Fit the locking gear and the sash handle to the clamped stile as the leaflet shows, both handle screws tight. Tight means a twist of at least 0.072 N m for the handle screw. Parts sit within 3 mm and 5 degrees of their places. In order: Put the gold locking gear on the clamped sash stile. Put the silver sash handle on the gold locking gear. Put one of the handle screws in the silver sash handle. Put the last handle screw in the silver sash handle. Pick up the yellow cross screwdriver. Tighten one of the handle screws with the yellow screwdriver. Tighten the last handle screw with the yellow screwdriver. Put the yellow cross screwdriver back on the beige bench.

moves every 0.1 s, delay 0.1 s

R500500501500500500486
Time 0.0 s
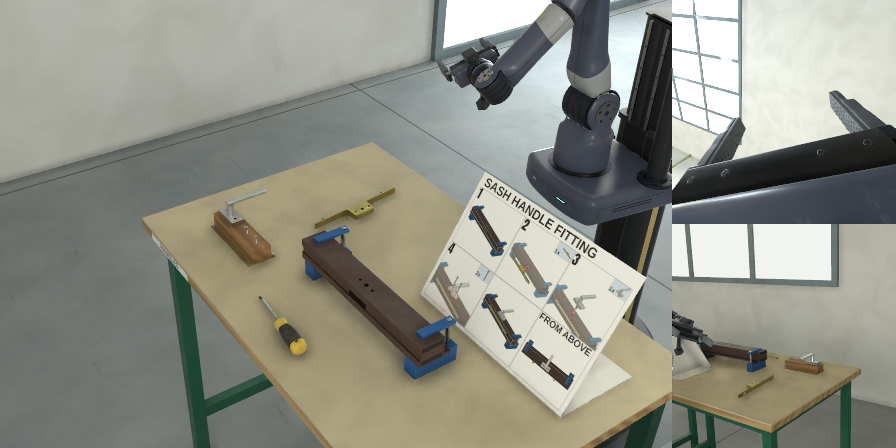C535 R579718754479507597412542478110e644653723

R499502500499501499500
R496506498497502498500
R492513494492505496500
R486520490488508494500
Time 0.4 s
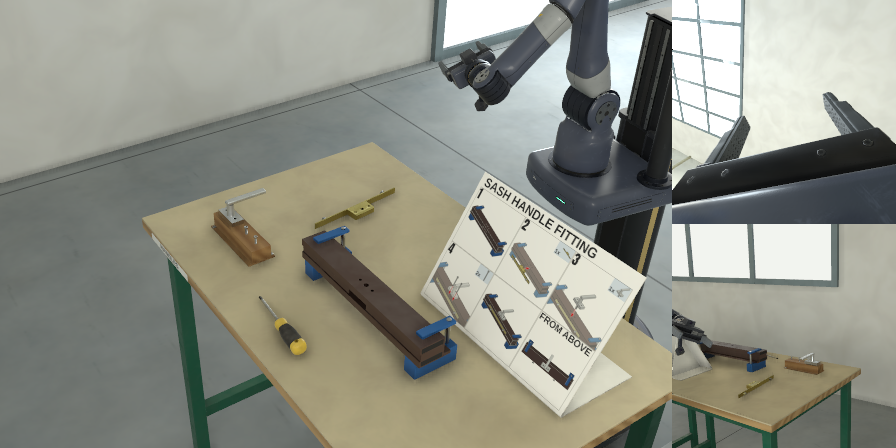C535 R578720754481511598412543478096e643654723

R481528485484510492500
R477534480480511491500
R474538475478511490500
R472539472476510491500
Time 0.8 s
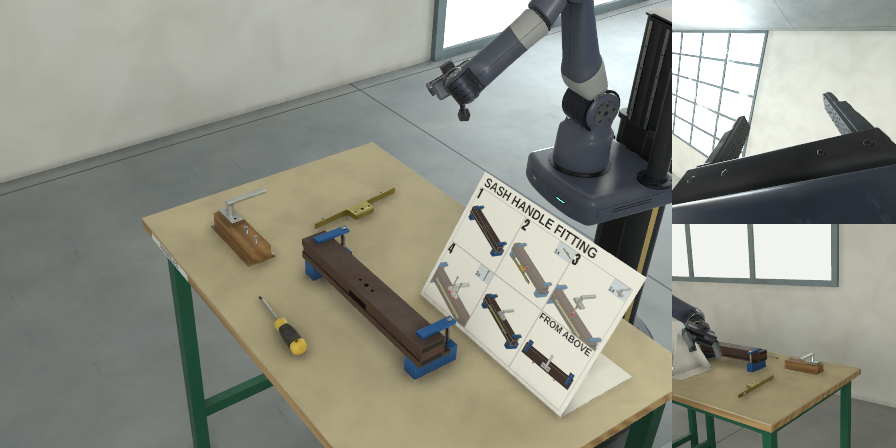C535 R570732746499537593415549480096e632657719

R470539469475508492500
R469538466475507493500
R467538463474506494500
R466536461473504495500
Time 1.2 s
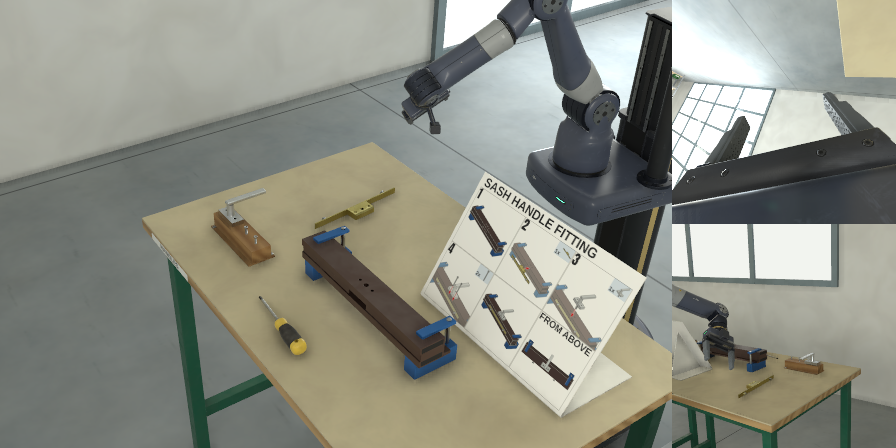C535 R558747733514563576418551473096e616666715

R464533460473502496500
R462531458472502497500
R461528458472501499500
R459525457472500501500
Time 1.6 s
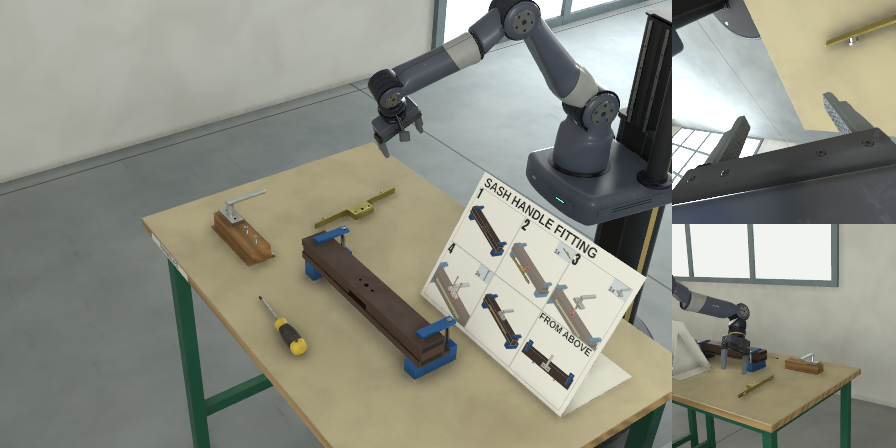C535 R540763713523588541420541456096e601677713

R459520458472499502500
R458517458472498504500
R461513462474498505500
R466509467477498505500
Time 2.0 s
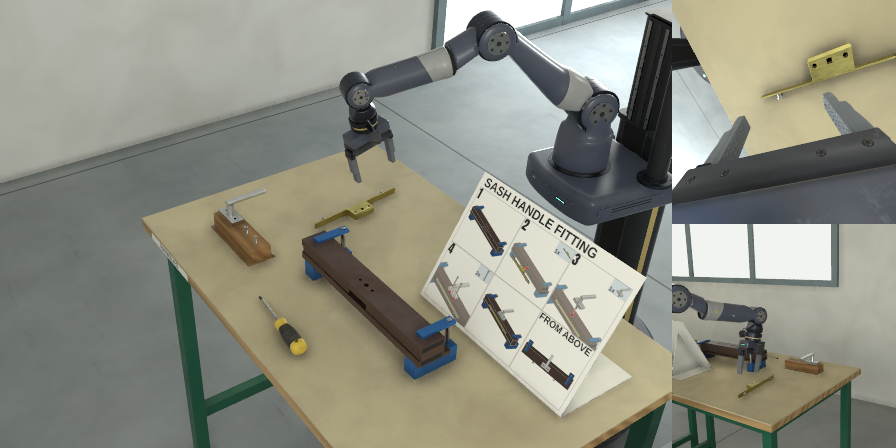C535 R522772695520598503421518442096e590690714

R474505476483498504500
R483503485489499503500
R492501492494499502500
R498499497497500501500
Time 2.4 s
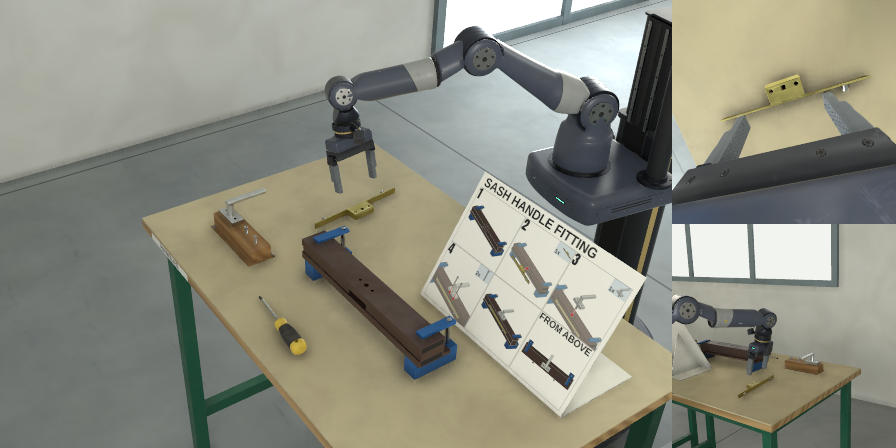C535 R512774685516597482422501438096e583700715

hold
hold
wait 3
R502499501
hold
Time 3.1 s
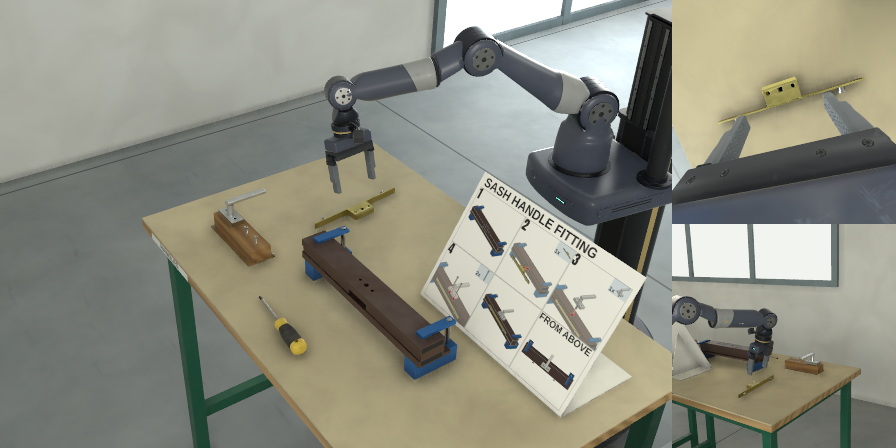C535 R511774685515597480422500438096e583700715

hold
R501500500500500500482
R502505499
R503511498500499500500
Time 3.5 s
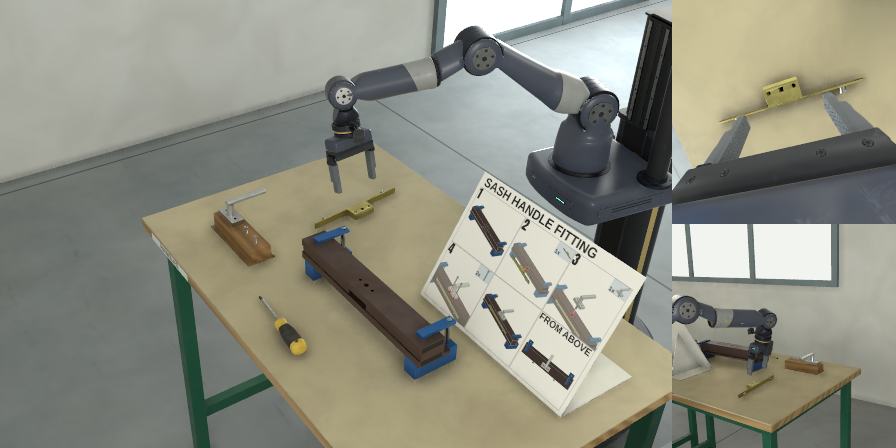C535 R512774685515597481422500438095e583700715

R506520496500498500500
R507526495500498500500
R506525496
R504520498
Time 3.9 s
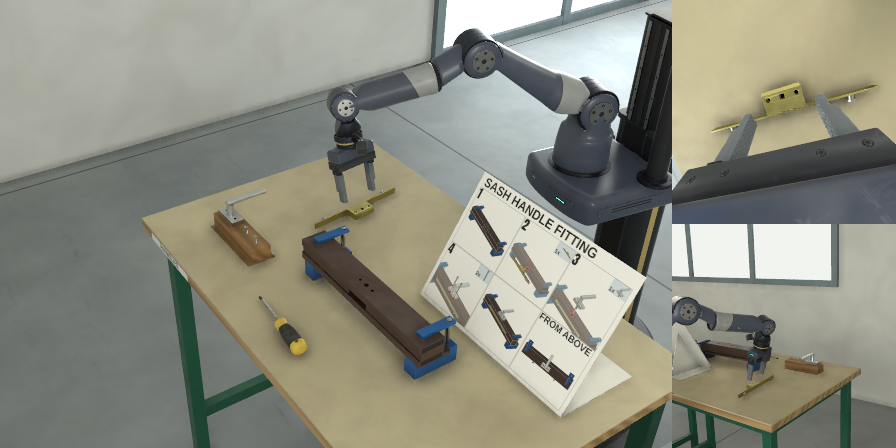C535 R513783683516597481423500436078e582701714

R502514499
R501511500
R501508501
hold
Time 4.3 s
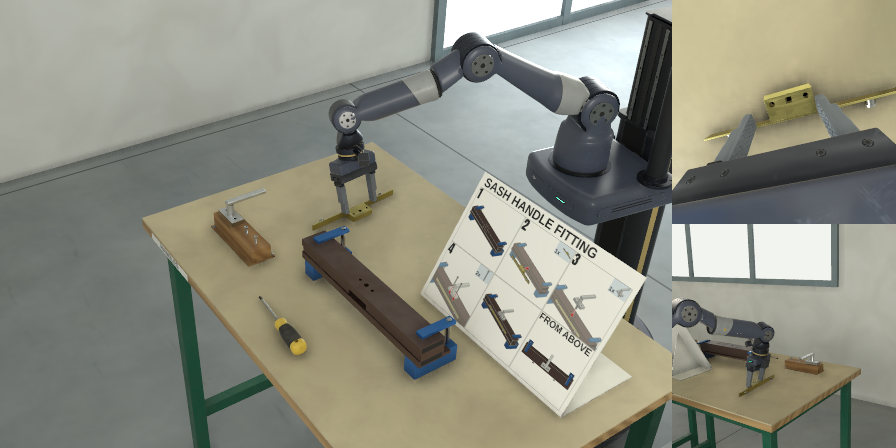C535 R514788682516597481423500436078e581703713

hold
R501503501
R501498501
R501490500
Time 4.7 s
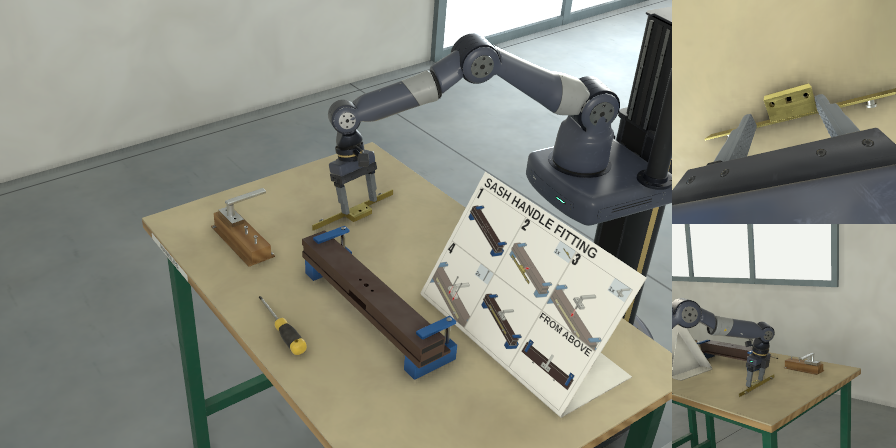C535 R514788682516597482423501436078e581703713

R500483500
R499488498
R497499496
R497509495
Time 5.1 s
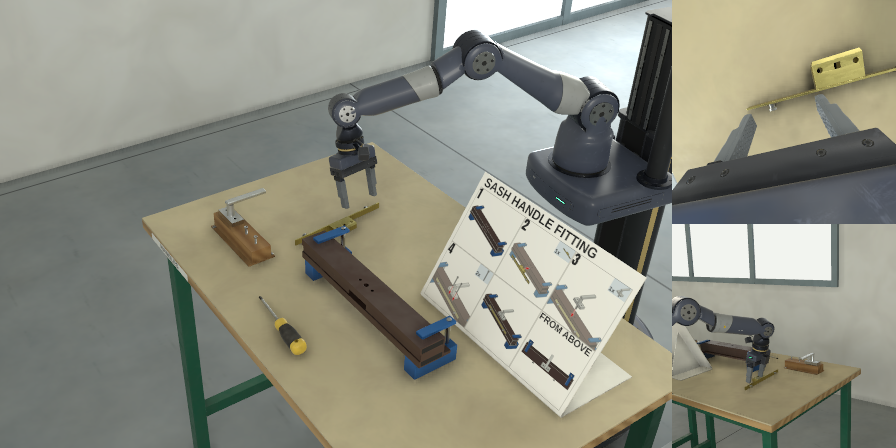C535 R514784682516597481423500436078e582702713

R498512497
R500512499
R500510500
hold
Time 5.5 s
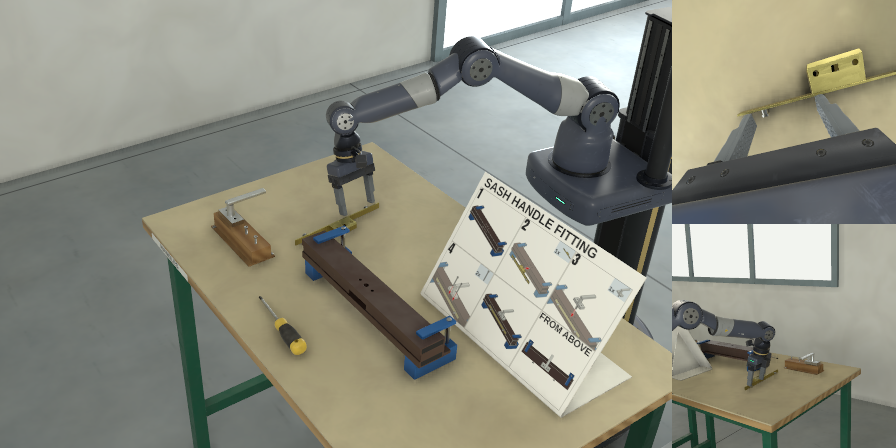C535 R513789680516597481423500436078e581705712

R501504501
hold
hold
R501498501
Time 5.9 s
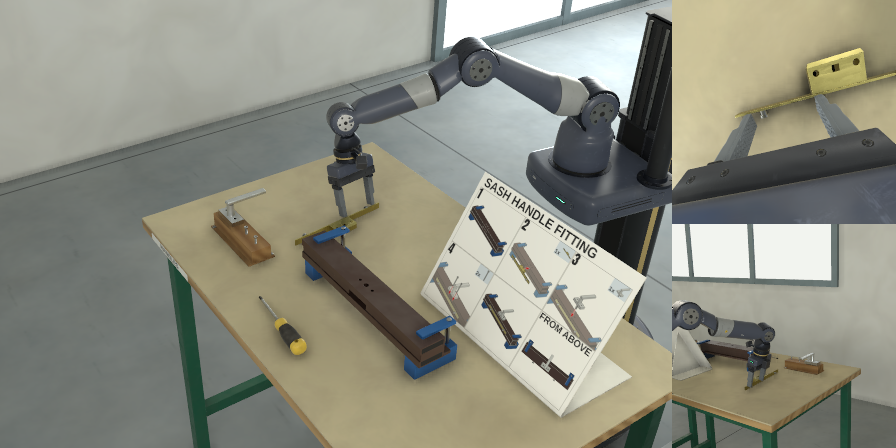C535 R513789680515597480423499436078e581705712

R501492500
R500485499
R500481498
R497488492
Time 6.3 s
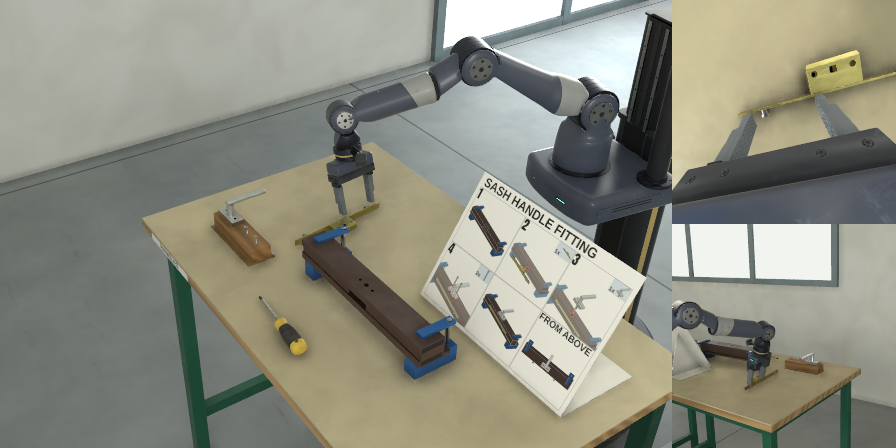C535 R513787680516597481423500436078e581705712

R494497485
R491504478
R490506476
R493509481
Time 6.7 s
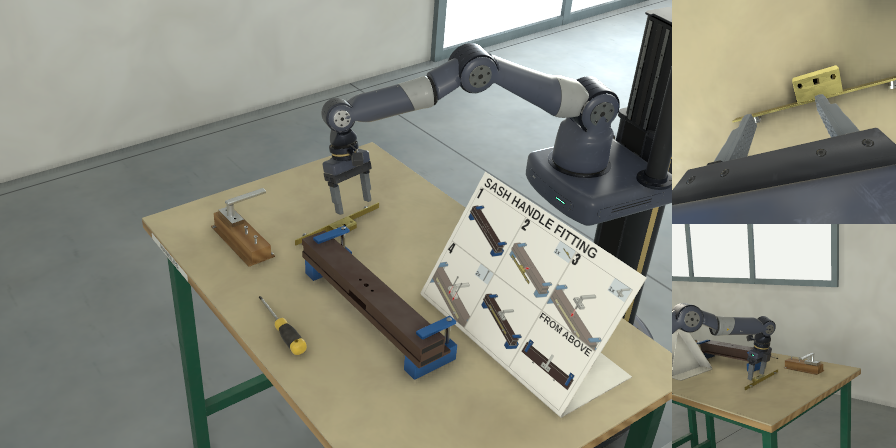C535 R510784674516597481423500436078e580710709

R496512489
R498511496
R500510499
R501509500
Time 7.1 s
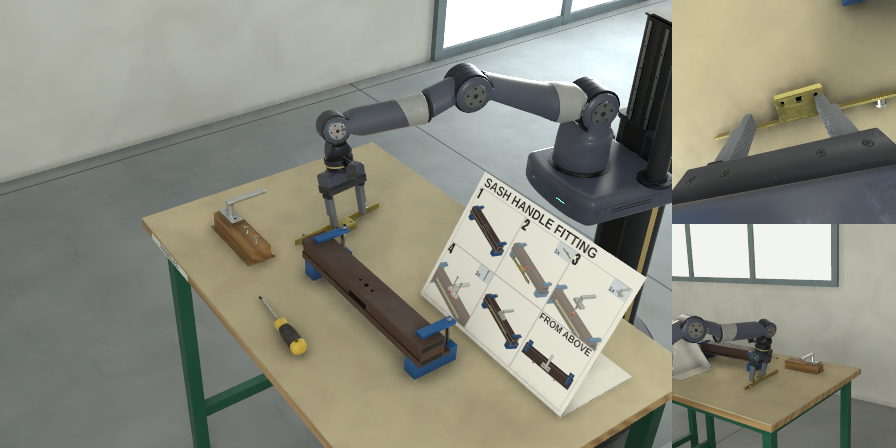C535 R507788668516597481423500436078e577719706

hold
hold
R502505500
R502500501
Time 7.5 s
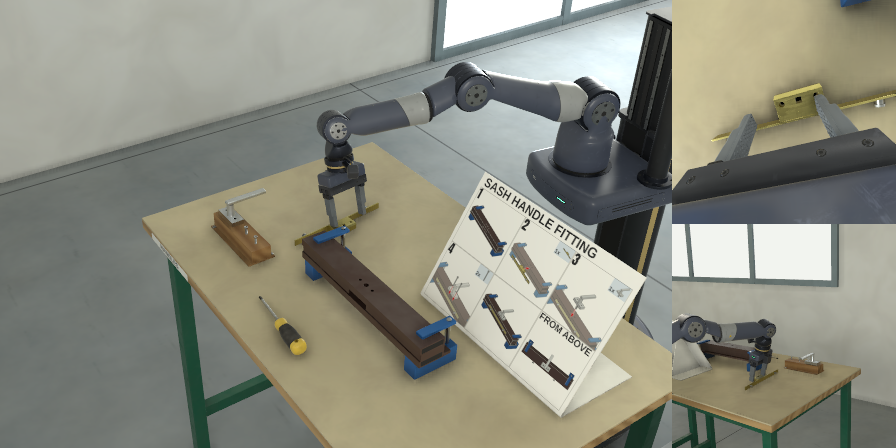C535 R507788668514597480423498436077e577719706

R502492501501500499500
R502484501500500500500
R502481502
R502487502
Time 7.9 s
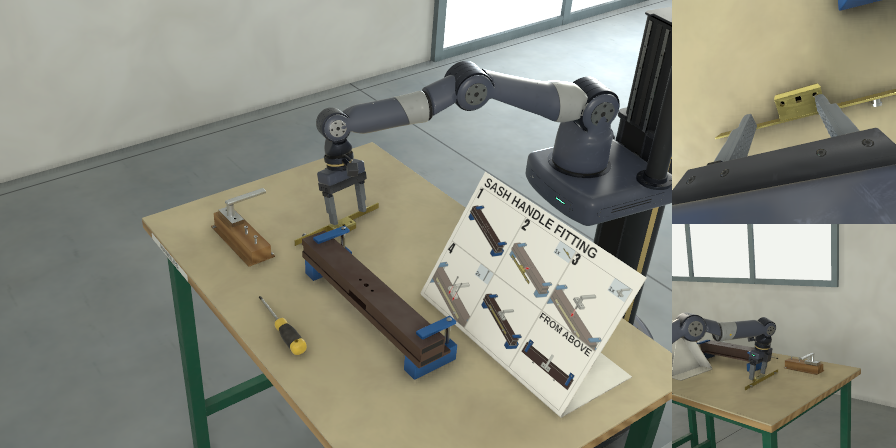C535 R507785668515597480423499436078e578717706

R501494501
hold
hold
R502499501
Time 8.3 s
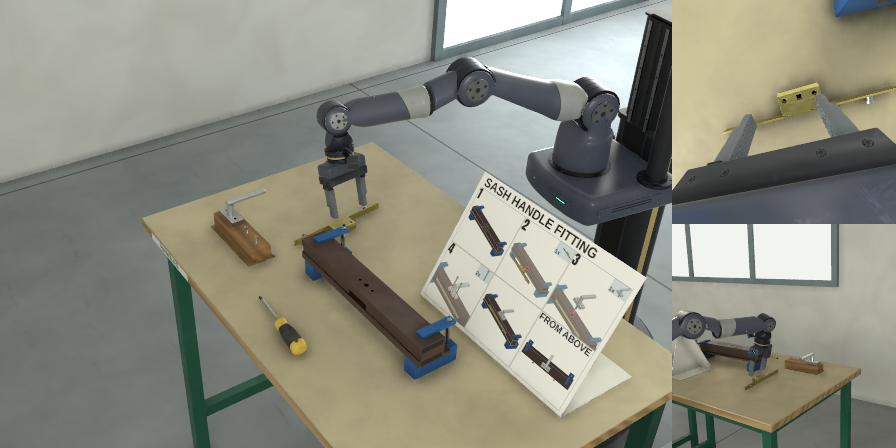C535 R507782668515597480423499436078e578715706

R503499501 B501500500
R504499502 B504500500
R506500503 B507500500
R509500504 B509500500
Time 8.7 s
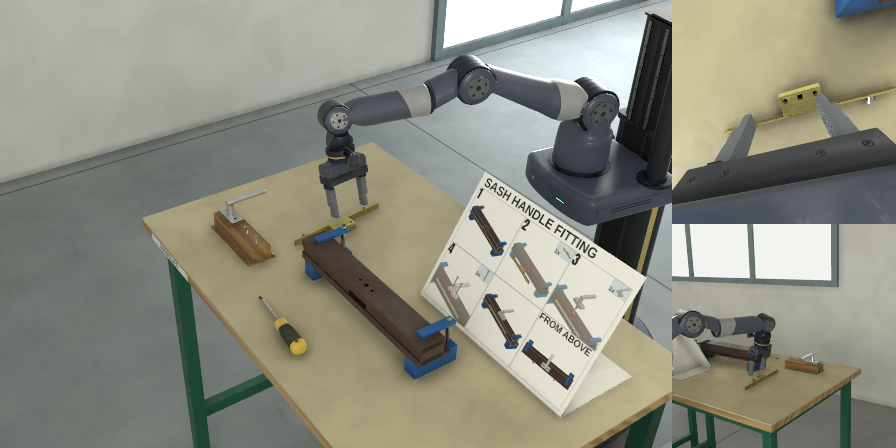C535 R508782668515597480423499436078e578713706

R511498505 B511500500
R513498506 B512500500
R513499506 B514500500
R514499507 B515500500
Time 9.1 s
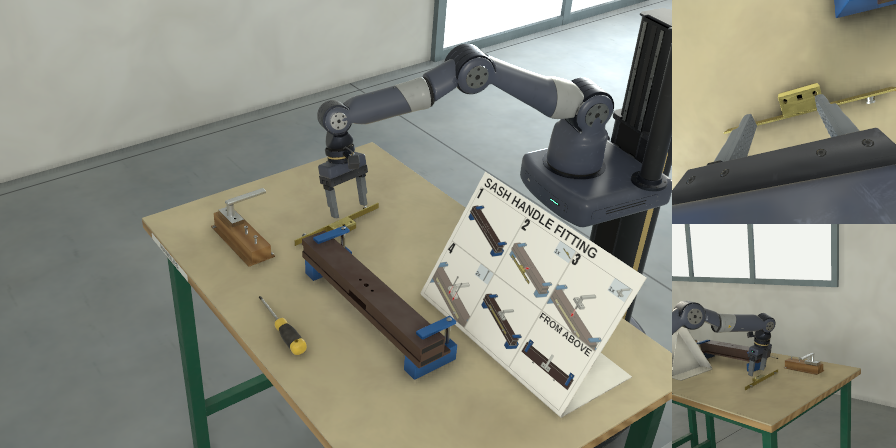C535 R508782668515597480423499436078e577706705

R514499507 B515500500
R515499507 B515500500
R513499506 B514500500
R512499505 B513500500
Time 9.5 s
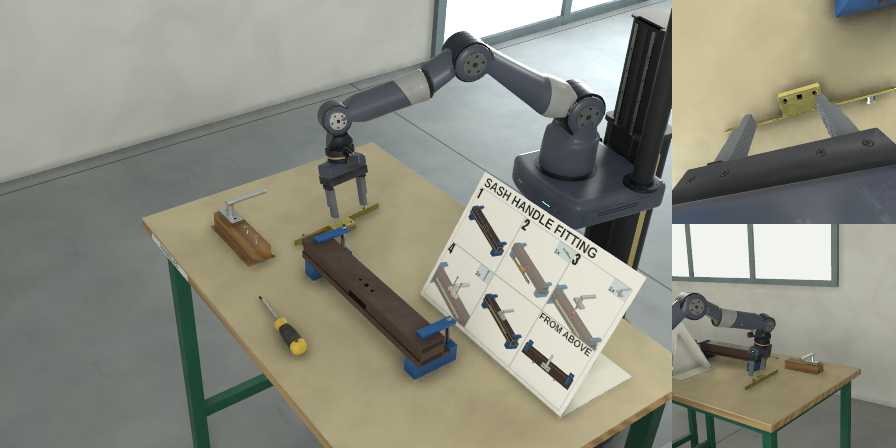C535 R508782668515597480423499436078e575698704

R511499505 B511500500
R510498504 B509500500
R506499503 B507500500
R504500502 B504500500
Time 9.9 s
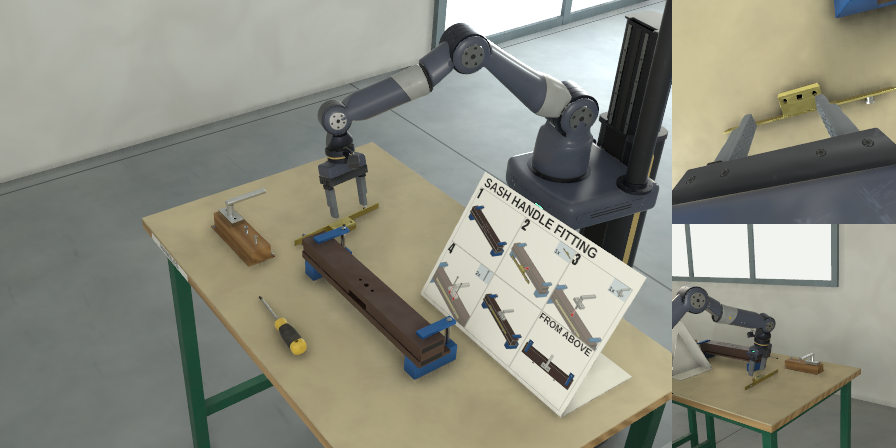C535 R508782668515597480423499436078e573693703

hold
hold
hold
hold
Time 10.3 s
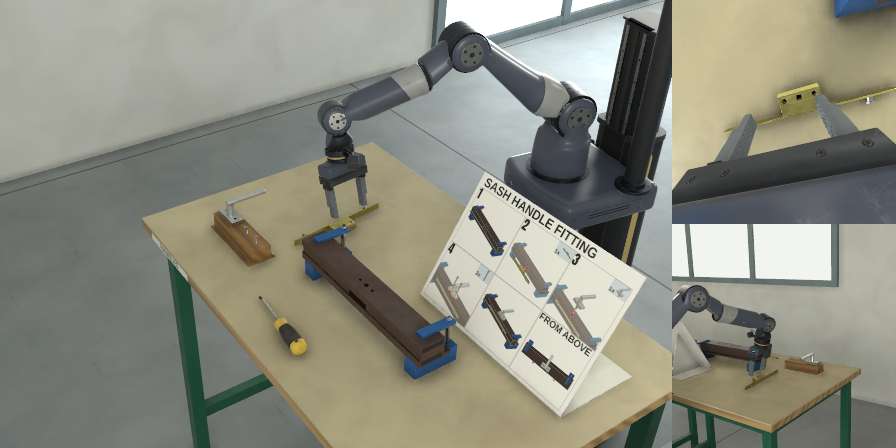C535 R508782668515597480423499436078e573692703

R498501499
R495504497
R492508494
R490511493500500499500
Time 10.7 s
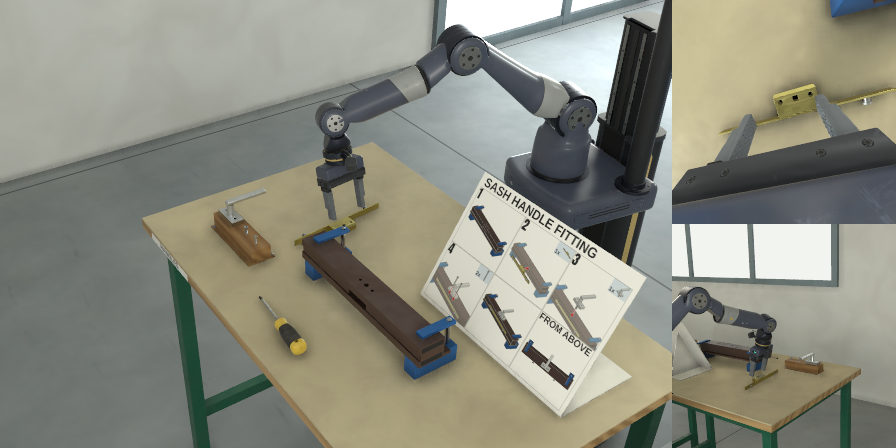C535 R506783667515597480423499436078e572694703

R492512494
R496512497
R499510499
R500509500
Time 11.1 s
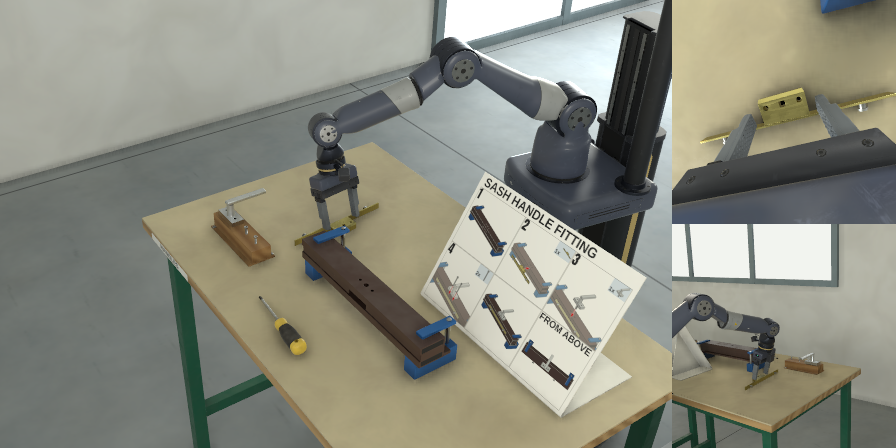C535 R503789665516597481423500436078e568701701

hold
R501501501
R501499501
hold
R501499501501501500460
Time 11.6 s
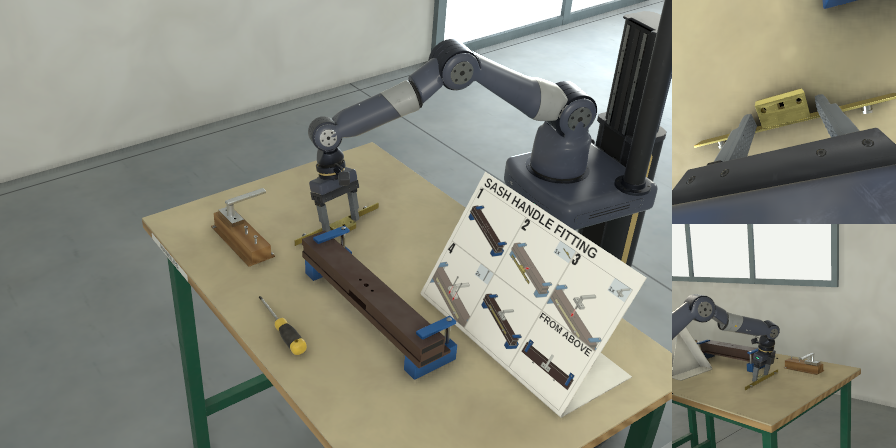C535 R503791665516597480423500436078e567702701

R501499501501501500460
R501499500500500500460
R500499500500500500460
R500499500500500500490
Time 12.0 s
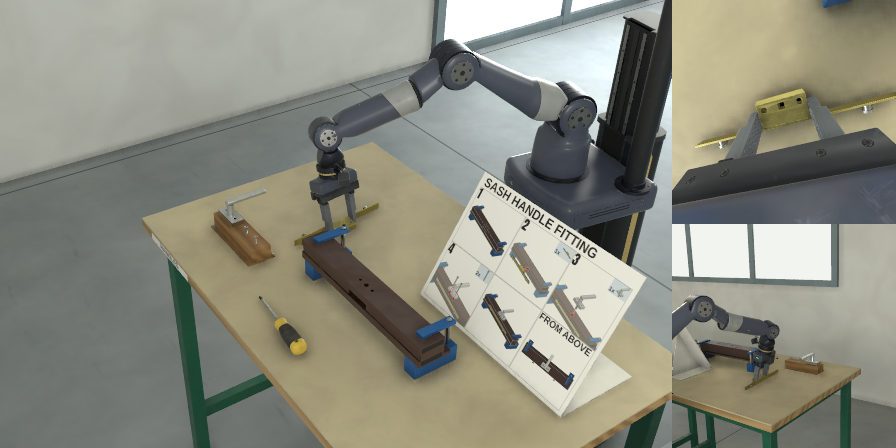C535 R503791665516597481423500437060e567702701

R501499501500500500490
R501499501499500500490
hold
hold
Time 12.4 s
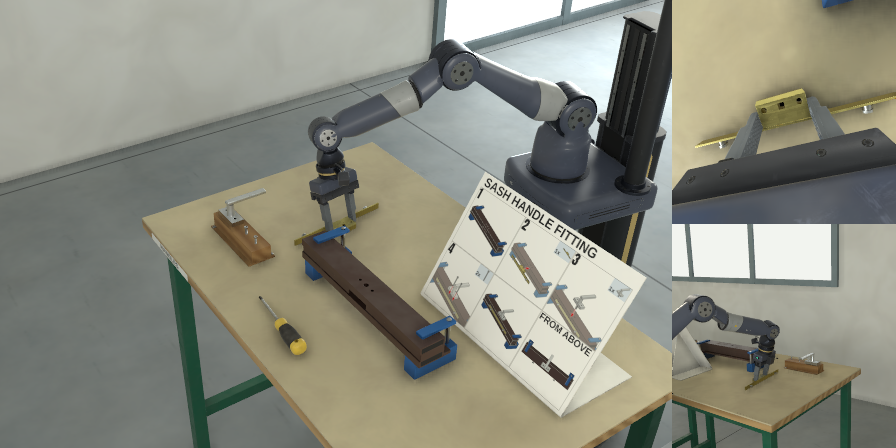C535 R503791665516597481422500437059e567702701

R501499501500500501500
hold
hold
R500499500
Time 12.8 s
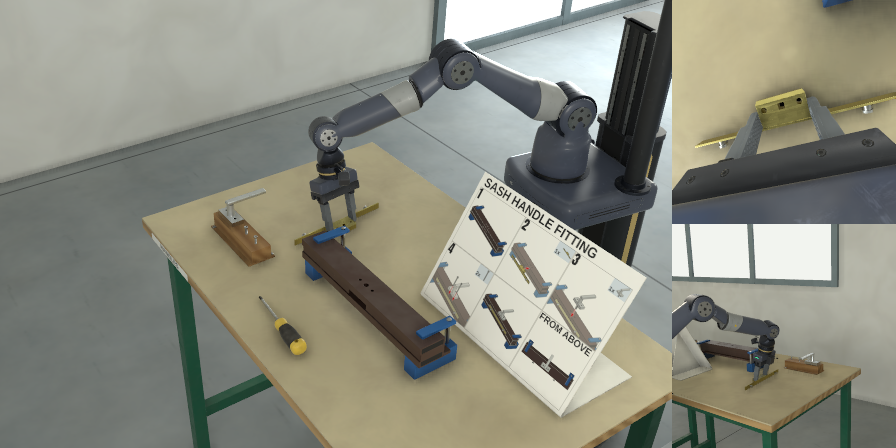C535 R503790665516597481422500437059e568702701

hold
hold
R501493500
R501487501
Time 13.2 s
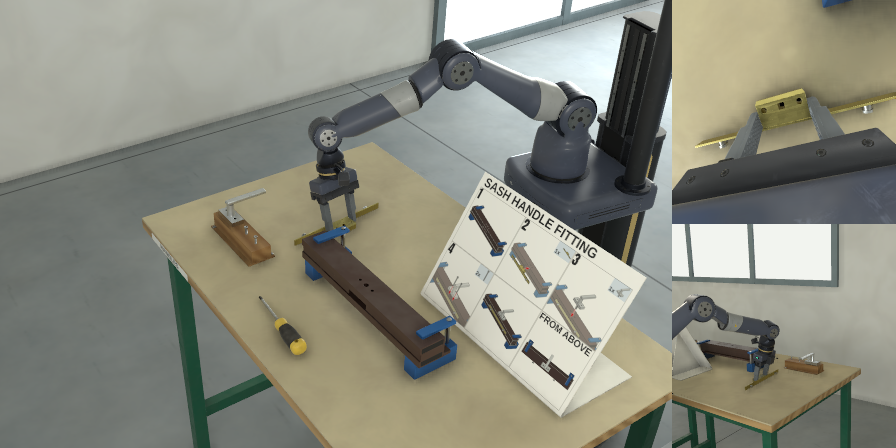C535 R503790665516597481422500437059e567702701

R502483504500501500500
R504484509500504500500
R508483518501510500500
R513483528502515500500
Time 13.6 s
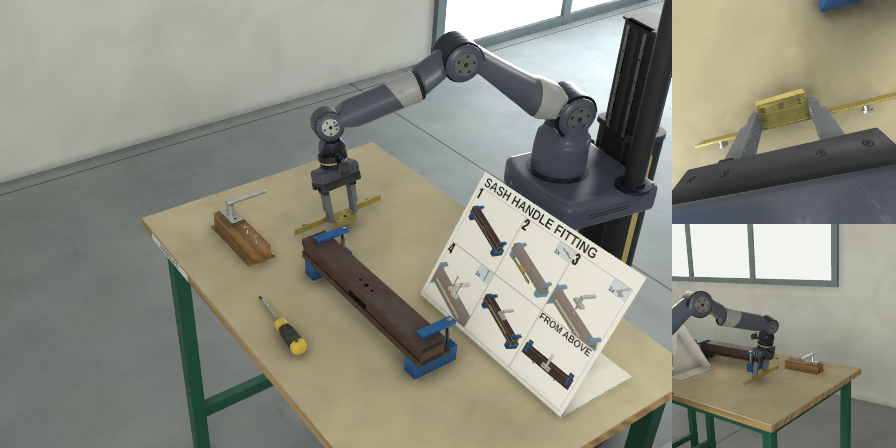C535 R504784667514597480420500440059e570698702

R518483540502521500500
R522484548502525500500
R524485551502527500500
R525486552502527500500
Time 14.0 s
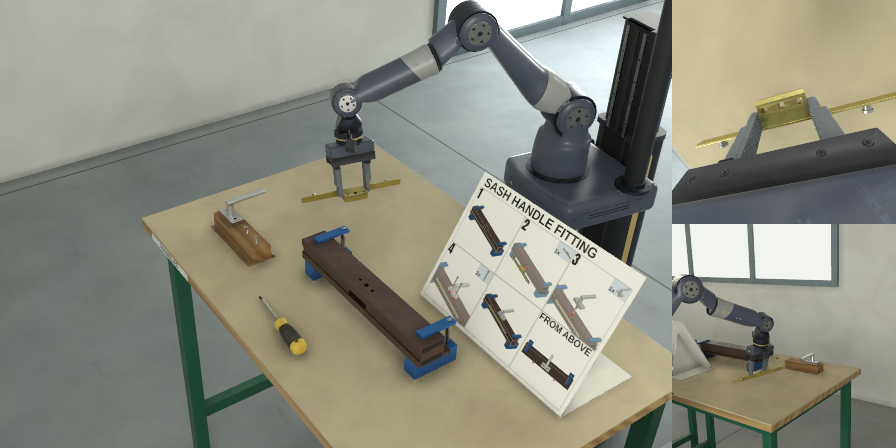C535 R512778685507598479405501470059e578683711

R525487552502527500500
R525487552502528500500
R525487553501528500500
R524488552500527500500
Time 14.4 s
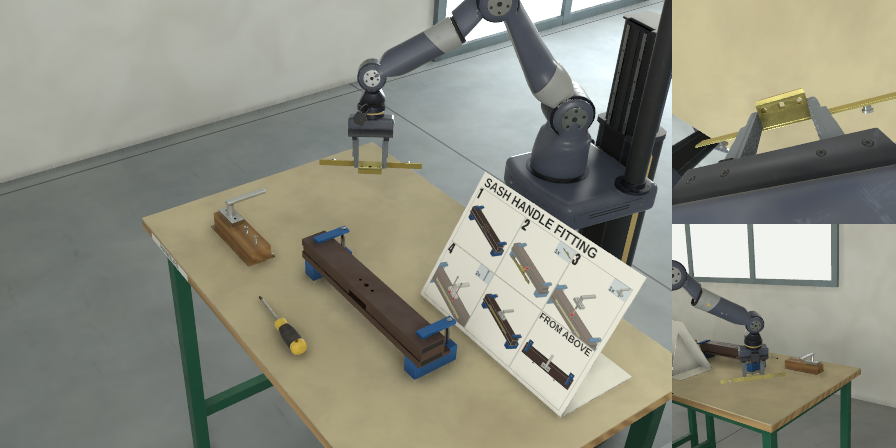C535 R522773708498598480401501512059e591669722

R524489553500528500500
R524489553500528500500
R525489553500528500500
R525489554500529501500
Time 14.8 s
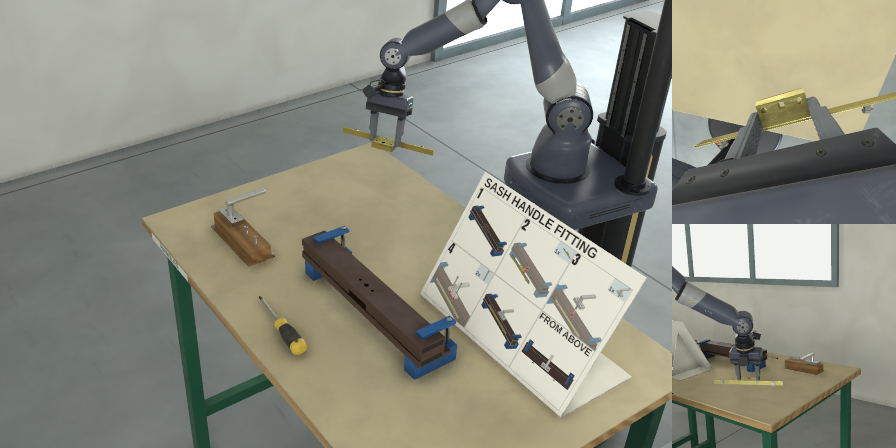C535 R533768731489598482414500551059e604662731

R524490553500528501500
R524490553499528501500
R521491547499525501500
R518492540499521500500
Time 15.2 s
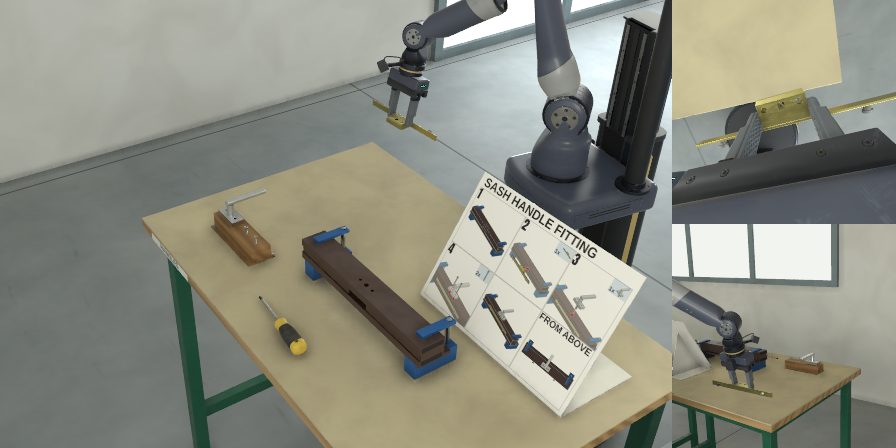C535 R543764753481597486443500582059e615657736

R513495529499515500500
R507497517500509500500
R503498508500504500500
R501498502
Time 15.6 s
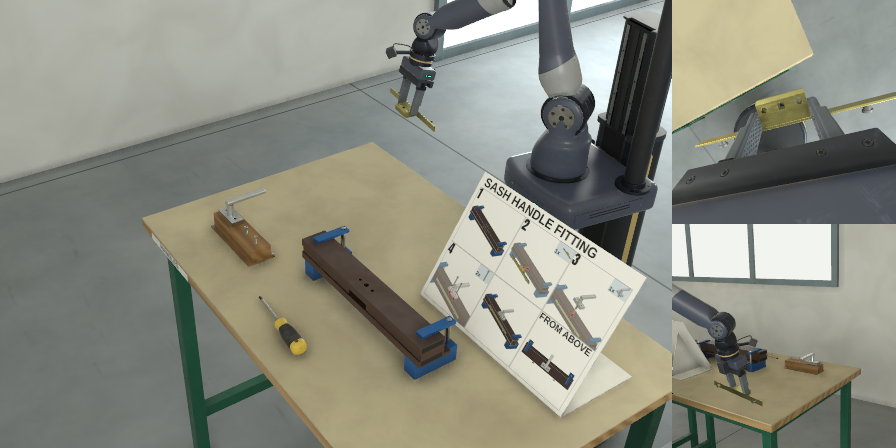C535 R548763764478597489461501592059e620656739

hold
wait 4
R500500499
hold
hold
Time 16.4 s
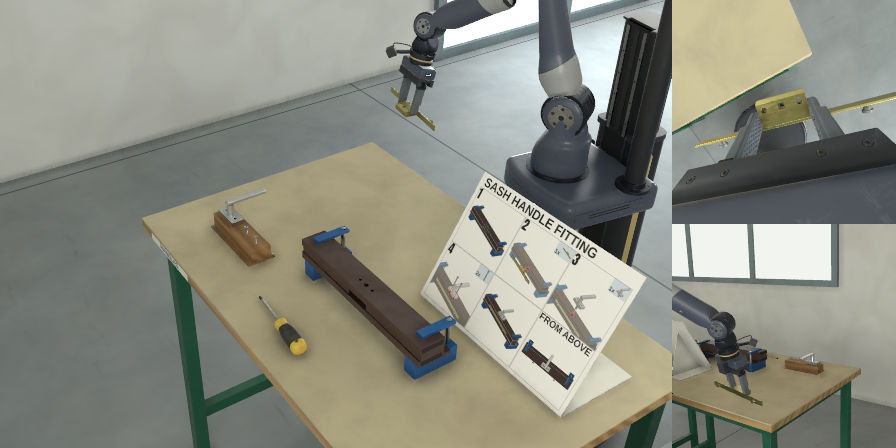C535 R548763764478597489461501592059e620656739

R500499500
hold
B500499501
B499495504
B497488509
B495481515
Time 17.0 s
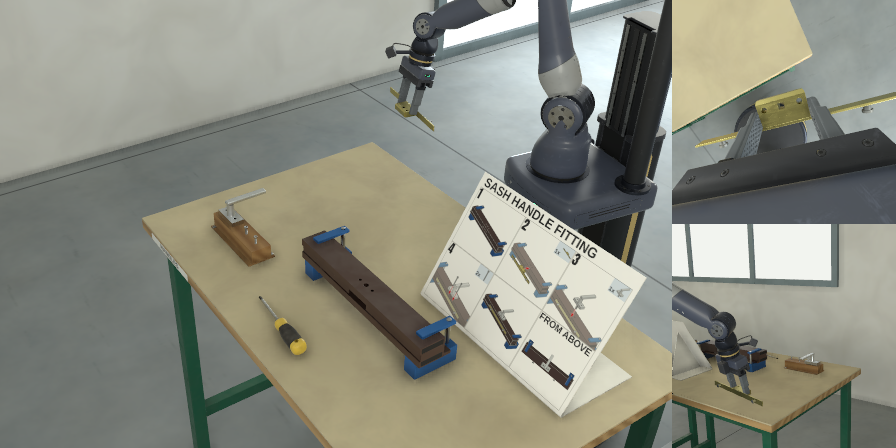C535 R547763764478597489460501592059e620656739

B493476519
B492471523
B490465528
B489459533
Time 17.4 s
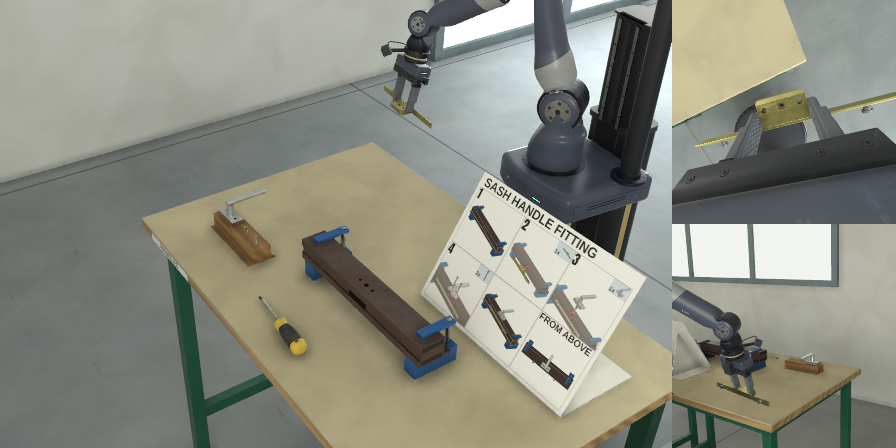C535 R544763768479597488455501589059e618656748

B488454537
B487449541
B486445544
B486441547
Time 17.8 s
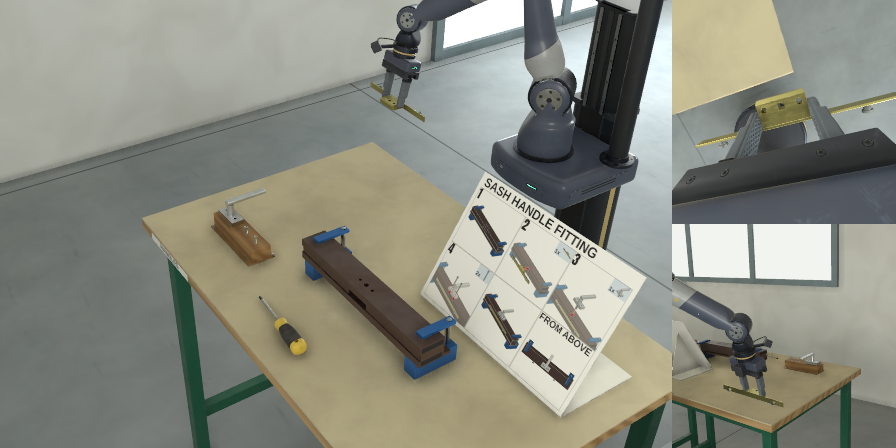C535 R537763775480597486446501584059e613656763

B485437550
B484435552
B484433553
B483430556
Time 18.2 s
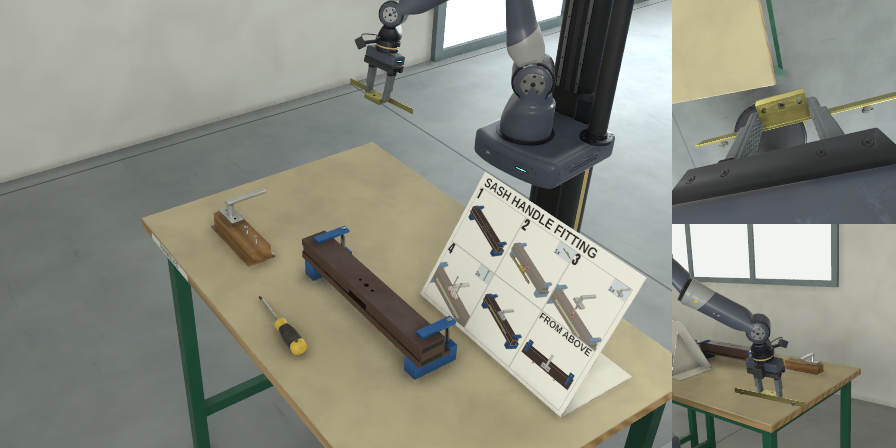C535 R527763784483597483434501575059e603656782

B483430556
R500499500 B483429557
B484429556
B483428556
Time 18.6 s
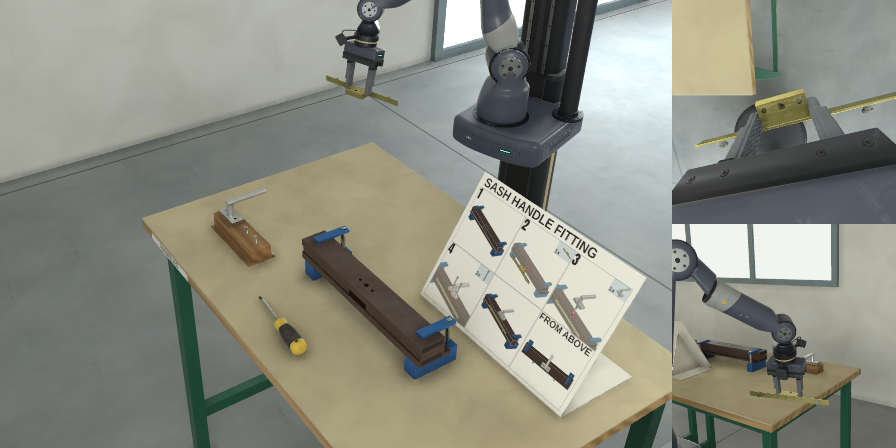C535 R515763791485597480423501564059e589656803

B483430556
B483430556
B484432554
B485436551
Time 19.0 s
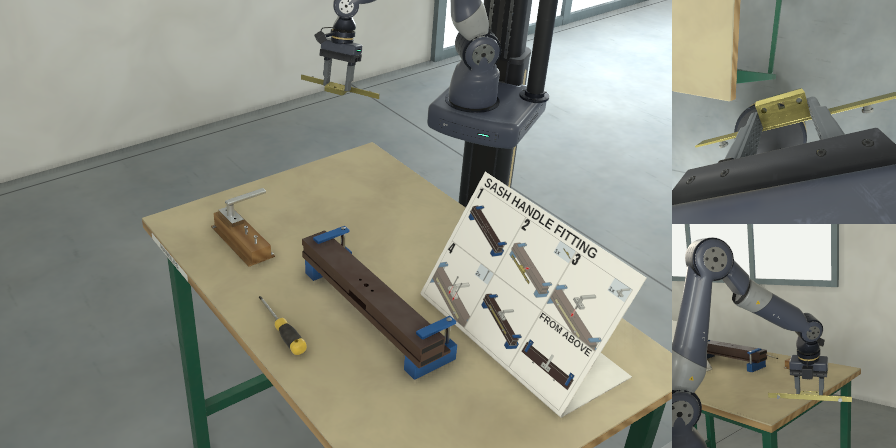C535 R499763797489597478413501549059e571656821

B485439549
B486443545
B487447542
B487450540
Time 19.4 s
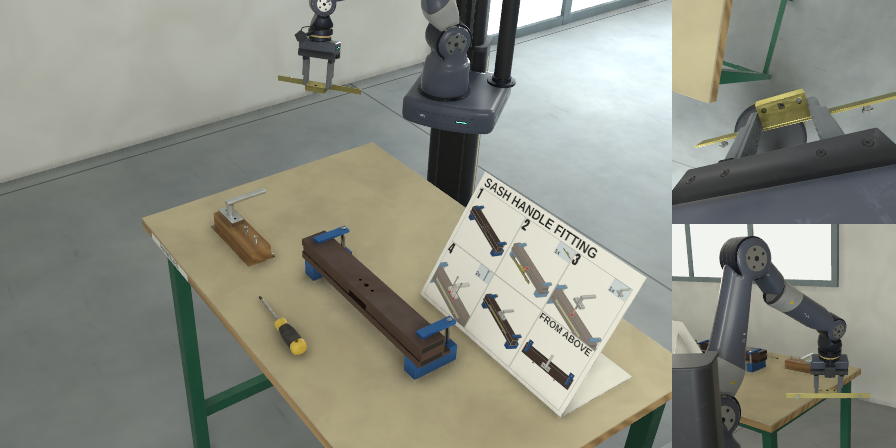C535 R485763799493597477406502535059e553656834

B488454537
B490460532
B491466527
B492472523
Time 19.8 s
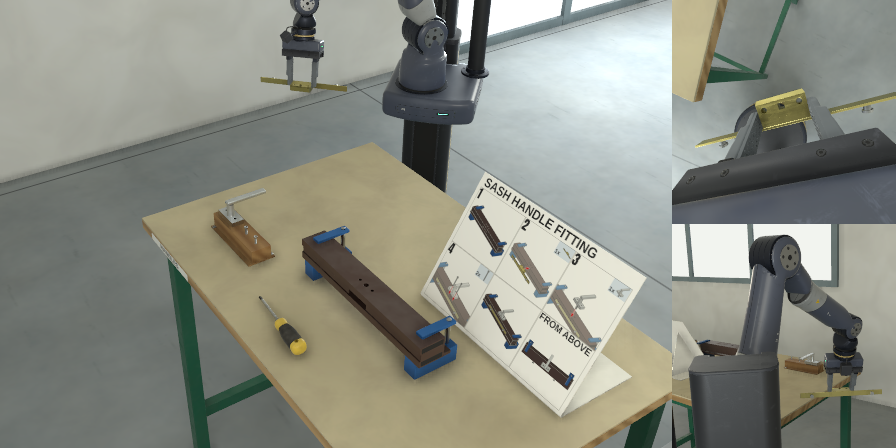C535 R475763800495597476403502525059e539656841

B493477519
B495483514
B497489509
hold
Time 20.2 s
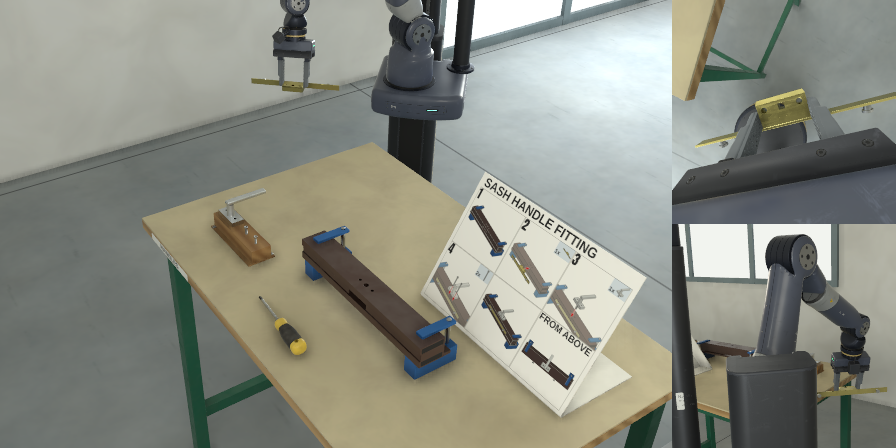C535 R469763800497597476402502519059e531656845

B500497501
B500496502
B501492504
B501488506
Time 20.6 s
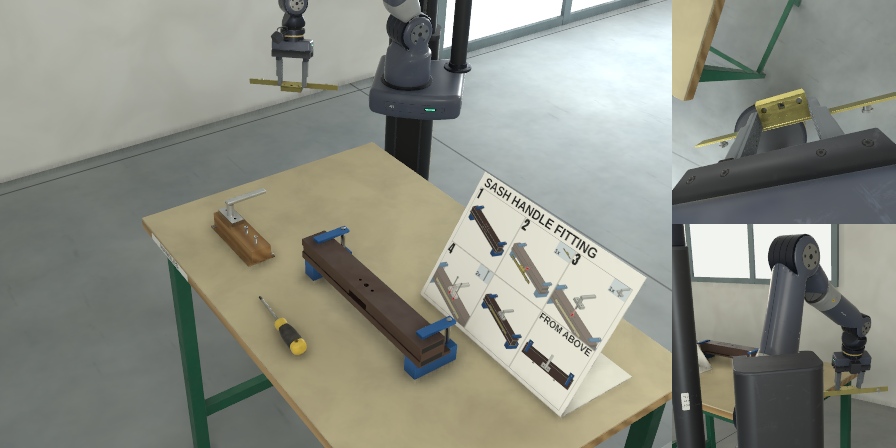C535 R468763799497597476402501518059e530656845

B501485508
B501482510
B502478512
B502475514
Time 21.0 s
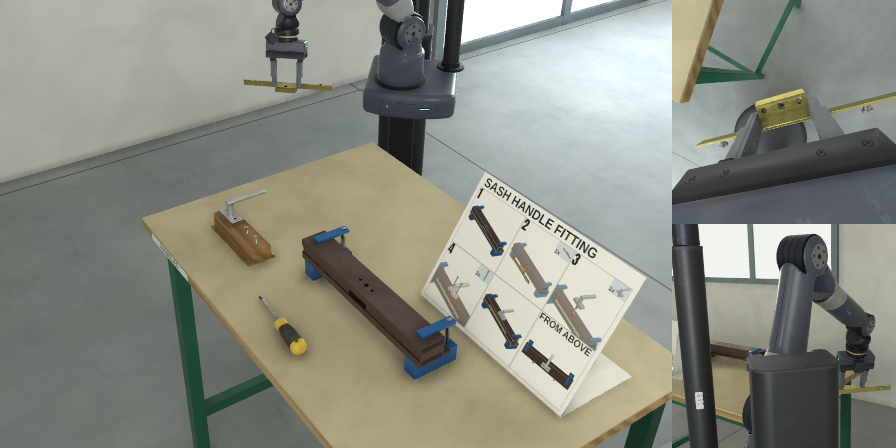C535 R464763798498597476401501516059e524656845

B502471516
B502469517
B502466519
B503462521
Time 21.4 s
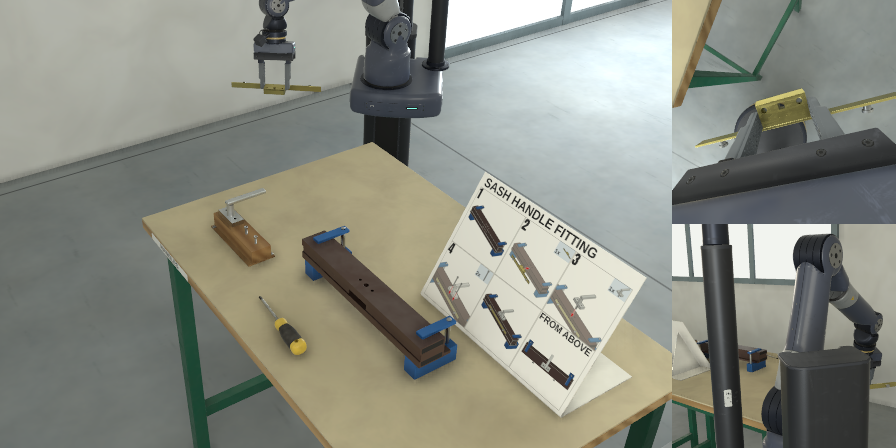C535 R456763795499597476401501511059e513656845

B503459523
B503456524
B504453526
B504451527
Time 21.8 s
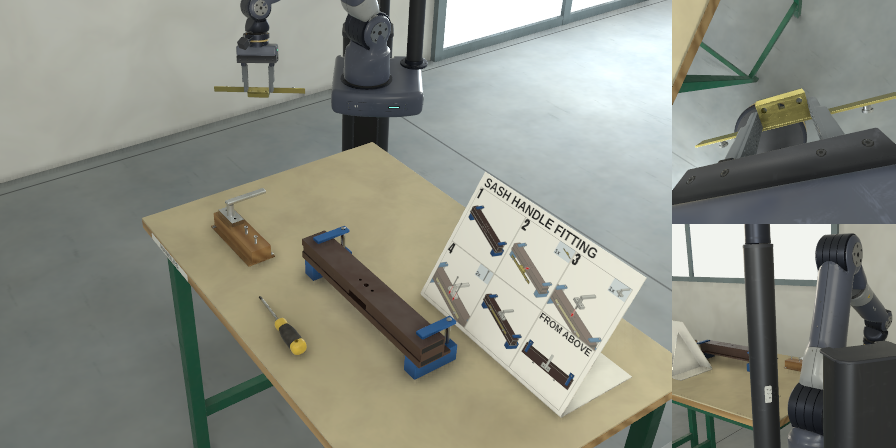C535 R444763789500597476400501504059e498656844

B504447529
B504445530
B505443531
B506442532
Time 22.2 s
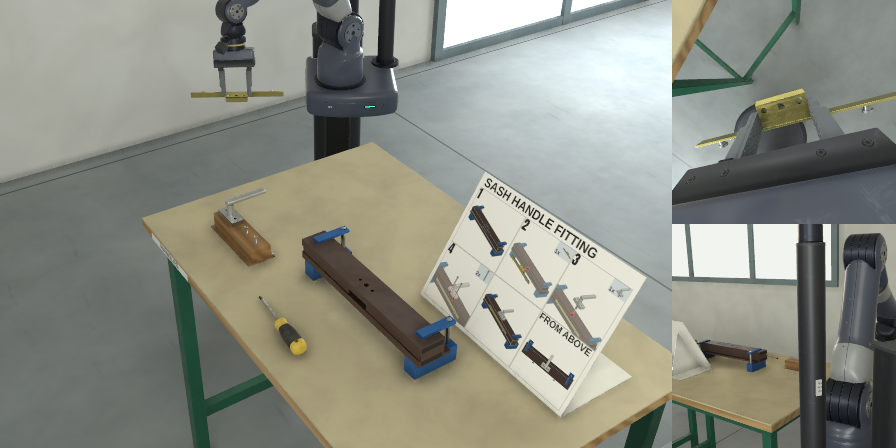C535 R429763782502597476400501496059e478656841

B506439534
B505437535
B505435536
B506432538
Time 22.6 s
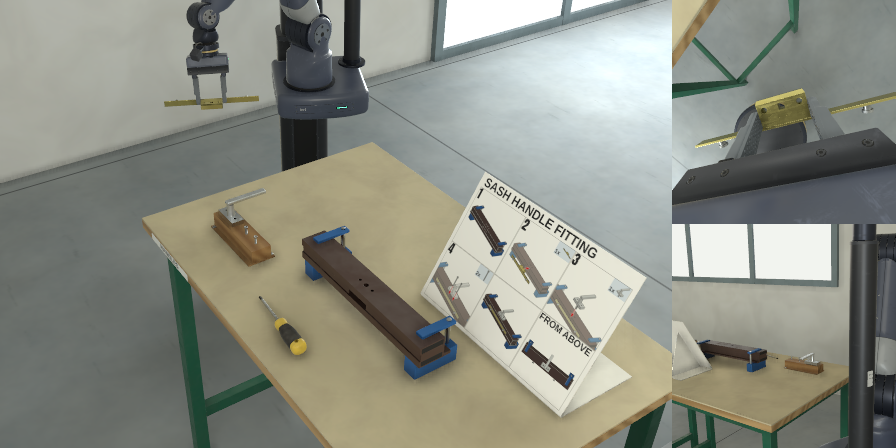C535 R415763772505597476401501487059e456656834

B507430538
B507429539
B507429539
B507427541
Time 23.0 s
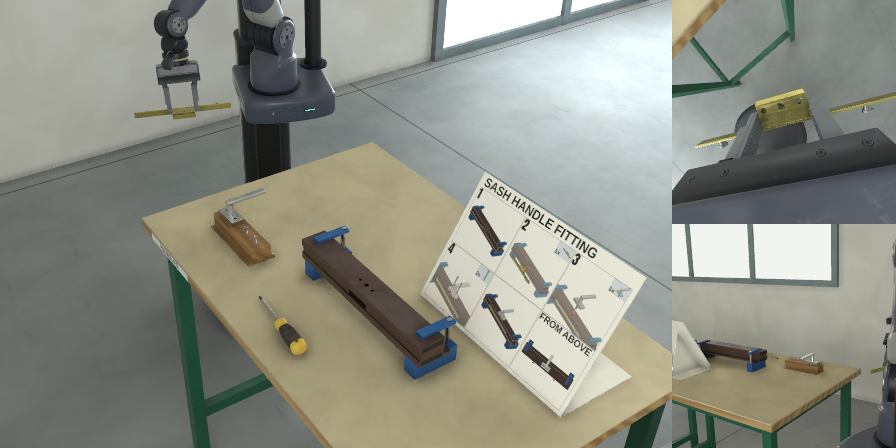C535 R395763757508597477403502474059e431656825

B507426541
B507425542
B506426541
B507424542
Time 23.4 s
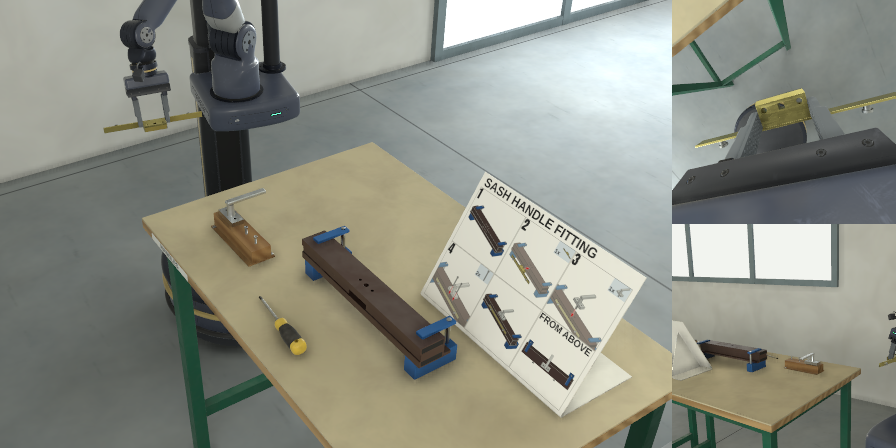C535 R379763740511597478407502463059e406656812

B507424541
B507423542
B507423543
B507424542
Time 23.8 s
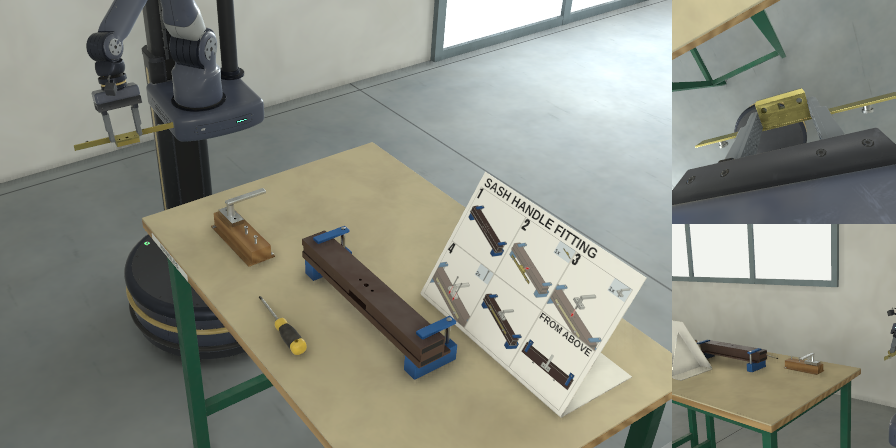C535 R364763720513597479413501451059e382656795

B507424542
B508424542
B507426541
B507426541
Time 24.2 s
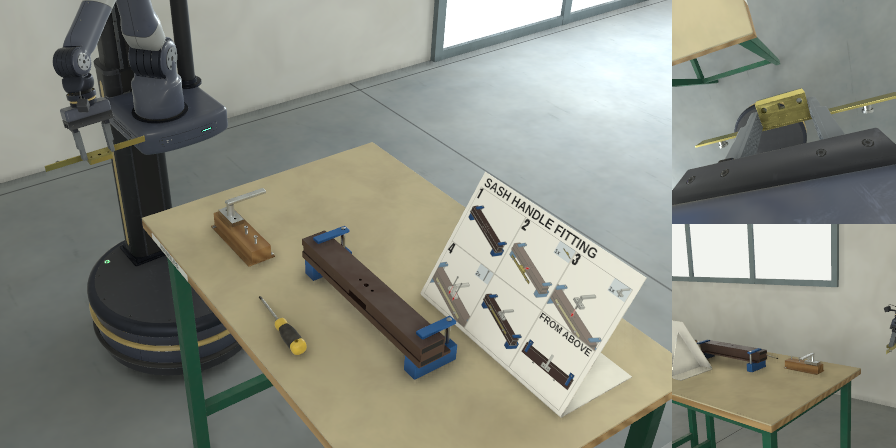C535 R352763699516597481420502440059e360656775

B507425541
B507427540
B507427540
B506429539
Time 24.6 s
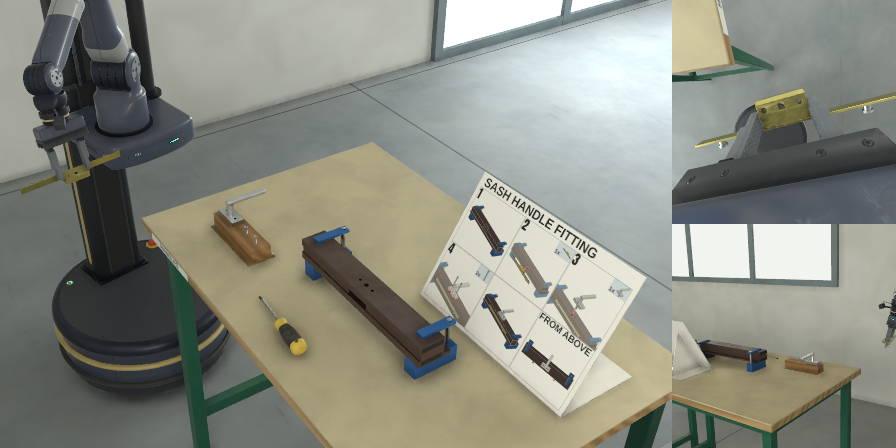C535 R343763677518597483428501431059e342656753

B506431538
B506433537
B506436536
B506437535
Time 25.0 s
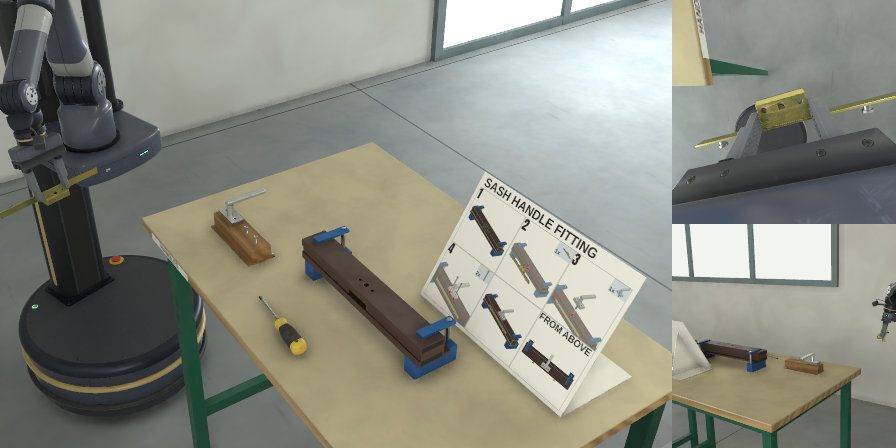C535 R337763655520597486436502423059e327656731

B505438534
B505440533
B505442532
B505445530
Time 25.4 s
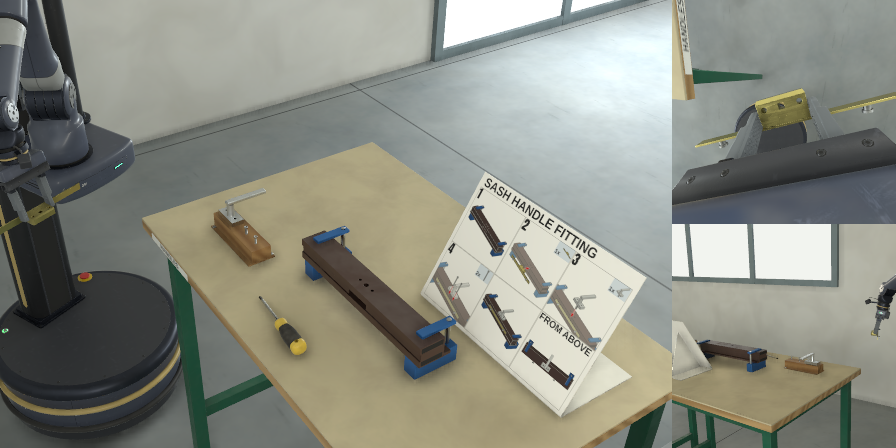C535 R334763635521597488445501417059e316656710

B504447529
B504449528
B504453526
B504456524
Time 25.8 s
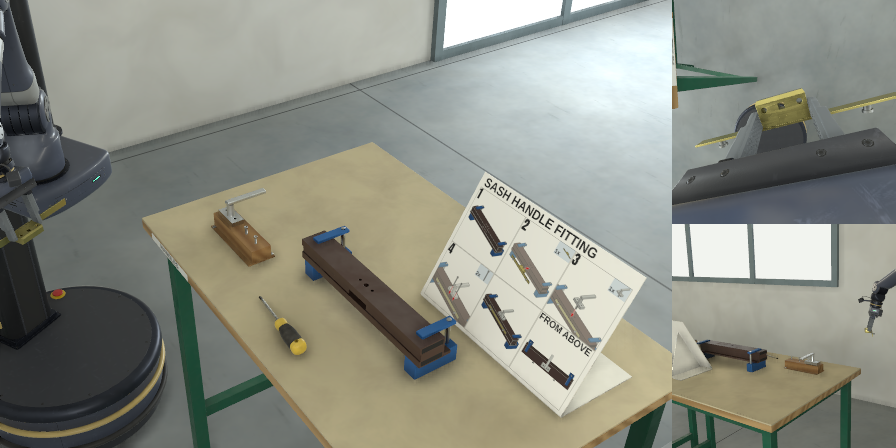C535 R333763618522597490452502412059e308656691

B503459523
B503462521
B503465520
B502468518
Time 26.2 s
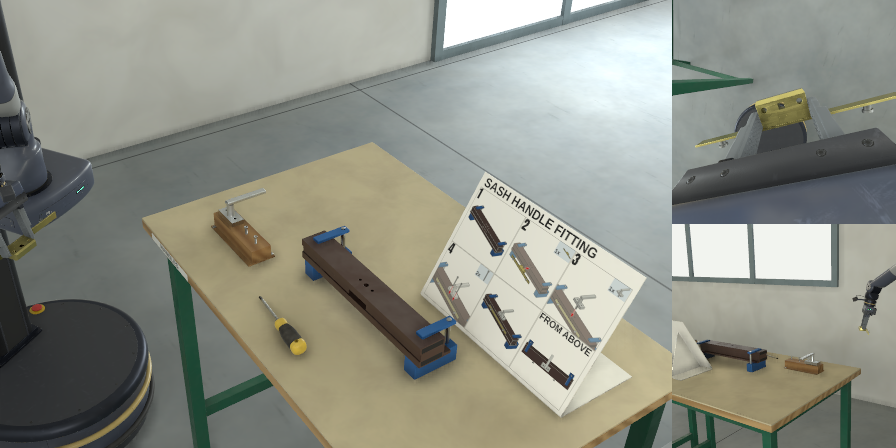C535 R333763604523597491458502409059e303656675

B502471516
B502474514
B502477512
B501480511
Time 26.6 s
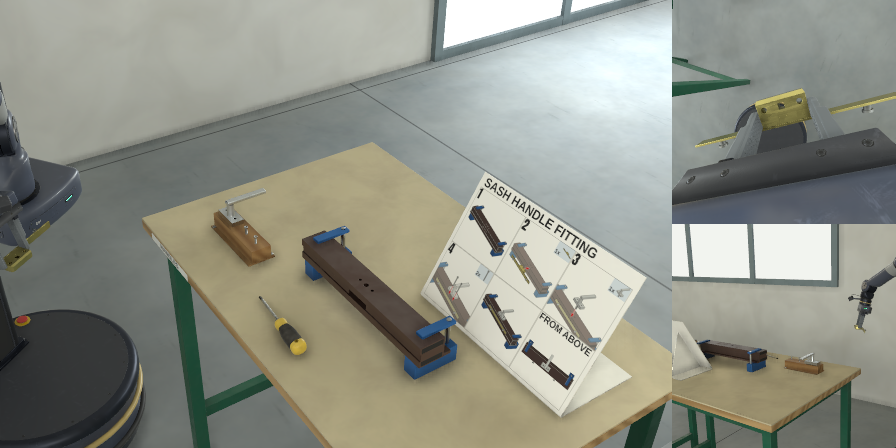C535 R334763595523597492463502407059e301656664

B501484509
B501488507
B500492505
B500495503
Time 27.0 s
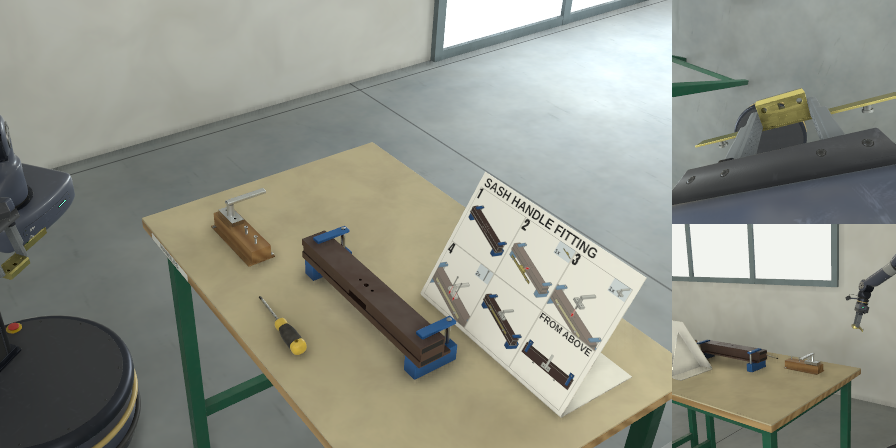C535 R335763589523597493466502406059e300656658

hold
B503496504
B506491510
B511484517
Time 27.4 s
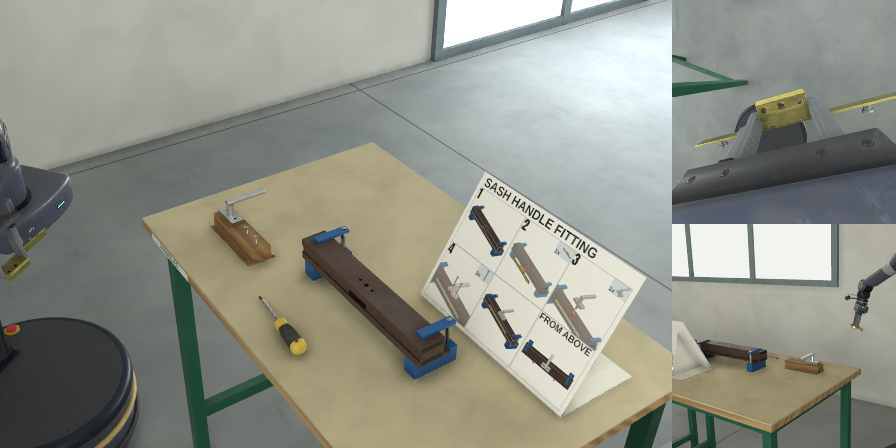C535 R335762589524597493466501406059e300656656

B516478523
B520473529
B524468535
B527463541
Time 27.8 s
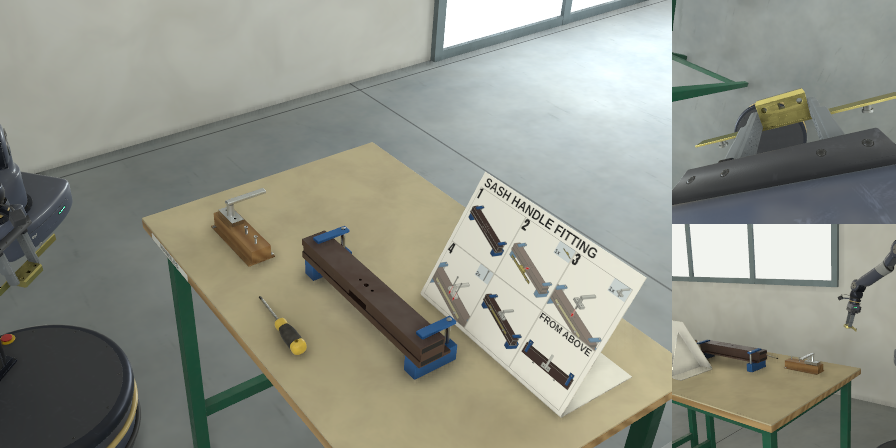C535 R345763582524597495473501404059e305656647

B532458547
B534455549
B537451554
B540449558
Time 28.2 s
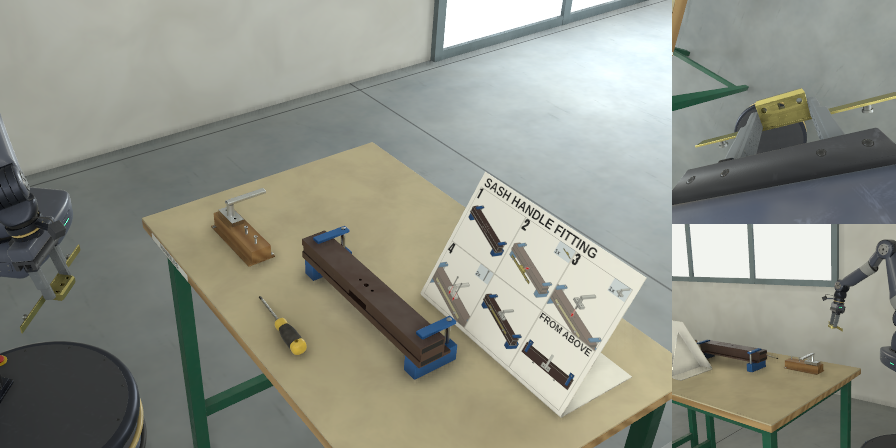C535 R366763572524597498486501401059e317656631

B543446561
B543445561
B543444563
B544444563
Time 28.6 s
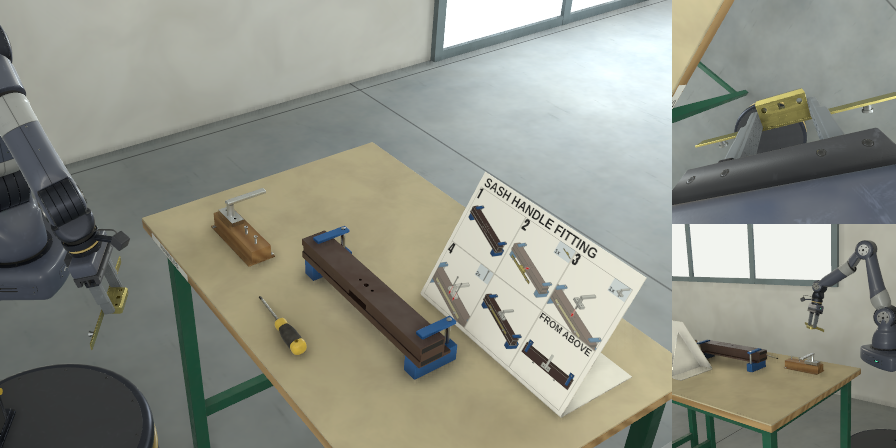C535 R396763562524597502504501400059e338656612

B545443565
B545443564
B542446561
B540448558
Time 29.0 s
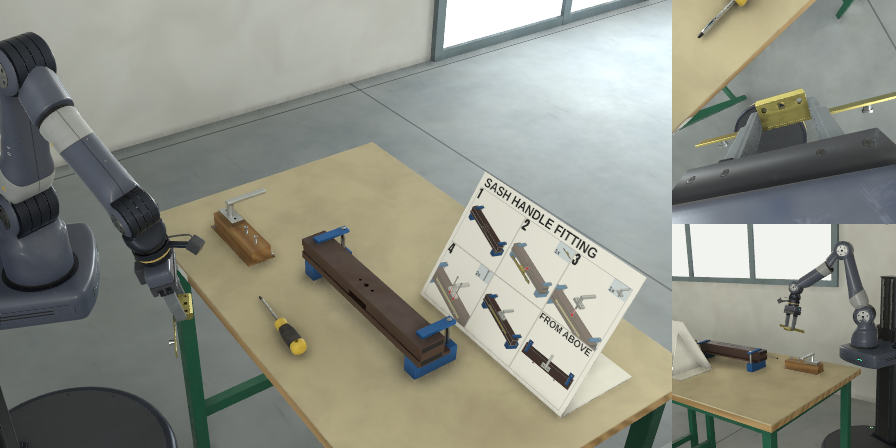C535 R429763558523597507523502403059e362656596

B538451555
B536453553
B533457548
B529461543
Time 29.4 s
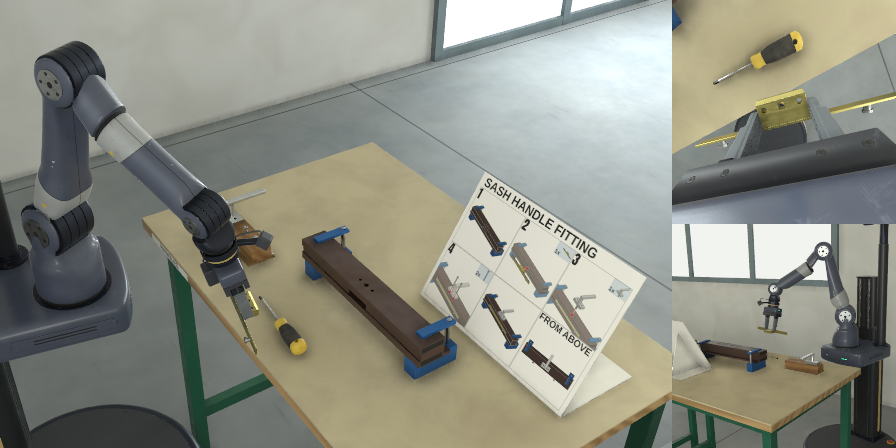C535 R458763560522597511539502408059e386656586

R499499501500500499500 B525466537
B521471531
B518477526
B513483519
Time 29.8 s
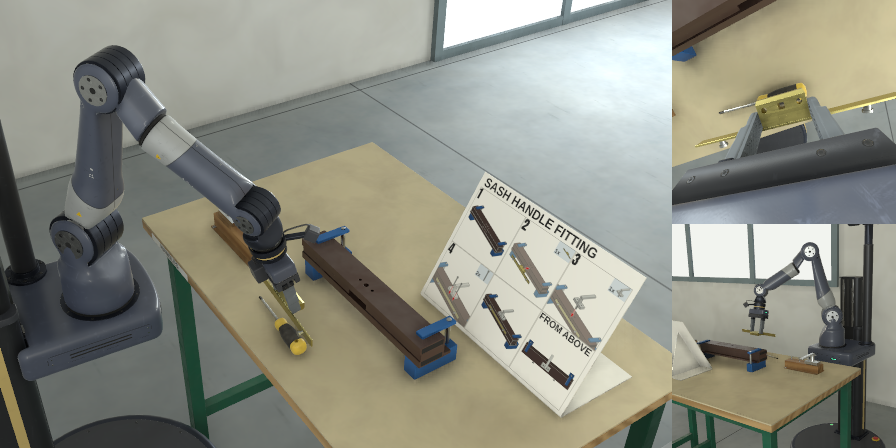C535 R478763564521597513550501413059e403656581

B508488513
hold
hold
hold
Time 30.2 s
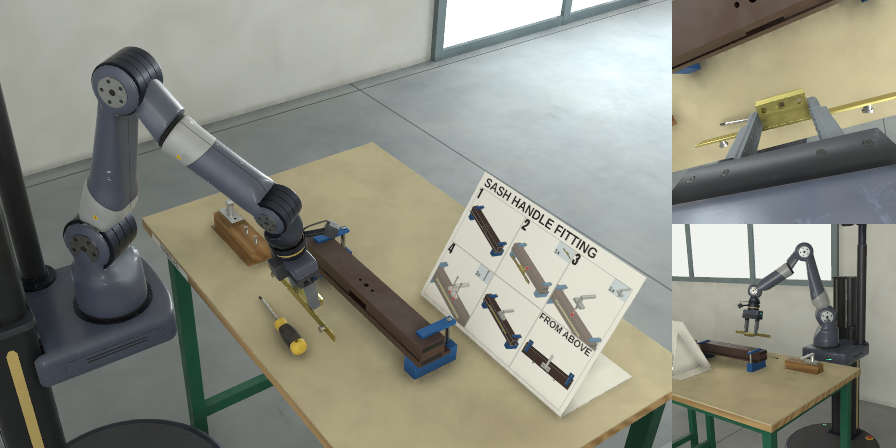C535 R485763566520597514553501415059e409656580

hold
hold
R504503502
R510508505500499500500
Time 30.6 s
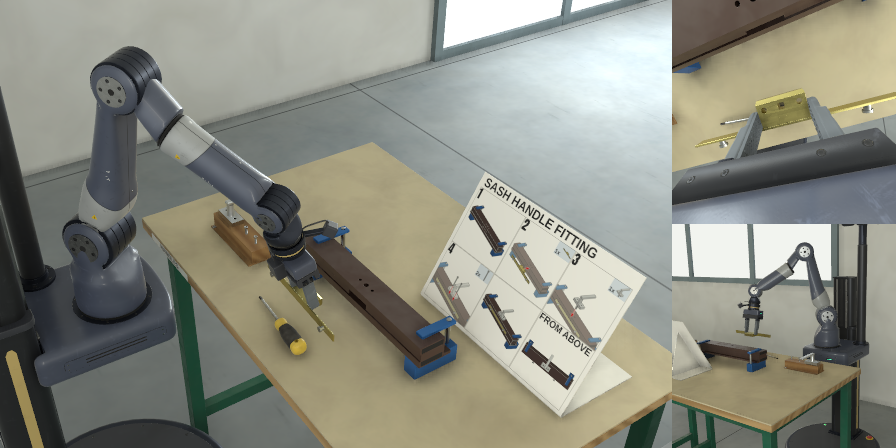C535 R484763566521597514553501415059e409656580

R519516509500497500500
R523521511499496500500
R520518510
R513511507500498500500
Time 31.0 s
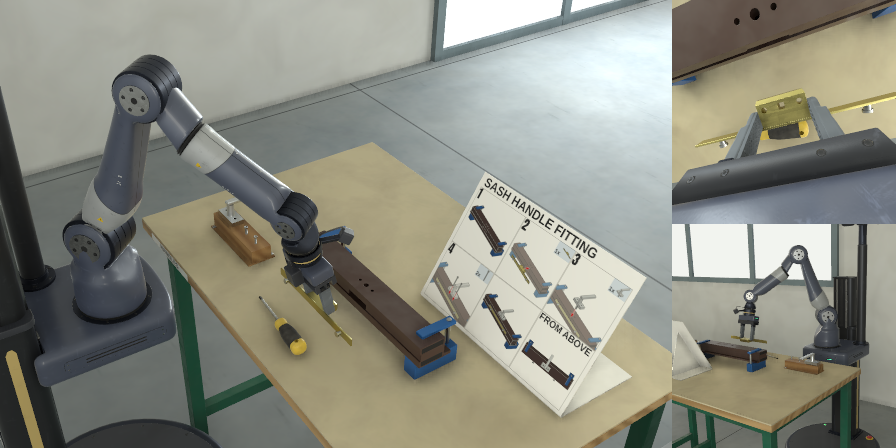C535 R493770570520597514556501417059e417659579

R506504503
R501501501500500500500
hold
hold
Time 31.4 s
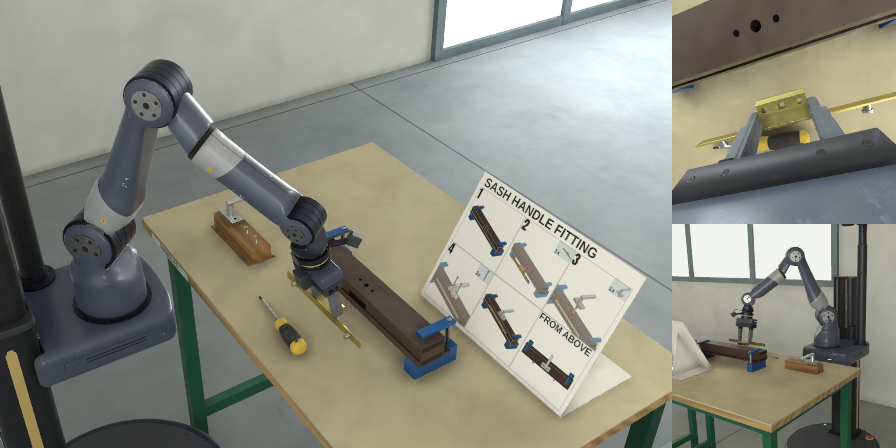C535 R495772571519597514557501418059e422662579

R504501503
R509504507
R514507511
R517509512
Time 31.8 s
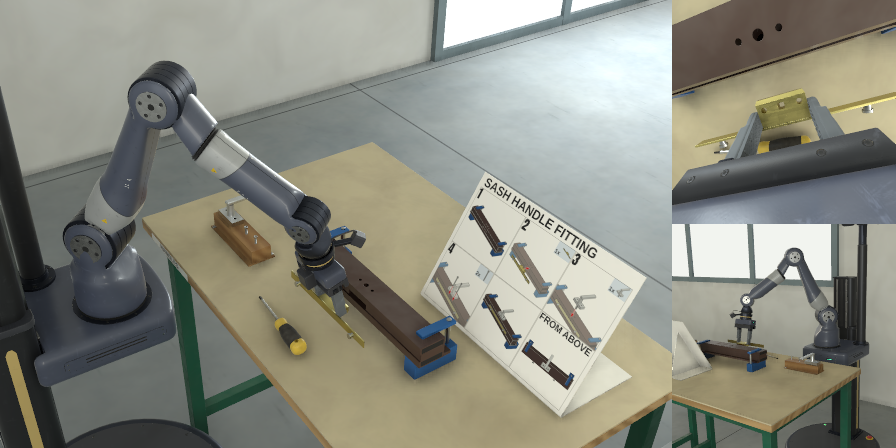C535 R498774573519597514557501418059e424662579

R515506511
R511502509
R509499507
R509499507
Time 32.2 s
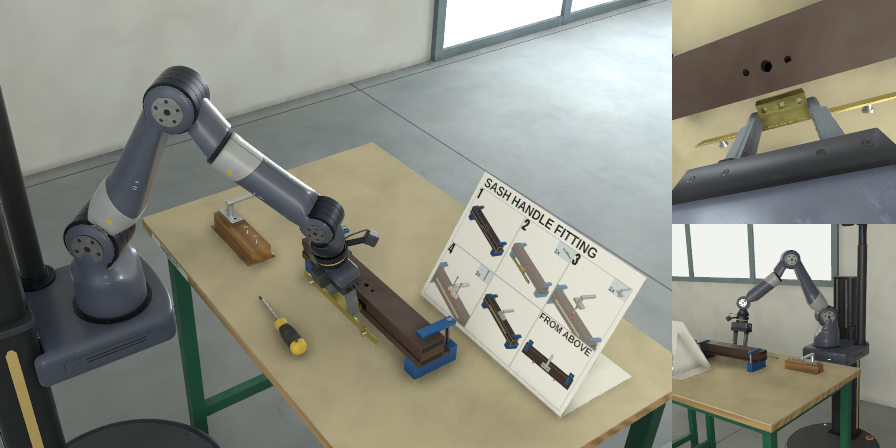C535 R504776578519597514557501418059e429665581

R509499506
R507499505
R504498503
hold
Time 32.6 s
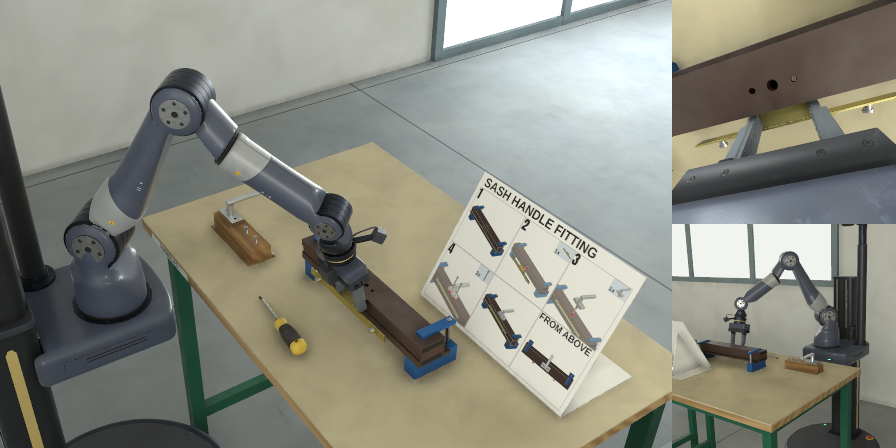C535 R508776580519597514557501418059e432667582

hold
R500499500500500500513
hold
hold
hold
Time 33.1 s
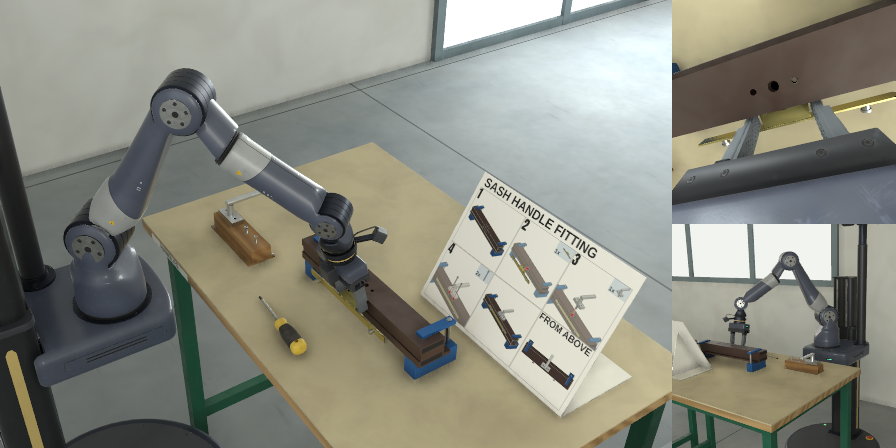C535 R507776581519597514557501418070e432667582

R500497499
R499492498
R496490497500499499500
R492490495
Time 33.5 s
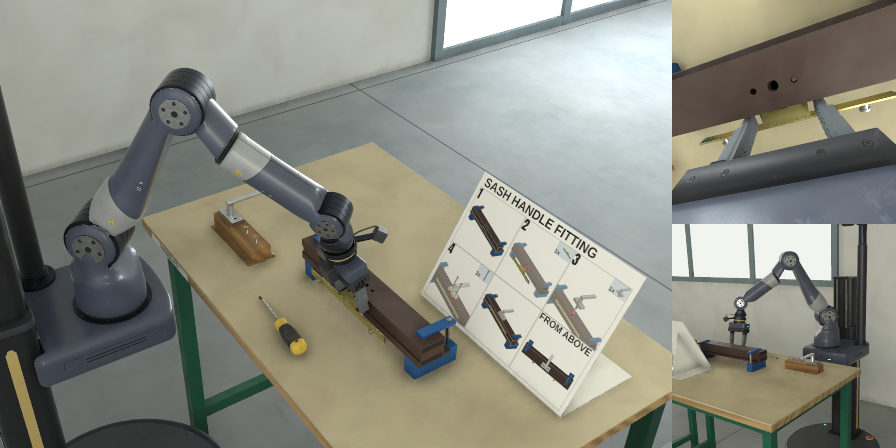C535 R507775580519597514557501418072e431667582

R487495492501500498500
R484499488
R484505489501500498500
R489511493
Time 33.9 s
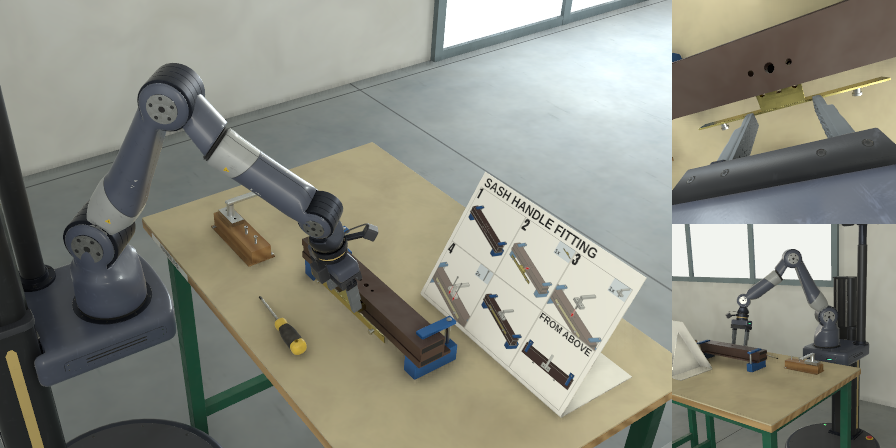C535 R503773577521597515557501418072e426664581

R496513498500500499500
R503511503
R507507506
R510501507
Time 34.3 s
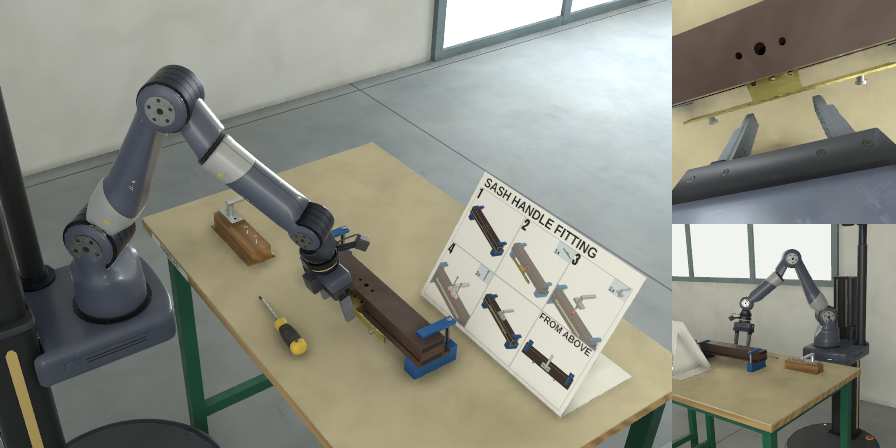C535 R501778575523596516557500418072e427665579

R511497508
R511497508
R510499507
R509499506
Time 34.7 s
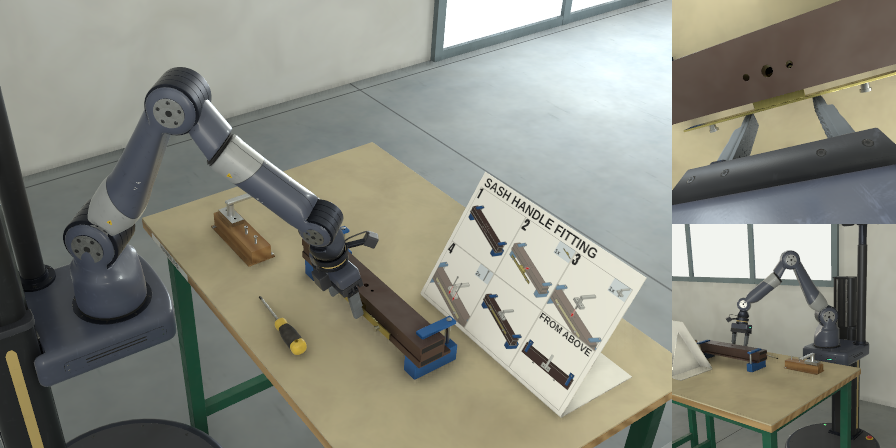C535 R505778579522596516557500418072e430666581

R506499504
R502499502
hold
hold
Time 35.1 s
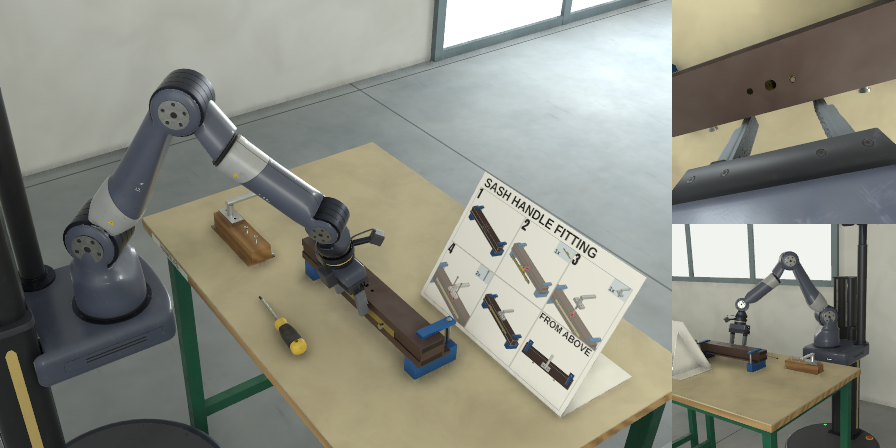C535 R508777580522596515557500418072e432667581

hold
R497497498
R493495496500499499474
R490493499
R489492504500500498500
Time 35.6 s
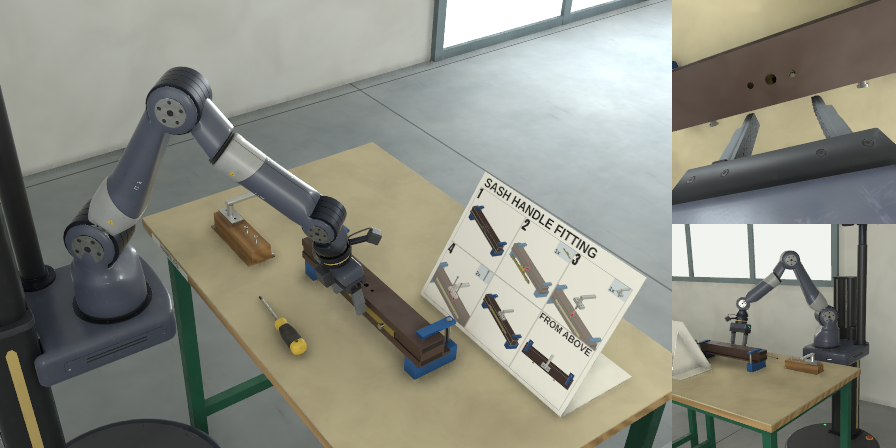C535 R506776579523596515557500418065e430666581

R484490514500500497500
R480488524500500496500
R473488534501500497500
R467489541501500498500
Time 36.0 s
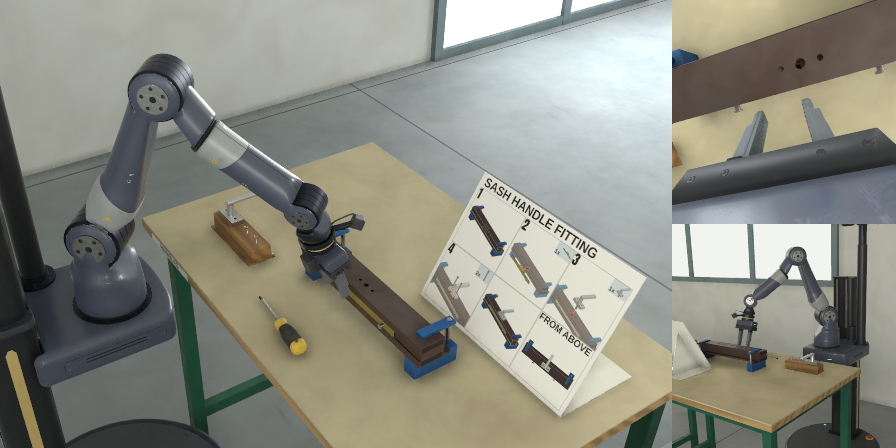C535 R499772587527595515557497418046e422661584

R464490543
R463491545501500499500
R464493545501500500500
R463494545
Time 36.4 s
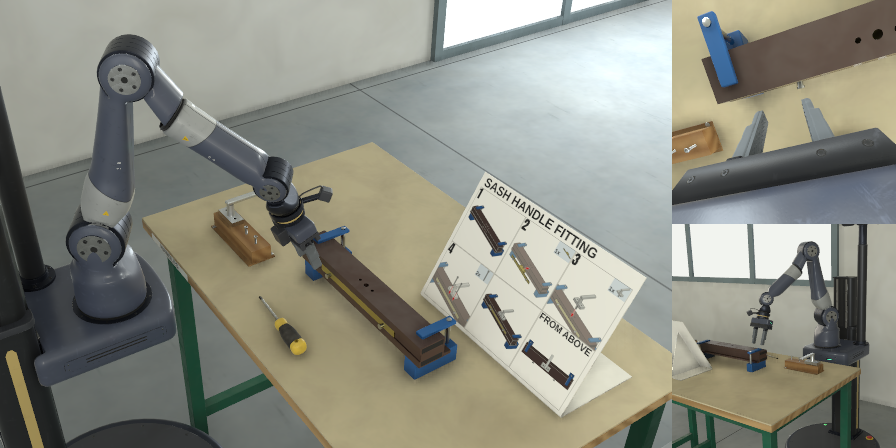C535 R483768606529594516557497418046e408655591

R464494543501500502500
R463494543501500503500
R463494545
R463495545500499502500
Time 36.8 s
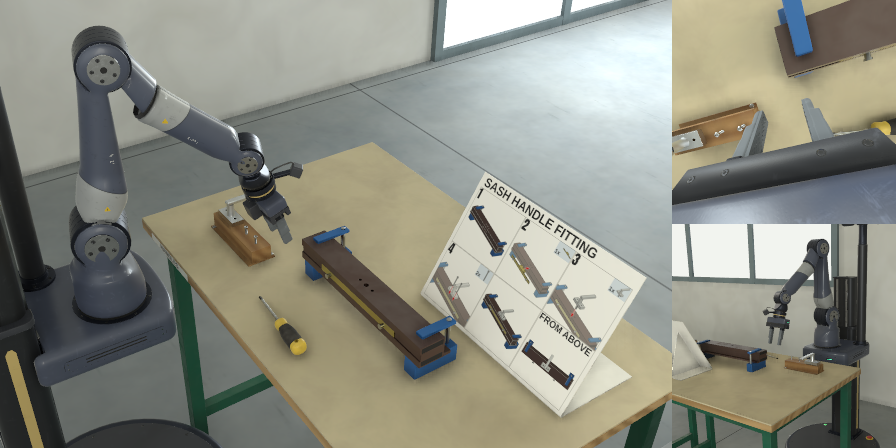C535 R467766625527595517557498418046e395653594

R463495545
R463495545
R464496544
R464496544501500501500
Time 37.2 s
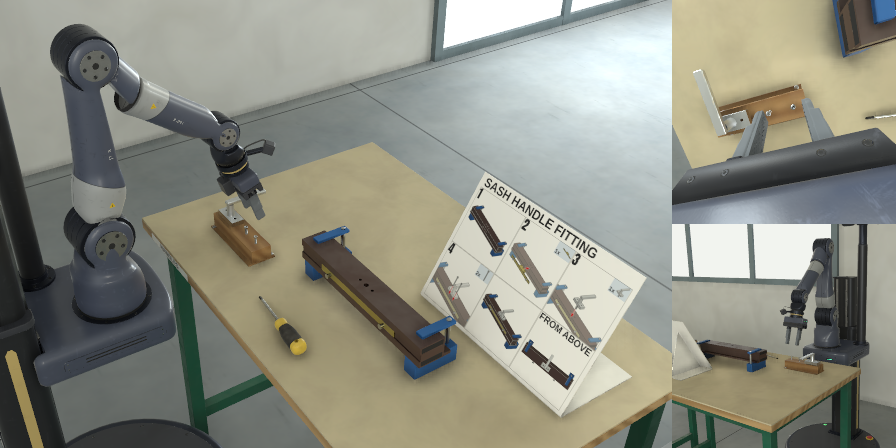C535 R451764644526595517557499418046e388652595

R469497539
R473497534
R481498524
R489499515
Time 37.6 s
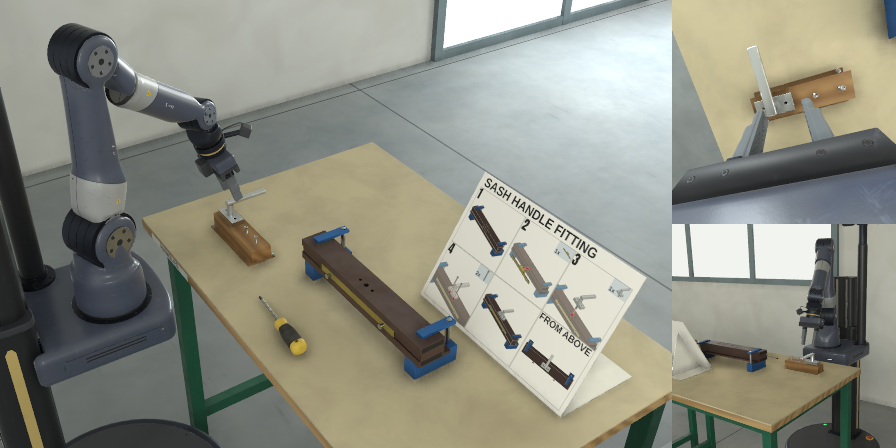C535 R439763658526595517557499418046e387652597

R496499507
R499499502
hold
R500500499
hold
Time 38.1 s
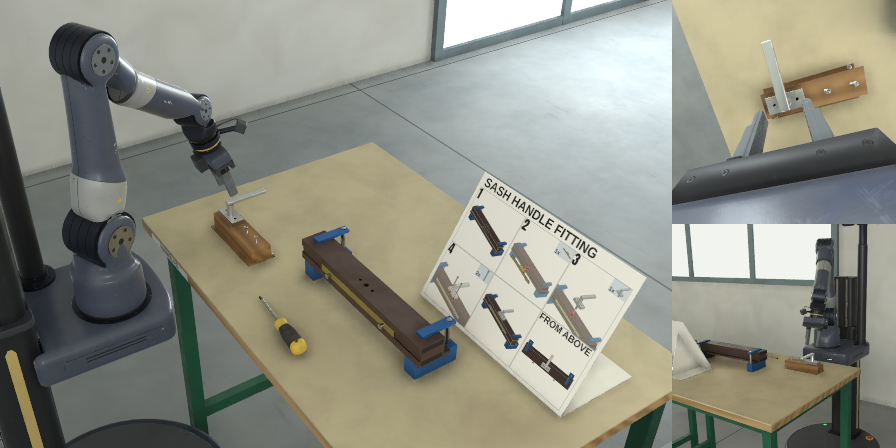C535 R436762663525595517557500418046e387652599

hold
hold
R501500499
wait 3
R503503501500500500488
R505508504
R508514507500501500500
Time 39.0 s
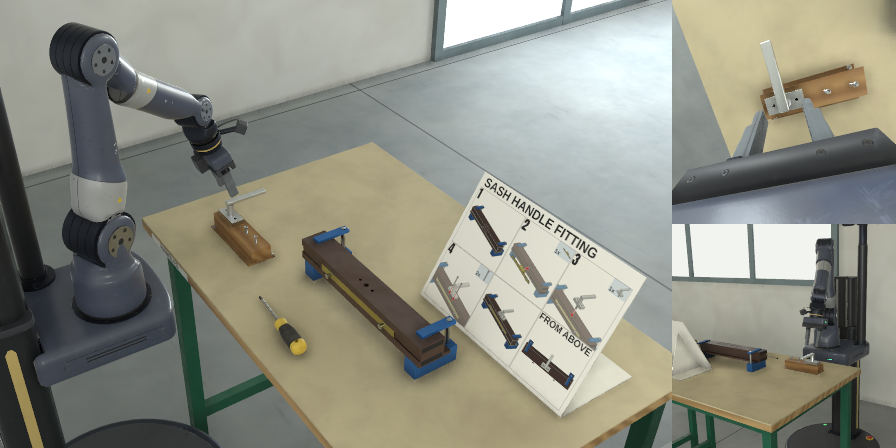C535 R437763663525595517557500418045e388652599

R510518508
R509519507
R505517503
R501513500
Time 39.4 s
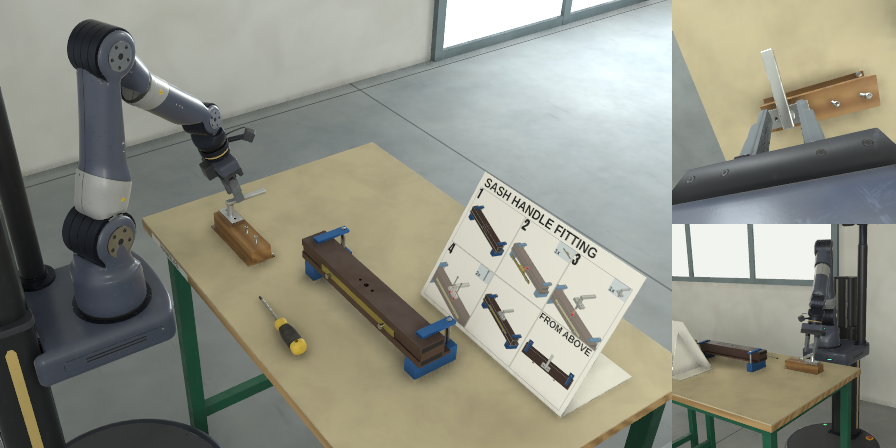C535 R440770666525595517556500417034e393654608

R500510499
R500505500
hold
R500500499
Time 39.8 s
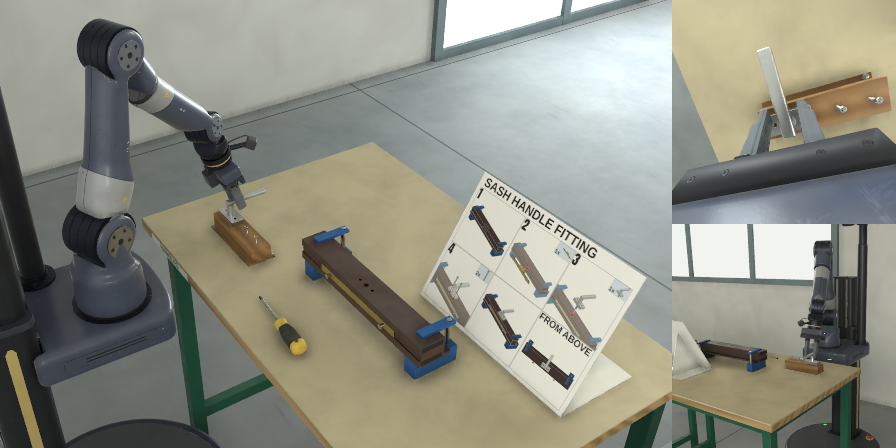C535 R441775666525595517556500417034e396655611

hold
hold
hold
R499500499501500500466
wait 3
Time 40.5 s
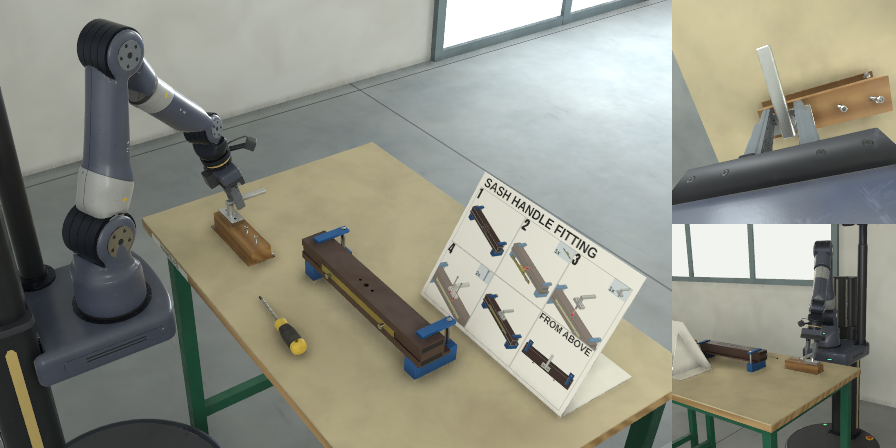C535 R441775666525595518556500417023e396655611

hold
hold
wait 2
R500492499
R500484499
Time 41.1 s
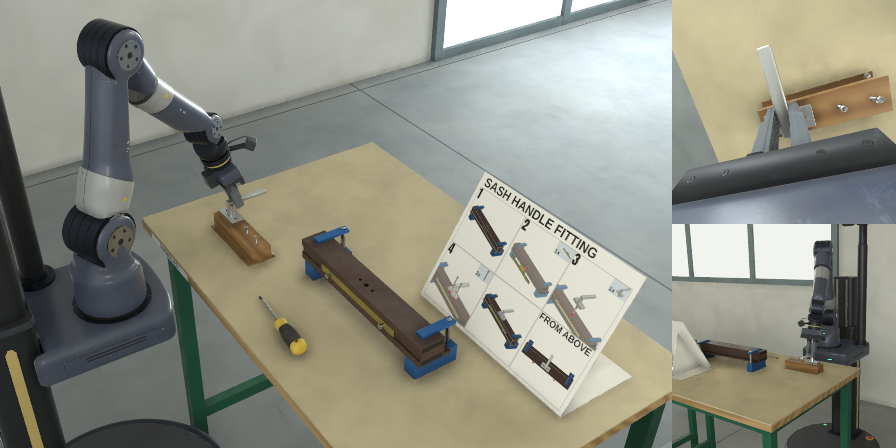C535 R441775666525595518556500417015e396655611

R501475499
R503469497
R508467491
R515471484
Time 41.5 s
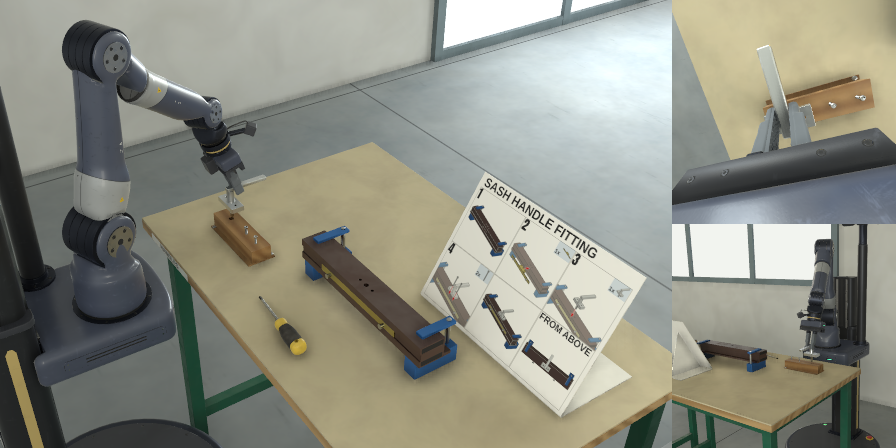C535 R441763666525595518556501417015e391653604

R525474475
R533477466
R539481460
R542485458
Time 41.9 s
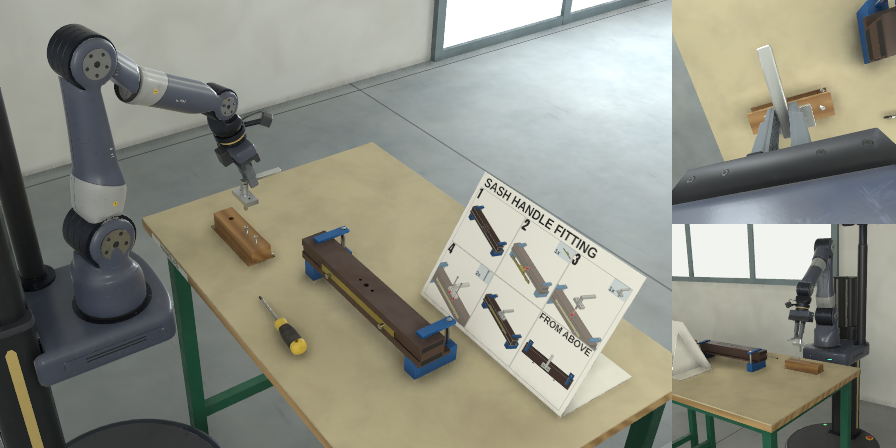C535 R453753654525595518557501418015e387652595

R544488456
R544491455
R544493454
R544495454
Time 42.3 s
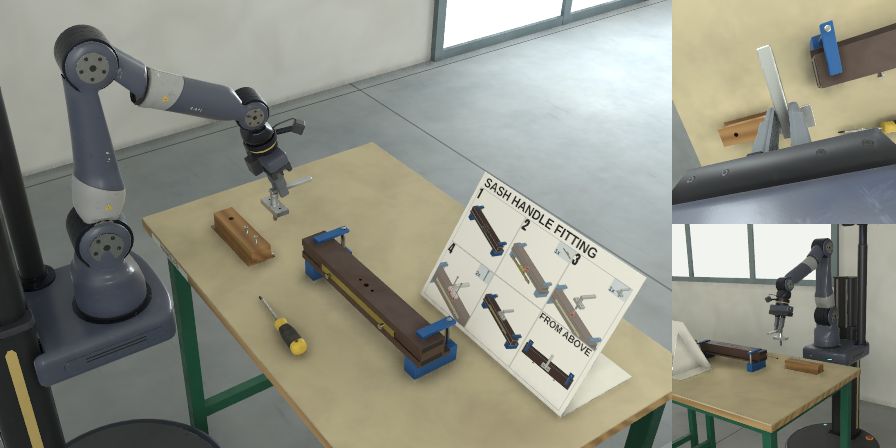C535 R471748635525595518557501418015e389652594

R544496455
R545498454
R545499454
R544500455
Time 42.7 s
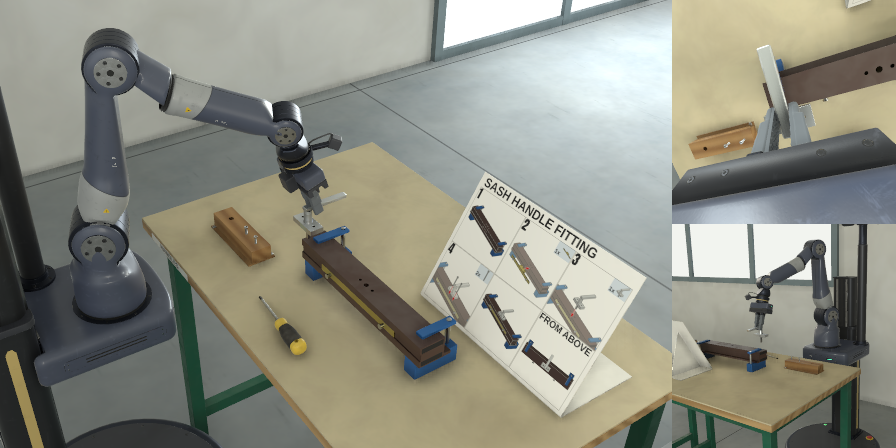C535 R488746618525595518557501418015e400653593

R545502454
R543504456
R539506459500499499500
R534508465
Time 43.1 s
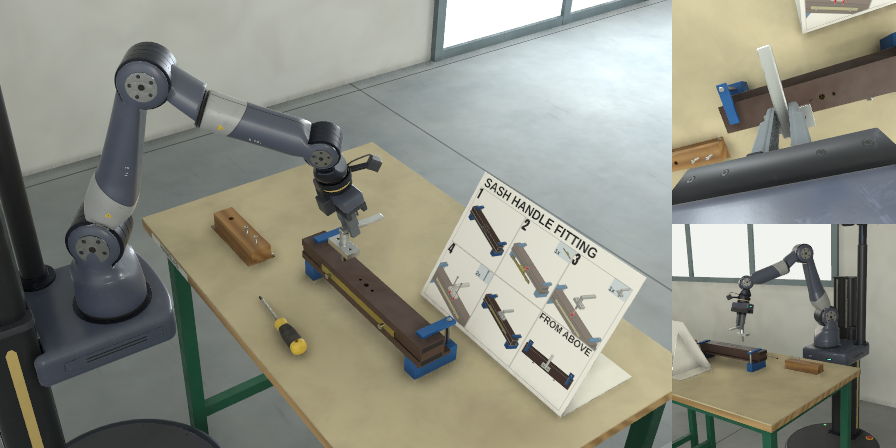C535 R507747599525595518557500418015e415658589

R524508476
R513506486
R505503494
hold
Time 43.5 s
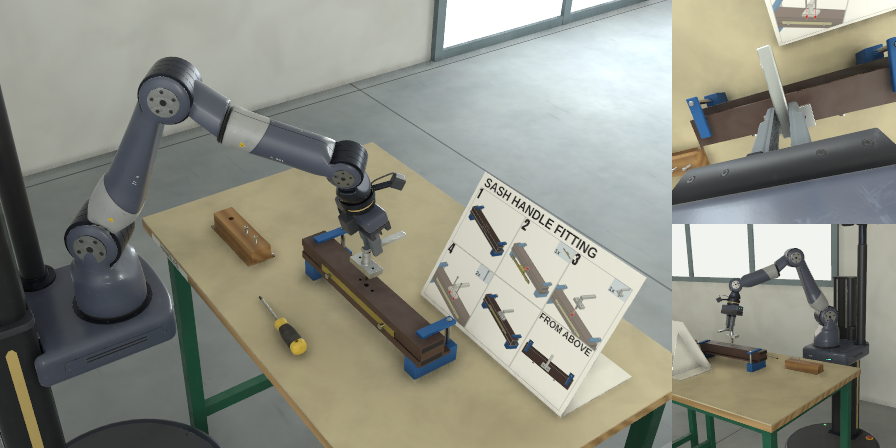C535 R518751588525595518557500418015e426663585

hold
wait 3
R499498501
hold
hold
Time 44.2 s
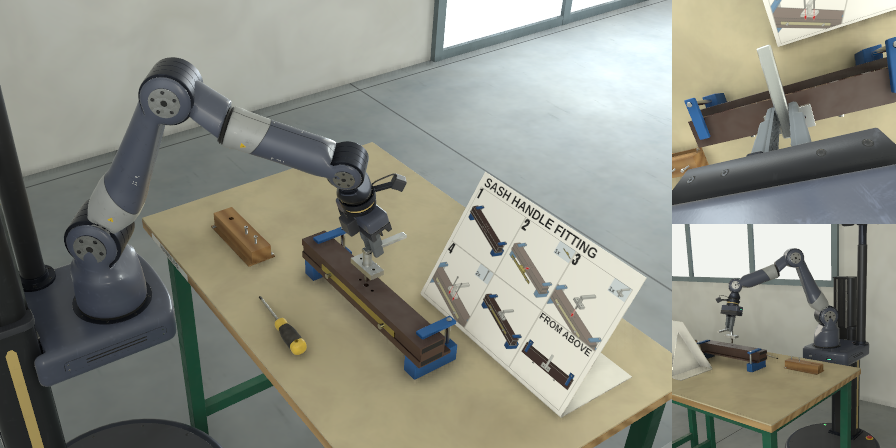C535 R518751588526595518557500418015e426663585

R499499500
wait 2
R499501499499501500500
R500504499499501501500
R500505499
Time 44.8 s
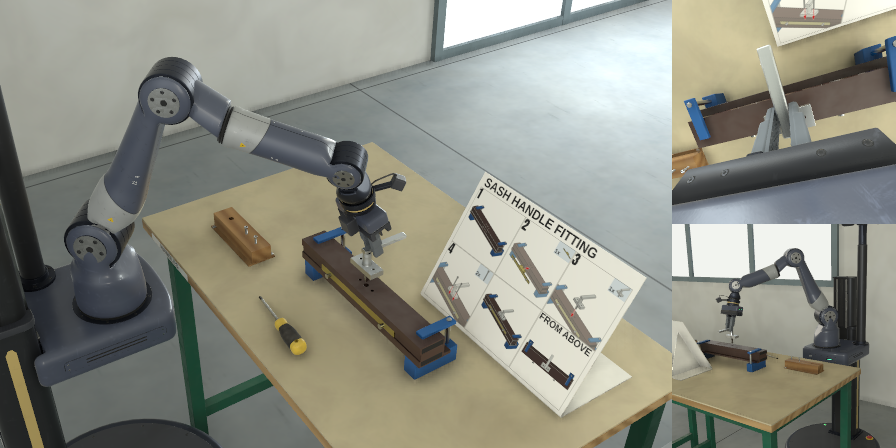C535 R518751588526595517557499418015e426663585

R499505500
R499505500
R499505500
R499505500
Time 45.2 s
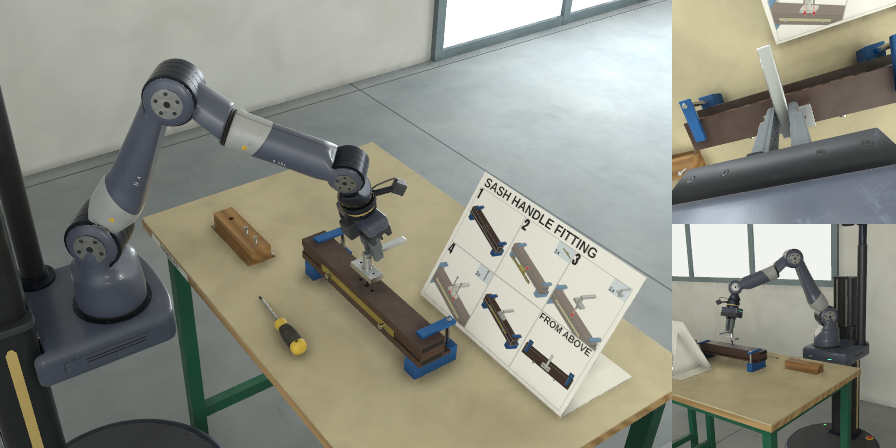C535 R519754588525595517557500418015e427664585

R499505500
R499505500
R499505500
R499504499
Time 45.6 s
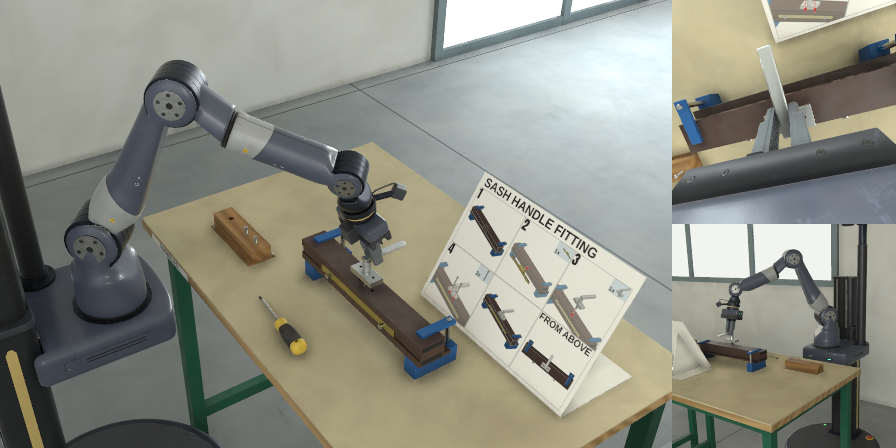C535 R519756588525595517557500418015e428664585

R499504499
R500504500
R500505500
R499505500
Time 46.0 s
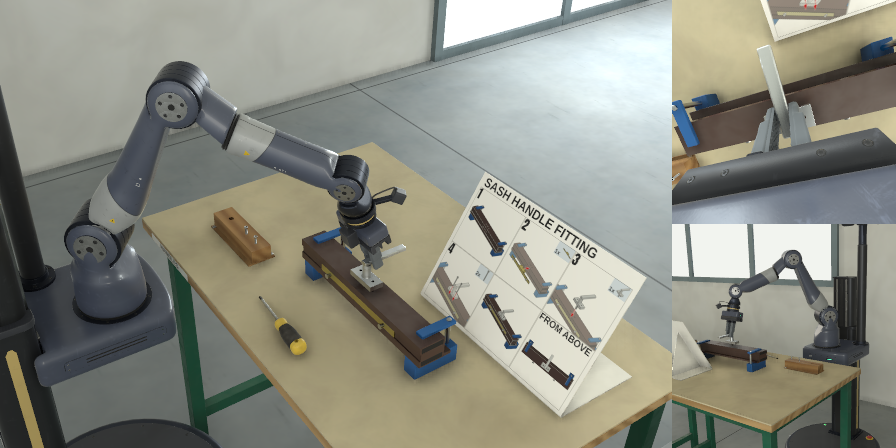C535 R519759588525595517557500418015e429665585

R499505499
R499505499
R499505499
hold
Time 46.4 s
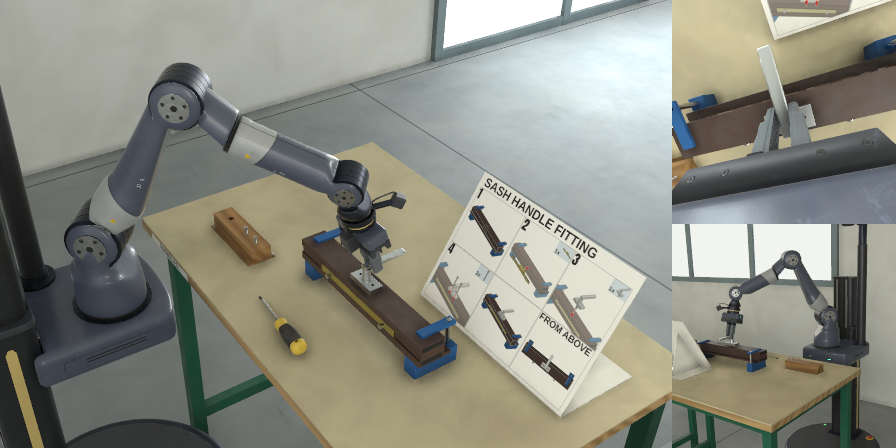C535 R519761588525595517557500418015e430666585

hold
R499500500500500500517
hold
hold
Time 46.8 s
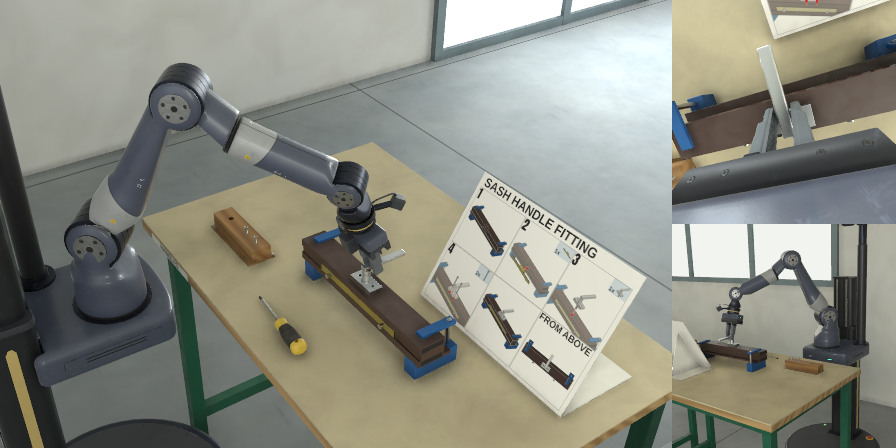C535 R518762588525595517557500418024e430666585

hold
R499498500
R498493499
R497488498500500500490
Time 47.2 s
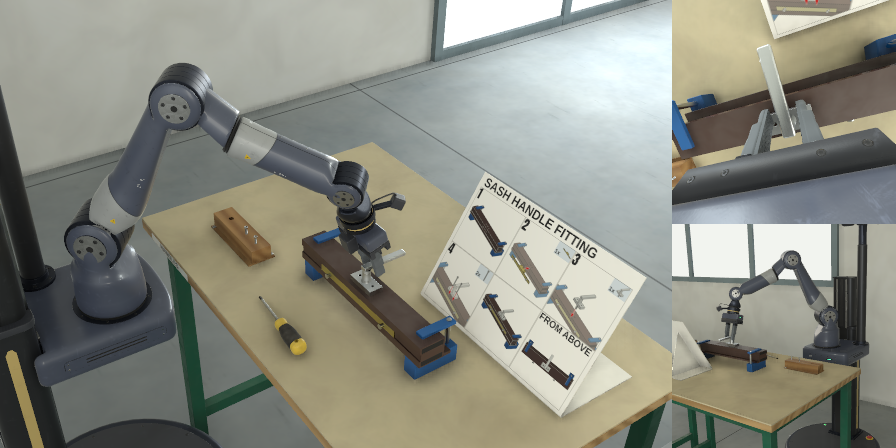C535 R518761588525595517557500418032e430666585

R495485498499499499500
R492486501499497499500
R485490509497492498500
R478495518495486496500
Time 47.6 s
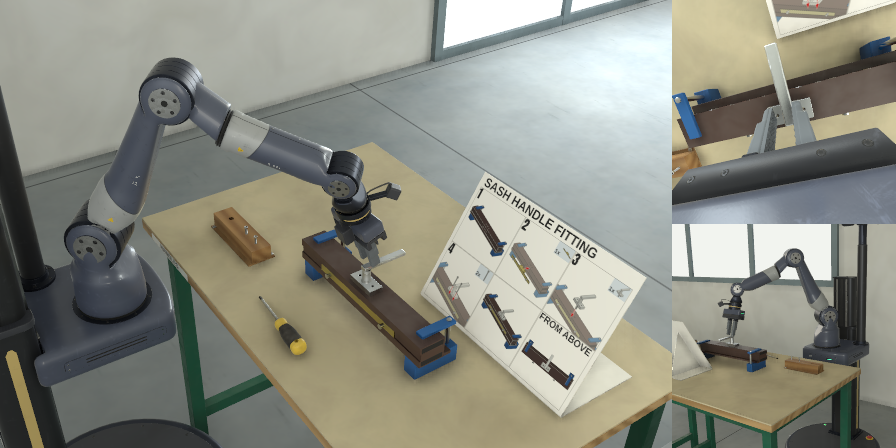C535 R516756588525595517559498419022e426663585

R468501528493478494500
R461506534492472493500
R457510538491469493500
R455511538490469493500
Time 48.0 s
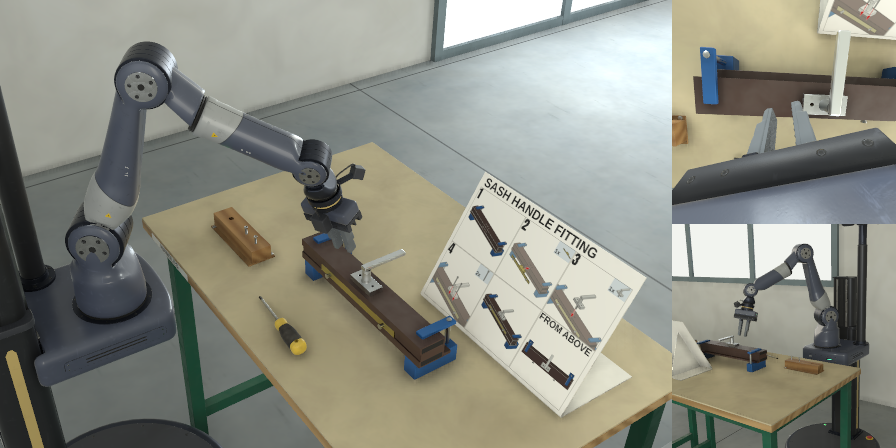C535 R502757600529594516582484445022e415658590

R454513539490469495500
R455513538491470497500
R455515538491469500500
R454515538490469503500
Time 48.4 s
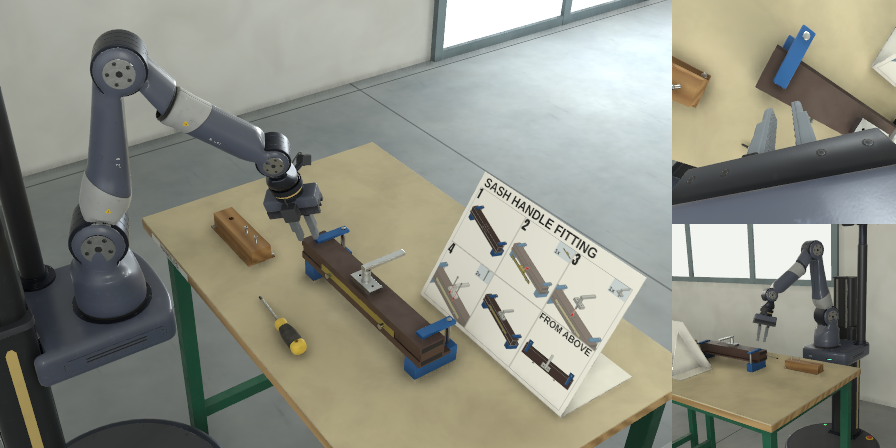C535 R482763617528595515596473491022e403654594

R453516537490469506500
R453516536489470509500
R458515531489473511500
R465513526490477512500
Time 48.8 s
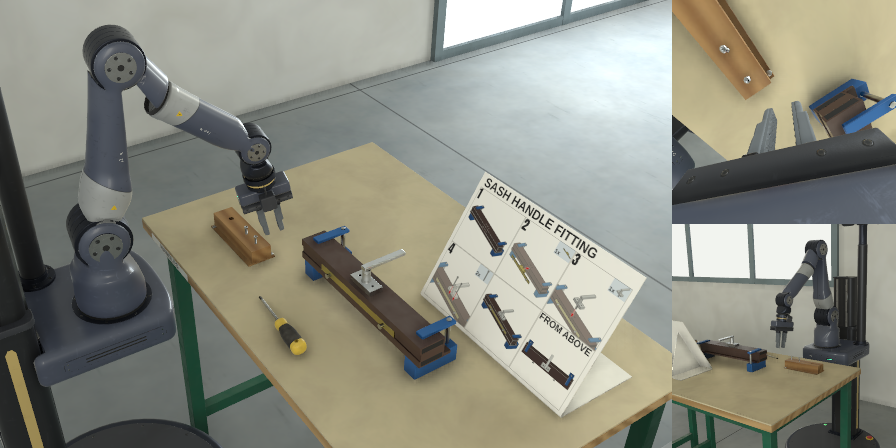C535 R462770633514599508591484538022e400654599

R477508516493485510500
R487504508496492507500
R494501503498497504500
hold
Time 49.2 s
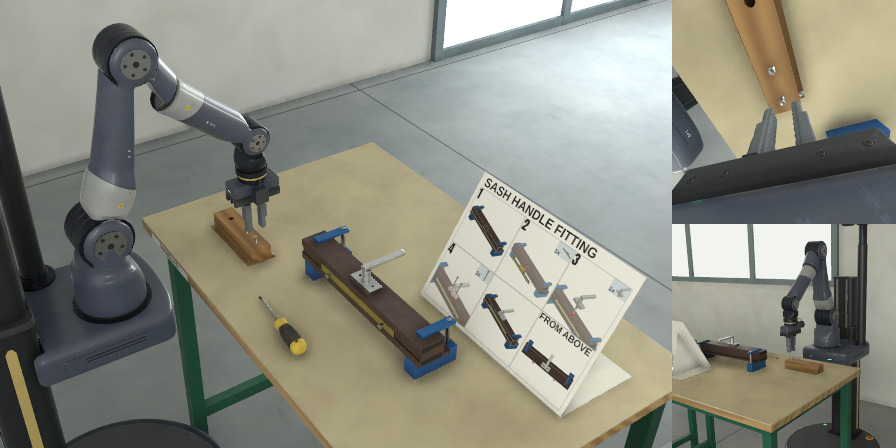C535 R453773639501600500583499556022e403655605

hold
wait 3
R501500499
hold
hold
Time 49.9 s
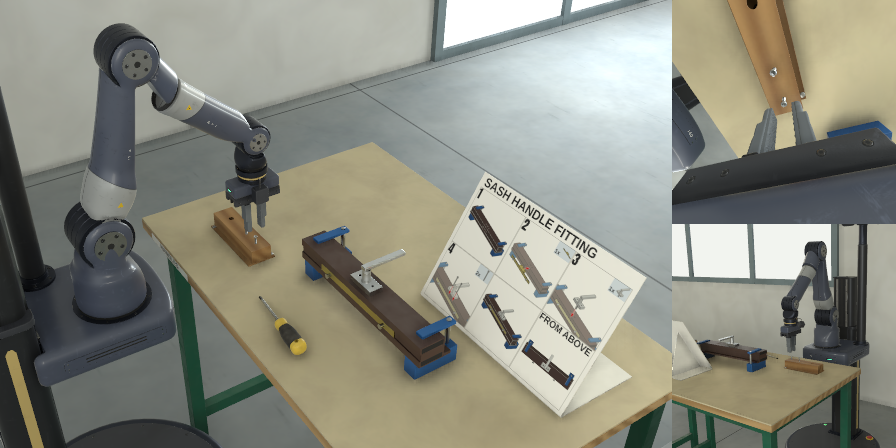C535 R453773639500600500583500556022e404655605

hold
R500504499500500500497
R500508499
R499512499
R499513499
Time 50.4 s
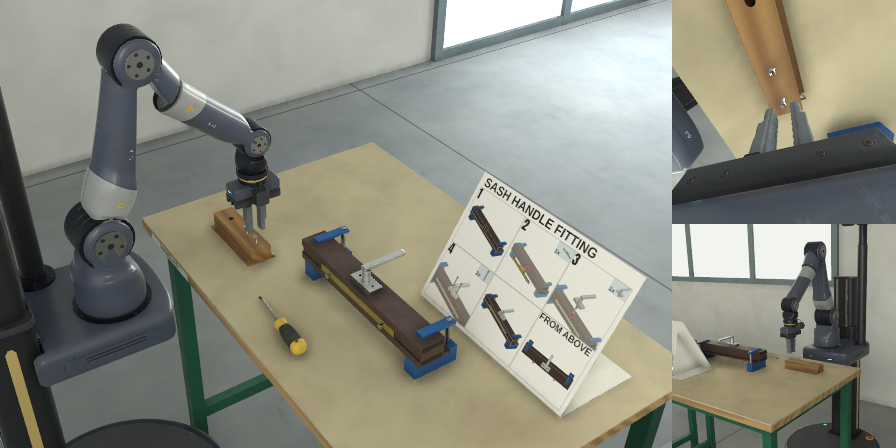C535 R453775639500600500583500556019e405656606

R499511499
R500508499
R500504499
R500501500
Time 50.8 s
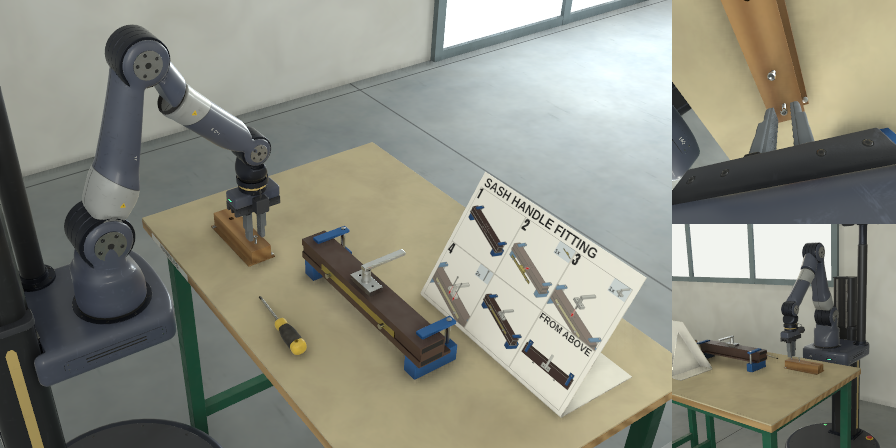C535 R453780639500600500583500556019e408657608

hold
hold
R500500499500500500481
hold
hold
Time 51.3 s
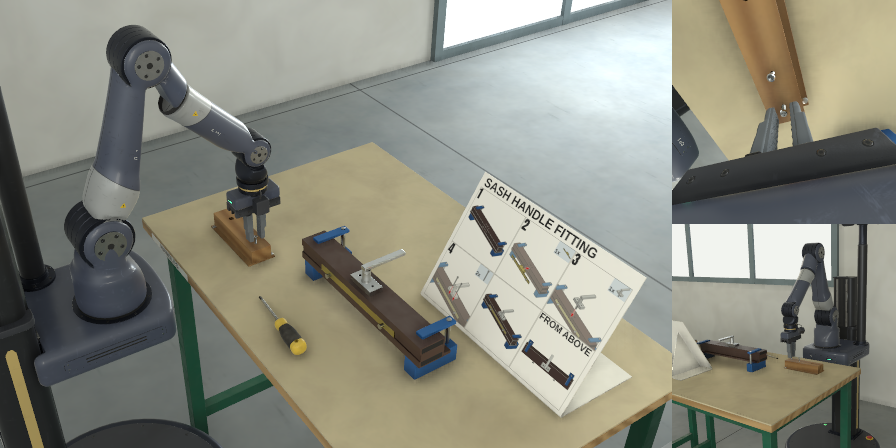C535 R453780639500600500583500556013e409657608

hold
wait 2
R500493500
R500485500
R500475499
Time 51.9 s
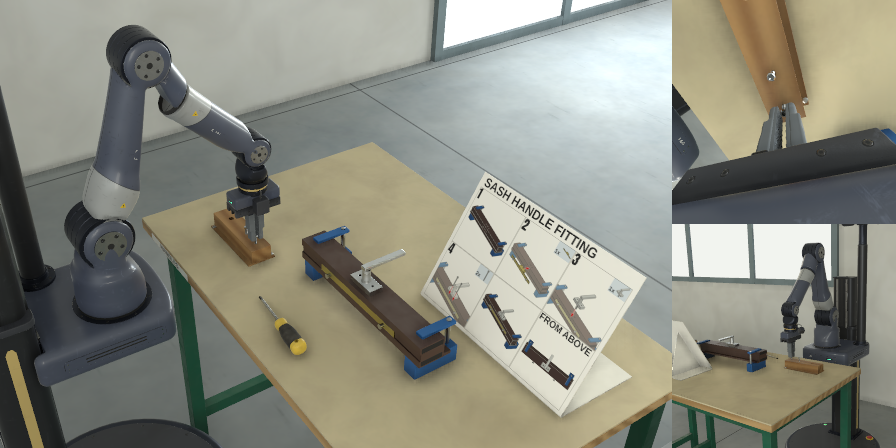C535 R453779639500600500583500556008e408657608

R500469499
R503473497
R508479493
R517482485
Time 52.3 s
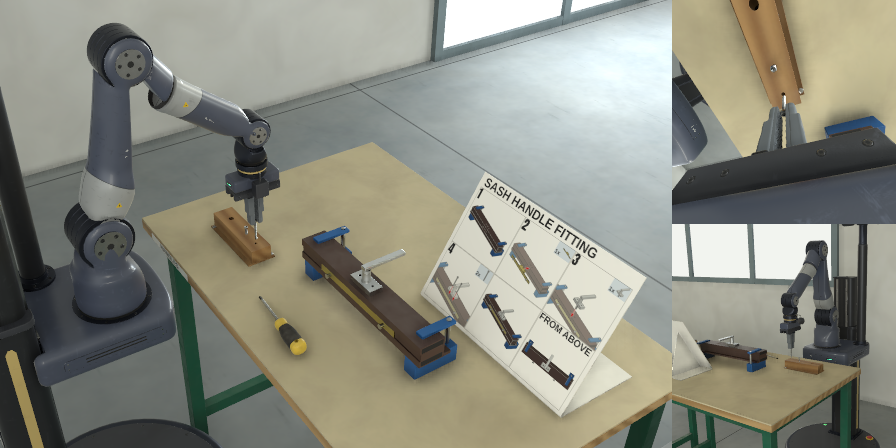C535 R454768638501600500583500556008e401654603

R527481476
R537481468500500501500
R543482464
R545483462
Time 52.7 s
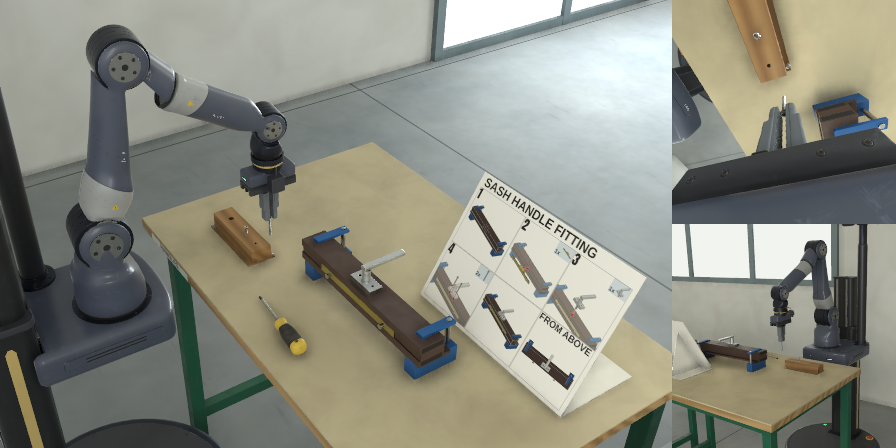C535 R465760629500600500583500556008e402654600

R545484461500499499500
R546486460
R546488460
R547489460
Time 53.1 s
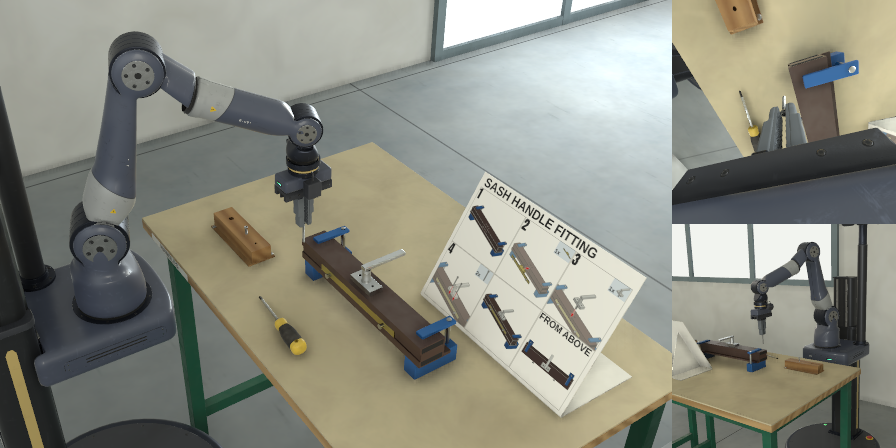C535 R484753613499600501582500557008e411657596

R546491461
R542494464
R536498469
R526503478
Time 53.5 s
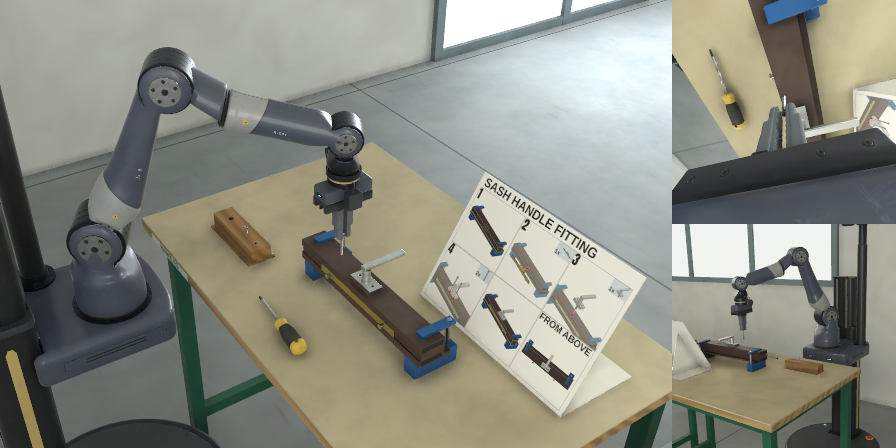C535 R504749596499600500582500557008e425663592

R515507487
R506510494
R502511498
R499507500
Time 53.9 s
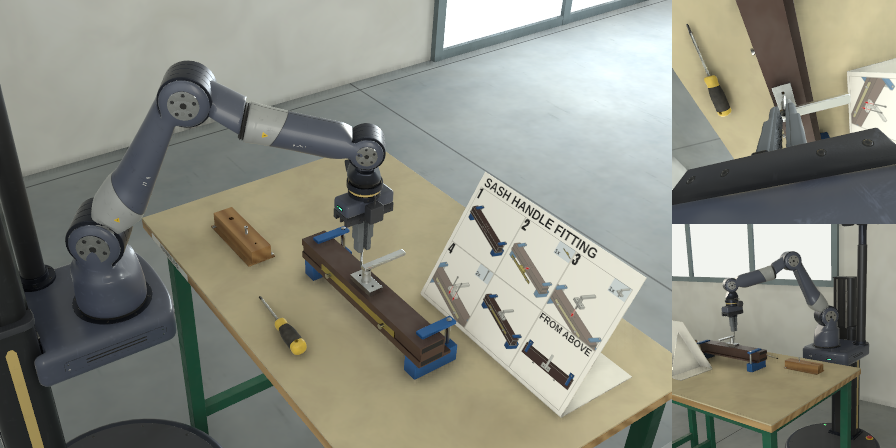C535 R512751589500600500582500557008e432667589

hold
hold
hold
hold
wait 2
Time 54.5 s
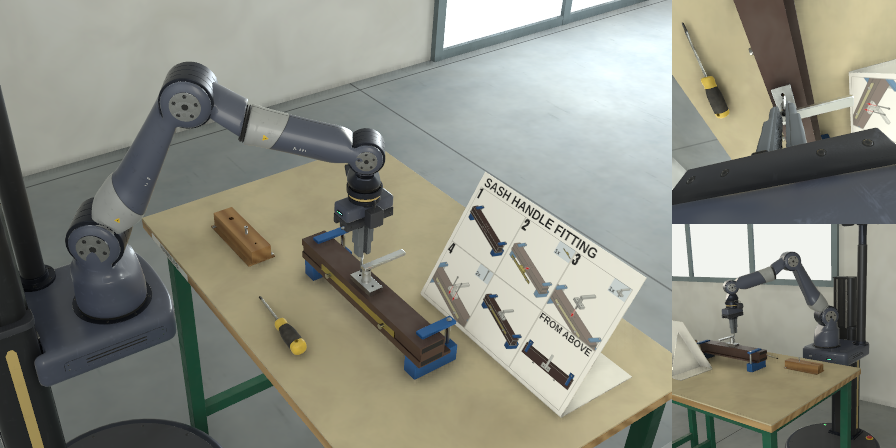C535 R512753589500600500582500557008e433667589

hold
R499499500
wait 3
R499501500
R498503500
R498505500
R498505500
R499505500
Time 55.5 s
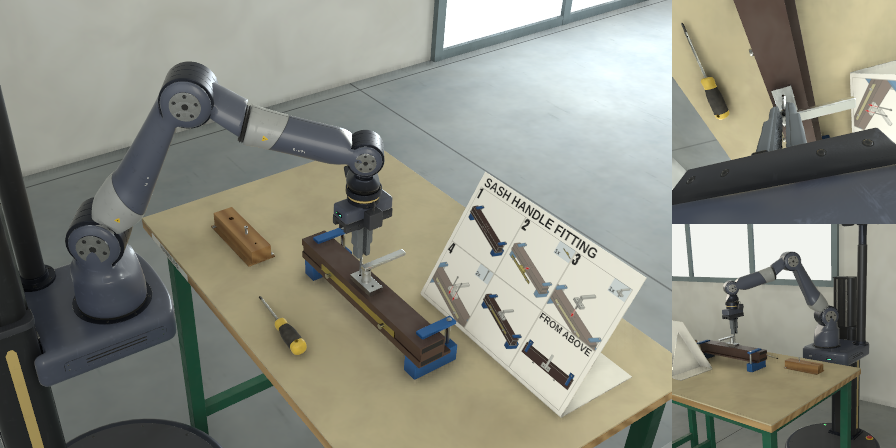C535 R512755590500600500582500557008e433667590

R499504500
R499505500
R499505500
R499505500
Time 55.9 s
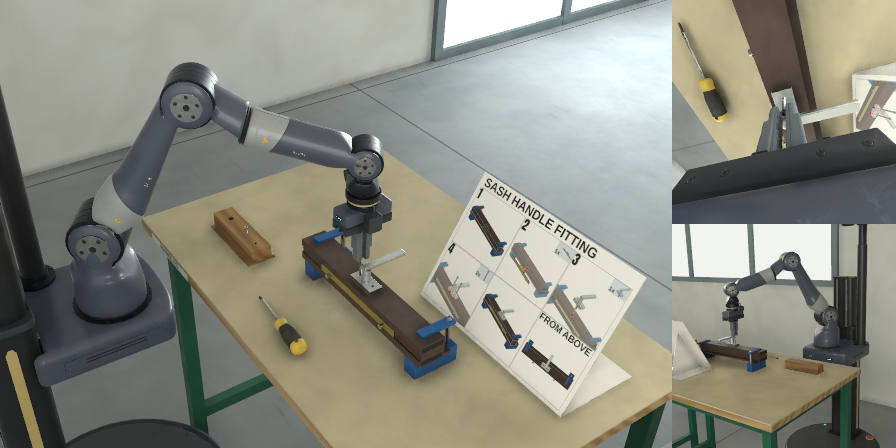C535 R512757590500600500582500557008e434668590

R499504500
R500504500
R500505499
R499505499
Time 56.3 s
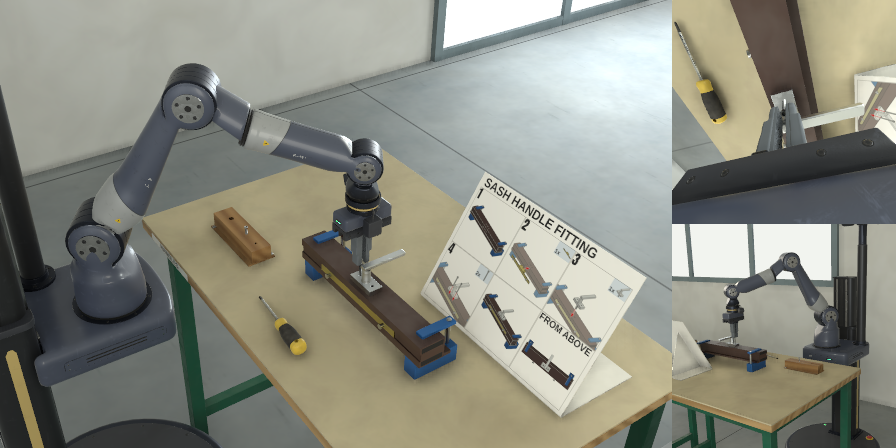C535 R512759590500600500582500557008e434668590

R499505500
R499504500
R499505500
R499505500
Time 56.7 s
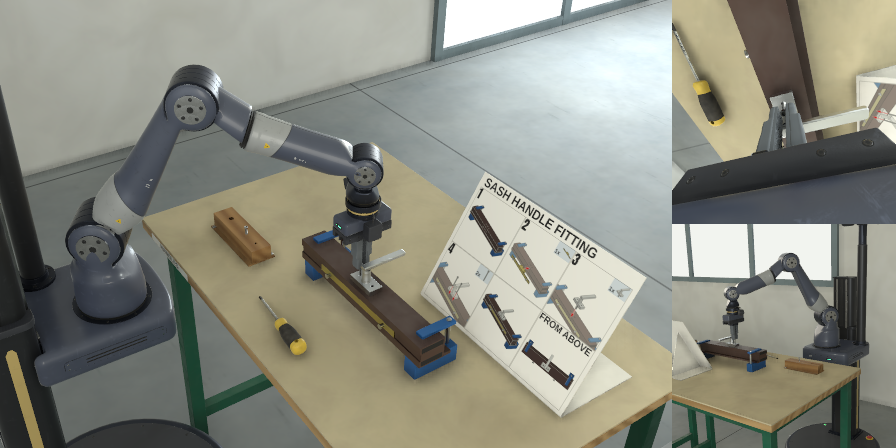C535 R512762590500600500582500557008e435669590

R499505500
R499504500
R499504500
R500504500
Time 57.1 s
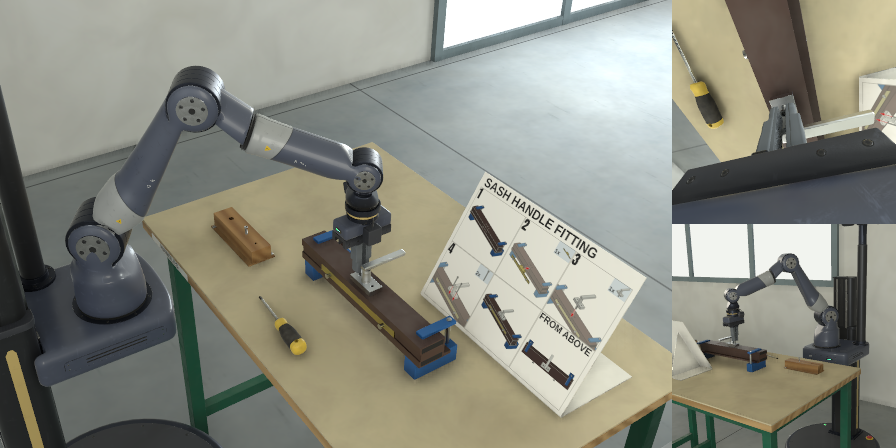C535 R512764590500600500582500557008e436669590

R500505500
R499505499
R499505499
R499504500
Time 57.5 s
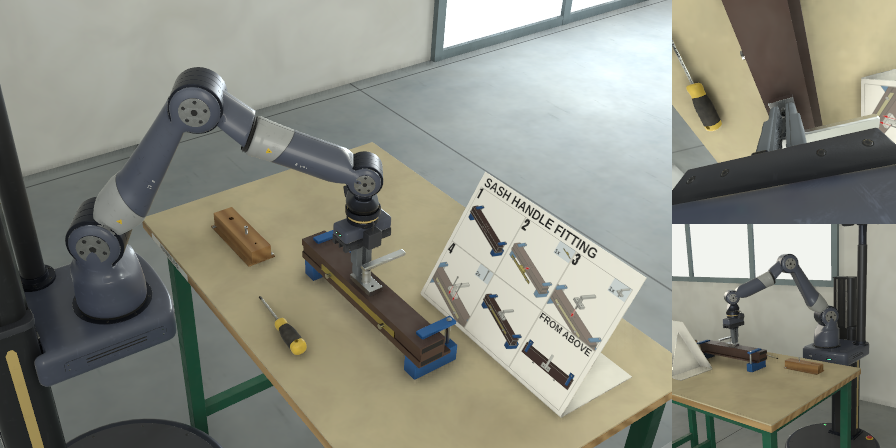C535 R512766590500600500582500557008e437670590

hold
hold
R499500500
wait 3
R499500500500500500510
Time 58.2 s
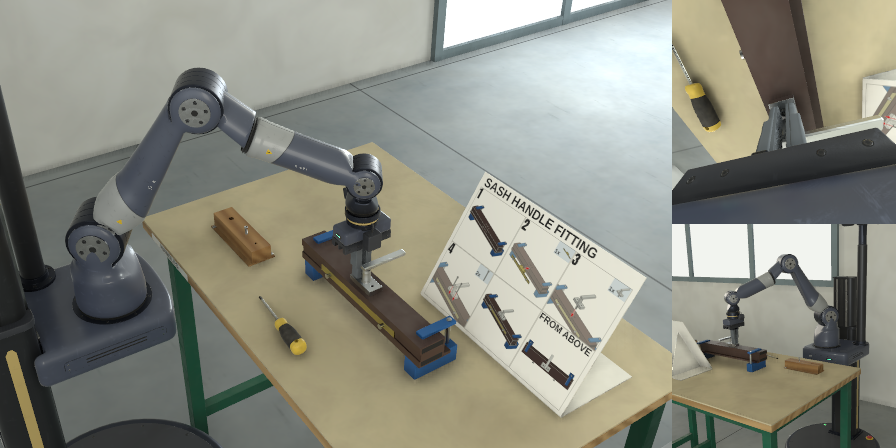C535 R512767589500600500582500557008e437670589

R500500500500500500507
R500499500
hold
R499497500
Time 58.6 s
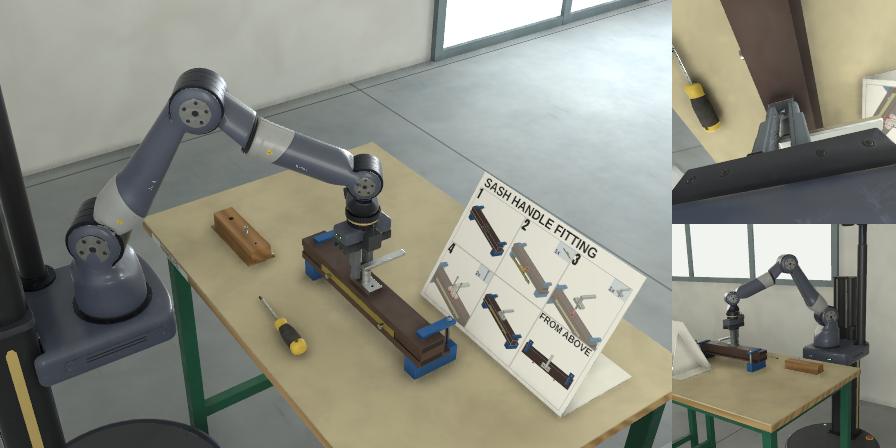C535 R512767590500600500582500557015e437670589

R499492500
R499485500
R500476500
R499474501500500499507
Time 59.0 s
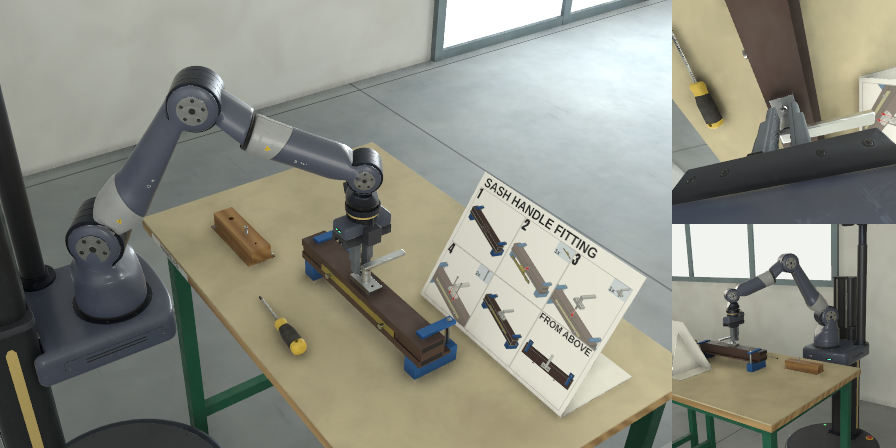C535 R512763590500600500582500557015e436669590

R496481504500500497500
R490490510501500493500
R481496519501500489500
R473500527501500486500
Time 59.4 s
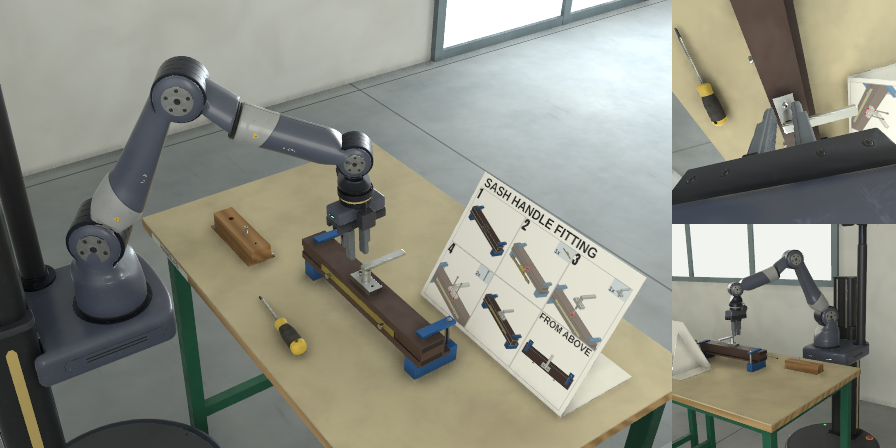C535 R509756593507600501582494557022e429665590

R466504534503500486500
R461507539504500488500
R458509541504500491500
R457511541504500494500
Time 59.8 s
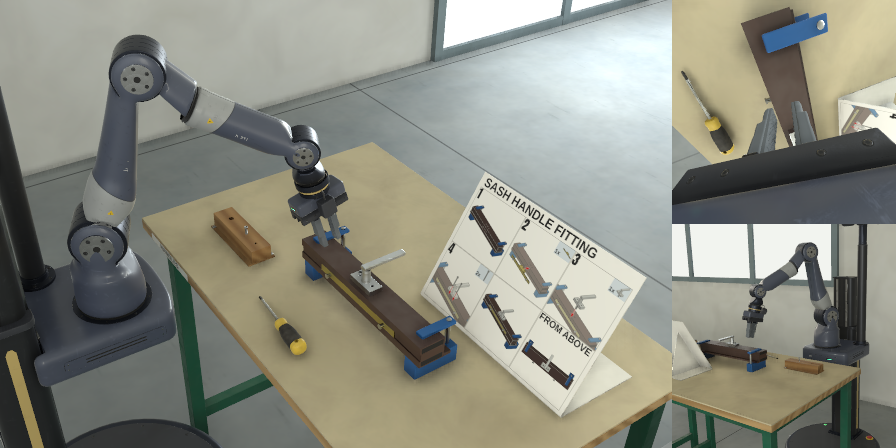C535 R494758608526596505579476556022e411656594

R457512539505500498500
R456513539504499502500
R455514540503499506500
R454514540501499509500
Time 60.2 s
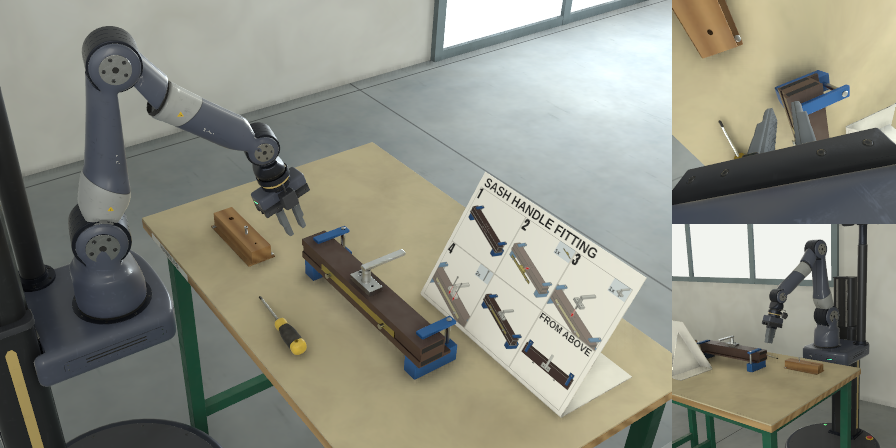C535 R475764625528595510578471555022e400653596

R454515539499499512500
R456514536497500514500
R460513533495500514500
R467511526494500512500
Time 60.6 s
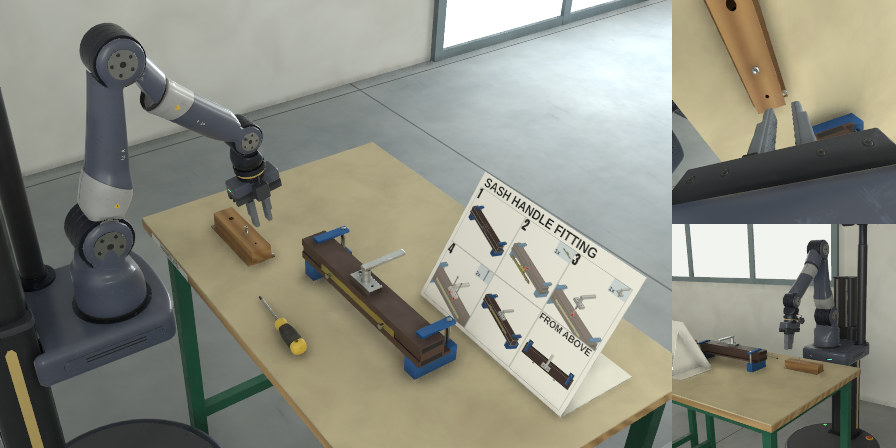C535 R455770642512599507582486556022e399654601

R477508517494500510500
R488503509496500506500
R495501504
hold
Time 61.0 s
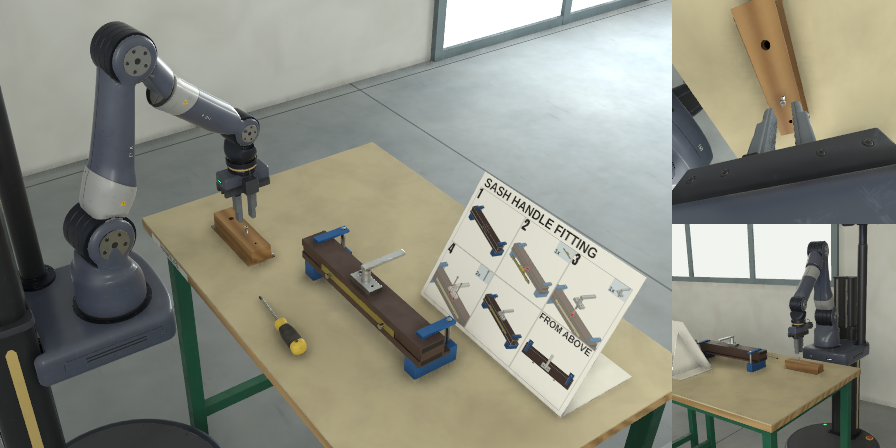C535 R447773648501600500583499556022e402656608

R500500499500500501500
hold
hold
hold
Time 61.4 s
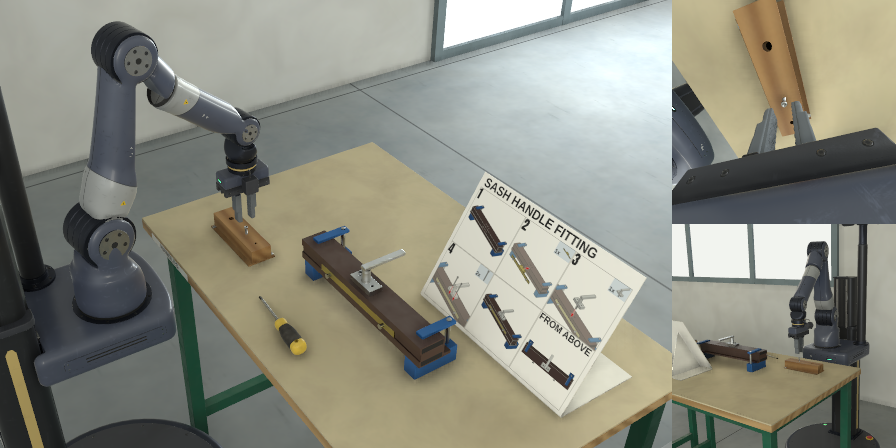C535 R447773648500600500583500556022e402656608

hold
R501500499
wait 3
R500503499501500500497
R500507499
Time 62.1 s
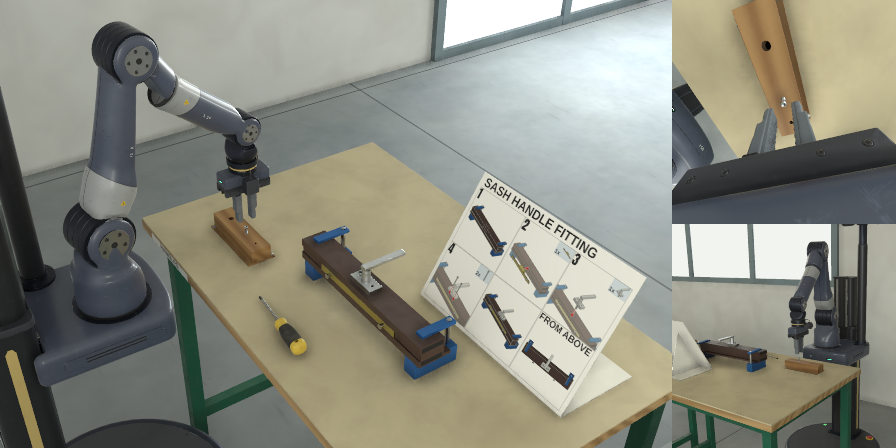C535 R447773648500600500583500556022e403656609

R499511499
R499513499
R500512499
R500509499
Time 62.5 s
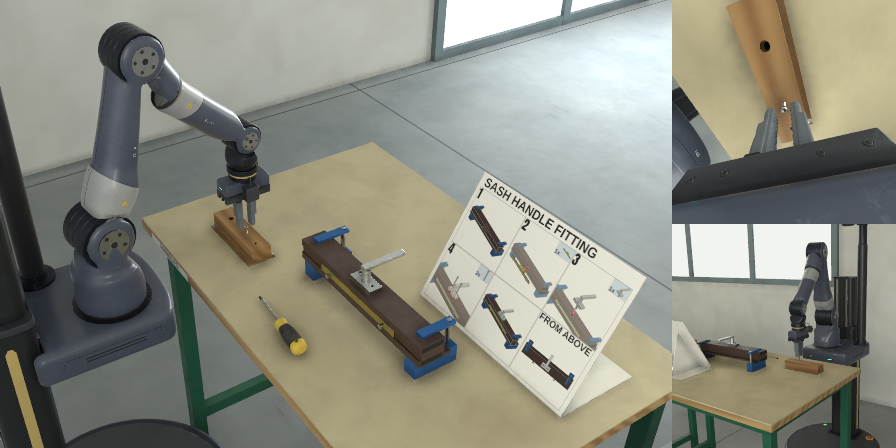C535 R447778648500600500583500556019e405657610

R500504499
hold
hold
R500500500500500500481
hold
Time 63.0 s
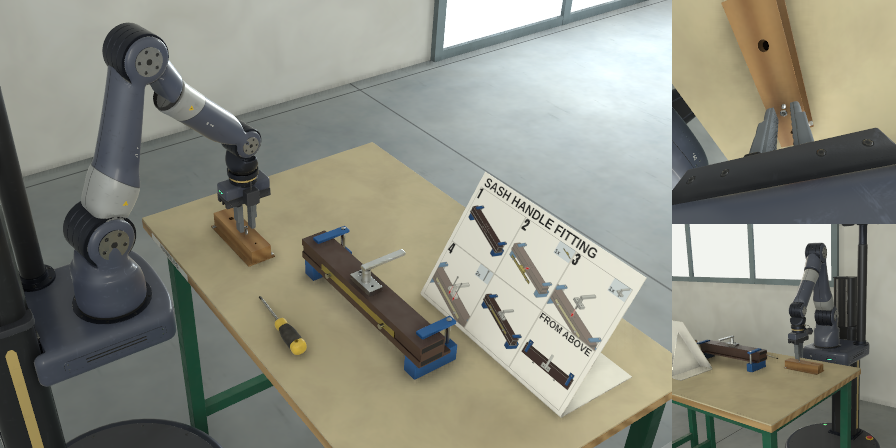C535 R447780648500600500583500556019e406658612

hold
hold
hold
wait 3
R500493499
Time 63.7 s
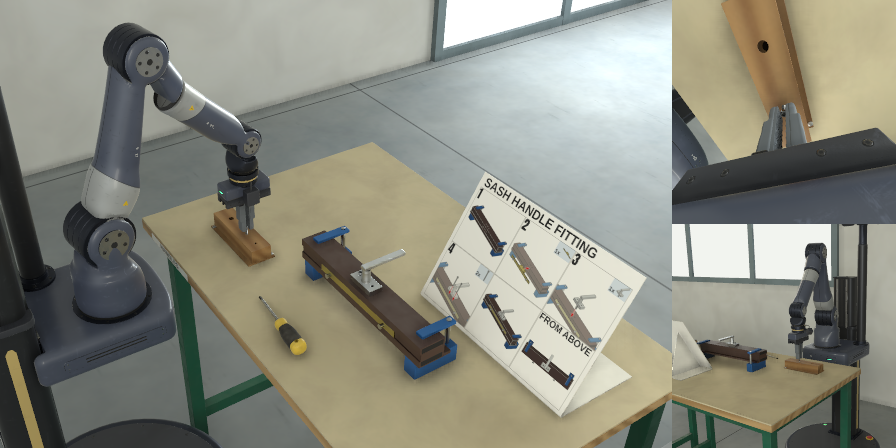C535 R447780648500600500583500556008e407658612

R500486499
R499476499
R500470499
R503473497
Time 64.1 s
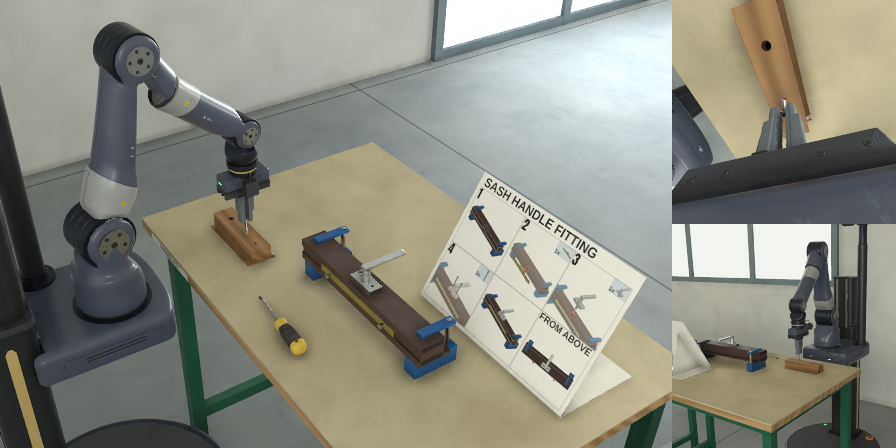C535 R447773648500600501583500556008e403656609

R507479493
R514483486
R522482478
R531482469
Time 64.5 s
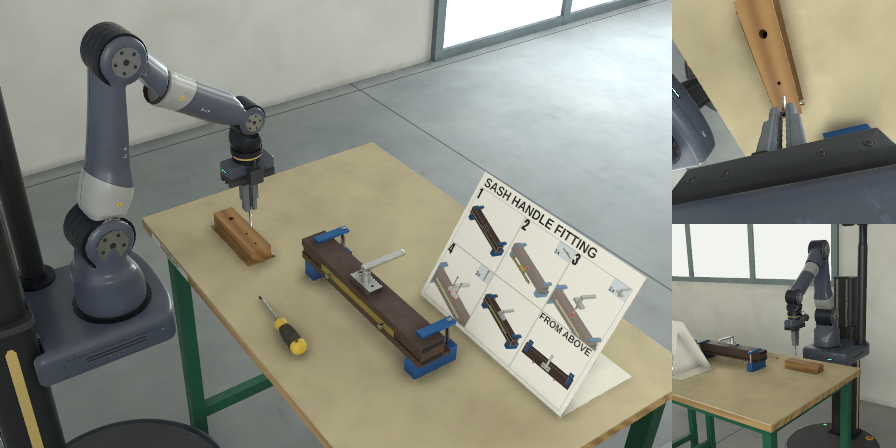C535 R451764644500600501583500556008e399654604

R538481463
R540482461
R542483460
R542485460
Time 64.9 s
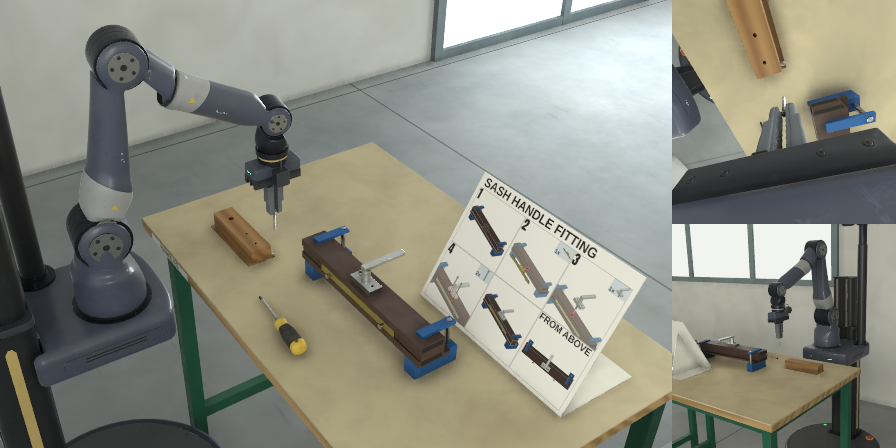C535 R467756629500600501583500556008e401654599

R542486460
R541486460
R542487459
R541488460
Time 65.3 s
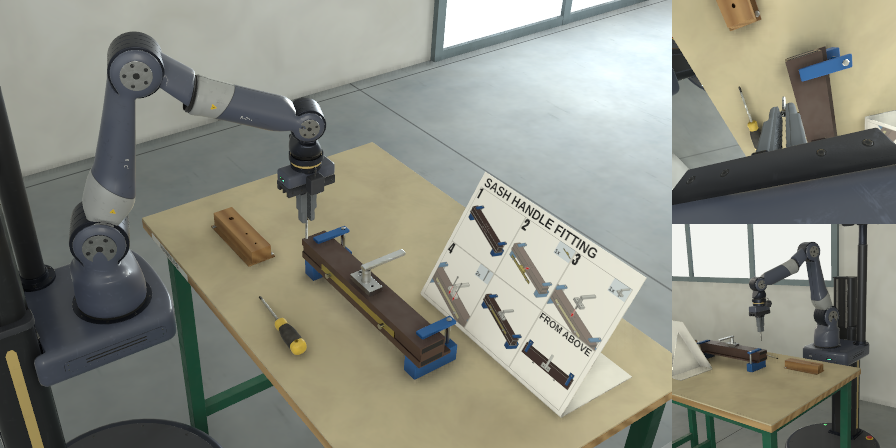C535 R485749611500600501583500556008e409656596

R541489459
R541490460
R541491460
R538494463
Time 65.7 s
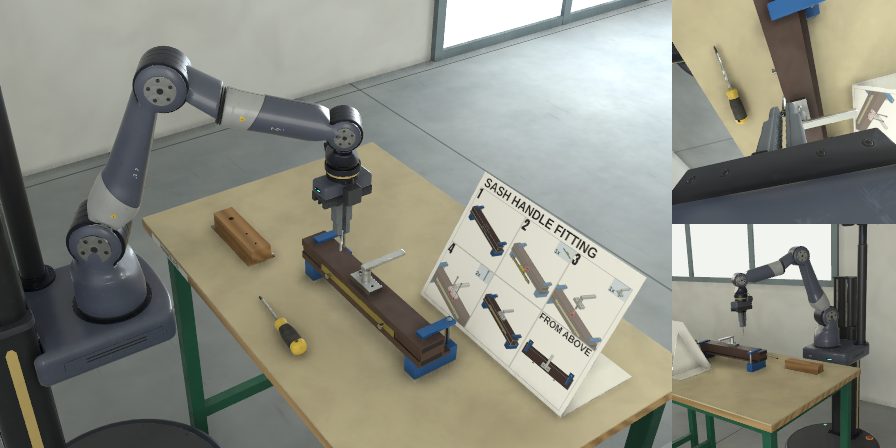C535 R504744594499600500583500556008e422661592

R533497468
R524501477
R515506485
R506514493
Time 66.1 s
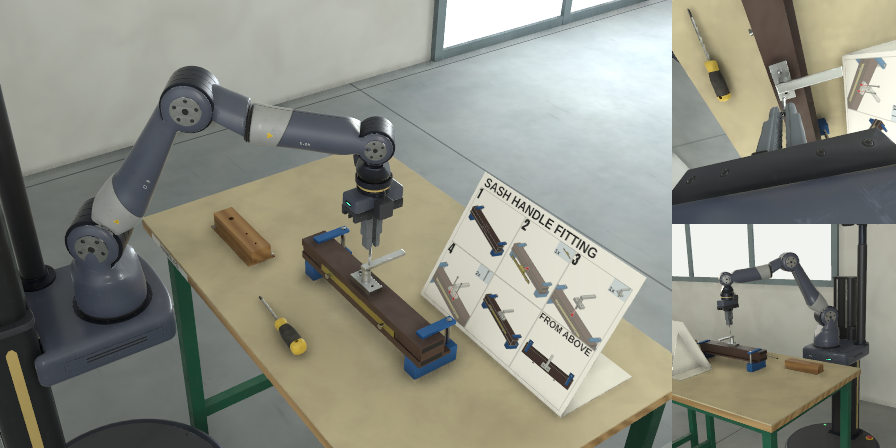C535 R517744582499600500583500556008e434668587

R501520498
R499519500
R500515500
R499508500
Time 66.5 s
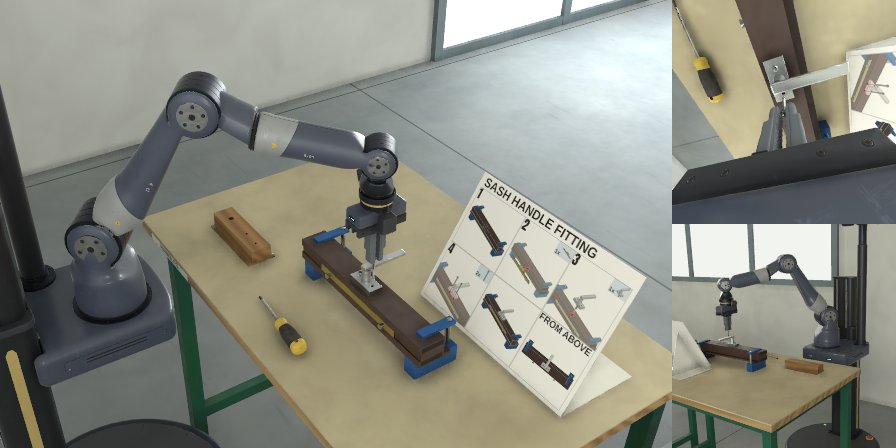C535 R518751581500600500583500556008e437670586

R499502500
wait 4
R498499500
hold
hold
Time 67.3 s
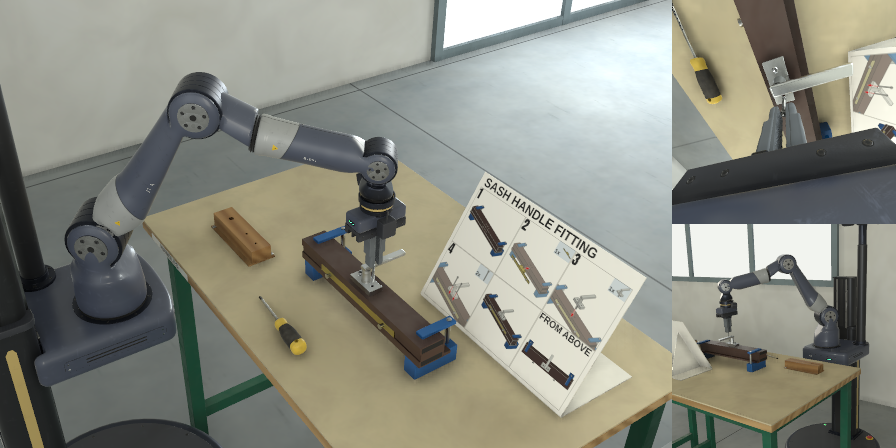C535 R518753581500600500583500556008e437671586

hold
R499500500
R499502500
R499505500
R499505500
R499505500
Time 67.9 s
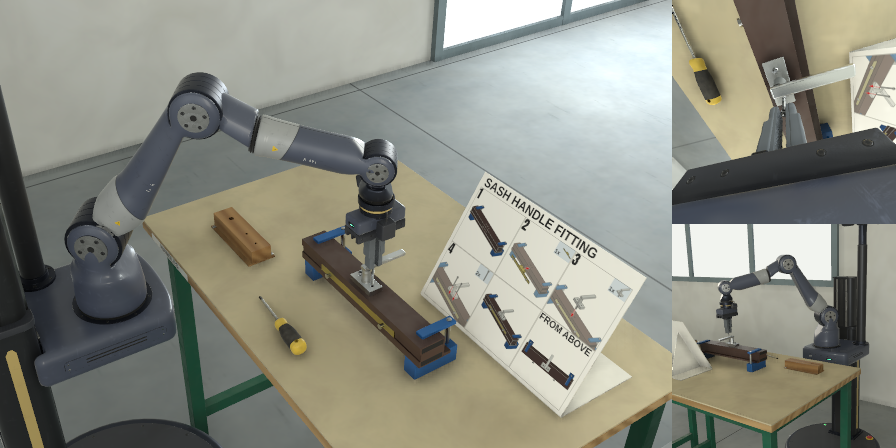C535 R517755581500600500583500556008e438671586

R499505500
R499505500
R499504499
R500504499
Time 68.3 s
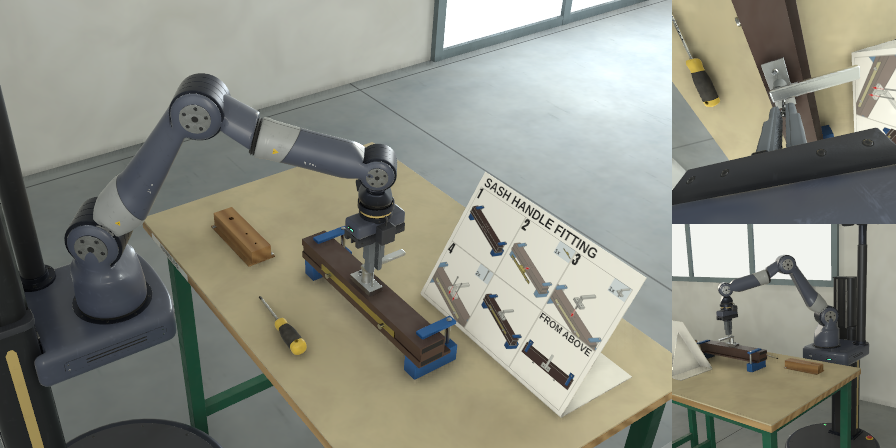C535 R517757581500600500583500556008e438671586

R500504500
R499505500
R499505500
R499505500
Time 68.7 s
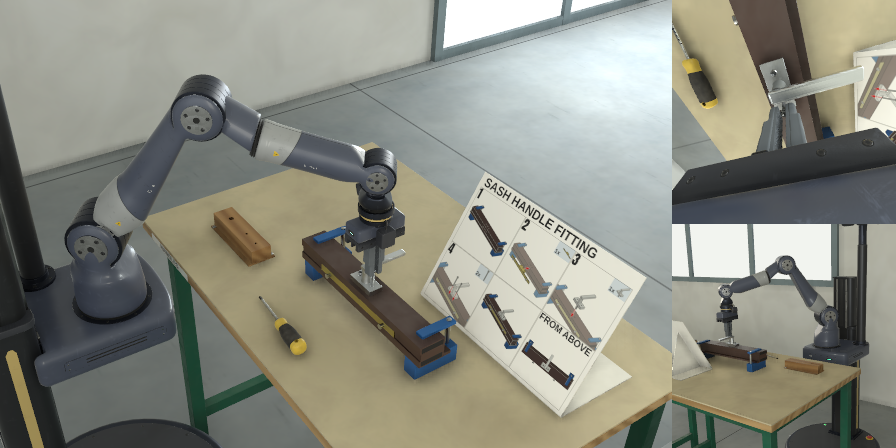C535 R517759581500600500583500556008e439672586

R499505500
R499505500
R499504500
R499504500
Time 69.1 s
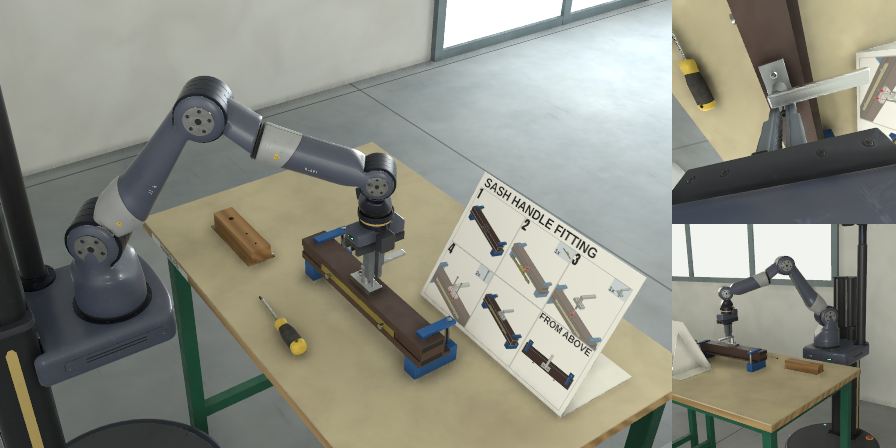C535 R517761581500600500583500556008e439672586

R499505500
R499505500
R499504500
R499504500
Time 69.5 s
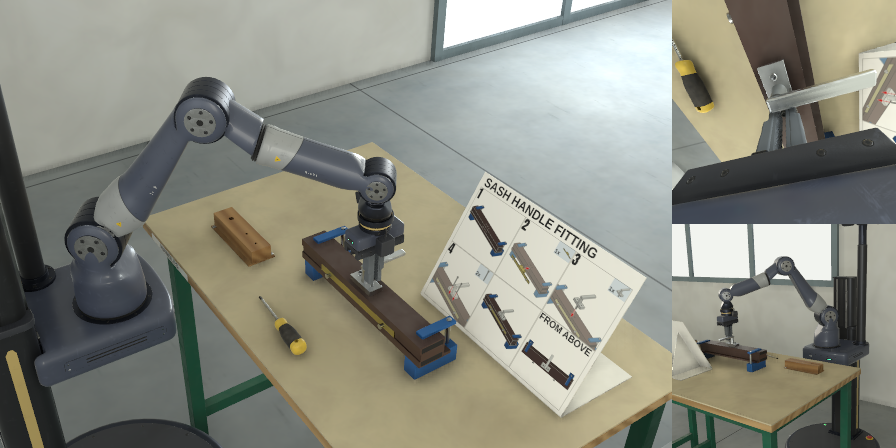C535 R517764581500600500583500556008e440673586

R499505500
R499505500
R499505500
R499503500
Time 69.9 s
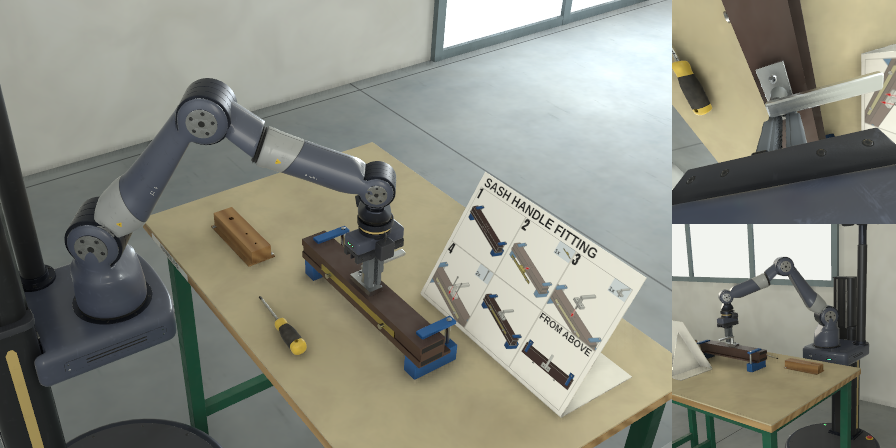C535 R517766581500600500583500556008e441673586

R499501500
R499500500
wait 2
R499500500500499500510
R499500500500499500507
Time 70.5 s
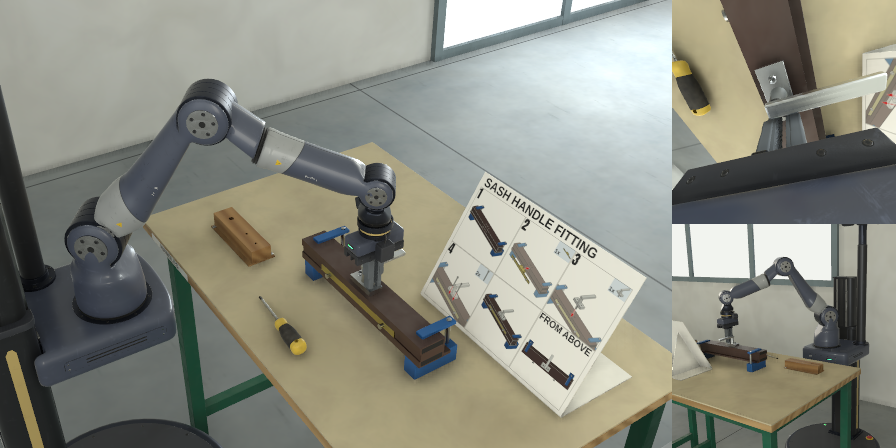C535 R517767581500600500583500556008e441674586

hold
hold
R500495500
R500489500
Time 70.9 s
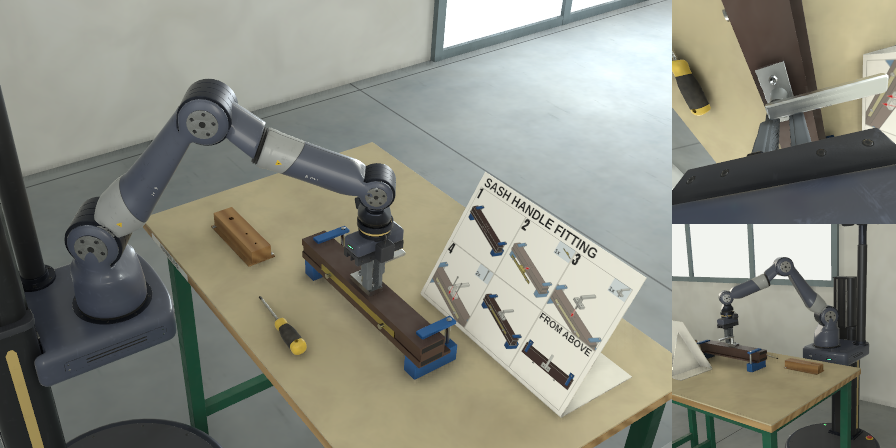C535 R517767581500600500582500557015e441674586

R499481500
R499474500500501500500
R498476499500504500540
R496485498500508500540
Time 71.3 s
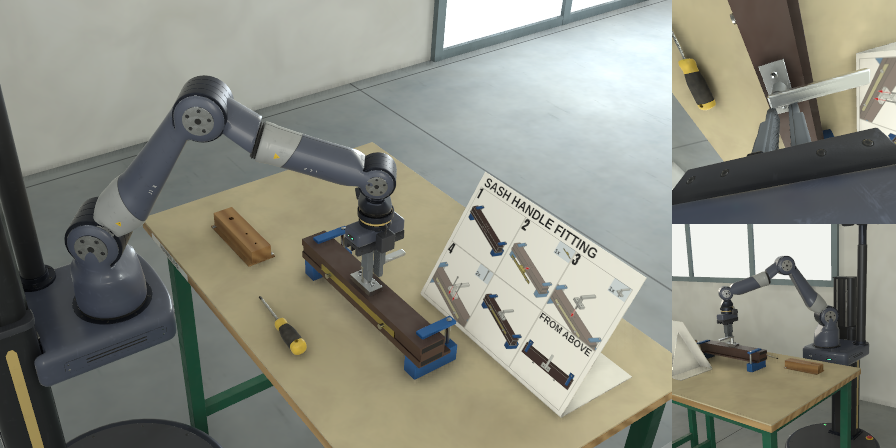C535 R517760581500600500583500557015e439672586

R492493496499517499540
R487499493497529498533
R482503491497540497500
R479507489497548496500
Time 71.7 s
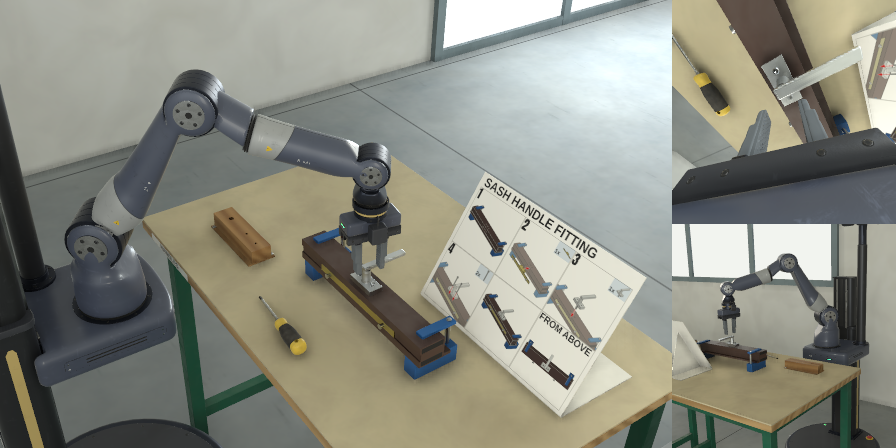C535 R514756579501600498594500533043e435669586

R478510489497552495500
R478511488497553494500
R477512488497554493500
R477512489498553492500
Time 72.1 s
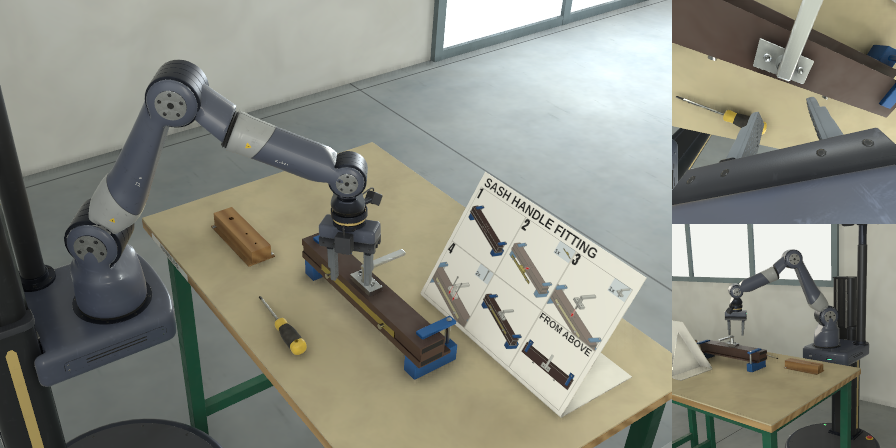C535 R505760574505600492591492460058e428664586

R478513489499552491500
R477514488500553490500
R478513489500552490500
R477514489500553489500
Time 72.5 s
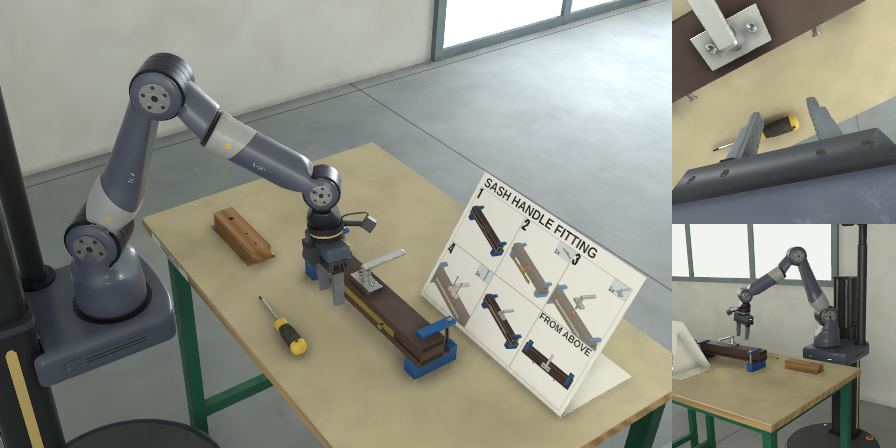C535 R496766569509598485534483408058e422661585

R478514489501553487500
R478514489502552486500
R479514489502549486500
R481513490502544487500
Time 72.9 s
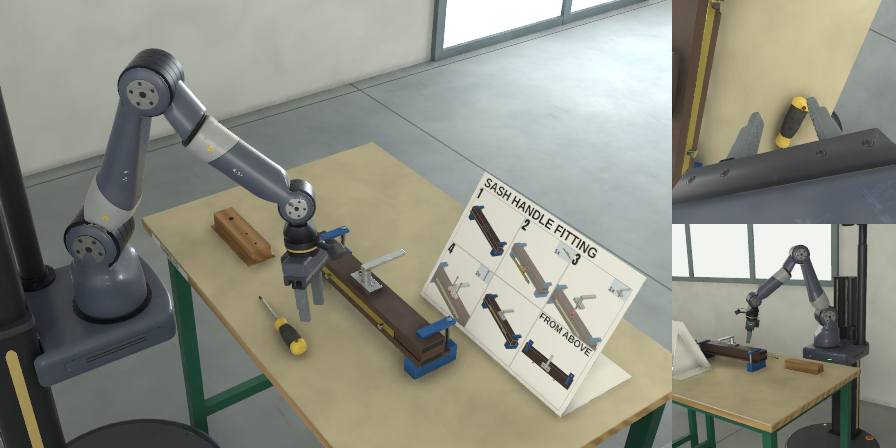C535 R486772564513597478456486411058e418659585

R485510492502535490500
R490506495502523493500
R494504498501513496500
R497501499500505498500
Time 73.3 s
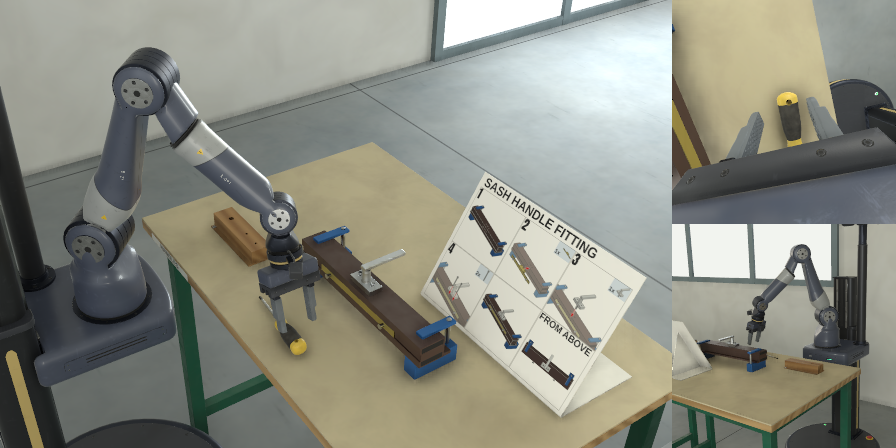C535 R480777561515595474416499445058e416658584

R499500500
hold
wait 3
R501500500
hold
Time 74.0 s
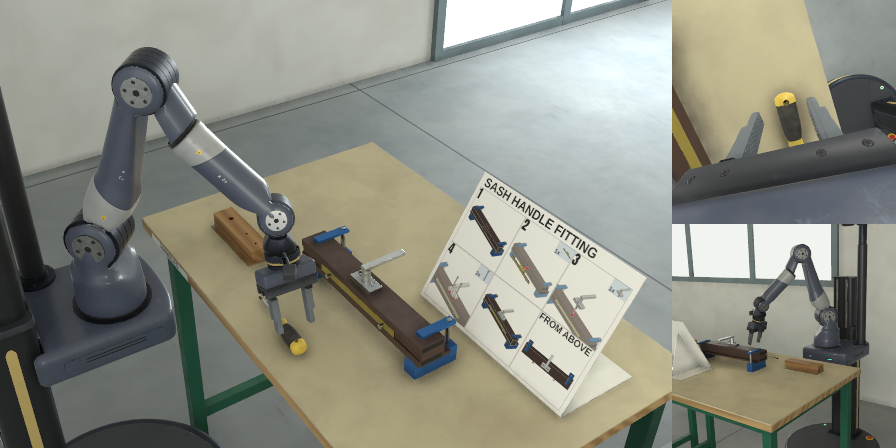C535 R479777561516595473414500449058e416658585

hold
hold
R499505500500501500492
R498511501
R498518502500502500500
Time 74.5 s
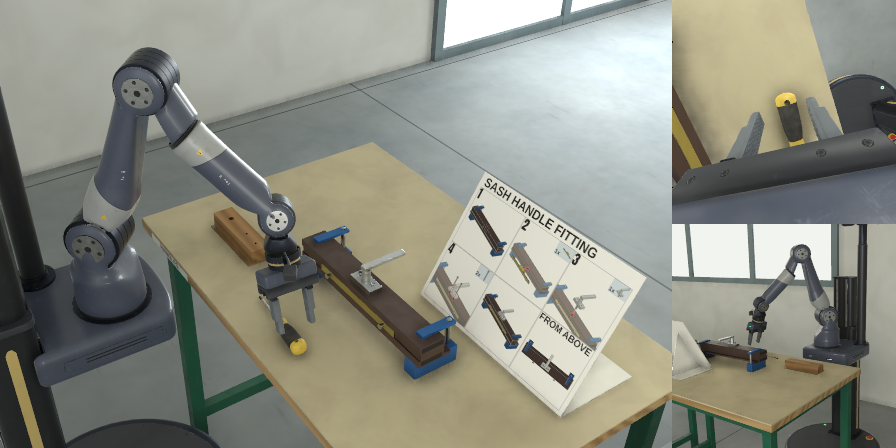C535 R480778561516595473414500450052e417659584

R498521502500502500500
R499520502500502500500
R499517501
R499514500
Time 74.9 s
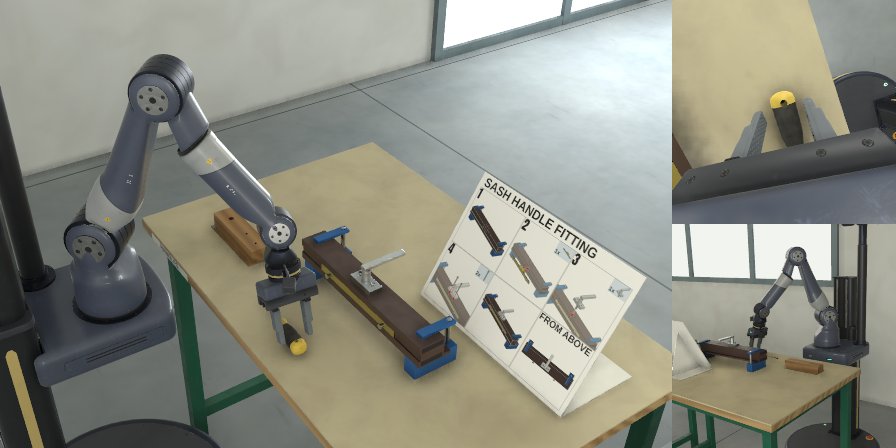C535 R479787562515595473412500452050e423662584

R500510500
R499506500
hold
hold
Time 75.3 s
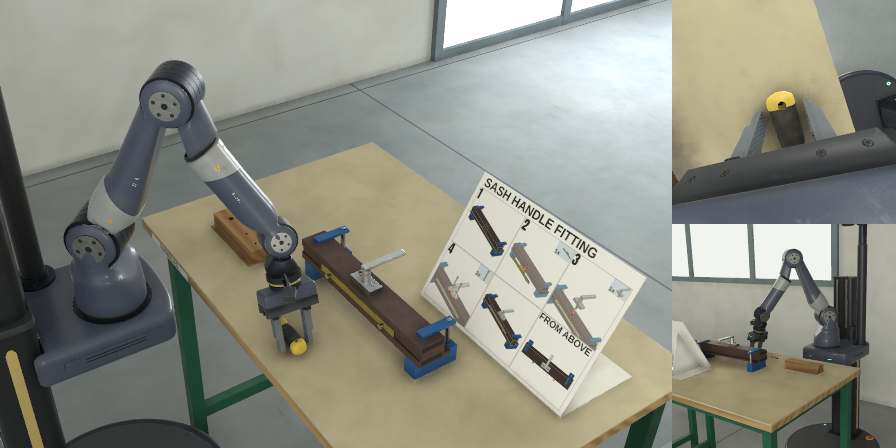C535 R479791562515595473412500452050e427664583

hold
R500499500500500500460
R500500500500500500460
R500500500500500500460
R500500500500500500463
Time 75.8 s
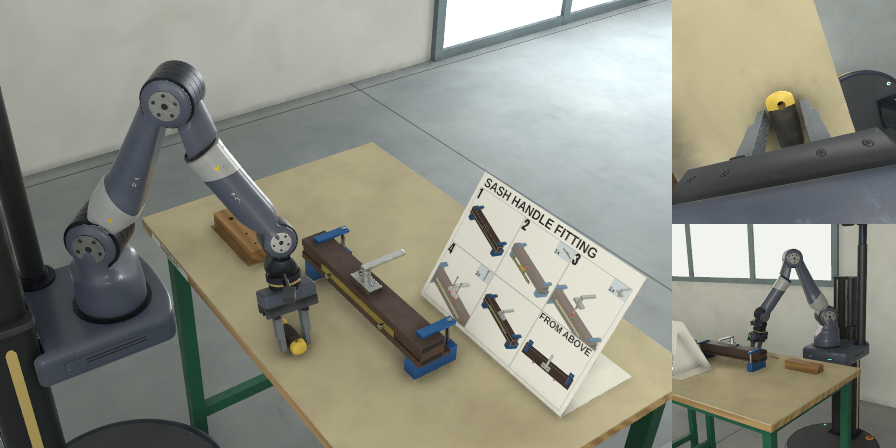C535 R479791562515595473412500452037e427664583

hold
hold
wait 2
R500493500500500500506
R500486500
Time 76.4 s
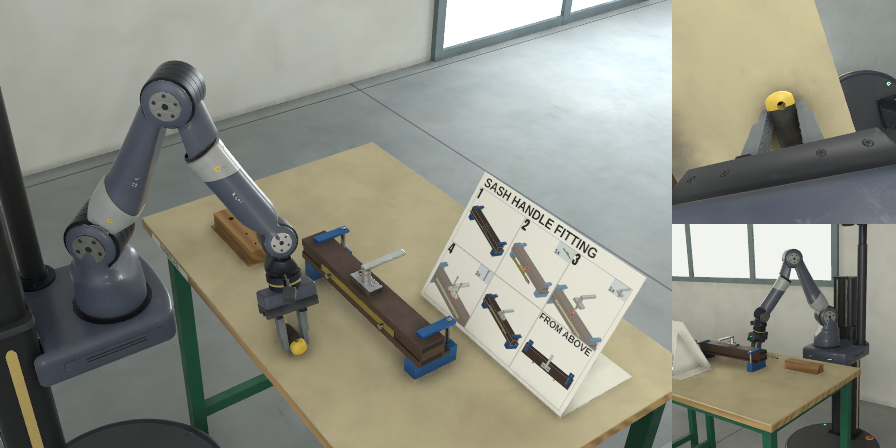C535 R479792562515595473412500452033e427664583

R499481501
R499478504499500500500
R501475513495500499500
R502473523491499497500
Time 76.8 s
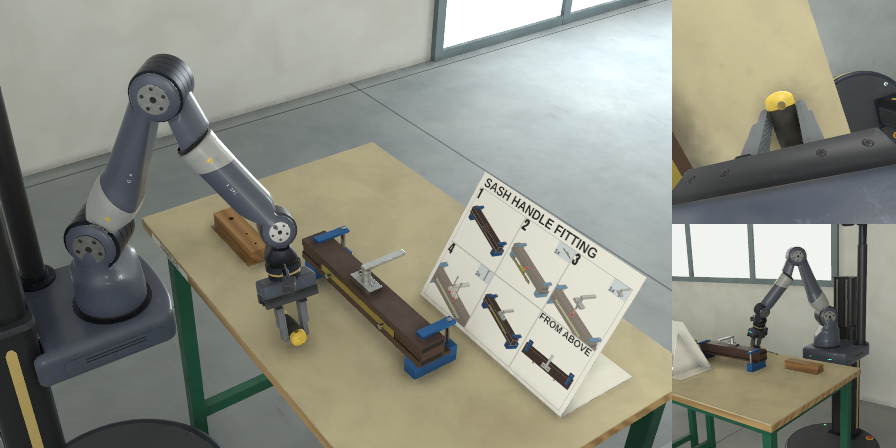C535 R479784562515595472412500452033e421661585

R503471535488498495500
R503470544485497493500
R505472549484496491500
R505478547486495490500
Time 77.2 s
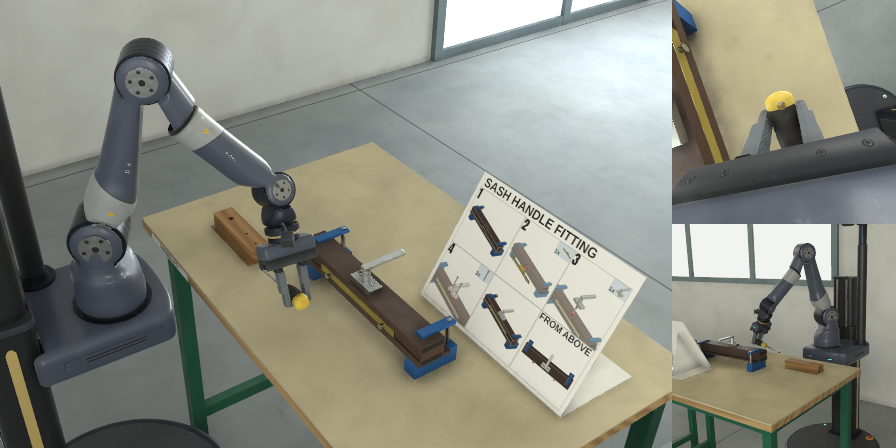C535 R480772577523587457413497450033e413657594

R505486539489496491500
R503494530492496493500
R501504520496497496500
R498510512498499498500
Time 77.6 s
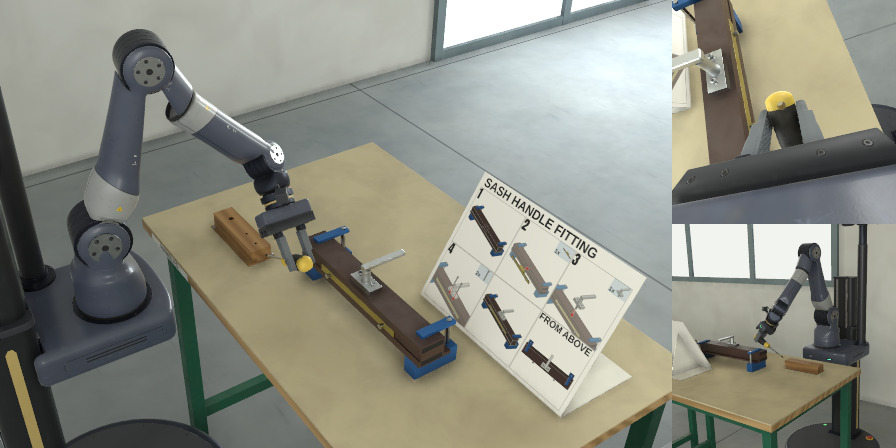C535 R482765594536574444417499445033e412658604

R495509511
R492502513502499501500
R489491515506499504500
R488481516510500507500
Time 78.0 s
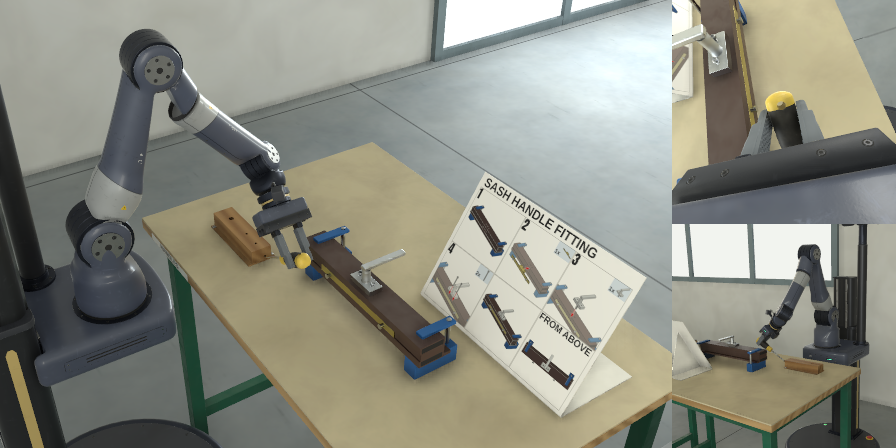C535 R481769599538573443417500444033e413659608

R486475520514500509506
R484473522515500510500
R483473525516500511500
R481476527516501511506
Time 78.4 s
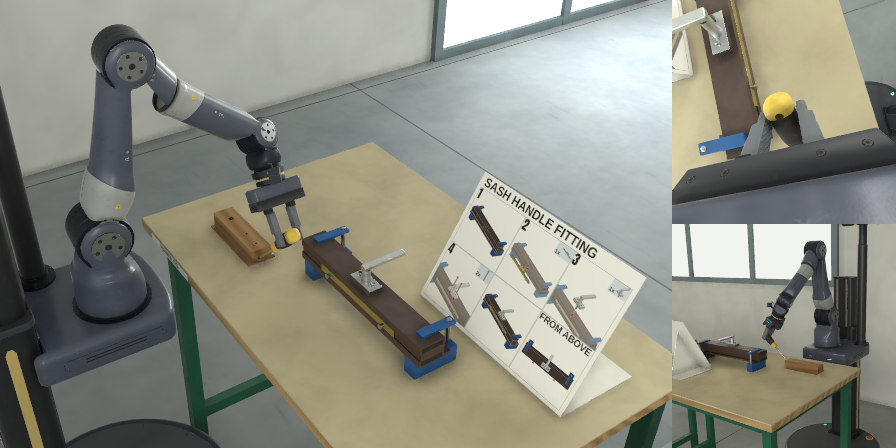C535 R474759608529586458418500443033e402654601

R481480528516501511500
R481483529515500510506
R481487528514500510500
R482491526513500509500
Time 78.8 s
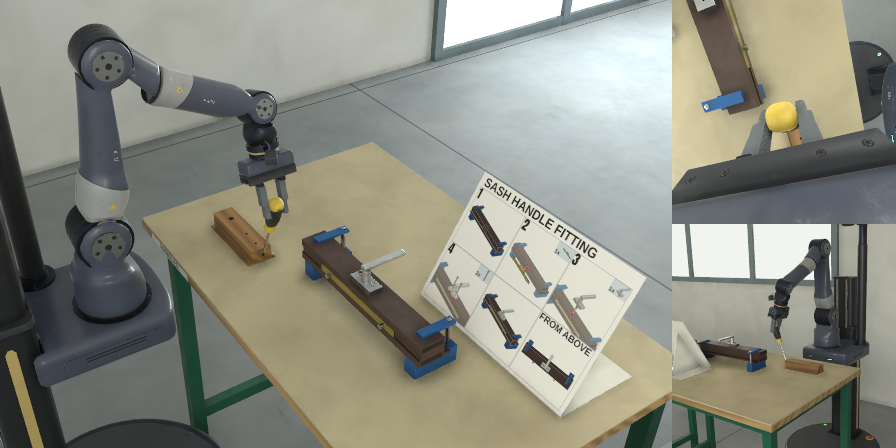C535 R466750620515596478418500443032e394652597

R484494523512500508500
R486496520510500507500
R488497516509500506500
R491498513508500505500
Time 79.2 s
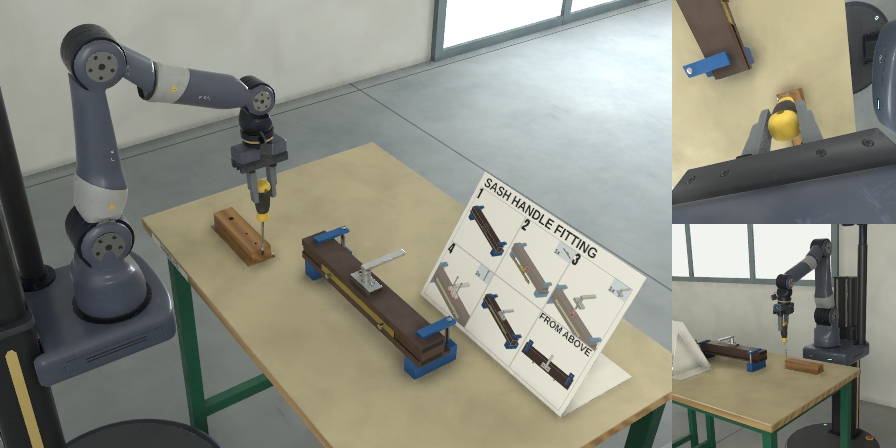C535 R459747630504600494418500443031e392652596

R496497505
R502496497
R505494491501501501500
R507492488
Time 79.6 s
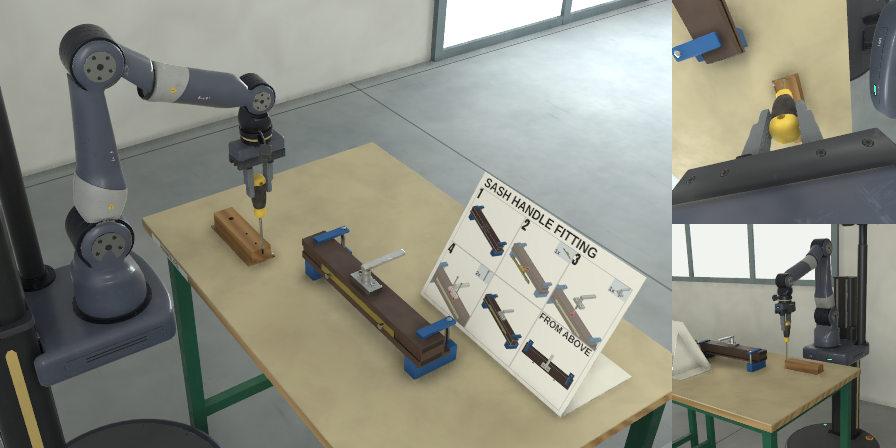C535 R457746633500600501418500443032e391652595

R507493490
R505495493
hold
hold
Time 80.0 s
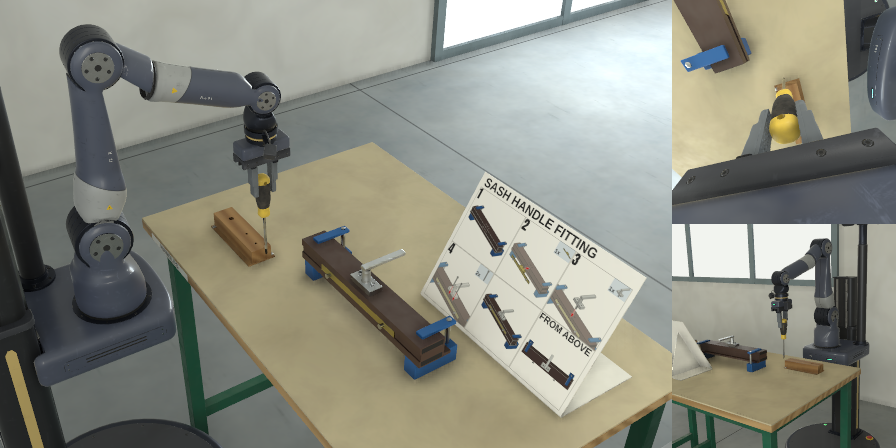C535 R460743629499600501417500444031e391652595

hold
R502497497499494499490
R506494494500487499500
R512490491500477500500
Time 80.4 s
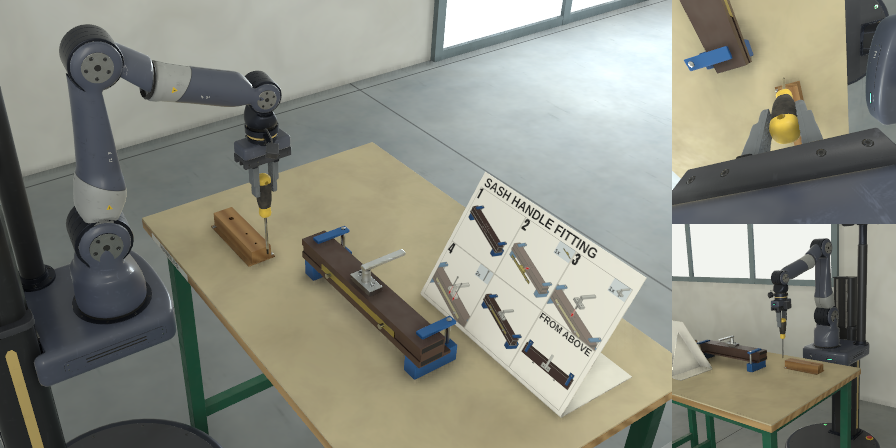C535 R461743628500600500421500439031e391652595

R516488487500467500500
R521486483500458500500
R524485481500452500500
R525486480500449500500
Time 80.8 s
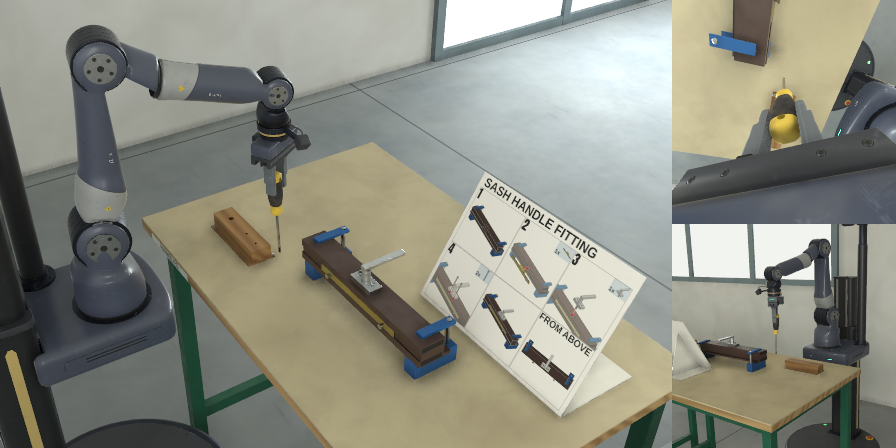C535 R469737622500600500463500407031e393652595

R525487480500449500500
R525486480500449499500
R525487481500448499500
R525487480499448499500
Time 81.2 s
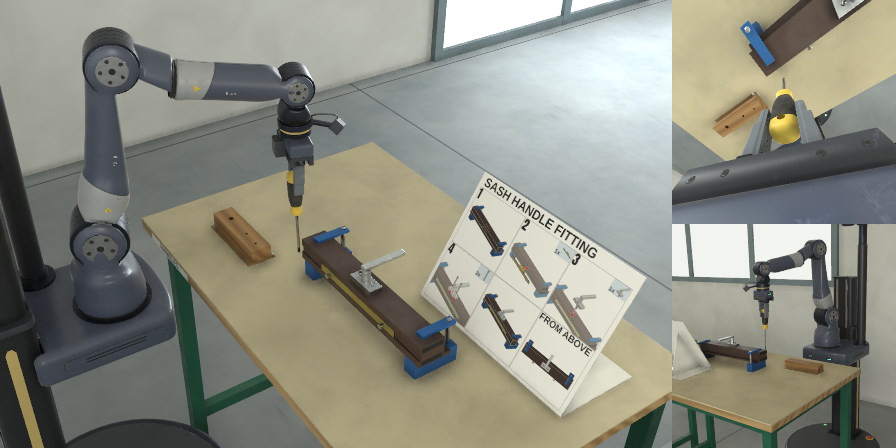C535 R480731614500600500538500407031e399653595

R525488480499449500500
R524488480500449500500
R524489480500448500500
R525489480499448499500
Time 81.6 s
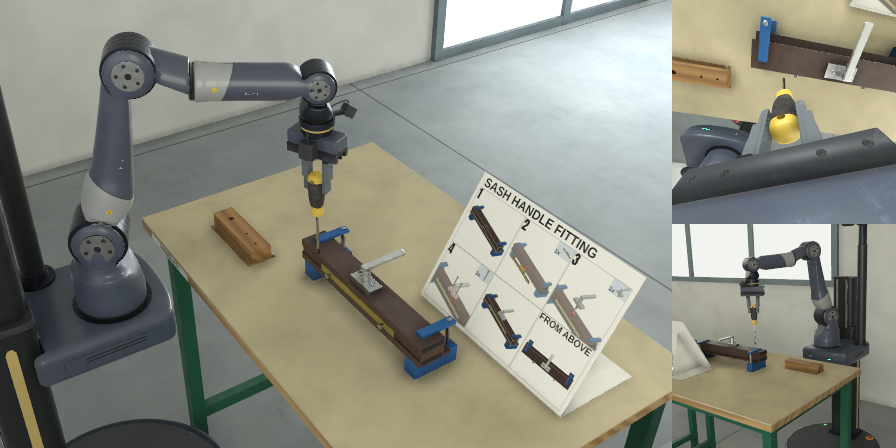C535 R489727607500600500587500451031e407655594

R525489481499449499500
R525490480500448500500
R524491480500448500500
R523493481499451499500
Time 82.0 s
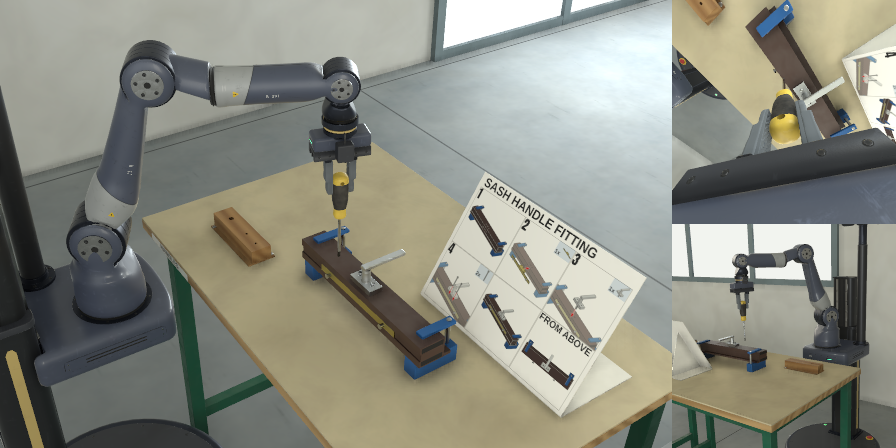C535 R500722598501600500596499527031e416658592

R522495483499454499500
R517499486499464500500
R512502490500474500500
R506504494500485500500
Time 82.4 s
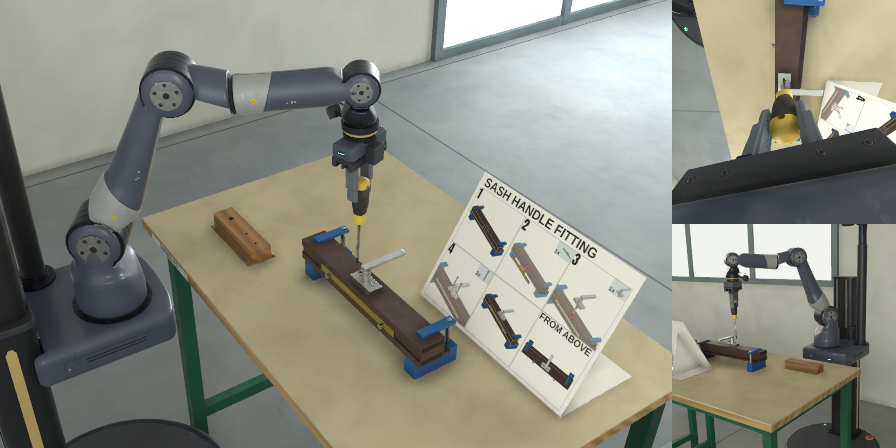C535 R510720591501600499557500582031e425662590

R502506497500493500500
R500504499500497500500
hold
hold
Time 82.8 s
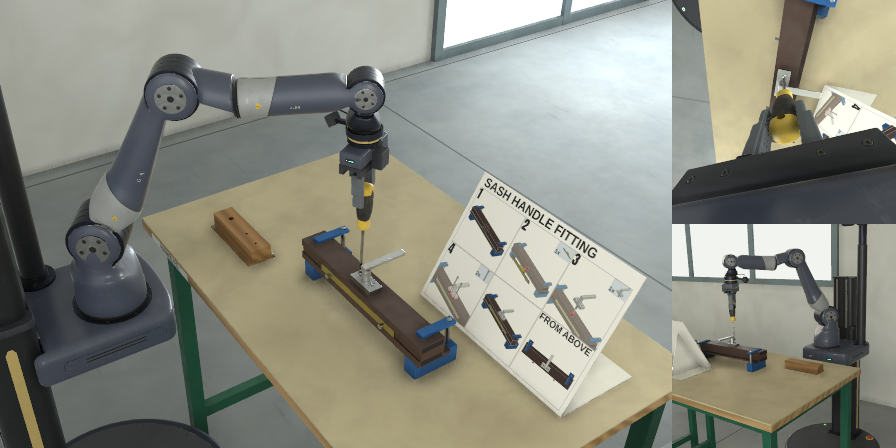C535 R512722589501600499547500588031e427664590

hold
hold
hold
R498499500
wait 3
R499501500
R499504501
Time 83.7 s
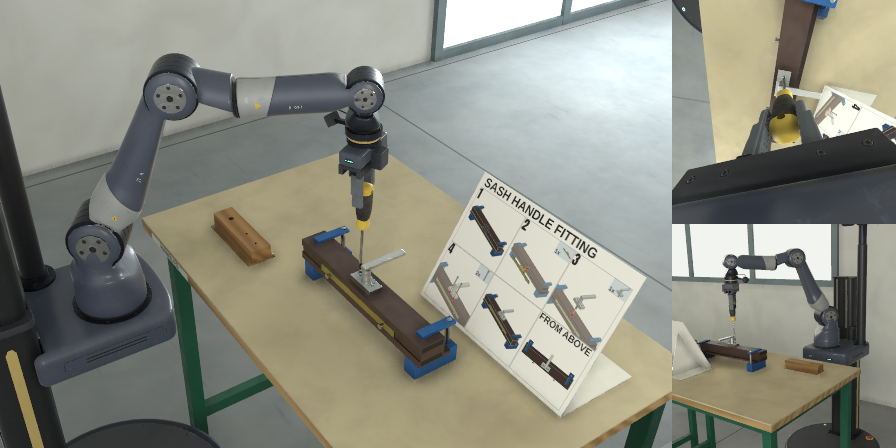C535 R511722589501600499547500588031e427663590

R499505501
R499505500
R499505499
R499505499
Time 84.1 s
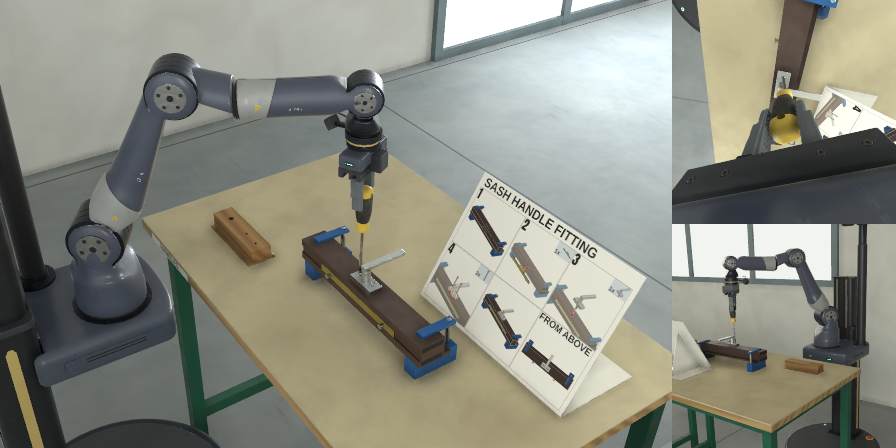C535 R511725590501600499547500588031e427663590

R499503500500500500500
hold
hold
R500503500500525500500
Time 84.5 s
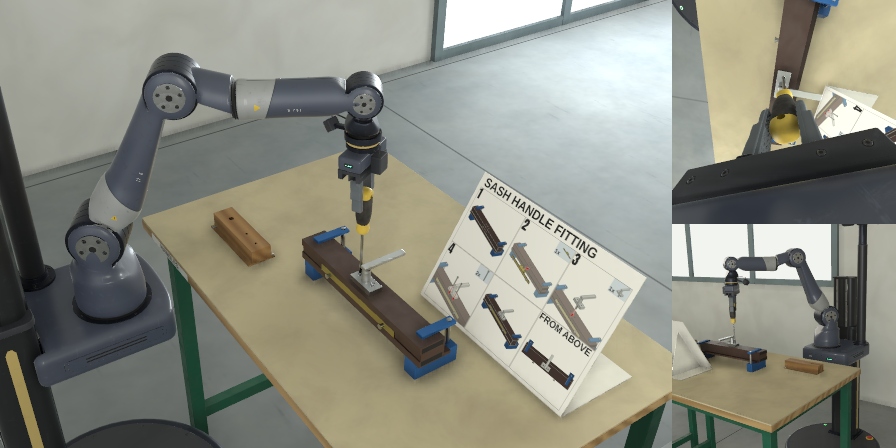C535 R511725590502600499547500588031e427663590

R499503500500549500500
R499503500500558500500
R499503500500560500500
R500502500500560500500
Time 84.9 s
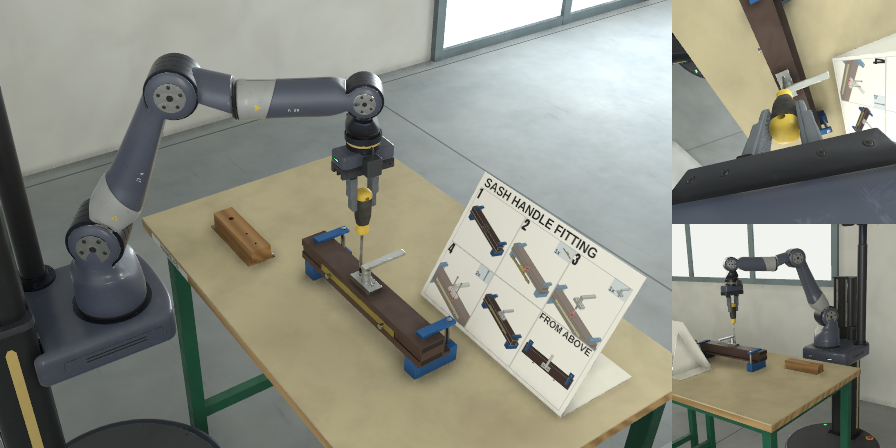C535 R511725590501600498593500538031e427663590

R500502500500559500500
R500502500500559500500
R499502499500560500500
R499502499500560500500
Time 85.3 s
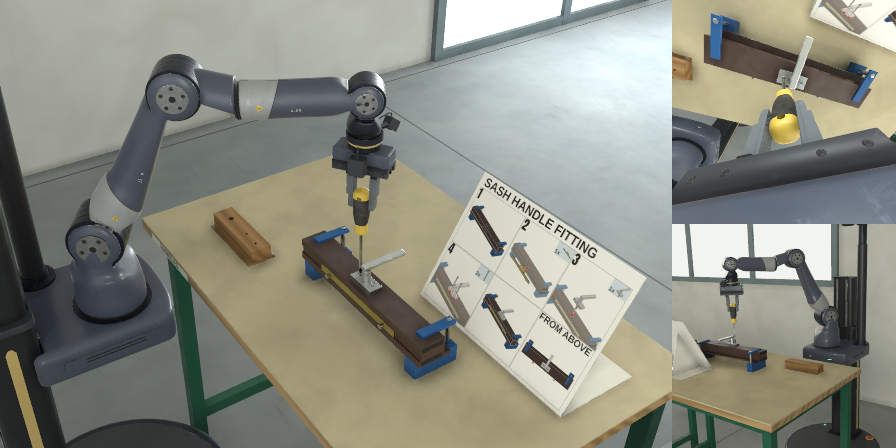C535 R511725590500600498588499452031e428664590

R499502500500559500500
R499502500500560500500
R499502500500559500500
R500502500501560500500
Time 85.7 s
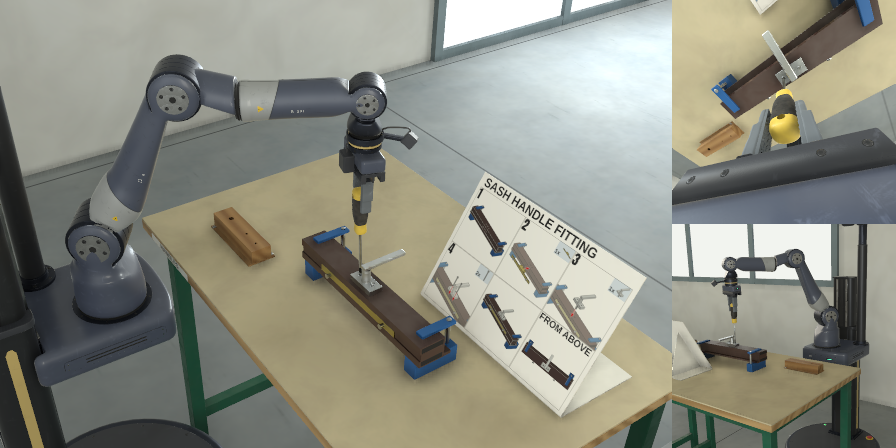C535 R511725590499600499520499402031e428664590

R500503500501560500500
R500503500500559500500
R499503500500560500500
R499503500500560500500
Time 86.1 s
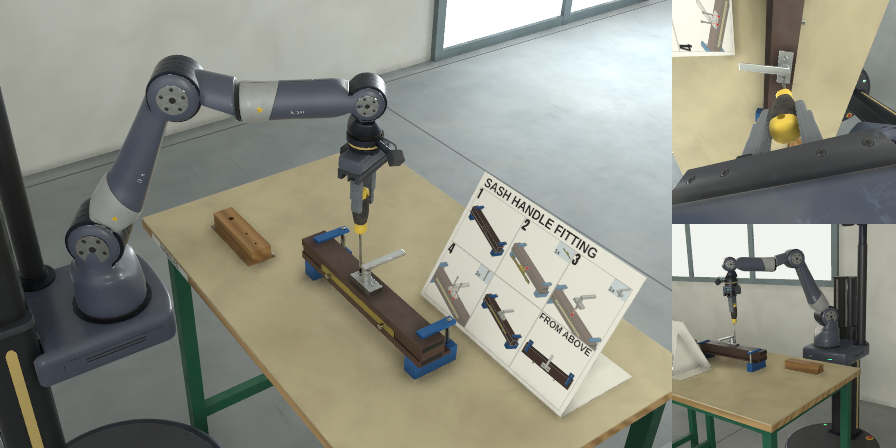C535 R511725590499600500437500422031e428664590

R500503500500561500500
R500503500500560500500
R500503500500560500500
R499503500500560500500
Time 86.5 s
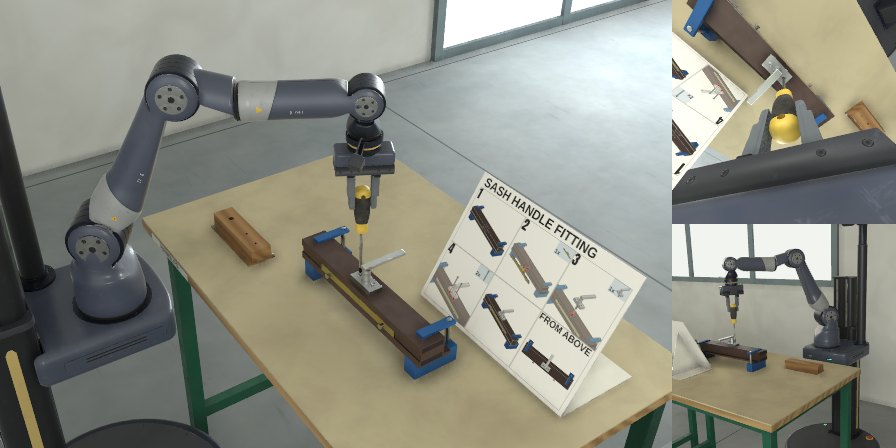C535 R511725590500600501401500489031e428664589

R499503500500560500500
R499503500500560500500
R500503500500555500500
R500503500500534500500
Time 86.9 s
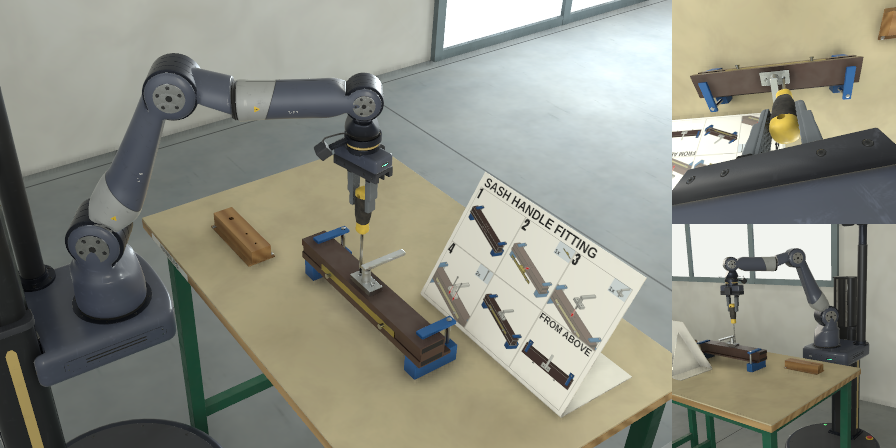C535 R511725590502600500429501571031e427663590

R500503500500513500500
hold
hold
R500498500
R500494499501496500500
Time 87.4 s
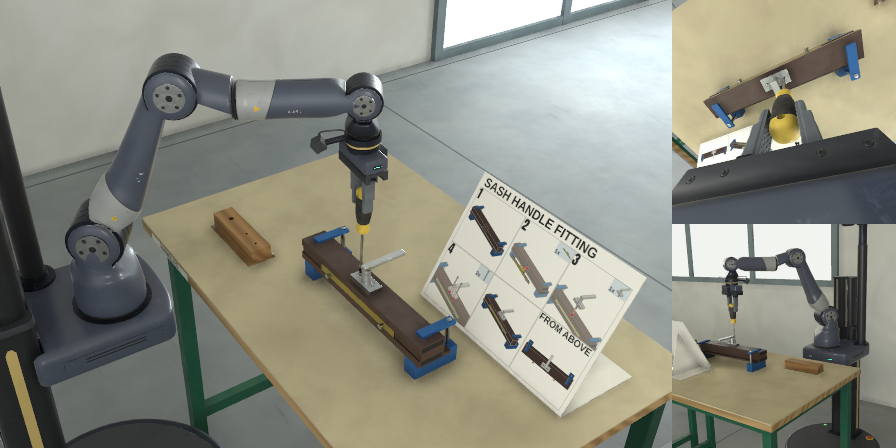C535 R511725590502600500454501589031e427663590

R499493499501476500500
R499496500500455500500
R499499500500445500500
R499500500500444500500
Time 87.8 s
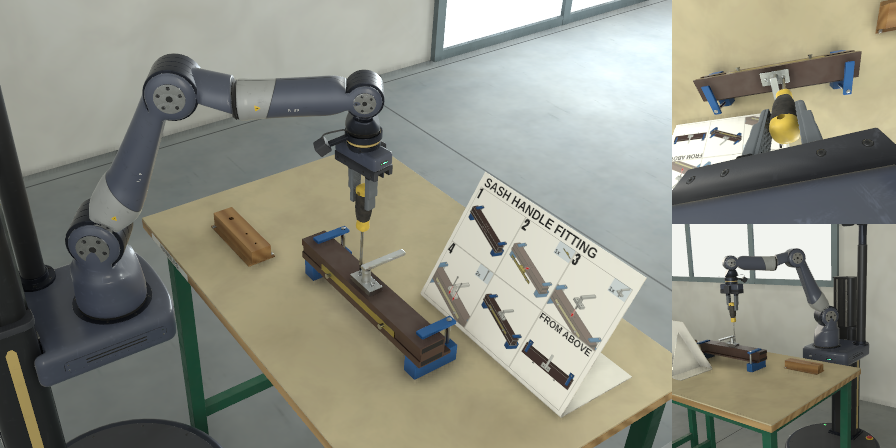C535 R511724590502600501433500575031e427663589

R499499499501443500500
R499499500501442500500
R499499500500442500500
R499499500500443500500
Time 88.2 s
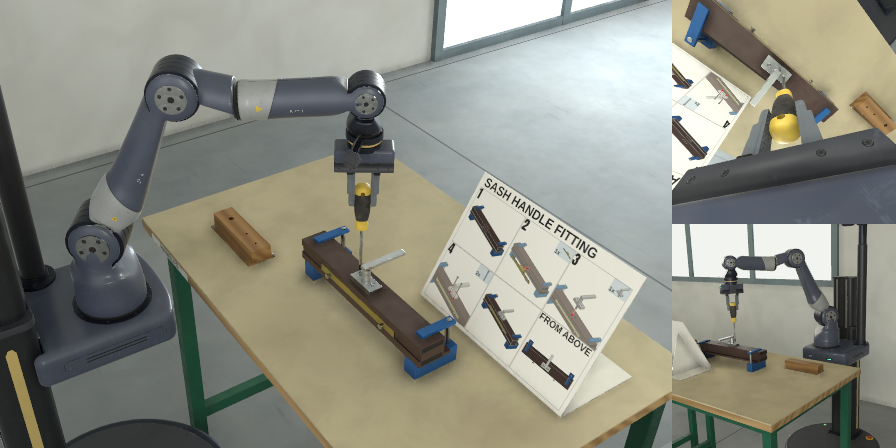C535 R511724590500600502401500489031e427664589

R499500499500443500500
R499500499500444500500
R499499500500442500500
R499499500500443500500
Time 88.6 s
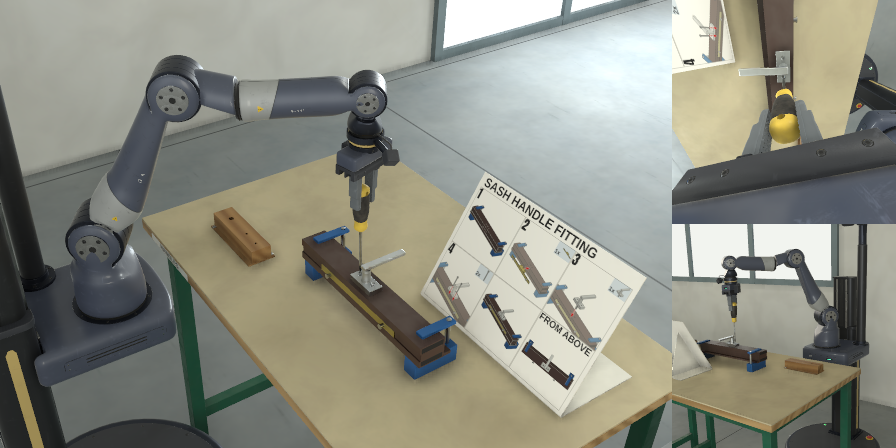C535 R511724590499600501443500418031e428664589

R499500500501442500500
R499499500501443500500
R499499500500443500500
R499499500500443500500
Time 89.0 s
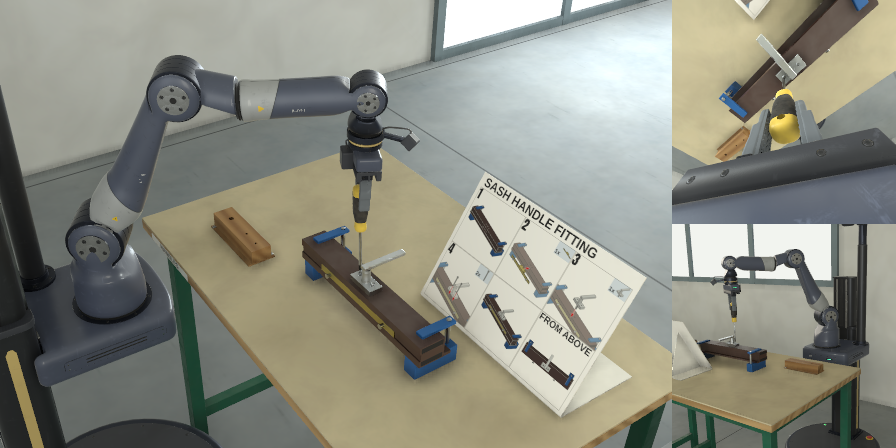C535 R511724590499600500525500403031e428664590

R500499500500443500500
R500499499500442500500
R499500499500443500500
R499500500500443500500
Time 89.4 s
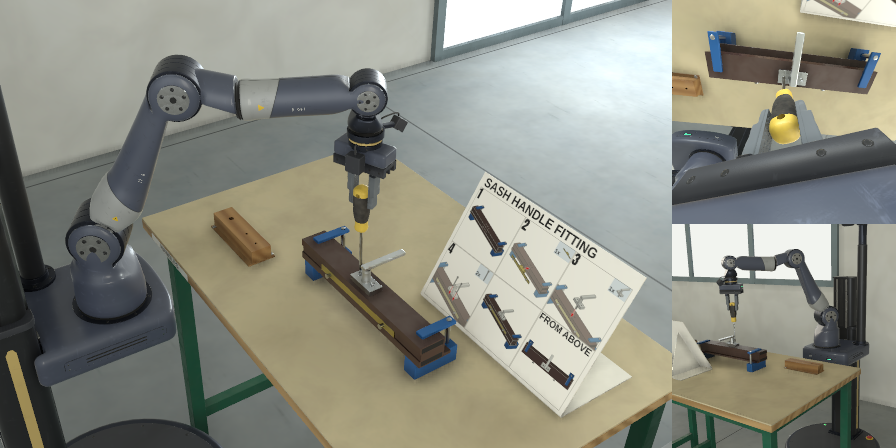C535 R512724590499600499590500456031e428664590

R499499500500443500500
R499499500500447500500
R499504499500466499500
R499508499500488499500
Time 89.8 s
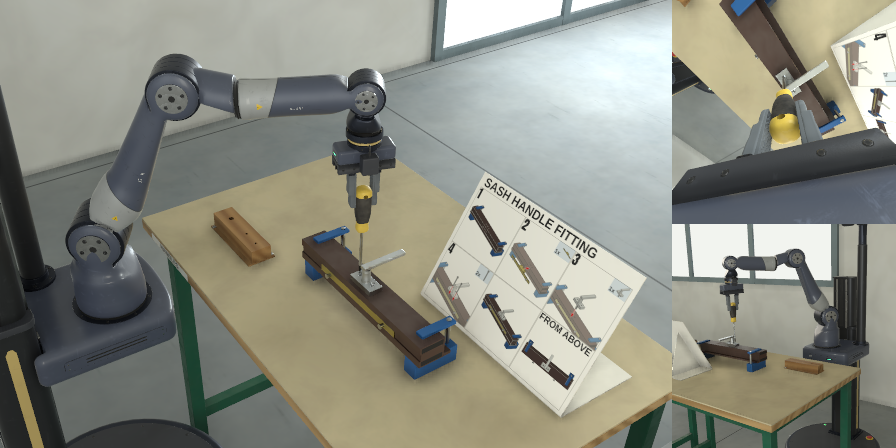C535 R511724590500600498593500536031e427664590

R499505500
R500503500
R500503500500500501500
hold
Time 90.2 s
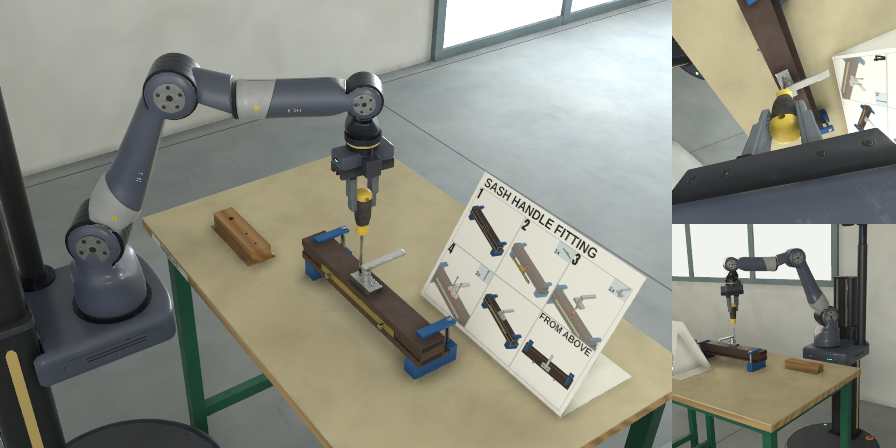C535 R511725590502600498589500546031e427663590

hold
R499503499500524500500
R499503499500548500500
R500503500500558500500
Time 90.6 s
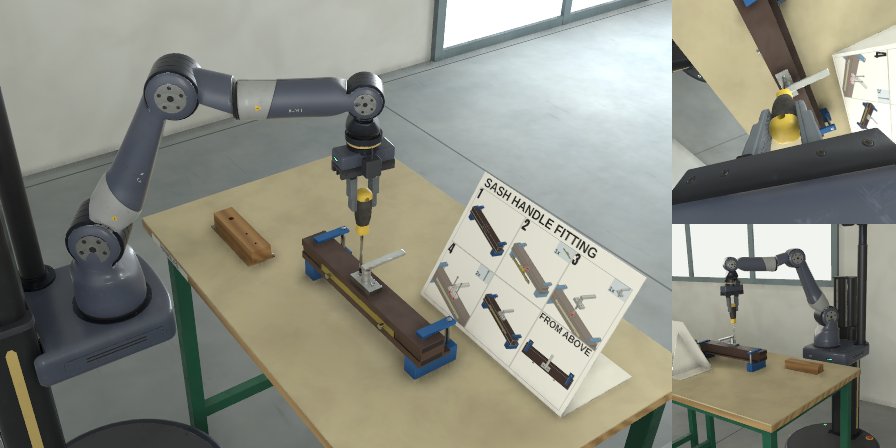C535 R511725590501600498594500534031e427664590

R500503500500558500500
R500503500500559500500
R500503500500559500500
R500503500500559500500
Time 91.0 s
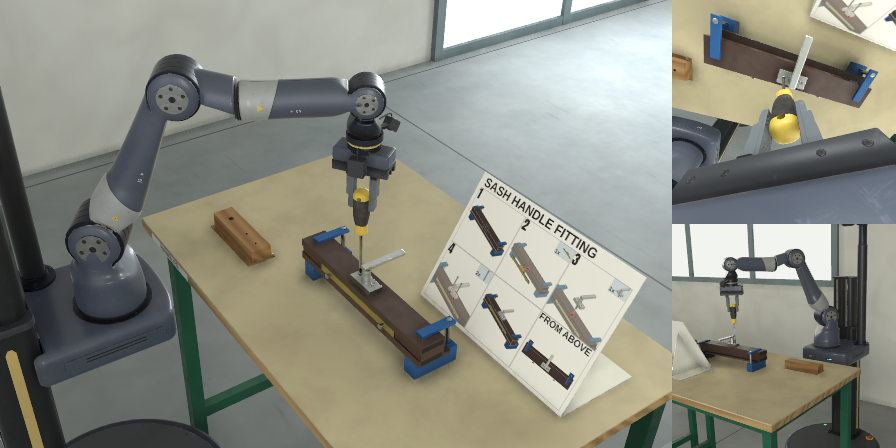C535 R511725590500600498593499463031e428664590

R499503500500558500500
R499503500500558500500
R500503500500559500500
R500503500500558500500
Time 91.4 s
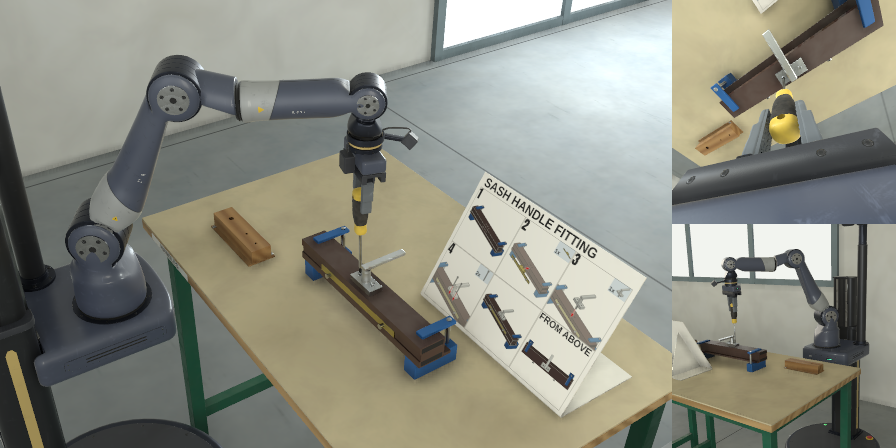C535 R511726590499600499521500402031e428664590

R500503500500558500500
R500503500500559500500
R500503500500558500500
R500503500500558500500
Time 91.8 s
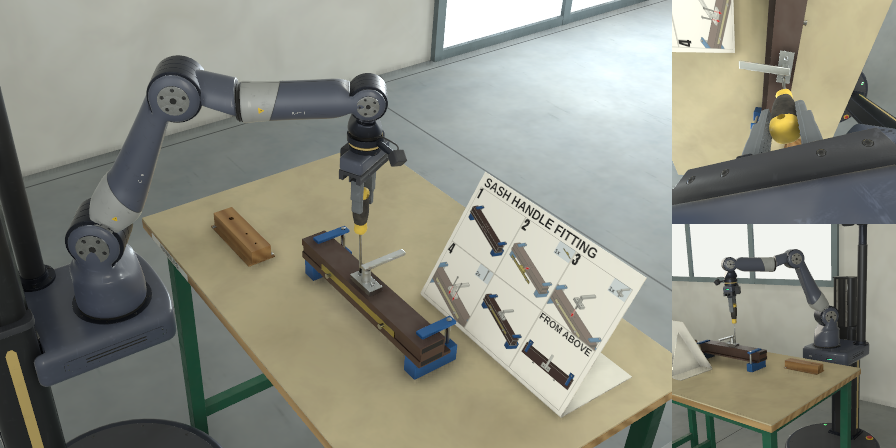C535 R511726590499600501440500420031e428664589

R499503500500558499500
R499503500500559499500
R500503500500558500500
R501503500500558500500
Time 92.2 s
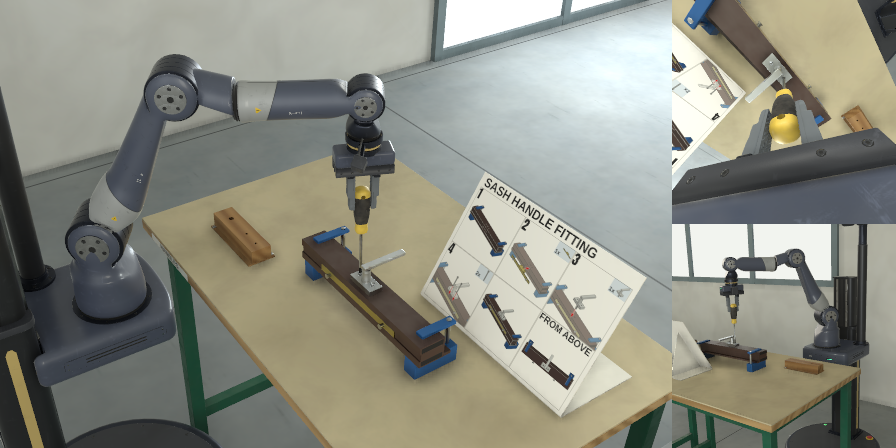C535 R511726590501600501400501493031e427664589

R500503500500558500500
R500503499500559500500
R500502499500554500500
R500498500500534500500
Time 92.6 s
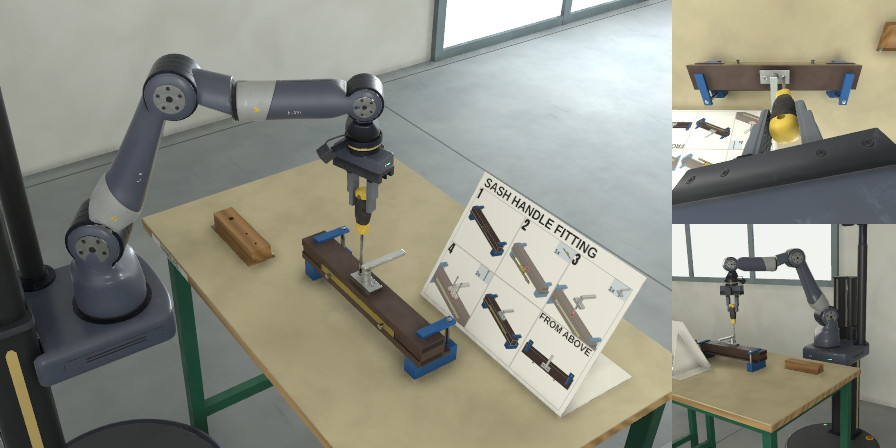C535 R511726590502600501429500571031e427663589

R499494500500510500500
R499493500500480500500
R499496500500456500500
R499499500500445500500
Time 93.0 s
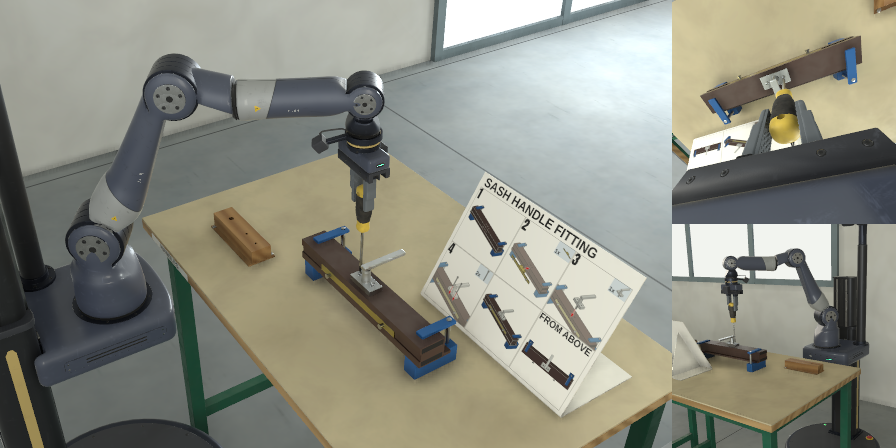C535 R511724590502600501441500581031e427663589

R499499500500443500500
R499499500501444500500
R499500500501443500500
R499500499500443500500
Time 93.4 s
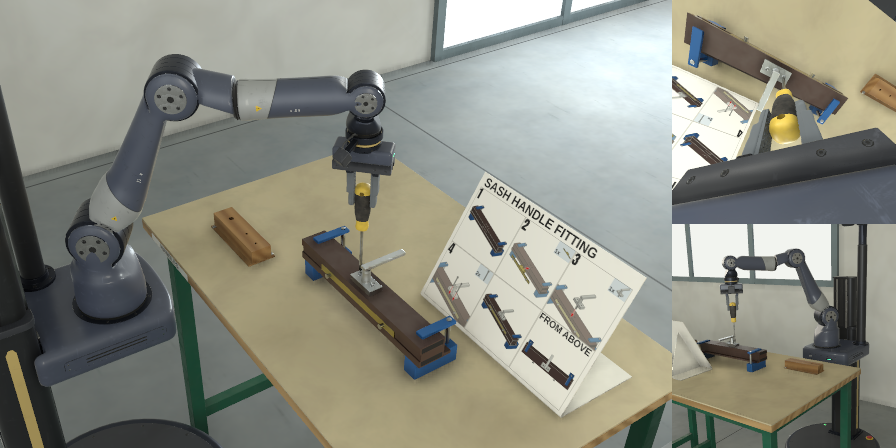C535 R511724590500600501401500510031e427664589

R499499499500443500500
R500499500500443500500
R500500500500443500500
R499500500500442500500
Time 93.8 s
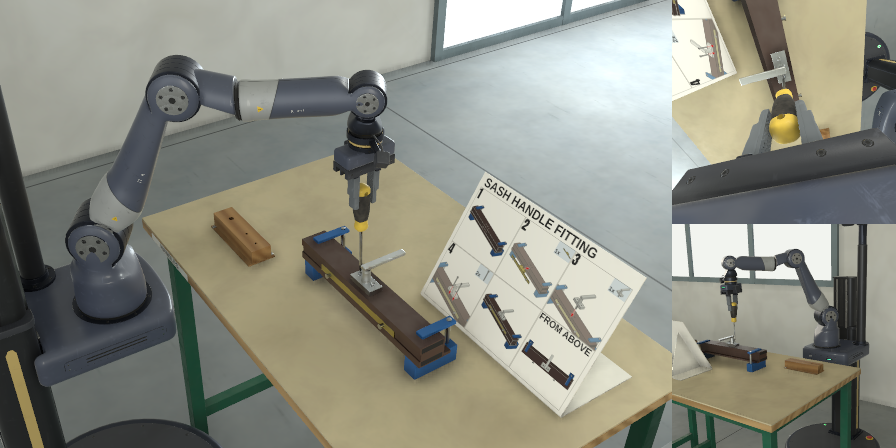C535 R512724590499600501426500432031e428664589

R499499500501442500500
R499499500501443500500
R499499499500442500500
R499499499500442500500
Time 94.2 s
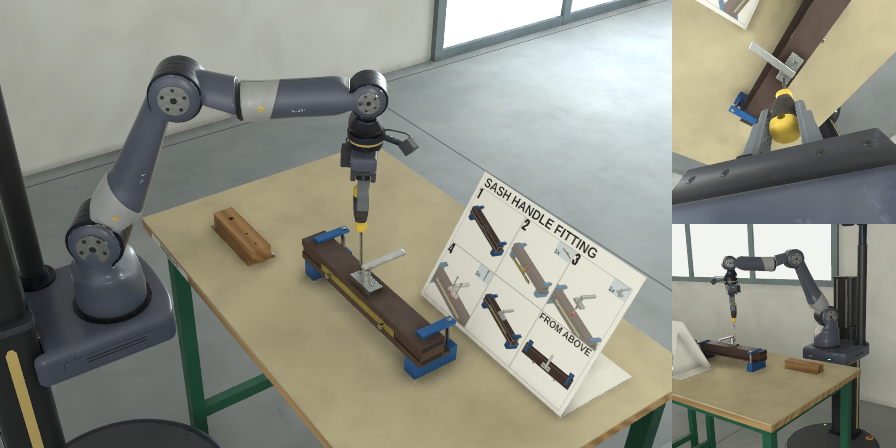C535 R512724590499600500503500400031e428664590

R499499500500443500500
R499499500500443500500
R499499500500443500500
R499500500500443500500
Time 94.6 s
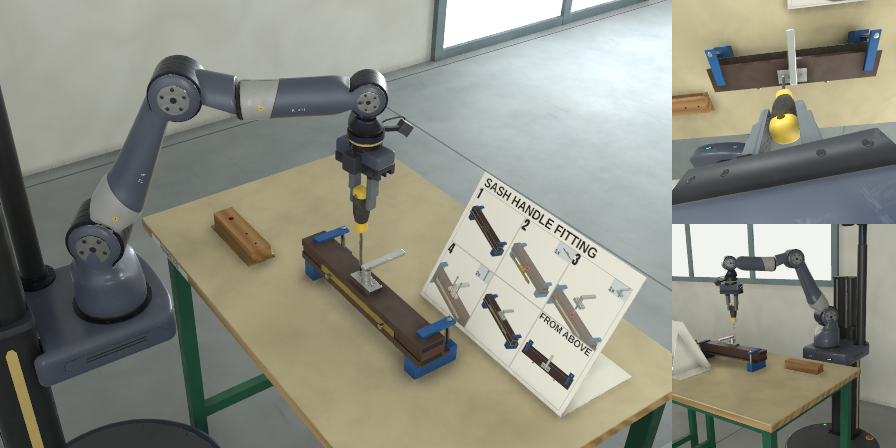C535 R512724590499600499578500438031e428664590

R499500500500443500500
R499499499500443500500
R500499499500447500500
R500504500500466500500
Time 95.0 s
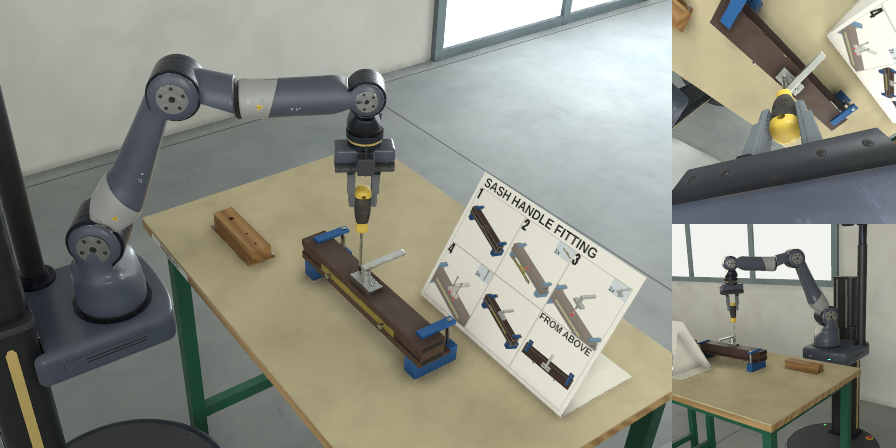C535 R511724590500600498599500517031e427664590

R499508500500487500500
R499506500
hold
hold
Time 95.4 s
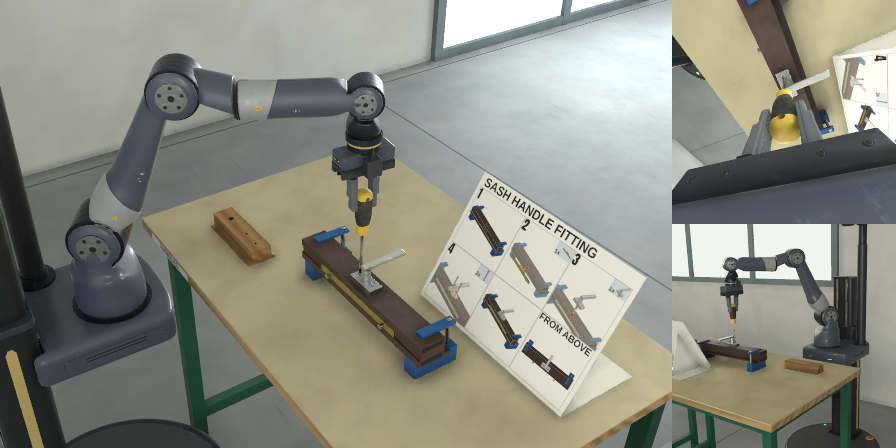C535 R511726590501600498589500546031e427664590

R499503499500524500500
R499503499500548500500
R500503499500557500500
R500503500500557500500
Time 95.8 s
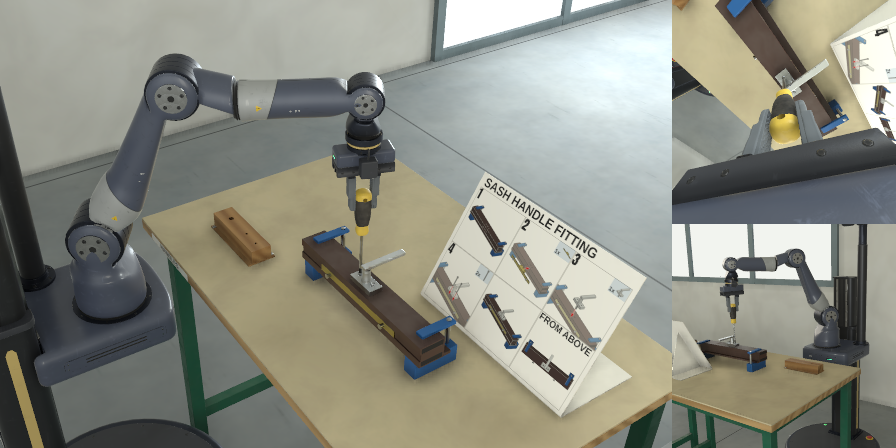C535 R511726589501600498599500514031e427664590

R500503500500559500500
R499503500500558500500
R499503500500558500500
R500503500500560500500
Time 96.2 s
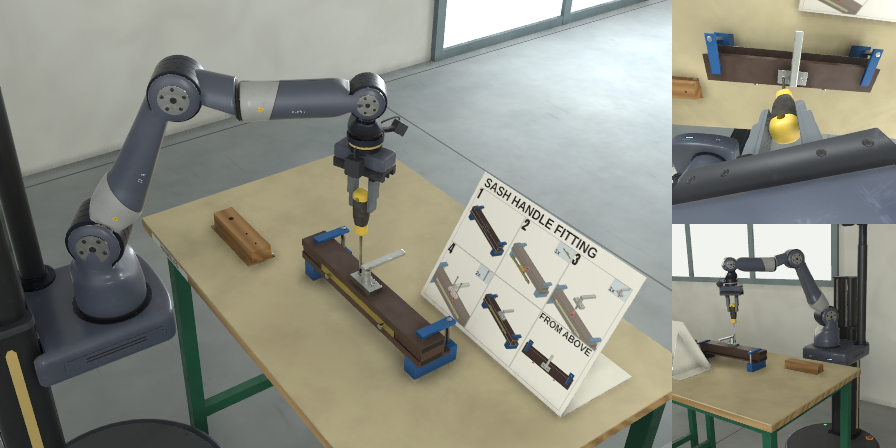C535 R511726589499600499576500436031e428664590

R500503500500559500500
R500503500500559500500
R500503500500559500500
R500503500500558500500
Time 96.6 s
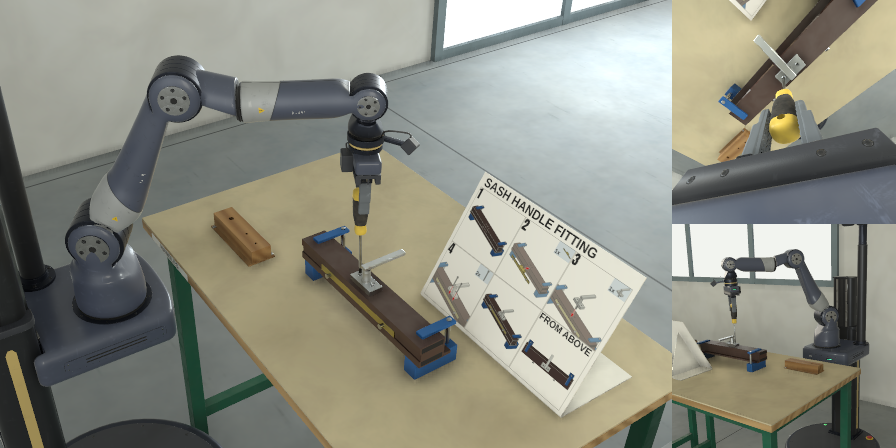C535 R511726590499600500500500400031e429664590

R500503500500558500500
R499503500500558499500
R499503500500559500500
R500503500500559500500
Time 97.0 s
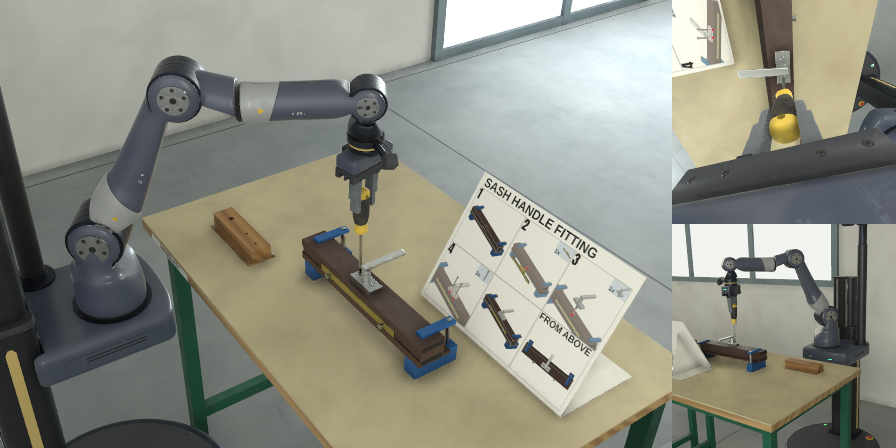C535 R511726590499600501425500434031e428664589

R500503500500559500500
R500503500500559500500
R500503500500558500500
R500503500500558500500
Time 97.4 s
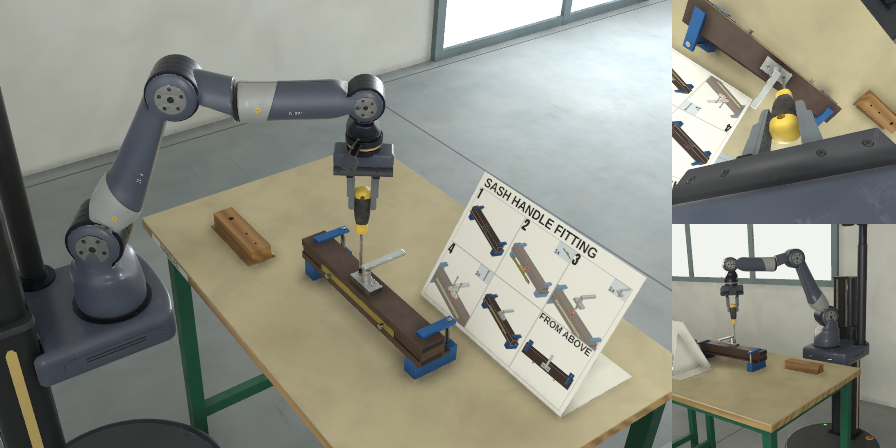C535 R511726590501600501401501514031e427664589

R500503500500558500500
R500502499500554500500
R500498500500535500500
R499494500500510500500
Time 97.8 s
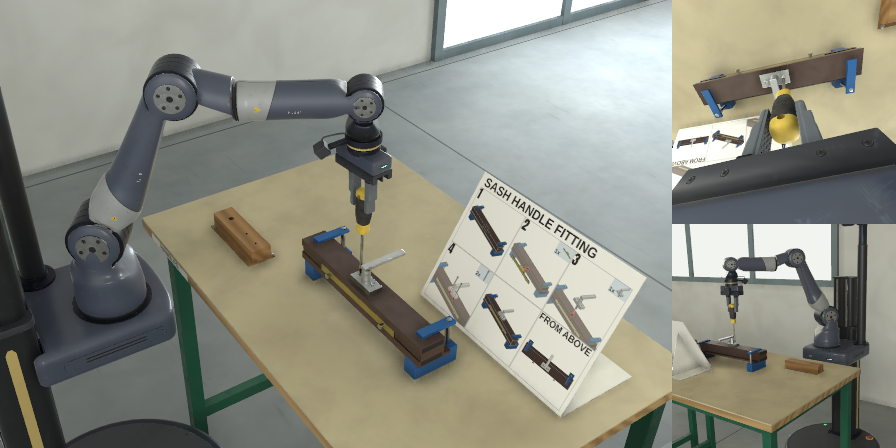C535 R512726590502600501444500583031e427663589

R499494500500479500500
R499496499500455500500
R499499500500446500500
R499499500501444500500
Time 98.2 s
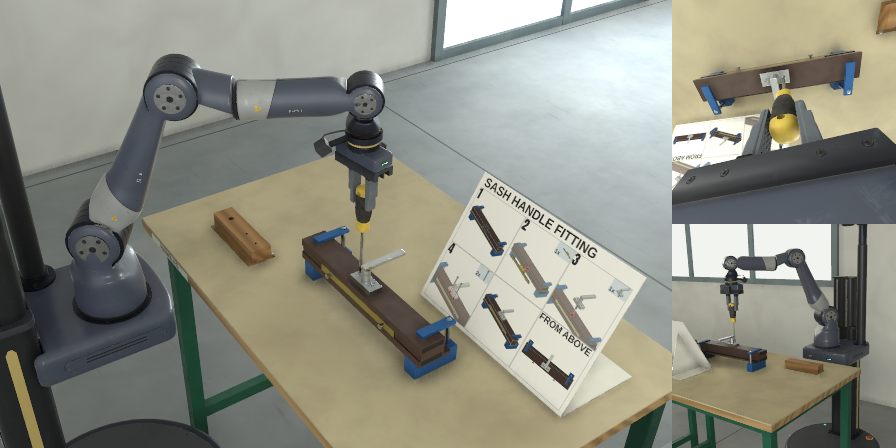C535 R512724590501600501426500567031e427664589

R499499500501442500500
R499499499500443500500
R499500500500442500500
R500500500500443500500
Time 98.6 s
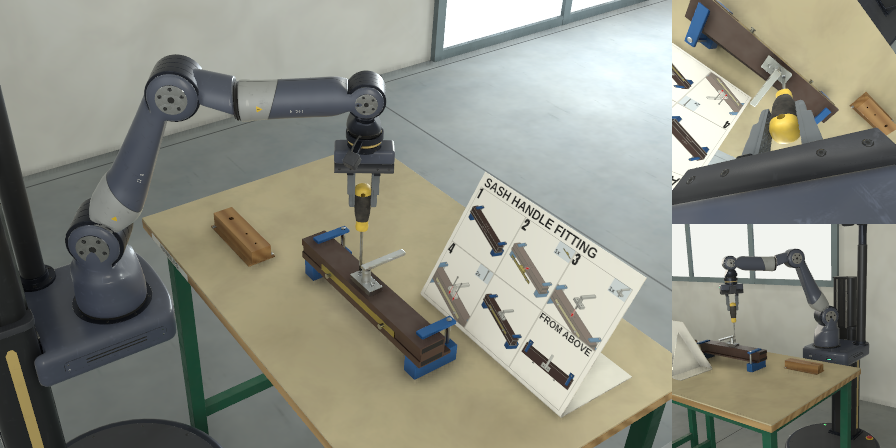C535 R511724590500600501401500489031e427664589

R500499500501444500500
R499499500501444500500
R499499499500442500500
R499499499500442500500
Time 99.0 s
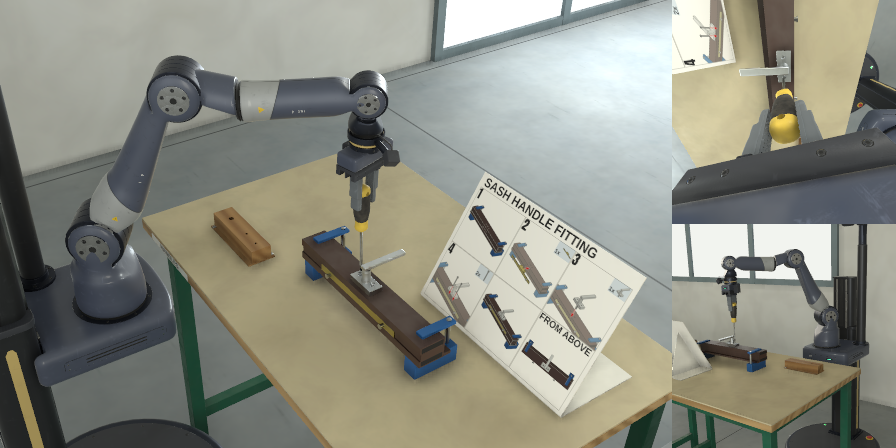C535 R512724590499600501442500418031e428664589

R499499500500442500500
R499500500500443500500
R499499500500443500500
R499499500500443500500
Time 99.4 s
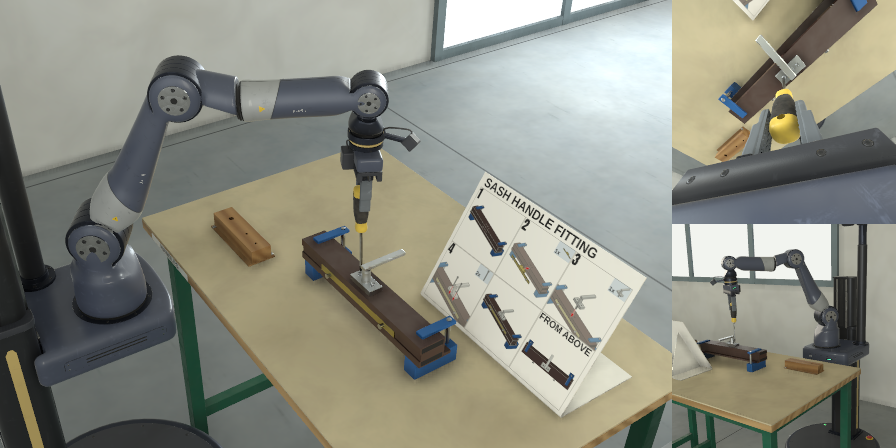C535 R512724589499600500514500401031e428664590

R499499500500443500500
R499500500500442500500
R499499499500442500500
R499499499500443500500
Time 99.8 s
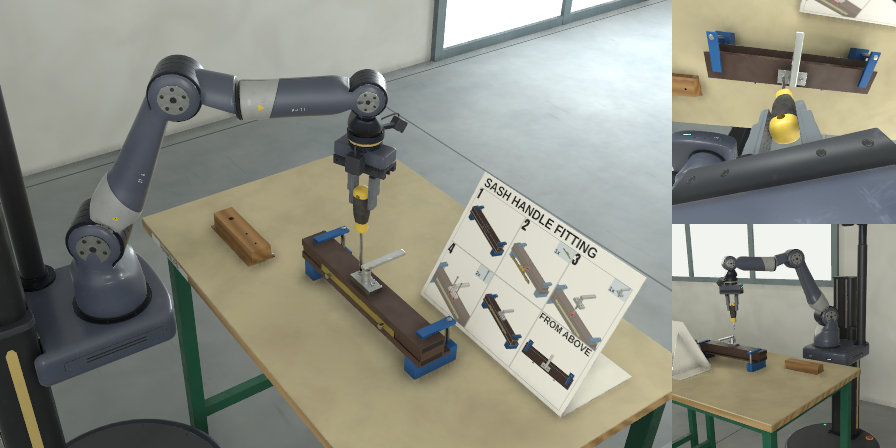C535 R512724590499600498590500455031e428664590

R499499500500443500500
R500500500501446500500
R499504500500467500500
R499508499500488500500
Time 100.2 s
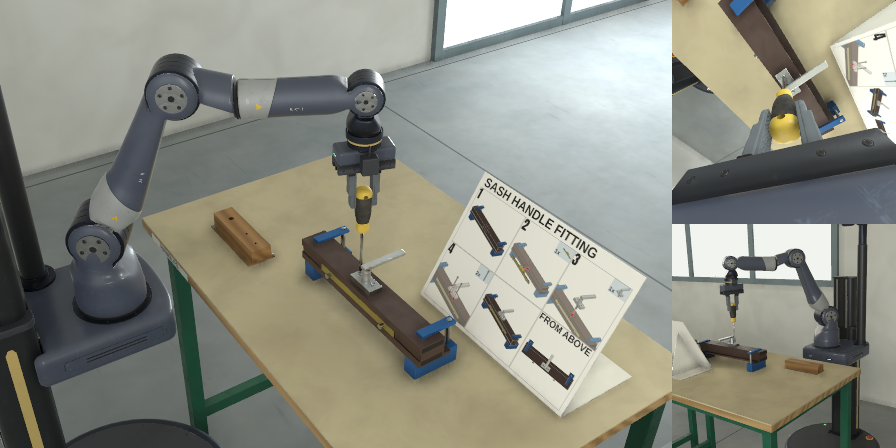C535 R512724590501600498593500536031e427664590

R499506500
hold
hold
R500503500500524500500
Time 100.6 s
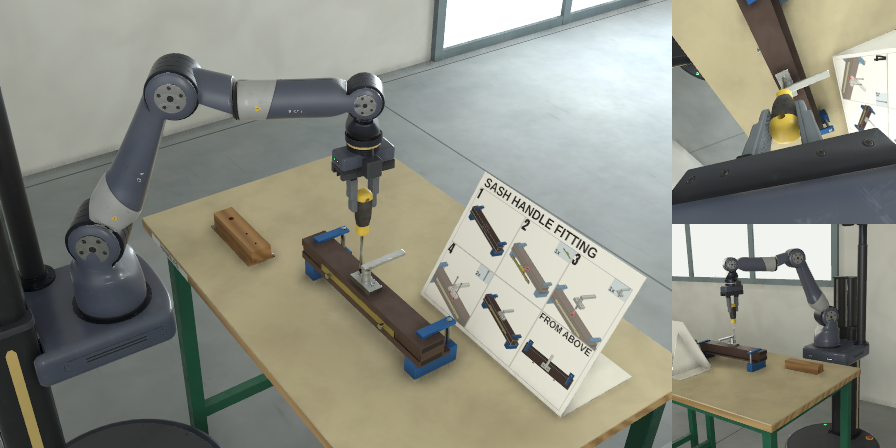C535 R511726589501600498589500546031e427664590

R500503500500548500500
R500503500500557500500
R500503500500558500500
R500503500500558500500
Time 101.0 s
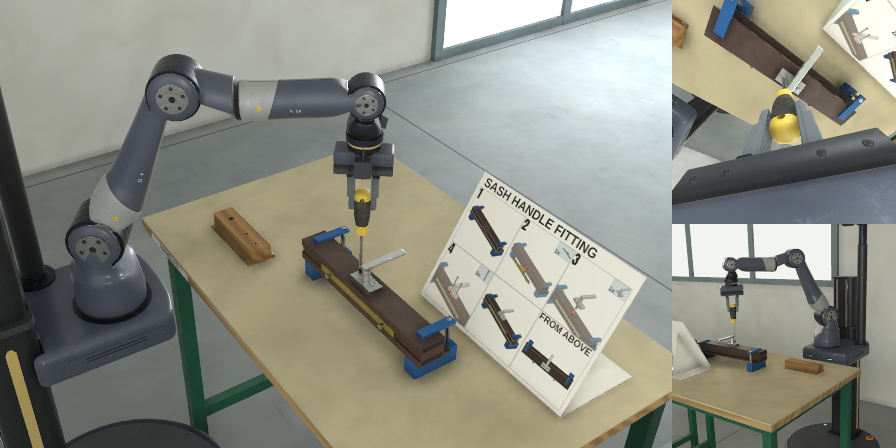C535 R511726589500600498598500482031e428664590

R500503500500558500500
R499503500500558499500
R499503500500558499500
R500503500500559500500
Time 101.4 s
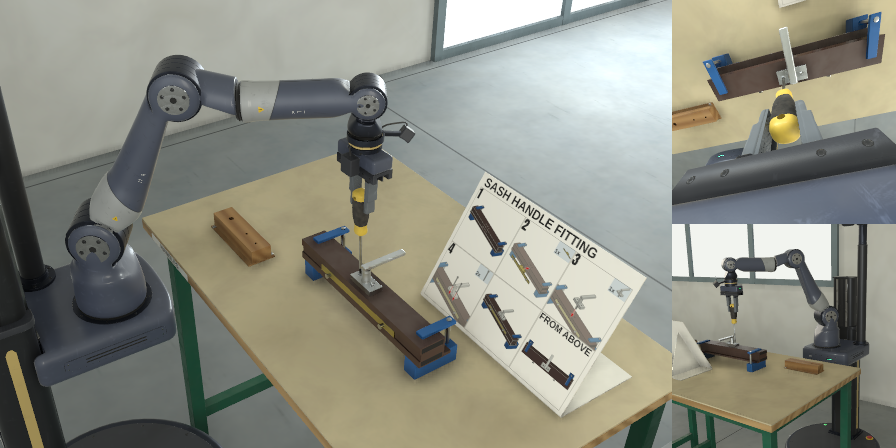C535 R511726590499600499552499414031e428664590

R501503499500559500500
R500503500500559500500
R500503500500559499500
R500503500500558499500
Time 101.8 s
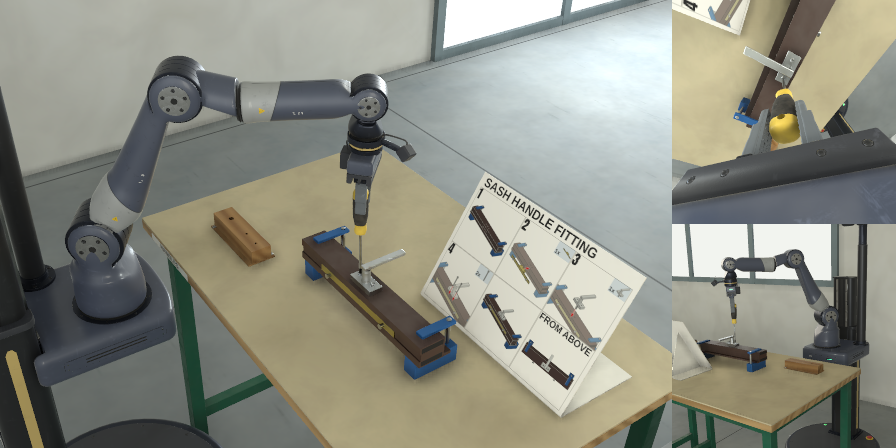C535 R511726590498600500469500405031e429665590

R500503500500559500500
R500503500500558500500
R500503500500559499500
R500503499500558499500
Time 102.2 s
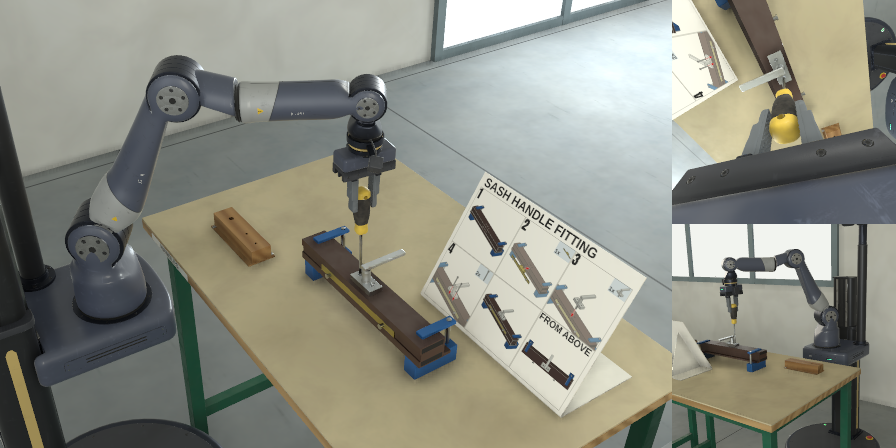C535 R511726590499600501412500452031e428664589

R500503499500559500500
R500503499500559500500
R500503500499558500500
R500503500499558500500
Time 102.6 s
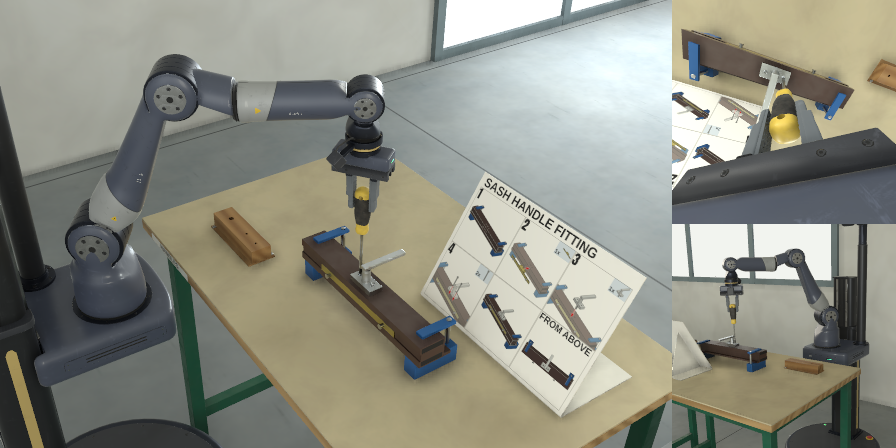C535 R511726590501600502411500545031e427664589

R500502500500554500500
R500498499500535500500
R500494500500509500500
R499493500500479500500
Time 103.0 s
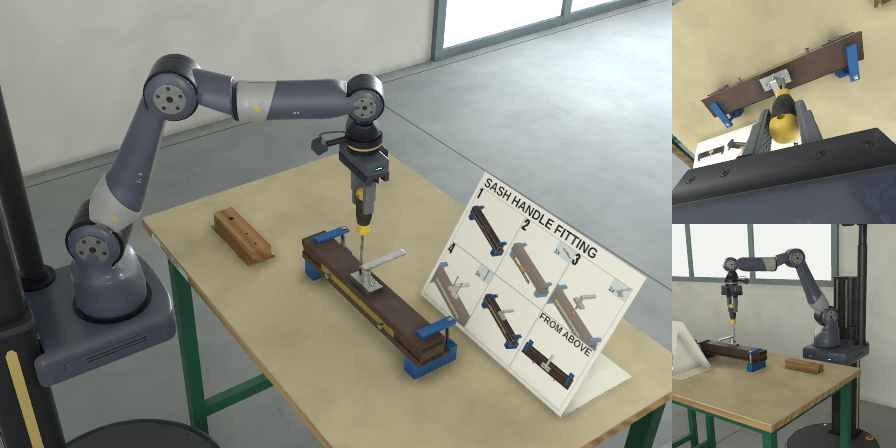C535 R512726590502600501452500588031e427664589

R499496500500456500500
R499499500500445500500
R499500499500443500500
R499499499501442500500
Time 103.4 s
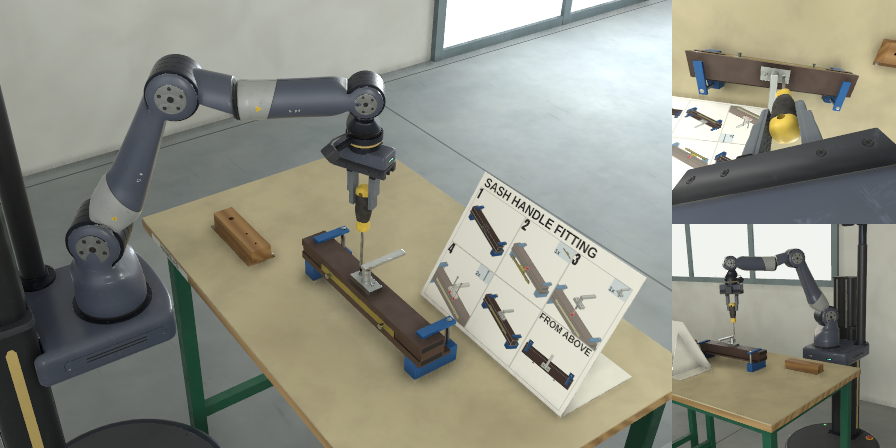C535 R512724590501600501409501542031e427664589

R499499500501443500500
R499499500500444500500
R499499500500443500500
R499500500500443500500
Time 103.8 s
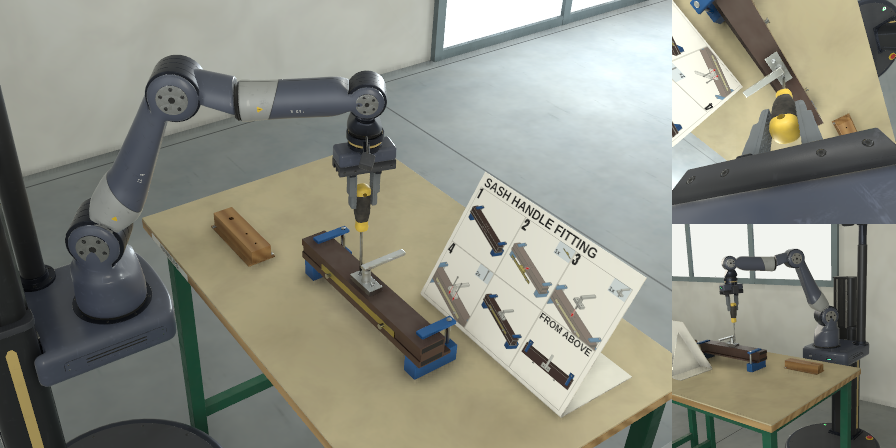C535 R511724590500600501409500459031e428664589

R499500499500442500500
R499499499500442500500
R500499500501443500500
R499499500501443500500
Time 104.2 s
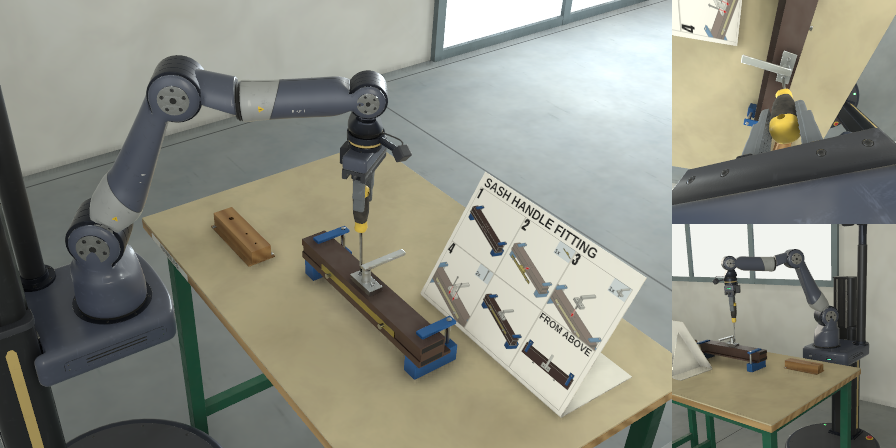C535 R512724589499600500472500404031e428664589

R499499500500442500500
R499499500500442500500
R499500500500442500500
R499500500500444500500
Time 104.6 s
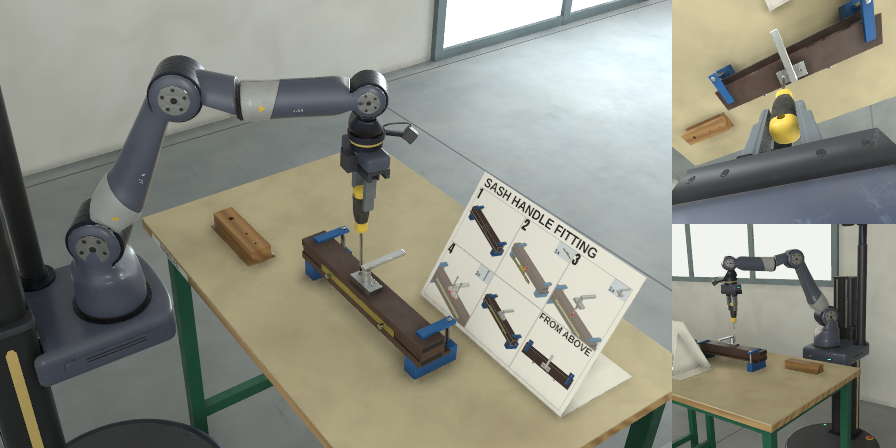C535 R512724590499600499554500416031e428664590

R499499500500443500500
R499499499500443500500
R499499499500442500500
R500499500500442500500
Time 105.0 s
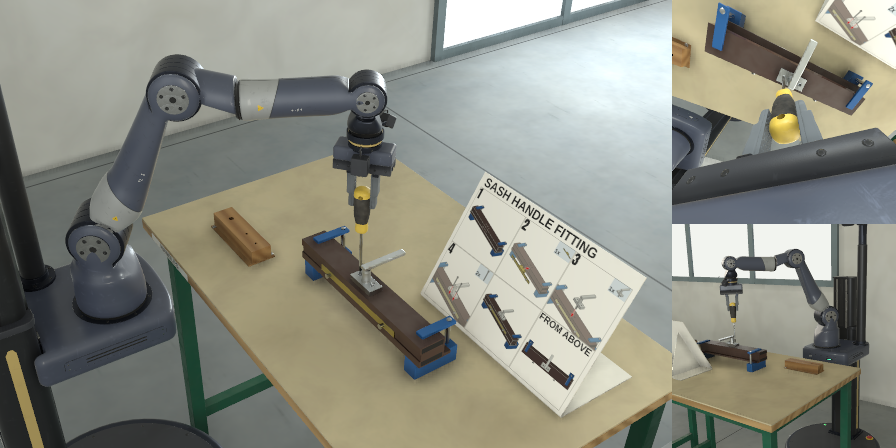C535 R511724589500600498599500486031e428664590

R500500500500447500500
R499504500500467500500
R499507499
R499506500
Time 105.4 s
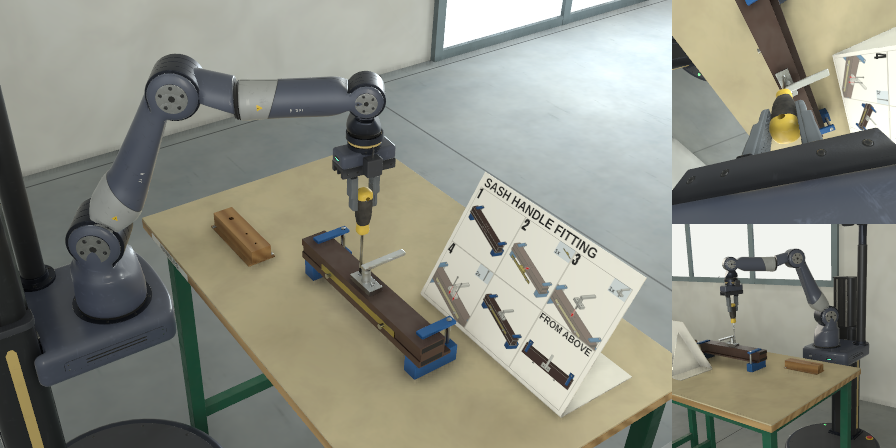C535 R512725590501600498590500544031e427664590

R499503500500500500500
hold
hold
R500503499500524500500
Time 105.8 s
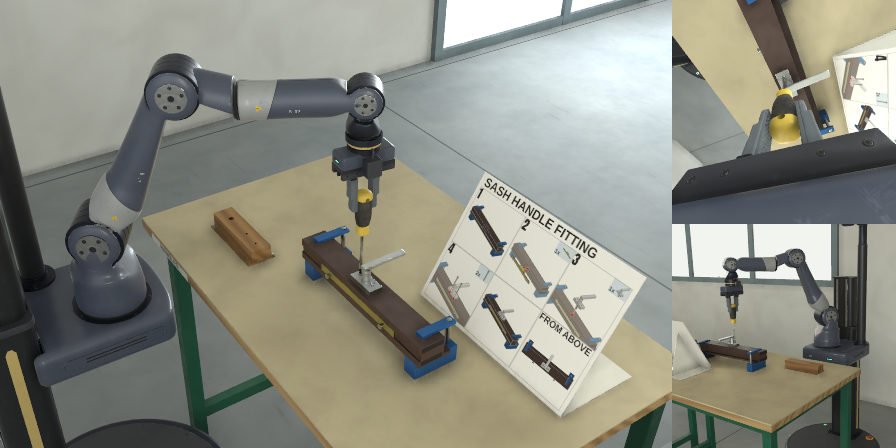C535 R511726590501600498589500546031e427664590

R500503499500548500500
R500503499500558500500
R499503500500559500500
R499503500500557499500
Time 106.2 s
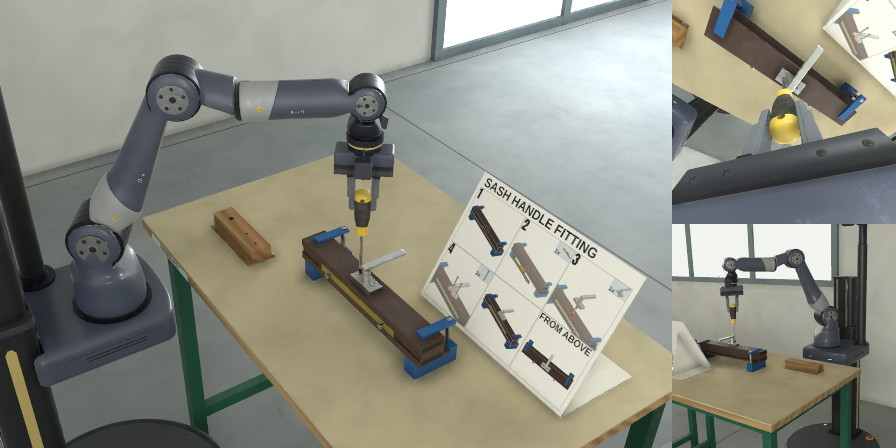C535 R512726589500600498598500482031e428664590

R500503500500557500500
R500503500500559500500
R500503500500558500500
R500503500500559499500
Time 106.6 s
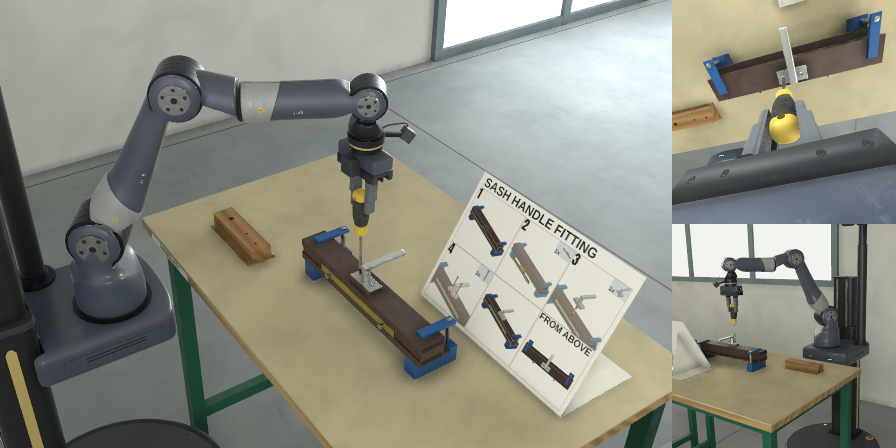C535 R511726589499600499552500415031e429664590

R500503500500559500500
R500503500500559500500
R500503500500558499500
R500503500499559499500
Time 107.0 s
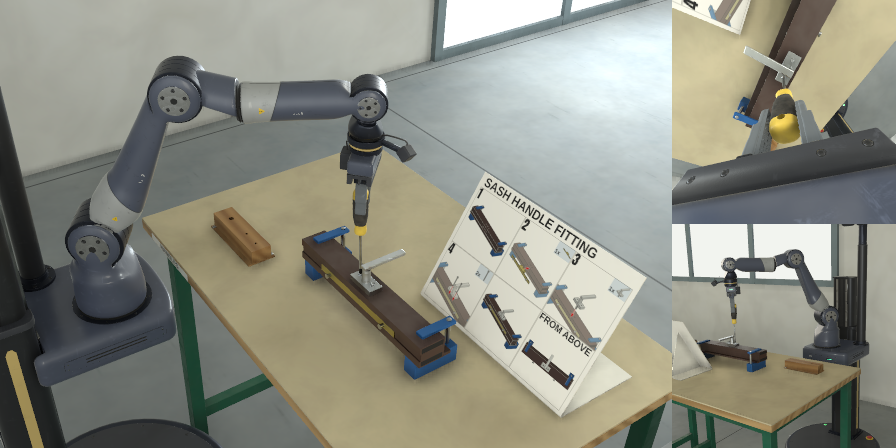C535 R511726589498600501469500405031e429665589

R500503500500559500500
R500503499500559500500
R500503499500559500500
R500503500499558500500
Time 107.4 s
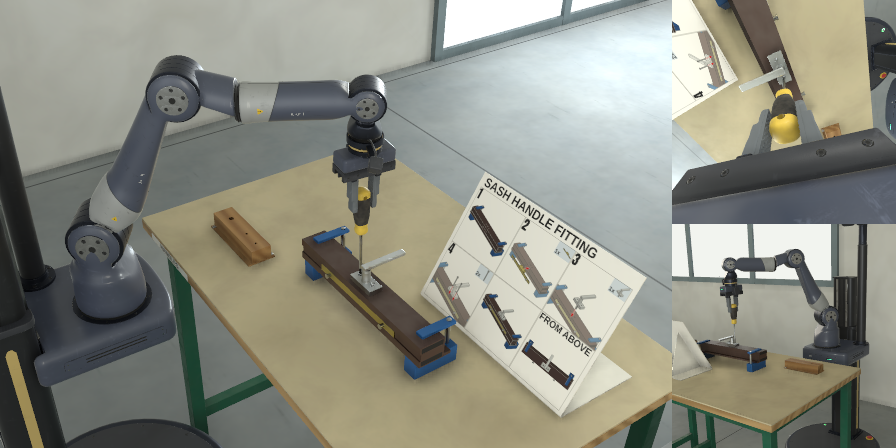C535 R511726590500600502408500461031e428664589

R500503500499558500500
R500503499499558500500
R500503499500559500500
R500503499499559500500
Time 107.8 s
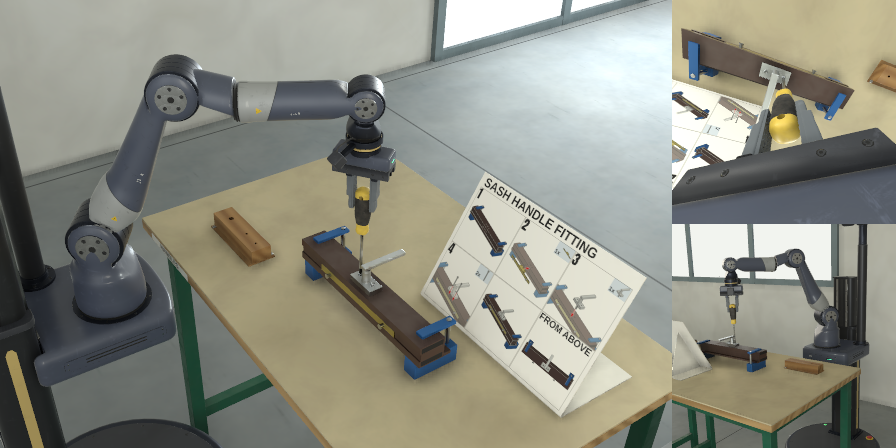C535 R512726590501600502411500545031e427664589

R499502500499554500500
R499498500499535500500
R499494499500510500500
R499493499500479500500
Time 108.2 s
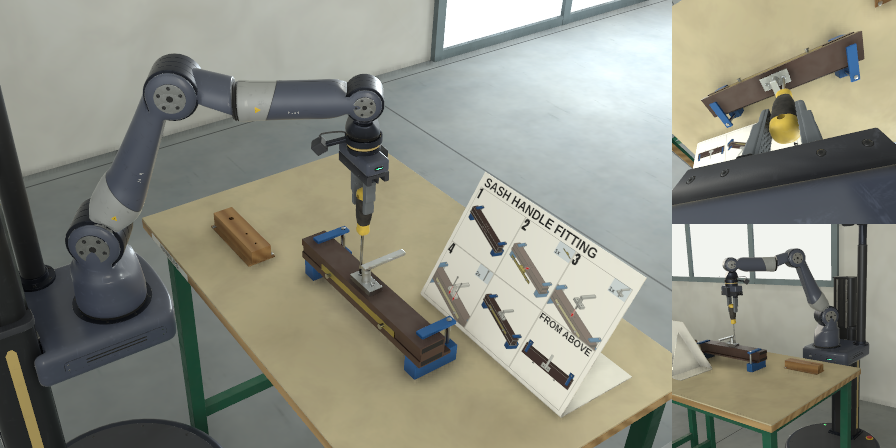C535 R512726590502600500452500588031e427663589

R499496500500455500500
R500499500500445500500
R500500500501444500500
R499500500501443500500
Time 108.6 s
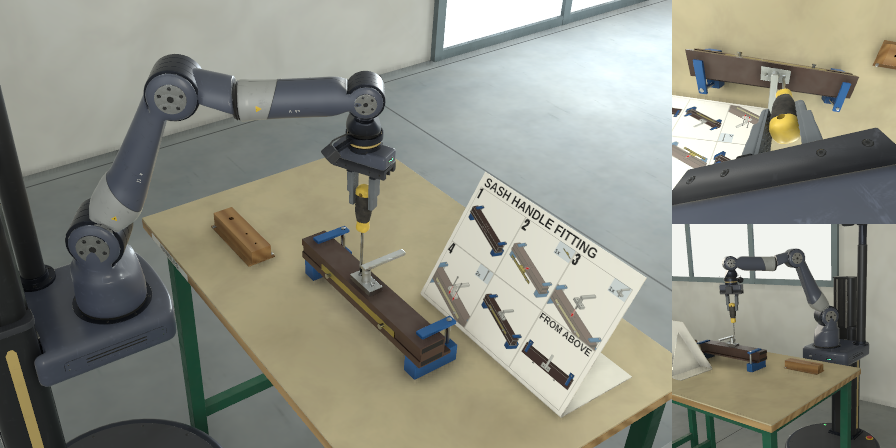C535 R512724590501600501409501541031e427664589

R499499499500443500500
R499499499500443500500
R499499500500442500500
R499499500500443500500
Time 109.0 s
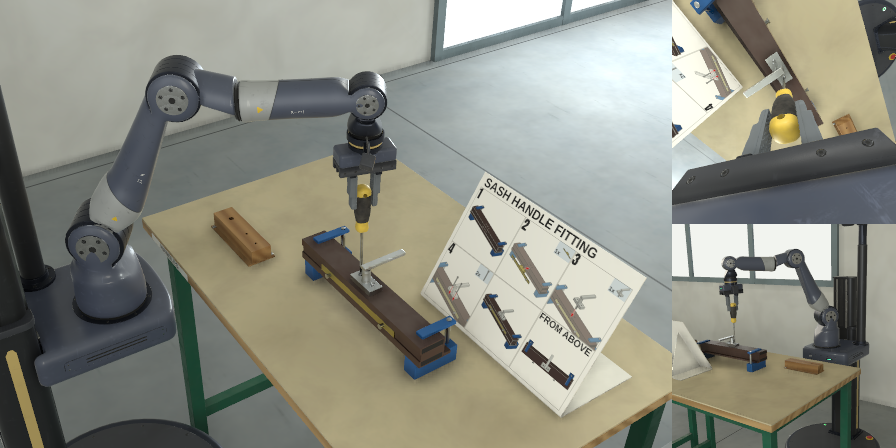C535 R512724589500600501409500458031e428664589

R499499500500443500500
R499500500501443500500
R499500500501443500500
R499499499500443500500
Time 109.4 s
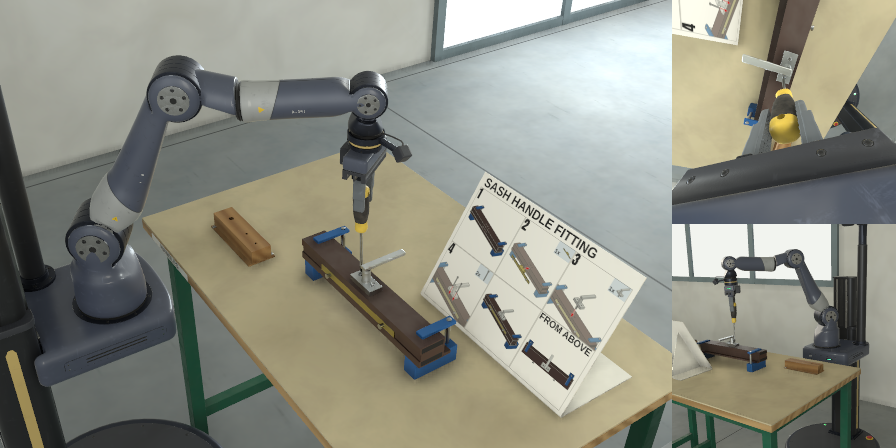C535 R512725590499600501472500404031e428664589

R499499500500444500500
R499499500500444500500
R499499500500443500500
R499499500500443500500
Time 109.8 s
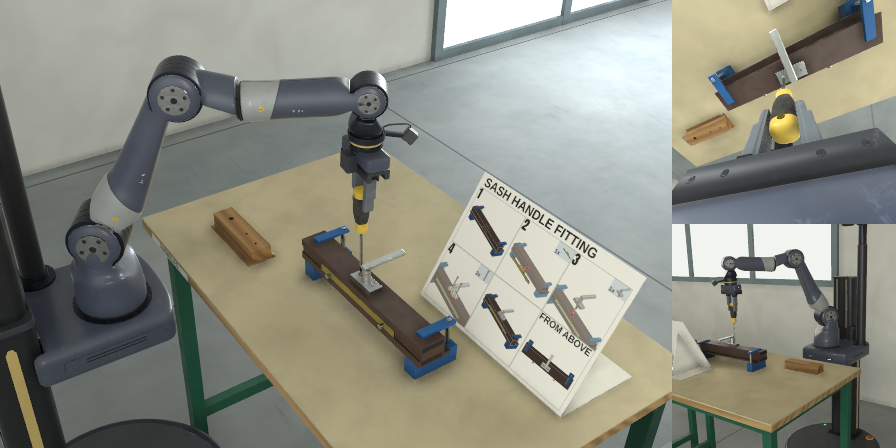C535 R512724589499600499554500416031e428664590

R499499500500442500500
R500499499500442500500
R500499499500443500500
R499500500500443500500
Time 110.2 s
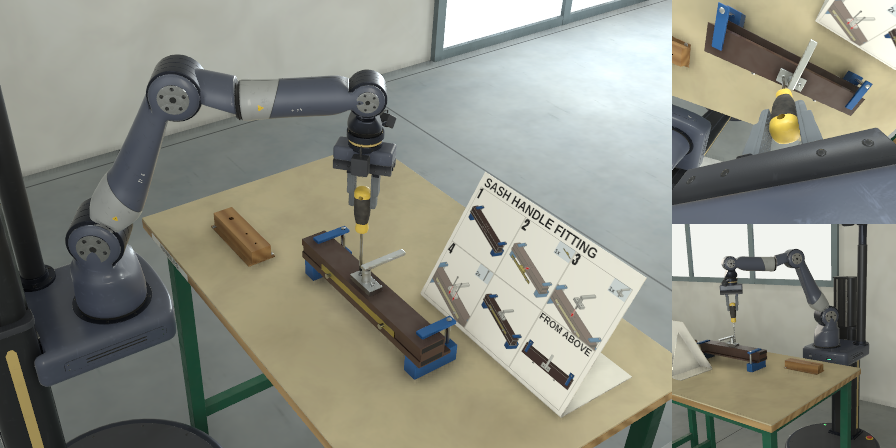C535 R512724589500600498599500486031e428664590

R499500500500447500500
R499504500500466500500
R499508499
R499506500
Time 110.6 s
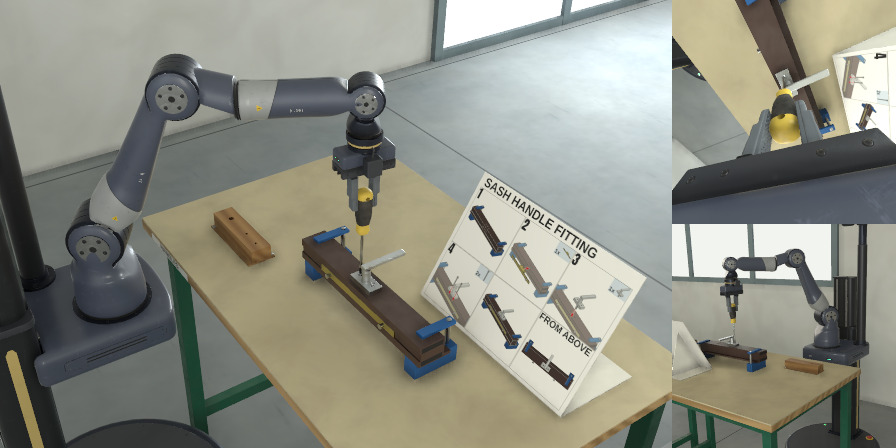C535 R512726590501600498589500546031e427664590

hold
R500503500500500500500
hold
R500503499501504500500
R500503499500524500500
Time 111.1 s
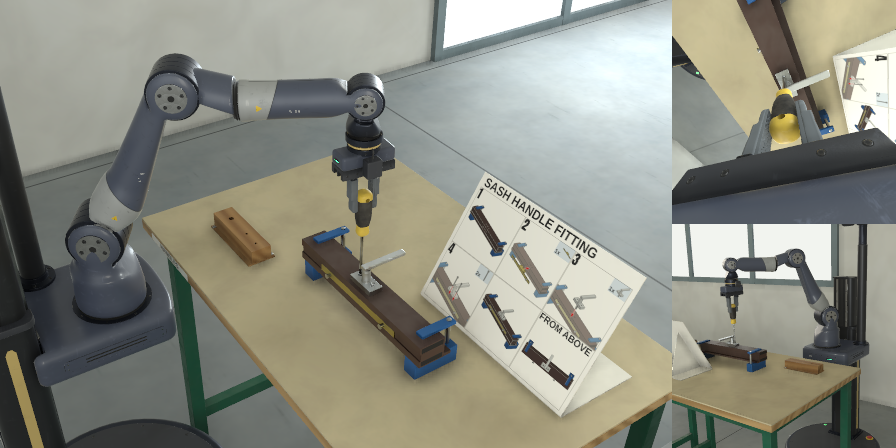C535 R512726590501600498589500546031e427664590

R500503500500546500500
R500503500500556500500
R500503500500558500500
R500503500500558499500
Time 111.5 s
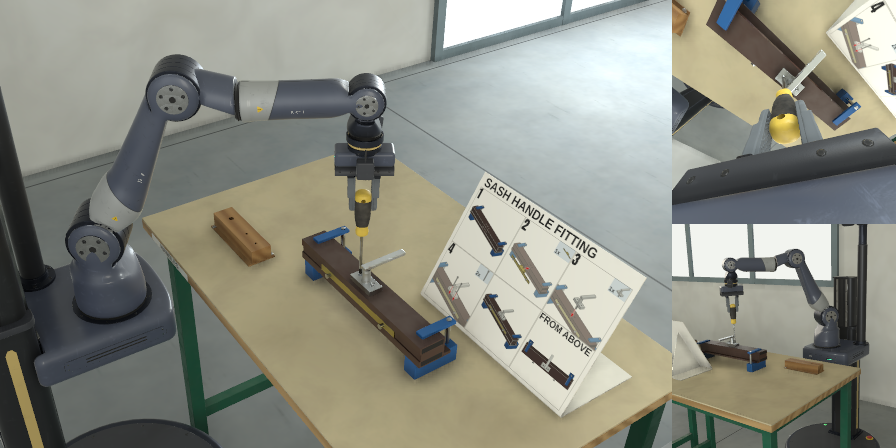C535 R512726589500600498600500493031e428664590

R499503500500559499500
R500503500500558499500
R500503500500558500500
R501503500500558500500
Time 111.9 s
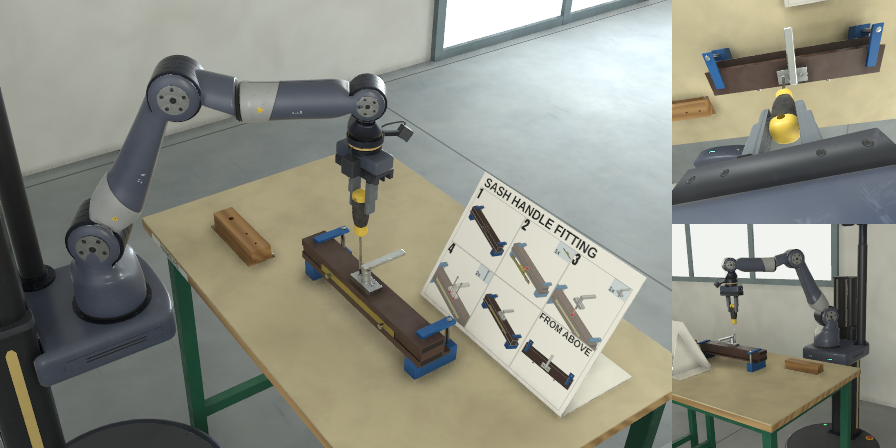C535 R511726589499600499568500426031e428664590

R500503500500557499500
R500503500500558499500
R500503500500559499500
R501503500500559500500
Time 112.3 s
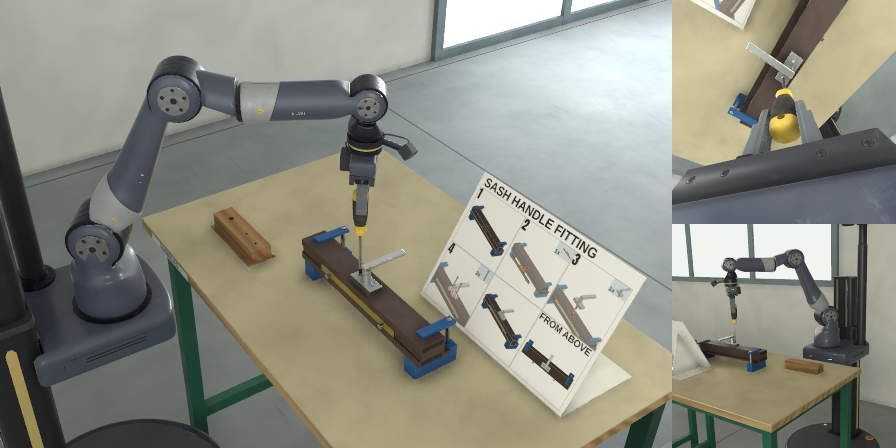C535 R511726589499600500480500402031e428664589

R501503500499559500500
R500503499499559499500
R500503499499558499500
R500503499500558499500
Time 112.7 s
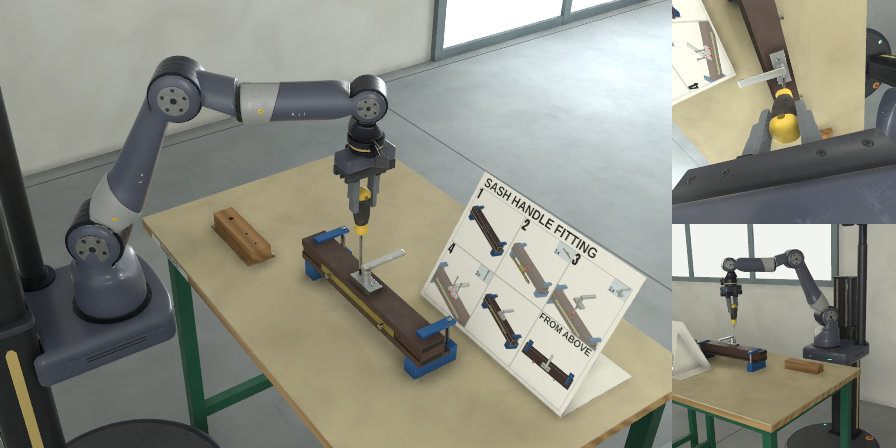C535 R512726590499600501418500443031e428664589

R500503499499559500500
R500503499499559500500
R500503499499557500500
R500503499499559500500
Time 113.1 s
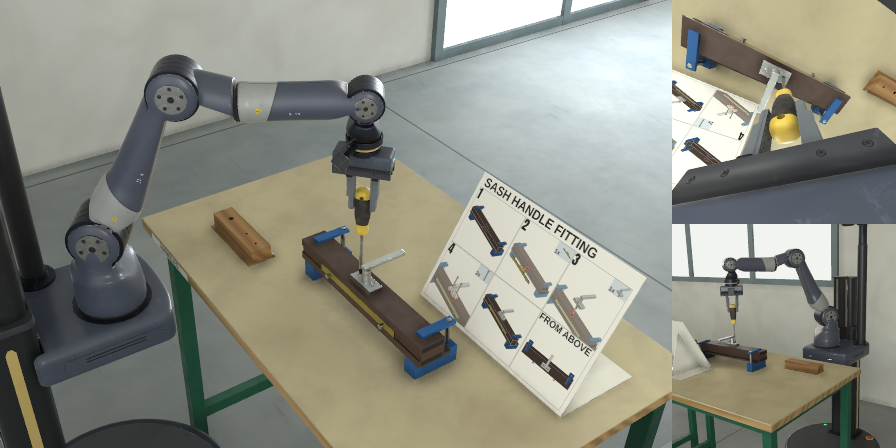C535 R512726590501600502406500534031e427664589

R500502499499556500500
R500498499499535500500
R499494499500509500500
R499493499500479500500
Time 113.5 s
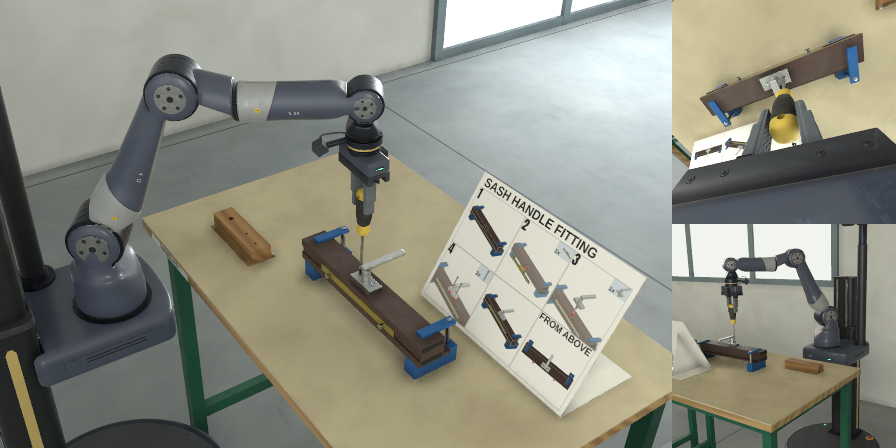C535 R512726590502600501452500588031e427664589

R499496500500455500500
R499499500500445500500
R499500500500443500500
R499499500501444500500
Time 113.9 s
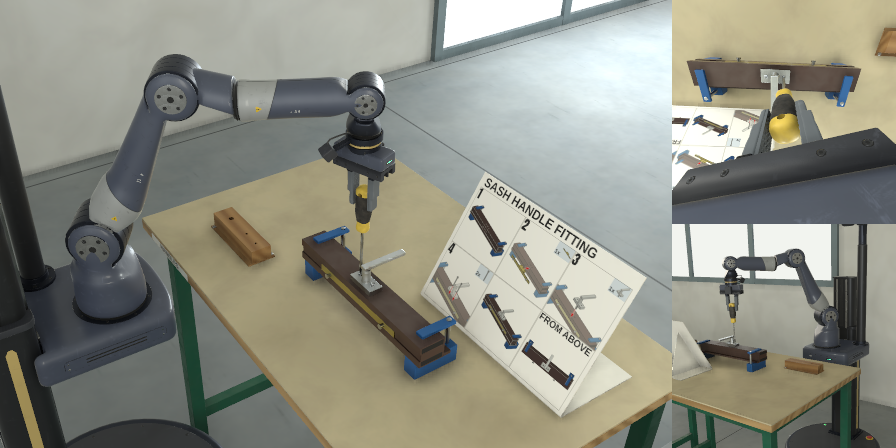C535 R512725589501600501414500550031e427664589

R499499500501442500500
R499499499500443500500
R499500499500443500500
R500500500500443500500
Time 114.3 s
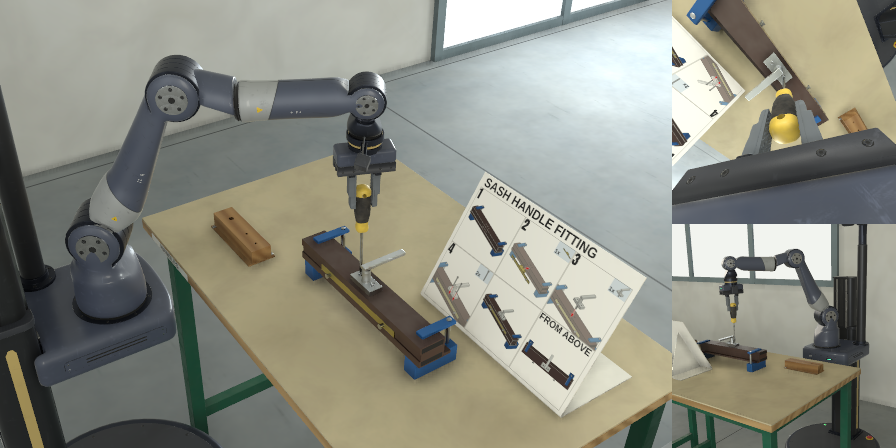C535 R512725589500600501405500468031e428664589

R500499500501442500500
R499499500501444500500
R499499500500443500500
R499499500500443500500
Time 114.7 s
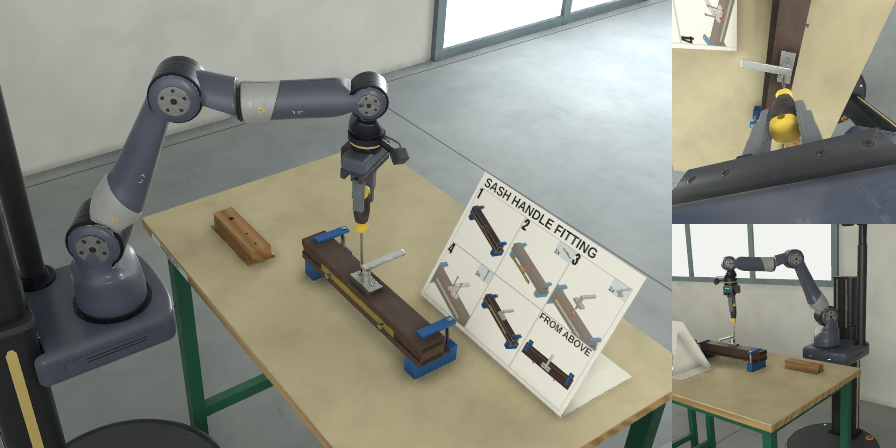C535 R512725589499600501462501408031e429664589

R499499500500442500500
R499499499500443500500
R499499500500442500500
R499500500500443500500
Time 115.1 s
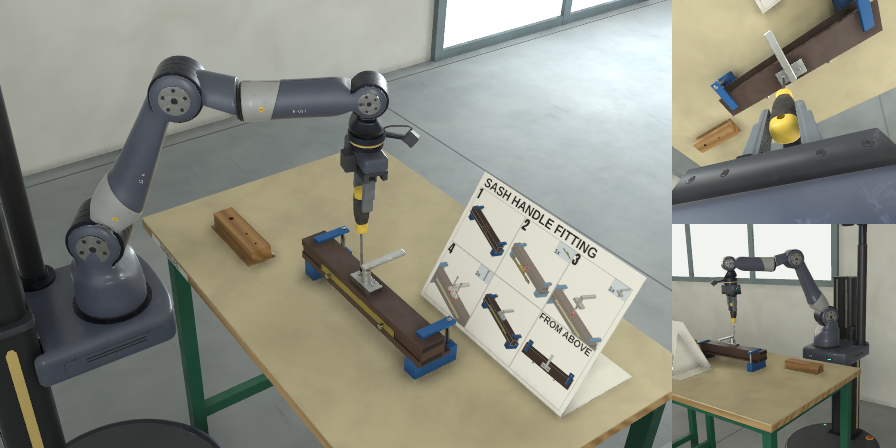C535 R512725589499600499545500411031e429664590

R499500500500442500500
R499499500500442500500
R499499500500444500500
R499499499501443500500
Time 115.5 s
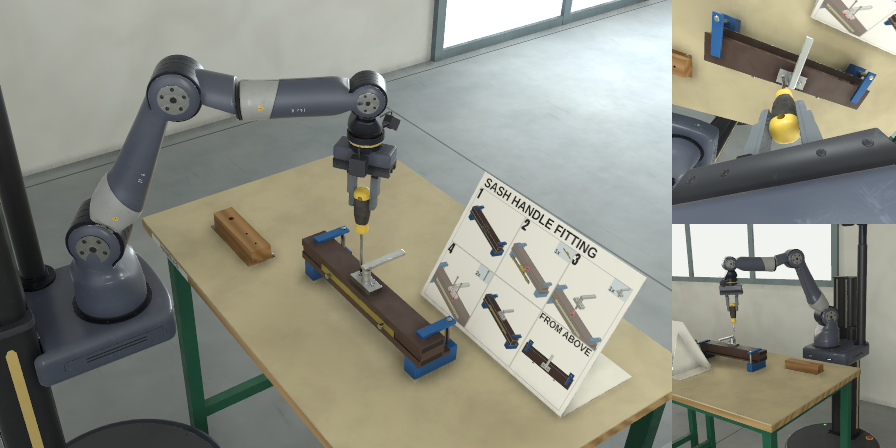C535 R512725589499600498594500465031e428664590

R499500499501447500500
R499504499500466500500
R499508500
hold
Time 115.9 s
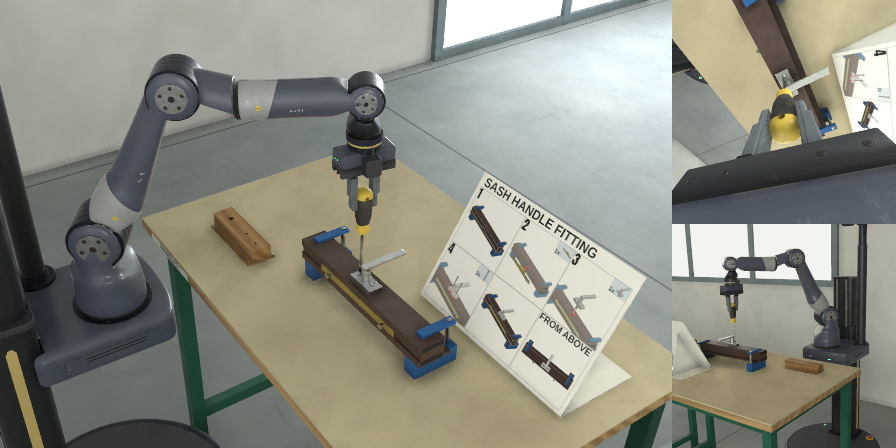C535 R512725589501600498590500545031e427664590

R499503500500500500500
hold
hold
R500503500500524500500
R500503500500548500500
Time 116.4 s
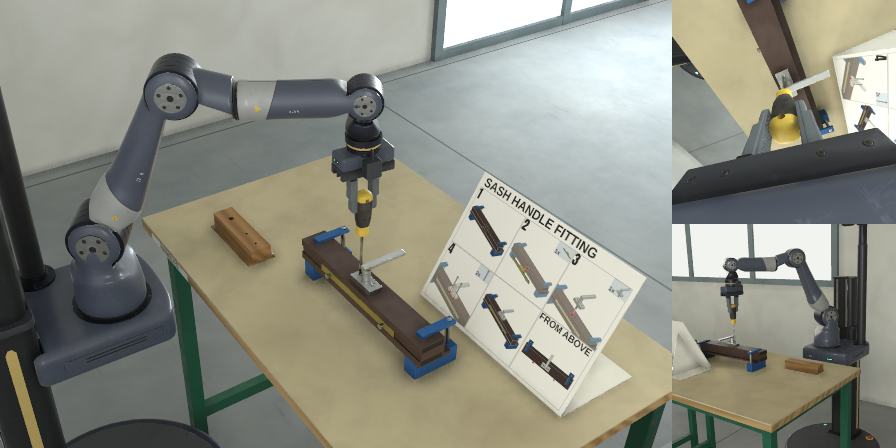C535 R511726589501600498589500546031e427663590

R500503500500558500500
R500503500500559500500
R500503500500558500500
R500503500500558499500
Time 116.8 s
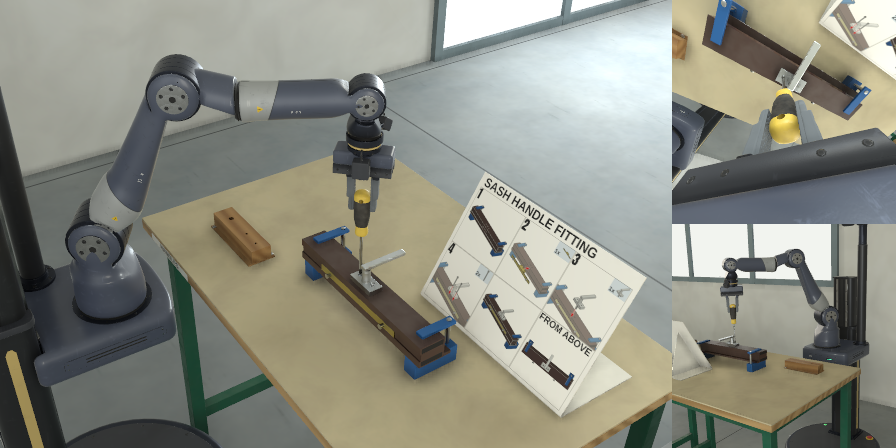C535 R511726589500600498598500482031e428664590

R500503500500558499500
R500503499500559499500
R501503499500559499500
R501503499500559499500
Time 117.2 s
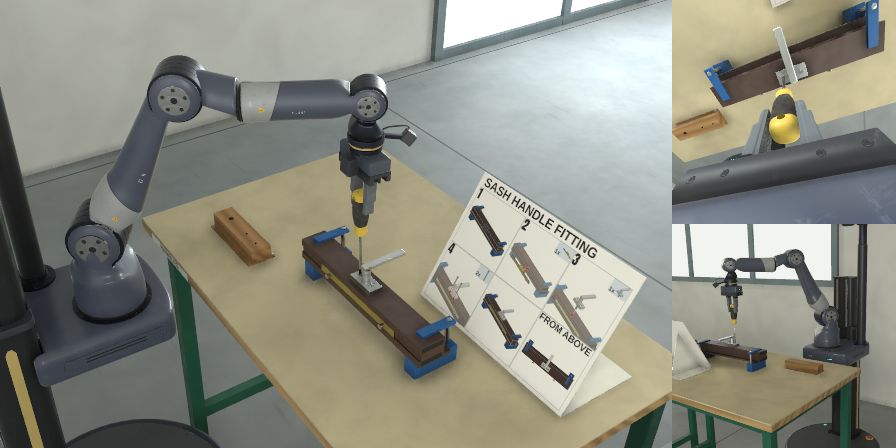C535 R511726589498600499542500409031e429664590

R501503500500558499500
R500503500499559499500
R500503500499558499500
R501503499499559499500
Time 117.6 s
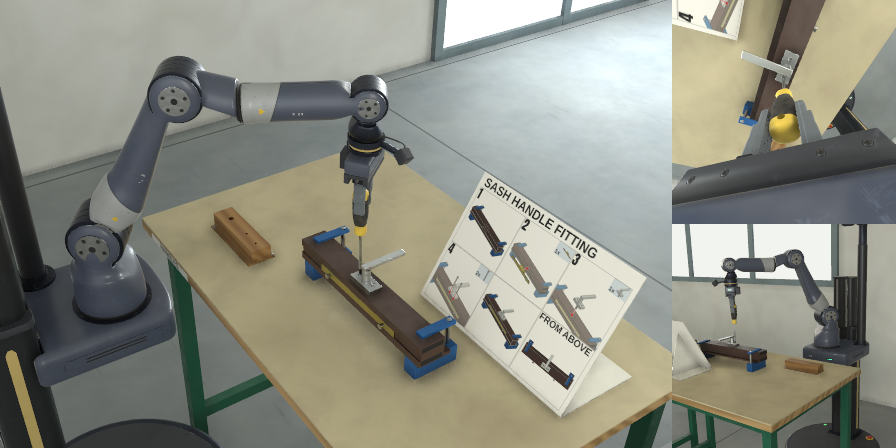C535 R511726590498600501459500409031e429665589

R501503499500559499500
R501503499499558499500
R500503499499558499500
R500499499500484500500
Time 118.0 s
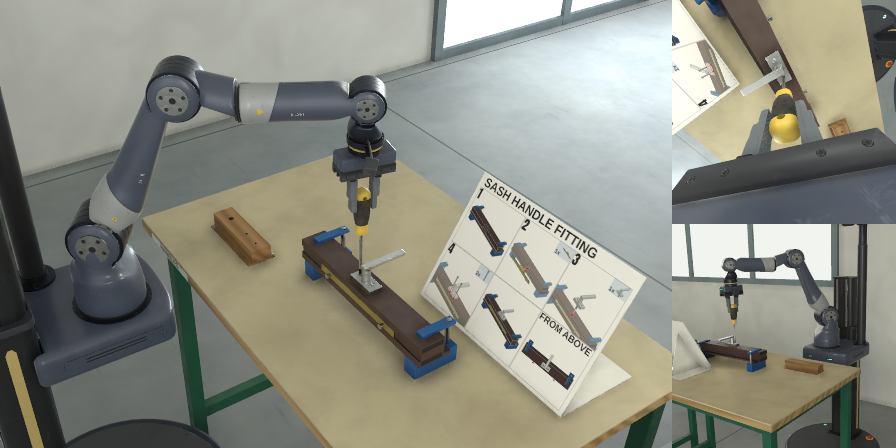C535 R511726590499600502408500462031e428664589

hold
R500500500500475500500
hold
hold
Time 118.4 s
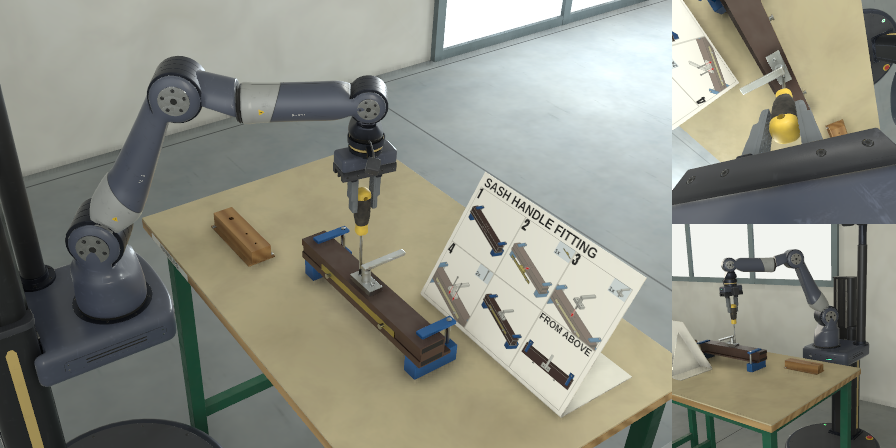C535 R512726590499600502409500458031e428664589

R499502499500508499500
R500504498500516499500
R500504499500522500500
R500504499499525500500
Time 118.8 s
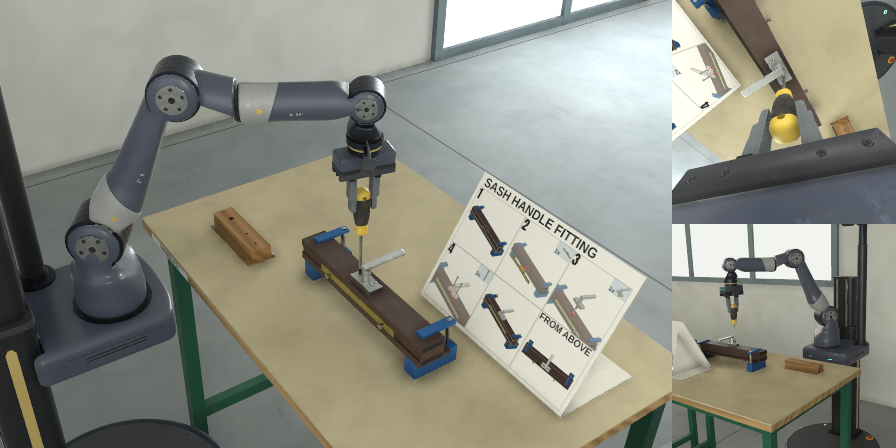C535 R511726590500600502405501468031e428664589

R500504499499517500500
hold
hold
hold
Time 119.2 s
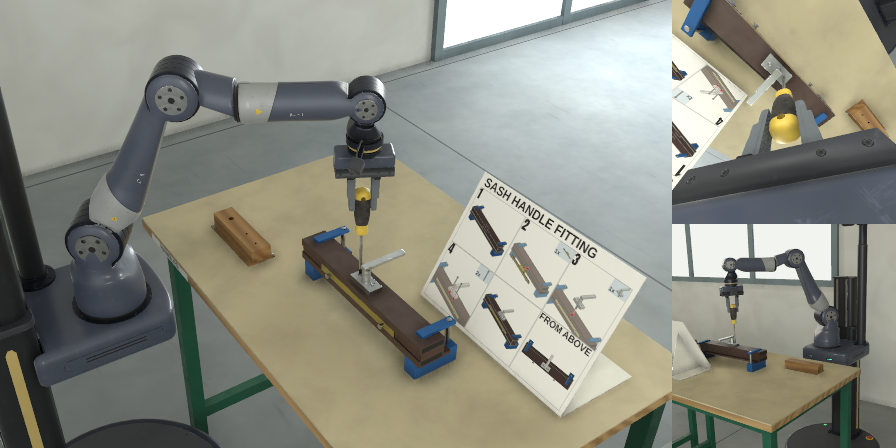C535 R511726590500600502400500490031e428664589

R500499499499497500500
R500495499499489500500
R499494498499472499500
R497494498500455499500
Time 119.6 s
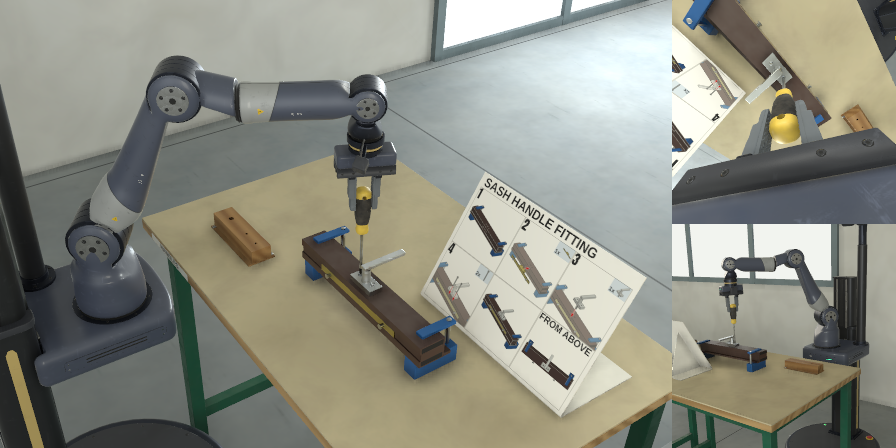C535 R512725589500600502403500477031e428664589

R496496497501448500500
R496497496500447500500
R496496494500446500500
R496496493500445500500
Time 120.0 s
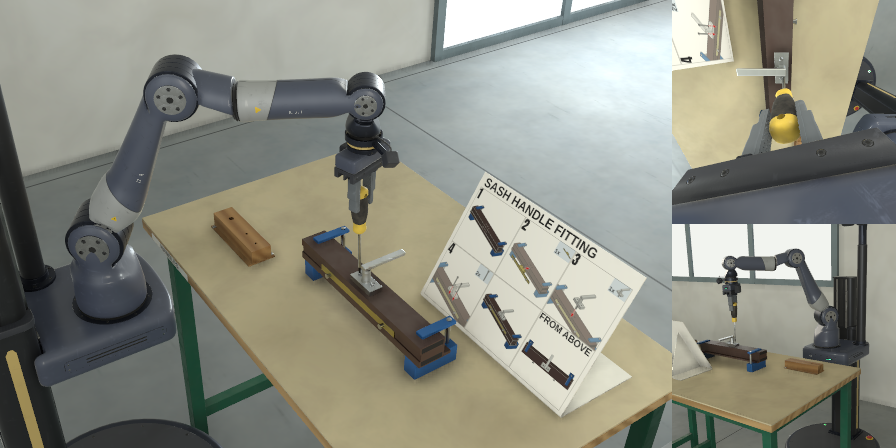C535 R511724588499600501437500422031e427664589

R497497491500447500500
R498498490500447500500
R500499489500446500500
R502499489500446500500
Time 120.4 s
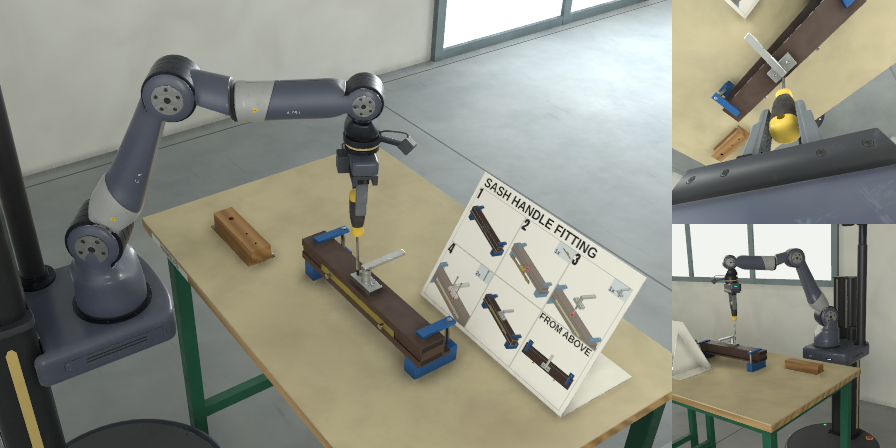C535 R510723584499600500523500403031e426663588

R505499490500446500500
R507500492500445500500
R508500494500445500500
R509499496500445500500
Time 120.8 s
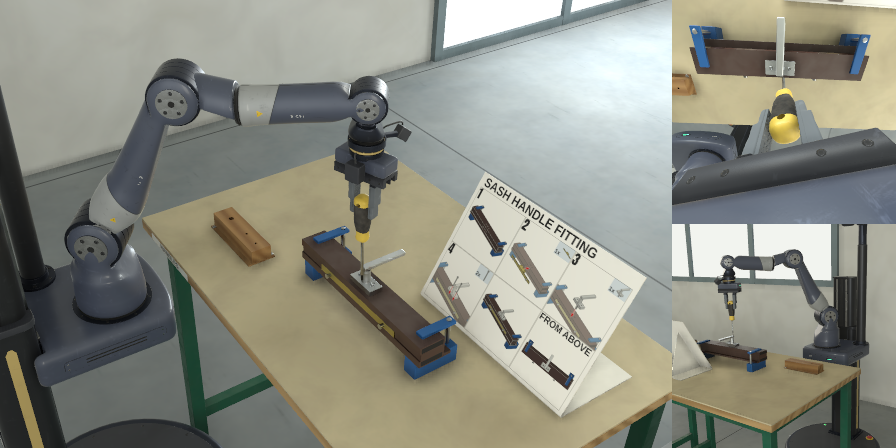C535 R512723580499600499587500450031e429665587

R509499498500447500500
R508500500500446500500
R506500501500446499500
R505499502501446499500
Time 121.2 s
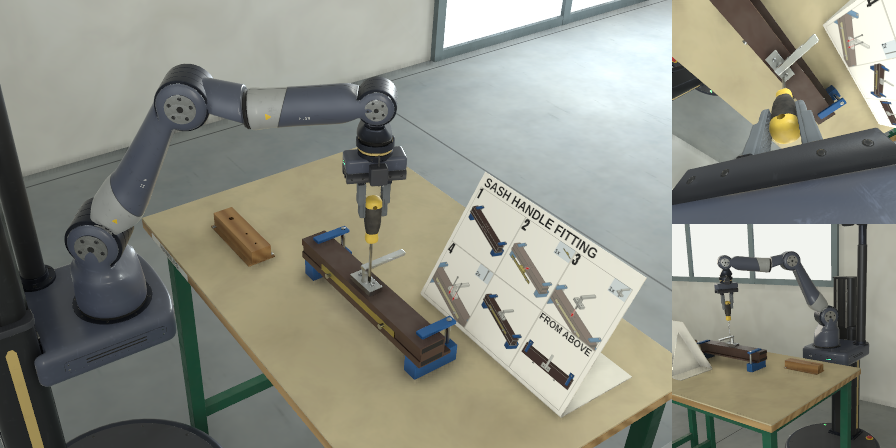C535 R516723580500600498596500528031e432667586

R503499502501446500500
R502499501500450500500
R500499501500469500500
R499499501500488500500
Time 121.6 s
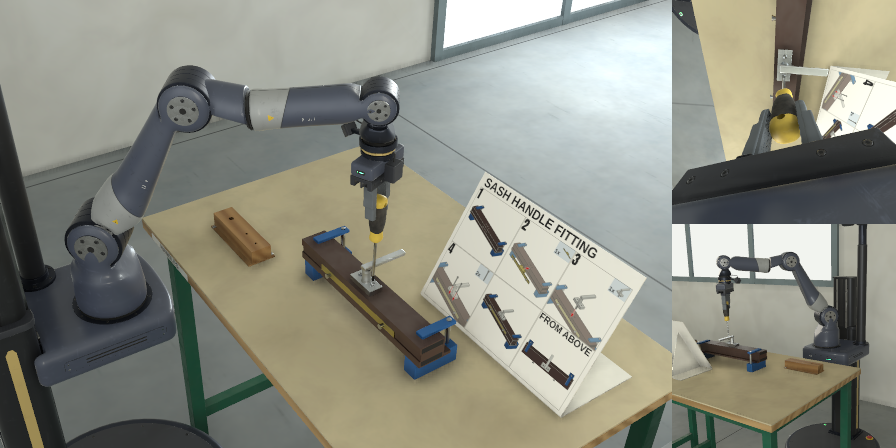C535 R518723580502600499551500586031e433668586

R499499500
hold
hold
R499501500
R499502500
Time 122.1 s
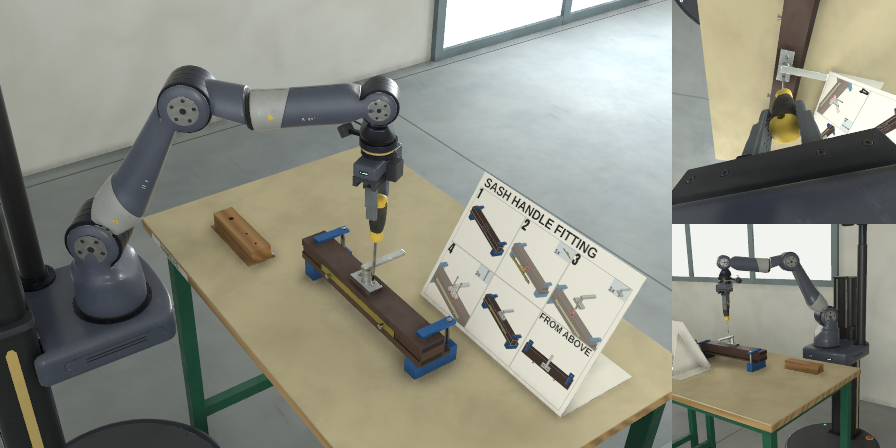C535 R518723580501600499548500588031e433668586

R499503500
R499504500
R499505500
R499504500
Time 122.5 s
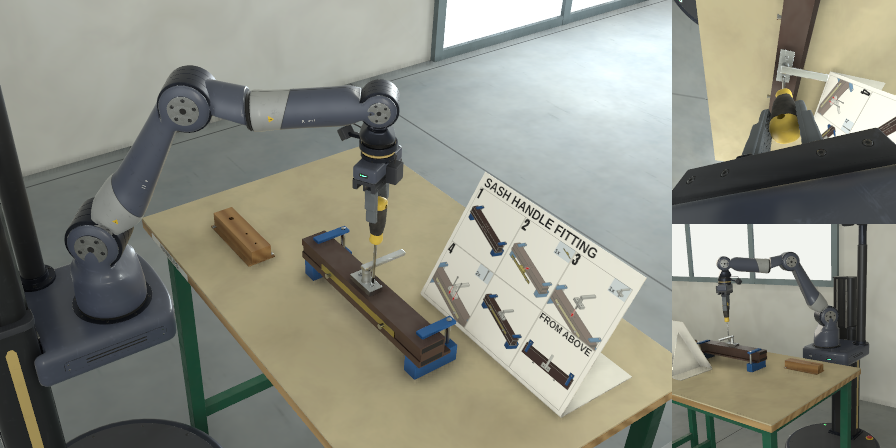C535 R518725580501600499548500588031e433668586

R499504500
hold
hold
R500504499500524500500
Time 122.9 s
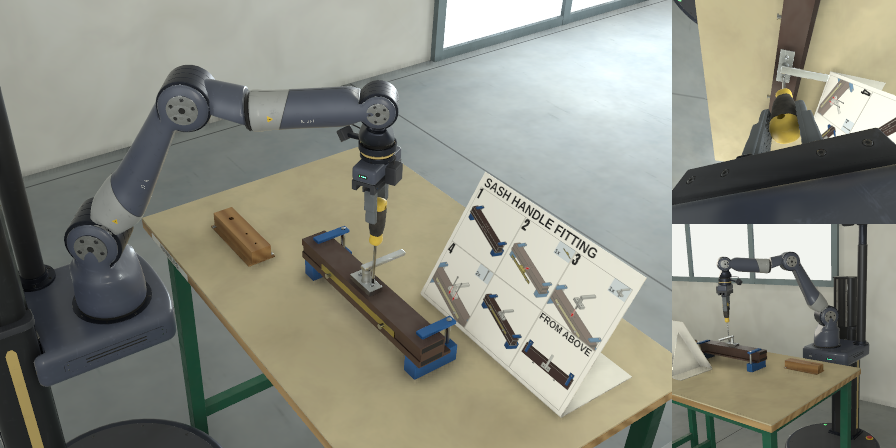C535 R518725580502600499548500588031e433667586

R499504499500549500500
R500504500500558500500
R500504500500558500500
R500503500500559500500
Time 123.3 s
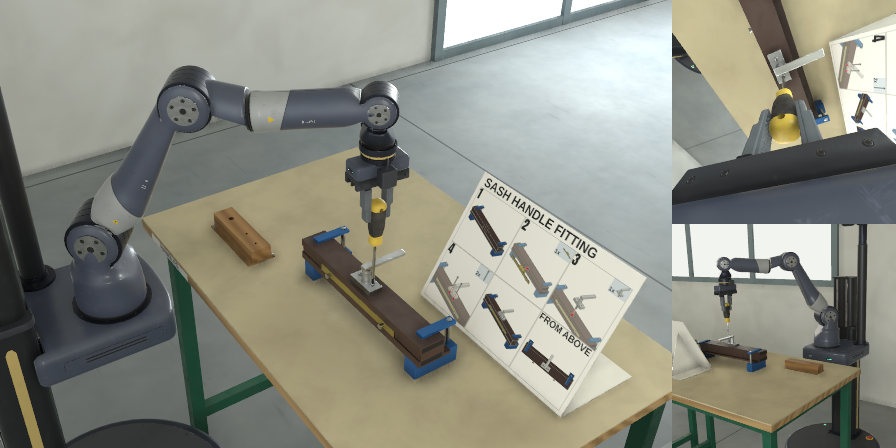C535 R518725580501600498592500538031e433668586

R500503500500560500500
R500503500500560500500
R500503500500559500500
R500503500500560499500
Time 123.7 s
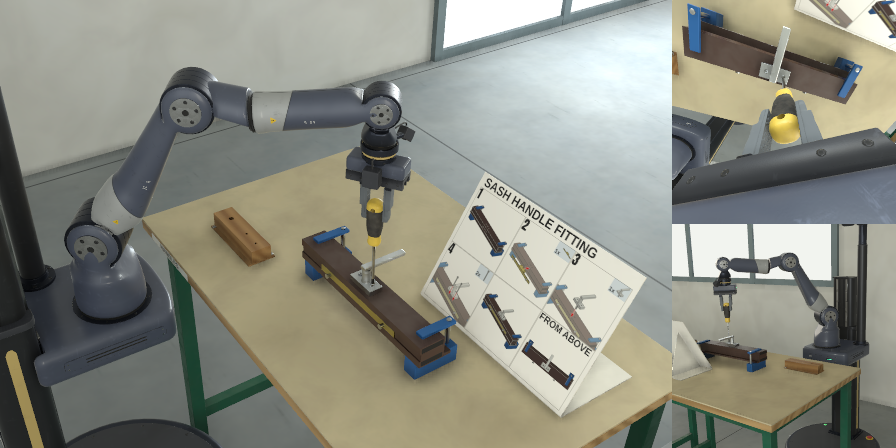C535 R517725580499600499588500453031e434668586

R500503500500560499500
R501503500500560499500
R501503500500559500500
R501503500500560499500
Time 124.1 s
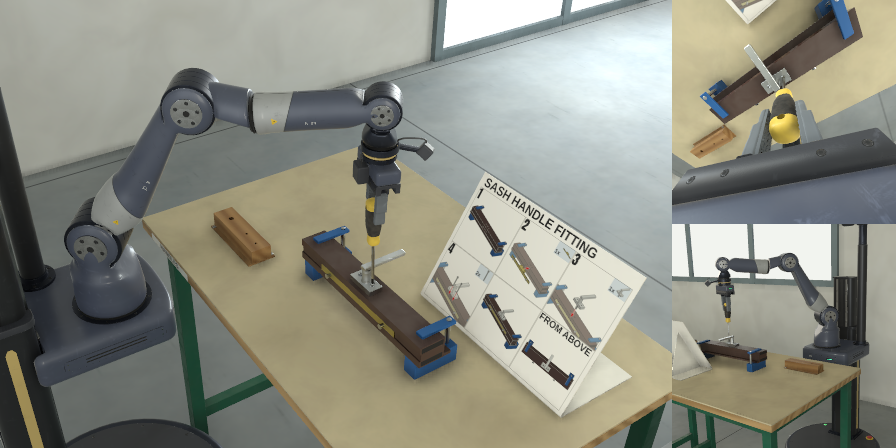C535 R517725580498600500520500402031e435669586

R500503500499560499500
R501504500499560499500
R501504499499560499500
R501504499499560499500
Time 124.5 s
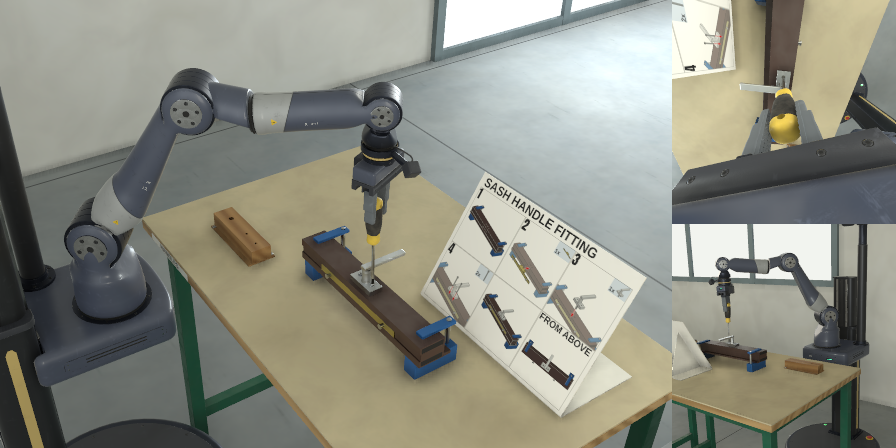C535 R517725581498600501437500422031e435669586

R501504499499560499500
R501504499499560499500
R500504499499560499500
R500504499499560500500
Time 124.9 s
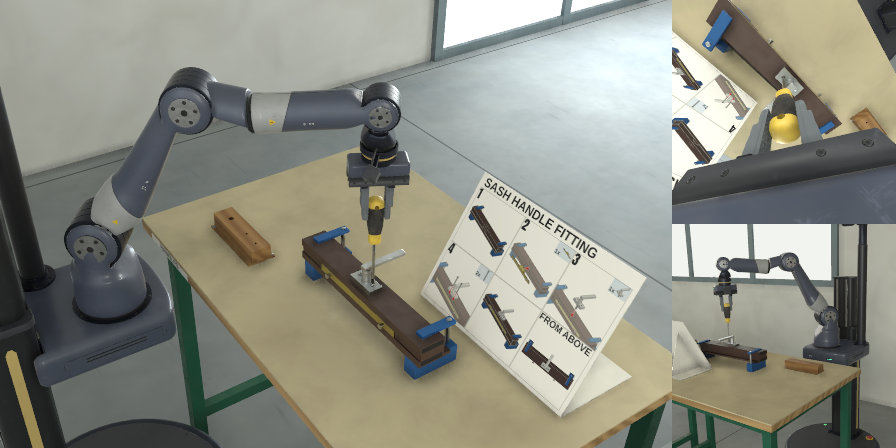C535 R518725581500600502400500499031e434668586

R501504498499561500500
R500504498499559500500
R500504499499555500500
R500504499499536500500
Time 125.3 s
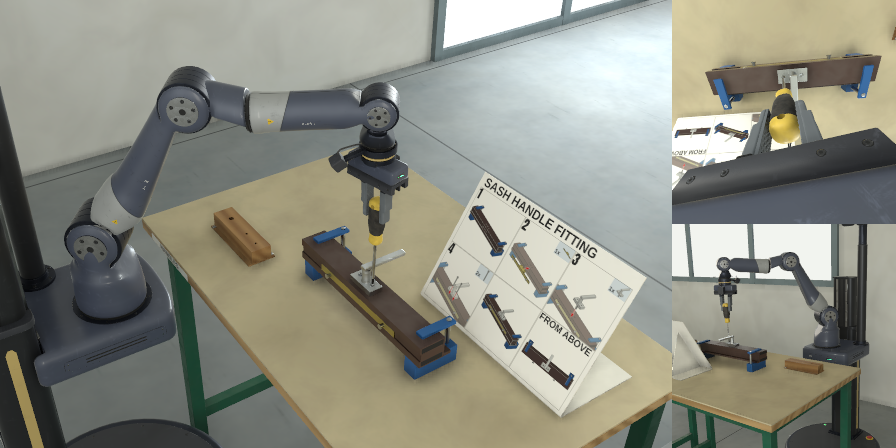C535 R518725581502600502436500577031e433668586

R500504499499513500500
hold
hold
R500499499
R500495499500496500500
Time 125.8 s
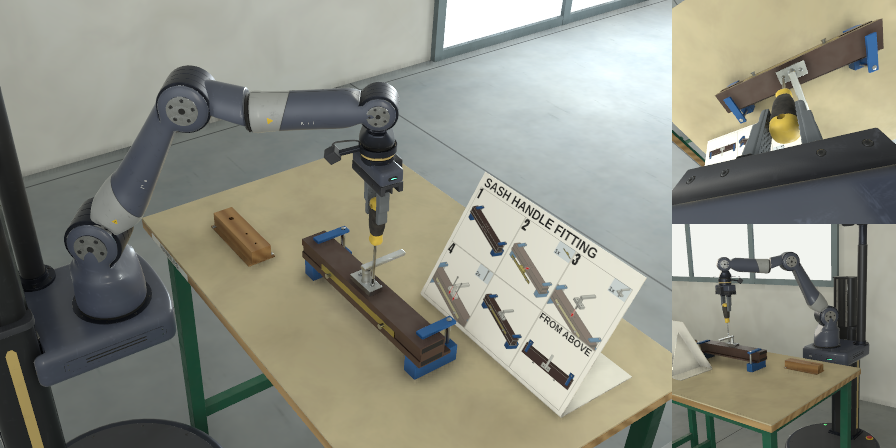C535 R518725581502600501454500589031e433668586

R499494499500476500500
R499496500500455499500
R499498500500445499500
R499499500500443500500
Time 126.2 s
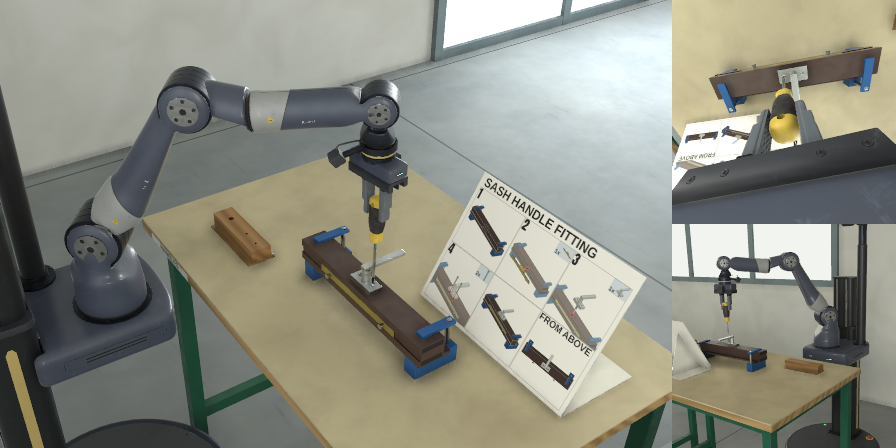C535 R518724580501600501426500568031e433668586

R499499500500442500500
R499500500500443500500
R499500500501443500500
R499499499501443500500
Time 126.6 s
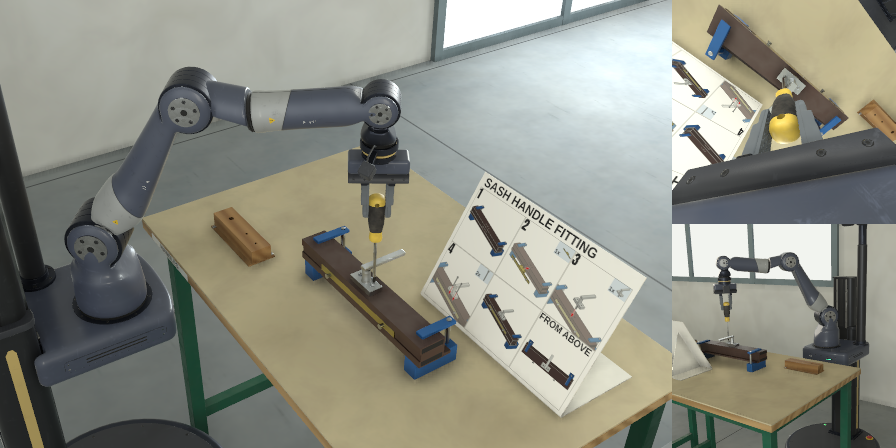C535 R518724581501600501400501499031e434668586

R499499499500443500500
R499499500500443500500
R499500500500443500500
R499500500500443500500
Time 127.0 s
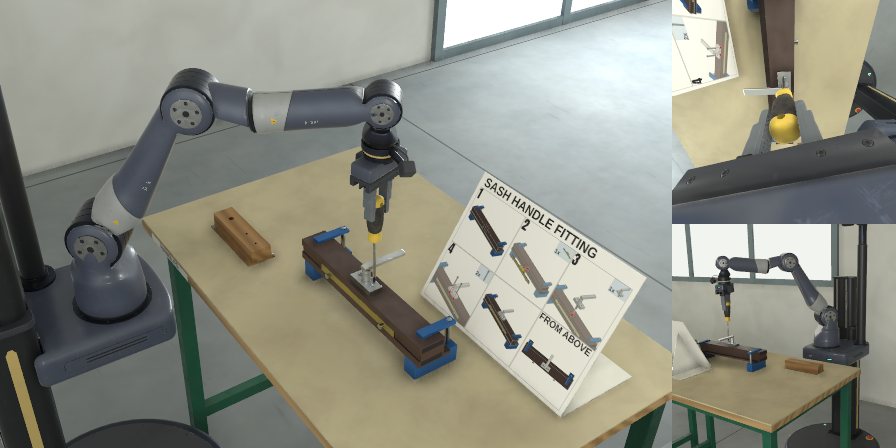C535 R518724580499600501444500417031e435669586

R499499500500443500500
R499499500500443500500
R499499500501444500500
R499499500501442500500
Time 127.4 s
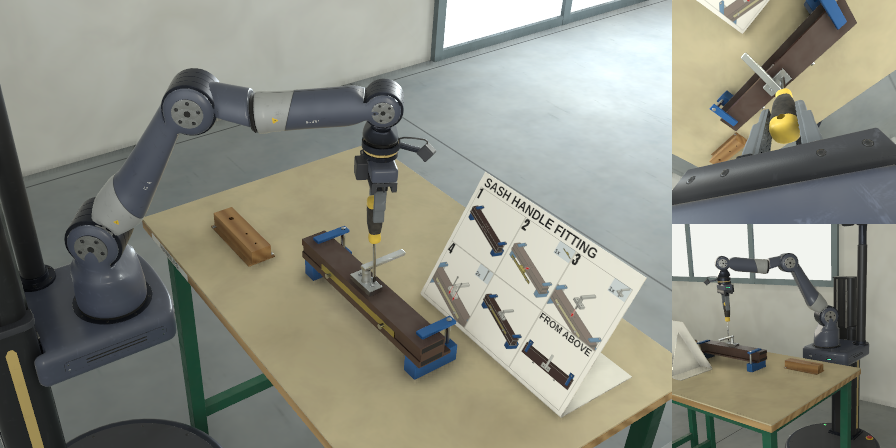C535 R518724580498600499524500403031e435669586

R499499500500442499500
R499499500500443499500
R499499500500443500500
R499500500500443500500
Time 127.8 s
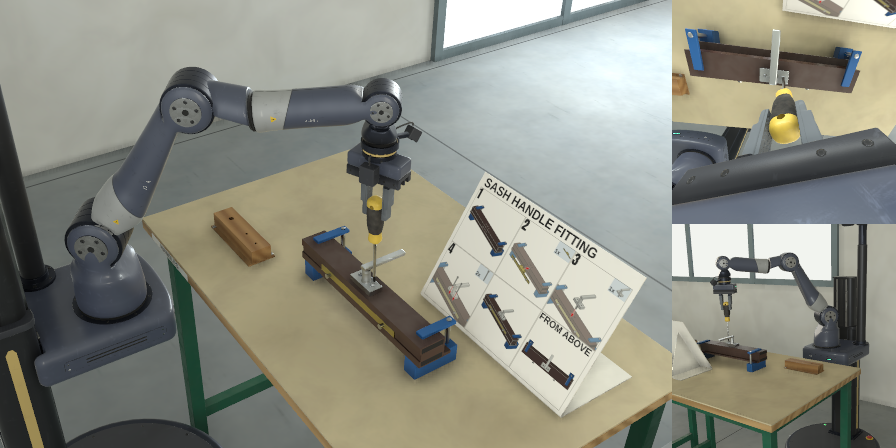C535 R518724580500600499584500446031e434668586

R499499500500442500500
R499499499500447500500
R499504499500467500500
R499508500
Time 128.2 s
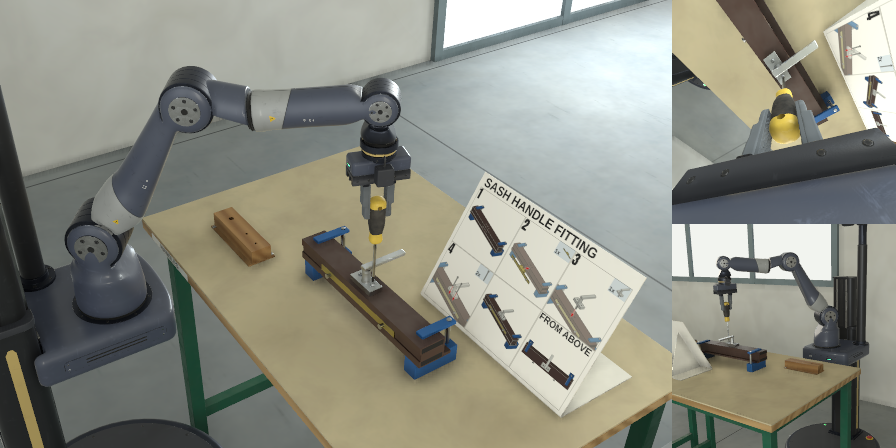C535 R518724580501600498593500537031e434668586

R499505500
hold
R500504500
R500504500500500500500
hold
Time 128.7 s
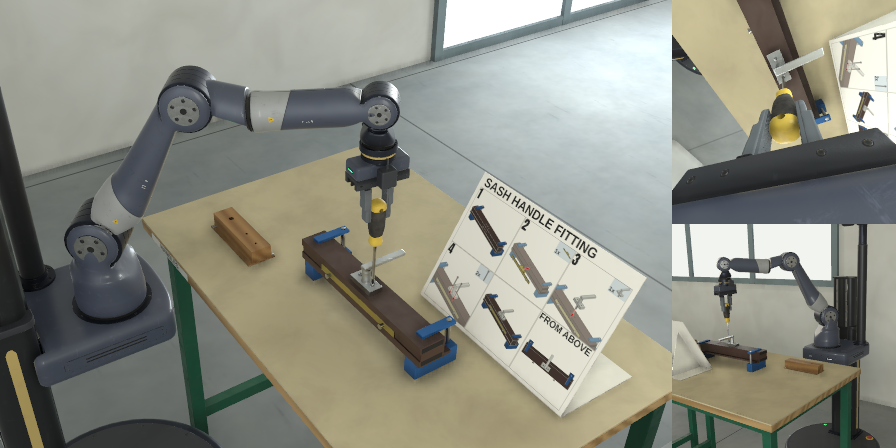C535 R518725580501600498589500546031e434668586

R500504500500504500500
R500504500500524500500
R499504500500546500500
R499504500500557500500
R500504500500558500500
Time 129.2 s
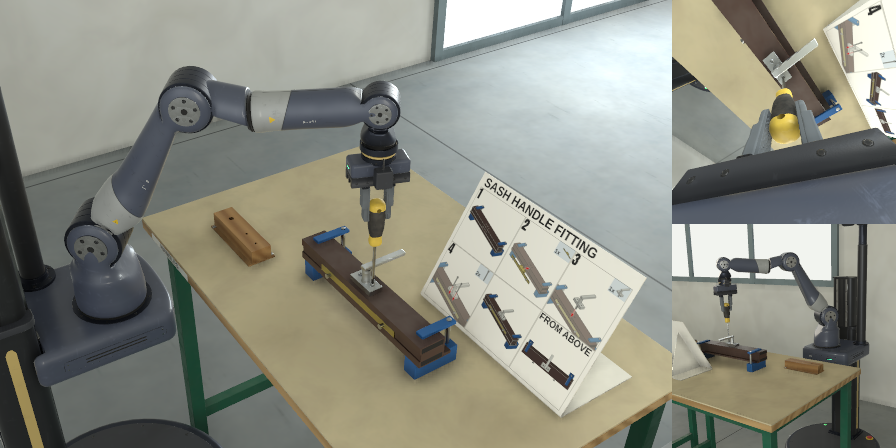C535 R518725580500600498599500514031e434668586

R500504500500558500500
R500504500500559499500
R500504500500558499500
R501504500500558499500
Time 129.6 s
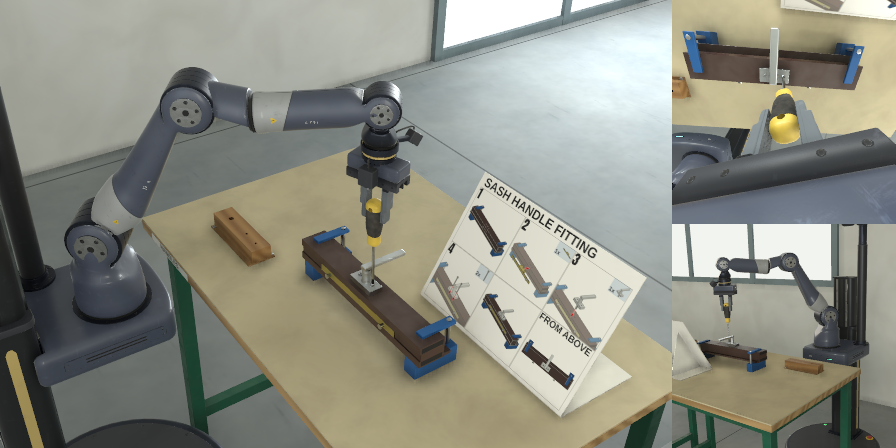C535 R517725580499600499576500434031e434668586

R501504500500558499500
R501504500500558499500
R501504499500558499500
R501504499500560499500
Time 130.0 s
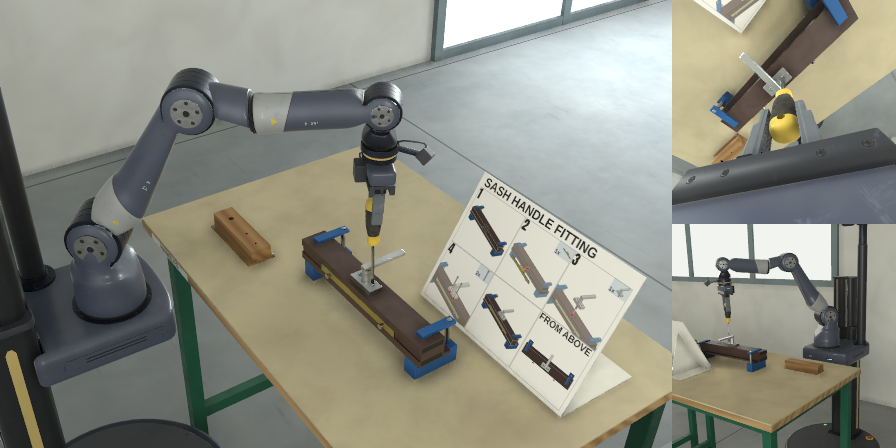C535 R517725580498600500501500400031e435669586

R501504500499560499500
R501504500499559499500
R501504499499558499500
R501504498499558499500
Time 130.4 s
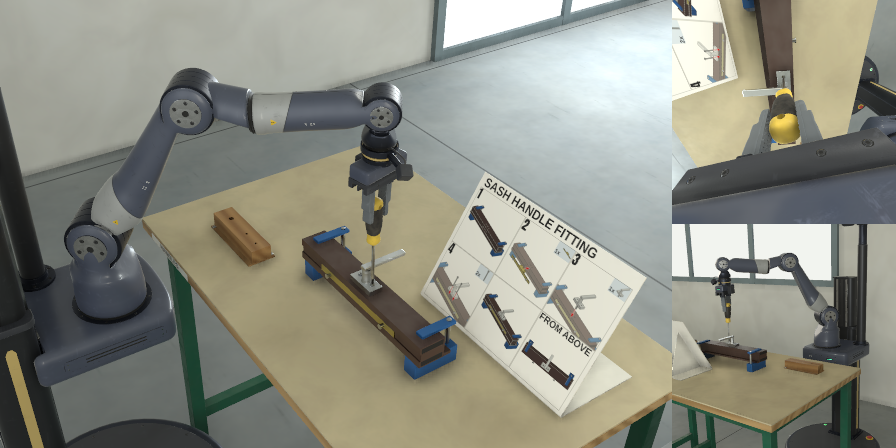C535 R517726581499600502425500434031e435669586

R501504499499559500500
R501504499499559500500
R500504499499558500500
R500504499499559500500
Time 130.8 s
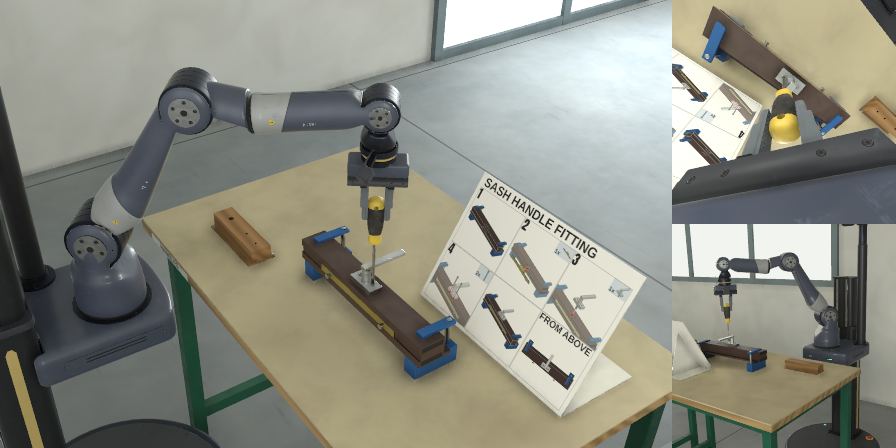C535 R518726581500600502401500514031e434668586

R500504499499559500500
R500503499499554500500
R500499499499535500500
R500495499499511500500
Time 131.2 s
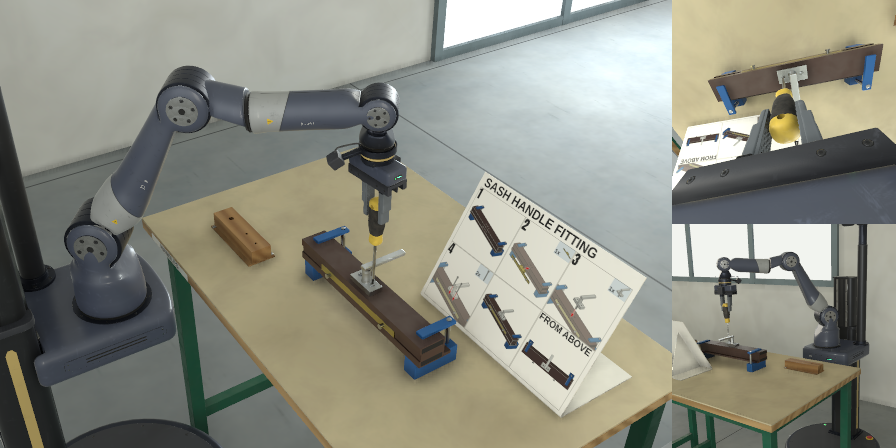C535 R518726581502600501443500582031e433667586

R499494499500480500500
R499496499500455500500
R499499500500444500500
R499499500500443499500
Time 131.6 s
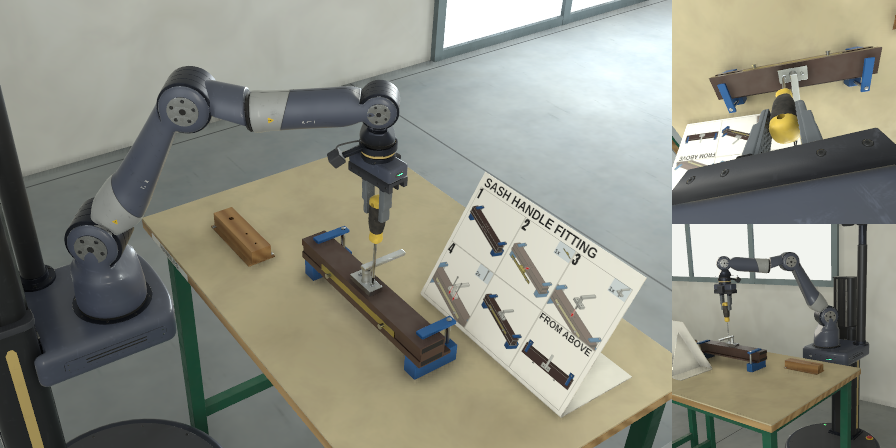C535 R518724580501600501426500568031e433668586

R499499500501444500500
R499499500501443500500
R499500500500443500500
R499499500500443500500
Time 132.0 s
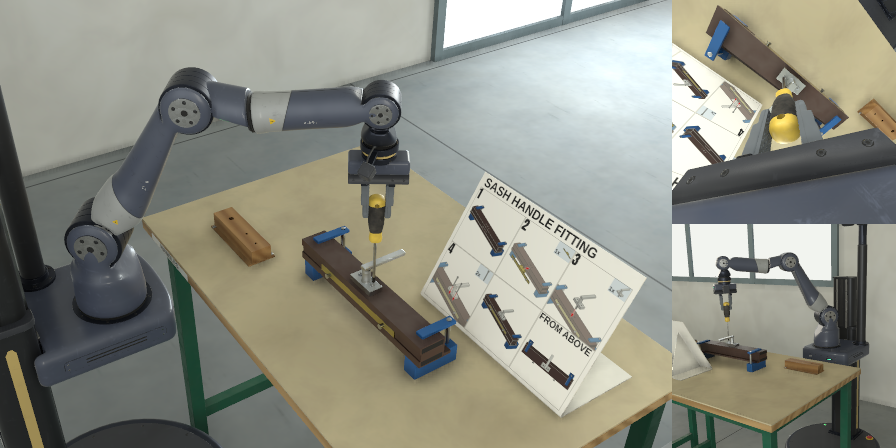C535 R518724580500600502400500500031e434668586

R499499500500442500500
R499500499500442500500
R499500499500443500500
R499499500501443500500
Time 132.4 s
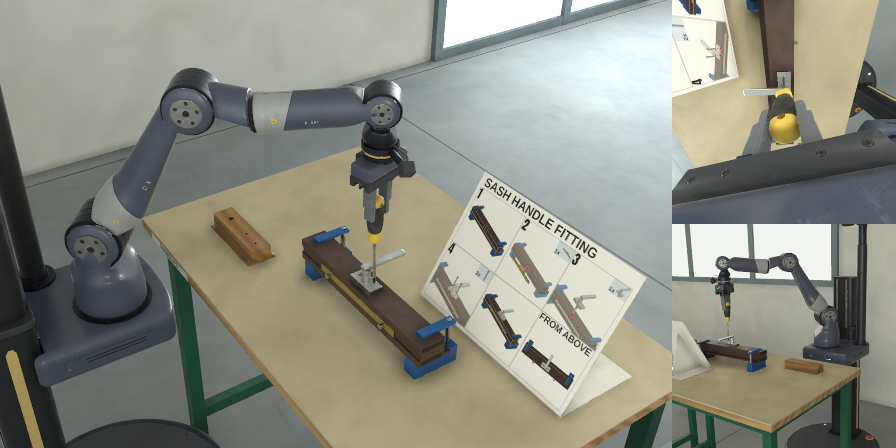C535 R518724580499600501443500418031e435669586

R499499500501443500500
R499499500500443500500
R499499500500443500500
R499499500500442500500
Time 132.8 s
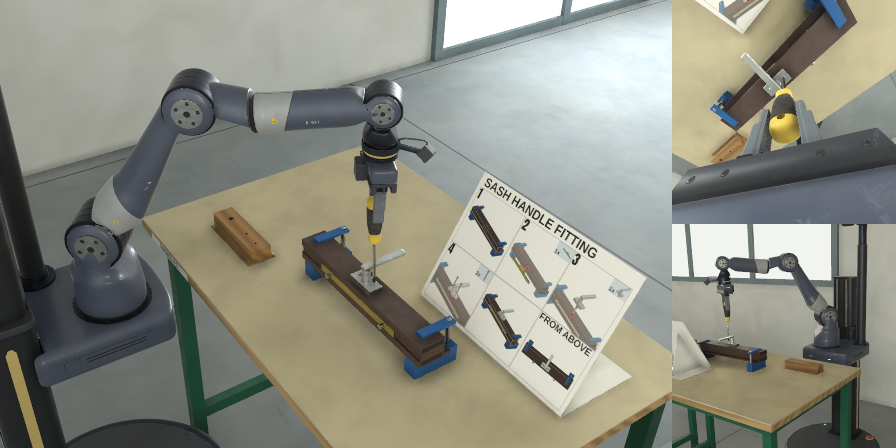C535 R518724580498600500524500403031e435669586

R499499500500443499500
R499499500500442499500
R499499500500442500500
R499500500500442500500
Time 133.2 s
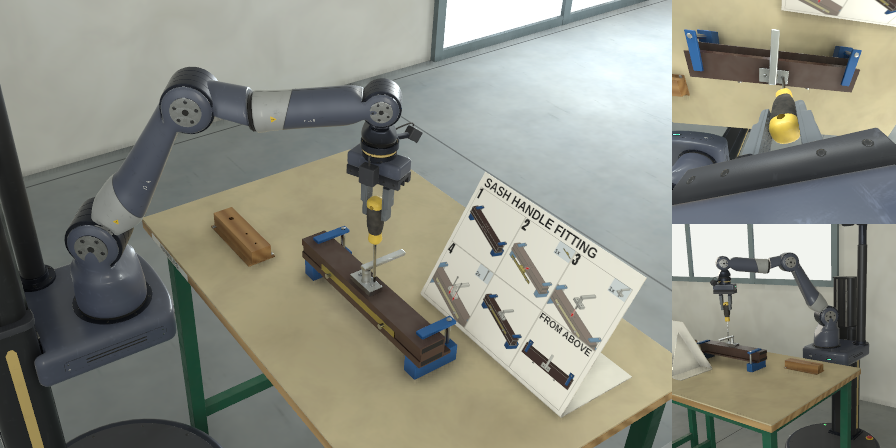C535 R518724580500600498589499455031e434668586

R499499500500443500500
R499499500500447500500
R500504500500467500500
R499508500
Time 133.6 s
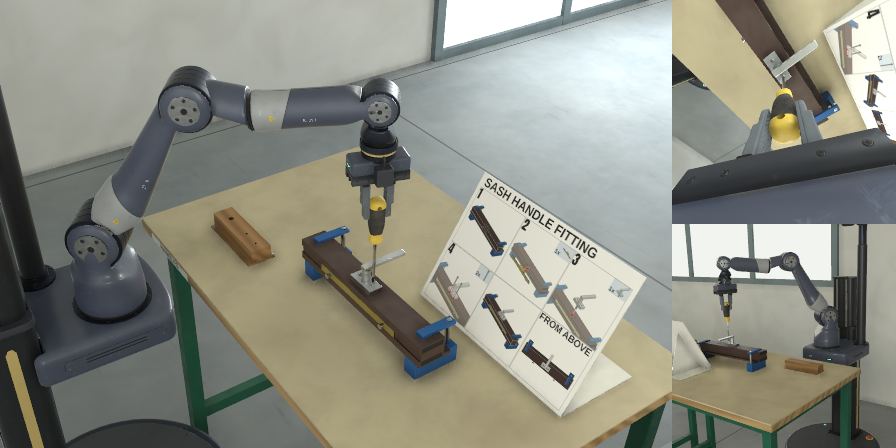C535 R518724580501600498593500536031e434668586

R499506500500498500500
R499504500
hold
hold
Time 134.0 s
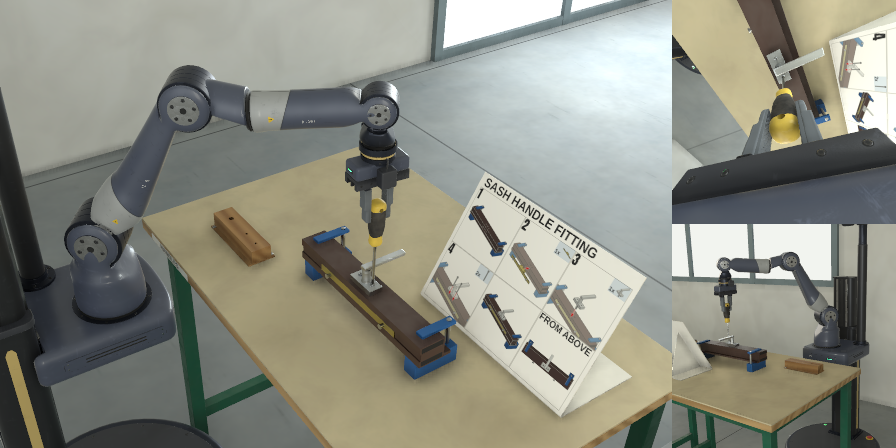C535 R518726580501600498588500547031e433668586

R500504499501525500500
R500504499500548500500
R500504500500556500500
R500504500500559500500
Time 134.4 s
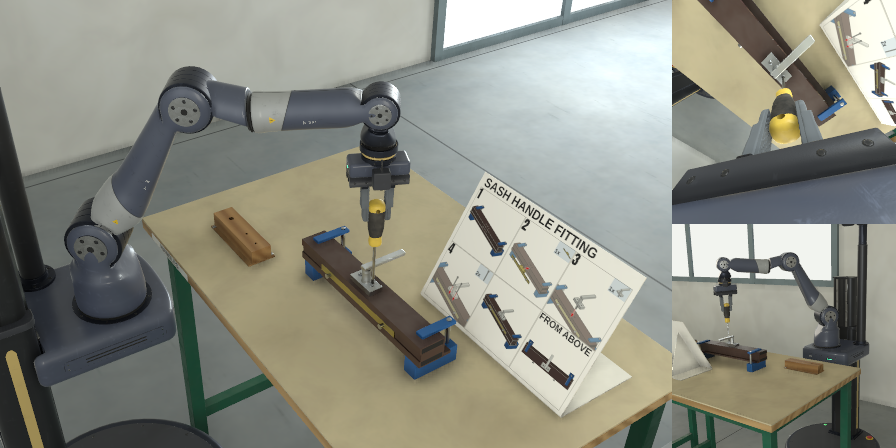C535 R518726580500600498600500504031e434668586

R500504500500558500500
R500504500500558499500
R500504500500559499500
R501504500500559499500
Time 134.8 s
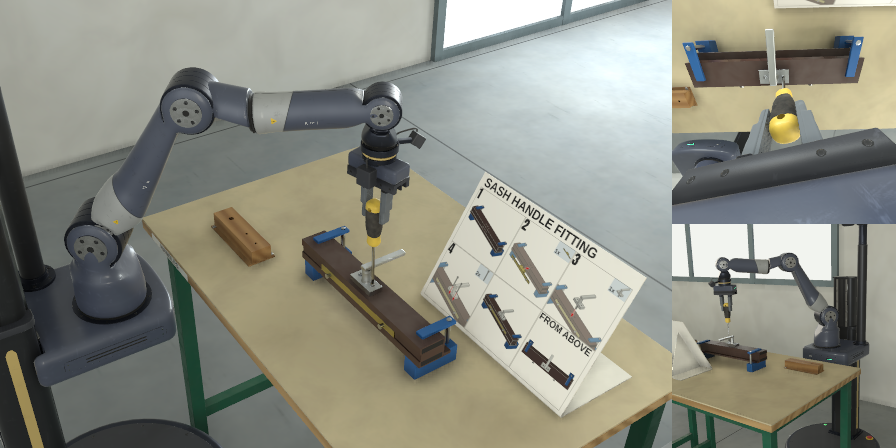C535 R517726580499600499568500427031e435669586

R501504500500558499500
R501504500500558499500
R501504500499558499500
R501504500499559499500
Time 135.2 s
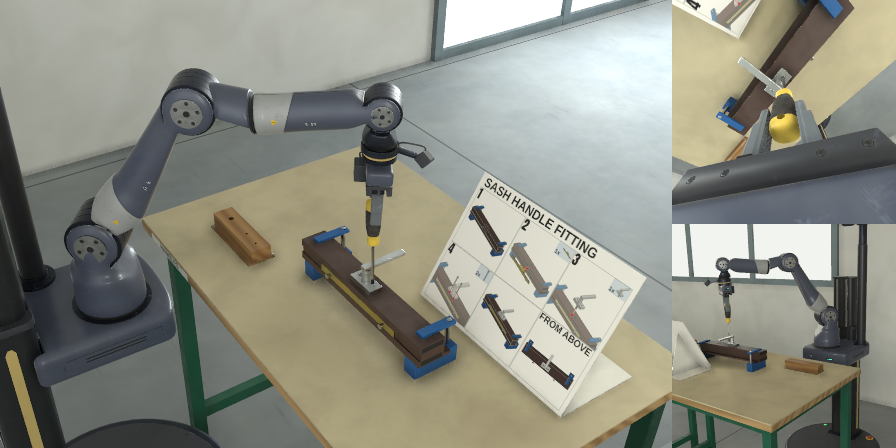C535 R517726580498600501490500401031e435669586

R501504499499558499500
R501504498499559499500
R501504498499559499500
R501504499499558499500
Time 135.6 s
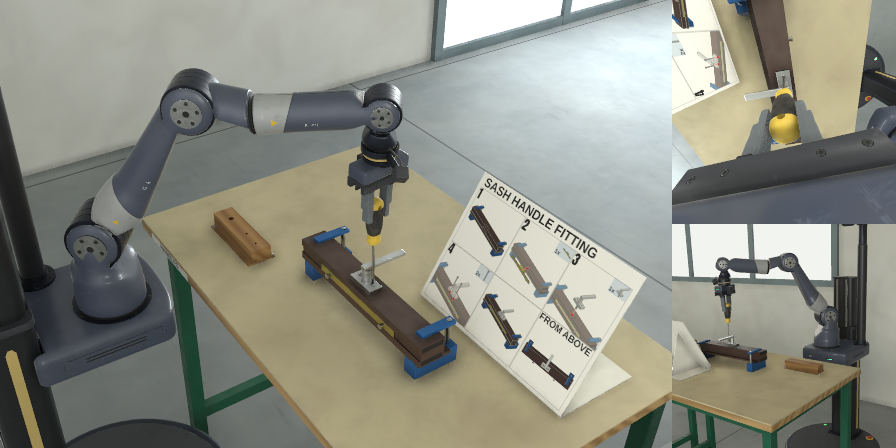C535 R517726581498600502424500435031e435669586

R501504499499559499500
R501504499499558500500
R501504498499559500500
R500504498499559500500
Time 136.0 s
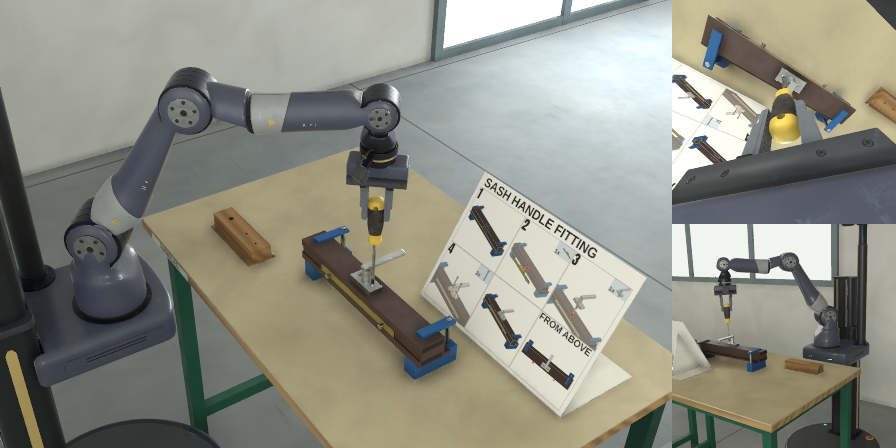C535 R518726581500600503403500524031e434668585

R500504499498559500500
R500503499498555500500
R500499499499536500500
R499495498499510500500
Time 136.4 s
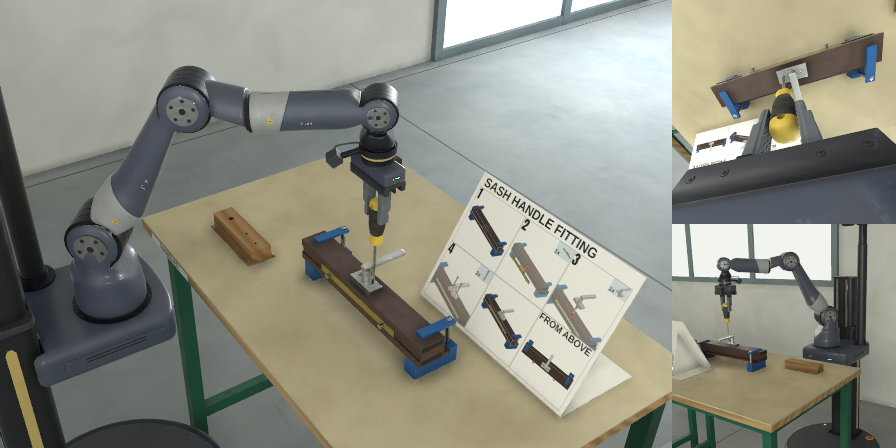C535 R518726581502600501449500586031e433668586

R499494499499479500500
R499496500500455500500
R499499500501445500500
R499499499501444499500
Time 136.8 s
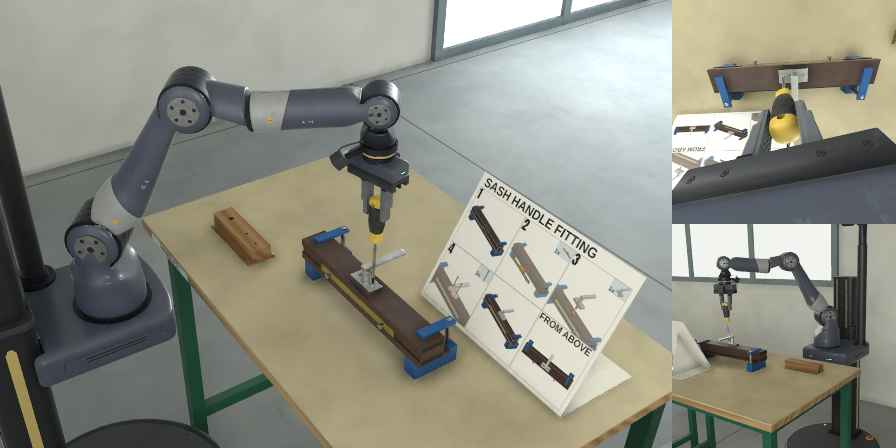C535 R518724580501600501419500559031e433668586

R499499500500444499500
R499499500500444500500
R499499500500443500500
R499499499500442500500
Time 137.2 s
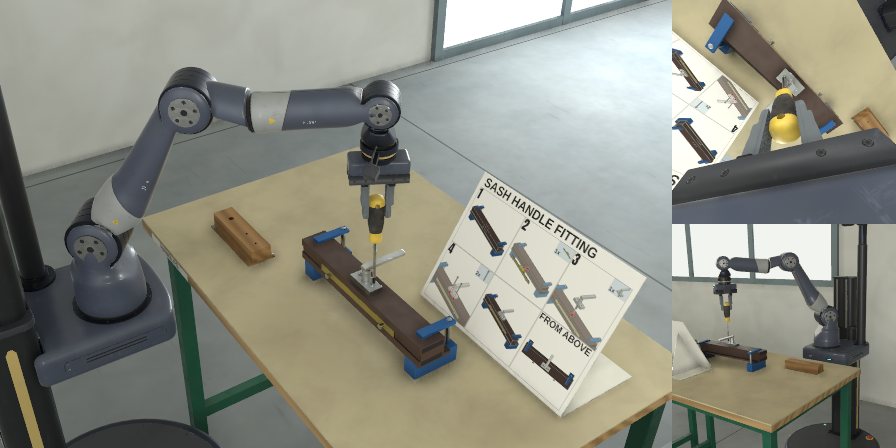C535 R518724580500600502402500479031e434668586

R499500500500443500500
R499500500500442500500
R499499500500443500500
R499499500500443500500
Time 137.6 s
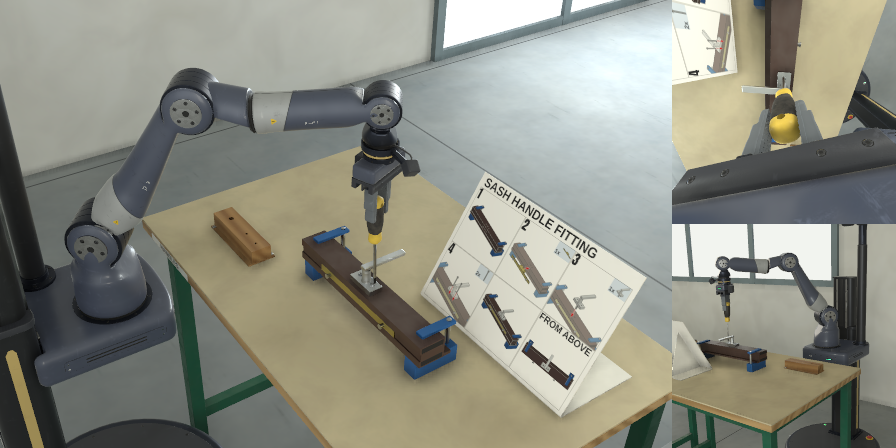C535 R518724580499600501452500412031e435669586

R499500500500442500500
R499500500500442500500
R499499500500443500500
R499499500500443500500
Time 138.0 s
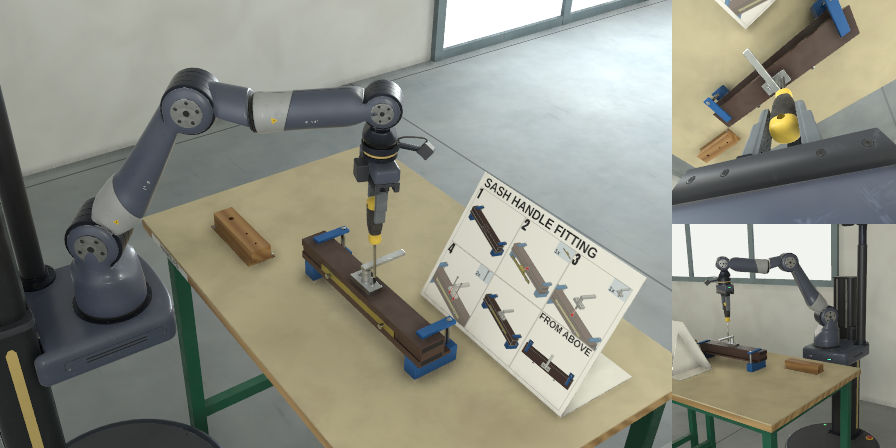C535 R518724580499600499535500406031e435669586

R499499500500442500500
R499499500500442500500
R499499500500443500500
R499499500500443500500
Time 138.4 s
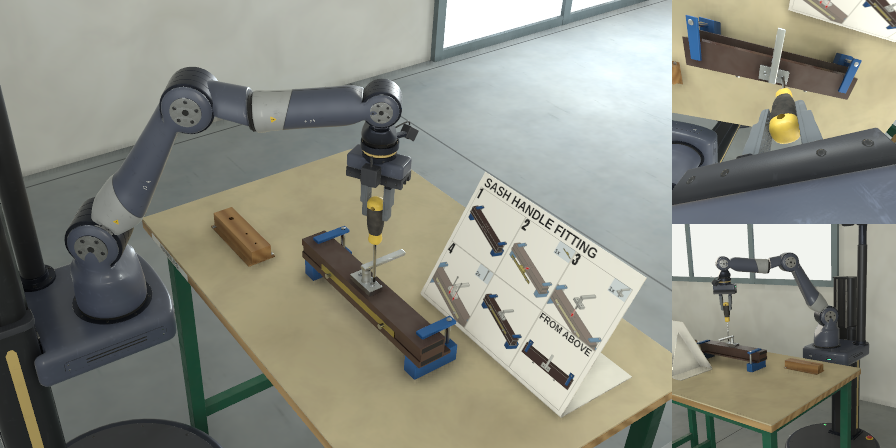C535 R518724580500600498590500456031e434668586

R499499499500442500500
R499500499500448500500
R499504500500467500500
R499507500
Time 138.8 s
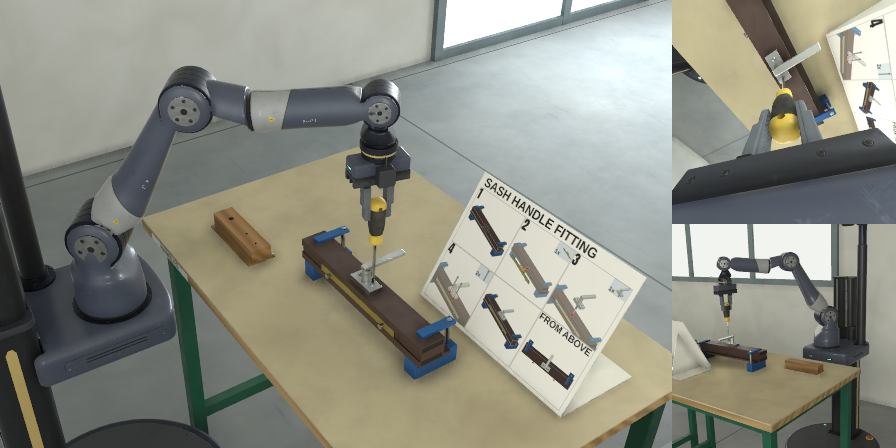C535 R518725580501600498591500542031e434668586

R499505500500498500500
hold
hold
R500504500500524500500
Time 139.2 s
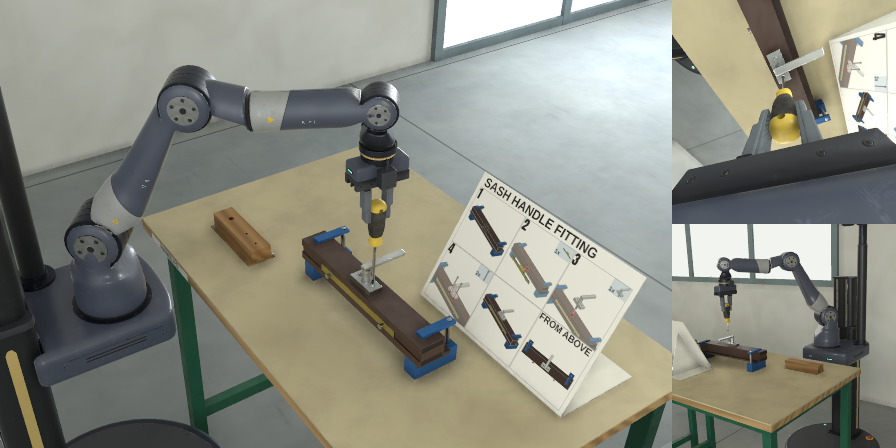C535 R518726580501600498589500547031e433668586

R500504500500548500500
R500504500500558500500
R500504500500558500500
R500504500500558499500
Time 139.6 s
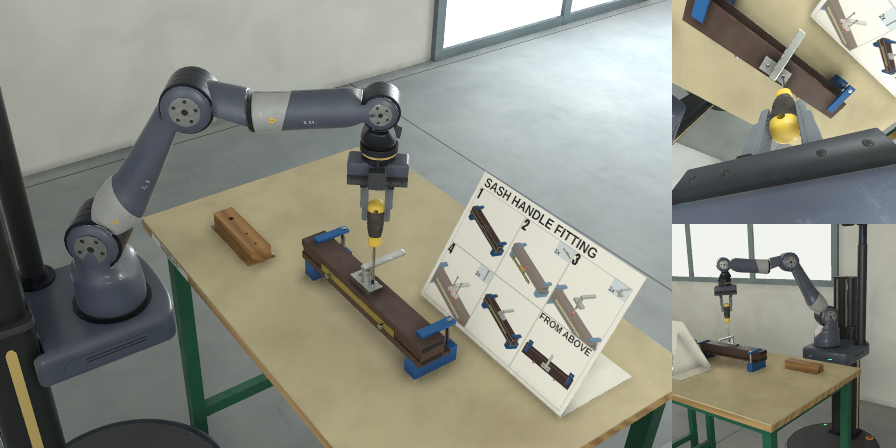C535 R518726580500600498599500483031e434668586

R500504500500559499500
R501504500500559499500
R501504500500558499500
R501504500500559499500
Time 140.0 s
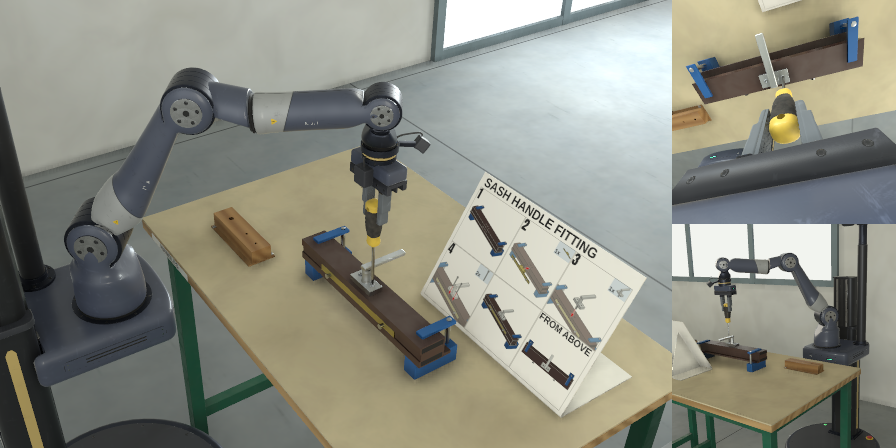C535 R517726580498600499551500414031e435669586

R501504499500559499500
R501504499500559499500
R501504499499558499500
R501504500499558499500
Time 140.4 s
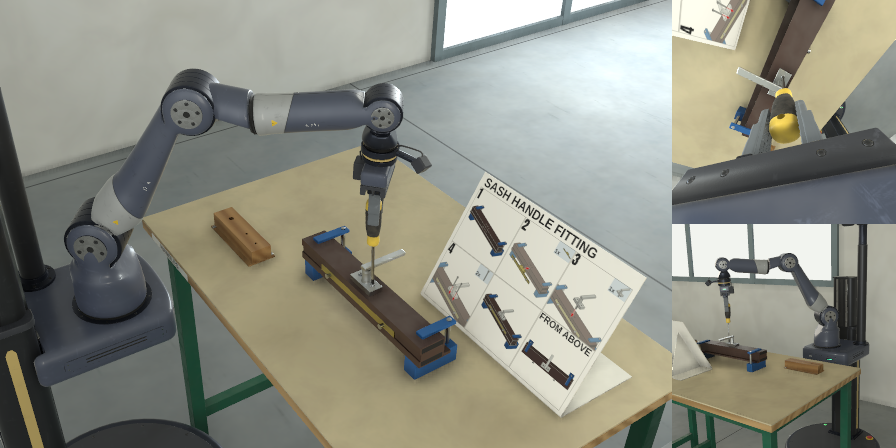C535 R517726580498600501470501405031e435669586

R501504499499560499500
R501504499499559499500
R501504498499559499500
R501504498499559499500
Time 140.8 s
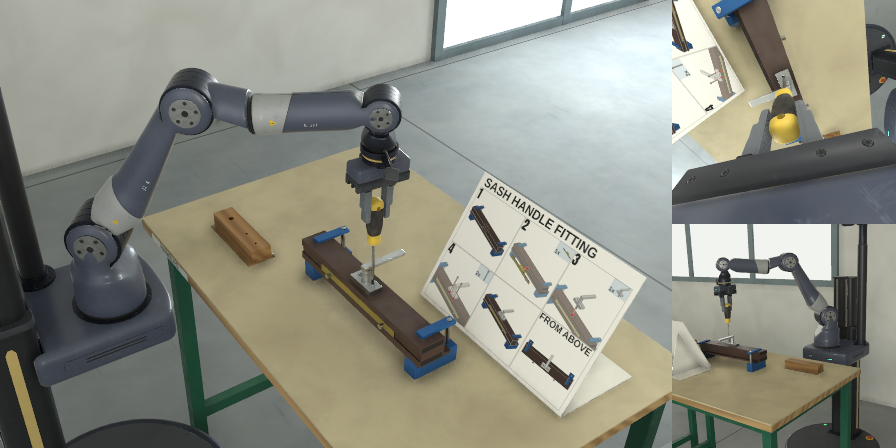C535 R517726581499600503408500461031e435668585

R501504498498558500500
R501504499498558500500
R501504499498559500500
R500504498498559500500
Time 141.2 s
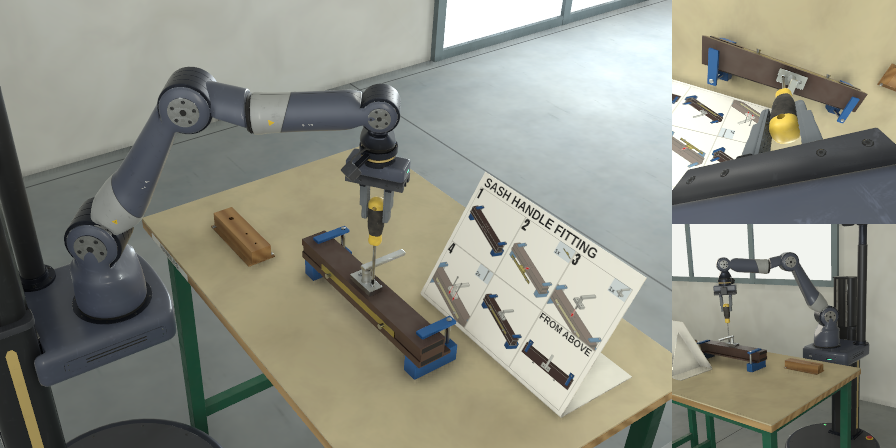C535 R518726581501600502410500544031e434668585

R500503498499555500500
R499499498499535500500
R500495499499509500500
R499494499499479500500
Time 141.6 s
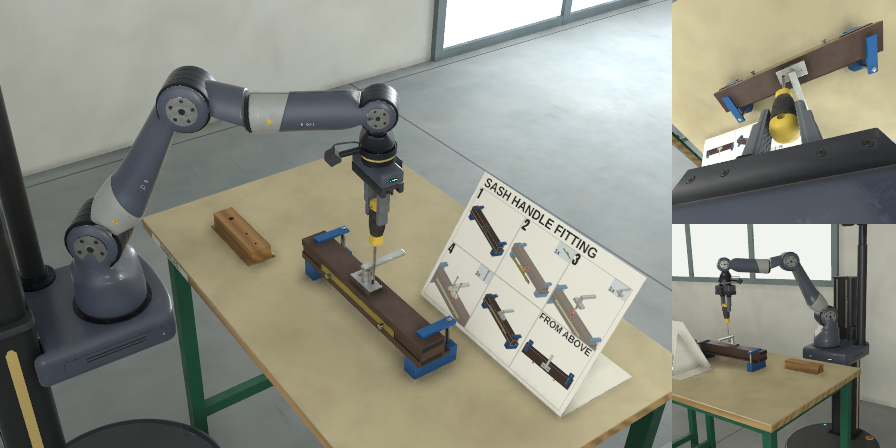C535 R518726580502600502452499588031e433668586

R499496499499456500500
R499499500500446500500
R499499500501443500500
R499499500501442500500
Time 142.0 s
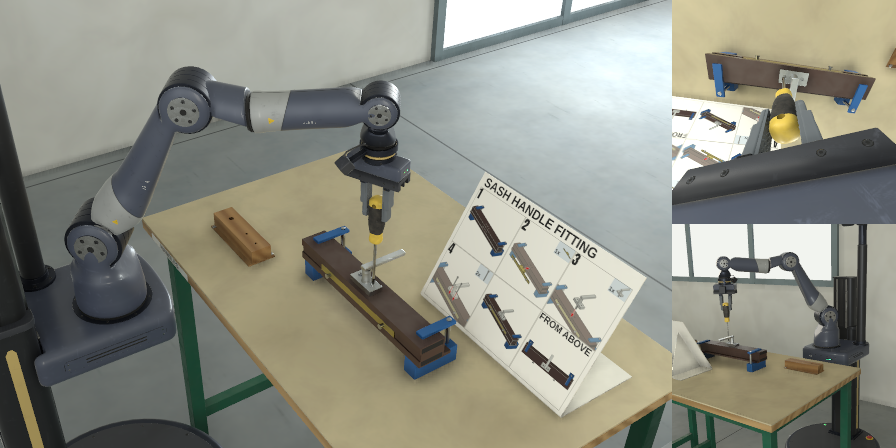C535 R518725580501600501409500542031e434668586

R499499500500443500500
R499500500500444500500
R499500500501443500500
R499499499501443500500
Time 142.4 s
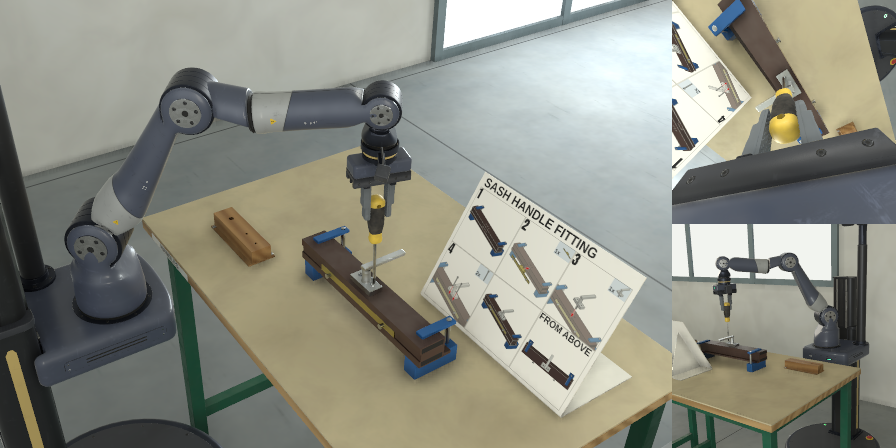C535 R518724580500600501405500469031e434668586

R499499499500442500500
R499499500500442499500
R499499500500442500500
R499499500500443500500
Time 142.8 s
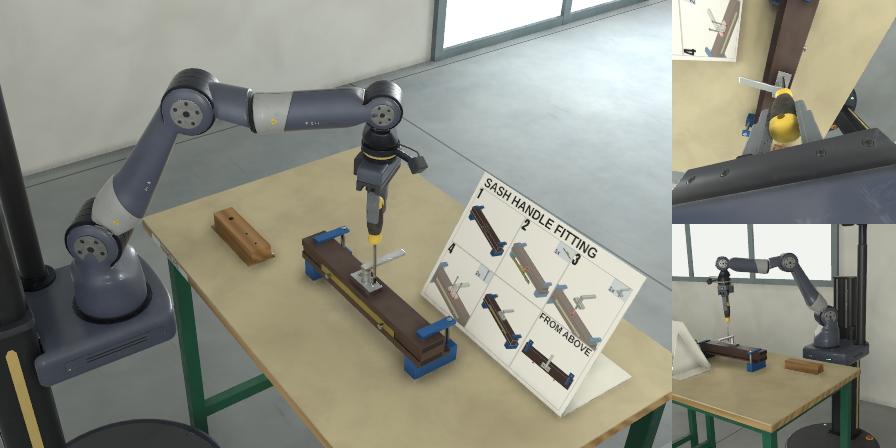C535 R518725580499600501462500408031e435669586

R499500500501443500500
R499499500501442500500
R499499500500442500500
R499499500500443499500
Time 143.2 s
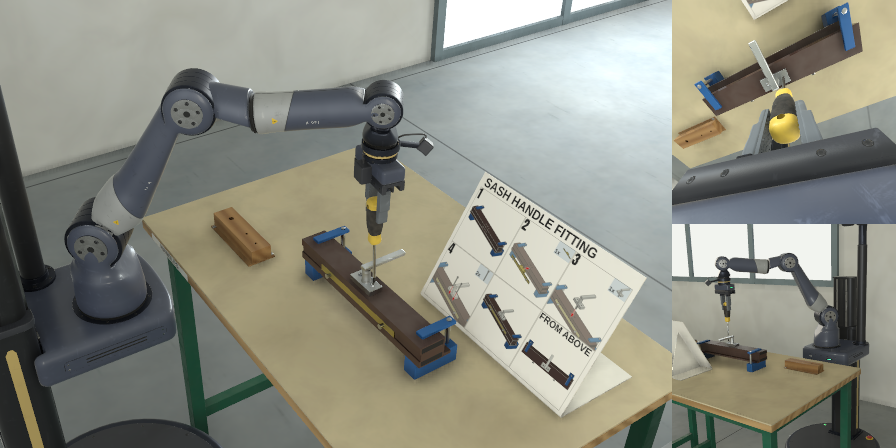C535 R518724580498600500554500416031e435669586

R499499500500443499500
R499499500500442500500
R499500500500442500500
R499499500500443500500
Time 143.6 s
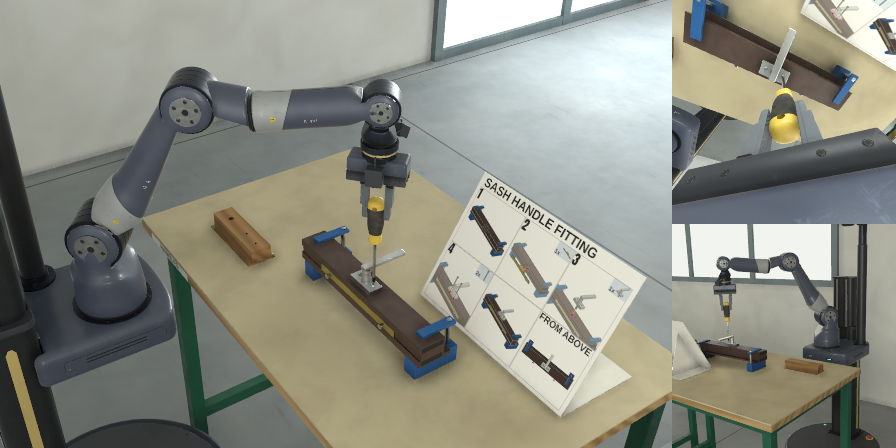C535 R518724580500600498599500486031e434668586

R499499500500448500500
R500504500500466500500
R499508500
R499506500500498500500
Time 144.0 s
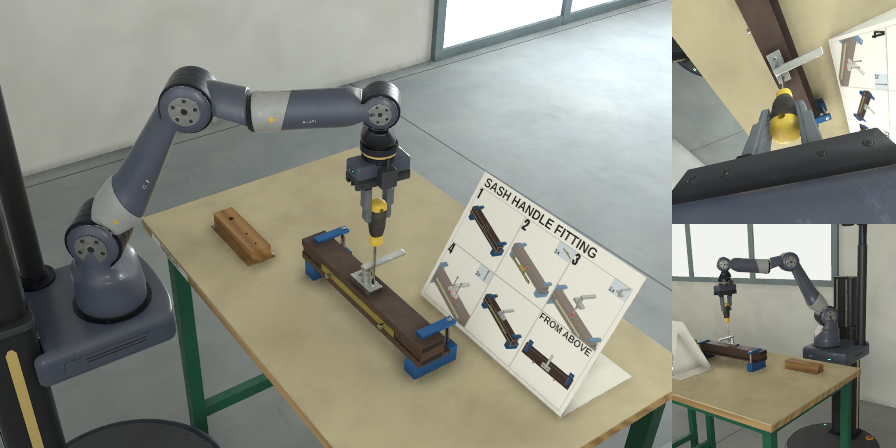C535 R518726580501600498589500546031e434668586

hold
hold
R499504499500524500500
R499504499500548500500
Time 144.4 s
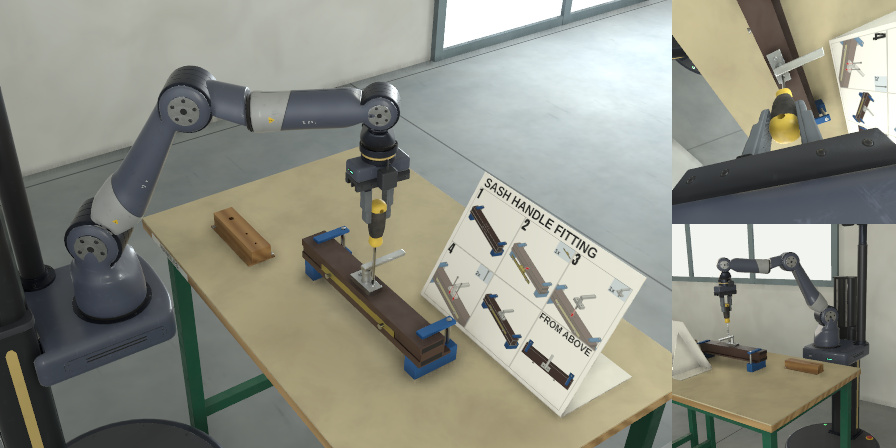C535 R518726580501600498589500546031e434668586

R500504500500558500500
R500504500500558500500
R500504500500559500500
R500504500500558499500
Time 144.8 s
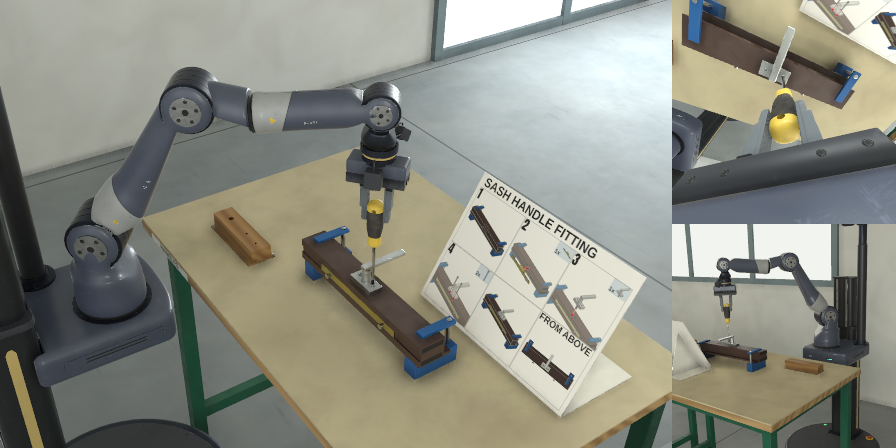C535 R517726580499600498593500462031e434668586

R501504500500559499500
R501504500500559499500
R501504500500558499500
R501504500500558499500
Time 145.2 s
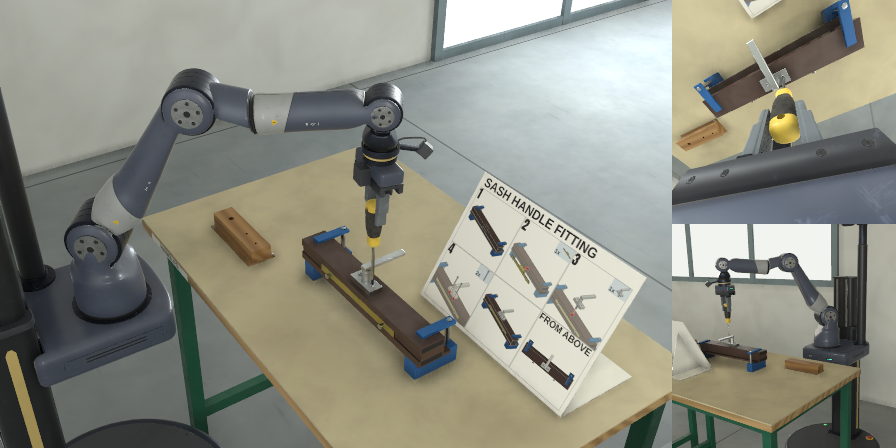C535 R517726580498600500532500405031e435669586

R501504500499559499500
R501504499499560499500
R501504499499559499500
R501504499499558499500
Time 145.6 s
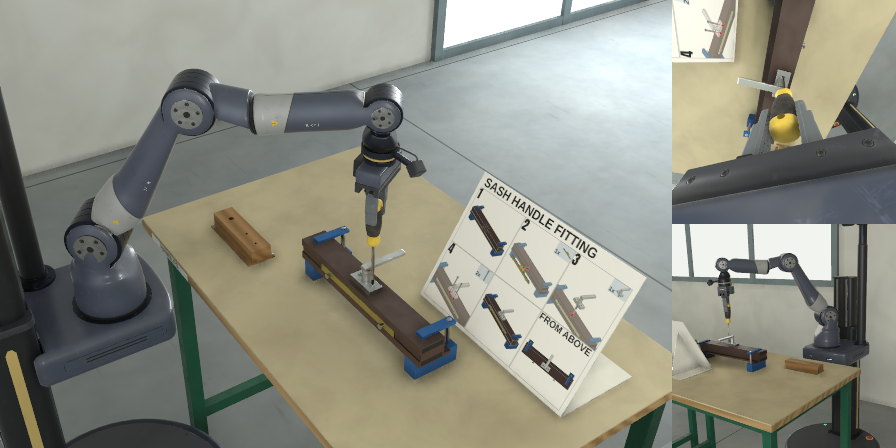C535 R517726580498600502449500414031e435669586

R501504499499558499500
R501504498499559499500
R501504498498558499500
R501504499498558500500
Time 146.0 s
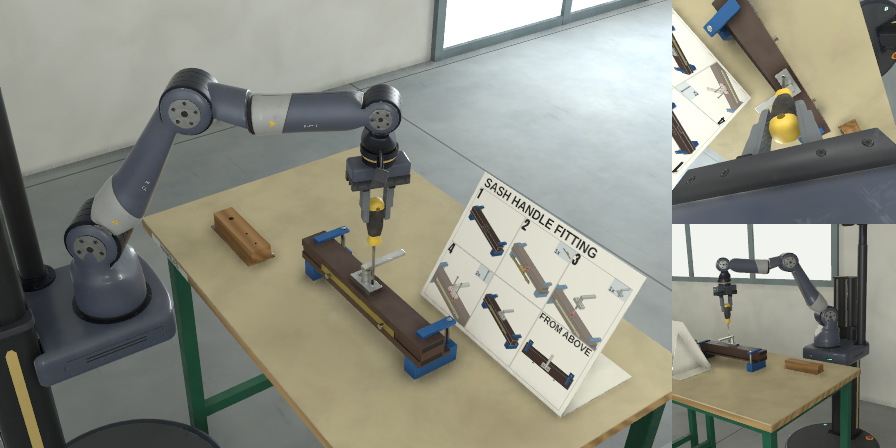C535 R517726580499600503402500482031e434668585

R501504498498558500500
R500504498498558500500
R500504498498559500500
R500503498498555500500
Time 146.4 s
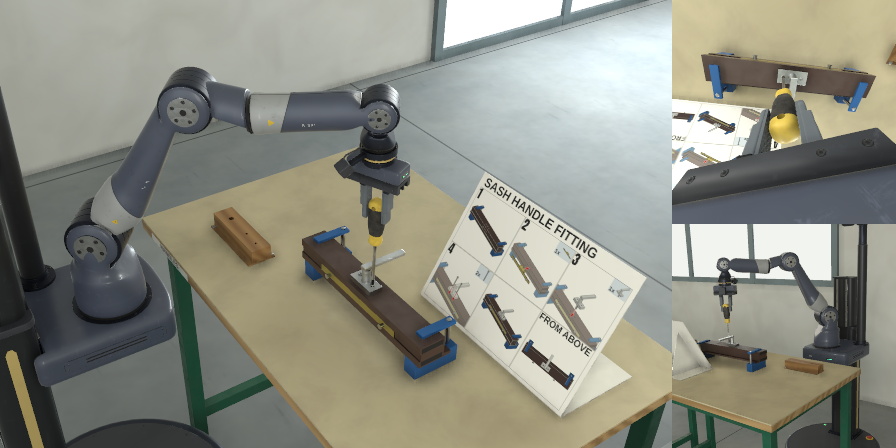C535 R518726581501600502421499562031e434668585

R500499498499536500500
R499495499499510500500
R499494499499479500500
R499496499499455499500
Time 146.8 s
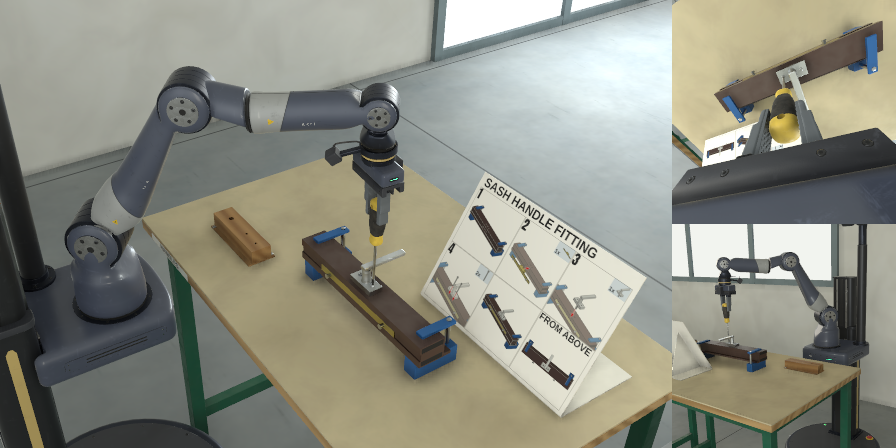C535 R518725580502600502452499588031e433668586

R499499500500445500500
R499499500500444500500
R499499500500444500500
R499499500501443500500
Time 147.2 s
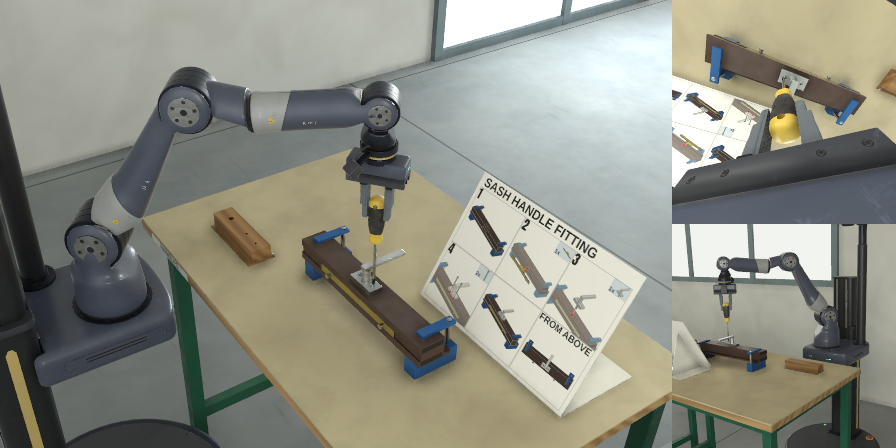C535 R518725580501600501402500521031e434668586

R499499500501442500500
R499500499500443500500
R499500499500444500500
R499499500500443500500
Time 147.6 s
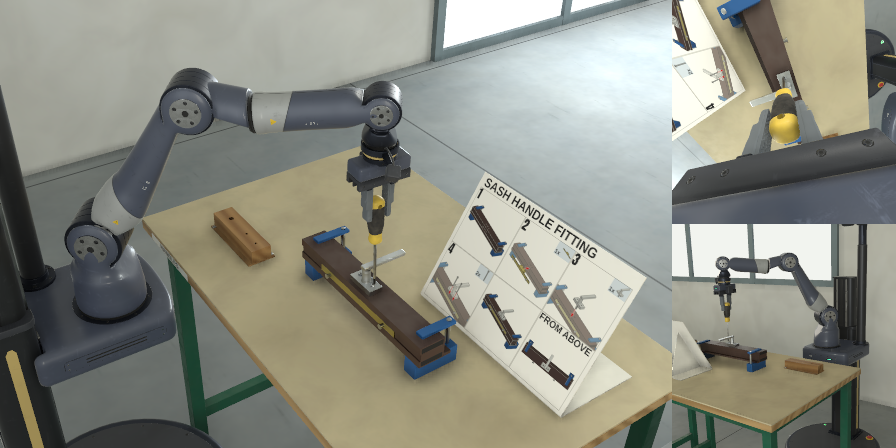C535 R518725580499600501420500440031e434668586

R499499500500442500500
R499499500501442500500
R499500500501442500500
R499499500500443500500
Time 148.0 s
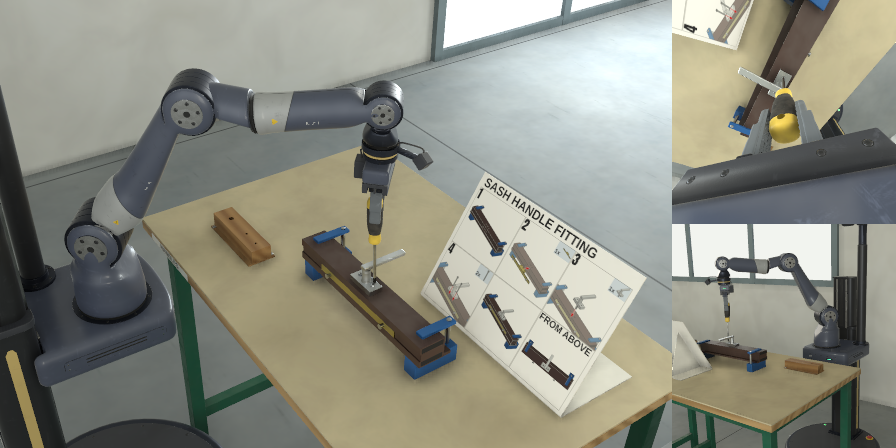C535 R518725580498600501494501400031e435669586

R499499500500444500500
R499499500500443500500
R499499500500442499500
R499499500500442499500
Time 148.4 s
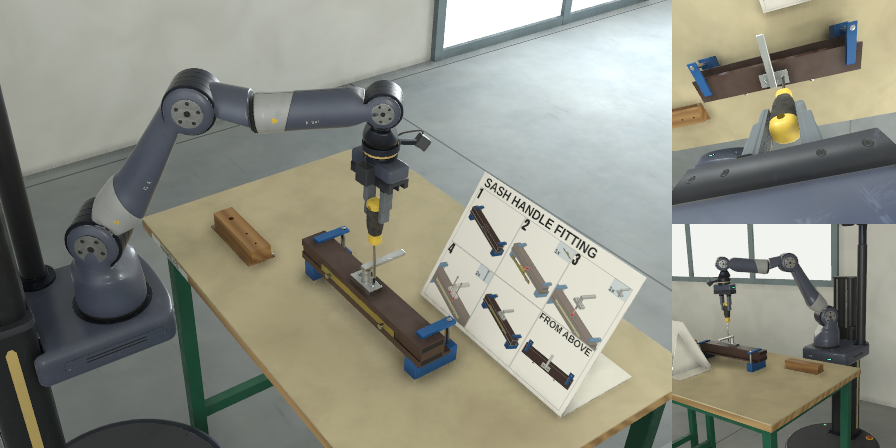C535 R518725580499600499571500429031e435669586

R499499500500443500500
R499499500500443500500
R499499500500443500500
R499500500500446500500
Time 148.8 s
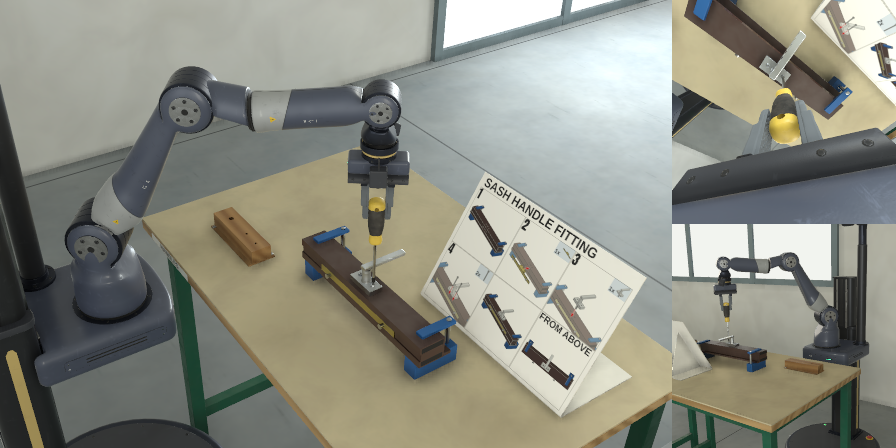C535 R518725580500600498600500507031e434668586

R500504500500466500500
R499507500500488500500
R499506500
hold
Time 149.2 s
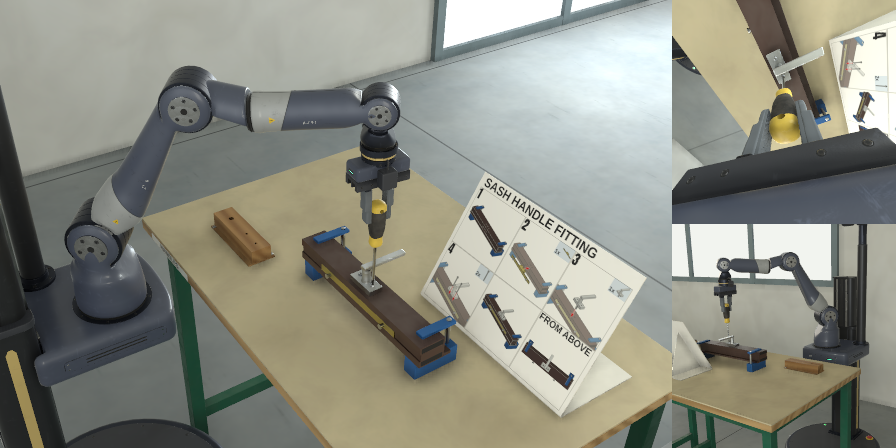C535 R518726580501600498589500546031e434668586

hold
R499504499501524500500
R499504499500548500500
R500504500500558500500
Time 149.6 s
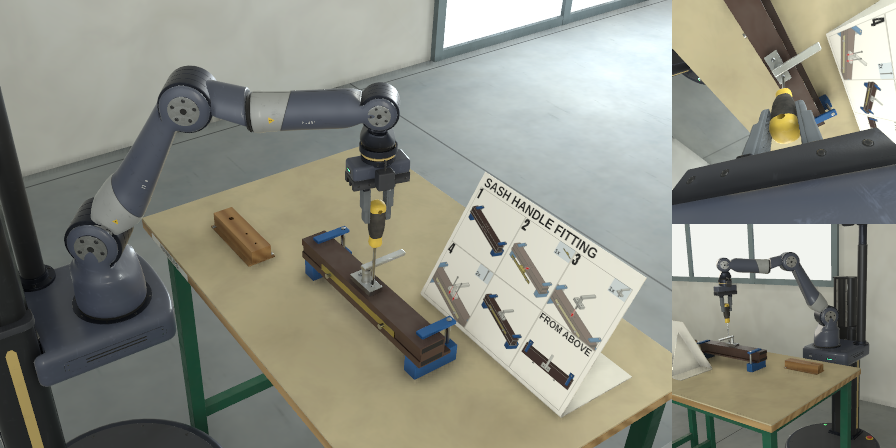C535 R518726580501600498597500525031e434668586

R500504500500558500500
R500504500500559500500
R501504500500558499500
R501504500500559499500
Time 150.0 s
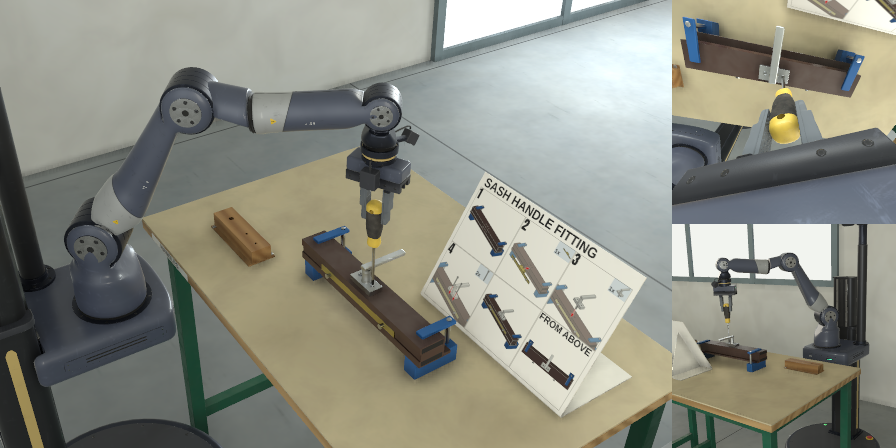C535 R517726580499600498583500444031e435668586

R501504500500559499500
R501504500500559499500
R501504500499558499500
R501504500499559499500
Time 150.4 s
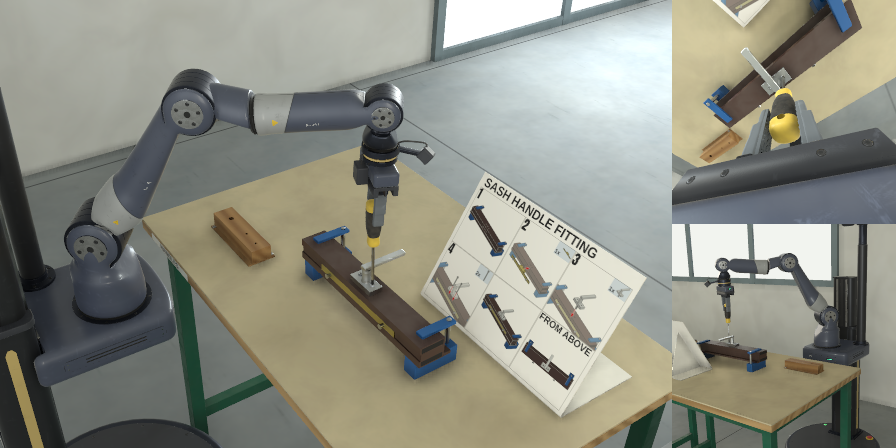C535 R517726580497600500511500401031e435669586

R501504499499558498500
R501504499499559498500
R502504499499558499500
R502504498499558499500
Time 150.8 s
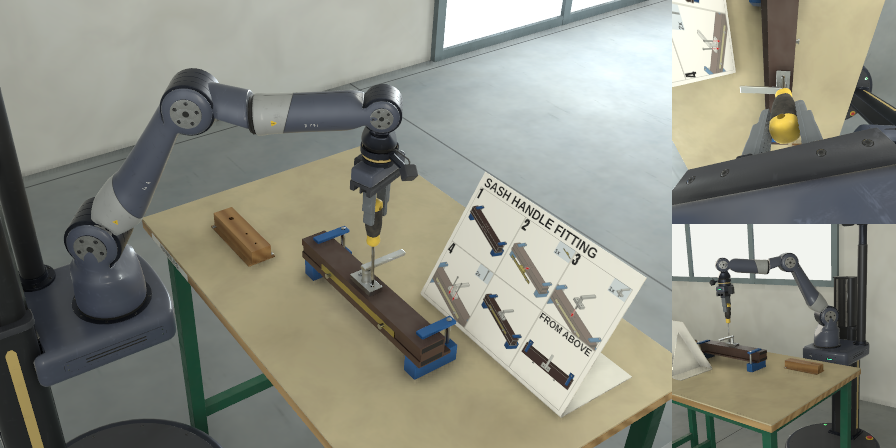C535 R517726581498600502432500426031e435669586

R501504498499559499500
R501504498498559499500
R501504498498559499500
R501504498498559500500
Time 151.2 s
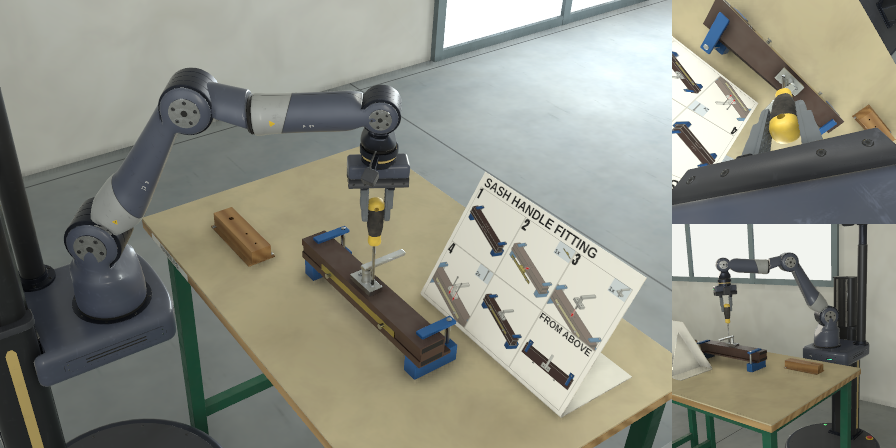C535 R518726581500600503400500503031e434668585

R501504498498559500500
R500504498498558500500
R500503498498554500500
R500499498498535500500
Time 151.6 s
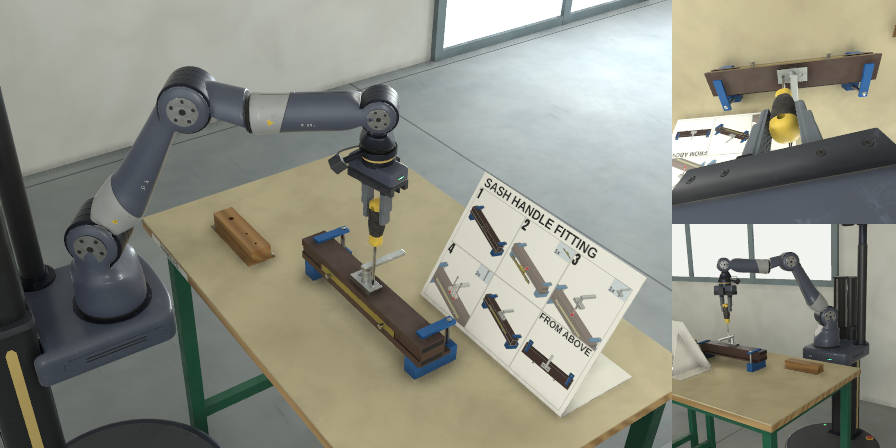C535 R518726580502600502436499577031e433668585

R500495499498510500500
R499494499499479500500
R499496499499456499500
R499499499500446500500
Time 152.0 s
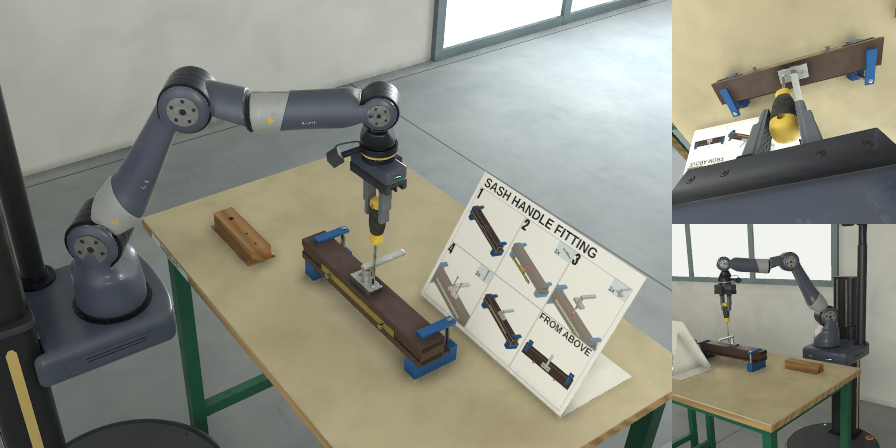C535 R518725580502600501434500575031e433668586

R499499500500443500500
R499499500501443500500
R499499500501443500500
R499500499500443500500
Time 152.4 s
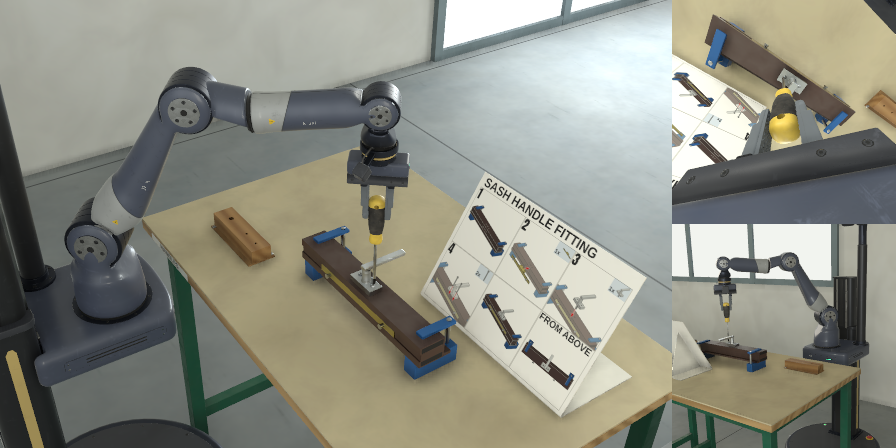C535 R518725580500600502400500500031e434668586

R499500500500443500500
R499499500500442500500
R499499500500443500500
R499499500500442500500
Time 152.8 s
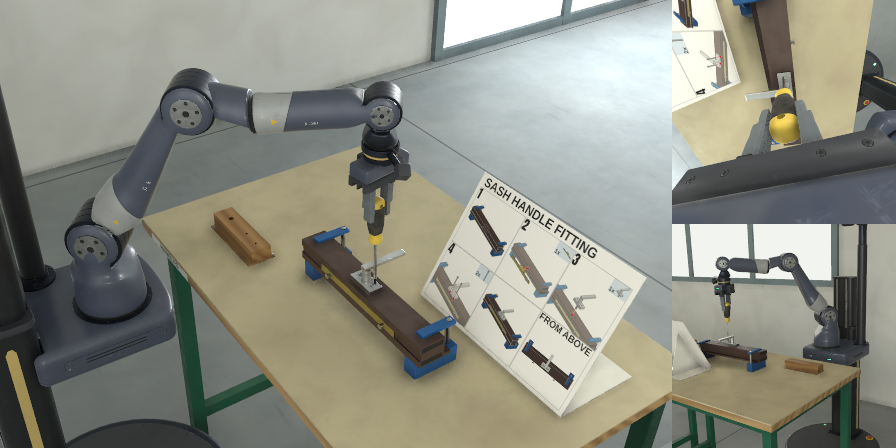C535 R518725580499600501434500424031e435669586

R499499500501443500500
R499500500501442500500
R499500499500443500500
R499499500500442500500
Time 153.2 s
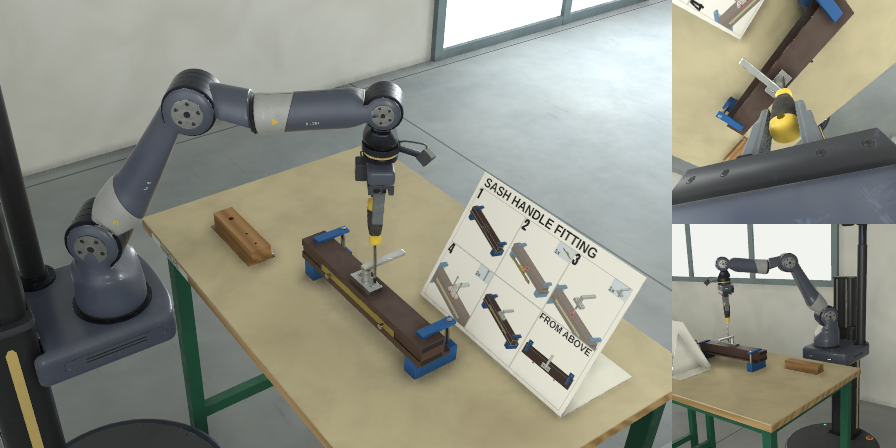C535 R518725580499600500515500401031e435669586

R499499500500444500500
R499499500500444499500
R499499500500442499500
R499499500500443500500
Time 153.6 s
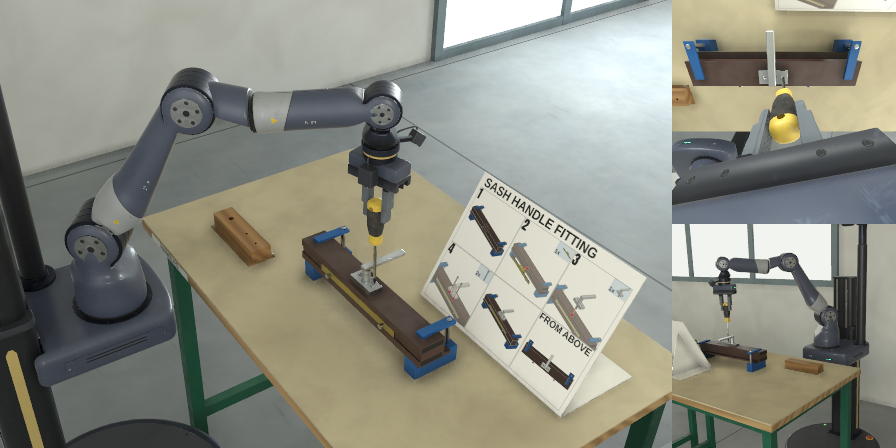C535 R518725580500600499584500446031e435669586

R499499500500443500500
R499499500500443500500
R499500500500446500500
R499504500500466500500
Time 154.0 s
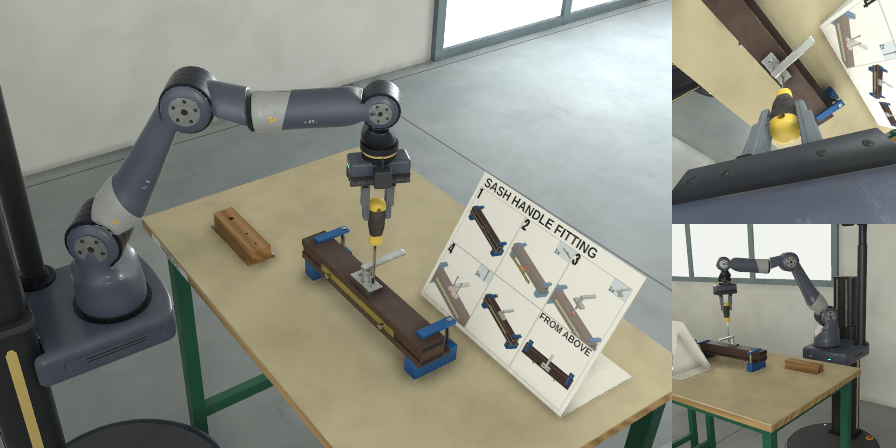C535 R518725580500600498596500528031e434668586

R499507500500488500500
R499505500
hold
hold
R500504499500524500500
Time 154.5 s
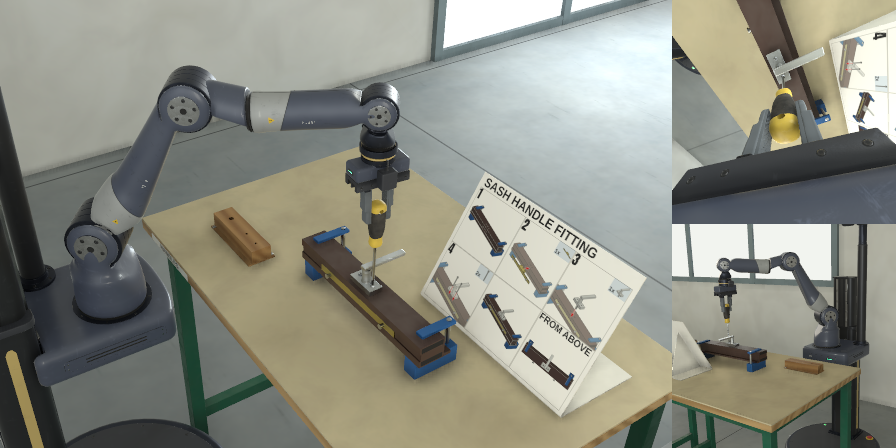C535 R518726580501600498589500546031e434668586

R500504499500548500500
R500504500500557500500
R500504500500559500500
R500504500500558499500
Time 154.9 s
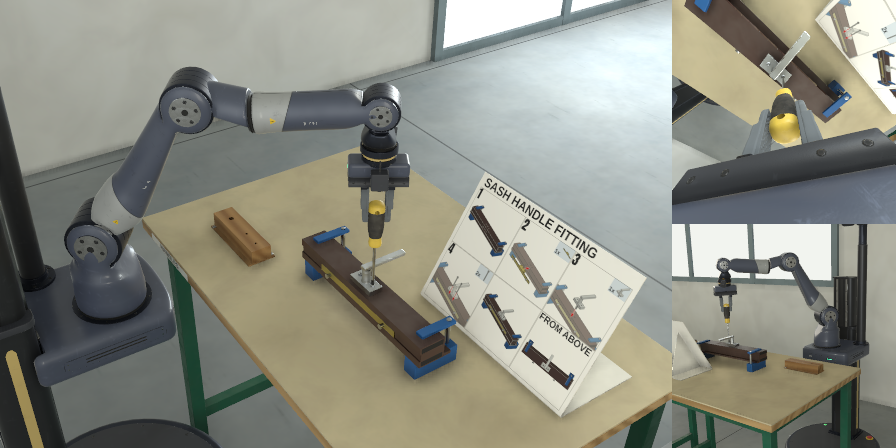C535 R518726580500600498600500493031e434668586

R500504500500559499500
R501504500500558499500
R501504500500558499500
R501504500500558499500
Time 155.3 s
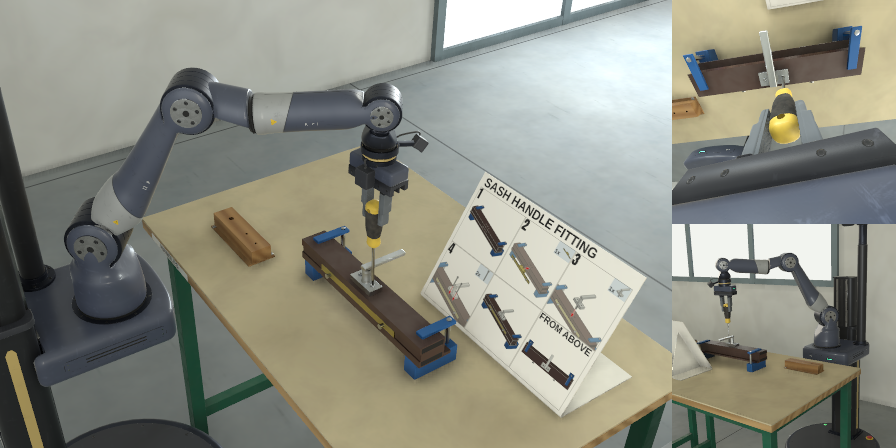C535 R517726580498600499560500420031e435669586

R501504500499558499500
R502504500499559499500
R502504499499559499500
R501504499499559498500
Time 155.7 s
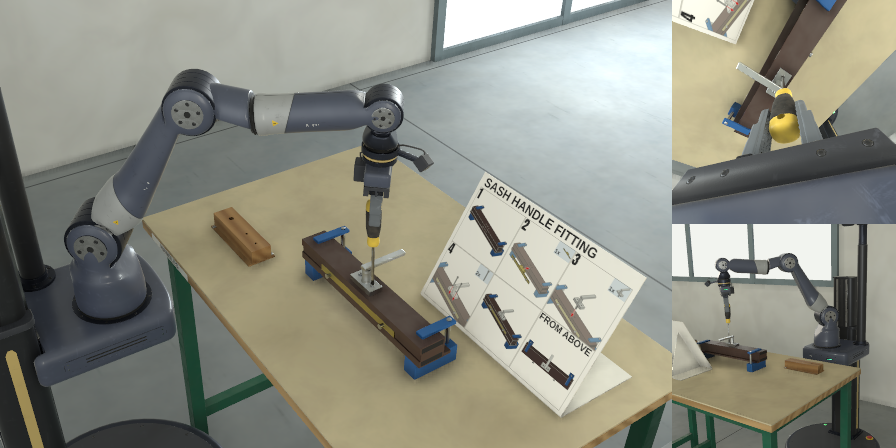C535 R517726580497600501479500402031e435669586

R501504498499558498500
R501504498499558499500
R502504498498558499500
R501504499498559499500
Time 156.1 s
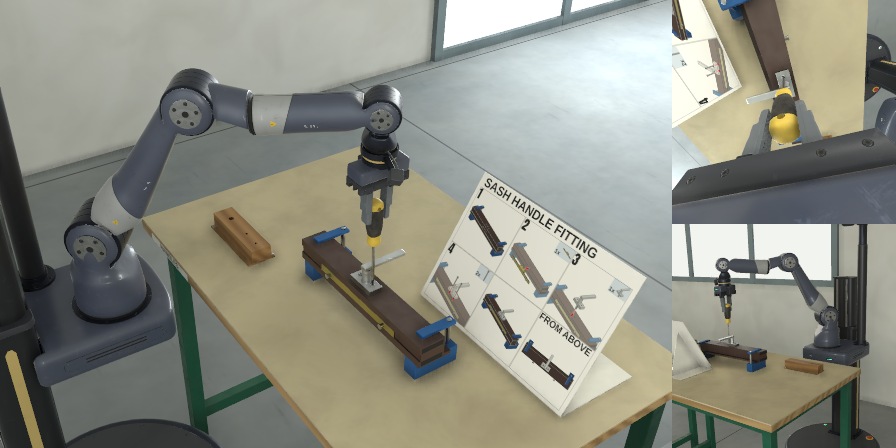C535 R517726580499600503413500451031e435669585

R500500500500496500500
hold
hold
hold
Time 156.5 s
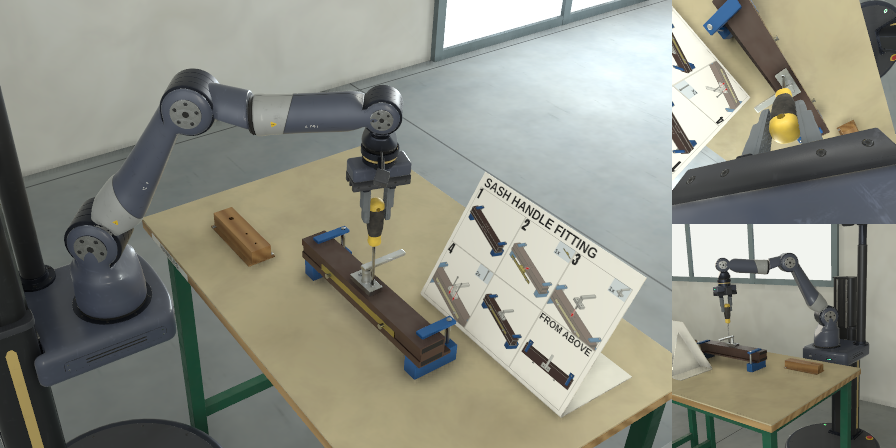C535 R518726580499600503405500468031e435669585

hold
R500502499499507499500
R500503498499516499500
R500504498499523499500
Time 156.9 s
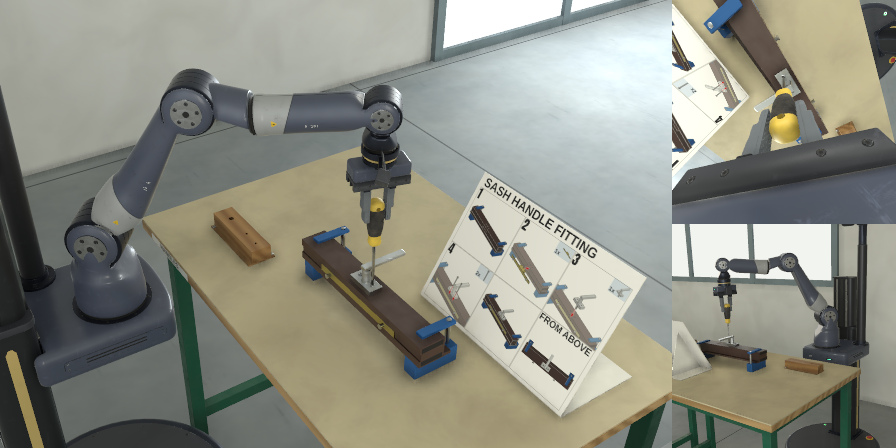C535 R518726581499600503404500470031e435669585

R500504498499525499500
R501504498498516499500
R501504498498507499500
hold
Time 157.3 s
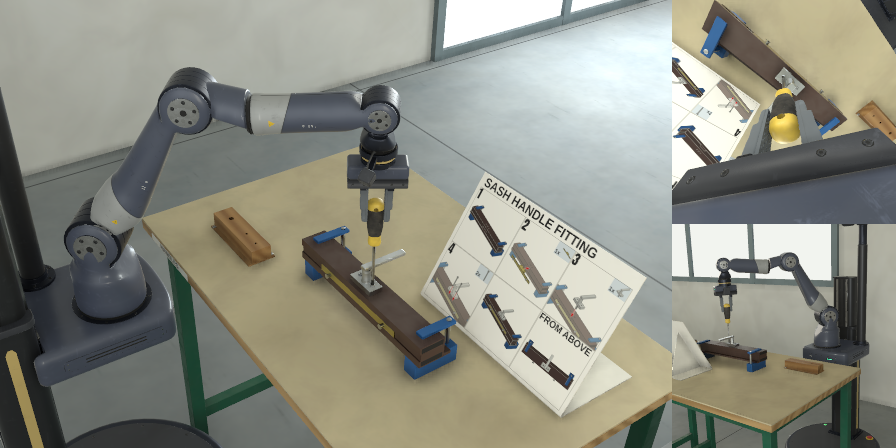C535 R517726580500600503400500499031e434668585

hold
R501498498498502499506
R501490498
R500477498499501499500
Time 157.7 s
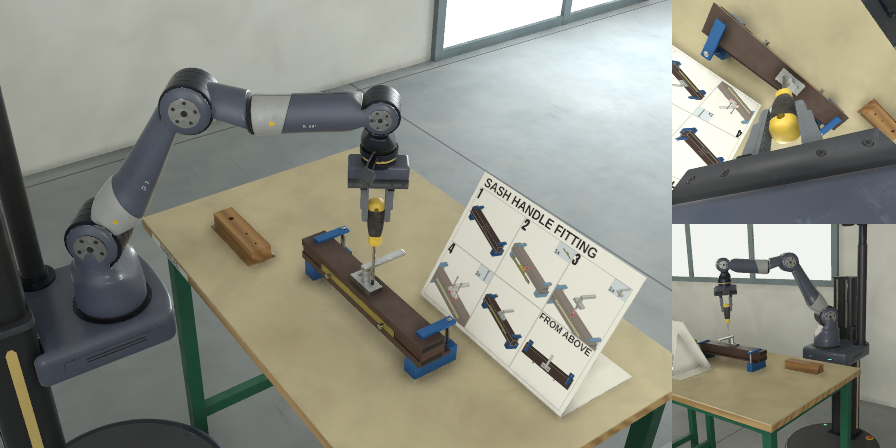C535 R518726580500600503400500500031e434668585

R498463499499500499506
R494467500501499500500
R491477501502498502500
R481483500504495503500
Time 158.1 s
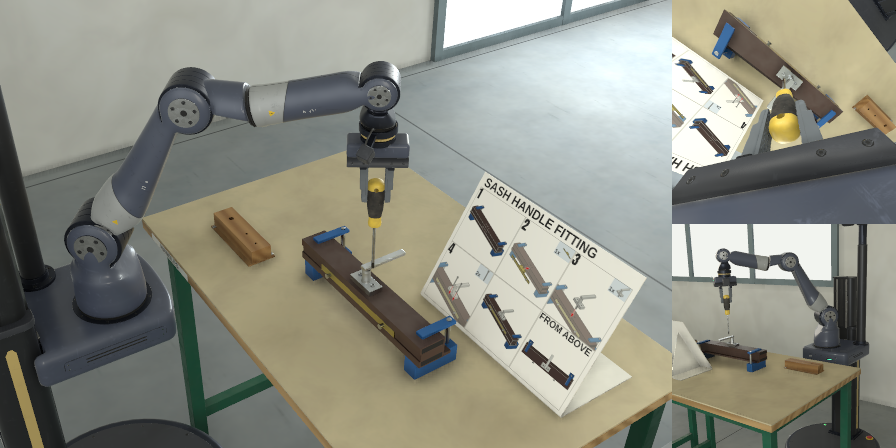C535 R517715580501600502400501500031e434668585

R470486501507491504500
R456492502511488506500
R446500503515485507500
R443511503516484506500
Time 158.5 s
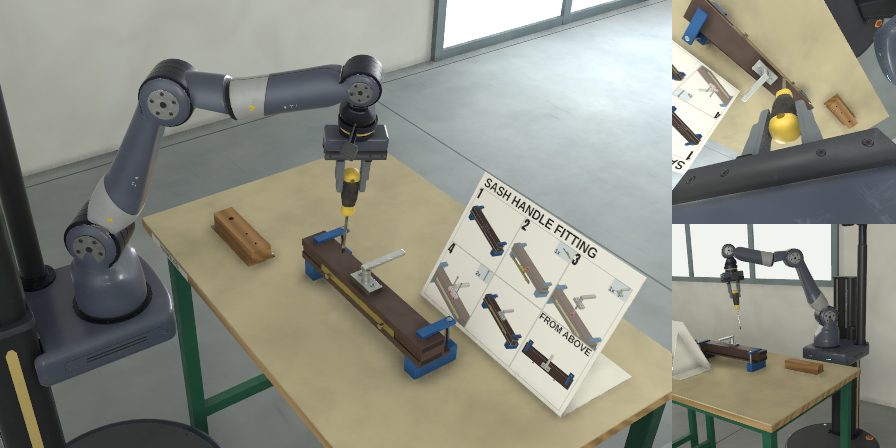C535 R502710581492599514401494485031e426663584

R444521502516485504500
R450531502515487503500
R456539502514488502500
R465545502512491501500
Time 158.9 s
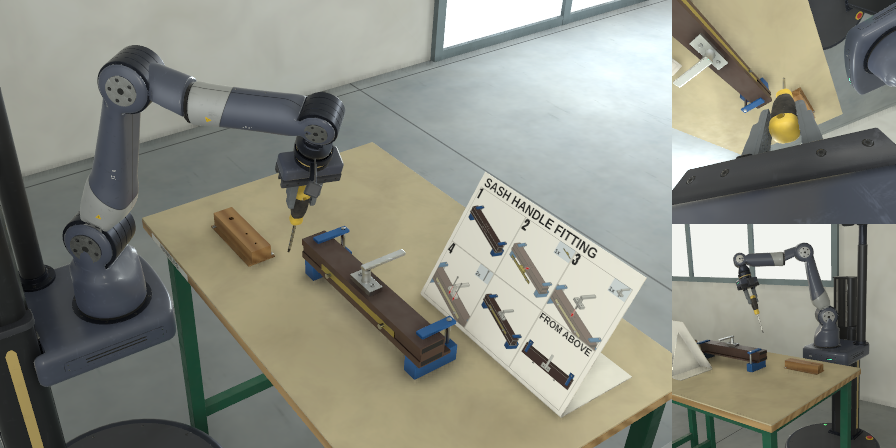C535 R480721582482592534407495463031e411657583

R472550502509493501500
R481553501506495501500
R488554500504497500500
R493547500
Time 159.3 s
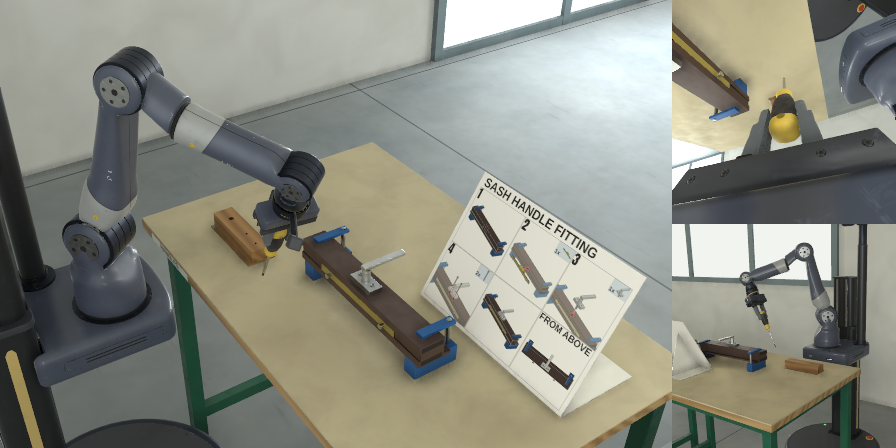C535 R469743582477587543412500453031e410656581

R496538500500499499500
R500526496497499498500
R504517491494500497500
R508515485490500495500
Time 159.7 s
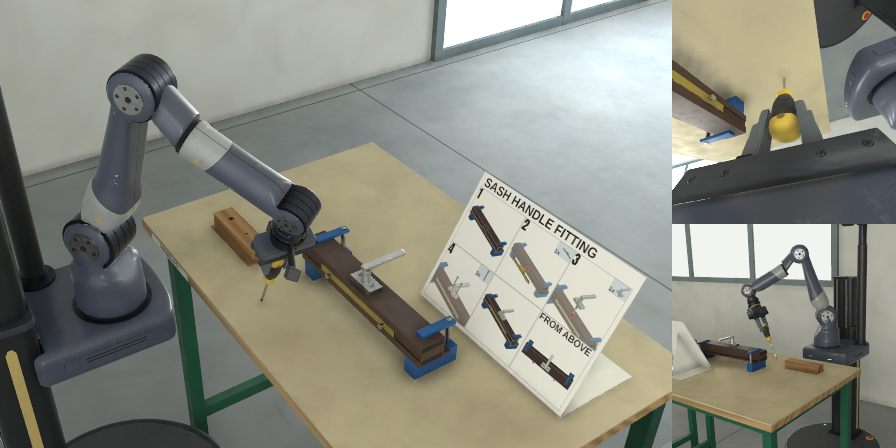C535 R468758581478588542412501452032e415659579

R510517482487500493500
R510520481485500492506
R510522481484500491500
R510523481483500491500
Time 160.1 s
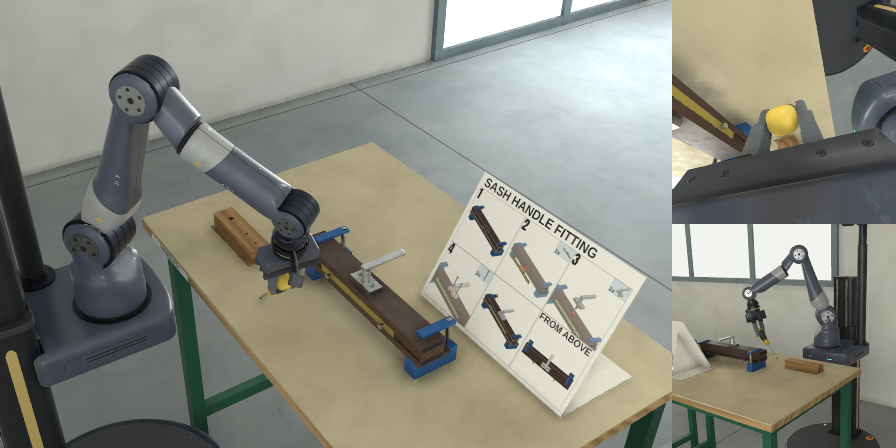C535 R472766574487596525412500452032e416659579

R509524482483500491500
R508525485484500491500
R507524487484500492500
R506523488485500492500
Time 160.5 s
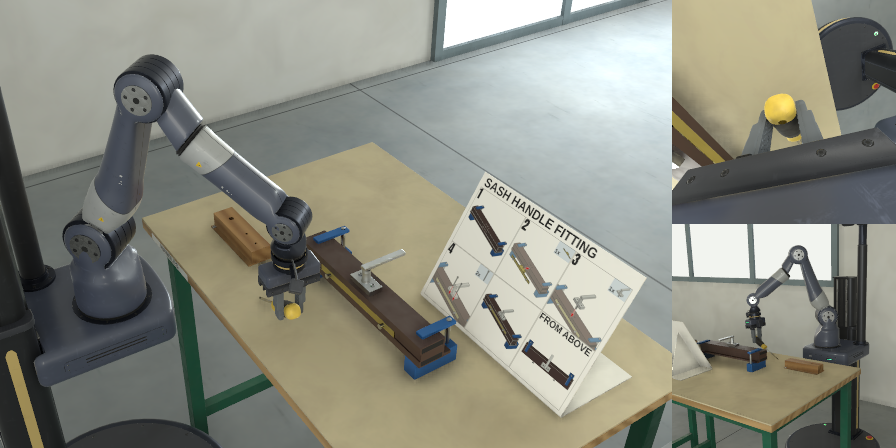C535 R476776567499600503412500452032e418660580

R505522491487500492500
R503519494489500493500
R502515496490500495500
R501514496491500496500
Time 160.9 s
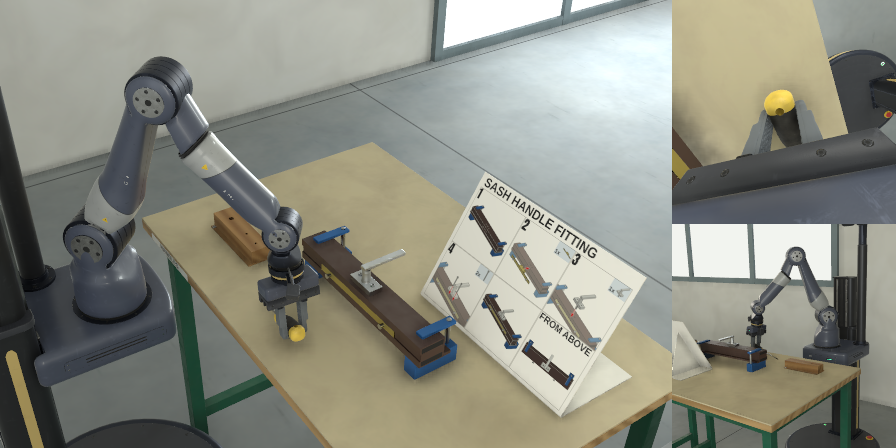C535 R478785563509599486412501452032e422661581

R501513496492500496500
R501512497493500496500
R501510498494500496500
R501505499
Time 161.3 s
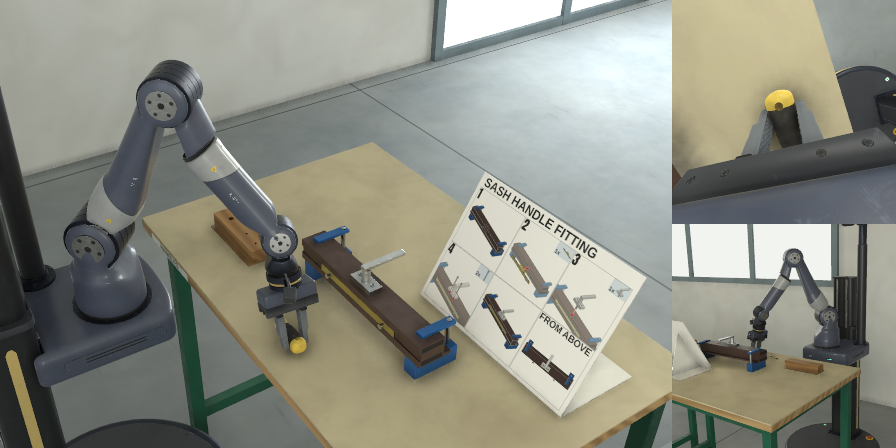C535 R479791562514596475412500452032e426663583

hold
hold
R500500500
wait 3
R500499500500500500500
hold
hold
R499500500
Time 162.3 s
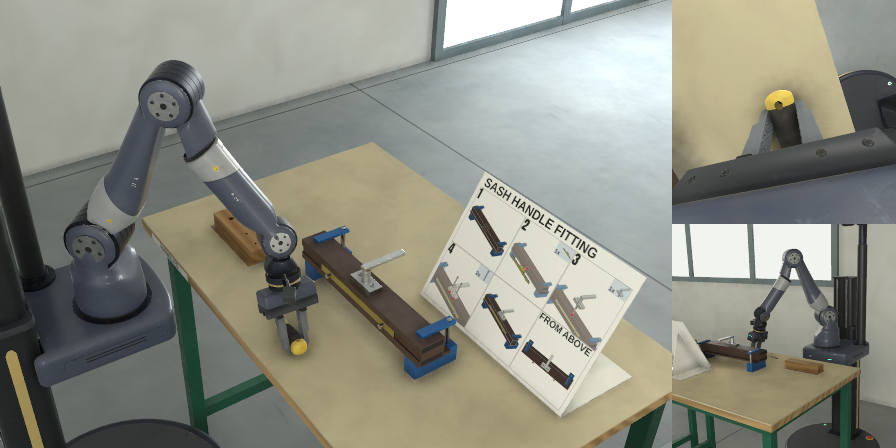C535 R479791562515595474412501452032e427664583

R499500500500500500523
hold
hold
hold
hold
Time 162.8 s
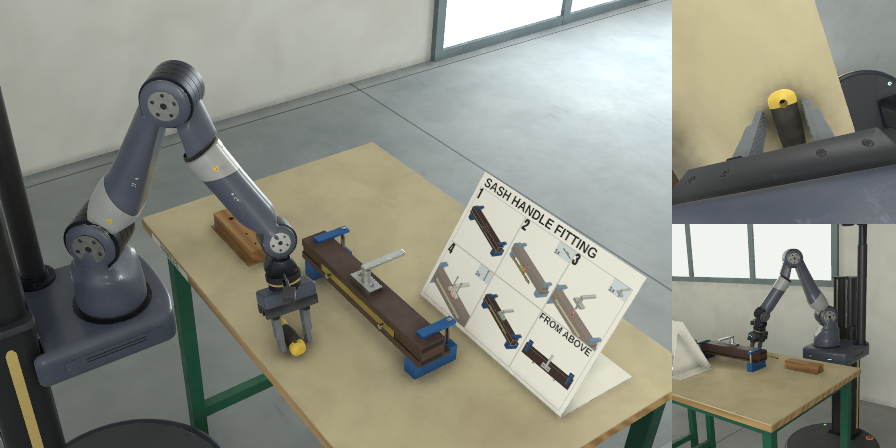C535 R479791562515595474412501452051e427664583

hold
R500498500500500500504
R500493500
R500485500
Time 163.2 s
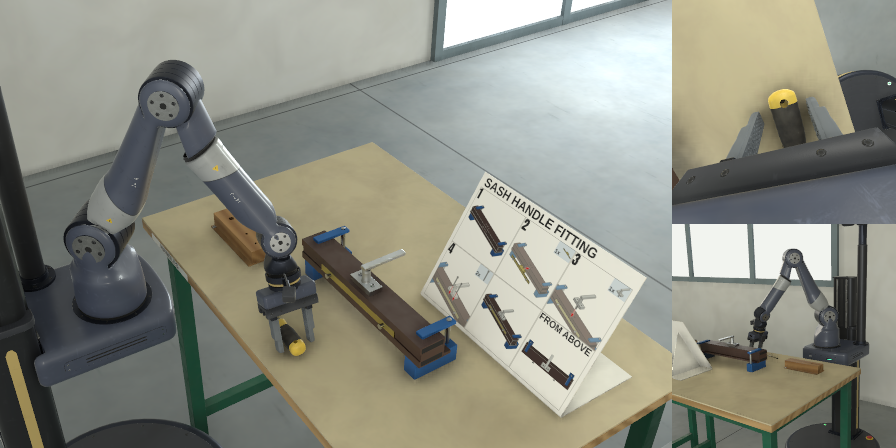C535 R479791562515595474412501452059e427664583

R499472500
R497459500501500499500
R492452503504500497500
R487451505507499495500
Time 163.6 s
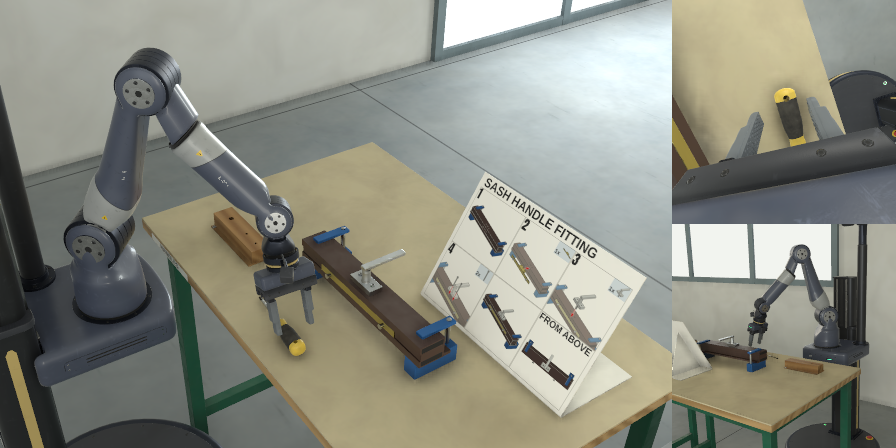C535 R478777562517595475412502452059e417659585

R481454508509498493500
R479462509511498491500
R483476507509499493500
R488485505506499495500
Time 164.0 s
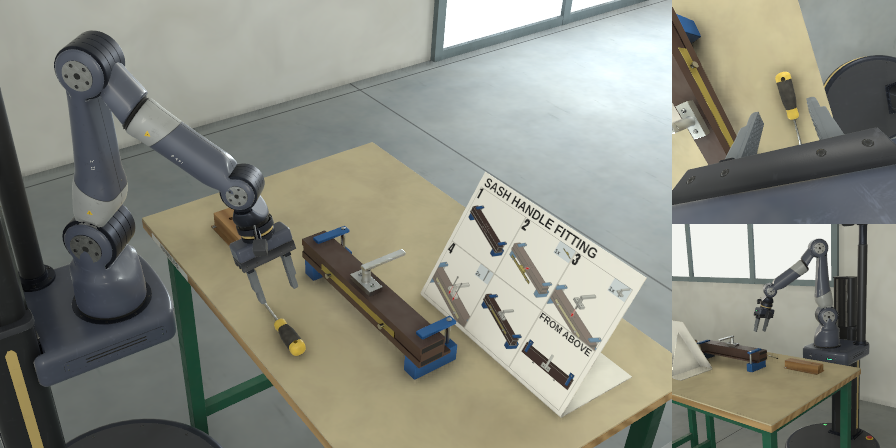C535 R471760565526596487415517451059e392652588

hold
hold
hold
hold
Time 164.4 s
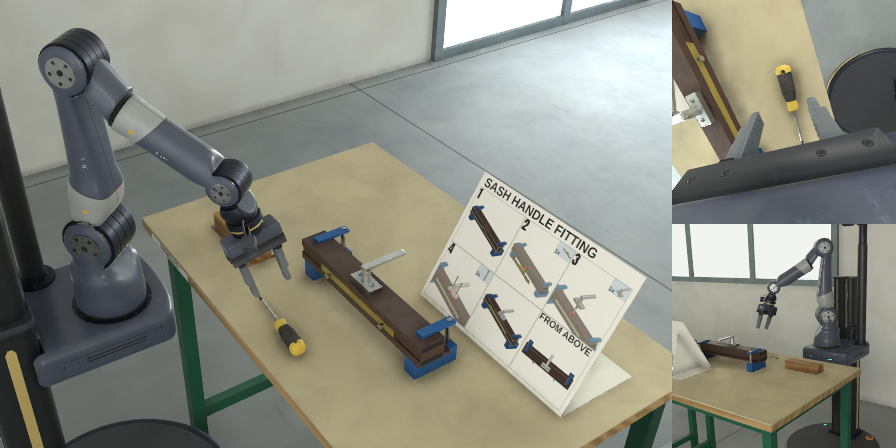C535 R468757566531595492416523451059e385651589

hold
hold
hold
hold
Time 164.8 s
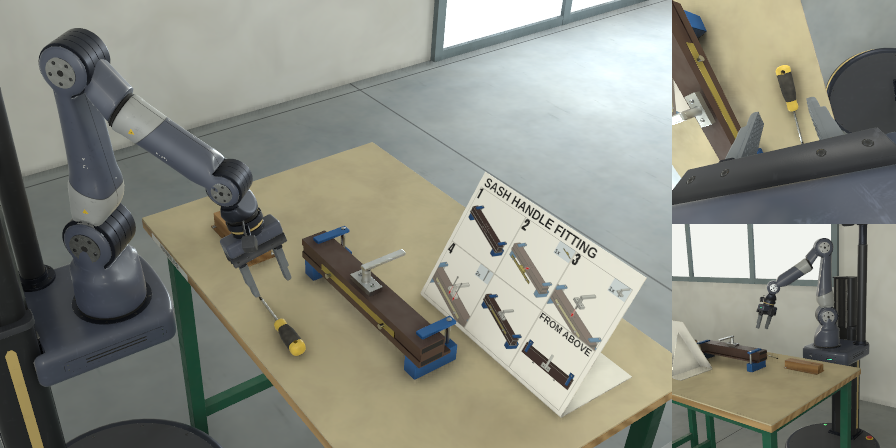C535 R468757566530595492416523451059e385651589

hold
hold
hold
hold
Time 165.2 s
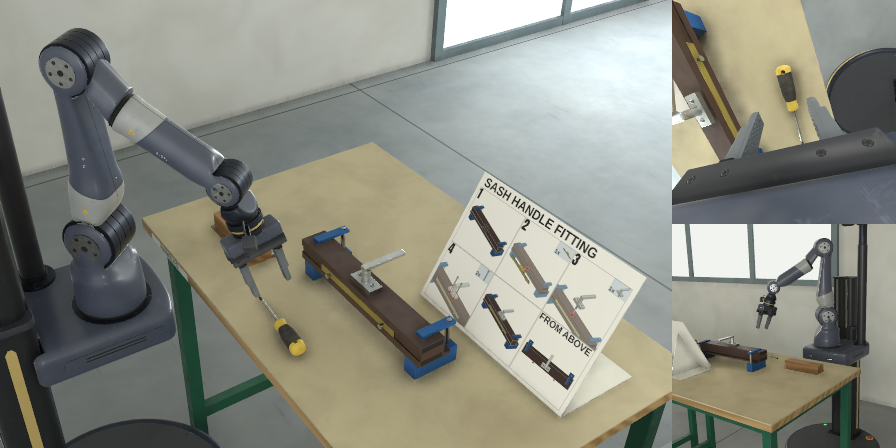C535 R468757566530595492416523451059e385651589

done
